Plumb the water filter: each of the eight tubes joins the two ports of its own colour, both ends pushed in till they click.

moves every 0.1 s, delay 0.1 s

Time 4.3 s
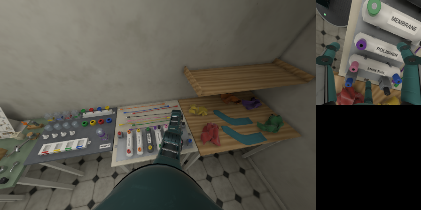C546 R534702347500600500501500600148t500416653i573542653m427542653e517621306

hold
R496501501500503501500t500506500i495497500m505497500
R491502502501508502500t500512500i490494500m510494500
R486502504502512503500i490494500m510494500
R482501504502514505500t500509500i491495500m509495500
R480501505502516506500t500506500i491495500m509495500
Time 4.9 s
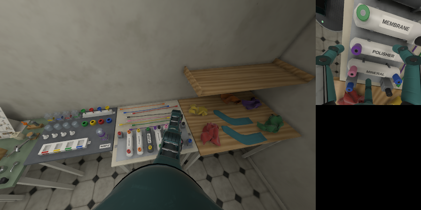C546 R528703349496600502517498599127t500428653i562536653m438536653e517621306

R479500505501517506500t500505500i491495500m509495500
R479499506500517506500t500505500i491495500m509495500
R478498506500517506500t500507500i491495500m509495500
R478496507500517507500t500508500i490495500m510495500
R479495506499517507500t500508500i490494500m510494500
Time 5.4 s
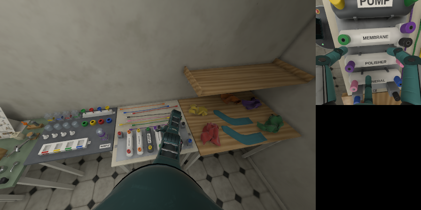C546 R516702352486599506547501588100t500438653i549528653m451528653e516622305

R480493507499516507500t500508500i490494500m510494500
R479491506498516508500t500508500i490494500m510494500
R479490506498516508500t500508500i490494500m510494500
R480489506498515507500t500508500i489494500m511494500
R482489506497514507500t500511500i489494500m511494500
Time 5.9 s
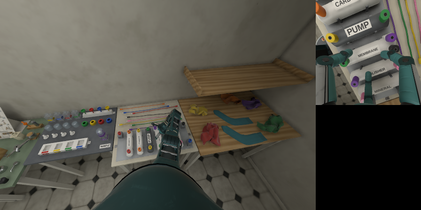C546 R505697356476597508570511570070t500450653i534520653m466520653e515624303

R484489506497513507500t500512500i489494500m511494500
R489492504498509505500t500512500i489493500m511493500
Rt500513500i489494500m511494500
Rt500513499i494497499m506497499
Rt500513499i495497499m505497499
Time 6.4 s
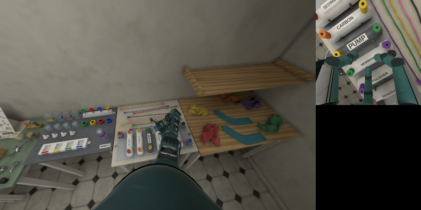C546 R500694358470595509578519560034t500469653i519511653m481511653e514625302

Rt500505499i496498498m504498498
Rt500513494i480488489m520488489
Rt500502500i499500500m501500500
Rt500502501
B504500499
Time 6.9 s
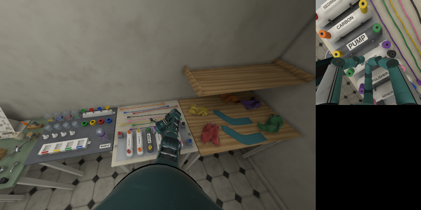C546 R500694358470595509578519560016t500479651i512507650m488507650e515625302

Rt500500501i500500501m500500501 B514500495
Rt500517491i478487486m522487486 B529500491
Rt500501501i502501501m498501501 B544499486
Rt500499502 B554499483
Ri511506505m489506505 B559499482
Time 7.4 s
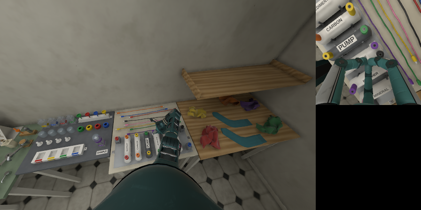C546 R501693358471595509578518560012t500483651i512507650m488507650e515625303

B558499483
B553499483
B542499486
B529500491
B514500497
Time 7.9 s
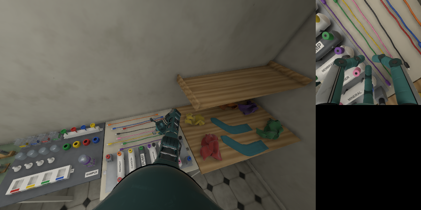C547 R500694357470595508578519560023t500481653i517510652m483510652e514625300

B510500507
B519500523
R499499499 B535501542
R498503505 B547502556
B553503562
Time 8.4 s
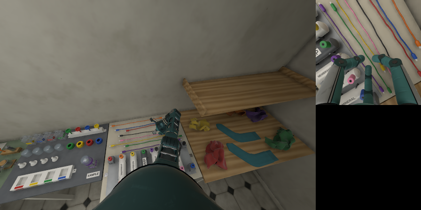C546 R500693359470595510578518560023t500481653i517510652m483510652e514625305

B552503560
B544502550
B531501534
B514500516
R502496494
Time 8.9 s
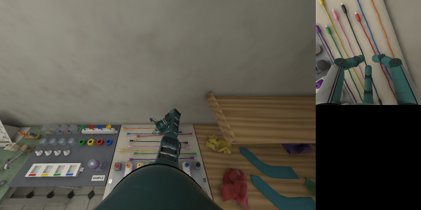C547 R500694357471595508578519560023t500481653i517510652m483510652e516625299

hold
hold
hold
hold
hold
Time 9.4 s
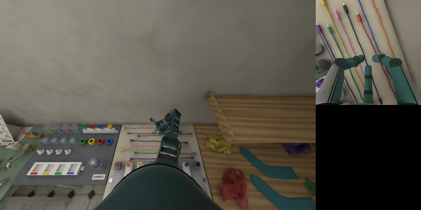C546 R500694358470595509578519560023t500481653i517510652m483510652e514625301

hold
hold
hold
hold
R500505501e500504500
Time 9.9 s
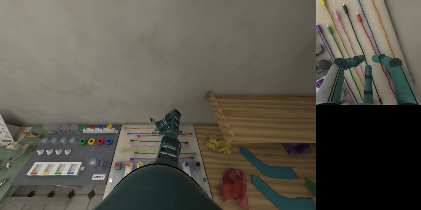C546 R500694358470595509578519560023t500481653i517510652m483510652e514625302

R499512501e500512500
R500520500e500519500
R500525499e500521501
R501526500e501520502
R500524500e500521501
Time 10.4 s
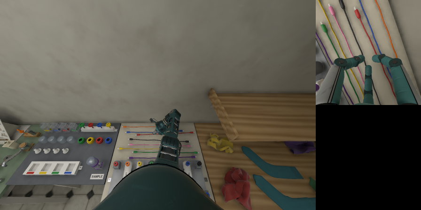C546 R500695358470595509578519560023t500481653i517510652m483510652e515624302

R500521500e500521500
R499517500e499522499
R500509500e499518498
hold
hold
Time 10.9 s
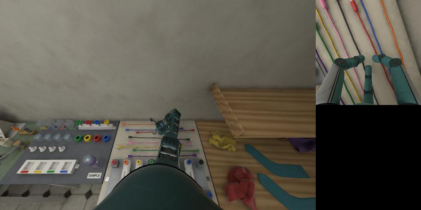C546 R500693358470595509578519560023t500481653i517510652m483510652e515625302

hold
hold
R493502500498505503500
R486503501497511506500
R481503501496514507500
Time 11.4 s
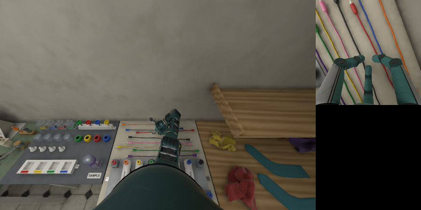C546 R497694358467594509581523554023t500481653i517510652m483510652e514626301

R479503501495515508500
R478503501495516509500
R479503501495516509500
R479503501495516509500
R479503502495516509500
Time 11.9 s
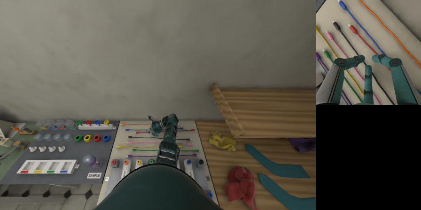C546 R487695359457590511588538529023t500481653i517510652m483510652e512629297

R479503502495516509500
R480502502495516509500
R481502501494516509500
R482502501494515509500
R483502501495513508500
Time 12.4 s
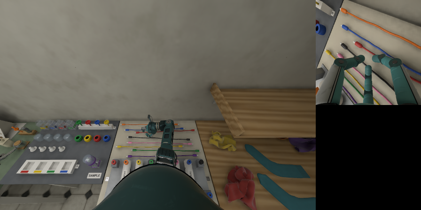C546 R476696360447583516584554498023t500481653i517510652m483510652e509634291

R485502501496512507500
R488501502496511506500
R490501501497509505500
R492501501498507504500
R494501500498505503500
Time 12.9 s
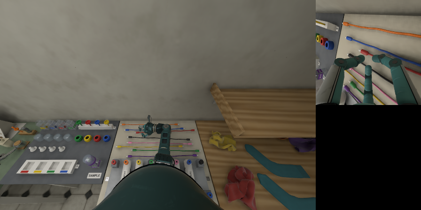C546 R468697361441578522574563477023t500481653i517510652m483510652e506637285

R496499500498504502500
R497499500
R498500500500501501500
hold
R500501500
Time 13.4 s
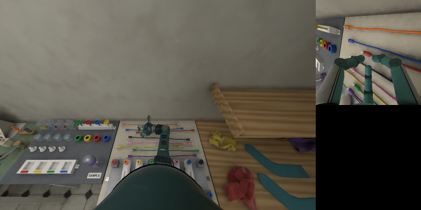C546 R467697361440577523572564473023t500481653i517510652m483510652e505638283

hold
hold
hold
R494508503
R488516506
R486518506
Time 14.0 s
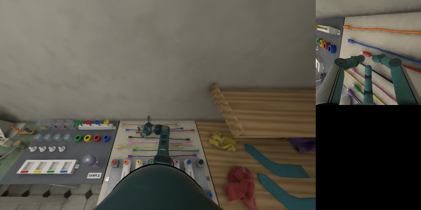C546 R465700362440577523572564473023t500481653i517510652m483510652e505636287

R489516505
R492512503
R495508502
R497506500
hold
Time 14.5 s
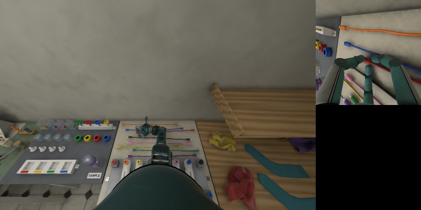C546 R461705365439576523571565473020t500481653i515509651m485509651e504631296

Ri503502502m497502502
hold
Ri504502503m496502503
Ri505503503m495503503
hold
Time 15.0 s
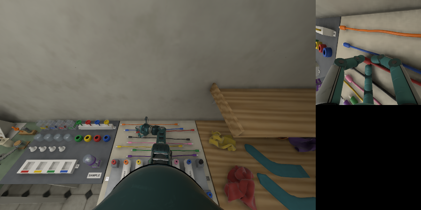C546 R460705365440576523571565473019t500481653i514508651m485508651e504631297

Ri496498502m504498502
Ri479488490m521488490
hold
Ri486492493m514492493
Ri489494494m511494494
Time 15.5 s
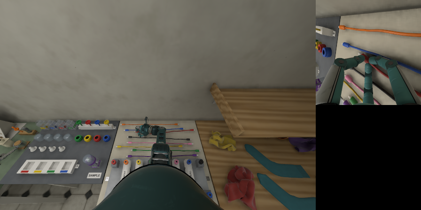C546 R460706365440576523572565473010t500480653i509505651m492505651e504631296

Ri490495495
Rm511493494
hold
hold
hold
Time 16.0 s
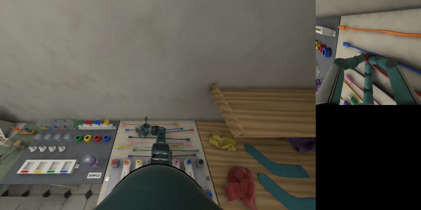C546 R460706365440576523571565473010t500480653i509505651m492505651e504631296

hold
hold
hold
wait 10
Rm513493493
Rm514492492
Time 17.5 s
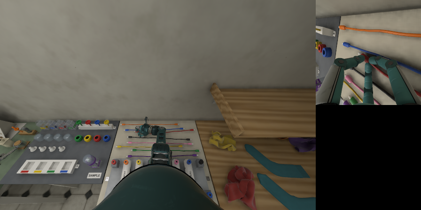C546 R460706365440576523571565473010t500481653i509505651m492505651e504631296

Rm516491492
Rm516491491
Rm517490491
hold
Rm517490490
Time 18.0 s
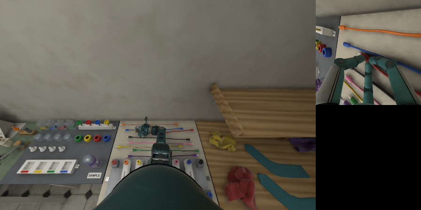C546 R460706365440576523571565473008t500481653i509505651m493504652e504631296

Rm517490490
Rm518490490
Ri491494495
hold
Ri491494495
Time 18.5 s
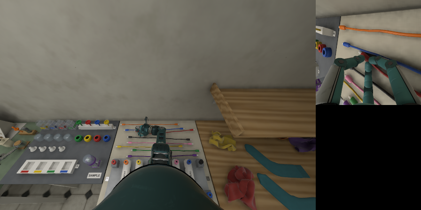C546 R460706365440576523571565473008t500481653i509505652m494503652e504631296

Ri492494495m518489489
Ri492494495
Ri492494495m519489489
Ri492494495
Ri492494495
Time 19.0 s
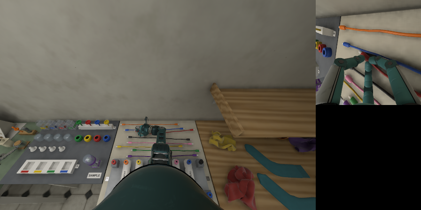C546 R460705365440576523571565473007t500481653i509505652m495503653e504631296

Ri492494495
Ri492494495
Ri493494495m519489489
Ri493494495
Ri493493495
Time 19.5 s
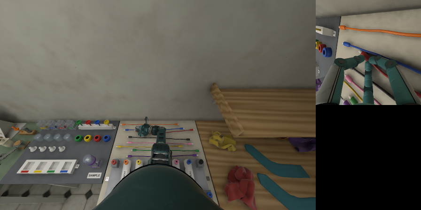C546 R460705365440576523571565473007t500481653i509505652m495503653e504631296

Ri493493495
Ri493493495m519489488
Ri493493495
Ri494493495m520489488
Ri494493495
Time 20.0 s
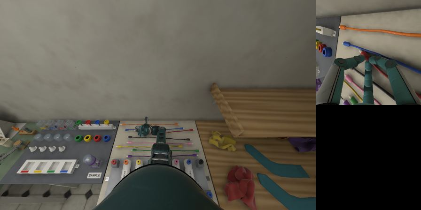C546 R460705365440576523571565473007t500481653i509505652m495503653e504631296

Ri494493495
Ri494492495m520489488
Ri494492496m520489488
Ri494492496m520489488
Ri495492496m520489488
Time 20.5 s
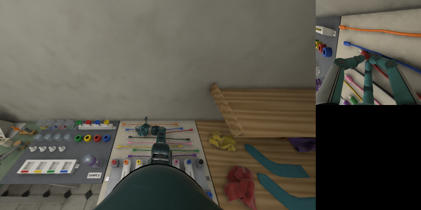C546 R460705365439576523571565473007t500481653i509505652m496502654e504631297

Ri495492495m521489487
Ri495491495m521489487
Ri495491495m521489487
Ri495491496m521489487
Ri495491496m521489487
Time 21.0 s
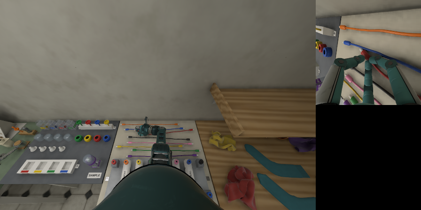C546 R460705365439576523571565473007t500481653i510506652m496502654e504631297

Ri496490496m522489487
Ri496490496m522489487
Ri496490495m522489486
Ri496490495m522489486
Ri496489495m522489486
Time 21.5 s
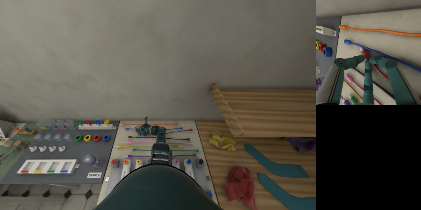C546 R460705365439576523571565473007t500481653i510506652m497502655e504631297

Ri496489496m522490486
Ri496489496m522490486
Ri496488496m522490486
R498503499500499499500i496488496m522491486
R495500497502497499500i497488496m522491486
R490495494504494500500i496488495m522491486
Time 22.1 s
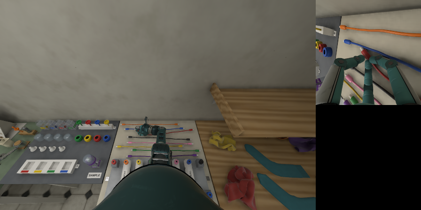C546 R460705365440576523572565475007t500481653i510506653m497502655e503632295

R485490492506490500500i496487495m522491486
R482485490508488499500i493485494m522491487
R479481487509487499500i491484493m522492487
R477479484509485499500i490483493m522493487
R476477483510485498500i489482492m522493486
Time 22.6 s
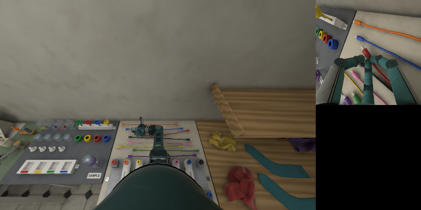C546 R451698359437574521576565498006t500481653i512507654m499500655e500636288

R475476482510485498500i489482492m523493486
R474476480510485498500
R475475479510486497500
R477475478510487497500
R481479482508489498500
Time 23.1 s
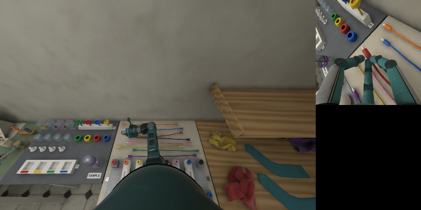C546 R437685349436575517576558530006t500481653i511507654m500500655e495640279

R490489491
hold
R500500500
hold
hold
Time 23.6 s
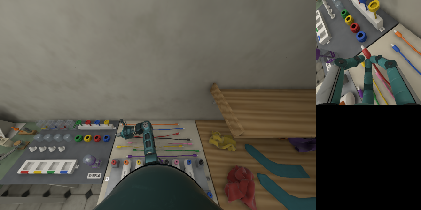C546 R433681345436575516574555539006t500481653i511507654m500500655e495640277

R490487489505494498500
R480475477510489496500
R475470469512487494500
R475469466513487494500
R477469464513488494500
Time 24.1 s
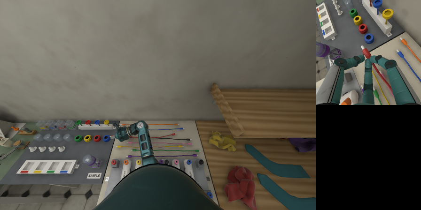C546 R425671335438577518570543557005t500481653i511507654m500500655e492642271

R480471463513488493500
R482473461513488492500
R484475460513489493500
R487479459514490493500
R490483460514490493500
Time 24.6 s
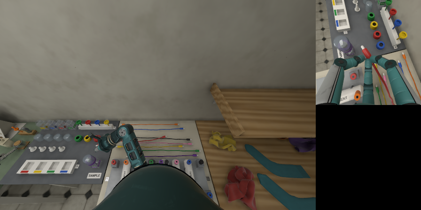C546 R415656315445580525560517578005t500481653i511507654m500500655e489644264

R494490461514489493500
R497496462514489492500
R500502463514489492500
R502506465513490492500
R503510467513490491500
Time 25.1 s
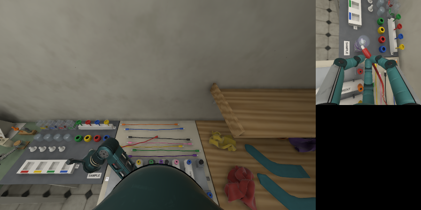C546 R413654295451579536544487589005t500481653i511507654m500500655e490645255

R504512469513490490500
R505515471513489490500
R506516472512489490500
R509517473512490491500
R512517475513490491500
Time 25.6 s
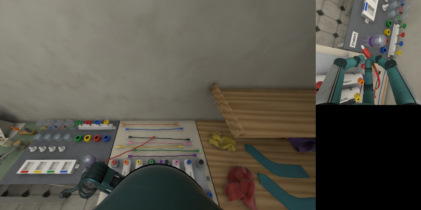C546 R416661279457578546522459589005t500481653i512507654m500500655e496646248

R516516476513490491500
R519516477513490491500
R524514477513490491500
R528512478513489490500
R531509481512489490500
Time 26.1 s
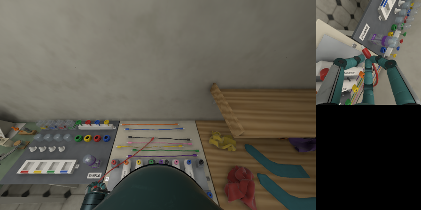C546 R426669267460572558497437577005t500481653i512507654m500500655e509646248

R532507483511489491500
R531506486510490492500
R528505489509491493500
R524504493507492494500
R520504495506493494500
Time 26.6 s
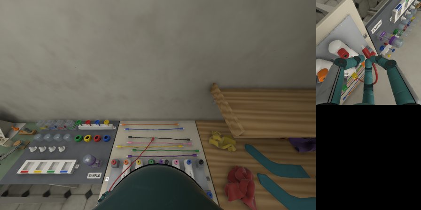C546 R441672259459566563474425561005t500481653i512507654m500500655e520643255

R515504496504495495500
R510505497503497497500
R505506499
R502506500
R500504500
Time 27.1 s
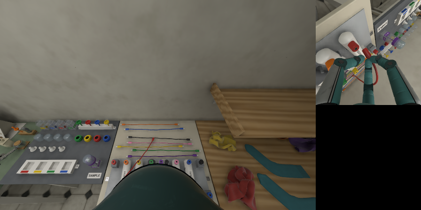C546 R447675257458564564466423554005t500481653i512507654m500500655e522642258

R500503500
hold
R500500500
hold
hold
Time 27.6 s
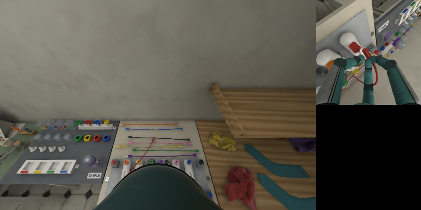C546 R448676257459564564466424555005t500481653i512507654m500500655e522642258

R501499501502495499500
R502498502504490497500
R504498502505488497500
R504497503505487497500
R503497503505486497500
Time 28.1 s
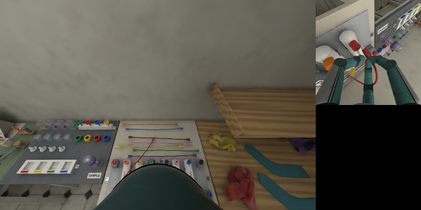C546 R448675258452563561456422545005t500481653i512507654m500500655e525641261

R503497503504487496500
R503498503504488497500
R503498503504490498500
R502498502503492498500
R501498501502494498500
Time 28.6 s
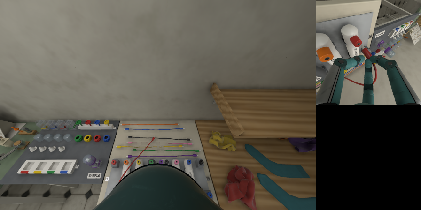C546 R450673259443561554444422528005t500481653i512507654m500500655e530639263

R501498501502495499500
R501498501502496499500
R501500501501497499500
hold
hold
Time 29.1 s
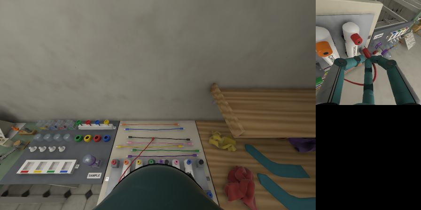C546 R450673260440561551440423521005t500481653i512507654m500500655e532638264

hold
R501502497502493497500
R501503496503488495500
R501505497502491496500
R500506499
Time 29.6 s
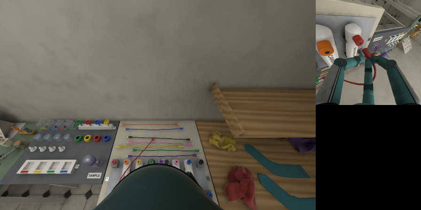C546 R450674259437563546435425513005t500481653i512507654m500500655e532638264

R500505501
R499503502
R498502502
R498502502
R498502502
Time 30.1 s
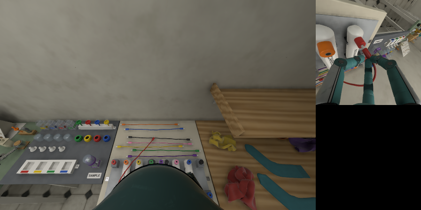C546 R450676259437563546434426512005t500481653i512507654m500500655e533638263

R499503502
R500504500
R501506499501499500500
R501510500501497499500
R500515501500495498500
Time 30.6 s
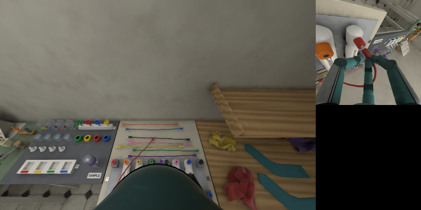C546 R449677260436562546435425511006t500481653i512507654m500500655e534637263

R501517501499490497500
R503518501500486497500
R505519501500484496500
R506519501500483495500
R504517502500483495500
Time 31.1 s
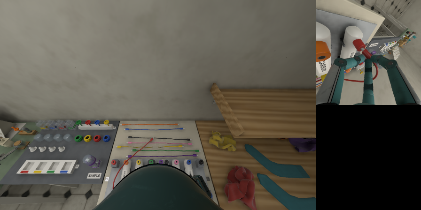C546 R447679260427560532436423498007t500481653i513508655m500500655e543633258

R503518502500485495500
R503518502500490495500
R502516501
R503512500
R504508500
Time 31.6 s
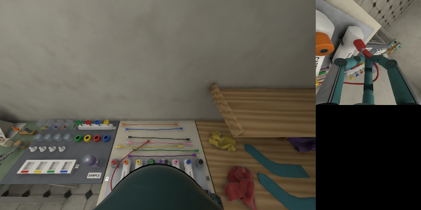C546 R447679261422559519438423486007t500481653i513508655m501500655e547631247

R503505500
R503502500
hold
hold
Ri482489491
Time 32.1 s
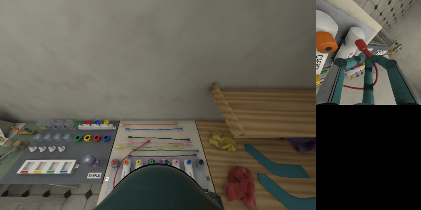C546 R449679260424562519436425486008t500481653i513508655m502499654e548631247

R501503500i481489491
hold
hold
hold
hold
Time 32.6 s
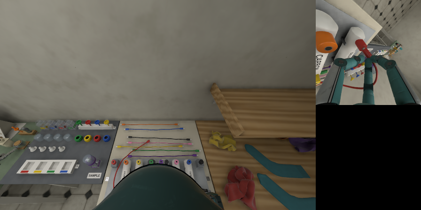C546 R449679260424562519436425486007t500481653i513507656m502499654e548631247

hold
Rt500507500i491495494m510494491
Rt500501500i504502496m480511497
Rt500499499i506503495m474515494
R501503500499500498500t500496500i506503496m470517495
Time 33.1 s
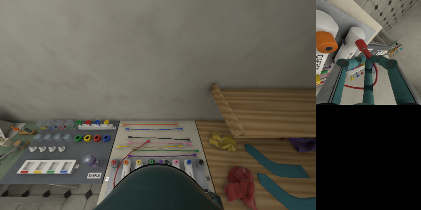C546 R450680260424563519435425486012t500483653i514508652m492505650e548631247

R499502499494500499500i504502499m484509500
R498503498488500500500t500499500i501501501m499501503
R497504497485500501500m506496504
R497503497485500502500i499500502
R498502498490500501500
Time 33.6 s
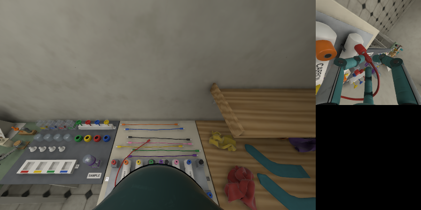C546 R449681259424564506436424501025t500480652i518510652m481511652e541633228

Rm502499500
hold
hold
hold
hold
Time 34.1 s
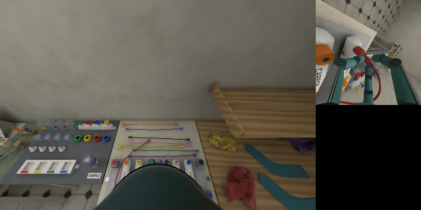C546 R449681259424565504436424504023t500480652i517510653m482510652e539633226

Rt500498500i482490492m518489493
Ri481489491m520489492
Ri483490492
Ri481489488m522487486
R500501500500500500500i478487485m523487485
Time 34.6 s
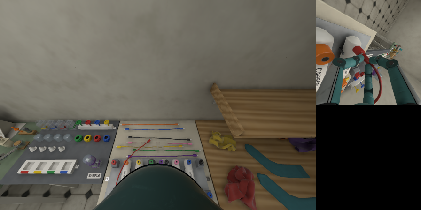C546 R448681259424564504436423504013t500478652i510506651m490506651e539633226

hold
hold
hold
hold
R500504500500502500500
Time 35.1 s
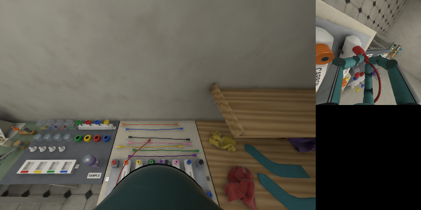C546 R448681259423564504436423504012t500479652i509505651m490506651e539633226

R500507499500505500500
R500510499500507499500
R500512499500509499500
R501512498499510498500
R500511498499511498500
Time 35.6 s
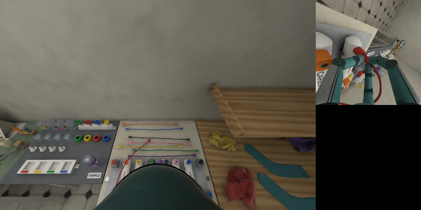C546 R448683259424563514438422512013t500479652i509505651m490506651e544633234

R500510498499511498500
R499510498500510498500
R499511499500509498500
R499510500499509498500
R500510500499509497500
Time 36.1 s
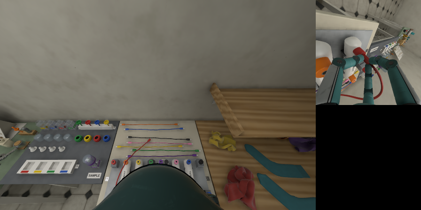C546 R447683259427562528442422522013t500478652i509505650m489506651e545633249

R500510501499508497500
R500510501
hold
R501506500
R502501500
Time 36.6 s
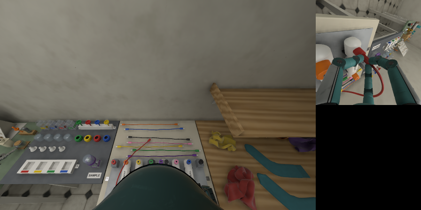C546 R447683258429563532443422526013t500478652i508505650m489506652e543634253

R501498500
R501496500
R501496500500501500500
hold
hold
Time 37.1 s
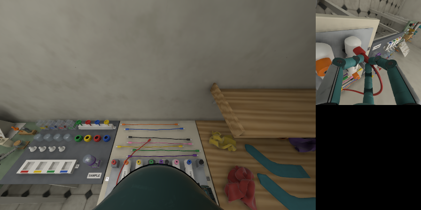C546 R448682258431564532442423527011t500478652i508504650m490506652e544634253

Rm522487485
hold
Rt500502500i499499498m504497496
R501500500i512507502m490506500
R501501500i514508502m489506500
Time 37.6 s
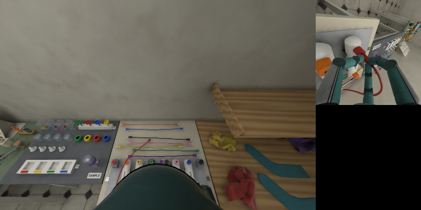C546 R448682258431564532442423527013t500480652i509505650m489506652e544634253

R505501498i514508503m489506501
R511500495i505503501m496502501
R518491492i498499500m501499500
R518482491501499500500m503498500
R495478492504494500500
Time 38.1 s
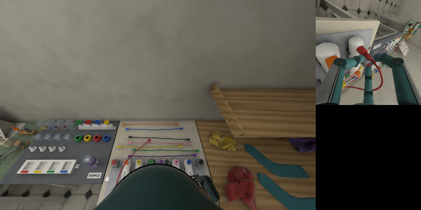C546 R454678255430564532442423527025t500480652i519511652m482511652e546630265

R467478495508489501500
R451478499511486501500
R448478503512485500500
R450479511513485499500
R456482520513486498500
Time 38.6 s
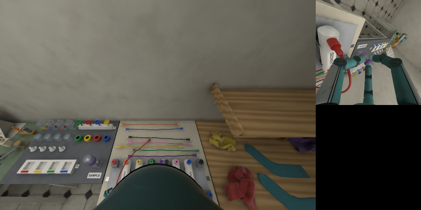C546 R432666256423558526439421497023t500480652i518510652m483510652e527642252

R466486530513487496500
R476490537514488494500
R485494542514489492500
R492496545514489490500
R499497547513490488500
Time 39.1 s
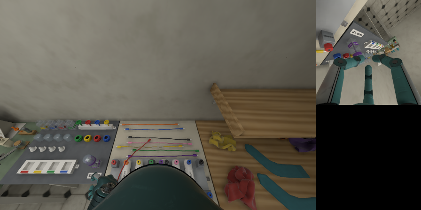C546 R420661276425562523434434465023t500480652i518510652m483510652e508646246

R504499547512491487500
R509502545510493485500
R514505543509494483500
R519509540507494482500
R523513538506495482500
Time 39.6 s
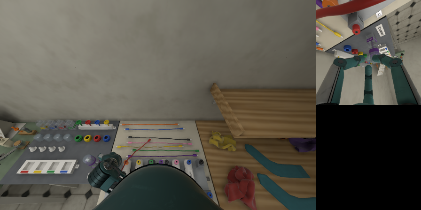C546 R427663300442578524425461446023t500480652i518510652m483510652e496646249

R526515536505496481500
R529516534504496481500
R531517532504496481500
R532517531504496481500
R533518529503496480500
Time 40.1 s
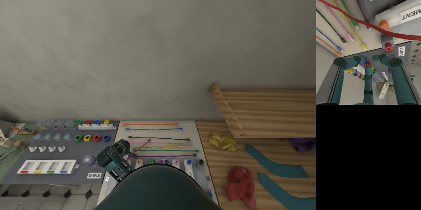C546 R443672318470592526422492438023t500480652i518510652m483510652e493646253

R534520528502496480500
R535522527502495481500
R535523525502495481500
R535522522502496482500
R533520520502496484500
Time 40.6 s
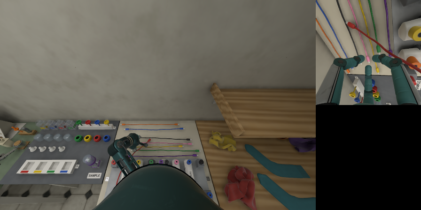C546 R463684332501596527430520432023t500480652i518510652m483510652e492645255

R529518516502496486500
R525516513501497487500
R521512511501497490500
R517509509501497492500
R513507506501498494500
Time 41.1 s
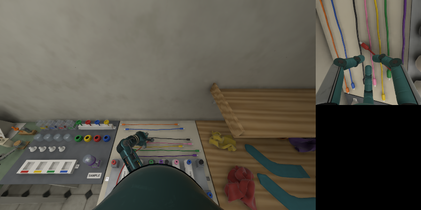C546 R477691339519594529440534428023t500480652i518510652m483510652e493645256

R509505504501499496500
R505503502
R501502501500500499500
hold
hold
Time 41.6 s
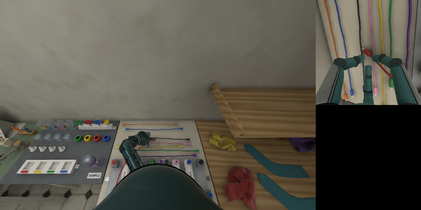C546 R479693340523593529442537427023t500480652i518510652m483510652e493645256

hold
R503510503
R506520506
R506523506
R504519505
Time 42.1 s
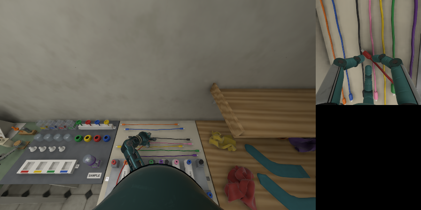C546 R481699342523593529442537427023t500480652i518510652m483510652e493645257

R502514504501500499500
R502509503
R501505501
hold
hold
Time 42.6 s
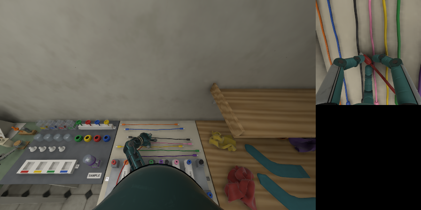C546 R482704343524592530443538428023t500480652i518510652m483510652e493645258

hold
hold
hold
Ri491495500m509495500
Rt500500501i480489492m519489492
hold
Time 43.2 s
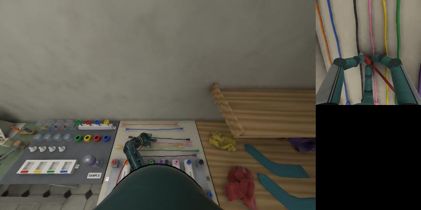C546 R482704343524592530443538428015t500480653i512507652m488507652e493645258

Ri481489488m521488486
Rt500502499i475486480m525486480
Rt500504498
Rt500506497i476486481m524486481
Rt500508496
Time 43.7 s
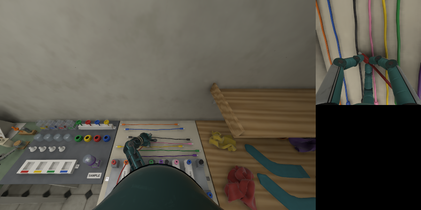C546 R482704343524592530443538428011t500479653i509505651m491505651e493645258

Rt500508496
hold
hold
hold
hold
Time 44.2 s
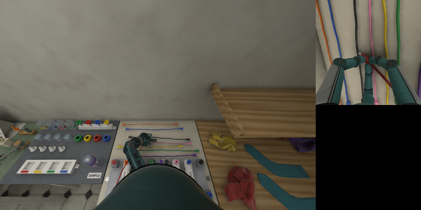C546 R482704343524592530443539428009t500482651i509505651m491505651e493645258

hold
R493498496496499502500
R485494493493499503500
R479491491491499505500
R476488489489499506500t500496503
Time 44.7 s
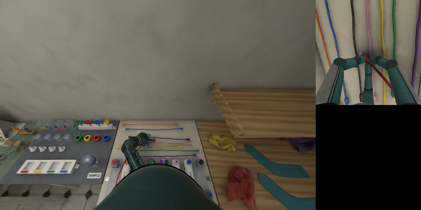C546 R476702341520595523442530424008t500483650i509505651m491505651e491645259

R473486486486498507500t500493505
R471485484485497508500t500492505
R471486483484496509500t500494504
R472486483484496509500t500499500
R473486483484497509500t500505497
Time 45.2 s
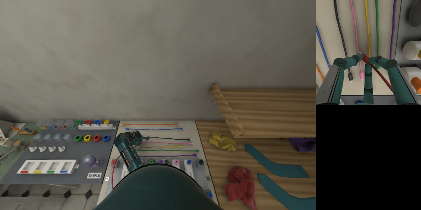C546 R461694331505600497444500417014t500474656i509505650m491505651e487643265

R474486483484497509500
R475487483484496509500
R476488482484496509500
R476488482484496509500
R476487482484496509500
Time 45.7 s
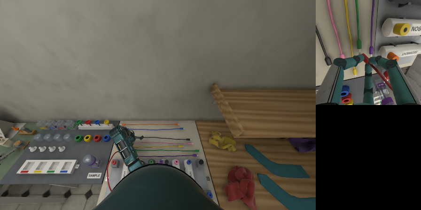C546 R447687321489594469453468418011t500479653i509505650m491505651e482641272

R477487482484496509500
R478487482485496509500
R479486482485496509500
R480486482485496508500
R483487485487496508500
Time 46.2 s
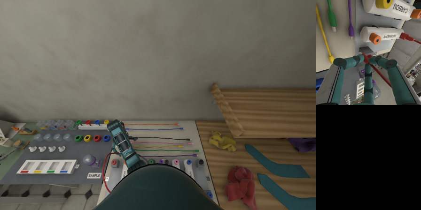C546 R435680311479579443466439428011t500479653i509505650m491505651e478637278

R485489487489497507500
R488490488490498506500
R490492490491498505500
R492494492494498503500
R494497495496499502500
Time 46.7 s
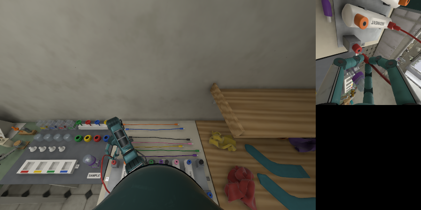C546 R428674305475566430477425438011t500479653i509505650m491505651e476635281

R497501497497499502500
R499504499499500501500
R500504500
hold
hold
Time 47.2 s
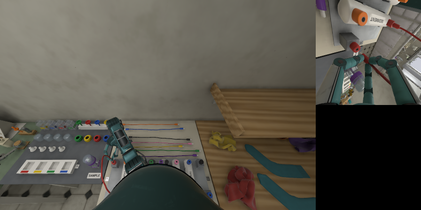C546 R427675304474564428478423440011t500479653i509505650m491505651e476635281

hold
R500501499502496498500
R500501499503493496500
R499501499504492495500
R499501500504493496500
R499503500502495497500
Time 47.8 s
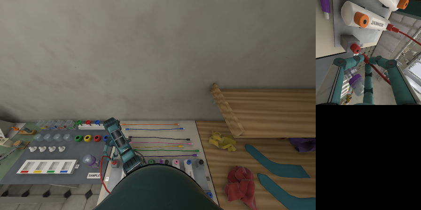C546 R427676303484569429480427434011t500479653i509505650m491505651e473634282

R500505500
R500505499
R500505500
R500506500
R500508500
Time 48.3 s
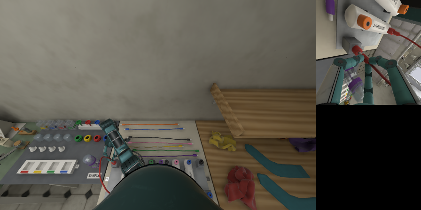C546 R427679304488569429481428433011t500479653i509505650m491505651e472634282

R501510499500502500500
R501511499500505500500
R501511498500510500500
R502512498501514500500t500501499
R502513498500516499500t500502499
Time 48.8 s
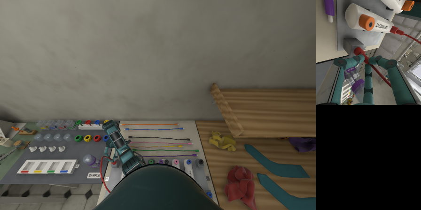C546 R426681304480569431475428435011t500480653i509505650m491505650e474636280

R502513498500516499500t500503499
R503511499500516499500t500503499
R503511499500515499500t500504499
R502512499500510498500
R501511499
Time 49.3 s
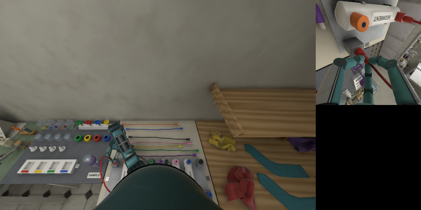C546 R426683304462569439460428444010t500481652i509505650m490505650e479639277

R502507500
R502503501
R502500501
R502498501
R502498501
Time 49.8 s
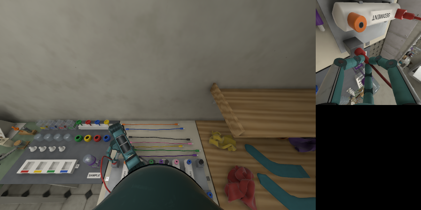C546 R428682303462570439457429445010t500481652i508505650m491505650e480639275

R502498501t500499500
hold
hold
R502500501t500501500i510506503m491505502
R503501502t500501500i512507503m489506502
R505501505i514508503m488507502
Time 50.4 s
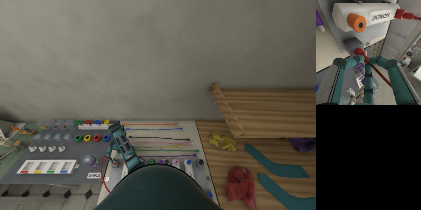C546 R428682303462570439457429445017t500480652i513507651m487508651e480639275

R507500509i507504502m492504502
R510497516i501500500m499500500
R514495522500501499500i497498500m502499500
R519497526504502495500m503498500
R525501528508504491500
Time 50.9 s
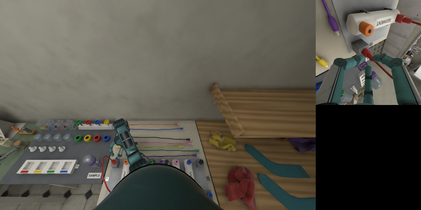C546 R435681312463572441454431444025t500480653i518511653m482511653e481637280

R527501529510505489500
R528500529510505488500
R529500529510505487500
R530500529511505487500
R530499529511506487500
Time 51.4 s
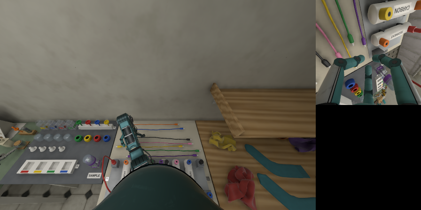C546 R451682328476588459436454439023t500480653i517510653m483510653e482636284

R530498528511505487500
R530498527511505488500
R531498526510505488500
R530497525510505488500
R529496524510504488500
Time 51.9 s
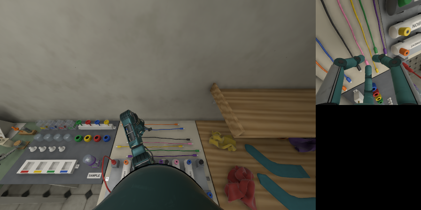C546 R468681343494597478422482440023t500480653i517510653m483510653e483635286

R527496522509504489500
R523496518508503491500
R514497511505502494500
hold
hold
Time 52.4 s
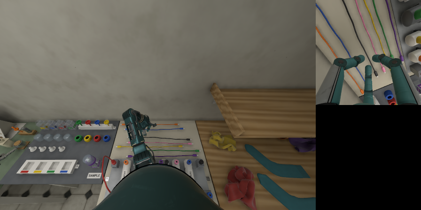C546 R478679351507599488418499443023t500480653i517510653m483510653e483634288

hold
hold
hold
R500505500e500505500
R500513500e500513500
R500521499e500520500
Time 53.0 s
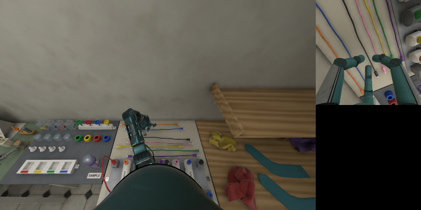C546 R478679351507599488418499443023t500480653i517510653m483510653e483635288

R500526500e500522499
R500525500e500522500
R500523500e500521500
R500520500e500520500
R500518500e500520500
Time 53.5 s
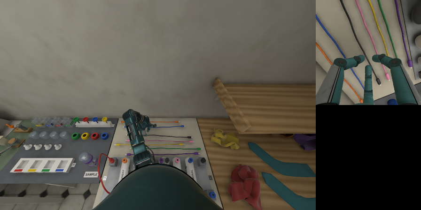C546 R478681351507599488418499443023t500480653i517510653m483510653e484635287

R500512500e499520501
R500505500
hold
hold
hold
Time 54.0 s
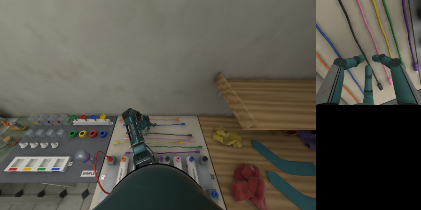C546 R478679351507599488418499443023t500480653i517510653m483510653e483634287

R500501500
R504501503501500499500
R516502512504502495500
R528504520507504490500
R537504526510505487500
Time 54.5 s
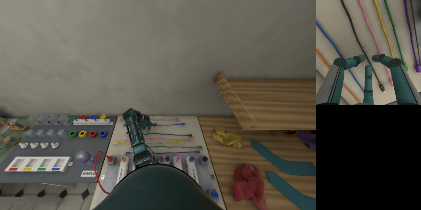C546 R482679354512599492417505444023t500480652i517510653m483510653e484634289

R542504528511505486500
R545502528511505485500
R546501527512504485500
R546500525512504486500
R546499523511503487500
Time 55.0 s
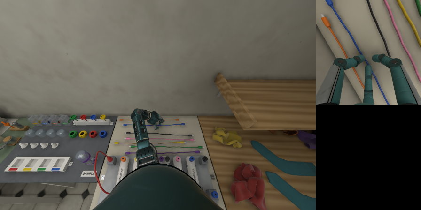C546 R506681369537593508418537456023t500481652i517510653m483510653e488632293

R543498520510502488500
R539498517509502490500
R533498513508502492500
R528498511507501493500
R522498508506500494500
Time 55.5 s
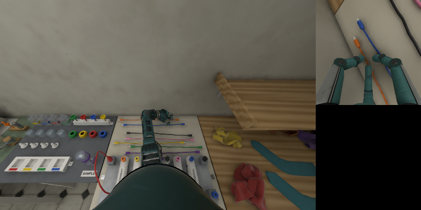C546 R528679378554582520425557467023t500481652i517510653m483510653e493630297

R517498506504500495500
R513498504503500497500
R508498503502500498500
R504500501
hold
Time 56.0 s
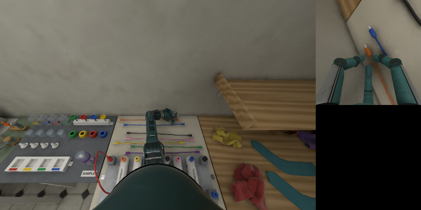C546 R535678381559577525429564470023t500481652i517510653m483510653e495629298

hold
R507508502
R514516505
R515518506
R511517505
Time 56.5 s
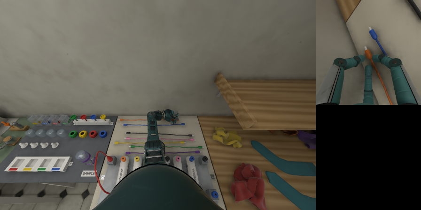C546 R539683382559577525429564470023t500481652i517510653m483510653e497626302

R507513504
R504508502
R502507500
hold
Ri503502501m497502501
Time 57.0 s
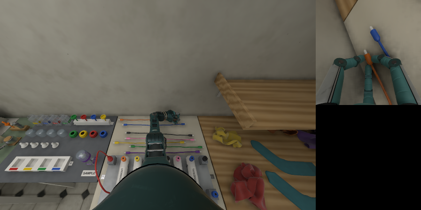C546 R542686385560576525430565470019t500481652i515509651m485509651e498622308

Rm496502502
Ri504503502m495503502
Ri489494499m511494499
Ri480488491m520488491
Ri481489491
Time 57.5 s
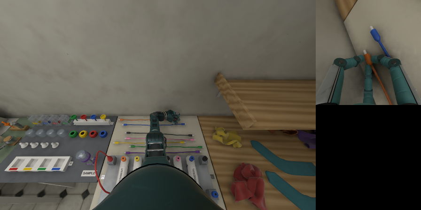C546 R542687384559576525430565470012t500481652i510506651m490506651e498622307

Ri487493493m513493493
Ri489494494m511495494
hold
Ri490494495m510495495
hold
Rm509495495
R501504499i491494495m508495496
hold
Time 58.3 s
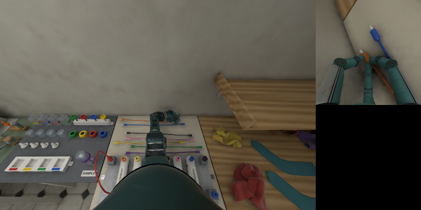C546 R542687384560576525430565470010t500481652i509505651m491505651e498622307

hold
hold
R501500499e501499497
R501494499e501493497
R501485499e501488496
R500476499i488493493m511494494e501487493
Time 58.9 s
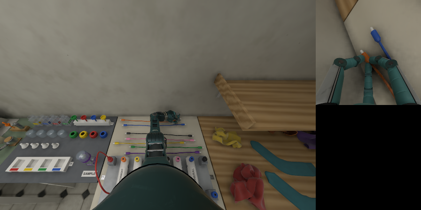C546 R542687384559577525429564470011t500481652i509505651m491505652e498623306

R500475499i486492493m513492493e500485494
R499479499i485491492m515491492e500482498
R500482500m516491492e500481499
R500483500m517490491e500481499
R500481500m518490490e500481499
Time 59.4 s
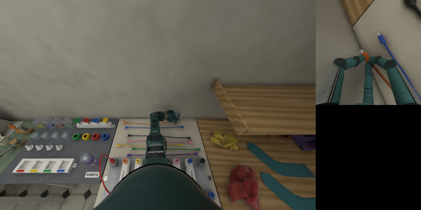C546 R542686384559577525429564470010t500481652i509505652m492505653e498624305

R500480500e500480499
R500480500e500480500
R500482500e500480500
R500482500e500481500
R500482500e500481500
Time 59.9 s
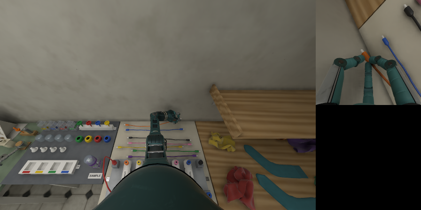C546 R542686384559577525429564470010t500481652i509505653m492505653e498624305

R500483500e500480500
R500487500e500477504
R500492500e500481505
Re500491503
hold
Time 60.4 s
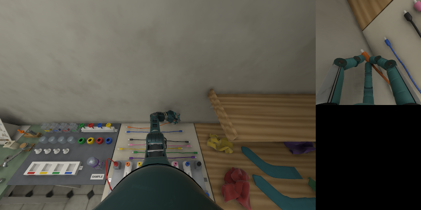C546 R542688384559577525429564470010t500481652i509505653m492505653e498622307

hold
hold
R492503490502503504500
R484506479504506509500
R479506471504507513500
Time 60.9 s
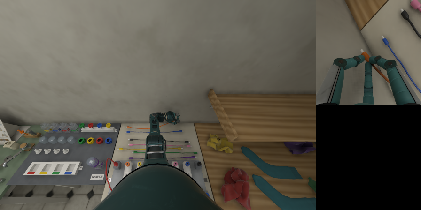C546 R539689379555580525424560475010t500481652i509505653m492505653e497628300

R477502469504506515500
R476498470503504516500
R478494474503503517500
R480489480502502517500
R482486484502502517500
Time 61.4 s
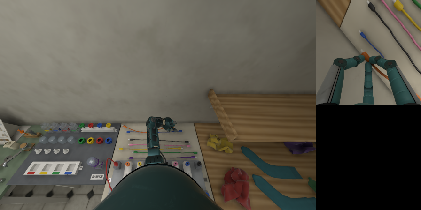C546 R526688365532591526408537484010t500481652i509505653m492505653e497639281

R483485488501501518500
R483485490500501518500
R483484492499501518500
R483484494499501518500
R483486495498501517500
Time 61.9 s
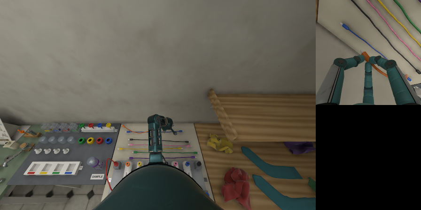C546 R516680360501596527401505486009t500481652i509505653m492505653e499641278

R484488495498502516500
R484491495498502515500
R486494496498502513500
R492496497
R497498499
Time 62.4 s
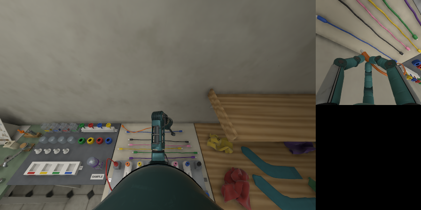C546 R507675358479595525402482490009t500481652i509505653m492505653e501640279

R499500500500500501500
hold
R501500500
hold
hold
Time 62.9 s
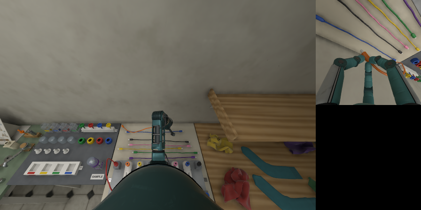C546 R507675358479594525402481490009t500481652i509505653m492505653e501640279

hold
hold
B497500500
B487500500
B474500499
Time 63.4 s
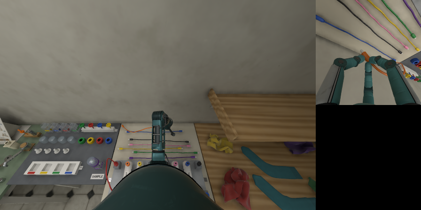C547 R507676357479595525402481490009t500481652i509505653m492504653e501640278

B460500498
B449500497
B441501497
B438501497
B438501499
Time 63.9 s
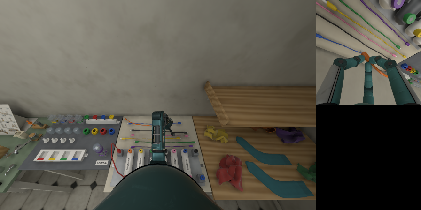C546 R507675358479594525402481490009t500481652i509505653m492504653e501640280

B440500501
B446500501
B456500501
B467500500
B481500500
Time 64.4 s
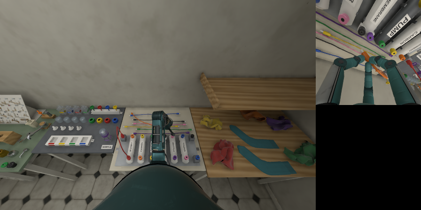C546 R507675358479594525402481489009t500481652i509505653m492504653e501640281

hold
hold
hold
hold
hold
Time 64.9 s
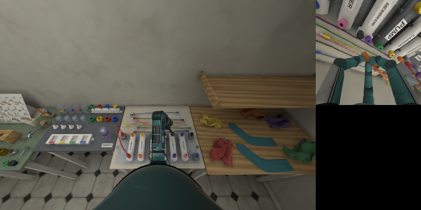C547 R507676357479595525402481490009t500481652i509505653m492504653e501640278

hold
hold
hold
hold
hold
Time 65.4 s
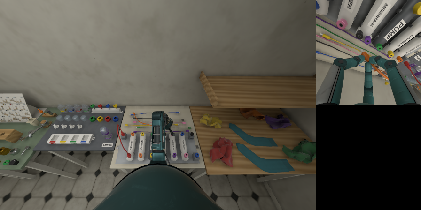C546 R507676357479594525402481490009t500481652i509505653m492504653e501640279

hold
hold
R488500489498500505500
R476501478495500511500
R469502470493500515500
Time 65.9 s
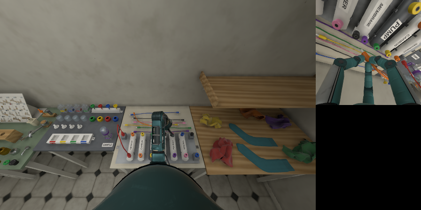C546 R502676353472593522404473490009t500481652i509505653m492504653e500641277

R466502466493499517500
R465504463493499517500
R466507462492499517500
R467510463492499517500
R470511465493498517500
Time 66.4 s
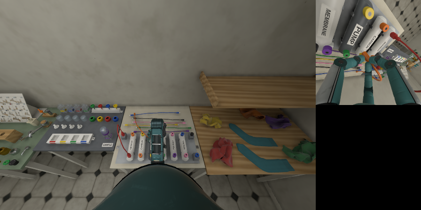C546 R483678334444583510417445495009t500481652i509505653m492504653e500644265

R475511468494498515500
R480510471494498514500
R484509475495498512500
R488508480496499510500
R493507485497500507500
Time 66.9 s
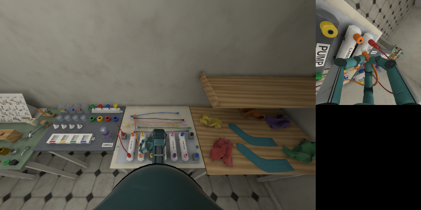C546 R472683319426567501433426499009t500481652i509505653m492504653e500646254

R496507490498500505500
R498508495
R499507499
R500504500
hold
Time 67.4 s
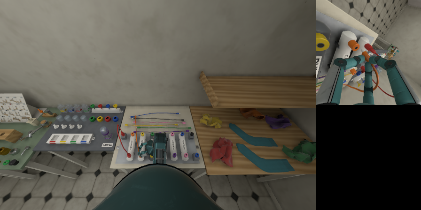C546 R470687316423564500436423500009t500481652i509505653m492504653e500646251

hold
R500500500
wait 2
R501501499505500498500
R502501497510500496500
R503501496512500495500
R502501496511500495500
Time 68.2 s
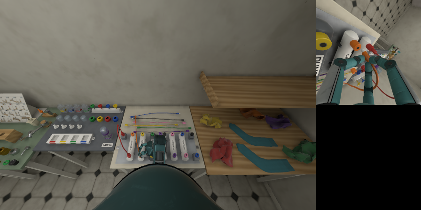C546 R471687316426567506433426493009t500481652i509505653m492504653e500646245

R501503498507500497500
R500506500
R500506501
R499504502
R498502502
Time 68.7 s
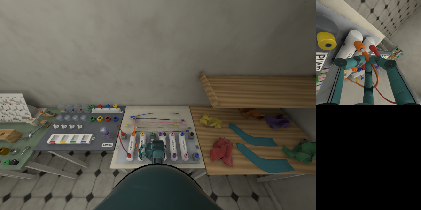C546 R471689315428569511430430487009t500481652i509505653m492504653e500646241

R497502501
R498503501
R499503501
R500503501
R500505500
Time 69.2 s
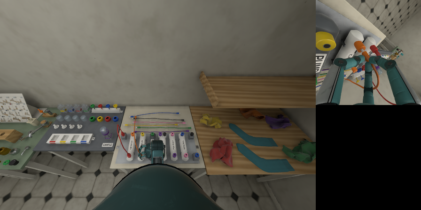C546 R470691316428569511430430487009t500481652i509505653m492504653e500646242

R500509499500502500500
R499512497500505500500
R499513497499510499500
R499513497499514499500
R498514496499515499500
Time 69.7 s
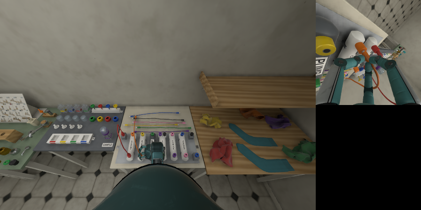C546 R470693317429568519430429494010t500481652i509505652m492505653e500646239

R498514496498516499500
R498515497498516498500
R498515497498515498500
R498511499498510499500
hold
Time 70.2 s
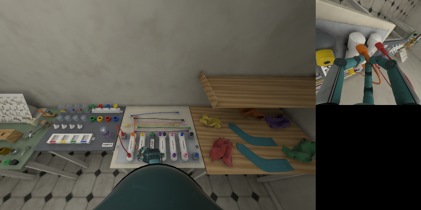C546 R470694316437567538431428512010t500481652i510506652m492505653e501645232

R499507500
R499503500498500498500
R500500500
R501498500
R500498500
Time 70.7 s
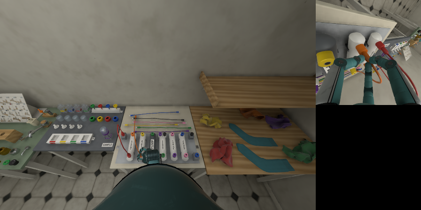C546 R471693315438569538431429514010t500481652i509505652m492505653e502644230

hold
hold
Rm518490490
hold
Rm519489490
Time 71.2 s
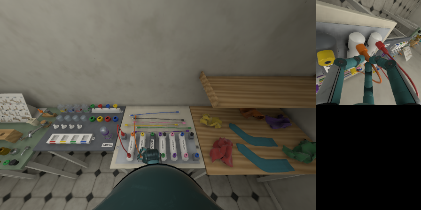C546 R470693315438569537430430514009t500481652i509505653m493504653e502645231

hold
R500500499i483490490
hold
hold
hold
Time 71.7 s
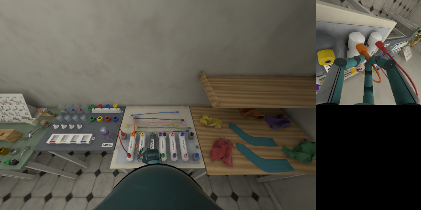C546 R471693315438569538430430514008t500481652i509505653m494504655e502644230

R500502500t500505500i494496495m509495493
R501503499t500499500i509505499m487507497
R505503498t500499500i510506498m485508496
R510500496i511506499m485509496
R517490493i505503500m493504500
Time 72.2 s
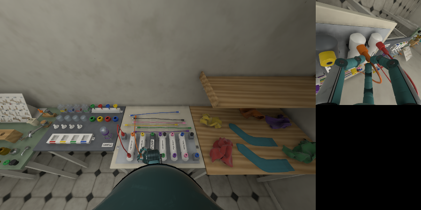C546 R472694314438569537430430514021t500481652i516509652m484509651e501644229

R521484493500499499500i500500501m500500502
R515489505502494496500m503498502
R506499520503488493500
R501505526504486491500
R500506525505485490500m501499500
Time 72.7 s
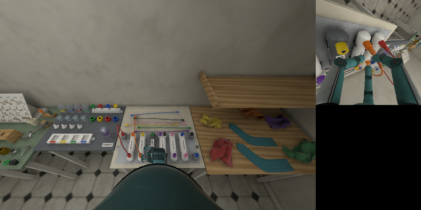C546 R479690318439572532425434504024t500480652i518510652m482510652e500645236

R500505522506485489500
R500504519507485490500
R500504516507485490500
R500505515506486490500
R500505515506486490500
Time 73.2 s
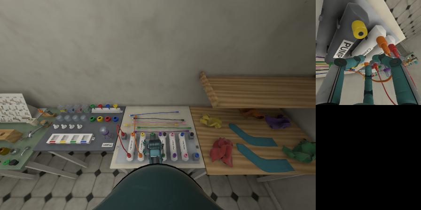C546 R479693328445580524417451475023t500480652i518510652m483510652e500646245

R500504515506485490500
R500504514507485490500
R500504514507486490500
R500504512506486491500
R500503512506487491500
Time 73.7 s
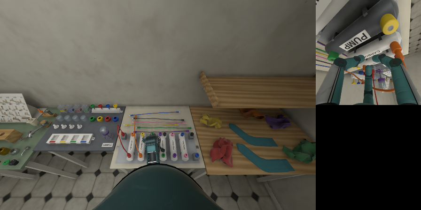C546 R480696335455587520420471448023t500480652i518510652m483510652e499646250

R500503511506488491500
R499503509505490493500
R499502505503494496500
R500500502
hold
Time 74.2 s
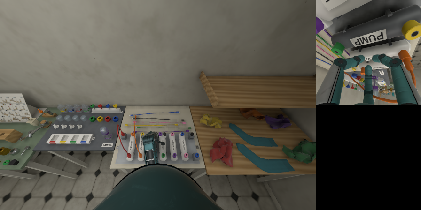C546 R480697340463591519428484433023t500480652i518510652m483510652e499646251

R500500500500500500500
hold
B507500500
B519500500
B532500500
B543500500
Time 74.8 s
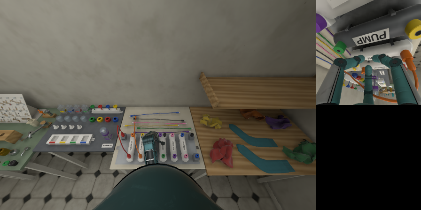C546 R480696341463591520428485433023t500480652i518510652m483510652e499646256

B553500500
B560500500
B563500500
B563500500
B560500500
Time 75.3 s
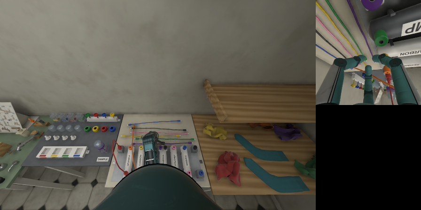C546 R480697340463591519428484433023t500480652i518510652m483510652e499646255

B555500500
B548500500
B537500500
B525500500
B512500500
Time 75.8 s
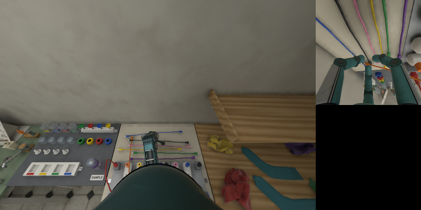C547 R480697339463591519428484433023t500480652i518510652m483510652e499646251

hold
hold
hold
hold
hold
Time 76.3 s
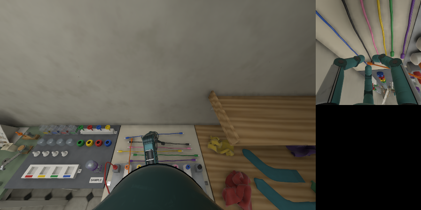C546 R480697340463591520428485433023t500480652i518510652m483510652e499646253

hold
hold
hold
hold
R494502501502495497500
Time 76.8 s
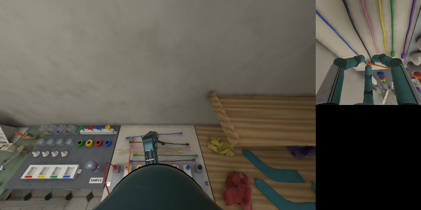C546 R480697340463591520428485433023t500480652i518510652m483510652e499646252

R489503503503490495500
R485504504504487493500
R483504504506486492500
R482504503506485492500
R482504503505485492500
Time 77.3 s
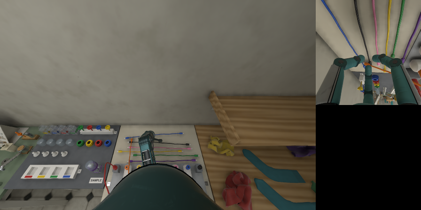C546 R473699341469593519442497419023t500480652i518510652m483510652e498646252

R482504504505485492500
R482505503506485492500
R481504503506485492500
R481503503505485492500
R481503503505485492500
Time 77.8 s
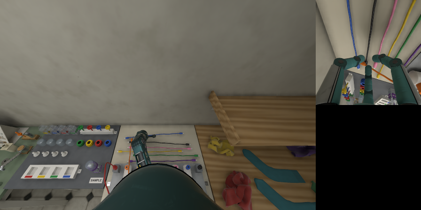C546 R463701343479595521467513406023t500480652i518510652m483510652e496646255

R481503503505486492500
R481503503505486492500
R481503503504486492500
R482503502504487492500
R484502501504488493500
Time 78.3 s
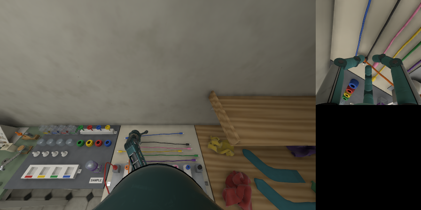C546 R454703345488596524496524403023t500480652i518510652m483510652e493645258

R486501502503490494500
R488501502503491495500
R491501501502493496500
R493501500502495497500
R494500500501496498500
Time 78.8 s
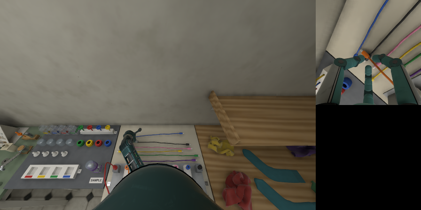C546 R447704346494596528514528405023t500480652i518510652m483510652e491645260

R495500500501497499500
hold
R500501500500499500500
hold
hold
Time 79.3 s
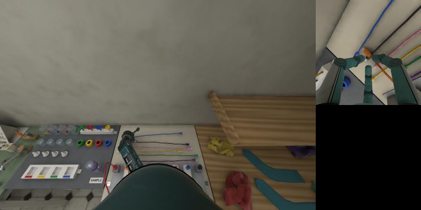C546 R446704346494596529519529406023t500480652i518510652m483510652e491645260

hold
R499508503499500500500
R497516505
R498520506498500499500
R499519505
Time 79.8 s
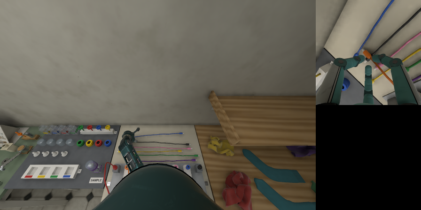C546 R445708348494596527519528406023t500480652i518510652m483510652e489644263

R499515503
R499510501
R500505500
hold
hold
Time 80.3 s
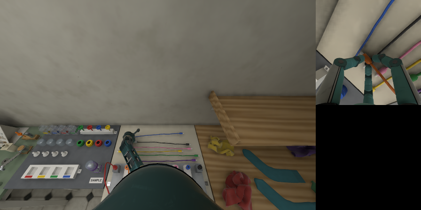C546 R445714349495596527519527406023t500480652i518510652m483510652e487643265

hold
Rm499500501
hold
hold
Ri491495500
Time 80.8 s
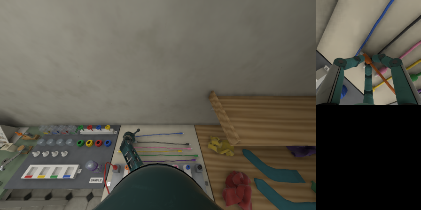C546 R445714349494596527519527406023t500480652i518510652m484509652e487643265

Ri480489492m508496501
Rm521488490
hold
Ri485492489
Ri482490485
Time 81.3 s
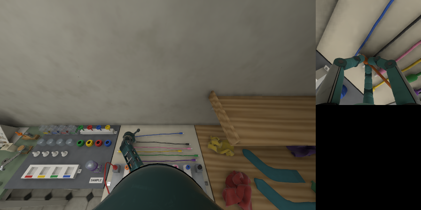C546 R445714349495596527519527406011t500480653i506504650m488507652e487643265

hold
Ri483490487m516491491
hold
Rt500501500
Rt500502499
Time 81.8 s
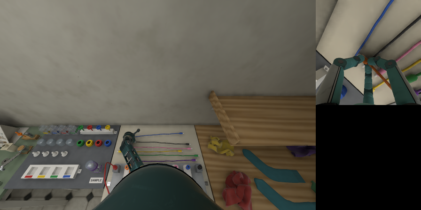C546 R445714349495596527519527406010t500480653i506503649m489506652e487643265

hold
hold
hold
hold
hold
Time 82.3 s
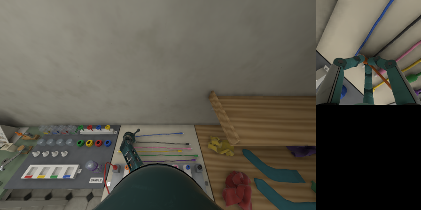C546 R445714349495596526519527406010t500480652i506503649m489506652e487643265

R499497497497502500500
R499492492494505500500
R498487488491506500500
R499485484488507500500
R499484480485508501500
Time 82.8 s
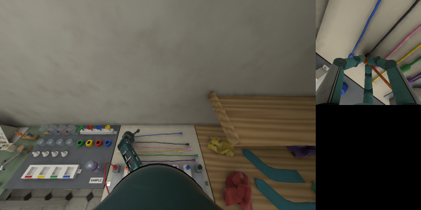C546 R445710343496599514511515402009t500481652i506503649m489506652e487643265

R500484476483508501500
R501485475483508501500
R502485475482508501500
R502485475482507501500
R503485475482507501500
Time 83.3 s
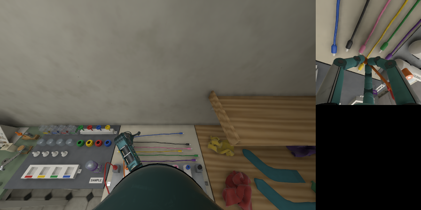C546 R445701329493598484496484401009t500481652i506503649m489506652e486643267

R504486474481507501500
R504487474481507502500
R503487474482507502500
R503487475482507502500
R504487475482506502500
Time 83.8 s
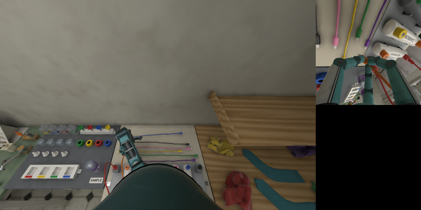C546 R446694314485588454485452413009t500481652i506503649m489506652e486642269

R504487476482506502500
R503489478483505501500
R503490481485504501500
R502492483488504501500t500499501
R502493486490504501500
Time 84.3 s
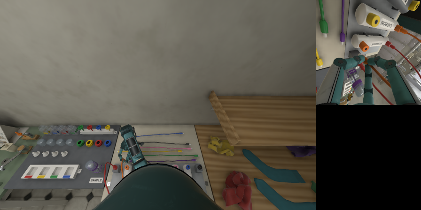C546 R447688302478571433480430432009t500481652i506503649m489506652e487642271

R502495489492503501500
R501497492494501500500
R500501495496501500500t500501499
R500504499t500502499
R500505500
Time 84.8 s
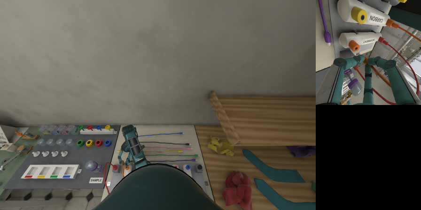C546 R448687298474564428479423440010t500480652i506503649m489506652e488642271

R500503500
hold
hold
hold
R500500499502500496500
R501500498503500491500
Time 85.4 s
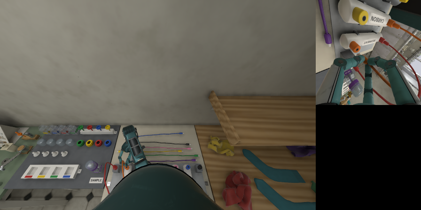C546 R448688298476565428477424439009t500481652i506503649m489506652e488642270

R501501498503500489500
R500501498502500490500
R500503498501499494500
R500505500
R500505500
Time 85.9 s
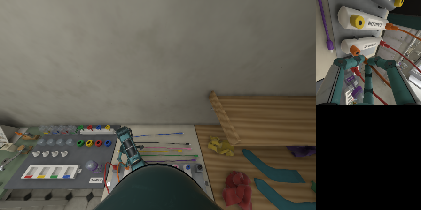C546 R448689298486570430468430436009t500481652i506503649m489506652e486642270

R501504500
R501506500
R500509500
R499510499500498500500
R499511499500496499500
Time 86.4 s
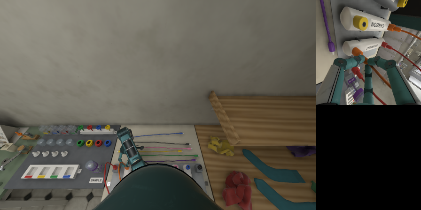C546 R448693298486570430468430436009t500481652i506503649m489506652e485642271

R498511499501491500500t500499500
R498512499501487500500t500498501
R498513499500485499500
R498511500500484499500
R499511500500484500500
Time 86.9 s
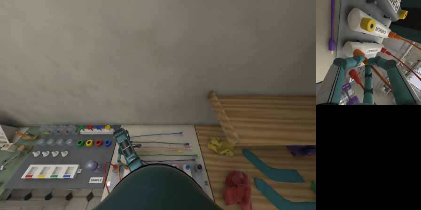C546 R447695298502570428484430431011t500479653i506504648m489507651e481640274

R499511500501485500500t500501500
R500511500501491499500
hold
R501506500
R501502501
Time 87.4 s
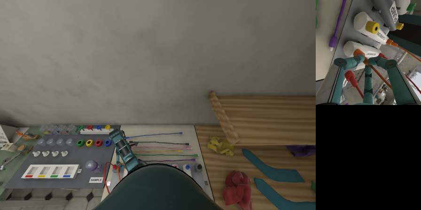C546 R447695298512570430494430429011t500480653i507504649m488507651e479639275

R501499501
R501497501t500501499
R501497501t500502498
hold
Rt500502498
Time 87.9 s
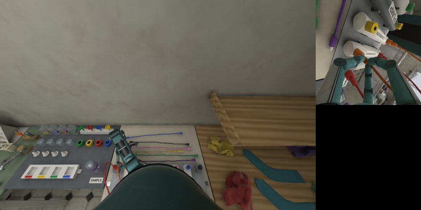C546 R448694298513570430493430429009t500481651i506503649m489507652e480640273

hold
Rt500499501i503502500m497502499
R501500501t500498502i515508504m492504500
R501501502i517510504m492505500
R500501506t500500501i514508504m494504501
R499499511i503502501m499501501
R498491519i497499500
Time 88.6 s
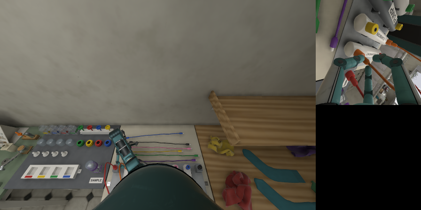C546 R448694300513570430493430429028t500480653i521512653m481511652e479639275

R497484523500501500500m502499500
R497487517498507498500
R498496507495513497500
R498501501494516496500
R497502500494517495500
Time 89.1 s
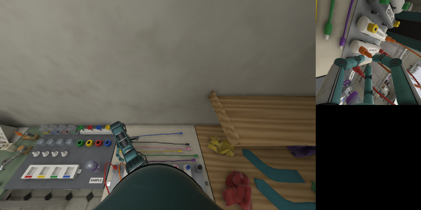C546 R446689307505566425482427434024t500480653i518510653m482510652e476634283

R496502501494518495500
R497502502494518495500
R497502502494517495500
R497502501494517495500
R497502501494518495500
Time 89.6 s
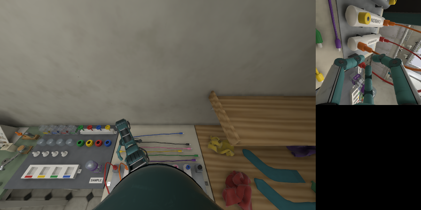C546 R444690307486558420456423453024t500480653i517510653m482510652e477632289

R497502501494518495500
R496502501494517495500
R497502501494517495500
R497503501493517495500
R497503501493517494500
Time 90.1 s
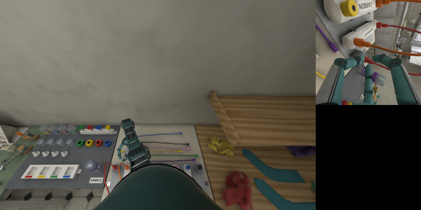C546 R442691308466552421439424476024t500480653i517510653m482510652e478630292

R497503501493517494500
R497504501493516495500
R497504500493516495500
R497504501493517494500
R497504501492517494500
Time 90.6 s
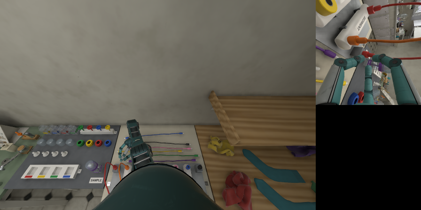C546 R439693309446545429429430510023t500480653i517510653m482510652e481629295

R498504501492516495500
R498504501492516495500
R497504501492516494500
R497504501491516494500
R497504502491516495500
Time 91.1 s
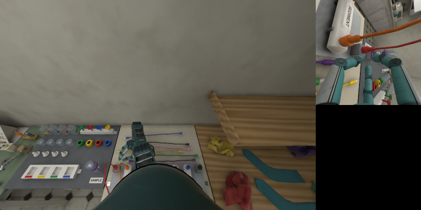C546 R437695310430542442430442542023t500480653i517510653m482510652e484629296

R497505503491517495500
R497505502491516494500
R497504502491516494500
R497504503491516495500
R497504503491515495500
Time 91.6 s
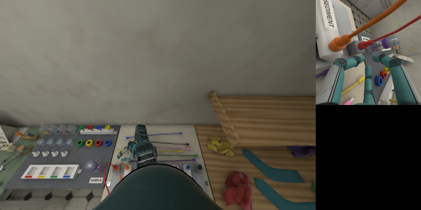C546 R435697311419541458442458570023t500480653i517510653m482510652e487631295

R497503503490515495500
R497503504490515494500
R498504504490515494500
R498503504489515495500
R498503503489514495500
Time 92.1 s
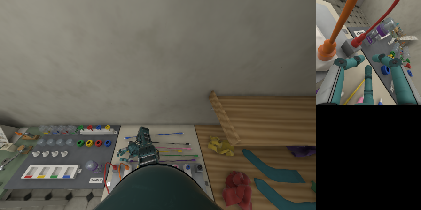C546 R434700314414543474462478590023t500480653i517510653m482510652e489632293

R498503503489514495500
R498503503488514495500
R499503503488514495500
R499504503488514495500
R499504503488514495500
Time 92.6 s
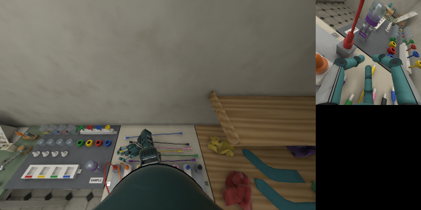C546 R433701316413547487486502599023t500480653i517510653m482510652e491634290

R499504503488514495500
R499504504488514495500
R499504503487514495500
R499503504487513495500
R499504504487513495500
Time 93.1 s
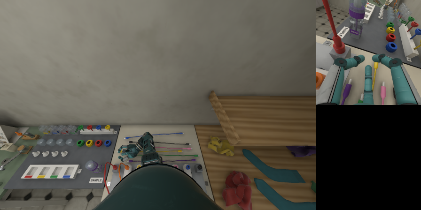C546 R432704318416553497512525596023t500480653i517510653m482510652e493637285

R499504504487513495500
R500504504487513495500
R500503505487513496500
R500503505487513496500
R500503505487513495500
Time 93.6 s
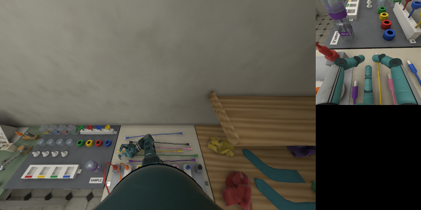C546 R432706321420561502537545581023t500480653i517510653m482510652e494639282

R501503505487513495500
R501503505486513496500
R501502506486512496500
R501502505487512496500
R501502505488512496500
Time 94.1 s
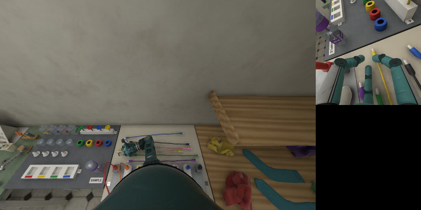C546 R433707324427568504558559557023t500480653i517510653m482510652e494640278

R501501503492508497500
hold
hold
hold
R501501502494505499500
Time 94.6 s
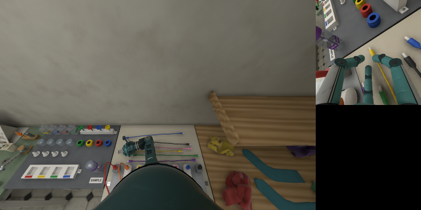C546 R433708325429571504564562545023t500480653i517510653m482510652e495641277

R501502504488510497500
R502502506487512496500
R502502505488511497500
R502501504489510497500
R501501504491509498500
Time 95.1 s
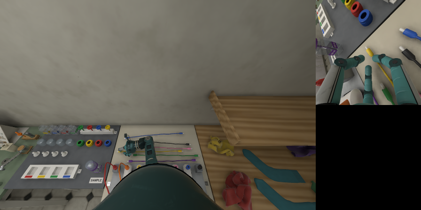C546 R434709327433574501573565520023t500480653i517510653m482510652e495641275

R501501503492507498500
R501500502493506498500
R501499502495505499500
R501500502496504499500
hold
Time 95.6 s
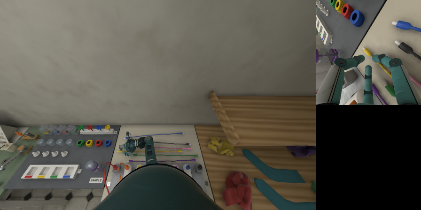C546 R435709328435576499576565503023t500480653i517510653m482510652e495642274

R500501500
hold
hold
hold
R492508500500501500500
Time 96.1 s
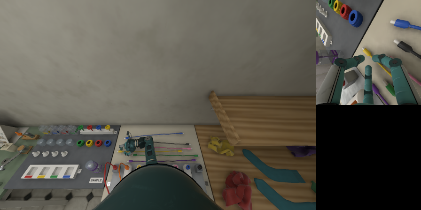C546 R435709328436577499577564501023t500480653i517510653m482510652e495642274

R485516500
R484519500500501500500
R487517500
R491513500
R495508500
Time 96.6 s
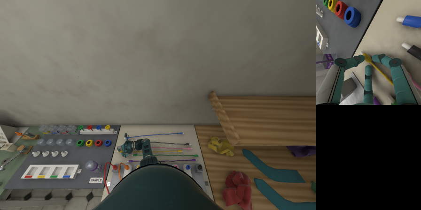C546 R428717329435576500576565500021t500480653i516509652m484509651e490637284

R498506499
hold
Ri504502502m497502502
Rm496502503
Ri505503503m495503503
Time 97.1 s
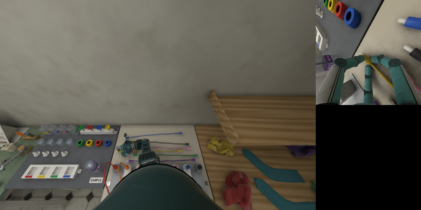C546 R427718329435576500576565500018t500480653i514508651m486508650e489636288

Ri506503504m494503504
Ri490494499m510494499
Ri480488491m520488491
Ri481489491m519489491
Ri488493494m512493494
Rt500500499i490494495m510494495
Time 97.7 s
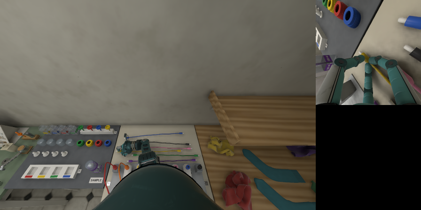C546 R427718329435576500576565500009t500480653i509505651m492505651e489635287

Ri491494495m510493495
Rt500500498i492495496m511493495
Rt500500501m512493494
Rt500500501m514492493
Rt500500501m516491492
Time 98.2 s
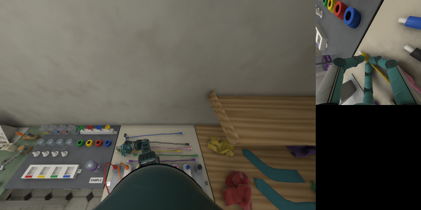C546 R427718329435576500576565500009t500480652i509505651m492505651e489635287

Rm517490491
Rm517490491
Rm518490491
Rm518490490
Rm518490490
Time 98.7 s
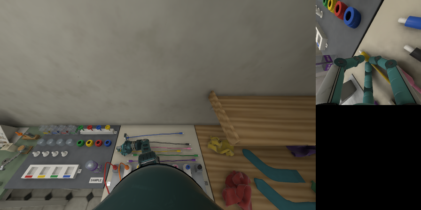C546 R427718329435576500576565500008t500480653i509505651m494504652e489636288

Ri492495496
Ri492495496m518490490
Ri493495496m518490490
Ri493495496m518490490
Ri493495496m518490490
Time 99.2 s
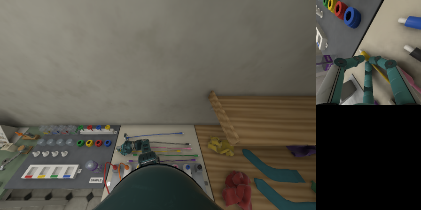C546 R427718329435576500576565500008t500480653i509505652m494503653e489636288

Ri493495496m518490490
Ri493495496
Ri493494495m518491490
R500503500501500500500i493494495m518491490
R499499502504499501500i493494495m518491490
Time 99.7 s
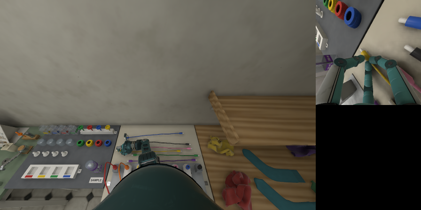C546 R427718329435576500576565501008t500480653i509505652m495503654e489636288

R499494506507498503500i493494495m518491490
R499488509509496504500i491492494m518491490
R500484510511496505500i488490493m518491490
R501480510513496506500i486489493m518491490
R501476511515495507500i484488492m519491490
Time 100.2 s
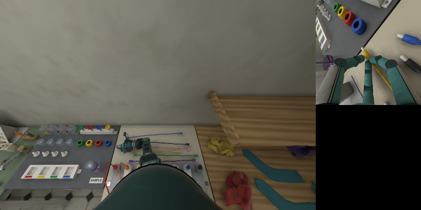C546 R427712332430571508571568515007t500480653i510506653m496502654e491637285

R501474512516495506500i484488491m519491489
R501473511516495506500i483487490m520491488
R501472510516496506500i483487490m521491488
R502471510516496505500
R503471509515496505500
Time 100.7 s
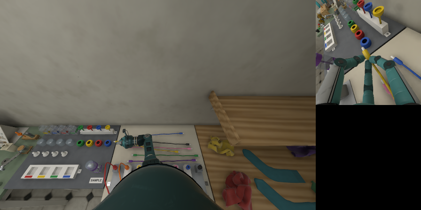C546 R427696339421558522561566544007t500480653i510506655m496502656e494640279

R503475508513497504500
R501486504507498502500
hold
hold
hold
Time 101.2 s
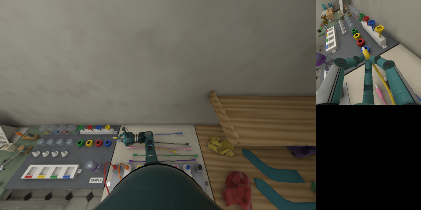C546 R428689342419552526557562553007t500480653i510506655m496502656e495640278

R501485506507498502500
R503469511515497504500
R504461512518496504500
R504460511518495503500
R504459511518495503500
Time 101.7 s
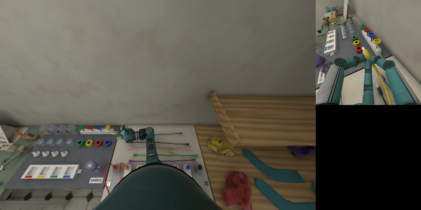C546 R429674347415541532551550570007t500480653i510506655m496502656e496641277

R504459511518495503500
R504458512519496503500
R504458512519496502500
R504459511519496501500
R505459511519496501500
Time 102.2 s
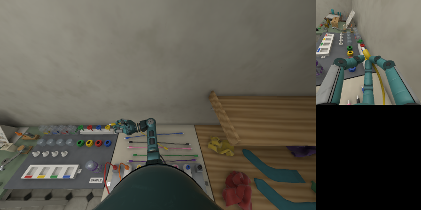C546 R431651353411526537543524587007t500480653i510506655m496502656e497639281

R505460511519497500500
R504462511519497500500
R504463511519498500500
R504466511519498499500
R505470510519499498500
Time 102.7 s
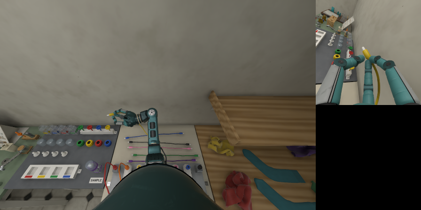C546 R434630359409514540539491592007t500480653i510506655m496502656e497636288

R506474510519500498500
R507479509519501497500
R508484508519501496500
R510492507518501495500
R512500505518502494500
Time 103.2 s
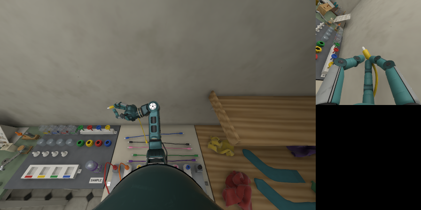C546 R438620363410505544538458583007t500480653i510506655m496502656e499634291

R515508504517502493500
R518515503517502492500
R523522501517502491500
R527529499516502490500
R529534498515502490500
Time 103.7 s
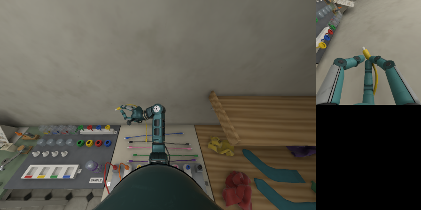C546 R449629365413505548531429563007t500480653i510506655m496502656e502637286

R531535497514502489500
R530532496512501489500
R527527496509501491500
R516517497505500495500
hold
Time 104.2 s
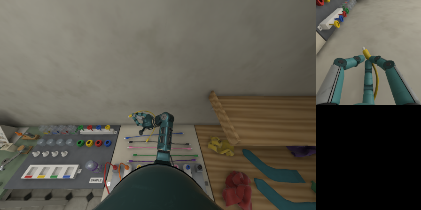C546 R463645363414509551520414548007t500480653i510506655m496502656e505640278

R500501500500500499500
hold
hold
hold
B499500500
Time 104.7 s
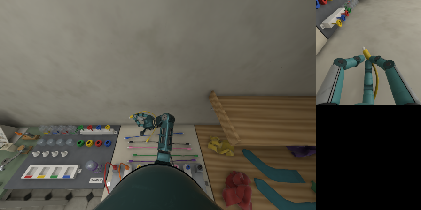C546 R463645363414510551519414548007t500480653i510506655m496502656e505640278

B493500500
B482500500
B468500500
B456500500
B446500500
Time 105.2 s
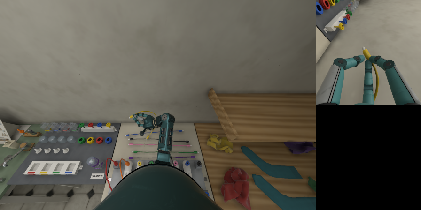C547 R463646362414510551519415548007t500480653i510506655m496502656e505640277

B440500500
B437500500
B437500500
B439500500
B444500500
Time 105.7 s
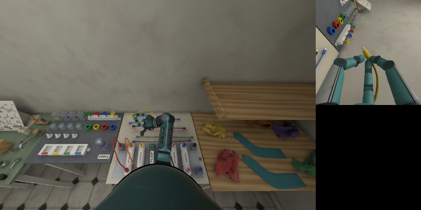C546 R463645363415510551519414548007t500480653i510506655m496502656e505640279

B453500500
B464500500
B476500500
hold
hold
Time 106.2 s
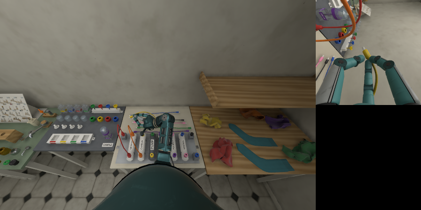C546 R463644363415509551519414548007t500480653i510506655m496502656e505640280

hold
hold
hold
hold
hold
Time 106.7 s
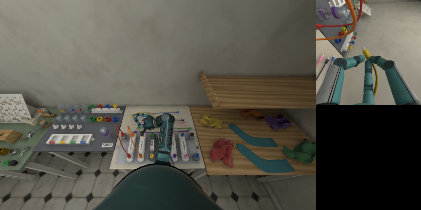C546 R463645363414509551519414548007t500480653i510506655m496502656e505640279

hold
hold
hold
hold
hold
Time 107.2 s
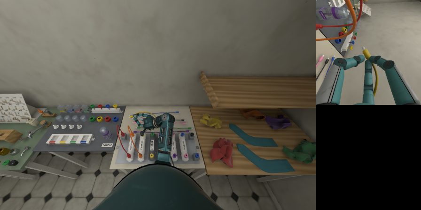C546 R463645362414510551519414548007t500480653i510506655m496502656e505640278

R503512489503498495500
R507526479505496489500
R510533471507494486500
R512534467507492485500
R515534464507491484500
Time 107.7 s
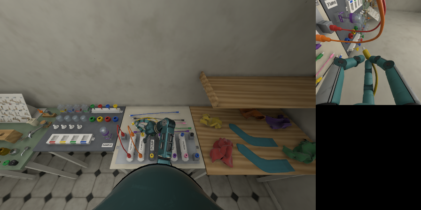C546 R467658351413521545499409541007t500480653i510506655m496502656e504643269

R517532464506491484500
R519529464505490484500
R521526464504490484500
R522524465503490484500
R523522466503491484500
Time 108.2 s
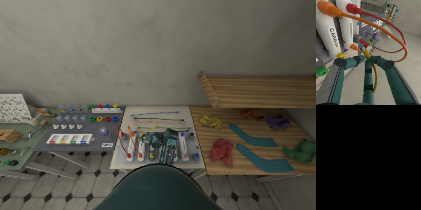C546 R477674331416543532465411530007t500480653i510506655m496502656e502646255

R523519469503491486500
R522517472502492487500
R520515477501494488500
R517513482501496490500
R514511487501497493500
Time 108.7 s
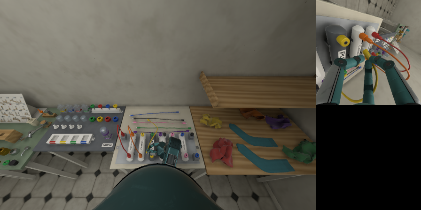C546 R489683317424561524443421521007t500480653i510506655m496502656e499646246

R510510491501498495500
R505508495501499497500
R502506499
R500504500
hold
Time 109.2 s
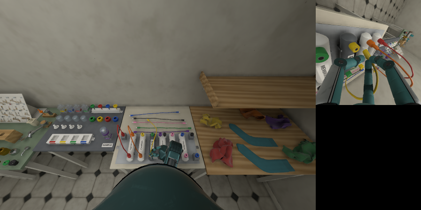C546 R492687314427564523439423519007t500480653i510506655m496502656e498646244

R500501500
hold
hold
hold
R500499501505500495500
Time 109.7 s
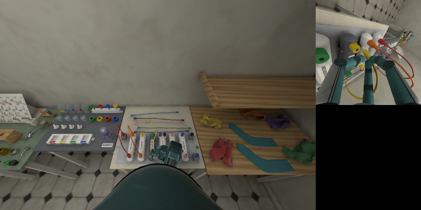C546 R492688314427564523439423519007t500480653i510506655m496502656e498646244

R501499501510500490500
R501498500513500489500
R501498499512500490500
R501500500508500493500
hold
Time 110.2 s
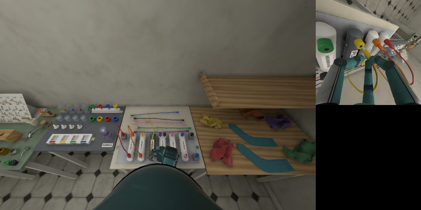C546 R493687315438571535426433506007t500480653i510506655m496502656e496645234

R501503501
R500504500
R500506500
R499508499
R499511499500502500500
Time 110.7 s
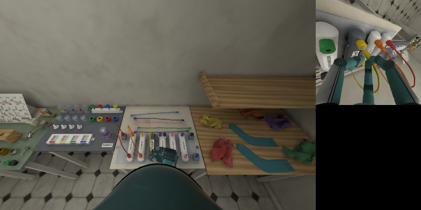C546 R492690315438570535426433505007t500480653i510506655m496502656e495645233

R498513499500505500500
R498514499500510500500
R498514498499514499500m520488488
R498514498498516499500
R498515498498516499500
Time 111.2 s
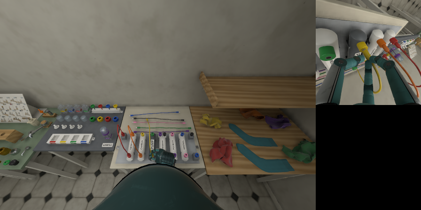C546 R492692316445569548429432517008t500480653i510506655m495503657e494644229

R498515498497513499500
R498515499497508499500
hold
hold
hold
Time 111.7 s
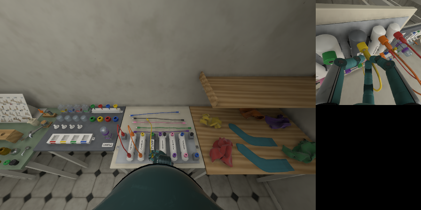C546 R492692316451568555433431526009t500480653i511506655m495503657e495643225

hold
hold
hold
hold
hold
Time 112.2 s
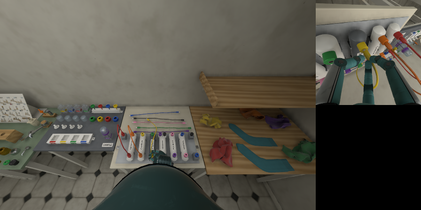C546 R492692316451568555433431526009t500480653i511506655m495503657e495643225

hold
hold
hold
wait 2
Rt500506500i494496495m511493491
Rt500501500i506504496m487508493
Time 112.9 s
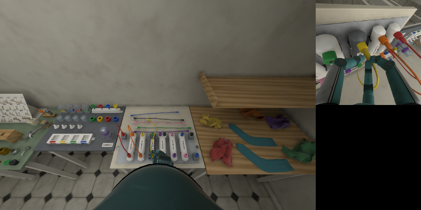C546 R492692316451568555433431526009t500481653i511506655m495503657e495643225

Rt500499500i508505495m484509490
R498510501497500499500i508505496m482510491
R498505502495500504500m485509496
R499504500491501510500i501501501m497502503
R499505498489501514500i498499502m504498505
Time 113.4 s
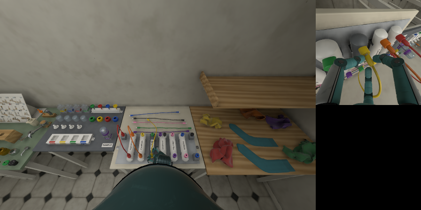C546 R492696314449570550435430531030t500481652i519511650m476514647e495644228

R499505499490500513500m508496504
R499504500493500508500t500496501i498499501
Rt500494502
Rt500493503
Rt500492503
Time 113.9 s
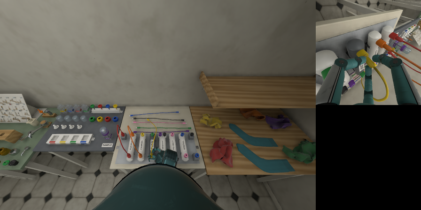C546 R491697314439567542446425540021t500485650i517510652m482510652e495645234

Rt500497500i491495500m509495500
Rt500496500i480489492m520489492
Rt500495500m522487490
Rt500494501i475486484m524486484
Rt500494502i476486483
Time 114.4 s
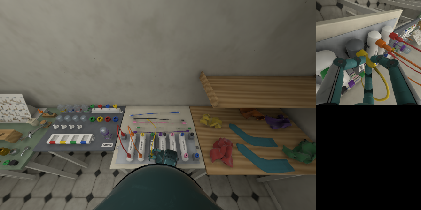C546 R491697314439567543446425540015t500483649i513507653m487508653e495645234

Rt500494503
Rt500494505
Rt500495505i476487484
Rt500495505
hold
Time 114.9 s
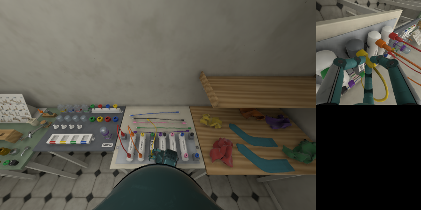C546 R491697314439567542446425540014t500484650i512507652m487508653e495645234

hold
hold
R498499500500498500500
R498496500500495500500
R499499501500492501500
R499504501500491501500
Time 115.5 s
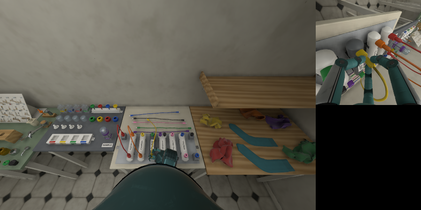C546 R491696314437567539444426537015t500482653i512507652m487508653e496645236

R500506501500490500500t500501496
R500507501500489500500t500501494
R499507501500489500500t500500493
R499505501500490500500t500499497
R499505500499491499500t500499502
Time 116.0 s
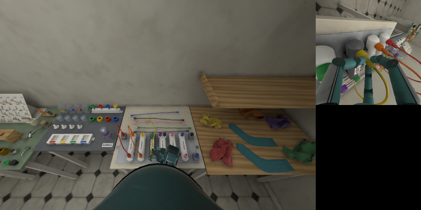C546 R491697315430566527439425525014t500484646i512507652m487508652e498646242

R499504501499492499500t500499504
R500504501499492500500
R501504501499492500500t500499505
Rt500497506
Rt500496507
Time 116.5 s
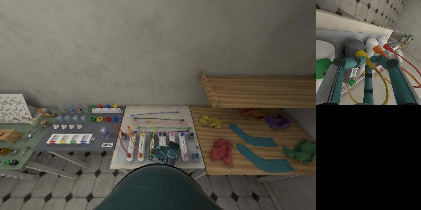C546 R491697315427566516436425517013t500485649i512507652m487507652e499646247

R499499499t500493506
R498495499t500490505
R498493500t500489501
R498492500
R500495499t500504495
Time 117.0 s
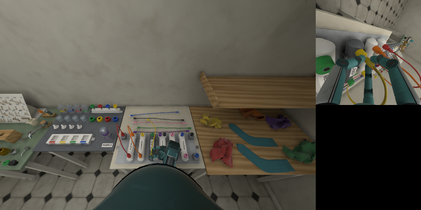C546 R491695314427567516436425517018t500478654i512507653m487507652e499646246

R500498500501500500500
Rt500507497
hold
R500500500t500502500
hold
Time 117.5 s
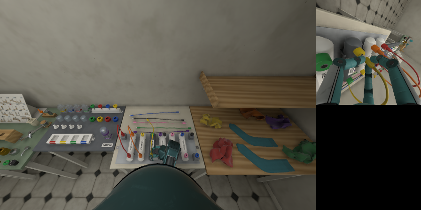C546 R491694315427566516436425517015t500483650i512507653m487507652e499646246

hold
R501500500
R501501501
R501503501
R500505500
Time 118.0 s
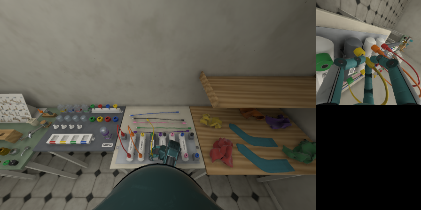C546 R491694315427566517436425517014t500483650i512507653m487507652e499646246

hold
R500501500
hold
hold
hold
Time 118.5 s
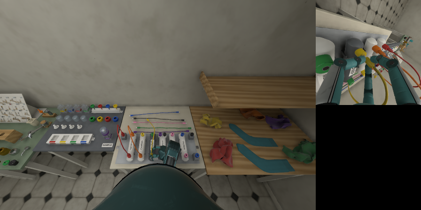C546 R491695315427566517436425517014t500483650i512507653m487507652e499646246

hold
Rt500480500
Rt500477498
Rt500476498
Rt500493500
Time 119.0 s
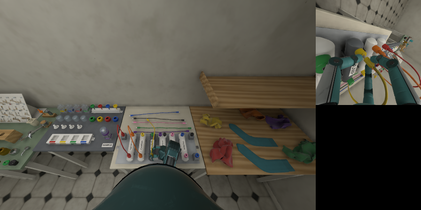C546 R491695315427566517436425517026t500465650i512507653m487507652e499646246

Rt500504502
Rt500508502
hold
hold
hold
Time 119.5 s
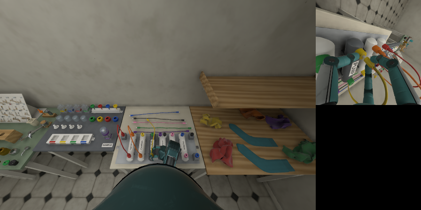C546 R491695315427566517436425517025t500467651i512507653m487507652e499646246

R500502500
R500505500
R500506500
R500506500
R500506500
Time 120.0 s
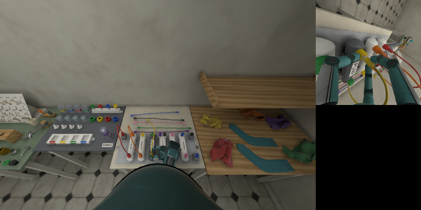C546 R491697315427566517436425516025t500467651i513507653m487507652e499646247

R500504500
Rt500501500
Rt500502500
Rt500502499
R500506501499497500500
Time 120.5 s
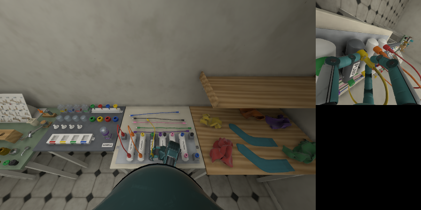C546 R491697315427566517436425516023t500469651i513507653m487507652e499646246

R499509501499495500500
R499511502500493500500t500498500
R499514504500489500500
R499515505500485501500t500496501
R499515508500482503500t500493502
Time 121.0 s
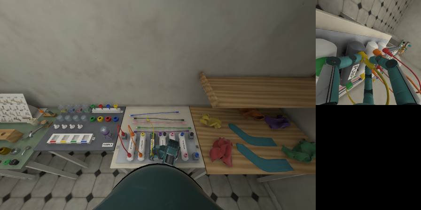C546 R492698316428569509432428511022t500472650i508505651m483510653e501646252

R500515510501481504500t500490503
R501503507499500500500t500486502
R501503508499502501500t500483501
Rt500490500
hold
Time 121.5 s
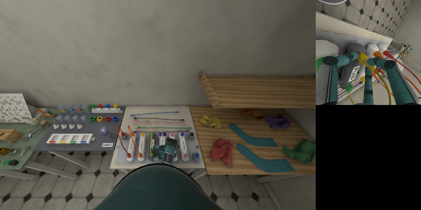C546 R492698313431572505429431514027t500462652i504503648m480511654e500646249

hold
R501503505
R501503505
R500502504
R500501504
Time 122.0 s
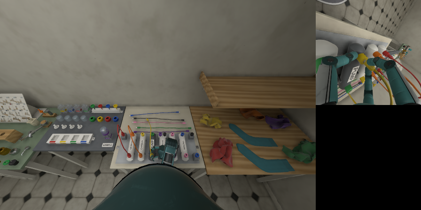C546 R492698313430571505430430513028t500461652i504502648m480512654e501646249

R500501503
hold
R500501504501496502500
hold
hold
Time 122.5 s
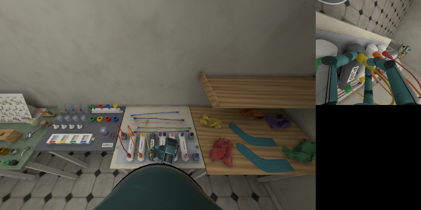C546 R491698313430571505430430512029t500460652i504502648m480512655e501646250

hold
hold
hold
hold
hold
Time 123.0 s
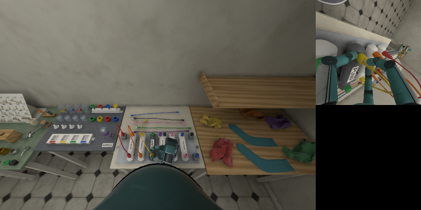C546 R491698313430571505430430512029t500460652i504502648m480512655e501646250

hold
hold
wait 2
R501502505
R501503506
R501505507
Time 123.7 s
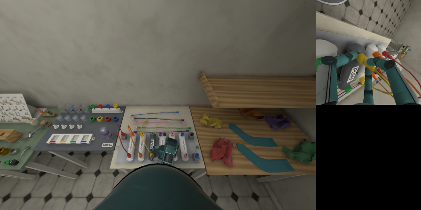C546 R492698313430571505430430512028t500460652i504502648m480512655e501646250

R501506506
hold
hold
Rt500518500
Rt500519500
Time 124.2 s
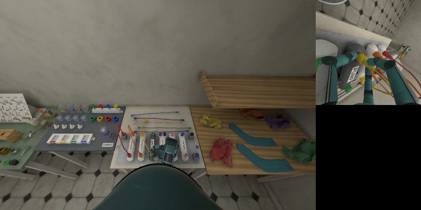C546 R492698314430571505429430512028t500460652i504502648m480512655e501646251

hold
Rt500504501m529484483
Rt500501500
hold
hold
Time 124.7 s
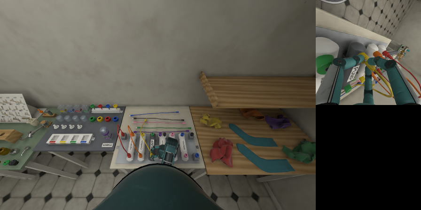C546 R492698314429571504430429510017t500479652i506503649m481511654e501646251

hold
hold
Ri510506502m490506500
Ri516509502m484509499
Ri515509501m485509498
Ri512507501m485509499
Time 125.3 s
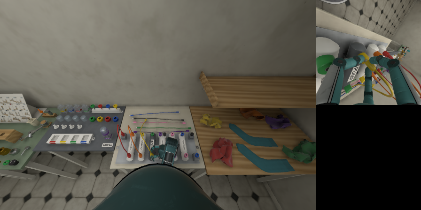C546 R492698314430571504429430510033t500480652i517510650m470517653e501646251

Ri499499500m498501501
Ri494496500m503498501
Ri492495500m506496501
Rm505497501
hold
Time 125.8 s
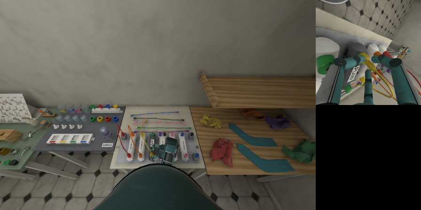C546 R492698314430571504429430510030t500481652i514508650m470518654e501646251

hold
hold
hold
R500498504502499505500t500497501i506504502m510494498
R500493505504499507500t500496501
R500491504504499507500
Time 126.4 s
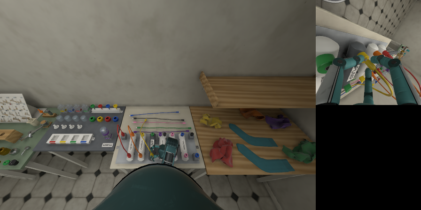C546 R492697315427568505432427508028t500478653i516509651m477513654e501646250

R500492502503499506500
R500493501502499505500
R500494501502500503500t500501500
R500497500501500502500
R500499500
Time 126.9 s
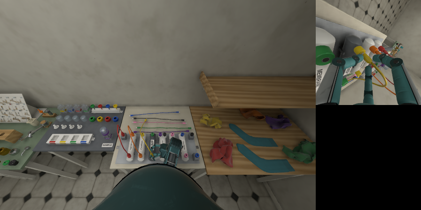C546 R492693315423563508437422504028t500477653i519511652m481511653e501646251

hold
hold
Rt500501500i491495501m509495500
Ri479488492m521488491
hold
Ri483490490
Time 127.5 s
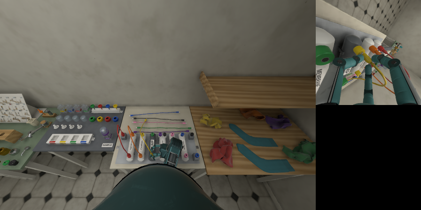C546 R492693315422562507438422504014t500478653i510506652m490506651e501646251

Ri476486481m522487484
Ri475486481m524486482
Rm524486482
hold
hold
R500502499500501500500
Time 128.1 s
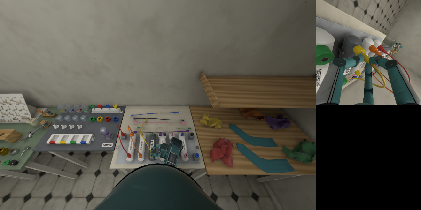C546 R492693315422562507438422504012t500479653i509505651m491505651e501646251

R500503499500502500500
R500506498500503499500
R499508498500503499500
R499511498499506500500
R499514499499509500500
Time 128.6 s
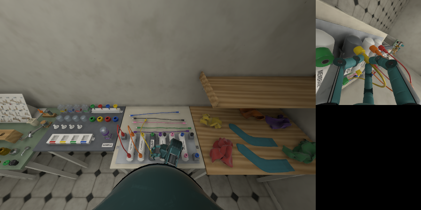C546 R492694316422562511438422506012t500479653i509505651m490506651e500646249

R499515498499510499500
R499512498499511498500
R498512498498511498500
R498513498498511499500
R498513500498510499500
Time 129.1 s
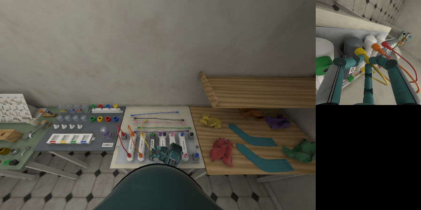C546 R492695316425562525441421517012t500479653i509505650m490506651e498646244

R498512501498509499500
R499512501498509498500
R499512501498509498500
hold
hold
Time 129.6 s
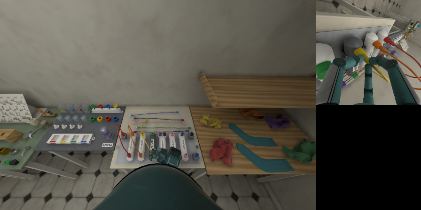C546 R491695316430561536444421525013t500479653i509505650m489506651e496646239

R500506501
R501501501
R500498501498501499500
R500496501
R501496501
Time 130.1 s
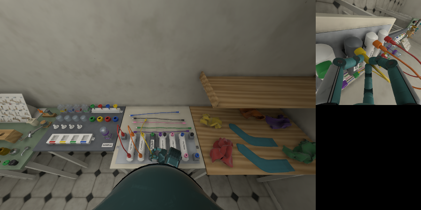C546 R492694314431563536443422527011t500479653i508505650m490506651e496646237

hold
hold
R500500501t500502500i496498497m505497496
R501501500i512507503m490506502
R505501498i514508503m489507502
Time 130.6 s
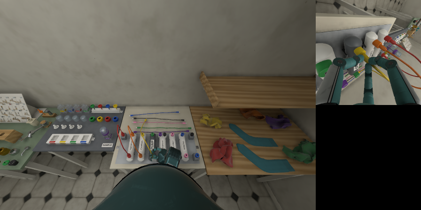C546 R492694314431563536443422527011t500479653i508505650m490506651e496646238

R510499495i514508503m488507502
R517491491i505503501m496502501
R521484491500499499500i498499500m501499500
R516488500502495495500
R508497512504491490500
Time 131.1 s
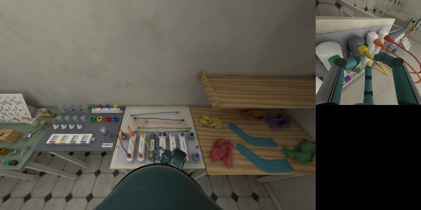C546 R499690311431564536442423526026t500480653i520511653m481511653e495646239

R503502519505489488500
R502502521505488487500m501499500
R500502520506488487500
R499502519506488487500
R497502518506487487500
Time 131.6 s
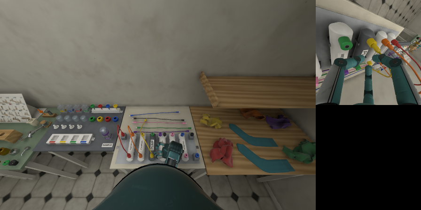C546 R501691320439574529424435508023t500480653i518510653m483510653e498646244

R496502518506488487500
R495503517505488487500
R494503517505488487500
R493503517506487487500
R492502516506487488500
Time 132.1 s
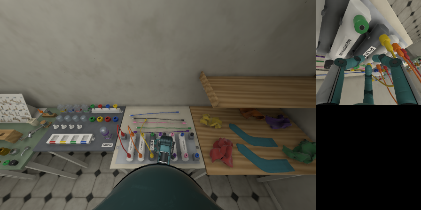C546 R499692330454586523411458480023t500480653i518510653m483510653e500646249

R491501516505488488500
R491502515505489489500
R492502513505489490500
R494501511504491491500
R496500506503495494500
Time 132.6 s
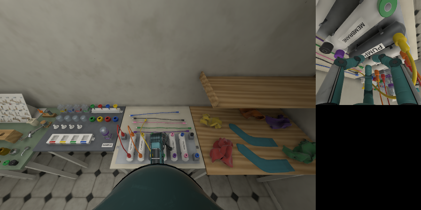C546 R495694338468592522412480458023t500480653i518510653m483510653e500646252

hold
hold
hold
hold
R500500501
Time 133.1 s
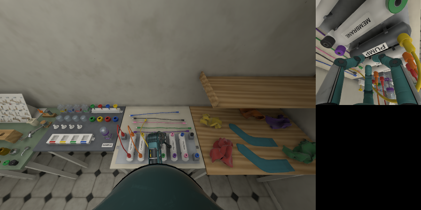C546 R494694339471593523412484455023t500480653i518510653m483510653e499646252

B508500500
B522500500
B538500500
B549500500
B557500500
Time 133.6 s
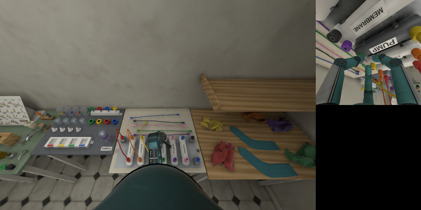C546 R495693340471593524412484455023t500480653i518510653m483510653e500646254

B559500500
B555500500
R500499497 B547500500
B535500501
B520500501
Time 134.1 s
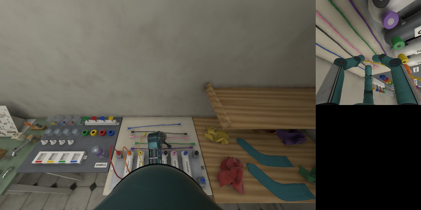C547 R494694338471593523412483455023t500480653i518510653m483510653e499646251

hold
hold
hold
hold
hold
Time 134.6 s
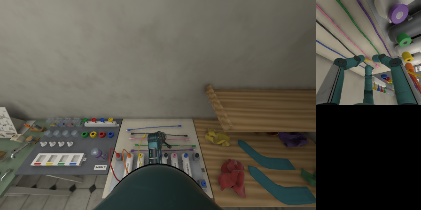C546 R495693340471593524412484455023t500480653i518510653m483510653e499646254

hold
R495503504501496496500
R490505506503491492500
R486506508504488490500
R485507509504488489500
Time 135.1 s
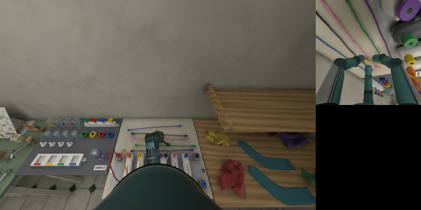C546 R491695342477594523416493445023t500480653i518510653m483510653e499646254

R485508510504487488500
R484509511504487488500
R484508510505487489500
R484507508505486489500
R484507508505486489500
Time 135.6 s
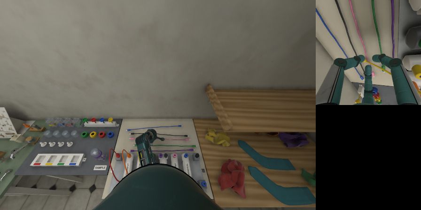C546 R483700347492596527433515427023t500480653i518510653m483510653e497646256

R484507509505487489500
R484507509504487489500
R484507508504487489500
R485507507504488490500
R486506506504489492500
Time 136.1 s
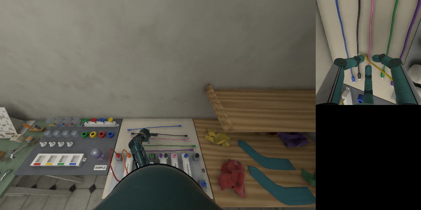C546 R475704351505594534457532416023t500480653i518510653m483510653e494645259

R488504506503490493500
R491503504502492494500
R493503503502493495500
R494502503502495496500
R495501503501496497500
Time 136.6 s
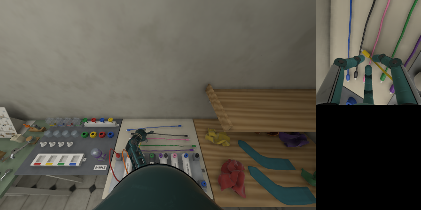C546 R470705354510592538474540412023t500480653i518510653m483510653e492645260

R496500502500497498500
hold
R500501500
hold
hold
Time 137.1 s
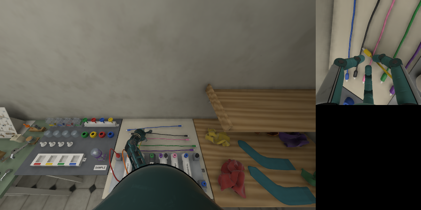C546 R469706355510592539477540411023t500480653i518510653m483510653e492645261

hold
R501509503
R502517506498500501500
R502521508
R501519507
R501515504499500500500
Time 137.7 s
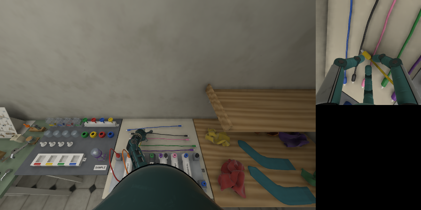C546 R470713357510592537476538411023t500480653i518510653m483510653e490643266

R501509503
R500505501
R500501500
hold
hold
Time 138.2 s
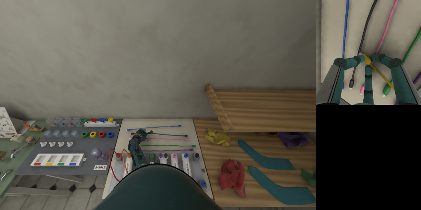C546 R470716358510593536476538410023t500481653i517510652m483510653e489643268

Ri492495500m509495500
Ri481489491m519489491
Rt500499499
Ri483490489m521488485
Rt500501499i476486482m525486481
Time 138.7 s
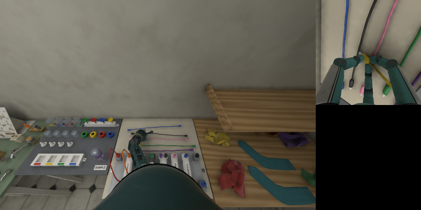C546 R470716358510593536476538410013t500479653i510506651m490506651e489643268

Rt500503499i476486480m525486480
Rt500505499
Rt500507499
Rt500508499
R500501500
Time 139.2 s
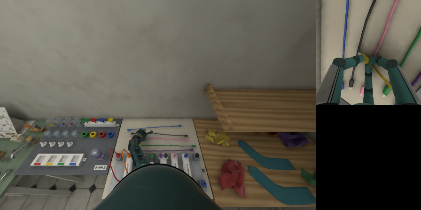C546 R470716358510593537476538411010t500480652i509505650m491505650e489643268

Rt500500499
hold
R500501499t500499499
R499498497497502501500t500500499
R498495494495504502500t500502499
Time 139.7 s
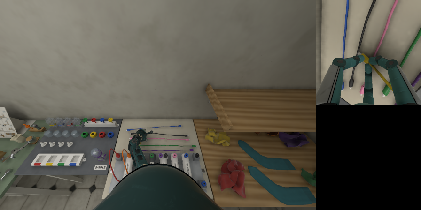C546 R470716358510593536476537410011t500479652i509505650m491505650e489643267

R496491491492505503500t500504500
R496488488489506504500
R497486486487506506500
R498485485485506506500
R498485483484505507500t500500499
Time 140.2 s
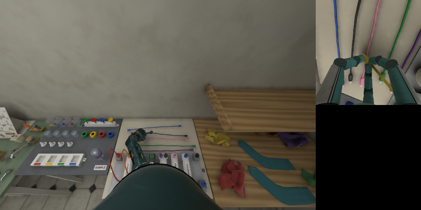C546 R469710351505598518464518408010t500480653i509505650m491505650e489643268

R499485483483505507500
R500486482483505507500
R500486483483504508500t500502499
R501486482483504508500t500503499
R502486482484504508500t500504499
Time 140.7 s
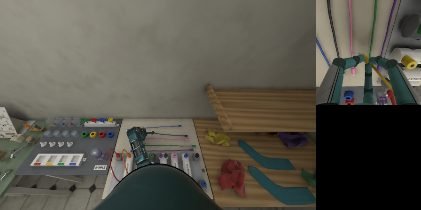C546 R468703341491599488457485411010t500480652i509505650m491505650e490642272

R503486482484503508500
R503487481483503508500
R503487481483503508500
R503486481484503508500
R503486482485503508500
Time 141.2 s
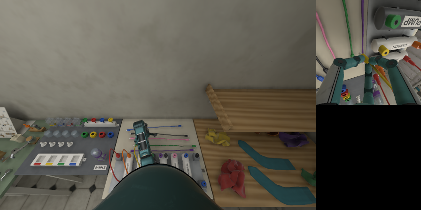C546 R468695330475588461456453423010t500480652i508505650m491505650e493641276

R503487482485503508500
R503488483486503507500
R503490485488502506500
R503491488489501505500
R502492490491501504500
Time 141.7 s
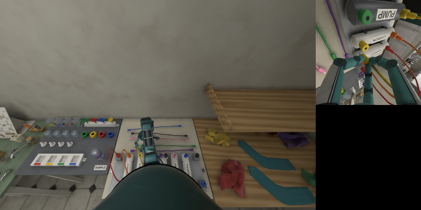C546 R469688320461572442461431440009t500480652i508505649m492505650e495640278

R501495492493501504500
R501498494495501503500
R501501497
R500504499
R500504499
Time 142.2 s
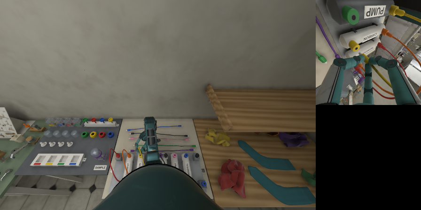C546 R470687317457564437464423447009t500480652i508505649m492505650e496640279

R500502500
R500501500
hold
hold
R501501500501500493500
R501502500503500487500
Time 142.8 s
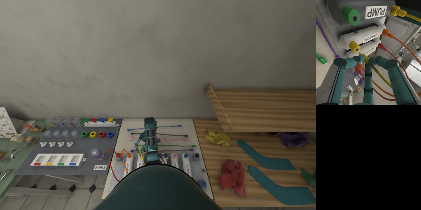C546 R470688317458565437463424447009t500480652i508505649m492505650e495640279

R500503500503500489500
R499505499
R499505499
R499503500
R498502499
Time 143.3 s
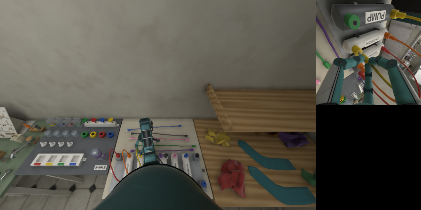C546 R470690317466571439454431445009t500480652i508505649m492505650e494640278

R498502499
R498503499
R498503499
R499503500
R501505500
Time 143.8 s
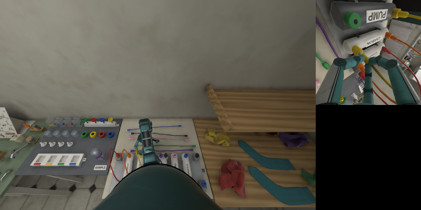C546 R469691317466571439454431445009t500481652i508505649m492505650e494640278

R501508500500498500500t500500501
R500512499500495500500t500499501
R498512499500491500500
R498512499500487500500
R498513499500485499500
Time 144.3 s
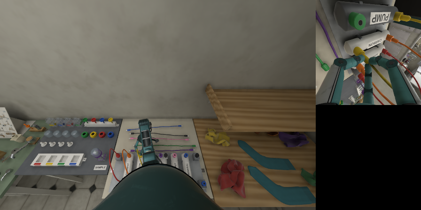C546 R469694318472571436460430441010t500480653i509505649m492505650e492639281

R498513499500484499500t500501499
R498511500500484499500
R499511499500485500500
R499511499500490500500t500501500
Rt500502500
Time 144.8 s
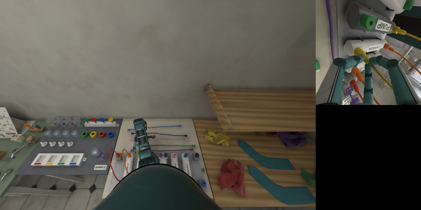C546 R468695318490571430477430432011t500480652i509505649m492505649e489638284

R501507500t500503500
R501502501t500504500
R501500501t500505499
R501497501t500506498
hold
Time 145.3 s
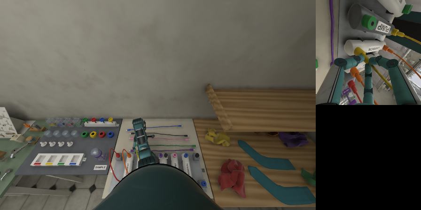C546 R469694317491571430478430432010t500480653i509505649m492505650e489638282

hold
R501499500t500500499i496498498m505497496
R501501501i511506504m489507503
R502501505i513507505m487508504
R503499511i512507504m487508504
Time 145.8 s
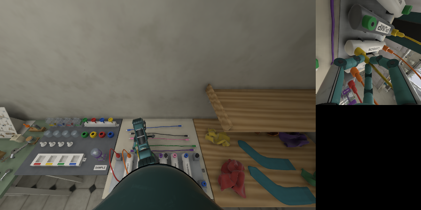C546 R469694318491571430478430432020t500481652i515509652m485509652e489638283

R504491519i504502501m495503501
R504483523500501500500i498499499m501499499
R502487517498507499500m504498499
R499495507495514498500
R497499502493517497500
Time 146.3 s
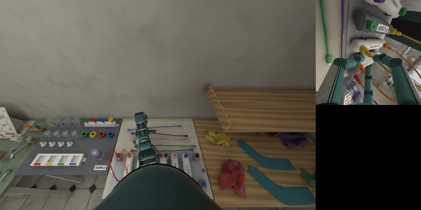C546 R470689326485568429470428437024t500481652i518510652m482510652e489633291

R497499501493517497500
R497500501493518497500
R497500502493518497500
R497501502493517497500
R497501502493517497500
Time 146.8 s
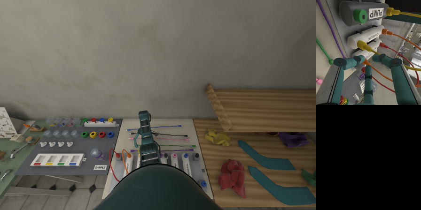C546 R468689327465560428449423460023t500481652i518510652m483510652e491630297

R497500501493518496500
R497500501493518496500
R497501502493517497500
R496501502492517497500
R497502502492517497500
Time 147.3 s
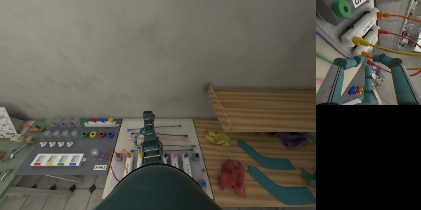C546 R465689328446553435436423490023t500481652i518510652m483510652e493627300

R497502502492517497500
R497502501492517496500
R497502501492517496500
R498503501491517497500
R497503502491517497500
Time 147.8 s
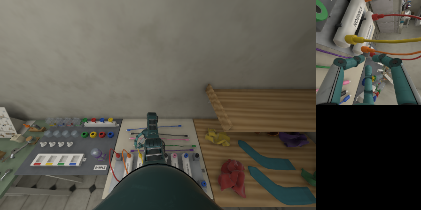C546 R463690329430548447434429523023t500481652i518510652m483510652e496626302

R497503503491517497500
R497503503491516497500
R497503502491516497500
R497503503491517497500
R498504503491517497500
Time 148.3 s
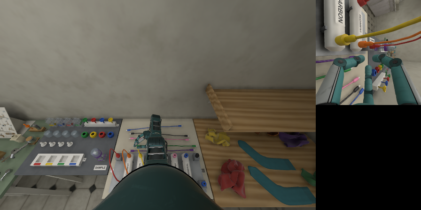C546 R461692331418545463442439554023t500481652i518510652m483510652e499626302

R497504503491516498500
R497504503490516498500
R497504503490516497500
R497504504490516497500
R497505504490516498500
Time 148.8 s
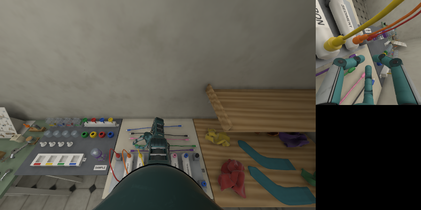C546 R460694333412544481460453579023t500481652i518510652m483510652e501627301

R498504504490516498500
R498504504489515497500
R498504504489515497500
R498504505489515498500
R498504503488515498500
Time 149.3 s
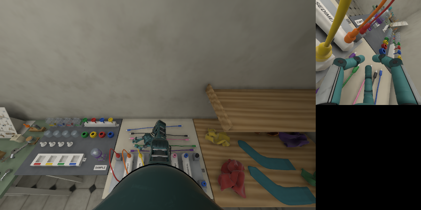C546 R458697336411546498483472595023t500481652i518510652m483510652e503628300

R498503503488515498500
R499504502487515498500
R499504502487514498500
R500505501487514499500
R500505501487514499500
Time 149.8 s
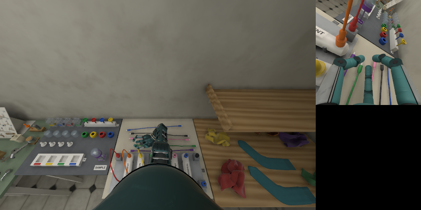C546 R458699338414550510509496599023t500481652i518510652m483510652e504631296

R500504501487514499500
R500504501487514498500
R501504501487513498500
R501504500486513499500
R501504501486513500500
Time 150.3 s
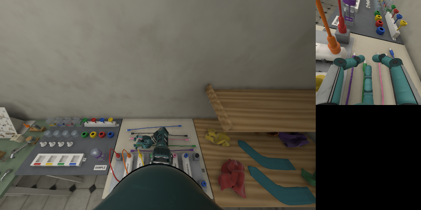C546 R458701339419555518534520592023t500481652i518510652m483510652e505634291

R502505501486513499500
R502505501486513499500
R502504500486513499500
R503504500486513499500
R503504500486513499500
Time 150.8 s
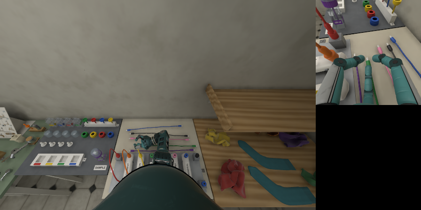C546 R460704339425562522555541573023t500481652i518510652m483510652e505636286

R503504501486513500500
R503505501486513500500
R504504501486513499500
R504504500486513499500
R504504500486513500500
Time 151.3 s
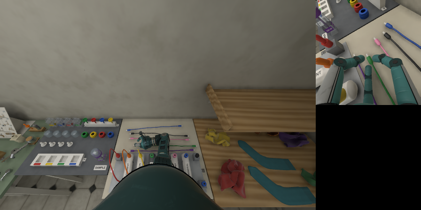C546 R462706339430568522570556545023t500481652i518510652m483510652e505639281

R503504500487512500500
R502502500492507500500
R501501500497502500500
hold
R500500500500500500500
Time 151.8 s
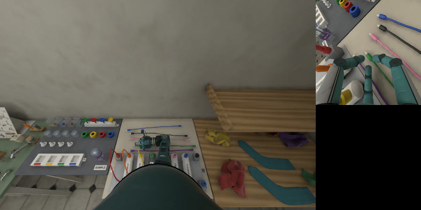C546 R463707339433571520573561529023t500481652i518510652m483510652e505640279

hold
R500500500499501500500
R502501500494505500500
R503502500489510500500
R504503500487512500500
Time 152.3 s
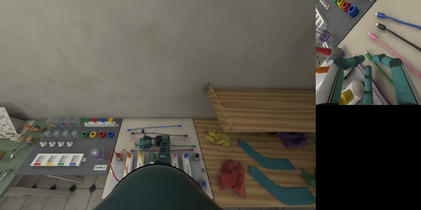C546 R463708339434573519575564518023t500481652i518510652m483510652e505641277

R504503500487511500500
R504503499488510500500
R503502499490509500500
R502501500492508500500
R502500500494506500500
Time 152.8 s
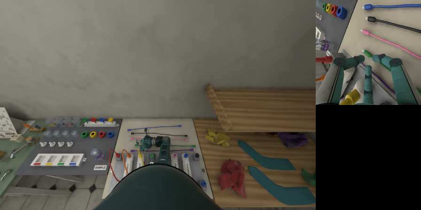C546 R465709339437576515576565491023t500481652i518510652m483510652e505642273

R502500499495505501500
R502500500496504501500
R501501500
R500501500499501499500
R500501500
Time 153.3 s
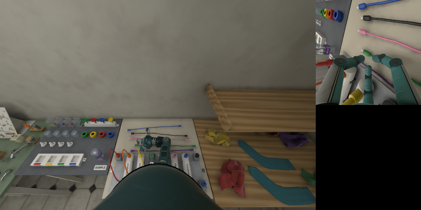C546 R466709339437576514575564483023t500481652i518510652m483510652e504642272

R500501500500500500500
hold
hold
R493507502
R485515503
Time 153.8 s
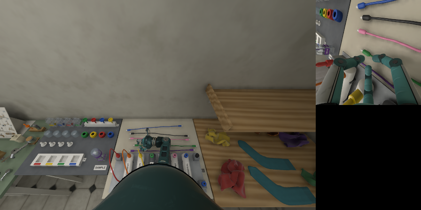C546 R465711339437576514574564483023t500481652i518510652m483510652e504642273

R484518504500501499500
R488517503
R492513502
R495508502
R497506500
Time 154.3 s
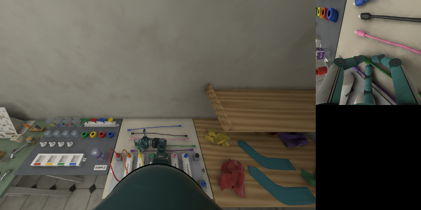C546 R459717341438577515575564482019t500481652i515509651m485508651e503639283

Ri503502502m497502502
Rm496502503
Ri504502503m495503503
Ri505503504
Ri506503504m494504504
Ri490494499m510494499
R498505498i479488490m520488491
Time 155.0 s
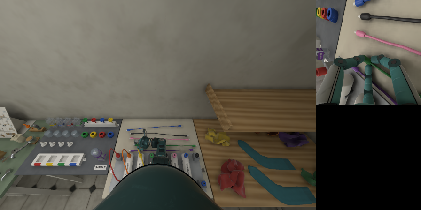C546 R459717342438577515575564482017t500481652i514508651m486508651e503639283

Rm519489491
Ri486492492m513493493
Ri487493493
Rm512493494
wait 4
R498497502503498500500
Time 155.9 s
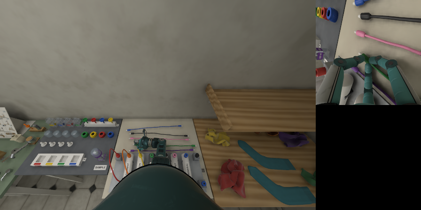C546 R459718341438577515575564482010t500481652i509505651m491505651e503639283

R497491506507497501500
R496483510510496502500
R496478511512495502500i484491491
R497473512515494502500i483490490
R497470513516494502500i482490490
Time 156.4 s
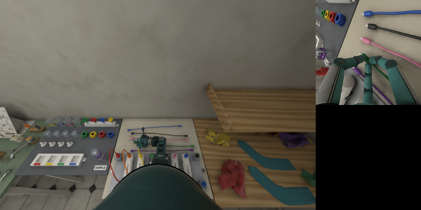C546 R457710345435572523574567498011t500481652i509505652m490506652e503640279

R497468514517493502500
R496466514517493501500
R496465514517494501500
R497465513517494501500
R497465512516495501500
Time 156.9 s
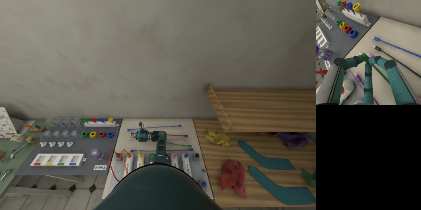C546 R455692353430562536571564528010t500481652i509505653m490506652e503641277

R498469510514496501500
R498481506509497501500
hold
hold
hold
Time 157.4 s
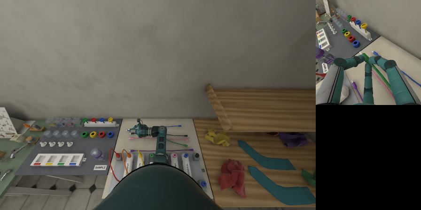C546 R454681357428555542569559542010t500481652i509505653m490506652e503641277

Ri491495493m509495495
Ri485491488m516490487
hold
Rm516491488
Ri486492490
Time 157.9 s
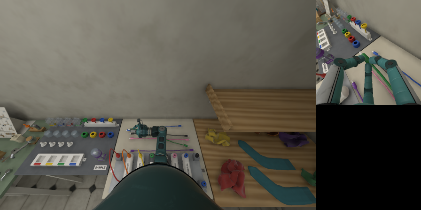C546 R455681357428555542569559542010t500481652i509505651m491505651e503641277

hold
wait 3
R499484504507498500500
R497467509515496500500
R496459511519496500500
R495458511519496500500
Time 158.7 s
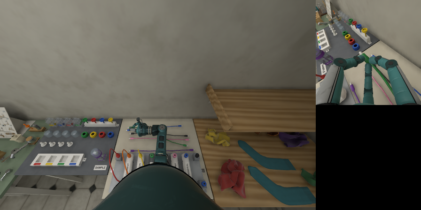C546 R454672359426549547568552552010t500481652i509505651m491505651e502641277

R495458511519496500500
R495458511519496499500
R495459510519497499500
R494460509520498499500
R494461507520499498500
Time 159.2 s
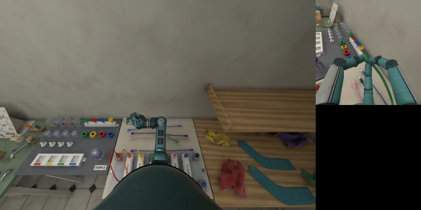C546 R451650365424532557565528571010t500481652i509505651m491505651e502640280

R495462507519499498500
R496464506519499498500
R496466505519500497500
R497470504519500496500
R498473502519500495500
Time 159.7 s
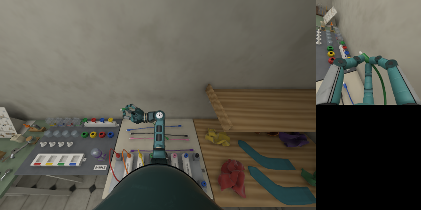C546 R449630369425514564565498576010t500481652i509505651m491505651e501639282

R500475500519501495500
R501478500519501494500
R504484499518501493500
R507488497518501493500
R511495495517501492500
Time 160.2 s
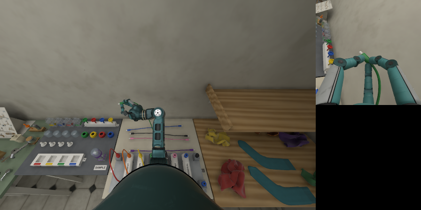C546 R450618369426500568563465569010t500481652i509505651m491505651e501639282

R514501493517500490500
R518508491516500489500
R522515490516499489500
R526521488515499488500
R530525486515498488500
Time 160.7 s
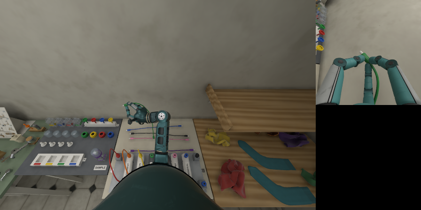C546 R459622364425494566553435554010t500481652i509505651m491505651e504641275

R532527484514498487500
R533528484513498487500
R532526485511497488500
R529524486509497490500
R518515492505498494500
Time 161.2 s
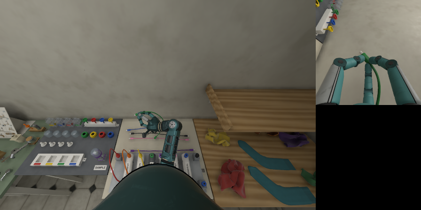C546 R476636356421496561534414538010t500481652i509505651m491505651e507643267

R506505497
hold
hold
hold
hold
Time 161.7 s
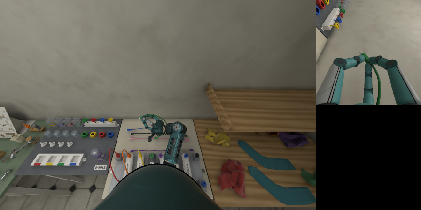C546 R479638354420498560530412536010t500481652i509505651m491505651e507644267

hold
hold
B495500500
B483500500
B468500500
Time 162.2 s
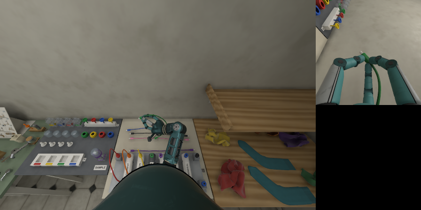C547 R479639354420498560530412536010t500481652i509505651m491505651e507643264

B460500500
B461500500
B473500500
B488500500
hold
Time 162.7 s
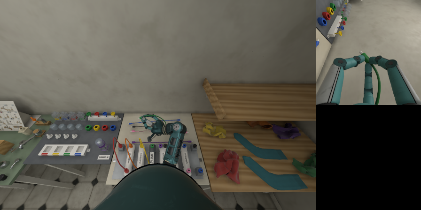C546 R479637356420497560530411535010t500481652i509505651m491505651e507644271

hold
hold
hold
hold
hold
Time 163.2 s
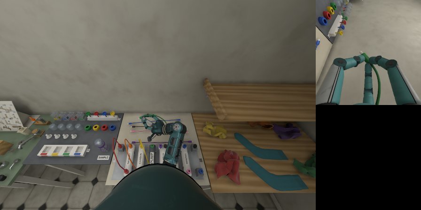C546 R479638354420498560530412536010t500481652i509505651m491505651e507643267

hold
hold
hold
hold
hold
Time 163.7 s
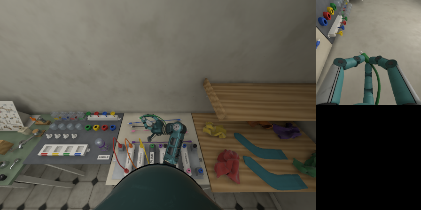C547 R479638354420498561530412536010t500481652i509505651m491505651e507643266

hold
hold
hold
hold
hold
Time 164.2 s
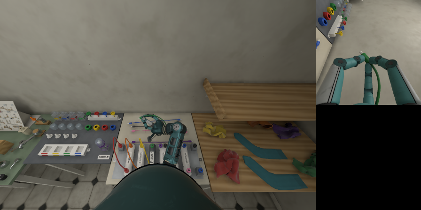C546 R479638354420498561530412536010t500481652i509505651m491505651e507644267

hold
hold
R507511490501501496500
R514523481502502491500
R519530474502502489500
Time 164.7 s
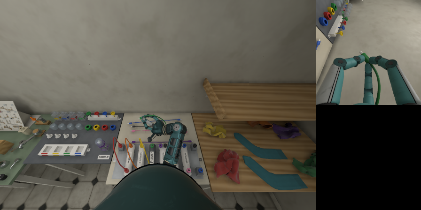C546 R481642351421500561527410535010t500481652i509505651m491505651e506645262

R522531470502502488500
R524532467502502487500
R524530466501502487500
R525528466500503487500
R526526465499504486500
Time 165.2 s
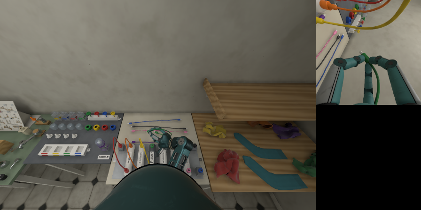C546 R493658335425516564507405532010t500481652i509505651m491505651e500646248

R525524463498504486500
R524523461497505486500
R522523460496506486500
R520522460494507486500
R517521461492507486500
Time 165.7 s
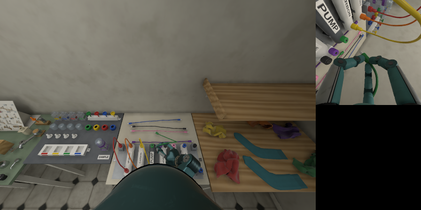C546 R506672314438537569487408537010t500481652i509505651m491505651e488645238

R513519463492507487500
R509517466493506488500
R506516469493506489500
R503513473494505491500
R501511477495504492500
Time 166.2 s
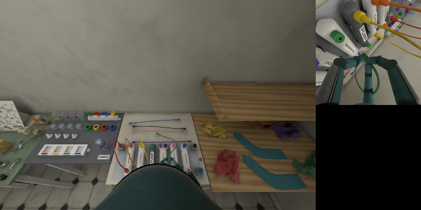C546 R511682295456558569473418551010t500481652i509505651m491505651e473641233

R500510483496503494500
R500509488497502496500
R500508494
R500507498
R500505500
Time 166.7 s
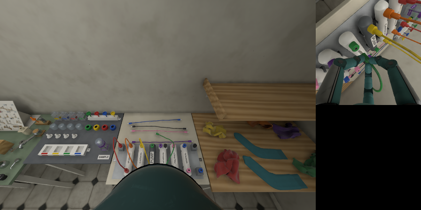C546 R512687288463564567469423556010t500481652i509505651m491505651e467638233

hold
hold
hold
R500504501500500497500
R500507502500500495500
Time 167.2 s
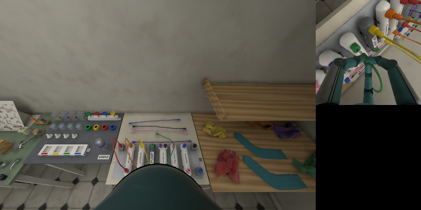C546 R512688289464565567468424557010t500481652i509505651m491505651e467638232

R499507501
R500505501
R500506501
R500508501
R500510501500498500500
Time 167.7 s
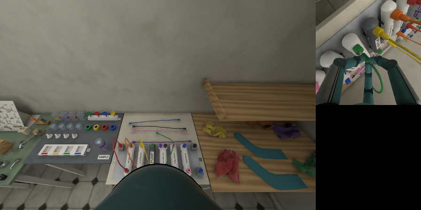C546 R512692289466566567466425556010t500481652i509505651m491505651e467638230

R500511501500495500500
R500510501499491500500
R500511501499487500500t500499501
R501511502499485500500
R501509502499484500500
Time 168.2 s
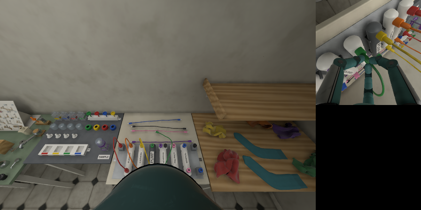C546 R512695290455565561456424549011t500480653i510506650m491505650e472640233

R500510503499484499500
R499510502498485499500t500501499
R498510501498491500500t500502499
R498509501498496500500
R498505500
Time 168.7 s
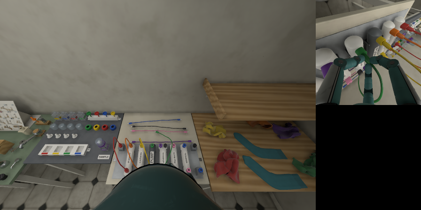C546 R512695290444565551448424539011t500481652i511506650m491505649e478643235

R498501500
R498498499
R499496499t500499500
R499496499
hold
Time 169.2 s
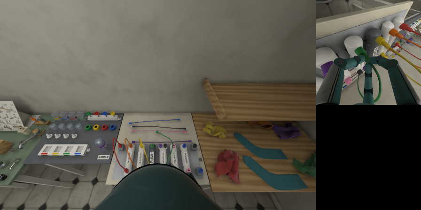C546 R512694289444566549447425540010t500481652i509505650m492505650e478642234

hold
Ri486492490
Ri508505502m494504502
R500500499i510506503m488507504
R500501499i512507503m486508504
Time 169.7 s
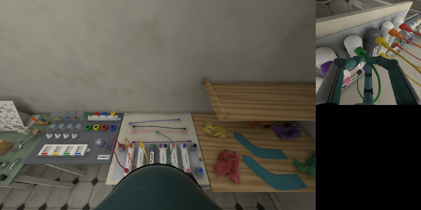C546 R512694289444566549447425540016t500480652i513508651m489507651e478642234

R504502496i506504502
R509500493i501500500m498501500
R515491489m502499499
R519483488500501500500i498499499m504498499
R519489499499506503500
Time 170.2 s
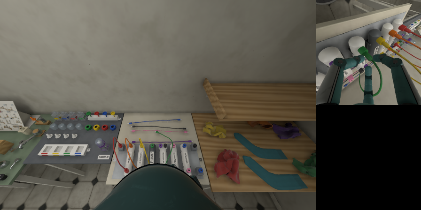C546 R518691285444566550447425540025t500480652i518511653m481511653e479643239

R517499514497512507500
R515505523496516509500
R515506525496517509500
R515505525496516508500
R516504525496516508500
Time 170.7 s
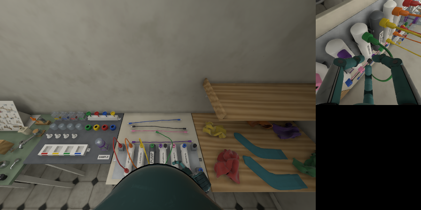C546 R526692296450562561472422556023t500480652i518510652m483510652e491646243

R516504525496517508500
R516504524496517509500
R515503524495516509500
R515503525495516508500
R514503526495516508500
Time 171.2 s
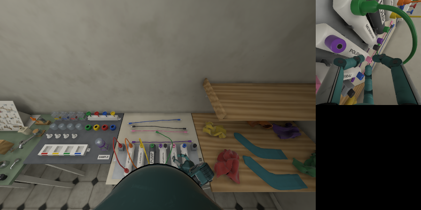C546 R535694309460560569503425566023t500480652i518510652m483510652e502646248

R514502525495516509500
R514502524495516509500
R513501524494516508500
R513501524494516508500
R512501524494516508500
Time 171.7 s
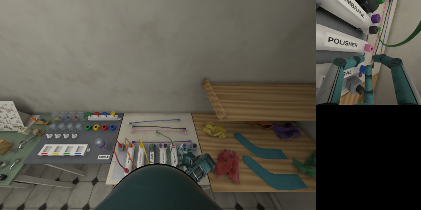C546 R543695323471562573534435568023t500480652i518510652m483510652e511645255

R511500524494516509500
R509499524493516509500
R507499522493515509500
R505498522492515509500
R504498521492515509500
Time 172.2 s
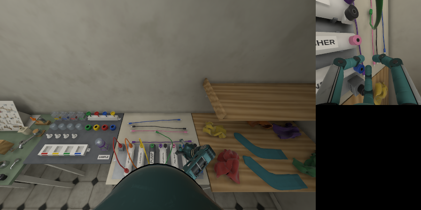C546 R548695335482567572563451561023t500480652i518510652m483510652e518643262

R502498521492515509500
R500499520492514509500
R498499519491514509500
R495499518491514509500
R493499518491514509500
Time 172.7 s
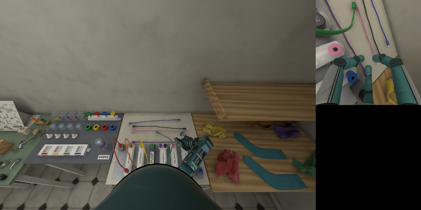C546 R548694346488576564584473547023t500480652i518510652m483510652e523640270

R491500517491514510500
R490500516491514510500
R488501515491514509500
R485502514491513509500
R483503513491513509500
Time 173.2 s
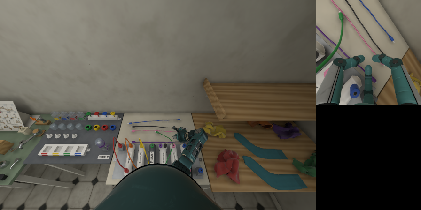C546 R542695354489584554596495527023t500480652i518510652m483510652e524637277

R482503513491514509500
R481504512491514509500
R480505511491514510500
R479505510491513510500
R479505509491513509500
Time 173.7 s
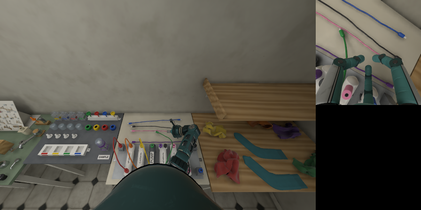C546 R531697360486590542599515501023t500480652i518510652m483510652e522636281

R478505508491514509500
R476506507491514509500
R476507507491513509500
R476507506491513509500
R477507504491513509500
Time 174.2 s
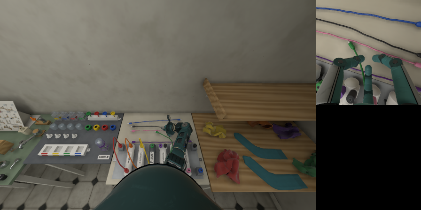C546 R519701364480593530592529472023t500480652i518510652m483510652e518635285

R478507503492512508500
R480506503493510507500
R483505502494508506500
R487504501496507505500
R489503501497506504500
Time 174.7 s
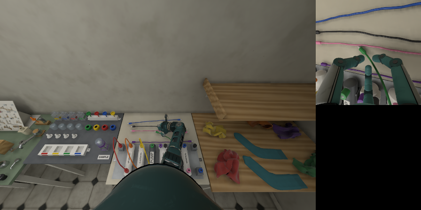C546 R509704365473594522581535453023t500480652i518510652m483510652e515635286

R492502501497505503500
R494501501497504503500
R496501500
R498501500
hold
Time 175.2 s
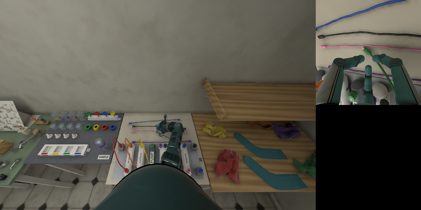C546 R506705365470593520577536447023t500480652i518510652m483510652e514635286

hold
R496510503
R493521506501500501500
R493524506
R495520505
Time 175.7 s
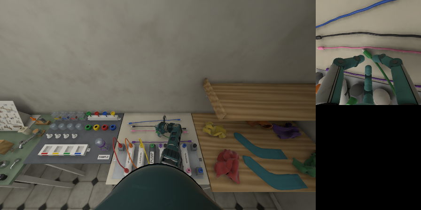C546 R504711367469593521576537447023t500480652i518510652m483510652e515633290

R496514504
R497509502
R499505500
hold
hold
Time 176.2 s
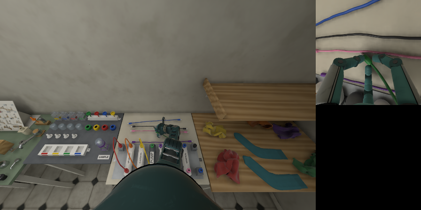C546 R502716368469593521576537447023t500480652i518510652m483510652e518626300

hold
hold
Ri482489493m519489491
Ri480489492m519489492
hold
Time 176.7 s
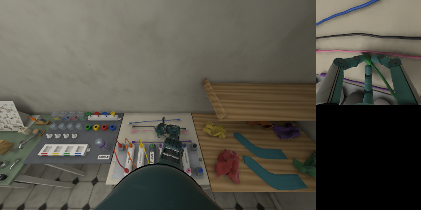C546 R502716368469593521576537447012t500480652i510506651m491505650e518626300

Ri478487486m521488487
Rt500502501i477487484m522487485
hold
Rt500503501
Rt500504499
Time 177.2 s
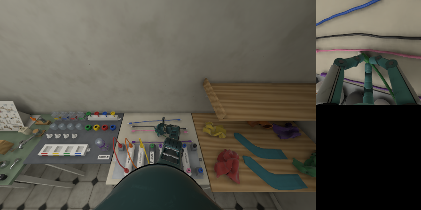C546 R502716369469593521576538447010t500480654i509505651m492504651e518626300

Rt500505498
hold
hold
hold
Rt500499500
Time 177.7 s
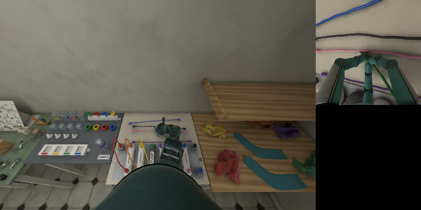C546 R502716369469593521576538447009t500481653i509505651m492504651e518626300

Rt500498499
Rt500497499
hold
Rt500501499
Rt500504499
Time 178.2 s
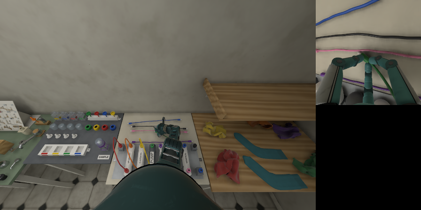C546 R502716368469593521576537447010t500479652i509505651m492504651e518626300

hold
hold
Rt500500502
hold
Rt500500502
Rt500502501
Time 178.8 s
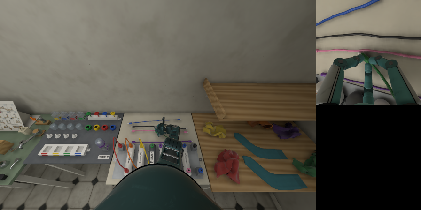C546 R502716369469593521576538447010t500479654i509505651m492504651e518626300

R499498499498499499500t500504499
R499495499495497497500t500505497
R499491498492496494500
R499487499490496491500
R496486495489496488500t500497501
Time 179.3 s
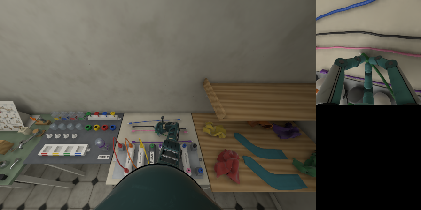C546 R502713367476597510581526448007t500483652i509505651m492504651e514628297

R495484493488496486500t500494502m521488485
R494484489488497485500t500493502
R492485487488499484500t500495501
R491486485489500484500t500499500
R491485484490500483500t500503499m521488485
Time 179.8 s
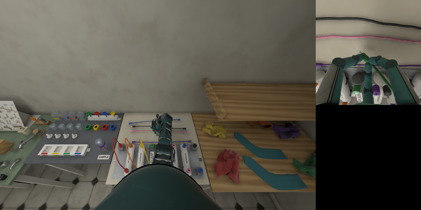C546 R499705361503599488586491449012t500476654i509505651m493504651e505631295

R490485481490500483500
R490486480490500483500
R490486479490500483500
R489485478491500482500
R489485478491501482500
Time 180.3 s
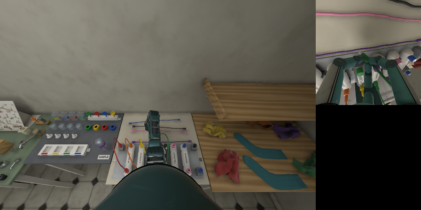C546 R495696350534590471577456454009t500479653i509505651m493504651e495633293

R489485477491501483500
R489485479493500484500
R490486480494500485500
R492489482494501487500
R494490485495501489500
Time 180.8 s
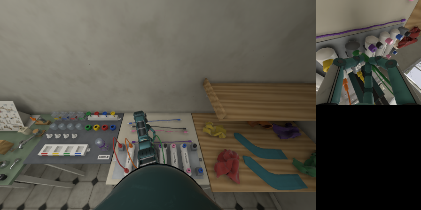C546 R490688338556572460560431461009t500479653i509505651m493504651e487633291

R495493488496500491500
R496495491497500494500
R498500495498500497500
R499504498
R500505500
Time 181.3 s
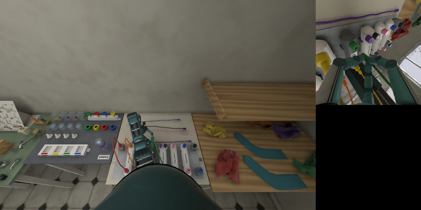C546 R488687334563564457553423464009t500479653i509505651m493504651e484632291

R500503500
hold
hold
hold
hold
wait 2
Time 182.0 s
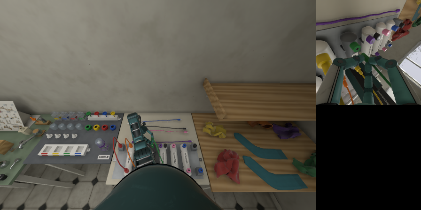C546 R488688334563564457553424464009t500479653i509505651m493504651e484632291

hold
hold
hold
hold
hold
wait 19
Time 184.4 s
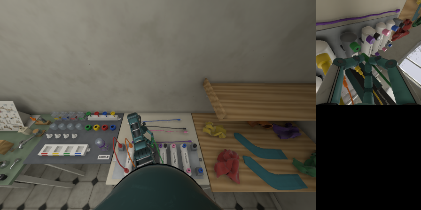C546 R488688334563564457553424464009t500479653i508505650m493504651e484632291

hold
hold
hold
hold
hold
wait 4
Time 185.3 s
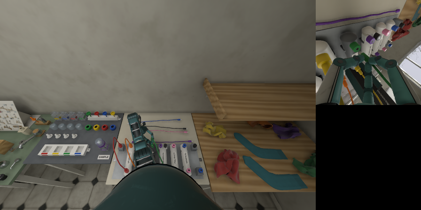C546 R488688334563564457553424464009t500479653i508505650m493504651e484632291

hold
hold
hold
hold
hold
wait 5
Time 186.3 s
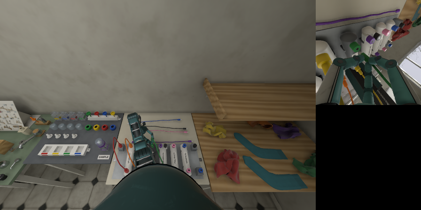C546 R488688334563564457553424464009t500479653i508505650m493504651e484632291

hold
hold
hold
hold
hold
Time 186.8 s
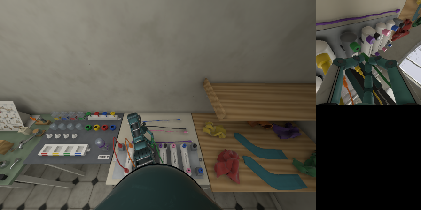C546 R488688334563564457553424464009t500479653i508505650m493504651e484632291

hold
hold
hold
hold
hold
hold
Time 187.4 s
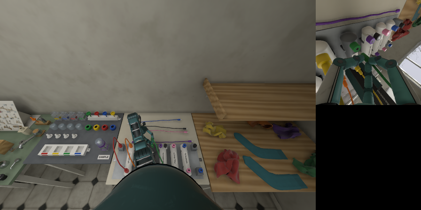C546 R488688334563564457553424464009t500479653i508505650m493504651e484632291

hold
hold
hold
hold
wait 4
R500500501504503499500
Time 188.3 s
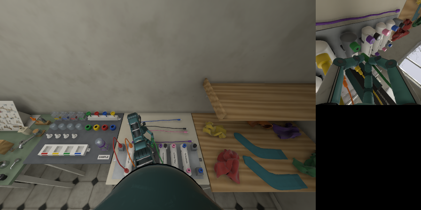C546 R488688334563564457553424464009t500479653i508505650m493504651e484632291

R500500502508507499500
R500501503510508500500
R500501503509508500500
R500502501505505500500
R500503500
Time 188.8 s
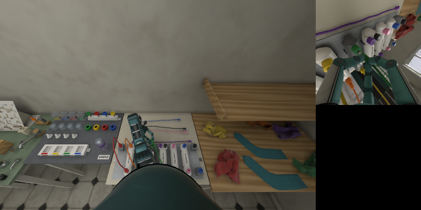C546 R488688336558570458548429448009t500479653i508505650m493504651e485634288

R500503499
R500503499
R501503498
R501502497
R501502497
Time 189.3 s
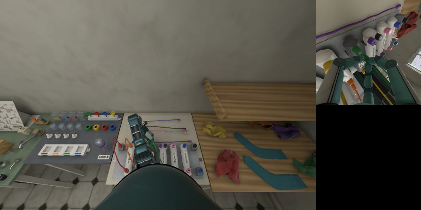C546 R488690335558570458547429448008t500479653i508505650m493504651e485635287

R501503498
R500504500
R500505501
R501509500500502500500t500501500
R502513499500505500500m521488485
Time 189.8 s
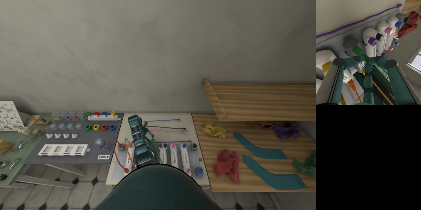C546 R488692335558570458547429447009t500479653i508505650m493504651e485635288

R502513500500510500500
R502513500500514501500
R502513500500515501500
R502512501500515501500
R503513500500516501500
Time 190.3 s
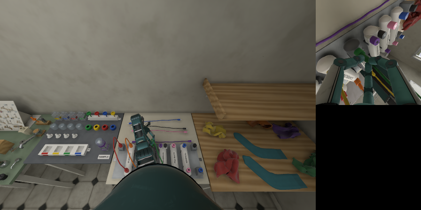C546 R489694336549570448535429438008t500480653i508505650m493504651e486632294

R503513500500515501500
R503514499499510501500
R502513498
R502509498
R501505499
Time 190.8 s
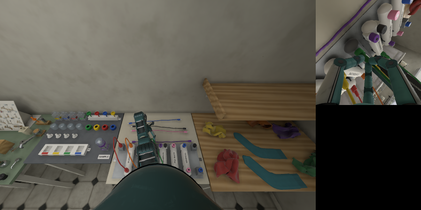C546 R489694336539569440523429434009t500480653i508505650m493504651e487630297

R501502500
R501499500
R501499500
hold
hold
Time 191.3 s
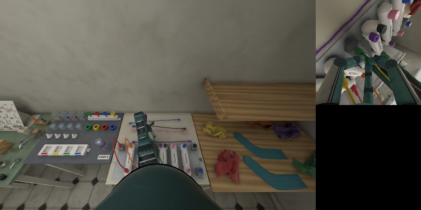C546 R489694335539570439524429434008t500480653i508505650m493504651e488630295

R501501500i511506503m488507501
R500502501i513507503m486508501
R498502505i514508503m485509501
R495499511i508505502m492505501
R493490518i501500500m500500501
R493483522500499501500i497498499m503498500
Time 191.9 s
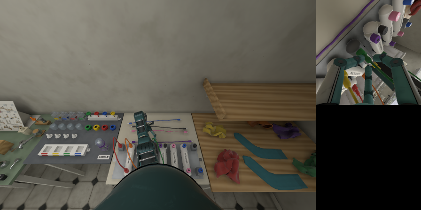C546 R488694338539569439524429434029t500480653i521512653m479512652e486626300

R493488518500496507500
R493496509500493512500
R493501504499492515500m501499500
R493501503499491516500
R493501503499491516500
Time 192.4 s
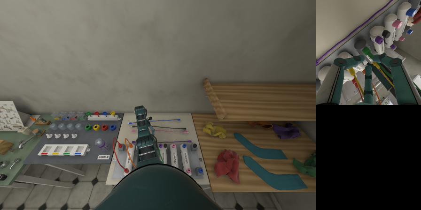C546 R484690345532575442543434438024t500480653i518510652m482510652e487624303

R493501503499491516500
R493502503500491516500
R493502502500491516500
R493502501501491515500
R494501501501490515500
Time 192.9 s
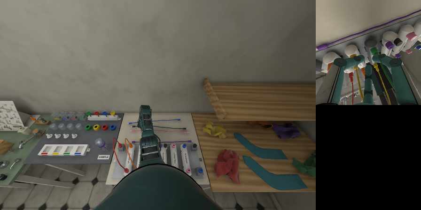C546 R479691346518583447570451448024t500480653i518510652m483510652e492625303

R494501501501490515500
R494501501501490515500
R494502501501491515500
R494503500502491514500
R495502500502492513500
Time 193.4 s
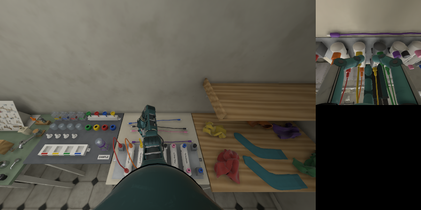C546 R476692347504587451589474461024t500480653i518510652m483510652e495625304

R496502498502493511500
R497501499501495507500
R499501499500498502500
hold
R500500500
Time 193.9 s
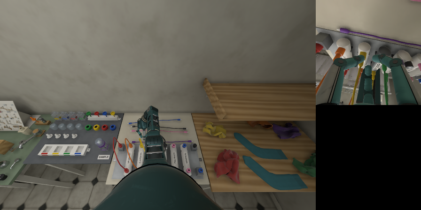C546 R474692347497589454594487469024t500480653i518510652m483510652e496625304

B501500500
B508500500
B522500500
B538500500
B550500500
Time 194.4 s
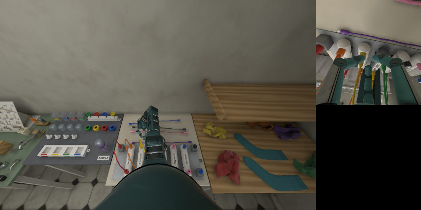C546 R474692348497589454594487469024t500480653i518510652m483510652e496625309

B556500500
R500502504 B555500500
B549500500
B538500500
B523500500
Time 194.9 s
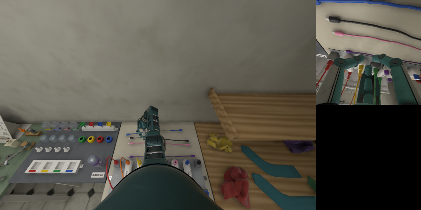C547 R474693346497588453594487469024t500480653i518510652m483510652e496624304

hold
hold
hold
hold
hold
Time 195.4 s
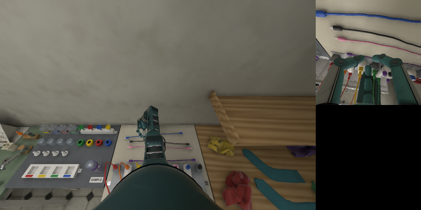C546 R474692347497589454594487469024t500480653i518510652m483510652e496625305

hold
R498505497501497505500
R495509490503493510500
R494512485505491513500
R494513484506490514500
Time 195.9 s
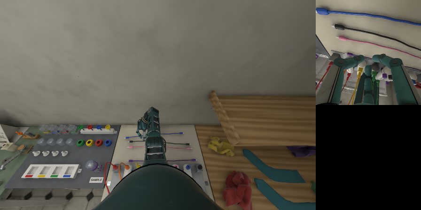C546 R472695344492589456597497475024t500480653i518510652m483510652e498627300

R493514484506490515500
R492514484505490516500
R492513483505490516500
R492512482506490515500
R492511480506491515500
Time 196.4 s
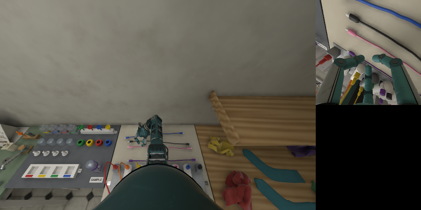C546 R468702336474589463596526495024t500480653i518510652m483510652e500632293

R492510480507491515500
R492510479507491515500
R492509479507491515500
R492508479507492514500
R493507479507494513500
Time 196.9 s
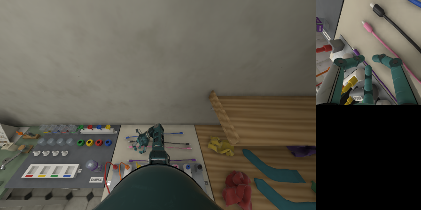C546 R463707325456584469585550515024t500480653i518510652m483510652e501636287

R494505480506495511500
R494504482505495509500
R495503485504496508500
R496502489503497506500
R497502491502498504500
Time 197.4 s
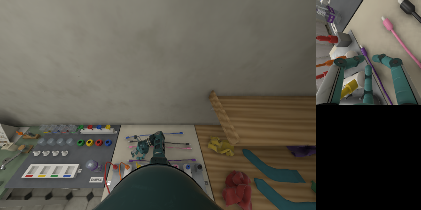C546 R459709316444578473573562528024t500480653i518510652m483510652e502639281

R498501493502499503500
R499501496
hold
hold
hold
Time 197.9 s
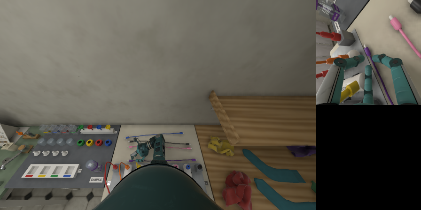C546 R458710314441577474570564531024t500480653i518510652m483510652e501640279

R492508496500499500500
R485515493501498499500
R485518492
R488516495501499499500
R492512496
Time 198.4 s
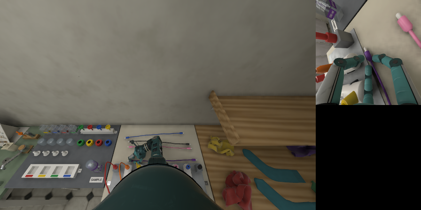C546 R452717311443578474570563533023t500480653i518510652m484509652e499638284

R495509497500500499500
R498507496
Ri503502503m495503503
hold
Ri505503504m493504504
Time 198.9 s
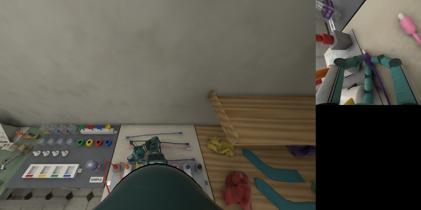C546 R451718312443578474571563533017t500480653i514508650m487508650e498637286

hold
Ri506504504m492505504
Ri507504505m491505505
Ri498499503m500500503
Ri480488491m520488491
hold
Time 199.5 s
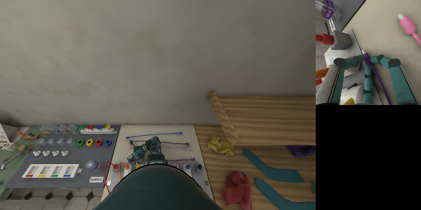C546 R451718312443578474571563533015t500480653i512507651m488507651e498637286

Ri485491491m516491491
Ri487493493m513493493
Ri488493494m512493494
Ri489493494m511493494
hold
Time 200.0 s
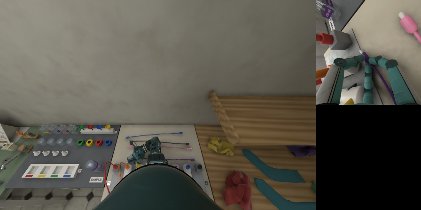C546 R451718311443578474571563533010t500480653i509505651m492505651e498637286

hold
hold
hold
R498499505502500502500
R497494513506500504500
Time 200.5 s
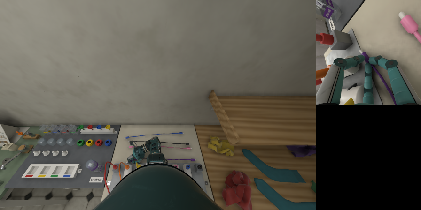C546 R451718312442578475570563534010t500480653i509505651m491505651e498637287

R496488522508500506500i488493493m513493493
R498484525509500507500i485492492m515492492
R498479530512500509500i484491491m516491491
R497476532514500510500i483490491m517490491
R497474534514501509500i482490490m518490490
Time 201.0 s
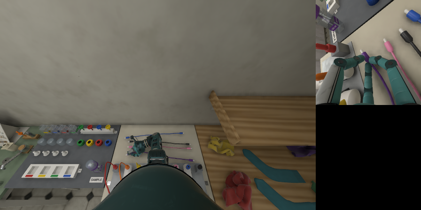C546 R449709326432572490561564547010t500480653i509505652m492505652e500634291

R497473535514501509500i481489489m519490489
R496473533515501509500
R495473532515502508500
R496475529514502506500
R497477526513501505500
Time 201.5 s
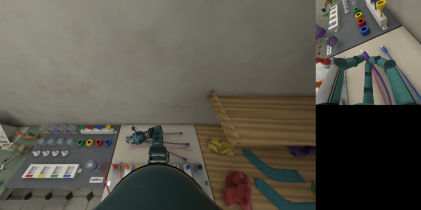C546 R447694344422562510554558562010t500480653i509505653m492505653e501632294

R498485516508501504500
hold
hold
hold
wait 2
R500501499
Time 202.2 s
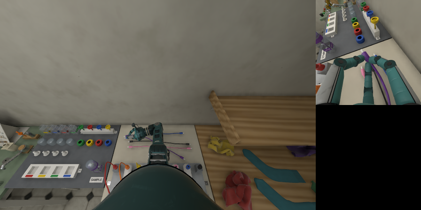C546 R447690348420559515552555565010t500480653i509505653m492505653e501632295

hold
hold
hold
Ri486492489m512493490
hold
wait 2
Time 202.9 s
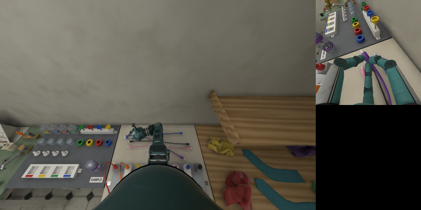C546 R447690348420559515552555565010t500480653i509505652m491505652e501632295

hold
hold
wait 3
R498487512507501502500
R496474524515502504500
R495468529518502505500
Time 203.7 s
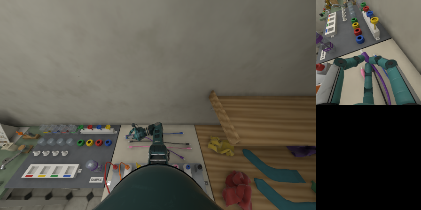C546 R446687352419556520552551568010t500480653i509505651m491505652e501632294

R495467528518503505500
R495465527519503505500
R496465524519502504500
R497464522519502503500
R498464519519502503500
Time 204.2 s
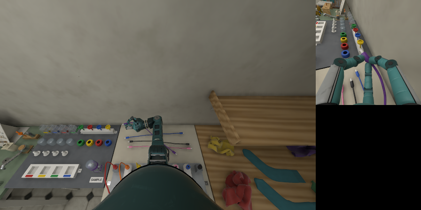C546 R444668367417540540552529580010t500480653i509505651m491505652e500632294

R499465516519502502500
R501466515519502501500
R501467513519502501500
R502467511519502501500
R503468508519501500500
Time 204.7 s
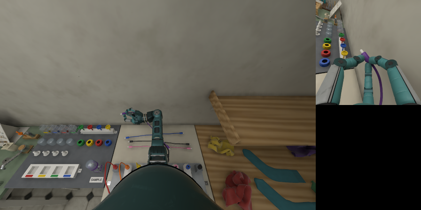C546 R444649375418521553555501584010t500480653i509505651m491505652e500633293

R505469506519501499500
R506471505519501499500
R507474503519501499500
R509477502519501498500
R512479501519500497500
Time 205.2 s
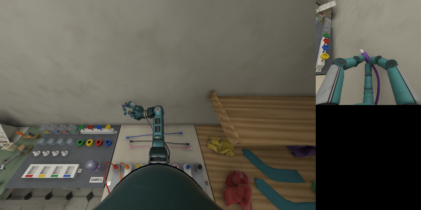C546 R447633378419503559556471578010t500480653i509505651m491505652e502633292

R514482499519500497500
R515486498519500496500
R518492496518500496500
R521497494518500495500
R525502492518500495500
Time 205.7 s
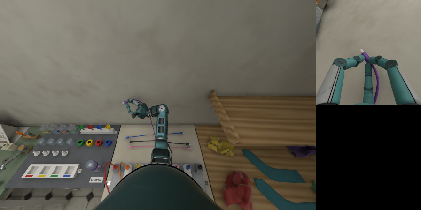C546 R456625377419489558553442563010t500480653i509505651m491505652e505635290

R528505492518500494500
R532512491518499493500
R536518490517499492500
R541522491516499492500
R544524492516498491500
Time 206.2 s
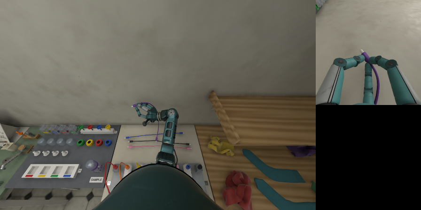C546 R472631372416482552543419540010t500480653i509505651m491505652e512636286

R544525492515498491500
R543525492513498491500
R540522493510498492500
R534518494508498493500
R520510497505498496500
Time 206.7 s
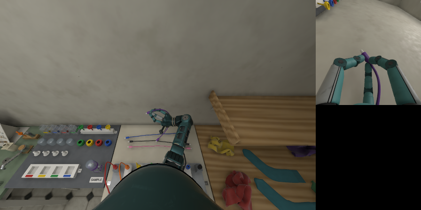C546 R495643367412483544528406521010t500480653i509505651m491505652e521633287

R507503499
hold
hold
hold
hold
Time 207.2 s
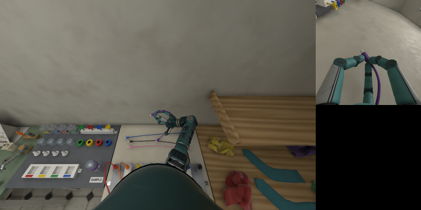C546 R499645366411484542526405519010t500480653i509505651m491505652e523632288

R500500501
hold
hold
hold
B496500500
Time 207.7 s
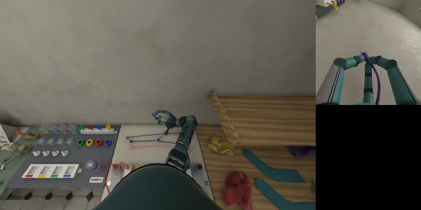C546 R498645367411484542526405519010t500480653i509505651m491505652e522632288

B485500500
R500499499 B470500500
B456500500
B447500499
B442500499
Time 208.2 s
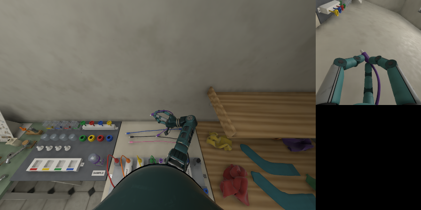C547 R498645366411484542526405519010t500480653i509505651m491505652e522632287

B442500499
B447500500
B457500500
B471500500
B486500500
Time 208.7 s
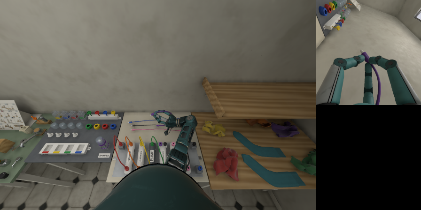C546 R498645367411484543526405518010t500480653i509505651m491505652e522632290

hold
hold
hold
hold
hold
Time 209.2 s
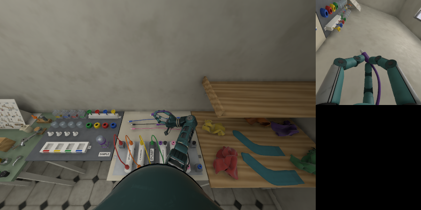C547 R498646366411484543526405519010t500480653i509505651m491505652e522632287

hold
hold
hold
R506513492500500496500
R512525480500500491500
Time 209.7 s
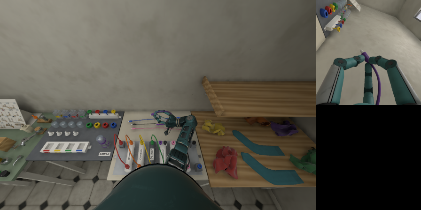C546 R499647365411486543524405519010t500480653i509505651m491505652e523633286

R516532472500500489500
R518533468501501488500
R519534466500501487500
R519534466499501486500
R519532464499501485500
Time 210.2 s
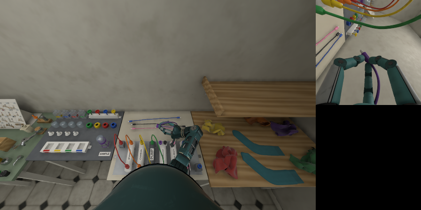C546 R509666349410507544502402519010t500480653i509505651m491505652e521639275

R518529461499502485500
R518525458499502486500
R518522456499502486500
R519520455498503485500
R518517455497503485500
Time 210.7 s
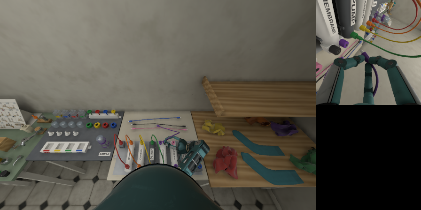C546 R519680326418532547477405522010t500480653i509505651m491505652e513644259

R518513455495503485500
R518509457495503485500
R517506461495503487500
R516504466495503489500
R516502472495503490500
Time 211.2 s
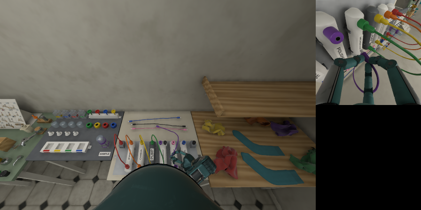C546 R528685304432555548456416533010t500480653i509505651m491505652e503646249

R514501478495503492500
R511503484496502494500
R508504490497501496500
R504505495499500498500
R501506499
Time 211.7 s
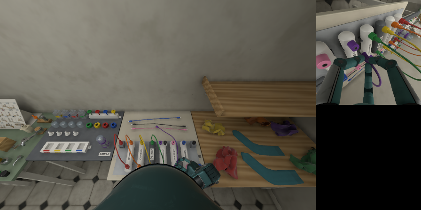C546 R534687296439564547449423539010t500480653i509505651m491505652e501646248

hold
R500502500
R500501500
hold
hold
R500500500503500497500
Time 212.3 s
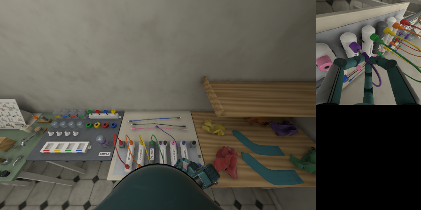C546 R534689296439564547449423539010t500480653i509505651m491505652e501646248

R499500499506500494500
R498501498508500493500
R499501498508500493500
R500502499505500495500
R500503500
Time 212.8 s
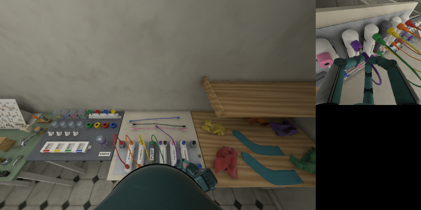C546 R533689295446565553441425531010t500480653i509505651m491505652e494646245

R500504501
R500504501
R500506500
R500508500
R499510500500502500500
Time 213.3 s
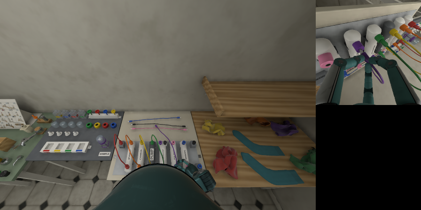C546 R533691296446565554441426530010t500480653i509505651m491505652e493646244

R498511500500505500500
R498511500500510500500
R497512499500514500500
R497512499499516500500
R497509500499516500500
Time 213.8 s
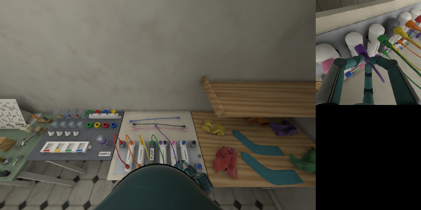C546 R533695296455564563446425538011t500480653i509505650m490506651e487645243

R497510501499516500500
R498511501498515500500
R499510502498510500500
hold
R500505502
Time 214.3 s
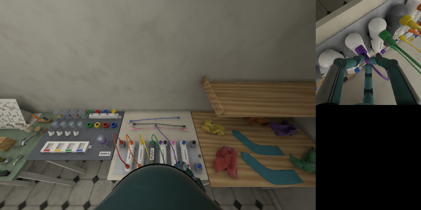C546 R533695296470563571456425549012t500480653i509505650m489506652e482644241

R500501502
R500498502
R501496501
hold
hold
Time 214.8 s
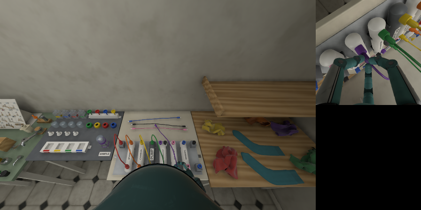C546 R533694295470565570456425550011t500480653i508505650m490506652e480644240

Rm513493491
hold
Ri506504502m493504501
R500500501i511507503m491505501
R501501500i513507503m490506501
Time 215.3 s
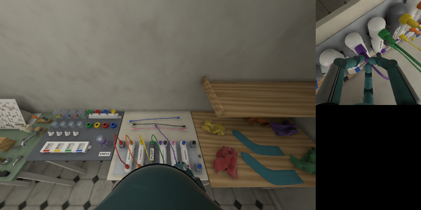C546 R533694295470565570456425550013t500480653i510506651m488507652e481644240

R502502495i509505502m494504501
R505500490i502501500m499501500
R510491484i498499500m502499500
R513483482500501501500
R514486494499506505500
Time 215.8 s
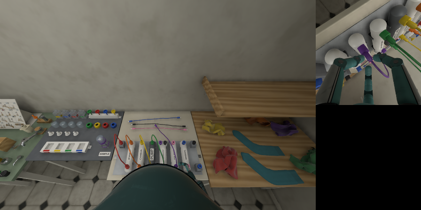C546 R536692290470564571456425550025t500480653i519511653m482510653e482644243

R513494510499511509500
R512499520499514511500
R511499522499515512500
R511498522498515512500
R510498522498515512500
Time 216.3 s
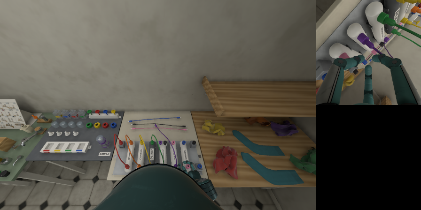C546 R543689297476561576482421558023t500480653i518510653m483510653e492646245

R510498522498515511500
R509498523498515511500
R508498523498515511500
R508498523498515511500
R507498523497516511500
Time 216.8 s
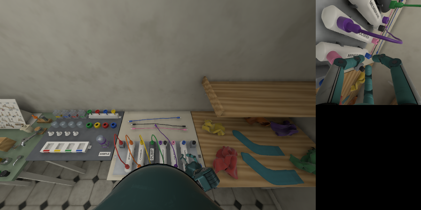C546 R548688309485560579516423561023t500480653i518510653m483510653e500646248

R505499523497516512500
R503499523497515511500
R501500523497515511500
R500500523497515511500
R498501522497515512500
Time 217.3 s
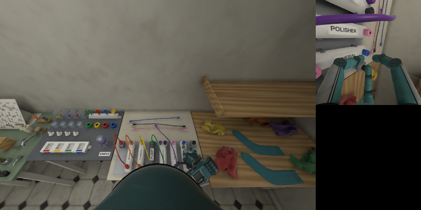C546 R550687321495562578548433556023t500480653i518510653m483510653e506646252

R496502522497515512500
R494503522497514512500
R493503522496514512500
R493503522496515512500
R492503522496515512500
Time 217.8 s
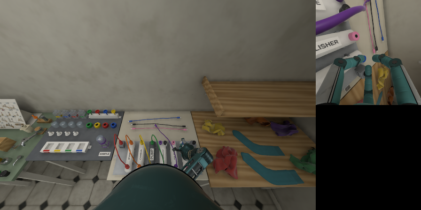C546 R548689333502567575575450543023t500480653i518510653m483510653e510645256

R490504522497514512500
R489504521496514512500
R489504521496514511500
R489503521496514512500
R488503521496514512500
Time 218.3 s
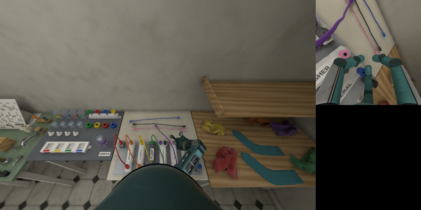C546 R543691345506573568593470523023t500480653i518510653m483510653e512644261

R487503520496514512500
R485504519496514512500
R485503519495514512500
R484503519495514512500
R484504519495514512500
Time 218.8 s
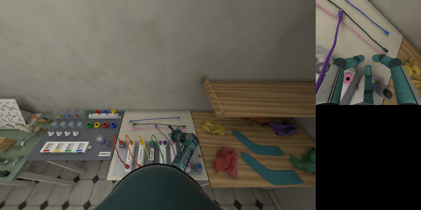C546 R536693356506580560600493499023t500480653i518510653m483510653e513643267

R484504518496514512500
R483504517496514512500
R483504516495514512500
R483504516495514512500
R482505516495513512500
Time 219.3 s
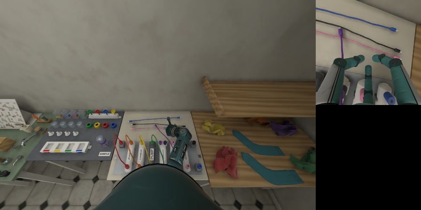C546 R527695365502586552595514473023t500480653i518510653m483510653e512641272

R482505515496513512500
R482506514496514512500
R481507513495514512500
R481507513495514512500
R481507512495514512500
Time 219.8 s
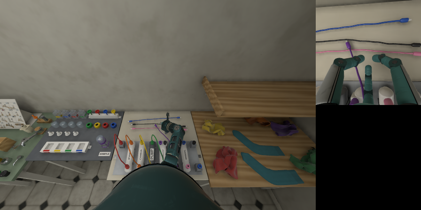C546 R517699373495590544580530448023t500480653i518510653m483510653e511640278

R480508511495514511500
R481507510496513511500
R482507508496512510500
R485507507496510509500
R487505506497509508500
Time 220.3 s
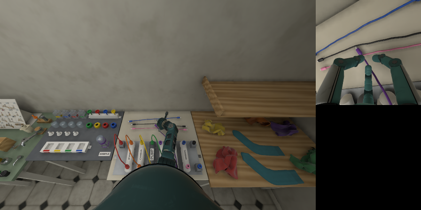C546 R506703378486591538557539428023t500480653i518510653m483510653e509638283

R490504505498508506500
R491503503498506505500
R493502502498505504500
R494502502498504503500
hold
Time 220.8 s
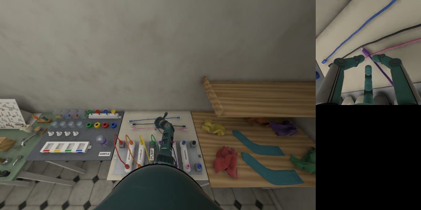C546 R501705380481591536544541420023t500480653i518510653m483510653e507637284

R499501501
hold
hold
hold
R497509505499500500500
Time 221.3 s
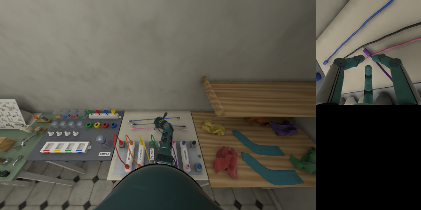C546 R501705381481591536543541419023t500480653i518510653m483510653e507637285

R495518510498500499500
R495521510
R496520507498501499500
R497515504
R499509502
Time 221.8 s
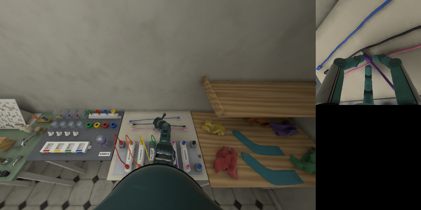C546 R498715384482593533543537418023t500480653i518510653m483510653e508629298

R500505500
hold
hold
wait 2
Ri482489492m519489491
Ri480489491
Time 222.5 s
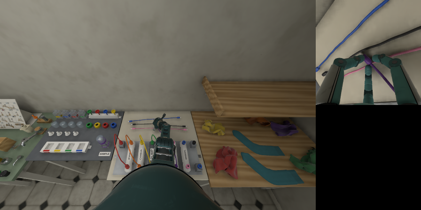C546 R498716385482593533543538418023t500480653i517510653m483510653e508626302

hold
Ri478487486m521488487
Rt500502499i477487483m522487485
R500500500
Rt500504499i478487484
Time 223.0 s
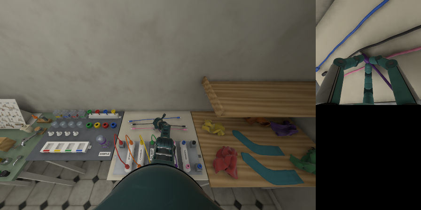C546 R498716385482593533543538418010t500479653i509505651m492504650e508626302

Rt500504499m520489486
hold
hold
hold
hold
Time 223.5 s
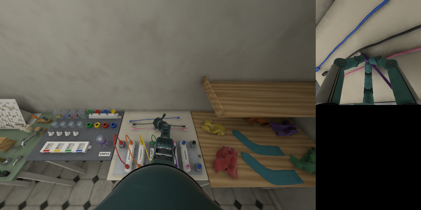C546 R499716385482593533543538418009t500481652i509505651m493504650e508626302

hold
hold
hold
hold
hold
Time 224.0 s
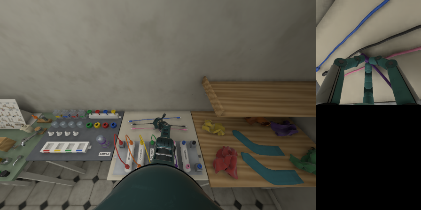C546 R499716385482593533543538418008t500481652i509505651m493504650e508626302

Rt500498500
Rm521488485
Rt500497500
Rt500499500
Rt500502500
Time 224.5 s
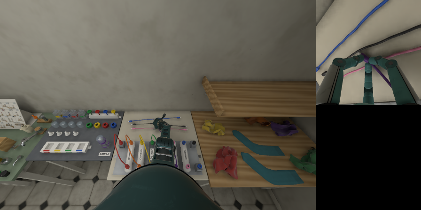C546 R499716385482593533543538418010t500478652i509505650m493504651e508626302

Rt500505499
hold
R503498499497499501500
R507496497494497501500
R510492496490497501500t500499501
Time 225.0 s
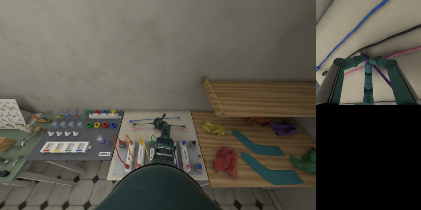C546 R499715384481593530543536417008t500481652i509505651m493504651e510625302

R511488495487497501500
R512485493485497499500t500498501m522488485
R512484491483497497500
R510485488482499496500
R508486486482500495500t500501499
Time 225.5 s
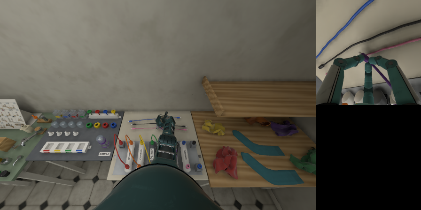C546 R505709380482598505548513413009t500479653i509505651m493504651e512622306

R504489482482501493500
R503488482482502492500
R501488480483503491500
R500487480484503491500
R498488478484502490500
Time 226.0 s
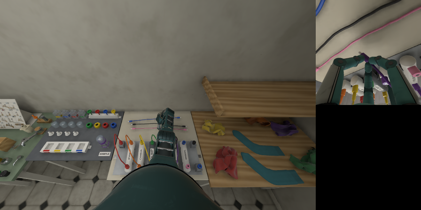C546 R507702369494596474544479413009t500480652i509505651m493504651e509621308

R499487478484502490500
R498487477484503489500
R498486476485503489500
R498485475485502489500
R498485475486502490500
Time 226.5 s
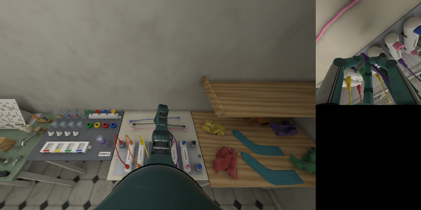C546 R507695356509585447533448422009t500480652i509505651m493504651e503620309

R498486477487502491500
R498488479489502492500
R498489483490501493500
R498491485491501494500
R499493489493501495500
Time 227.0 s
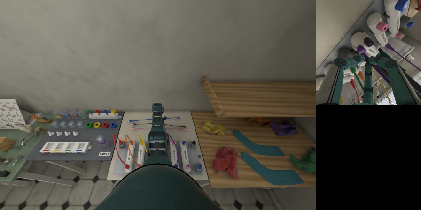C546 R506688345519569430521428434009t500480652i509505651m493504651e499620309

R500496492496501497500
R500500496498501498500
R500504498
R500504500
R500503500
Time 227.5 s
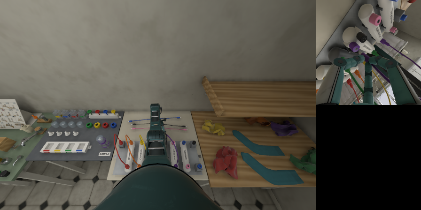C546 R506687341521564426517424438009t500480652i509505651m493504651e498620309

hold
hold
hold
hold
hold
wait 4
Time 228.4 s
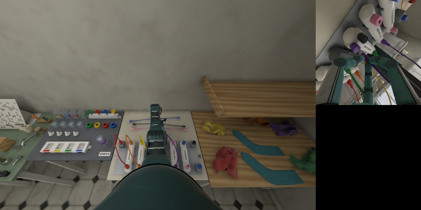C546 R506688341521565426517424438009t500480652i509505651m493504651e498620309

hold
hold
hold
hold
hold
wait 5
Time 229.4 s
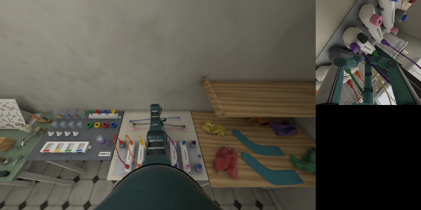C546 R506688341521565426517424438009t500480652i509505651m493504651e498620309

hold
hold
hold
hold
hold
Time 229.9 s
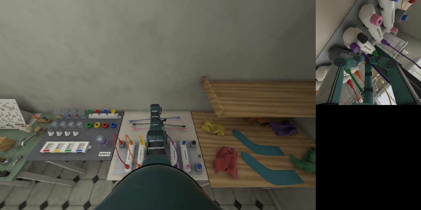C546 R506688341521565426517424438009t500480652i509505651m493504651e498620309

hold
hold
hold
hold
hold
hold
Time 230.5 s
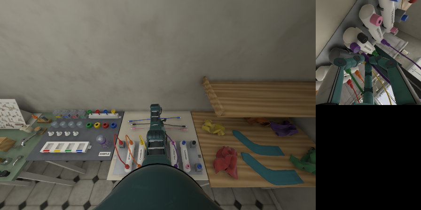C546 R506688341521565426517424438009t500480652i509505651m493504651e498620309

hold
hold
hold
hold
hold
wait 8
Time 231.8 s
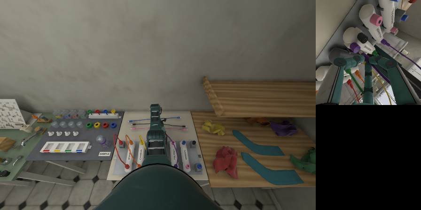C546 R506688341521565426517424438009t500480652i509505651m494504651e498620309

hold
hold
hold
hold
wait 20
R499500500504500498500
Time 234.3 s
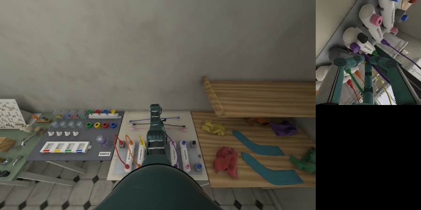C546 R506688341521565426517424438008t500480652i509505651m494504651e498620309

R498501499507500496500
R498503498505500497500
R499503499
R500503500
R500504500
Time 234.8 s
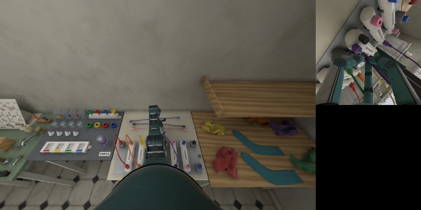C546 R505689341523568431514427433008t500480652i509505651m494503651e497624305

R500506500
R500508500500499500500
R500511499500497499500
R500513498501495500500
R499513497500491500500
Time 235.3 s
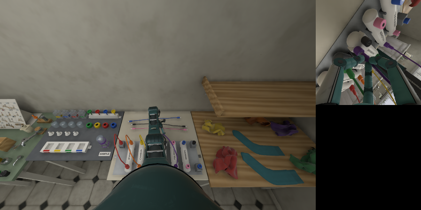C546 R506693342526568432516427433008t500480652i509505651m494503651e497623306

R498512498500487500500
R499510498500485500500
R499511498500484501500
R499512498500484501500
R500513498500485501500
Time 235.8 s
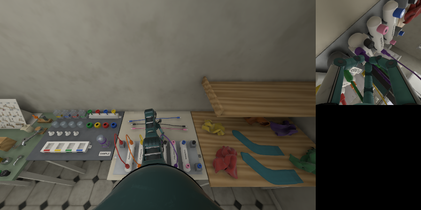C546 R505694342543568441532427440009t500480652i510506651m494503650e493627303

R501513498500490501500
R501512499
R501508500
R501504501
R500501501
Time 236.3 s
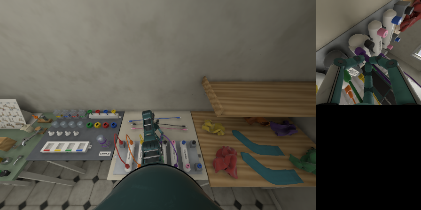C546 R505694341548568445537427442008t500480652i510506651m494503650e493629299

R500499502
R500499501500499501500
R500499501
hold
hold
R500501501i509505501m486508502
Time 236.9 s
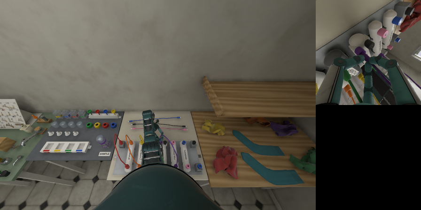C546 R505694341548568445538427443008t500480652i509505651m495503650e493629298

R500502502i511506501m484509502
R497502505i512507501m482510502
R493499509i507504501m490506502
R490490516i500500501m499500501
R491483521499499500500
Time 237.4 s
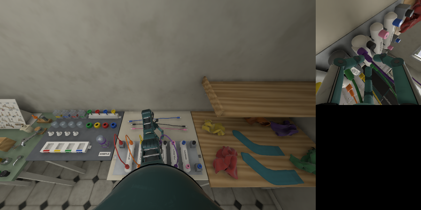C546 R502693345548568445538427443029t500480652i520512652m479512653e491625303

R501485517497494501500i497498500m504498500
R512491509494488502500m503498500
R519495504491484503500
R520495504491483504500
R520496504491484504500
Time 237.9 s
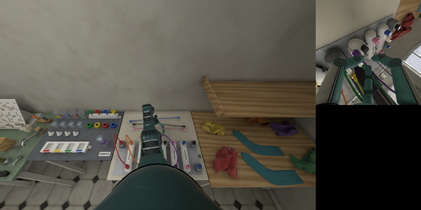C546 R508687350557564449552424461024t500480652i518510653m483510653e492618310

R520497503491484503500
R518496503491484503500
R518497502490484503500
R518498501490484503500
R518499501490484503500
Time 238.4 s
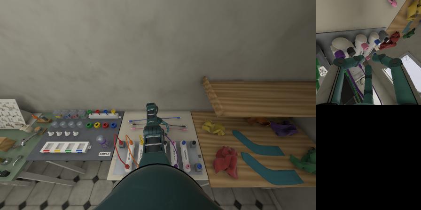C546 R519685352567560456564423493023t500480652i518510653m483510653e495614314

R517500500490484503500
R517499499490484503500
R516500499490484503500
R516501499490485503500
R516501499490485503500
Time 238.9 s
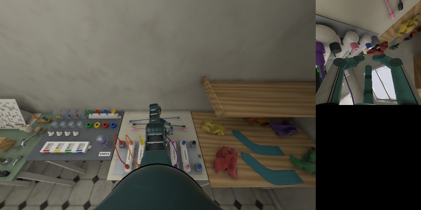C546 R528685352575557467566429526023t500480652i518510653m483510653e498612316

R516501498490484503500
R515501498489484503500
R515501498489485503500
R515501500490485503500
R515502499489485503500
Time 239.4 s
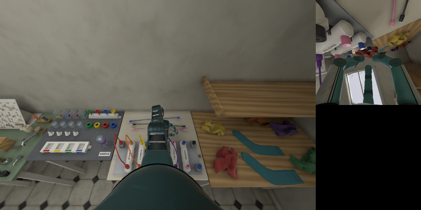C546 R536686351579557478558441556023t500480652i518510653m483510653e500613315

R515502499489485503500
R514502499489485503500
R513503499489485503500
R513502499489485503500
R513502500489486503500
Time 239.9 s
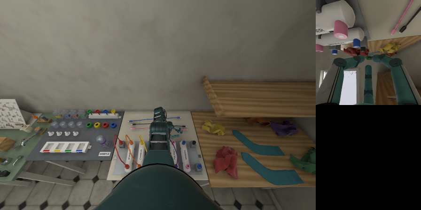C546 R544687351580558489541458581023t500480652i518510653m483510653e502613315

R512502499489486503500e504500501
R511501500490487502500e503502498
R509502499492489502500e503507496
R505501500495494501500e502504497
R502500500e501502499
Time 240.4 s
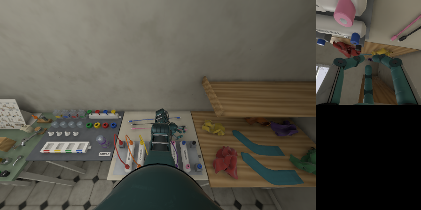C546 R549689351579561496525474593023t500480652i518510653m483510653e504614314

hold
hold
B501500500
B508500500
B522500500
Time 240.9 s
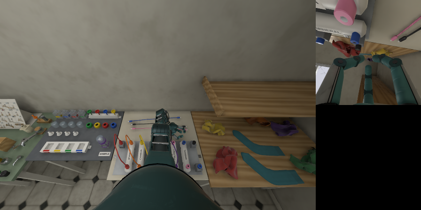C546 R549688352579561496525474593023t500480652i518510653m483510653e504614315

B537500500
B549500500
B557500500
B559500500
B556500500
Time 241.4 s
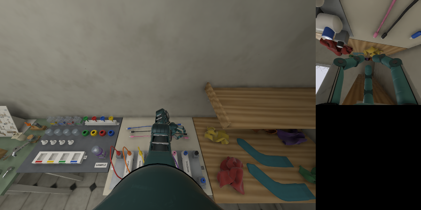C547 R549689351579561496525474593023t500480652i518510653m483510653e504614313

B549500500
B538500500
B523500500
hold
hold
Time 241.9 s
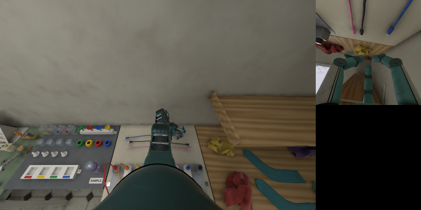C547 R549689350579561495525475593023t500480652i518510653m483510653e504613312

hold
hold
hold
hold
R502503500496495501500
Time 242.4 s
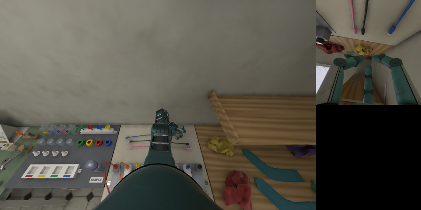C546 R549688351579561496525474593023t500480652i518510653m483510653e504614314

R503504496492490501500
R504506493490487501500
R504507495489486502500
R505508495487486502500
R505508497487486501500
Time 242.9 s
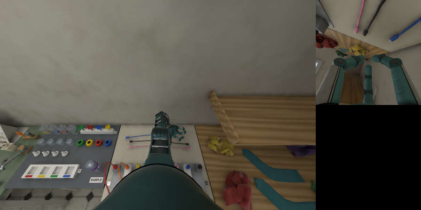C546 R551692350577563502503493600023t500480652i518510653m483510653e504618311

R505508497487486501500
R504507496487486502500
R504506495487486502500
R505507495487486502500
R505507497487486502500
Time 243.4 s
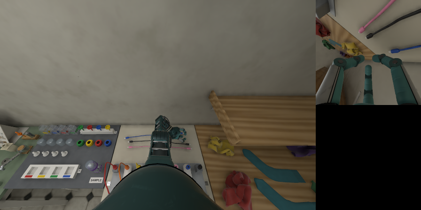C546 R554696348574567506477516596023t500480652i518510653m483510653e504621308

R504508497487486501500
R504507497487486501500
R503507496486486501500
R503507496487486501500
R503507496487486501500
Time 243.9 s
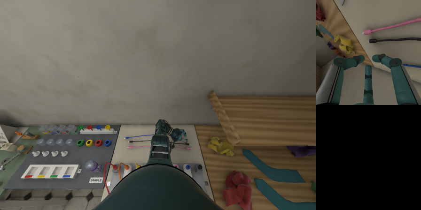C546 R555700346570571508453538580023t500480652i518510653m483510653e503625303

R503507495487486501500
R503507495487486501500
R502507495487487501500
R502507495486487500500
R501507494486486500500
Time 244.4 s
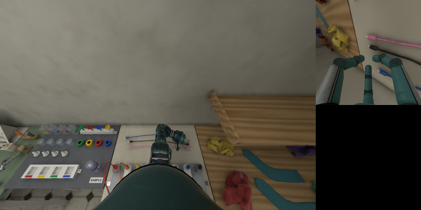C546 R557704343567574506435554554023t500480652i518510653m483510653e503631296

R501507493487486501500
R500507492487486500500
R500506491488486500500
R499506491488486500500
R499506490489487499500
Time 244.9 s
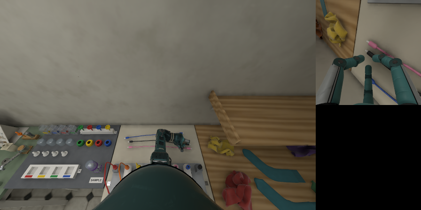C546 R557707339564577505424562521023t500480652i518510653m483510653e502637285

R498505491491489499500
R498504491492490499500
R499503492493492499500
R499502493495493500500
R499501494496494500500
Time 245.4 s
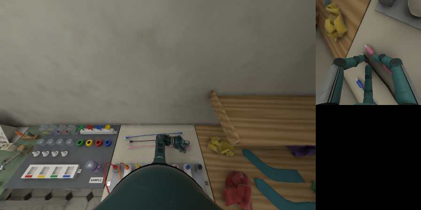C546 R556709334564577505423564499023t500480652i518510653m483510653e502641275

R499501495497496500500
R499502497498498500500
hold
hold
hold
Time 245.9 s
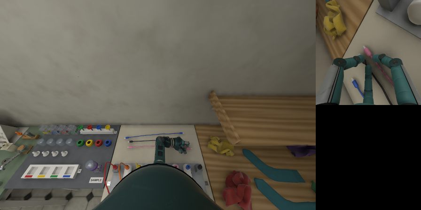C546 R555710333564577505424564494023t500480652i518510653m483510653e501642273

hold
hold
R507507501500502500500
R513515501500504501500
R515518501500505501500
R512517501500504501500
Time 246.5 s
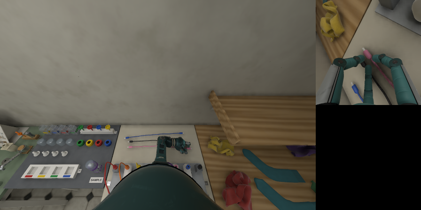C546 R560715333564577502423564497023t500480652i518510653m483510653e504639281

R508512501
R505508499
R503507497
Ri503502502m496502501
Ri504502503m495503502
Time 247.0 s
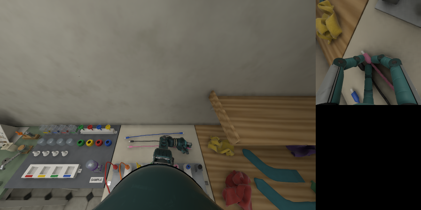C546 R563717335564577502423564499018t500480652i514508650m486508651e507634292

Ri505503503
Ri506503504m493504503
Ri507504504m493504504
Rm492505504
Ri494497501m504498502
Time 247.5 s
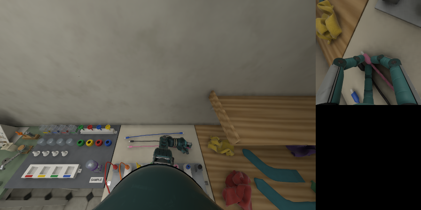C546 R563717334564577502423564499017t500480652i513508650m486508650e507634292

Ri480489491m520489491
hold
Ri486492493m514492493
Rm512494494
Ri488493494m511494495
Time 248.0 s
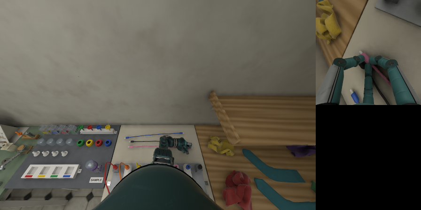C546 R563718334564577502423564499010t500480652i509505651m491505651e507634291

Rm510494495
Ri489493494
Ri489493494m509494495
Ri490493495m508495496
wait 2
R504495502500502499500
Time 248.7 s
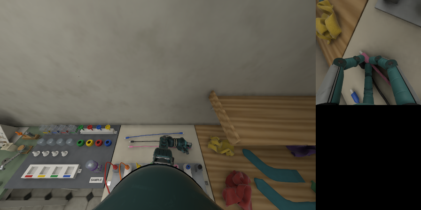C546 R563718334564577502423564499010t500480652i509505651m491505651e507634291

R506485508500504498500
R508474515499506498500i487493493m511494494
R508466518499507498500i485492492m513492493
R508458519500508499500i484491491m515491492
R507453520500509499500i483490491m517491491
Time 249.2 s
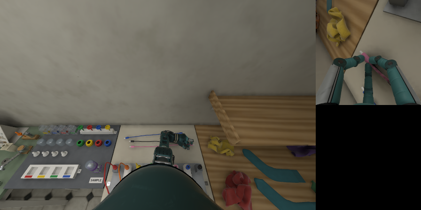C546 R566706340566575495425566506011t500480652i509505652m491505652e507633292

R506450519500509500500i482490490m518490490
R506449518501509502500i481490490m518490490
R505448517502508503500
R503447515503507504500
R501446513504505505500
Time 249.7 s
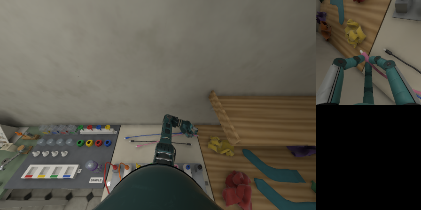C546 R569679349562578487425563519010t500480652i508505654m491505654e509629297

R500447511505504505500
R499446510506503506500
R498446509507502508500
R497446507508500509500
R496447506509498510500
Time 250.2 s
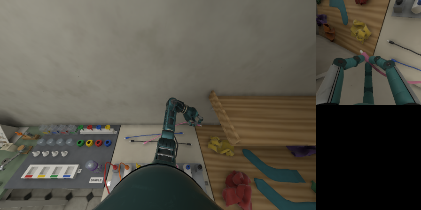C546 R568650355551586493419550530010t500480652i508505654m491505654e512625302

R494451504511495511500
R492456502512493511500
R493466501512492511500
R495478501512492511500
R498493501512493512500
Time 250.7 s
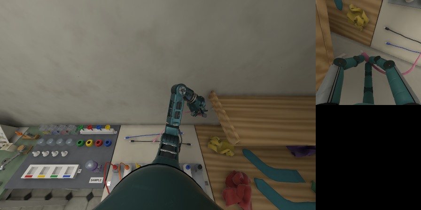C546 R564627358532593517408527529010t500480652i508505654m491505654e517622305

R500506499511493513500
R502517497509493515500
R504523495507494516500
R506524494506496517500
R506523493505498517500
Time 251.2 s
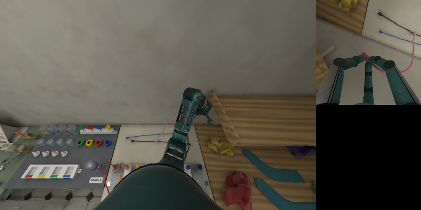C546 R564634357505593536402497520010t500480652i508505654m491505654e525626296

R506520493504498515500
R506516493504498513500
R504509496503499508500
R501503498501500503500
hold
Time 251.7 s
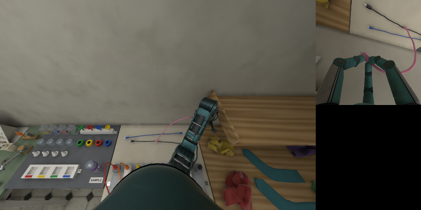C546 R566642354483589542405475516010t500480652i508505654m491505654e530628291

hold
hold
hold
Ri492496493m508495493
Ri489494490m512493489
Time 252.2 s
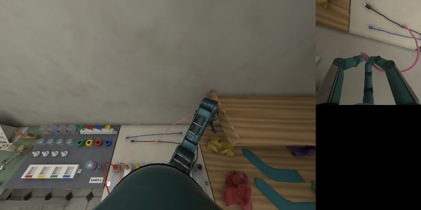C546 R566642354483589542405475516010t500480652i508505654m491505654e530628291

Rm512493490
hold
Ri489494493
hold
hold
hold
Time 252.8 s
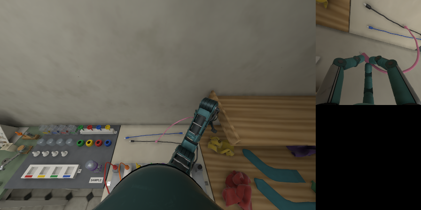C546 R566642354483589542405475516010t500480652i509505651m491505651e530628291

hold
B496500500
B484500500
B469500500
B455500500
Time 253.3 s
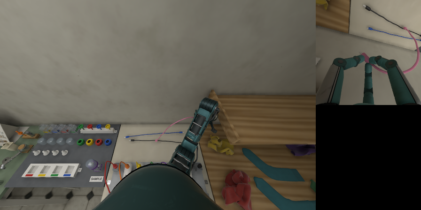C547 R566642353483590541405475516010t500480652i509505651m491505651e530628288

B447500500
R500497494 B444500500
B447500500
B455500500
B469500500
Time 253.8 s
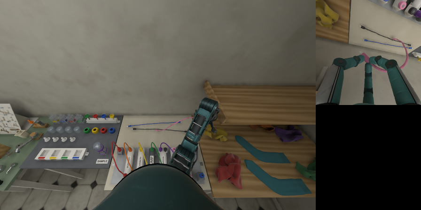C546 R566641355483589542405475516010t500480652i509505651m491505651e530628293

B486500500
hold
hold
hold
hold
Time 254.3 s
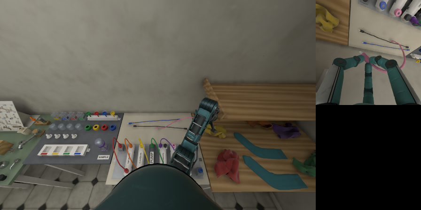C547 R566642354483589541405475516010t500480652i509505651m491505651e530628290

hold
hold
hold
hold
R500514492499503505500
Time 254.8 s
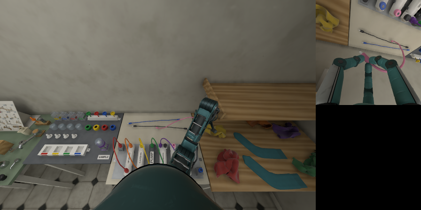C546 R566642354483589542405475516010t500480652i509505651m491505651e530628291

R500528480499506510500
R499536469500508512500
R499537464501509513500
R498538463501509513500
R496537462500508513500
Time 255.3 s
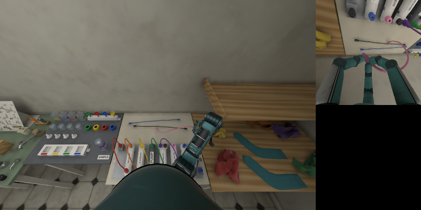C546 R565659339471584546415455529010t500480652i509505651m491505651e527636277

R495535460499507514500
R495533458499507514500
R495531456499507514500
R495528454499506514500
R494524454499504513500
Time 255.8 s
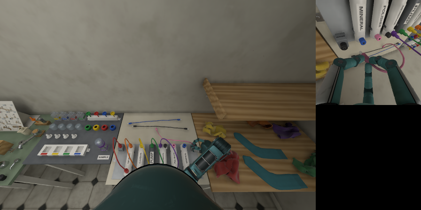C546 R562676316456575550434436539010t500480652i509505651m491505651e522642261

R493520456498502512500
R492515459498502510500
R492511463499502508500
R491508468499501507500
R492506473499501506500
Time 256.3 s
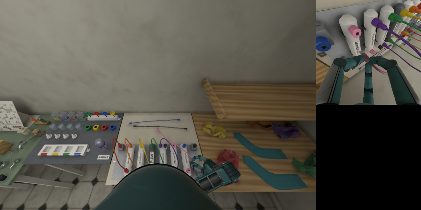C546 R557684295446567551448426542010t500480652i509505651m491505651e517644253

R494506481499501505500
R495506488500501503500
R497506494
R499506498
R500504500499500500500
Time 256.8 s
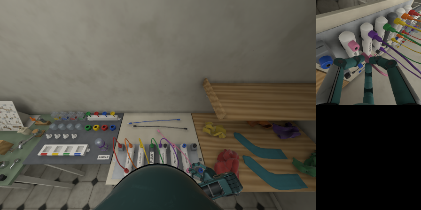C546 R554687289443564552452423543010t500480652i509505651m491505651e515645251

R500502500
hold
hold
hold
R501503500503500498500
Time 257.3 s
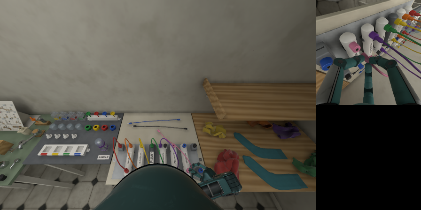C546 R554688289443565551452424544010t500480652i509505651m491505651e515645251

R501506499504500496500
R500506498503500497500
R499505499
R499507500
R500508500
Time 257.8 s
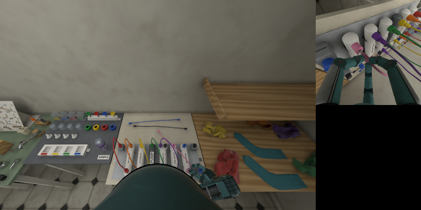C546 R555691289446565554449424540010t500480652i509505651m491505651e513645250

R500510500500502500500
R498512500500505500500
R496512500500510500500
R497511500499514500500
R496512500499516500500
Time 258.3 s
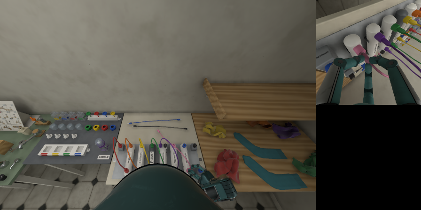C546 R555694289453564561455423546012t500480652i510506651m490506651e510646250

R496512501499516500500
R497512501498516500500
R497509501499515500500
R497509502499510500500
R498508502
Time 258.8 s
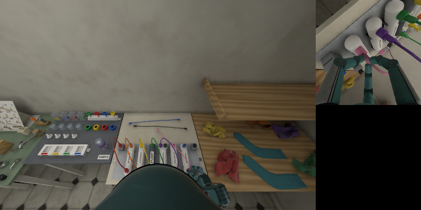C546 R555695289470564571467423555013t500480652i510506650m489506651e502646248

R499504502
R499500502
R499497501
R499495501
R499496501
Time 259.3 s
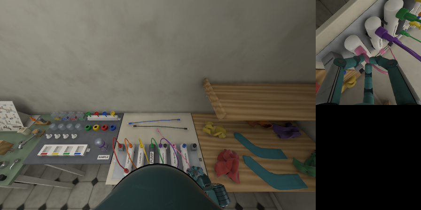C546 R554694288470565570468424556011t500480652i509505651m491505651e500646247

Rm512493493
R500498500
hold
hold
R500499500i509505502m493504501
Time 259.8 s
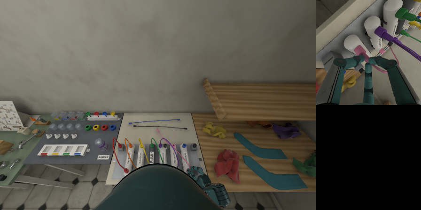C546 R554694288470565570468424557010t500480652i509505651m491505651e500646247

R500501500i511506502m489506501
R502501496i512507502m488507501
R504499490i507504501m493504501
R508491483i501500500m499501500
R512483481500501501500m502499500
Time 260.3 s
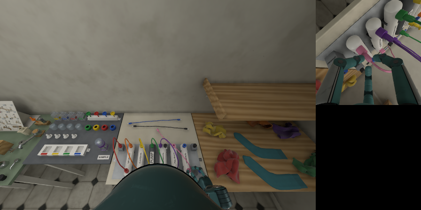C546 R556692284470564570468424556027t500480652i520511653m481511652e502646247

R513485496500506504500i497499500
R512492515501512508500
R511496526501516510500
R511496529500517510500
R511495529500517510500
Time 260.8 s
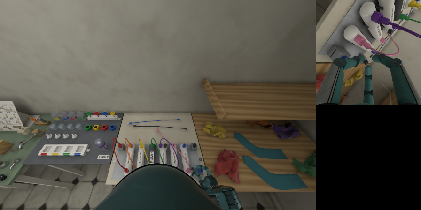C546 R563687291478560577491420560023t500480652i517510653m483510652e509646248

R511495528501517510500
R510496526501517511500
R509497526500516511500
R507497526500516511500
R505497526500516511500
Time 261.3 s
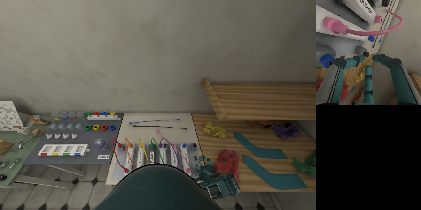C546 R568685306491557582525422557023t500480652i517510653m483510652e514645251

R504498525500516511500
R503498524500516511500
R501498523499516512500
R499498522498516512500
R498498522498515512500
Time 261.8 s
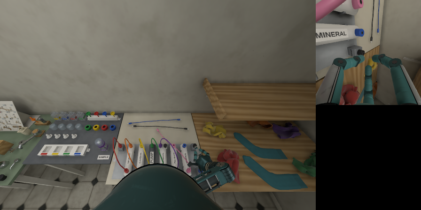C546 R570684319503557582556431546023t500480652i517510653m483510652e517644254

R498498521498515513500
R497497520498514513500
R496497519497514513500
R496496518497513513500
R496495517497513513500
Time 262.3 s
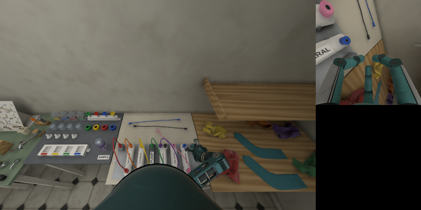C546 R568683329510562577581449530023t500480652i517510653m483510652e519643258

R496495515497512512500
R497495512497510510500
R498497507498506506500
hold
hold
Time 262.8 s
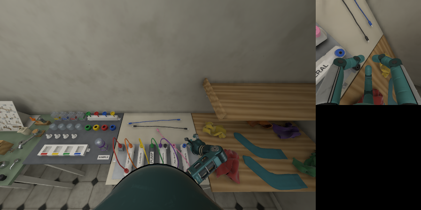C546 R567681334512567573591463520023t500480652i517510653m483510652e521642260

hold
hold
hold
R500505500e500505500
R500513500e500514500
R500521500e500520500
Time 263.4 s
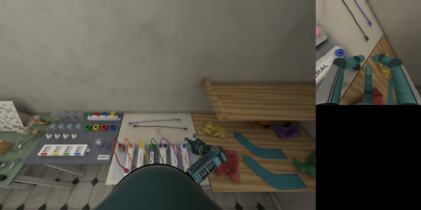C546 R567681334512567573591463520023t500480652i517510653m483510652e521644260

R500523500e500521500
R500521500e500520500
R500516500e501519500
Re501511500
R500501500
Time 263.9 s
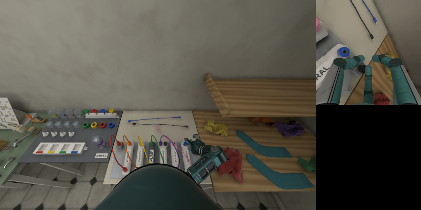C546 R567681334512567573591463520023t500480652i517510653m483510652e521643260

hold
hold
hold
R497500503498503504500
R493499505497507509500
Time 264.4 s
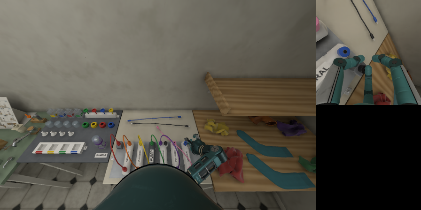C546 R566681335511568572592465518023t500480652i517510653m483510652e521642261

R491498507496510512500
R490498508495511512500
R489498509494512513500
R489498509495512513500
R489499509495512513500
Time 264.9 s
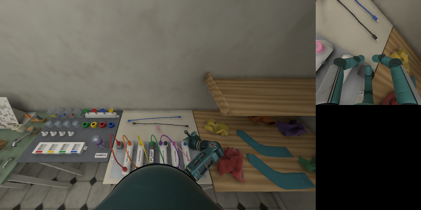C546 R561680339509576564599488501023t500480652i517510653m483510652e521642263

R488499508494512513500
R487499509494512513500
R486499510495512513500
R485500510494512513500
R484500511494511513500
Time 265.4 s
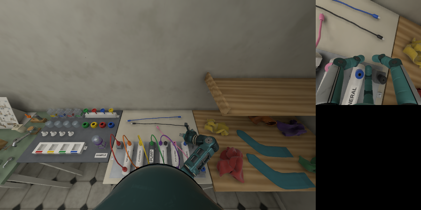C546 R554680344503584554597511478023t500480652i517510653m483510652e520642265

R483501512494511513500
R481502513494512512500
R479503514493512512500
R476504515493512512500
R472505517493512512500
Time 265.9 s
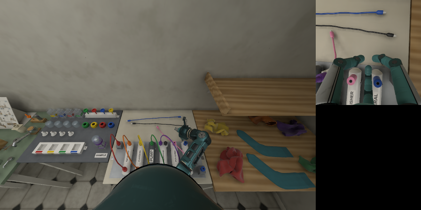C546 R543681351493590543585528456023t500480652i517510653m483510652e519641269

R468507519493512512500
R464510521493512511500
R460512522493512510500
R459513521494511509500
R461513519495509507500
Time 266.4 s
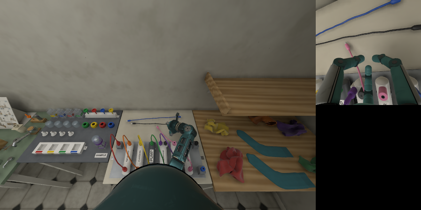C546 R523687362483593534567536435023t500480652i517510653m483510652e513641273

R465511515496507505500
R470509512496506504500
R475507509498505503500
R480506507499504502500
R483505505499503502500
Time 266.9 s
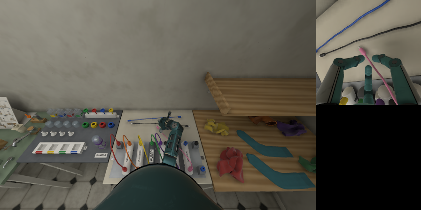C546 R508692368480593530556536426023t500480652i517510653m483510652e509641275

R486503504499503502500
R492502503
R498502501
R500501500500500500500
hold
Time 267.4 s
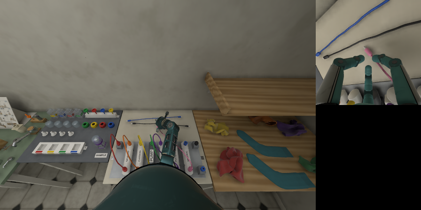C546 R504693370479593530554536424023t500480652i517510653m483510652e508641276

hold
R499508503500501500500
R499517505500502500500
R498521506
R498519506500501500500
R498514504500501500500
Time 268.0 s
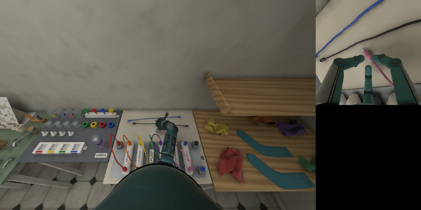C546 R503700372480593530552536423023t500480652i517510653m483510652e508640279

R498510502
R499505501
hold
hold
hold
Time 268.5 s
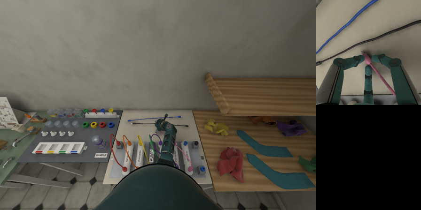C546 R503704373480593530552536422023t500480652i517510653m483510652e508639280

hold
hold
Ri492495500m509495500
Ri481489491m519489492
hold
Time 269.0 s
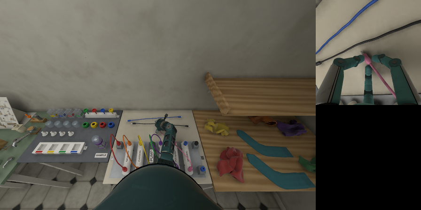C546 R503704373480593530552536422019t500480652i514508653m486508653e508639280

Ri483490489m517490489
Ri476486481m524486482
Rt500502500i475486480m524486480
Rt500503500i476486481
Rt500504500
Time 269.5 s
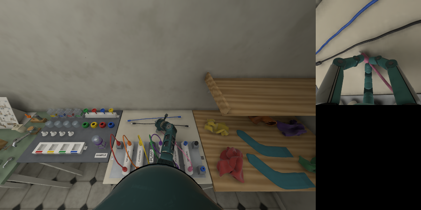C546 R503703373480593530552536422010t500479653i509505650m492505650e508639280

Rt500505500m523487482
Rt500505499
hold
hold
hold
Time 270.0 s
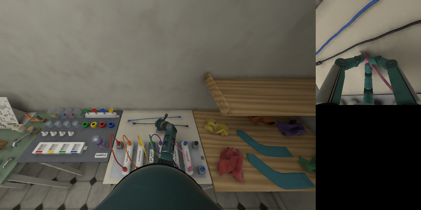C546 R503703373480593530552536422009t500481653i509505650m492505650e508639280

hold
hold
Rt500499499
Rt500499498
Rt500498497
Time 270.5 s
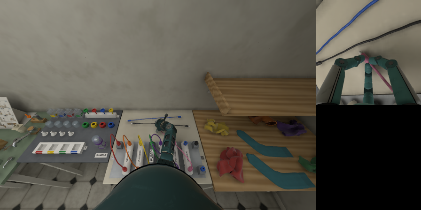C546 R503703373480593530552536422010t500480653i509505650m492505650e508639280

hold
R501497505499500500500t500501498
R503490513496498500500t500502500
R505481521493497499500
R507474527491497498500
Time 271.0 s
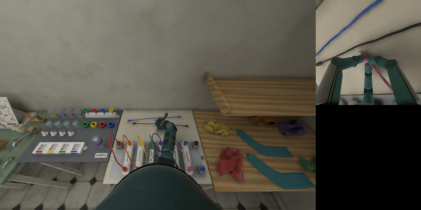C546 R504701376480594526553533422010t500480650i509505650m492505650e510636287

R508467528488497498500
R509459526485498497500
R510456520483500495500
R510458509482502494500
R511465497482503493500
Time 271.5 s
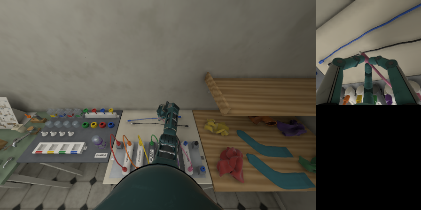C546 R509681387485599501556509418009t500481651i509505650m492505650e513617310

R512475486483505493500
R512483477483506492500
R513489470484506492500
R513494466484506491500
R514498464484507491500
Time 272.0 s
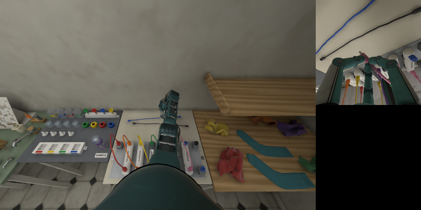C546 R516671376496596471547476415009t500481651i509505650m492505650e513614312

R515500463484507490500
R516502462485507490500
R516504462485506490500
R516505462485506490500
R515505464486505490500
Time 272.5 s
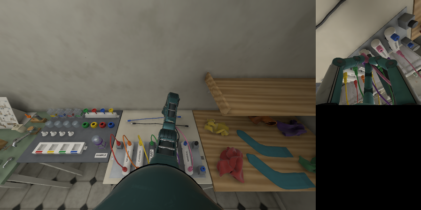C546 R524671355507583445529446421009t500481651i509505650m492505650e512620307

R514505467487504491500
R512505471488503493500
R510504476490502494500
R508503480492502495500
R506503485494501496500
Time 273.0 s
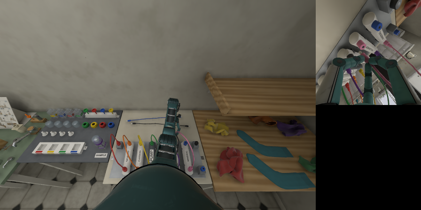C546 R531673338513569428516427433009t500481651i509505650m492505650e512624303

R504504490495501497500
R502505495
R500505500
hold
R500501500
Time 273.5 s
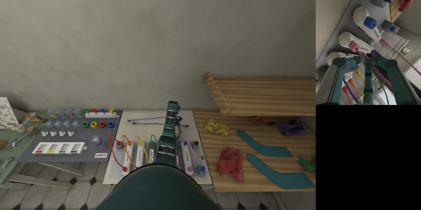C546 R532675335514564424512423437009t500481651i509505650m492505650e512624303

hold
hold
hold
R501502500503506500500
R502503499505512500500
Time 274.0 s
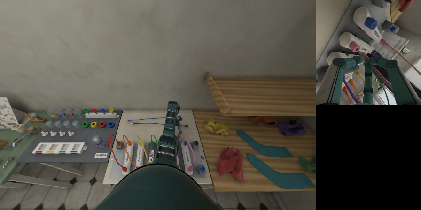C546 R532676335512565425510424436009t500481651i509505650m492505650e512625302

R502504499504510500500
R500504500
R500505499
R499505500
R500506500
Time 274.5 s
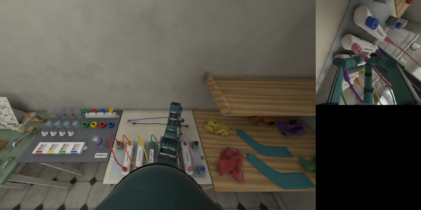C546 R532678334505568427504426432009t500481651i508505650m492505650e514626301

R500508500
R500510499500498500500
R500512499500495500500
R499512498500490500500t500500502
R498513498500486500500
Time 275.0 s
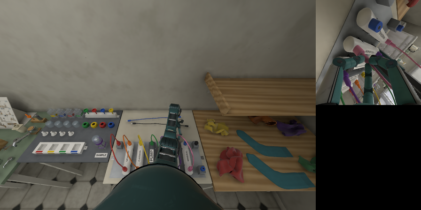C546 R532681335509567427507426433009t500481651i509505650m492505650e513626302

R497514498500484500500t500500503
R498513498500484500500
R499511498500484501500
R499512498500485501500
R500512498499490501500
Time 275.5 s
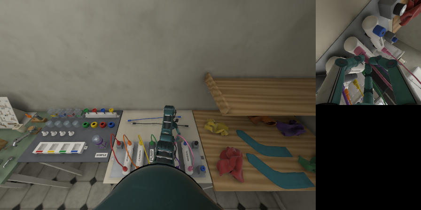C546 R532682336531568433526427437010t500480654i509505650m491505650e509629299

hold
R500508499
R500503499
R500501500
R500498500
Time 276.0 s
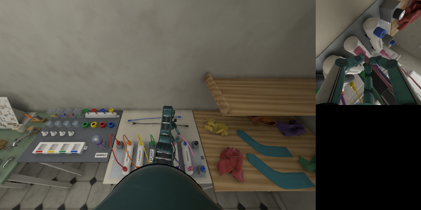C546 R531682335533568434529426439010t500480654i509505650m492505650e507630297

R500498500t500501497
Rt500502494
Rt500503493
Rt500503494
Rt500499503i495497497m504498497
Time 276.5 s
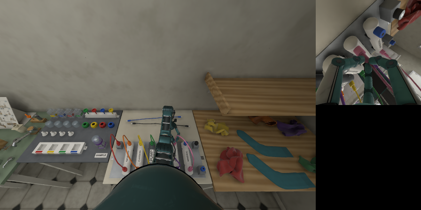C546 R532682334533568434529426439008t500482647i508505650m492505650e508630296

Ri511507503m488507503
Ri513507504m486508504
Ri513507503m487508503
Ri504502501m496502501
R500503501498500499500i499499499m502499499
R500504501496500499500i496498499m504498499
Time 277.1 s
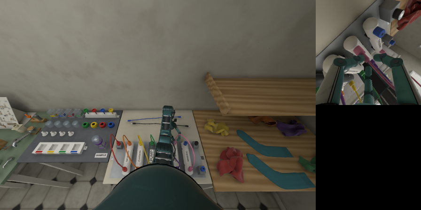C546 R532681334533567434529426439029t500480652i521512653m479512653e508630297

R500503501496500499500
hold
hold
hold
Rt500498500i492495500m509495500
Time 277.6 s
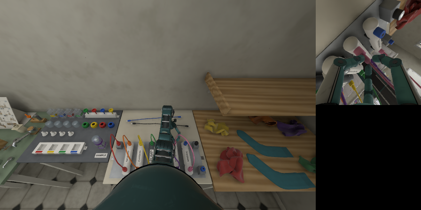C546 R532682335534564431528423443023t500480652i517510652m482510652e508628299

Ri481489492m520489492
Rt500496500
Rt500499500i486492491m517490489
Ri478487483m525486480
Ri476486481
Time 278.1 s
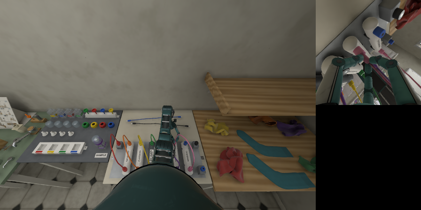C546 R532682335534564431528423443014t500477652i510506651m490506651e508628299

Rt500501500m524486481
Rt500502500i477487482
Rt500503500
Rt500504500
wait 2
R500502501500502500500t500499499
R501503500500505500500t500499498
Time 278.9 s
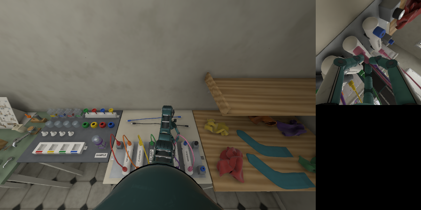C546 R532682335533564431528423442012t500479653i509505650m491505651e508628299

R501506500500507500500t500499497
R501509500500509500500
R501510500500511500500t500501499
R501511501500511501500t500501501
R502511501500510501500
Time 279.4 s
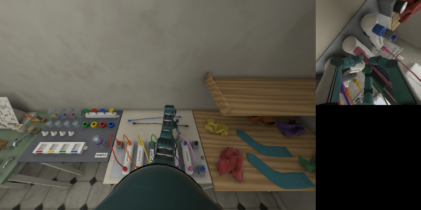C546 R532683335523564426518423439012t500478650i509505650m490506650e511625304

R503511500501510501500
R502511499501510500500t500500502
R501511499500509500500t500501502
R500511499500508500500t500502502
R500511500500508501500
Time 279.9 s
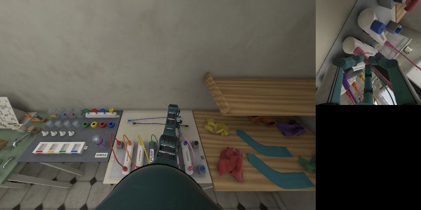C546 R533683335510564424508423436012t500478653i508505649m490506650e514623305

Rt500502501
R500510499t500502500
R500506499
R500501500499501500500
R500498500
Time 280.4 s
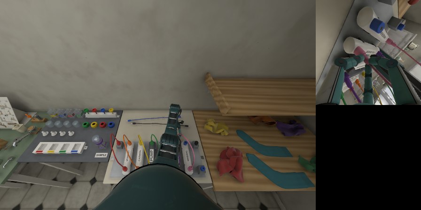C546 R533683335506565424505424436012t500479654i508505649m490506651e514623305

R500496500
R500496500t500500497
Rt500500495
R500497500t500502493
Rt500502495
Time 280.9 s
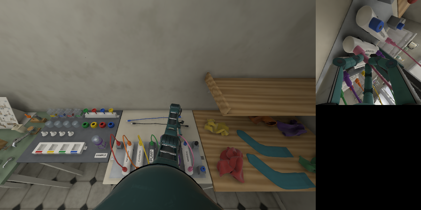C546 R532682334505564423505423436011t500478651i507504649m491505650e514623304

Rt500501501i479488484
Rt500500504
hold
Rt500495503i499500501m503498499
R500500500t500502499i498499500m505497498
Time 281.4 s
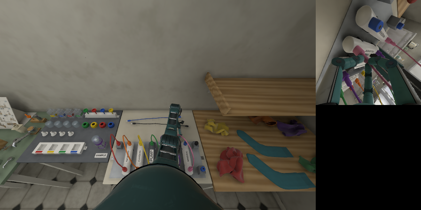C546 R532682334505564423505423436010t500479651i507504649m491505650e514623303

R500501501i497498500
R499501505t500503500i509505502m492504501
R499499511i511506502m491505500
R498491520i511506502m491505501
R497484524501500501500i504503501m496502501
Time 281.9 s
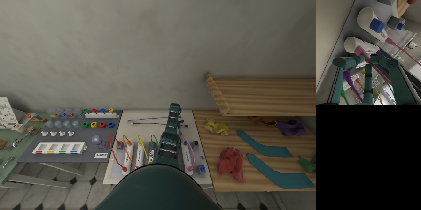C546 R532681338505564423505423436021t500480652i516509652m484509652e515618309

R495486518502497506500i499500500
R493492508502494513500m502499500
R492496502503493516500
R491496502503493517500
R491497502503493517500
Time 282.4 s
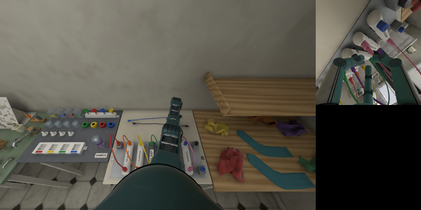C546 R529676344499567426524428434023t500480652i517510652m483510653e517613313

R492496503504493517500
R492496502504493518500
R492496501504493518500
R492496501504493517500
R491497500504493517500
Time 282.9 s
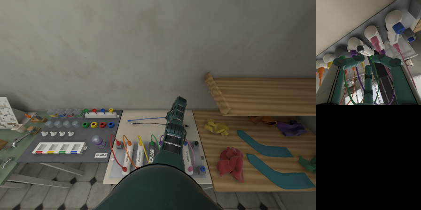C546 R524674346487571430553446435023t500480652i517510652m483510653e521611313

R491496500505493517500
R491497500505493517500
R491497499505493516500
R491496498505493516500
R491497498506493516500
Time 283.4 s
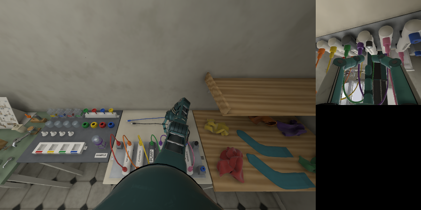C546 R519672346475571435575472440023t500480652i517510652m483510653e525609313

R491497498506494516500
R491497498505495514500
R493498498504495512500
R496499498503497507500
hold
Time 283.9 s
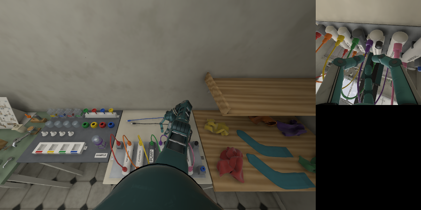C546 R514671345463570438585498447023t500480652i517510652m483510653e527607314

R499500499
hold
hold
B501500500
B509500500
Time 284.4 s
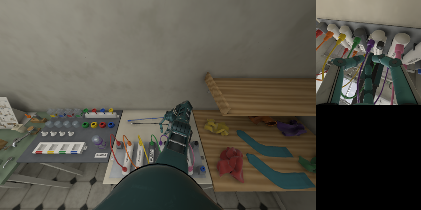C546 R514671345463570439585498447023t500480652i517510652m483510653e527608313

B523500500
B538500500
B550500500
B556500500
B556500500
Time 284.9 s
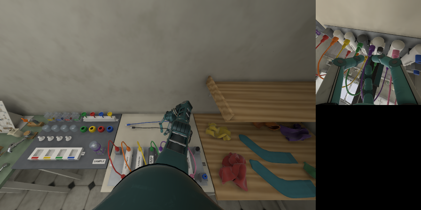C546 R514670345463570439585498447023t500480652i517510652m483510653e527608317

B549500500
B538500500
B523500500
hold
hold
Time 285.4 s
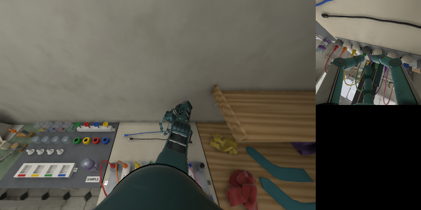C547 R514671344463570438585498447023t500480652i517510652m483510653e527608312

hold
hold
hold
hold
hold
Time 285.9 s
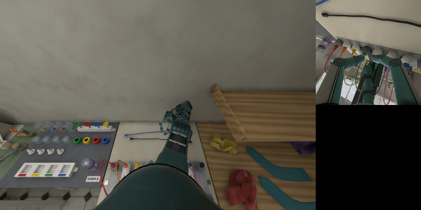C546 R514671345463570439585498447023t500480652i517510652m483510653e527608313

hold
hold
R500501499
R500506500e500506500
R500514501e500515500
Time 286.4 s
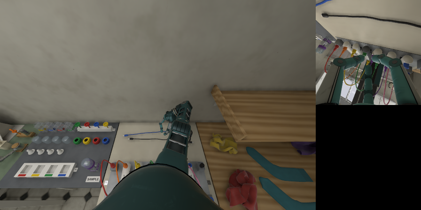C546 R514671345463570439585498447023t500480652i517510652m483510653e527609313

R500521501e500519501
R500526500e502515505
R500525500e502514504
R500522500e501516503
R500520501e500518501
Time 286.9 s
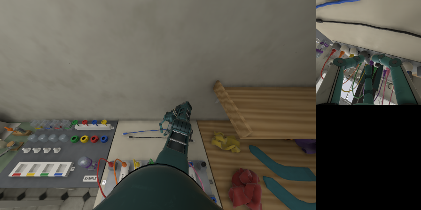C546 R514672345463570439585498447023t500480652i517510652m483510653e527607315

R500520501e500520500
R500520500e500523499
R500520500e500521500
R500518500e499525497
R500511500e498527494
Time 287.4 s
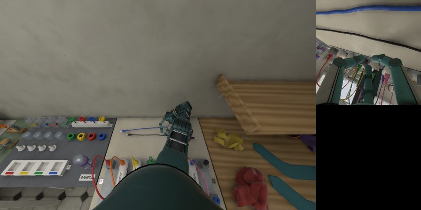C546 R514672345463570439585498447023t500480652i517510652m483510653e527608314

hold
hold
hold
hold
hold
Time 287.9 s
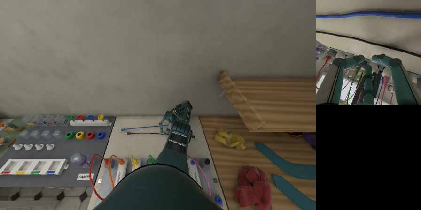C546 R514671345463570439585498447023t500480652i517510652m483510653e527608313

R487503503504497504500
R473505506508493508500
R464506507510491510500
R460505507512491510500
R459505507513491511500
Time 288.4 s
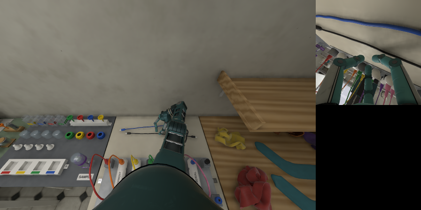C546 R500673348461573444590516458023t500480652i517510652m483510653e520611313

R459505506513491511500
R459504506513491511500
R458503506514491511500
R458501508515492511500
R457500508515493510500
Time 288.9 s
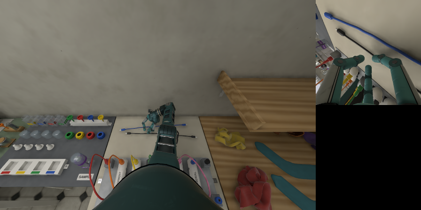C546 R477675352455578457589542482023t500480652i517510652m483510653e510615312

R457499509515494510500
R458498509515495510500
R462497508515497510500
R465497507514498509500
R470497505512499508500
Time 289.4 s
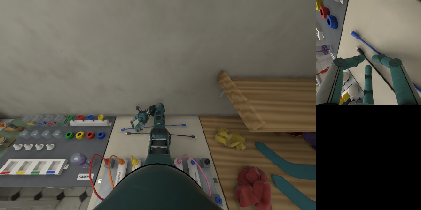C546 R456674358444579475581558503023t500480652i517510652m483510653e501619310

R474497503511499506500
R480498502509499505500
R484499501507500504500
R488498501505500503500
R492498500503500502500
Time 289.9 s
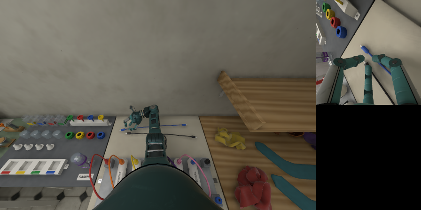C546 R445672359438577486576563514023t500480652i517510652m483510653e497623306

R496499500502500502500
R498501500501500501500
hold
hold
hold
R492508499
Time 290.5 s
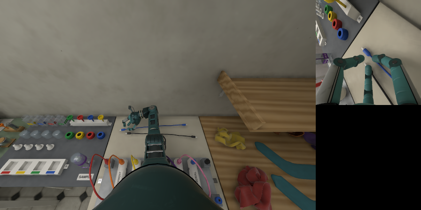C546 R444672359437577488575564515023t500480652i517510652m483510653e497623305

R485516497
R484518497
R487517497500500499500
R491513499
R495509499
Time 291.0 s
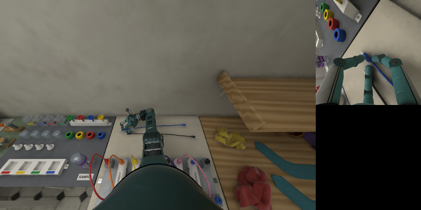C546 R437680358437577487575564515021t500480652i516509652m484509652e493620309

R497507498i502501501m498501501
Rm497502501
Ri504502502m496502502
Rm495503502
Ri505503503m494503503
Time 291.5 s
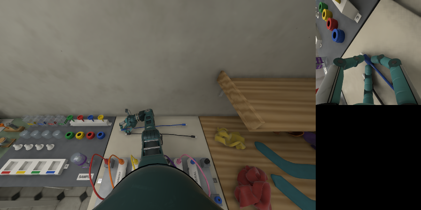C546 R436680359437577488575564515018t500480652i514508651m486508651e492619310

Ri506503503
Ri490494499m510494499
Ri480488491m520488491
Ri481489491m519489491
Ri488493494m512493494
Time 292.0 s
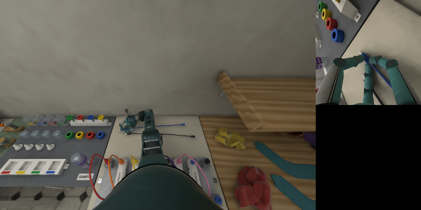C546 R436681359437577488575564515010t500480652i509505650m492505651e492619309

Ri490494495m510494495
Rt500501500i491494495m510494495
Rt500501501i492494496m510493495
Ri493494496m510493495
Ri494495497m510492496
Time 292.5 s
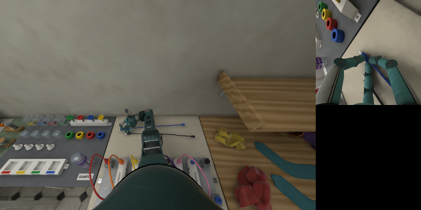C546 R436681359437577488575564515010t500480653i509505651m492505651e492619309

Rt500500499i495495497m510492496
Ri496495498m509492497
Ri497495498m508492497
Ri498494498m506493497
Ri499494498m505493497
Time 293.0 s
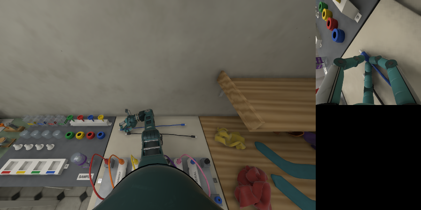C546 R436680359437577488575564515009t500481652i510506652m493504653e492619310

Ri500494499m504494498
Ri501494499m502494498
Ri502494500m501494499
Ri503494499m500494499
R500503499e500498500
R500498499e500493500
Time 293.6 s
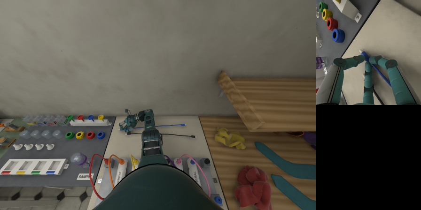C546 R436680359437577488575564515010t500480652i510506652m493504653e492619310

R500490499e500486500
R500482499i493496497m508495497e500481500
R500475499i489494496m511493495e500481497
R500471499i487492494m514492493e501484494
R500474500i486492493m515491492e501482496
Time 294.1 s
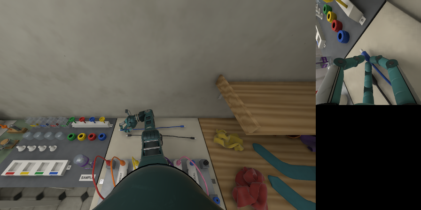C546 R436681358438577488576564515010t500481652i510506653m493504654e493620308

R500478500i485491493m516491492e500480499
R500480500i484491492m517490491e500479500
R500479500i483490491e500479500
R500480500i483489490m518489489e500478501
R500479500e500479500
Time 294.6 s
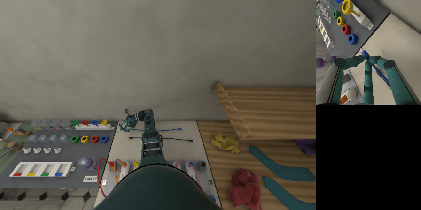C546 R436680358438577487576564515008t500481652i509505654m494504655e493620307

R500479500e500480500
R500480500e500480499
R500480500e500480500
R500481500e500479500
R501481499e500479501
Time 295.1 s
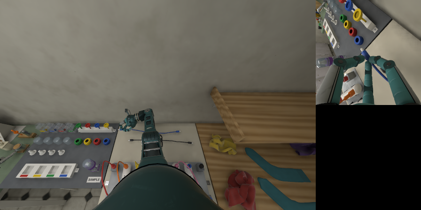C546 R436680358438577488576564515008t500481652i509505654m494504655e493620307

R500480500e500479500
R500480500e500479500
R500483500e500477503
R500488500e499475506
R500494500e500485504
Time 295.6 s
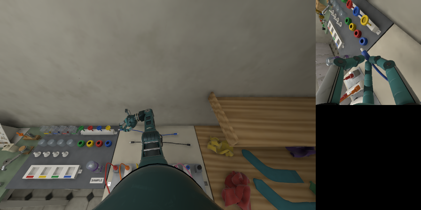C546 R436681358437577487576564515008t500481652i509505654m494503655e493619309

Re500496501
hold
hold
R500499500
hold
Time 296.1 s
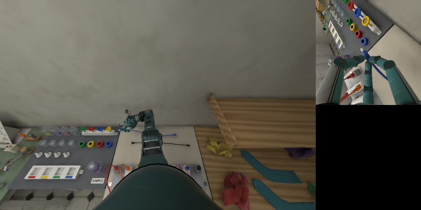C546 R436682358437577487576564515008t500481652i509505654m494503655e493619309

hold
hold
hold
hold
hold
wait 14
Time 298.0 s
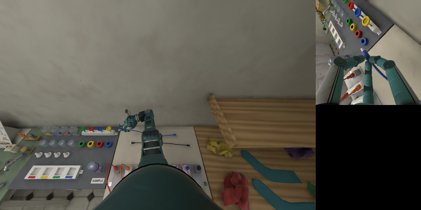C546 R436681358437577487576564515008t500481652i509505654m495503655e493619309

hold
hold
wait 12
R504492500505500503500
R508484499510501507500
R511478496514502508500
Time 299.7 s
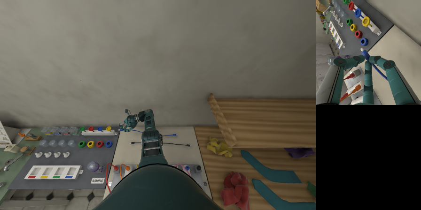C546 R437679358435576491574565518008t500481652i509505654m495503655e495625303

R513474494516502508500
R513472492517503507500
R513471491518504506500
R513471489518505504500
R514471488518506502500
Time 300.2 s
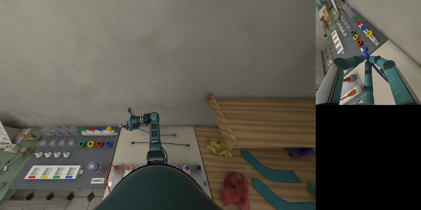C546 R444665355427566517568565534008t500481652i509505654m495503655e499638283

R513471486517507500500
R513471484517508499500
R514473482516508498500
R515476482516509496500
R516480483515509493500
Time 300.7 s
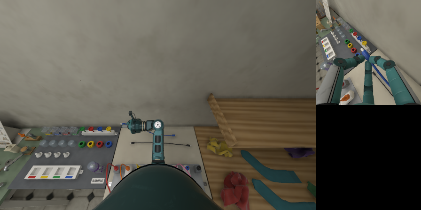C546 R451650347433558547575551542008t500481652i509505654m495503655e500645263

R517484484514509491500
R519488485512510490500
R522492487511510490500
R525497489511509488500
R527501492511509487500
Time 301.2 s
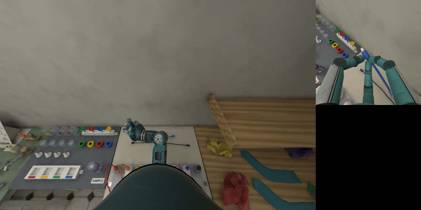C546 R462643340454554570589527537007t500481652i509505654m495503655e500646246

R531507495510508486500
R536512499508507485500
R540517503507506484500
R544520506506504484500
R547521508505502484500
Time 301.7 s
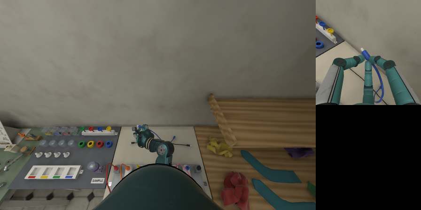C546 R482649339478551583596496527007t500481652i509505654m495503655e497646237

R549521510504500484500
R549521511504499485500
R549519512503498486500
R550518512502497486500
R551516513502497487500
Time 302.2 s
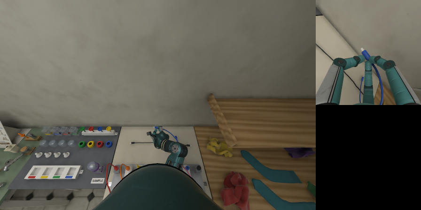C546 R508659344490549587591468528007t500481652i509505654m495503655e499646246

R551514513501496488500
R551511513500496488500
R550509513500496488500
R547507513500496489500
R544504512500496490500
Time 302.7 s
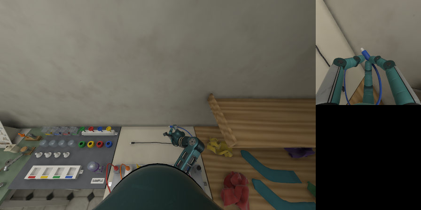C546 R536666351494549587579449534007t500481652i509505654m495503655e512644260

R538502510499496492500
R523501506499498495500
hold
hold
hold
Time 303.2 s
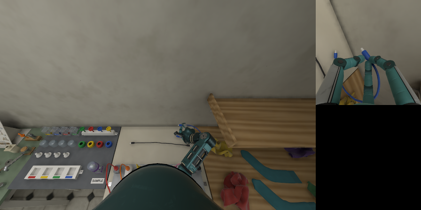C546 R549667354494550587572442538007t500481652i509505654m495503655e518642265

hold
hold
hold
hold
hold
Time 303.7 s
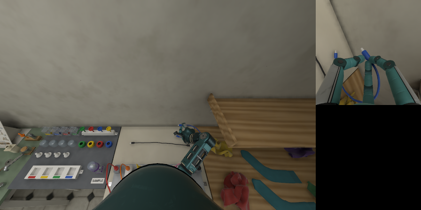C546 R549667354495550586572442538007t500481652i509505654m495503655e518642265

hold
B499500500
B491500500
B477500500
B463500500
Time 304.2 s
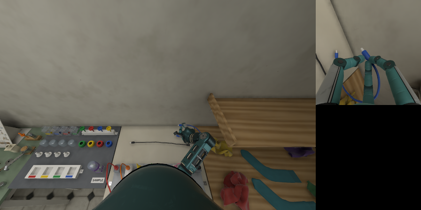C547 R549668353495550586572442538007t500481652i509505654m495503655e518642263

B458500500
B464500500
B479500500
hold
hold
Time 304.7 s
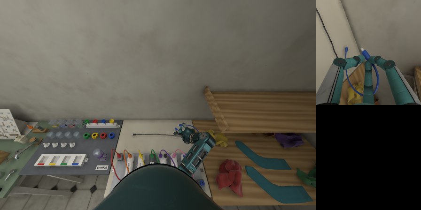C546 R549666355495549587572442537007t500481652i509505654m495503655e519642269

hold
hold
hold
hold
hold
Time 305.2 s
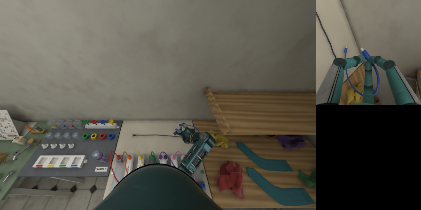C546 R549667355495550587572442538007t500481652i509505654m495503655e519642267

hold
hold
hold
hold
hold
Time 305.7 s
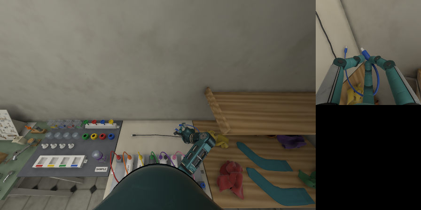C546 R549667354495550586572442538007t500481652i509505654m495503655e518642265

hold
hold
hold
hold
hold
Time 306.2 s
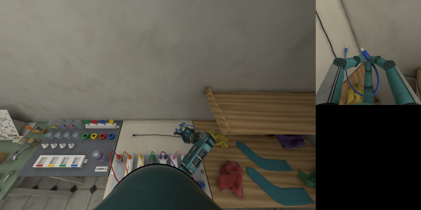C546 R549667354495550586572442538007t500481652i509505654m495503655e518642265

hold
hold
hold
hold
hold
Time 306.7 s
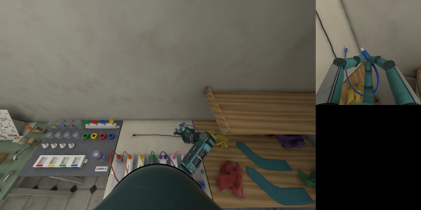C546 R549667354495550586572442538007t500481652i509505654m495503655e518642265

hold
hold
hold
hold
hold
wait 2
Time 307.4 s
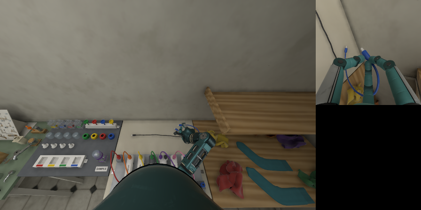C546 R549667354495550587572442538007t500481652i509505654m495503655e518642266

hold
hold
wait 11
R509508492500496496500
R519517482500492492500
R526521474500489489500
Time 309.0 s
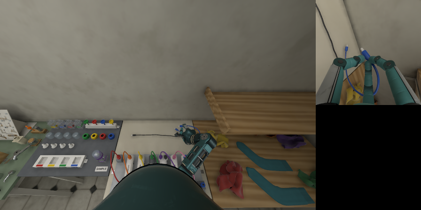C546 R553671350492550586567438542007t500481652i509505654m495503655e520642265

R529522470500488488500
R530521466499487488500
R529519462499488488500
R527516459498489488500
R525514457497491488500
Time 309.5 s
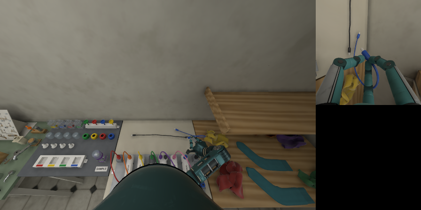C546 R567681331485554583541427555007t500481652i509505654m495503655e525641261

R523512456497493488500
R519512454498494488500
R514512452498497488500
R509511450498500489500
R502509449498504490500
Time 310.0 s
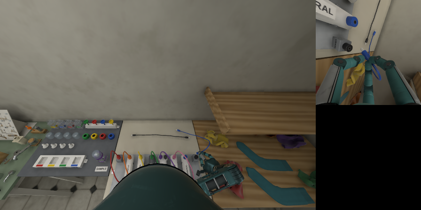C546 R576688306490560579521423561007t500481652i509505654m495503655e522643253

R498507449498507490500
R495505451498509490500
R495503454497511491500
R495502460497513494500
R496501467498513495500
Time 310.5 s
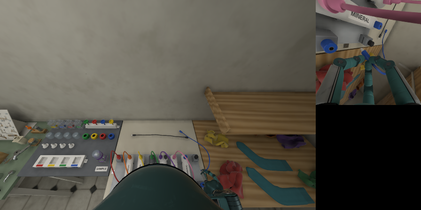C546 R575690280513563576519423561007t500481652i509505654m495503655e505646247

R496500474498511496500
R496500479498509497500
R497501484498507498500
R498503488499505498500
R499504494
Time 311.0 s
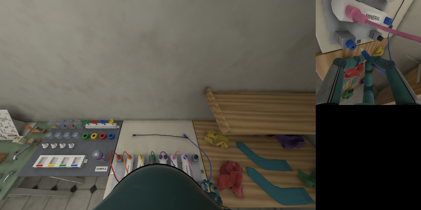C546 R573691269528564571524424560007t500481652i509505654m495503655e496646248

R500505498
R500504500
R500502500
hold
hold
R498501499497500496500
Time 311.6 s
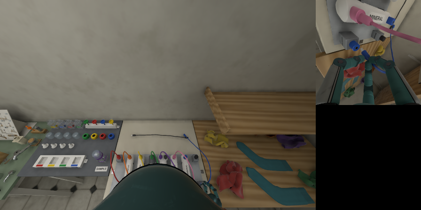C546 R573693269529564571524423560007t500481652i509505654m495503655e496646248

R497501498495500493500
R496501498495500492500
R497501498495500492500
R498503499497500494500
R500505499
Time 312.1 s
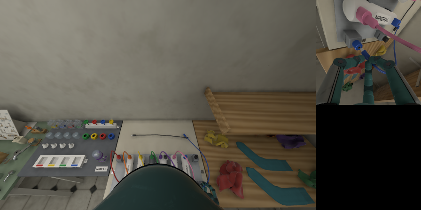C546 R572693267536566566515426566007t500481652i509505654m495503655e488645248

R502505500
R502503501
R502502502
R502502502
R502503502
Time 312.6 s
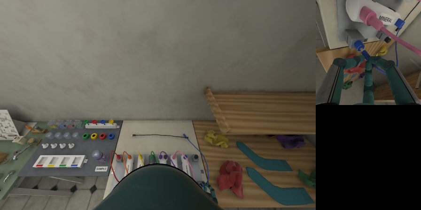C546 R573695268537566565514426566007t500481652i509505654m495503655e488645248

R501503501
R500503500
R499505499
R500509500500498501500
R500513501499495501500m518489489
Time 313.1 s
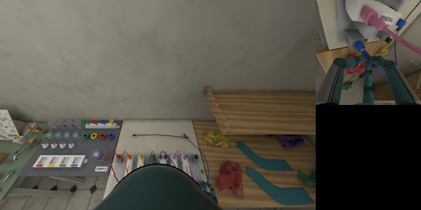C546 R573697268537566566514426566007t500481652i509505654m495503655e489645248

R501513501499491500500m519489489
R501514500499487501500
R501515501499485502500
R501515501498484502500
R501516502498484502500
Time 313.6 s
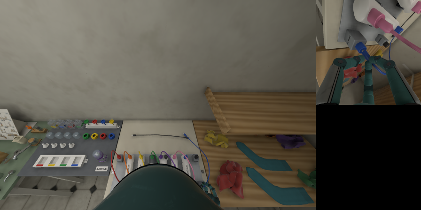C546 R575699269523565573500425567008t500481652i510506655m495503655e498646248

R502512503498485501500
R501512503498491501500
hold
R499508503
R498504502
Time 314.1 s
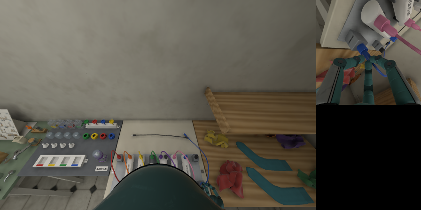C546 R575700268511564576488425565009t500481652i511506655m495503655e502646248

R499501502
R499499501
R499499501
hold
Ri482489490m519489489
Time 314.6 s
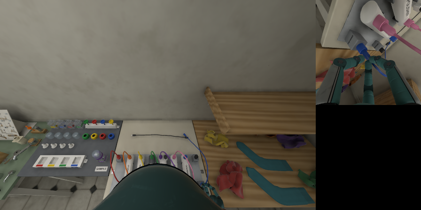C546 R574699268510566575489426567007t500481652i510506655m496503655e501646247

hold
Rt500505501i496497496m506497494
R499502501t500500501i509505496m484509494
R499503500i510506495m482511493
R500502495t500497500i510506496m481511493
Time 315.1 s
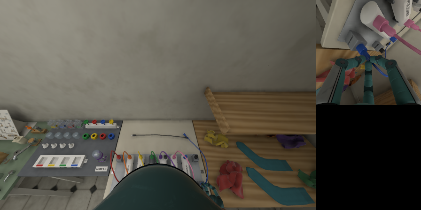C546 R574700268510566575489426567016t500482653i514508651m488507651e500646247

R500499488i504503500m491505500
R500490481i500500502m500500503
R502482478500501501500m504497504
R509482493502505504500i498499501
R517485513505511506500m503498501
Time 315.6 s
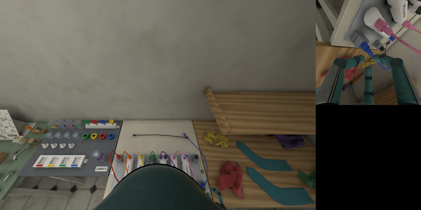C546 R575694261511565575493425566025t500480653i518510652m481511652e504646246

R519487523506514508500
R519487523507515509500
R518487521507515509500
R516487520507515509500
R515487520508514510500
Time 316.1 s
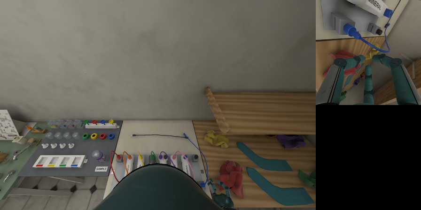C546 R586687272523559578522419555024t500480653i518510652m483510653e511645246

R514487520508514510500
R513487520507514510500
R511488520507514510500
R510488520507514511500
R508489519506514511500
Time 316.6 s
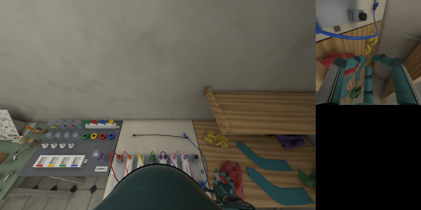C546 R593680283533553578549420534023t500480653i518510652m483510653e517644246

R506490519506514511500
R505490520506514511500
R503491519506514512500
R500493519505513512500
R496495517505513512500
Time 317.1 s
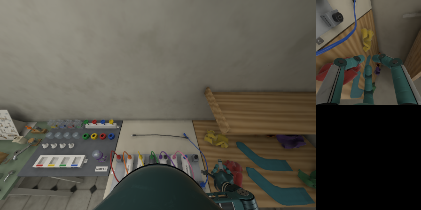C546 R595675293541553574571430511023t500480653i518510652m483510653e519644248

R493496516505513512500
R491498515505512513500
R491499514504511513500
R491499512503510512500
R492500510503509510500
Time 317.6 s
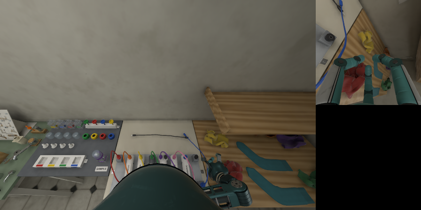C546 R591674301544558568585448489023t500480653i518510652m483510653e516644250

R495500506502505506500
hold
hold
hold
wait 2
B504500500
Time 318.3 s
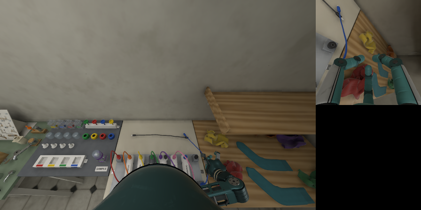C546 R590674303544559568587453484023t500480653i518510652m483510653e516645250

B517500500
B532500500
B541500500
B539500500
B528500500
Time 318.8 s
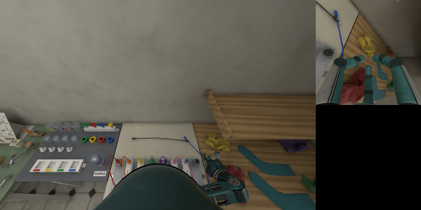C546 R590674303544559568587453484023t500480653i518510652m483510653e516645252

hold
hold
hold
hold
hold
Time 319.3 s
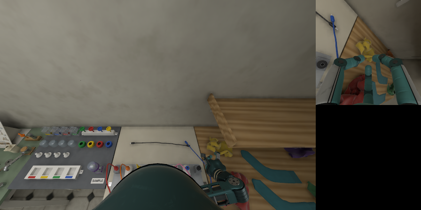C546 R590673304544559568587453484023t500480653i518510652m483510653e516645252

hold
hold
hold
hold
R496503506500504504500
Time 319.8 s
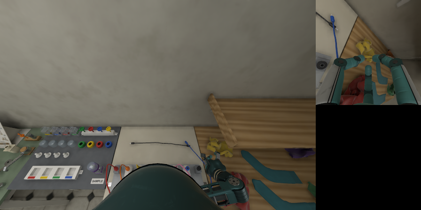C546 R590674302544559567587453484023t500480653i518510652m483510653e516645249

R492507517500509509500
R490510524499511511500
R490510526499512512500
R489509525499513513500
R489508522499513514500
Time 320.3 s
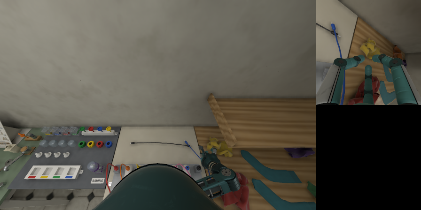C547 R586678312544568559590468469023t500480653i518510652m483510653e514645252

R489508521499513514500
R490509522499513514500
R491509523499512514500
R491509522499512514500
R491509520499512514500
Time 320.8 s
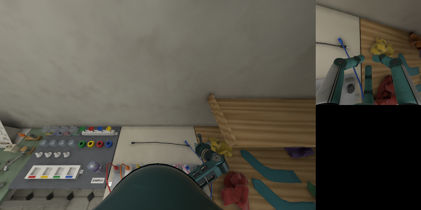C546 R580683324538579547585490448023t500480653i518510652m483510653e516644256

R491510518499512514500
R491511517499512514500
R492512517499512514500
R492513517499512514500
R492515515500512514500
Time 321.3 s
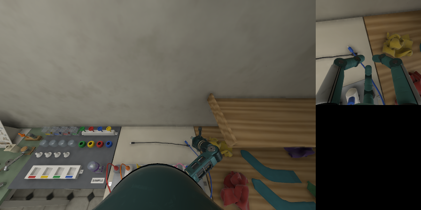C546 R575690334526589538571510430023t500480653i518510652m483510653e520643262

R491517512500512514500
R491518510500512514500
R492519508500512514500
R492520505501512514500
R493520503501512513500
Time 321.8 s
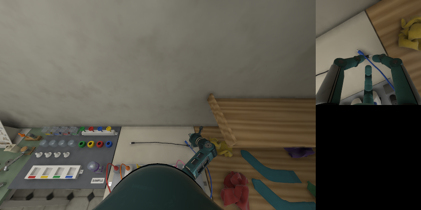C546 R570699340509594534549526416023t500480653i518510652m483510653e522641265

R494518502500511512500
R495516500500509510500
R496514499501508508500
R497511499501506507500
R498508499500505506500
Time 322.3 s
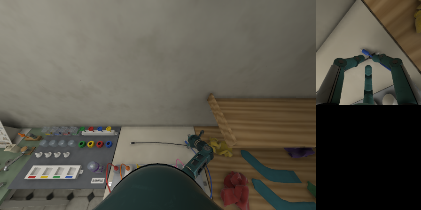C546 R567708340497594535527534410023t500480653i518510652m483510653e524641266

R498505499500504505500
R499504499501503503500
R499503499501502502500
R499502499
hold
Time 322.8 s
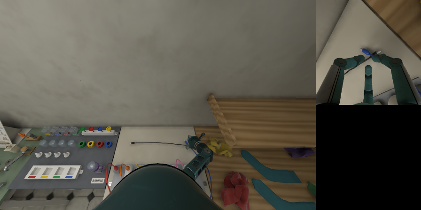C546 R566711340492593536519537409023t500480653i518510652m483510653e525640266

hold
R499512507
R499523513501499500500
R499525512
R499521508501500500500
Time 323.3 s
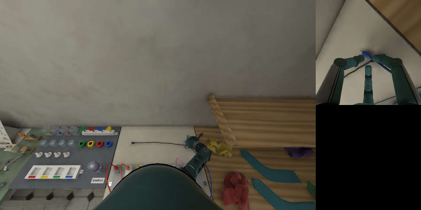C546 R566718343492593537520537409023t500480653i518510652m483510653e530637271

R499515505501500500500
R499509502
R499505500
hold
Ri499500500
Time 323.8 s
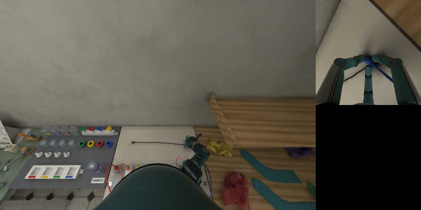C546 R566722346492592538520539410022t500480653i518510652m484509651e536633276

hold
Rm498501502
Rm497501502
Ri491495501m510494500
Ri479488490m521488490
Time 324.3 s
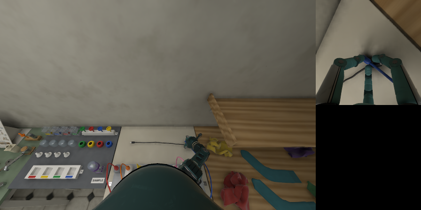C546 R566722345492592538520538410021t500480653i516509653m485509652e535633276

Ri480488490
Ri485494492m514493492
Rt500503499i486496493
Rt500505498i486497493
Rt500506497i485497492m512493493
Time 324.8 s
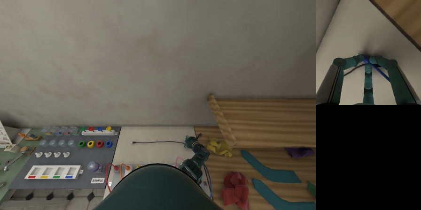C546 R566722345492592538520539410012t500479653i510506652m491505651e535633276

hold
hold
hold
hold
hold
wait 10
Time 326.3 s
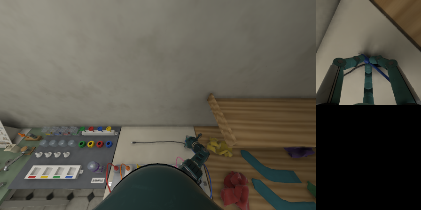C546 R566722345492592538520539410011t500480652i510506652m491505651e535633276

hold
R498498500497499500500
R497495500493497500500
R496491500490497501500
R496487499487497501500t500499501
R495485495485497500500t500498502
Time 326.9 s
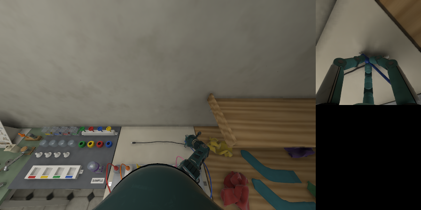C546 R564719344490596524524526406010t500481651i510506652m491505651e532634276

R496485491483497498500t500497503
R497486486482498498500
R498486482482499498500
R498486479482499497500t500501499
R498486478482499497500t500503497
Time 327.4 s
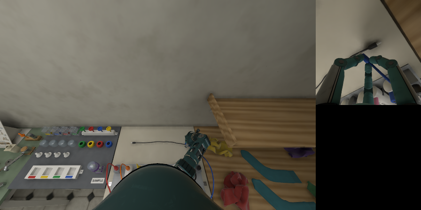C546 R563711336493599493527495404012t500479654i510506652m491505651e528636277

R498485477482500496500
R497485476482501496500
R495486475482501495500
R494486474481500495500
R493486474482500495500
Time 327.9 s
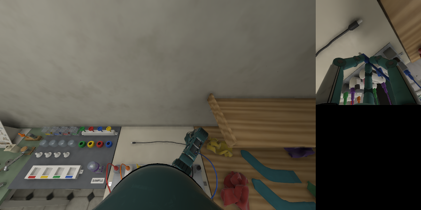C546 R561703322500592460525462411011t500480652i510506652m491505651e524637277

R493486473483501494500
R492487472483501493500
R491487473484501493500
R490488475486501494500
R491490477487500494500
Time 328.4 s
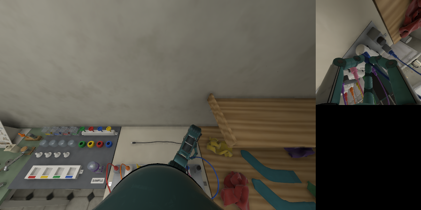C546 R556696307509576436517435426011t500480652i510506652m491505651e518639275

R492492479489500495500
R493493482491501496500
R495496486493501497500
R496498490495500498500
R498502494497500499500
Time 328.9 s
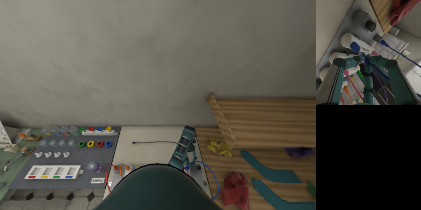C546 R553692298513565425512424436011t500480652i510506652m491505651e514641273

R499504498
R500504501
R500502501
R500501500
hold
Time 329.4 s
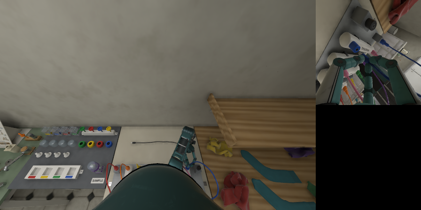C546 R553694297513564424512423437011t500480652i510506652m491505651e514641273

hold
hold
R499501500503500495500
R499503500505500491500
R499504499504500493500
R499505499
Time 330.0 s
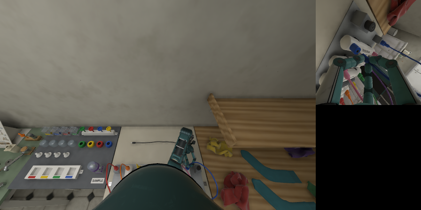C546 R553695297519566427505425434011t500480652i510506652m491505651e512642269

R500505500
R500505501
R501506501
R500508500500499500500
R499509498500498500500
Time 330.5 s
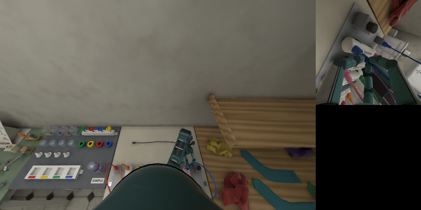C546 R553698297519566427505425434011t500481652i510506652m491505651e511642269

R499511498501495500500
R499511498500490500500
R498511498500486500500t500499501
R499510498500485500500t500500502
R499510498500484501500
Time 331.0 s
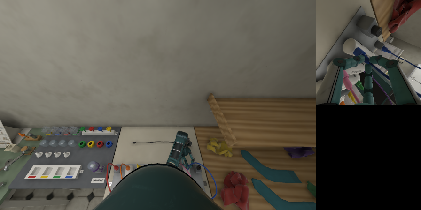C546 R553701297533566432516425436012t500480652i511506652m491505650e509644266

R499510498500484501500t500500502
R499511498500485501500t500501501
R500510498500490501500
R501509499
R501505499
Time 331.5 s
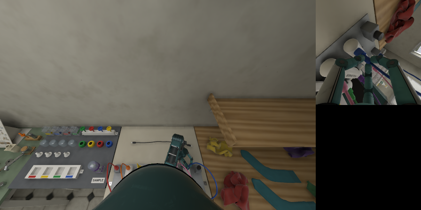C546 R553702297546566440528425440013t500481654i512507652m491505650e506645261

R501501500
R501498500
R500496501
R500496500t500501497
Rt500501495
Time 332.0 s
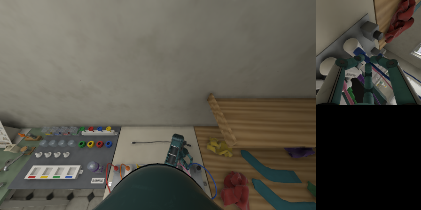C546 R552700296545566440530426440012t500480654i511506652m492505651e505645260

Rt500502494
hold
Rt500500501
Rt500499504i506504500m493504501
R500500501i508505500m488507502
R500501501i509505500m487508502
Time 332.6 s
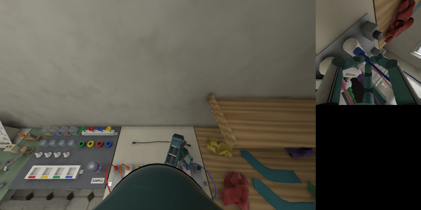C546 R552700297545566440530425440013t500481651i512507652m490506651e505645260

R497502504i505503501m492505502
R493500509i501500501m499501501
R489491516m502499500
R488483521500499501500i498499500m503498500
R495487519496494502500
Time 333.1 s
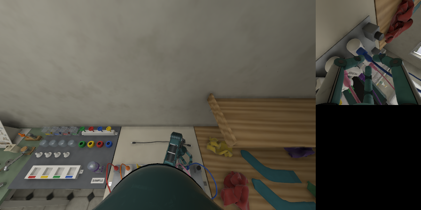C546 R549698302546566440530425440025t500480653i518510653m481511653e506644265

R504495513492489504500
R509499510490485505500
R510500510491484505500
R510500511491484505500
R510499511490485505500
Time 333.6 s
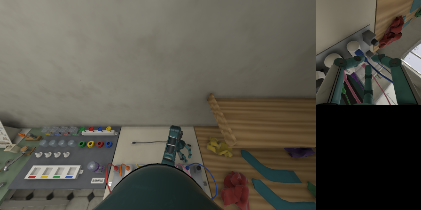C546 R552695309554561443547421460023t500480653i517510653m483510653e508642273

R510499510490485505500
R510500510490484506500
R509500510490484506500
R509500511490484505500
R509499511490485505500
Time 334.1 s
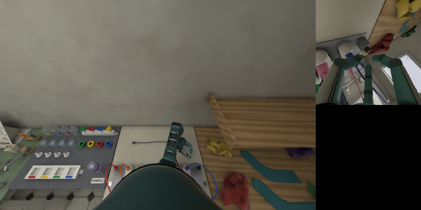C546 R558695315564557449562422492023t500480653i517510653m483510653e511638281

R509499510490485506500
R509499510490485506500
R509499510490484505500
R509499510490484505500
R508499509490485506500
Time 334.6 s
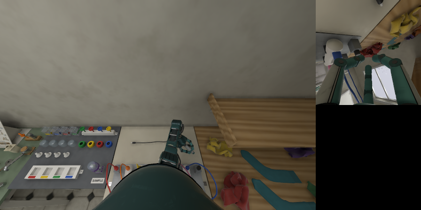C546 R563695320572555458568431525023t500480653i517510653m483510653e513634288

R508498510490485506500
R508498510490485506500
R508498510490485506500
R507497510489486506500
R507496510489486505500
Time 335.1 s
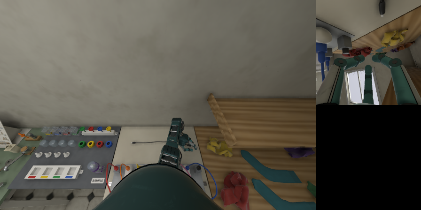C546 R567694326576557469563446555023t500480653i517510653m483510653e515630295

R506496511489485505500
R506497510489485506500
R506496510489486506500
R506495510489486506500
R505495510490486505500
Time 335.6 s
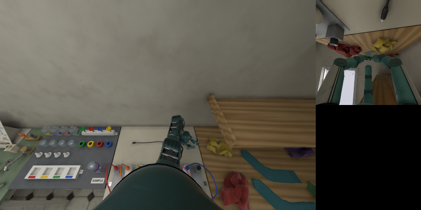C546 R571692331577560477550466580023t500480653i517510653m483510653e517624302

R504495509491488505500
R503496508491490504500
R502497505495494502500
hold
R500500499500500500500
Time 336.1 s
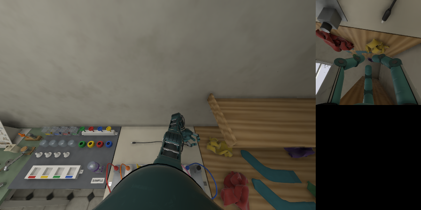C546 R573690335576563482537481591023t500480653i517510653m483510653e518621305

hold
hold
R500504500e500505500
R500512500e500512500
R500519500e500518501
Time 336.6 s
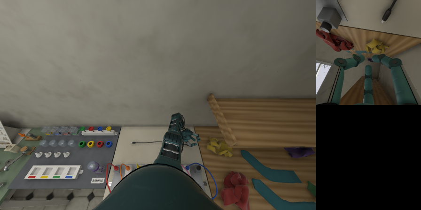C546 R573690335576563482537481591023t500480653i517510653m483510653e518622305

R500525501e501516505
R500528501e502513508
R500524500e501518503
R500521500e500520500
R500519500e500522499
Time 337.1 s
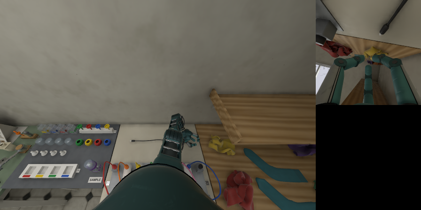C546 R573692335576563482537481591023t500480653i517510653m483510653e518620307

R500519500e500522499
R500521500e500521500
R500518500e499525496
R500511501e498526492
hold
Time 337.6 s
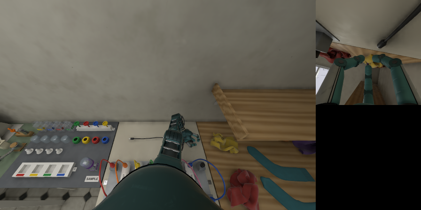C546 R573691335576563482537481591023t500480653i517510653m483510653e518620306

hold
hold
hold
hold
R500500501496495502500
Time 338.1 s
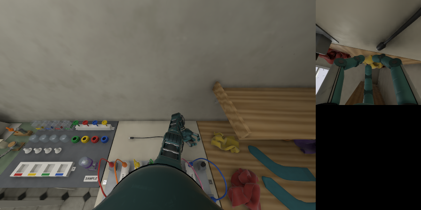C546 R573690335576563482537481591023t500480653i517510653m483510653e518621305

R500500502492490503500
R499501502490488504500
R498501503489487504500
R498500504489486505500
R498500504488485505500
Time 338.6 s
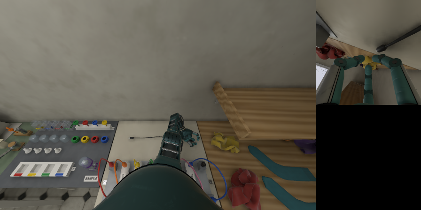C546 R572690337575565487519498598023t500480653i517510653m483510653e516621306

R497500503488485505500
R497499504488486504500
R497499504488487504500
R496499505488486504500
R495499505488486504500
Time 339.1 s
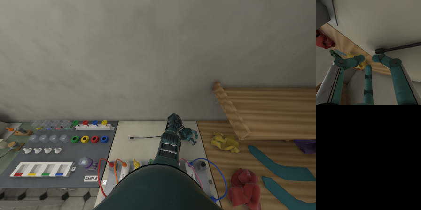C546 R571690339571570491492520598023t500480653i517510653m483510653e514622305

R495498504487486504500
R495499504487487505500
R494499504487487505500
R494499505487487504500
R494500504487487504500
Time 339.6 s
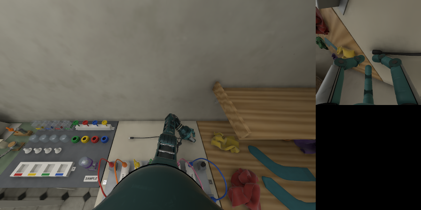C546 R568689342567574491466541585023t500480653i517510653m483510653e511623304

R494500504487487504500
R494500503487487504500
R494501503488486503500
R493502503488486503500
R493502502487487503500
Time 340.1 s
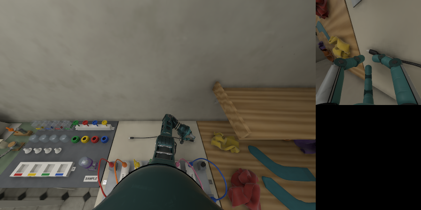C546 R564690343564576490444555562023t500480653i517510653m483510653e508626302

R494501501487487503500
R494502500488487503500
R495502499489488502500
R496502499490490501500
R496502499492491501500
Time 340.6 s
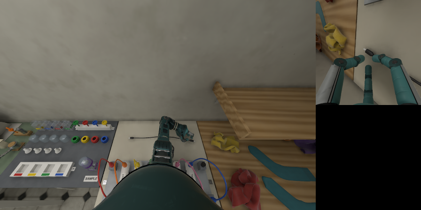C546 R561690344562577487430563534023t500480653i517510653m483510653e506629298

R496502499493492501500
R497501499495494501500
R498500500496495501500
R499500499497496500500
R499500499498498500500
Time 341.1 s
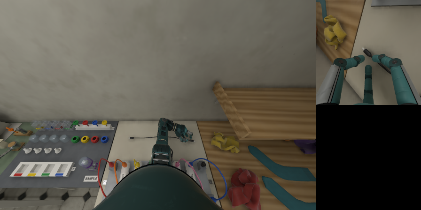C546 R560691343563577486425564518023t500480653i517510653m483510653e504632294

R500501500
R500501500
hold
hold
hold
R507508499
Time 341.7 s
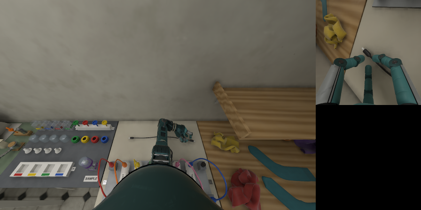C546 R560691343563577486425564516023t500480653i517510653m483510653e504632294

R514516498
R515518498500499500500
R512516498
R508513498
R505508499
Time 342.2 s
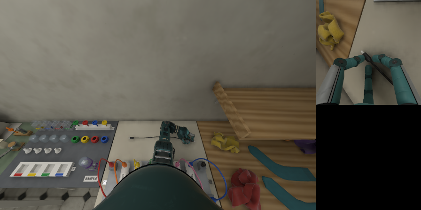C546 R566698342563576486425565516021t500480653i516509652m485509652e508627301

R503507498i502501501
Ri503502502m496502502
Ri504502502m495503502
Ri505503503m494504503
Ri506503503m493504503
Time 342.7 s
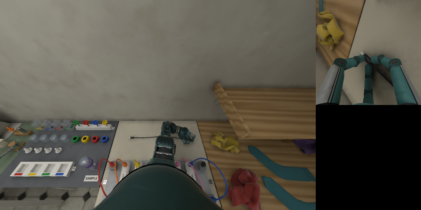C546 R567699343563576486425565516017t500481653i514508650m487508650e509625303

Ri490494500m509495499
Ri480489492m520488491
Rm519489491
Ri488493494m513492493
Ri490494495m511493494
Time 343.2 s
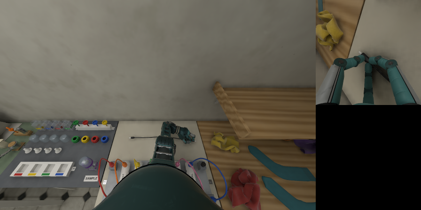C546 R567699343563576486425565516009t500480653i508505651m492505651e509625303

Ri491495495m511493494
Ri492495496m511492495
Ri493495496m511492495
Ri494495497m511492495
Ri495495497m510492496
Ri496495498m509492496
Ri497496498m508492497
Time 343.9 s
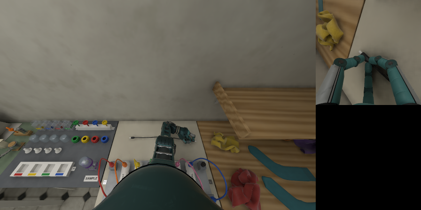C546 R567699343563576487425565516009t500481653i509505651m492504652e509625303

Ri498495498m507492497
R501505497i499495499m506492498
Ri500495499m505492498
Ri501495499m504493498
Ri502495500m502493499
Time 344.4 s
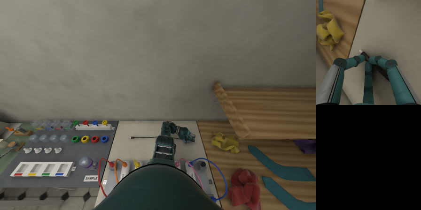C546 R567699343563576487426565516009t500481653i509505652m493504653e509625303

Ri503495500m501493499
Ri504495500m500493500
R501503497e501497500
R501497497e501491500
R501488497i497499499e500487496
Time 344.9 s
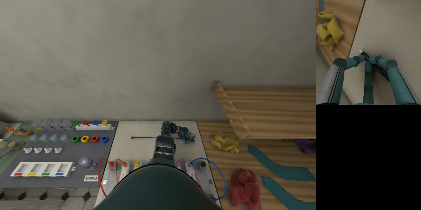C546 R567699343563576486425565516010t500481653i511506652m492504654e509624303

R501478498i493496497m507496497e499489489
R500473499m510494495e498488488
R499475498i492495497m513493494e499484493
R499477499i489494495m514492493e499480498
R500479500i487492494m515491492e500479500
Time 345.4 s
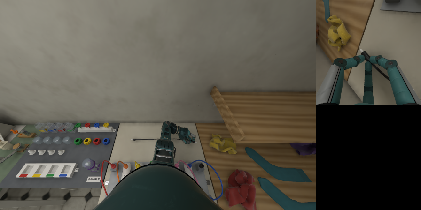C546 R567699342563577486425564516010t500481653i511506653m493504654e508627299

R500480501i486491493m516491491e500478501
R500480501i485491492m517490491e500478502
R500481500i484490492e500477503
R500485499i483490491m518490490e502471511
R500492499e502475513
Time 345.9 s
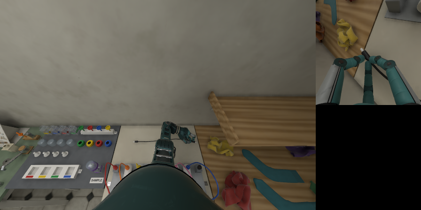C546 R567699342563577486425564516008t500481653i509505654m494504656e509625301

Re501489507
hold
hold
hold
R504500496503505503500
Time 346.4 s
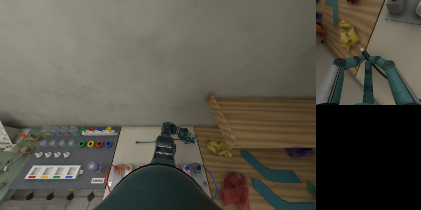C546 R567701342563577486425564516008t500481653i509505655m494504656e509625303

R509501491506509507500
R512502488508512509500
R514502486509513510500
R514500487509513510500
R513499486509512511500
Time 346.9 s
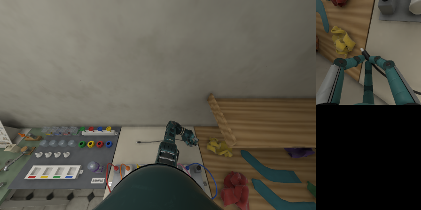C546 R571702336549586486422550537008t500481653i509505655m494504656e514631294

R512498487510512511500
R511498487511512510500
R509497488511512510500
R507497488511511511500
R506496488511511512500
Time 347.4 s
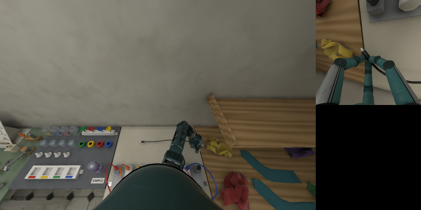C546 R577701330529596496426525562008t500481653i509505655m494504656e519635285

R504495488512511511500
R503494487512510511500
R501493485513509511500
R500492483513508511500
R499492481513508511500
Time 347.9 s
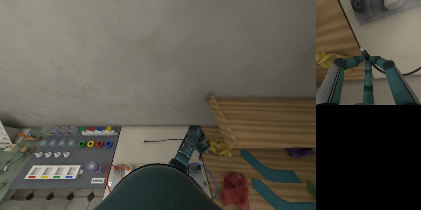C546 R577698323509598515436494577008t500481653i509505655m494504656e521639274

R498491479514508511500
R497490476515508510500
R497490474515507510500
R499490473515507510500
R505491473515507510500
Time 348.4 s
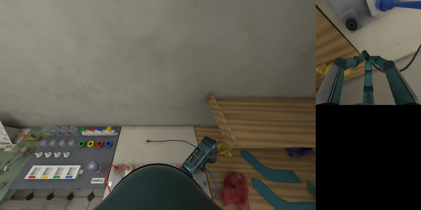C546 R576693312495591541452462579008t500481653i509505655m494504656e518643261

R510492474514506511500
R510494477513505512500
R507497481513505512500
R501500484512505511500
R495501485510505510500
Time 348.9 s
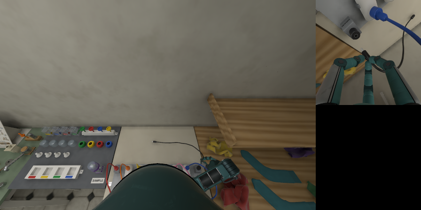C546 R579689300484575564470434569008t500481653i509505655m494504656e521643254

R490503486508506508500
R489504488506506506500
R491505491503506504500
R494505494502504502500
R498506497501502501500
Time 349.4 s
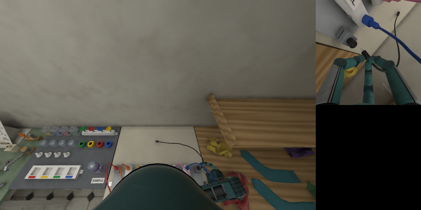C546 R574691294483565574486424563008t500481653i509505655m494504656e517644250

R500506499
R500505500
hold
hold
hold
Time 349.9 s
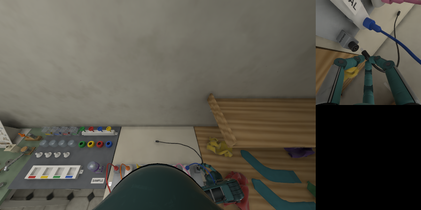C546 R574693294483564575487423563008t500481653i509505655m494503656e516644250

hold
R501500499501497495500
R502501498501494491500
R502501497501492489500
R502501497501492490500
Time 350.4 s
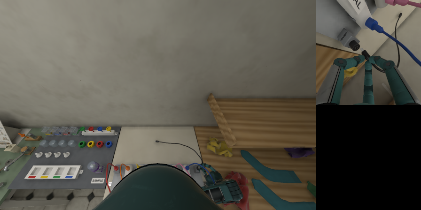C546 R574693293484565574476425561008t500481653i509505655m494503656e514645250

R501503497501495494500
R501505499
R500505500
R501504500
R500505500
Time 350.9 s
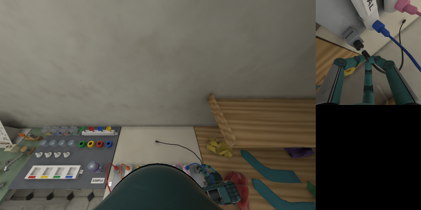C546 R575695292485566574467426559008t500481653i509505655m494503656e513645249

R500508500
R499511501500498499500
R499513502499495499500
R500513503499491500500i482490490m518489489
R501513502499487501500m519489489
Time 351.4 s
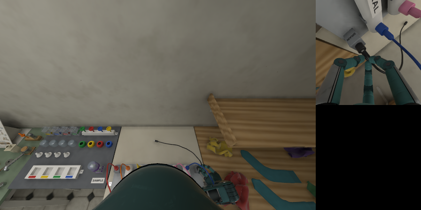C546 R576698293482565573463426557008t500481653i509505655m494504656e516645250

R501514502499485501500
R501512504499484501500
R500512504498484500500
R499513504498485500500
R498513504498491500500
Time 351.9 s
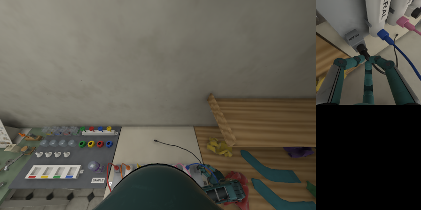C546 R577700294462565566450426544009t500481653i510506655m494504656e527642253

R498512503
R497508503
R498504502
R498501502
R499499501
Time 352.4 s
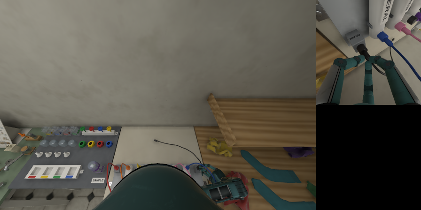C546 R577699293459565564448426542009t500481653i510506655m494504656e527642253

R499499501
Ri481489490m519489489
hold
hold
Ri481489490m520489489
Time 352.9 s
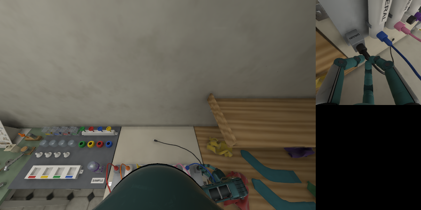C546 R576699293459566563447426543008t500481653i509505656m494503657e526642252

Rt500504500i505503496m494503495
R499503501t500499500i510506494m485508492
R501504499t500499500i511507493m483510490
R506501494500499500500i510506495m483510494
R511494488i503502501m495503502
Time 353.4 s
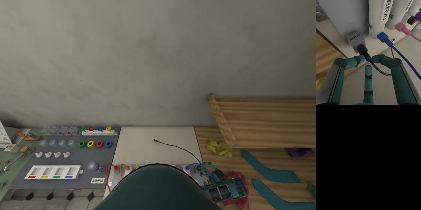C546 R577700292459566563447426542026t500480653i518511649m480511648e527642252

R515485483i499500503m502499505
R515481489501504500500m506497504
R509484506503511502500
R504488520505516504500
R502489525506517504500
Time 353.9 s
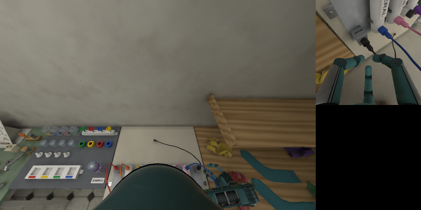C546 R583692292466562571455423546024t500480653i518510652m482510652e529641251

R503489524506517504500
R503489524506518505500
R504490524506518505500
R506491524506518505500
R507492526506517505500
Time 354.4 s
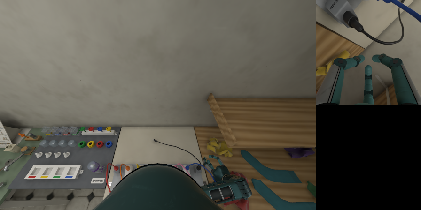C546 R586686305487552585478415548024t500480653i518510652m483510652e524642252

R507492527506517506500
R504493528505517507500
R501495529504517508500
R493496531503517509500
R483495533501517510500
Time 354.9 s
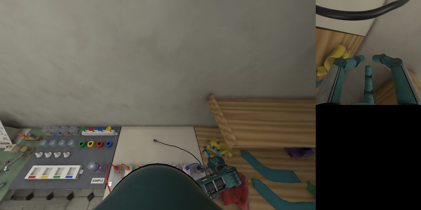C546 R587683321508544589504410544023t500480653i518510652m483510652e521643255

R475495534499516511500
R472496532498514512500
R473499529496513513500
R475504525495512514500
R478507522494511514500
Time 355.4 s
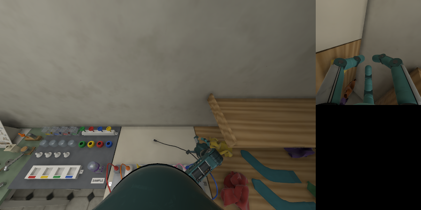C546 R574682337521552583535417543023t500480653i518510652m483510652e516644258

R480508519494511515500
R481509518493511515500
R482510517493510514500
R482510516492510514500
R482510515492510514500
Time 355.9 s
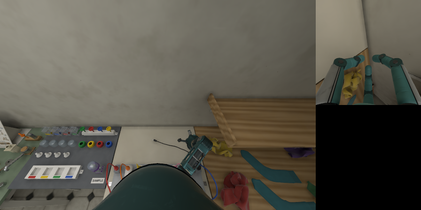C546 R564688347520568571564436543023t500480653i518510652m483510652e518642266

R482511513492510514500
R481511511492511514500
R481510510492511514500
R479510509492511514500
R478510508492511513500
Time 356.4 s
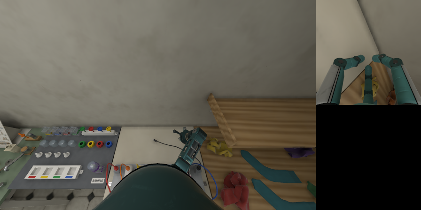C546 R554694352514582556585461535023t500480653i518510652m483510652e520639274

R477509506492511513500
R476509504492511513500
R476510503492512513500
R475510502492512513500
R474509500492512513500
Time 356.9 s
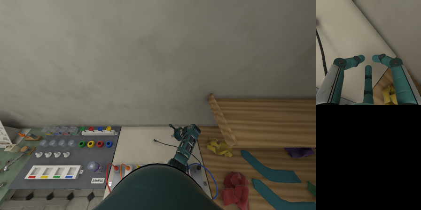C546 R540699354504591541597487519023t500480653i518510652m483510652e520638279

R473509499492512512500
R472509499493512512500
R472509497493513512500
R472509496492513512500
R471510496492513512500
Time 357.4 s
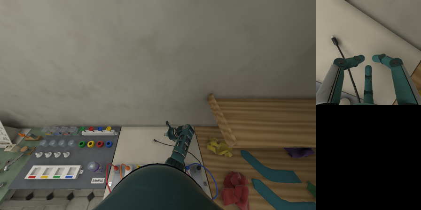C546 R525704353491596528599511495023t500480653i518510652m483510652e517638279

R472510496493513512500
R473509495493512511500
R474508495493512510500
R476507496494511509500
R480506496495509509500
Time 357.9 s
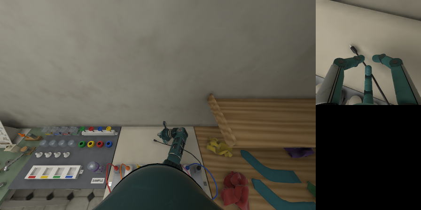C546 R510709351477596519592528471023t500480653i518510652m483510652e513640277

R484505496495507507500
R487504497496506506500
R489503498497506504500
R491502498498505504500
R494501499
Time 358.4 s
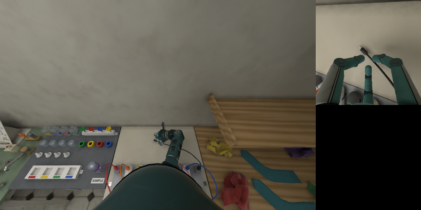C546 R503711349469594516584534458023t500480653i518510652m483510652e512640275

R497501499499501501500
hold
hold
hold
R494510502501500501500
R488521504
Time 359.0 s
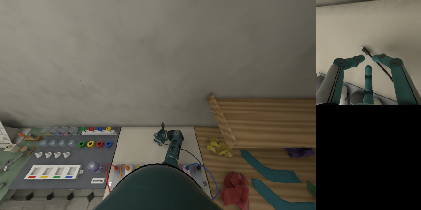C546 R502712349469594515583535457023t500480653i518510652m483510652e511640276

R489523504501500501500
R493520504
R496515503
R498510501
R499505500
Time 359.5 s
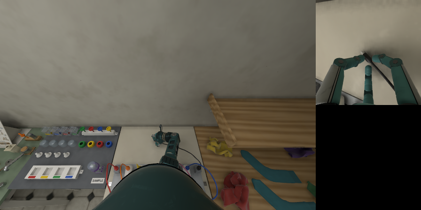C546 R498722351467593516583537458023t500480653i518510652m483510652e513637283

hold
hold
hold
hold
Ri491495500m508495500
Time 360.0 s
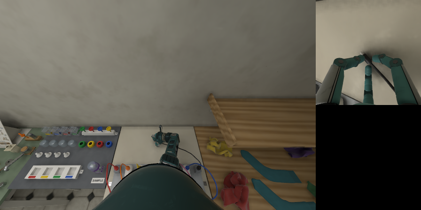C546 R498723351467593517583537458023t500480652i518510652m483510652e513637284

Ri480489492m519489492
hold
Ri478487486m519489488
Rt500503499i475486480m524486481
Rt500504499
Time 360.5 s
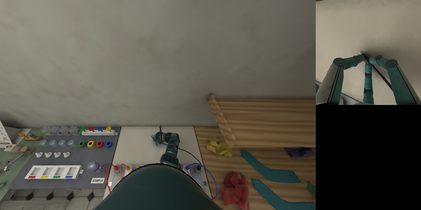C546 R498723351467593517583537458012t500479653i509505651m491505651e513637284

Rt500505498i476486481m524486481
Rt500506498i477487482
hold
hold
R503498499496501499500
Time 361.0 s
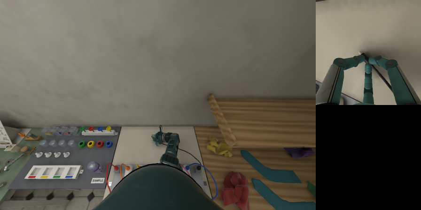C546 R498722351467593517583537458010t500480652i509505651m491505650e513637284

R507496497493502497500
R511493496490503496500
R513490495488504495500t500499500
R514487495486506493500t500498501
R514486492485507492500t500497501
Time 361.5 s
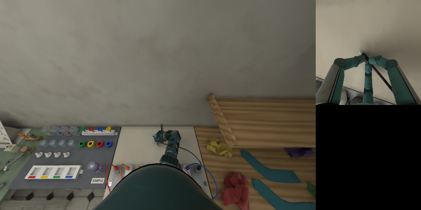C546 R503719349473596503582524448010t500481652i509505651m491505650e512637283

R514485490485508492500
R514485488485508491500
R513486486485508491500t500501499
R513486485485508491500
R512486485485508490500
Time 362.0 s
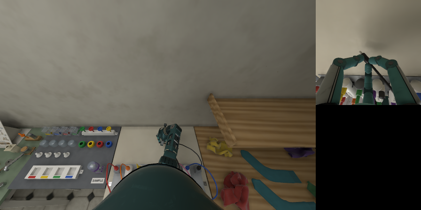C546 R510711342487597479575495434011t500479653i509505651m491505650e511638282

R511485485486508490500
R510486484486508490500
R509487482486508489500
R508487481487508488500
R506487479487508488500
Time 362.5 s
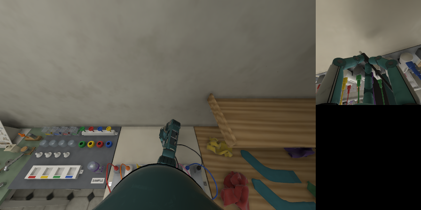C546 R516704332500589455560464429011t500479652i509505650m491505650e509638282

R504487477487508488500
R503487475488508488500
R501488472489508487500
R499490468490508487500
R497491466491507488500
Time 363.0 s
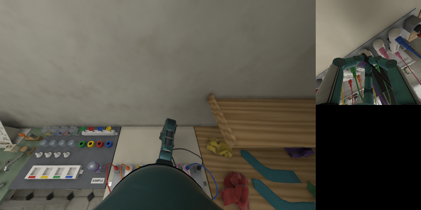C546 R518697318510576436538438432011t500479652i509505650m491505650e505641277

R495492466492505489500
R494494468494504490500
R495495471496504491500
R496497477497503493500
R497499484497502495500
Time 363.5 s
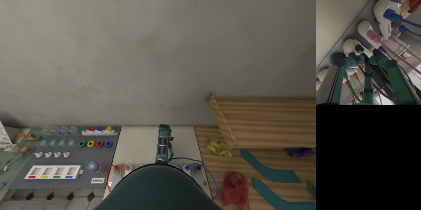C546 R516693302517567428520426436011t500479652i509505650m491505650e502644267

R498502492
R499504497
R500504499
R500503500
hold
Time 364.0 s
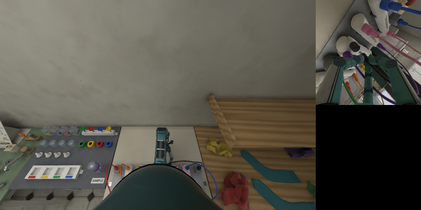C546 R515694297518564425516423438011t500479652i509505650m491505650e501645264

hold
hold
R501504499502500501500
R501507498503500503500
R501506498
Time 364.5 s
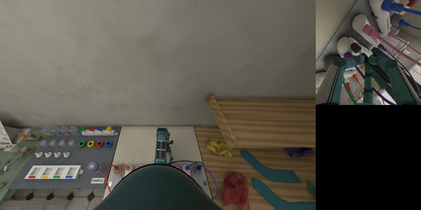C546 R515696297517566427517425436011t500479652i509505650m491505650e501645262

R500505499501500501500
R500506500
R500508500
R500510500501498500500
R499511499501495500500
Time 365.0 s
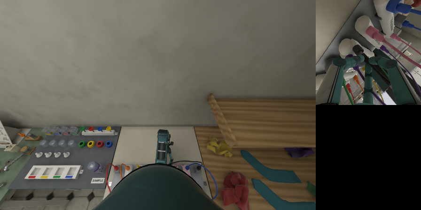C546 R515699297517567428519426435011t500479652i509505650m491505650e501645262

R499511498500490500500t500501500
R499512498500486500500t500502501
R499512498500485500500t500503501
R499510498500484500500
R499511497501484500500t500503500
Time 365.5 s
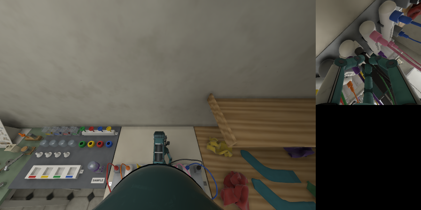C546 R515701298533567433533425442010t500481653i509505650m491505650e500645260

R500511497501485501500
R500511497500490501500
R501510498
R501506498
R501502499
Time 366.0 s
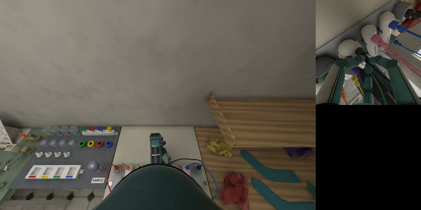C546 R515701298542567439540426447010t500481653i509505650m491505650e500646258

R501499499
R500497499
R500497499t500499498
Rt500499497
Rt500500496
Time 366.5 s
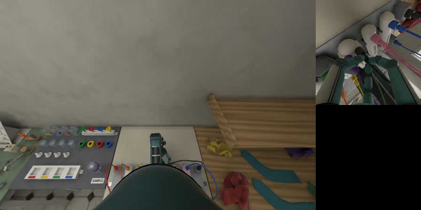C546 R515700297542567439541426447010t500480652i509505650m491505650e499646256

Rt500501496
Rt500501501i496498497m505497496
R500500499i511506503m489507503
R500501500t500500503i513507503m487507503
R497501504i512507503m487508503
R493499508i504502501m490506502
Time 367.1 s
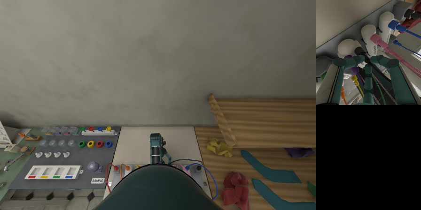C546 R515701297542567439541426447022t500480652i517510652m484509652e499645258

R490491516i498499500m493504501
R489483524
R488482534498500500500m498501500
R487486539496501499500m501500500
R486488539495501499500m505497500
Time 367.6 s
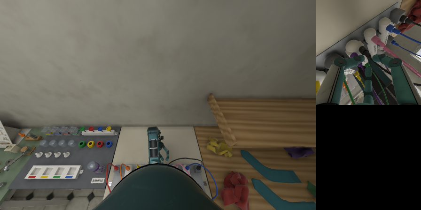C546 R509694310542566437541425448028t500480652i518510653m476514653e497642274

R486490534496501499500m506497499
R485493526499501499500m505497499
R483497518502500498500
R483500510503499498500
R485501505504499499500
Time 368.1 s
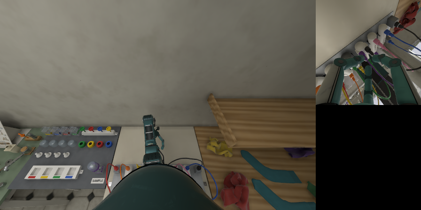C546 R501691324544562435538422450024t500480652i517510653m482510653e493635288

R490500502503499500500
R494500500
R497501500
hold
hold
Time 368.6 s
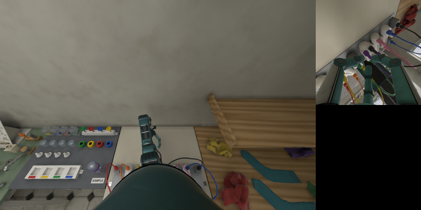C546 R497691325545564437538423448024t500480652i517510653m482510652e491636287

hold
hold
hold
hold
hold
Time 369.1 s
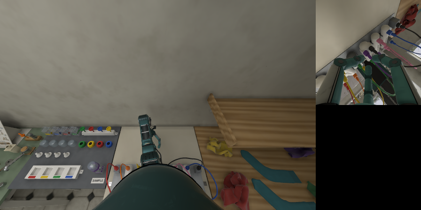C546 R497691325544564437538423448024t500480652i517510653m482510652e492636288

hold
hold
hold
hold
hold
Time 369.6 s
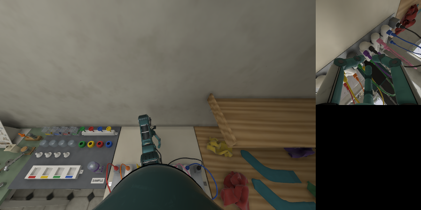C546 R497691325544564437538423448024t500480652i517510653m482510652e492636287

done
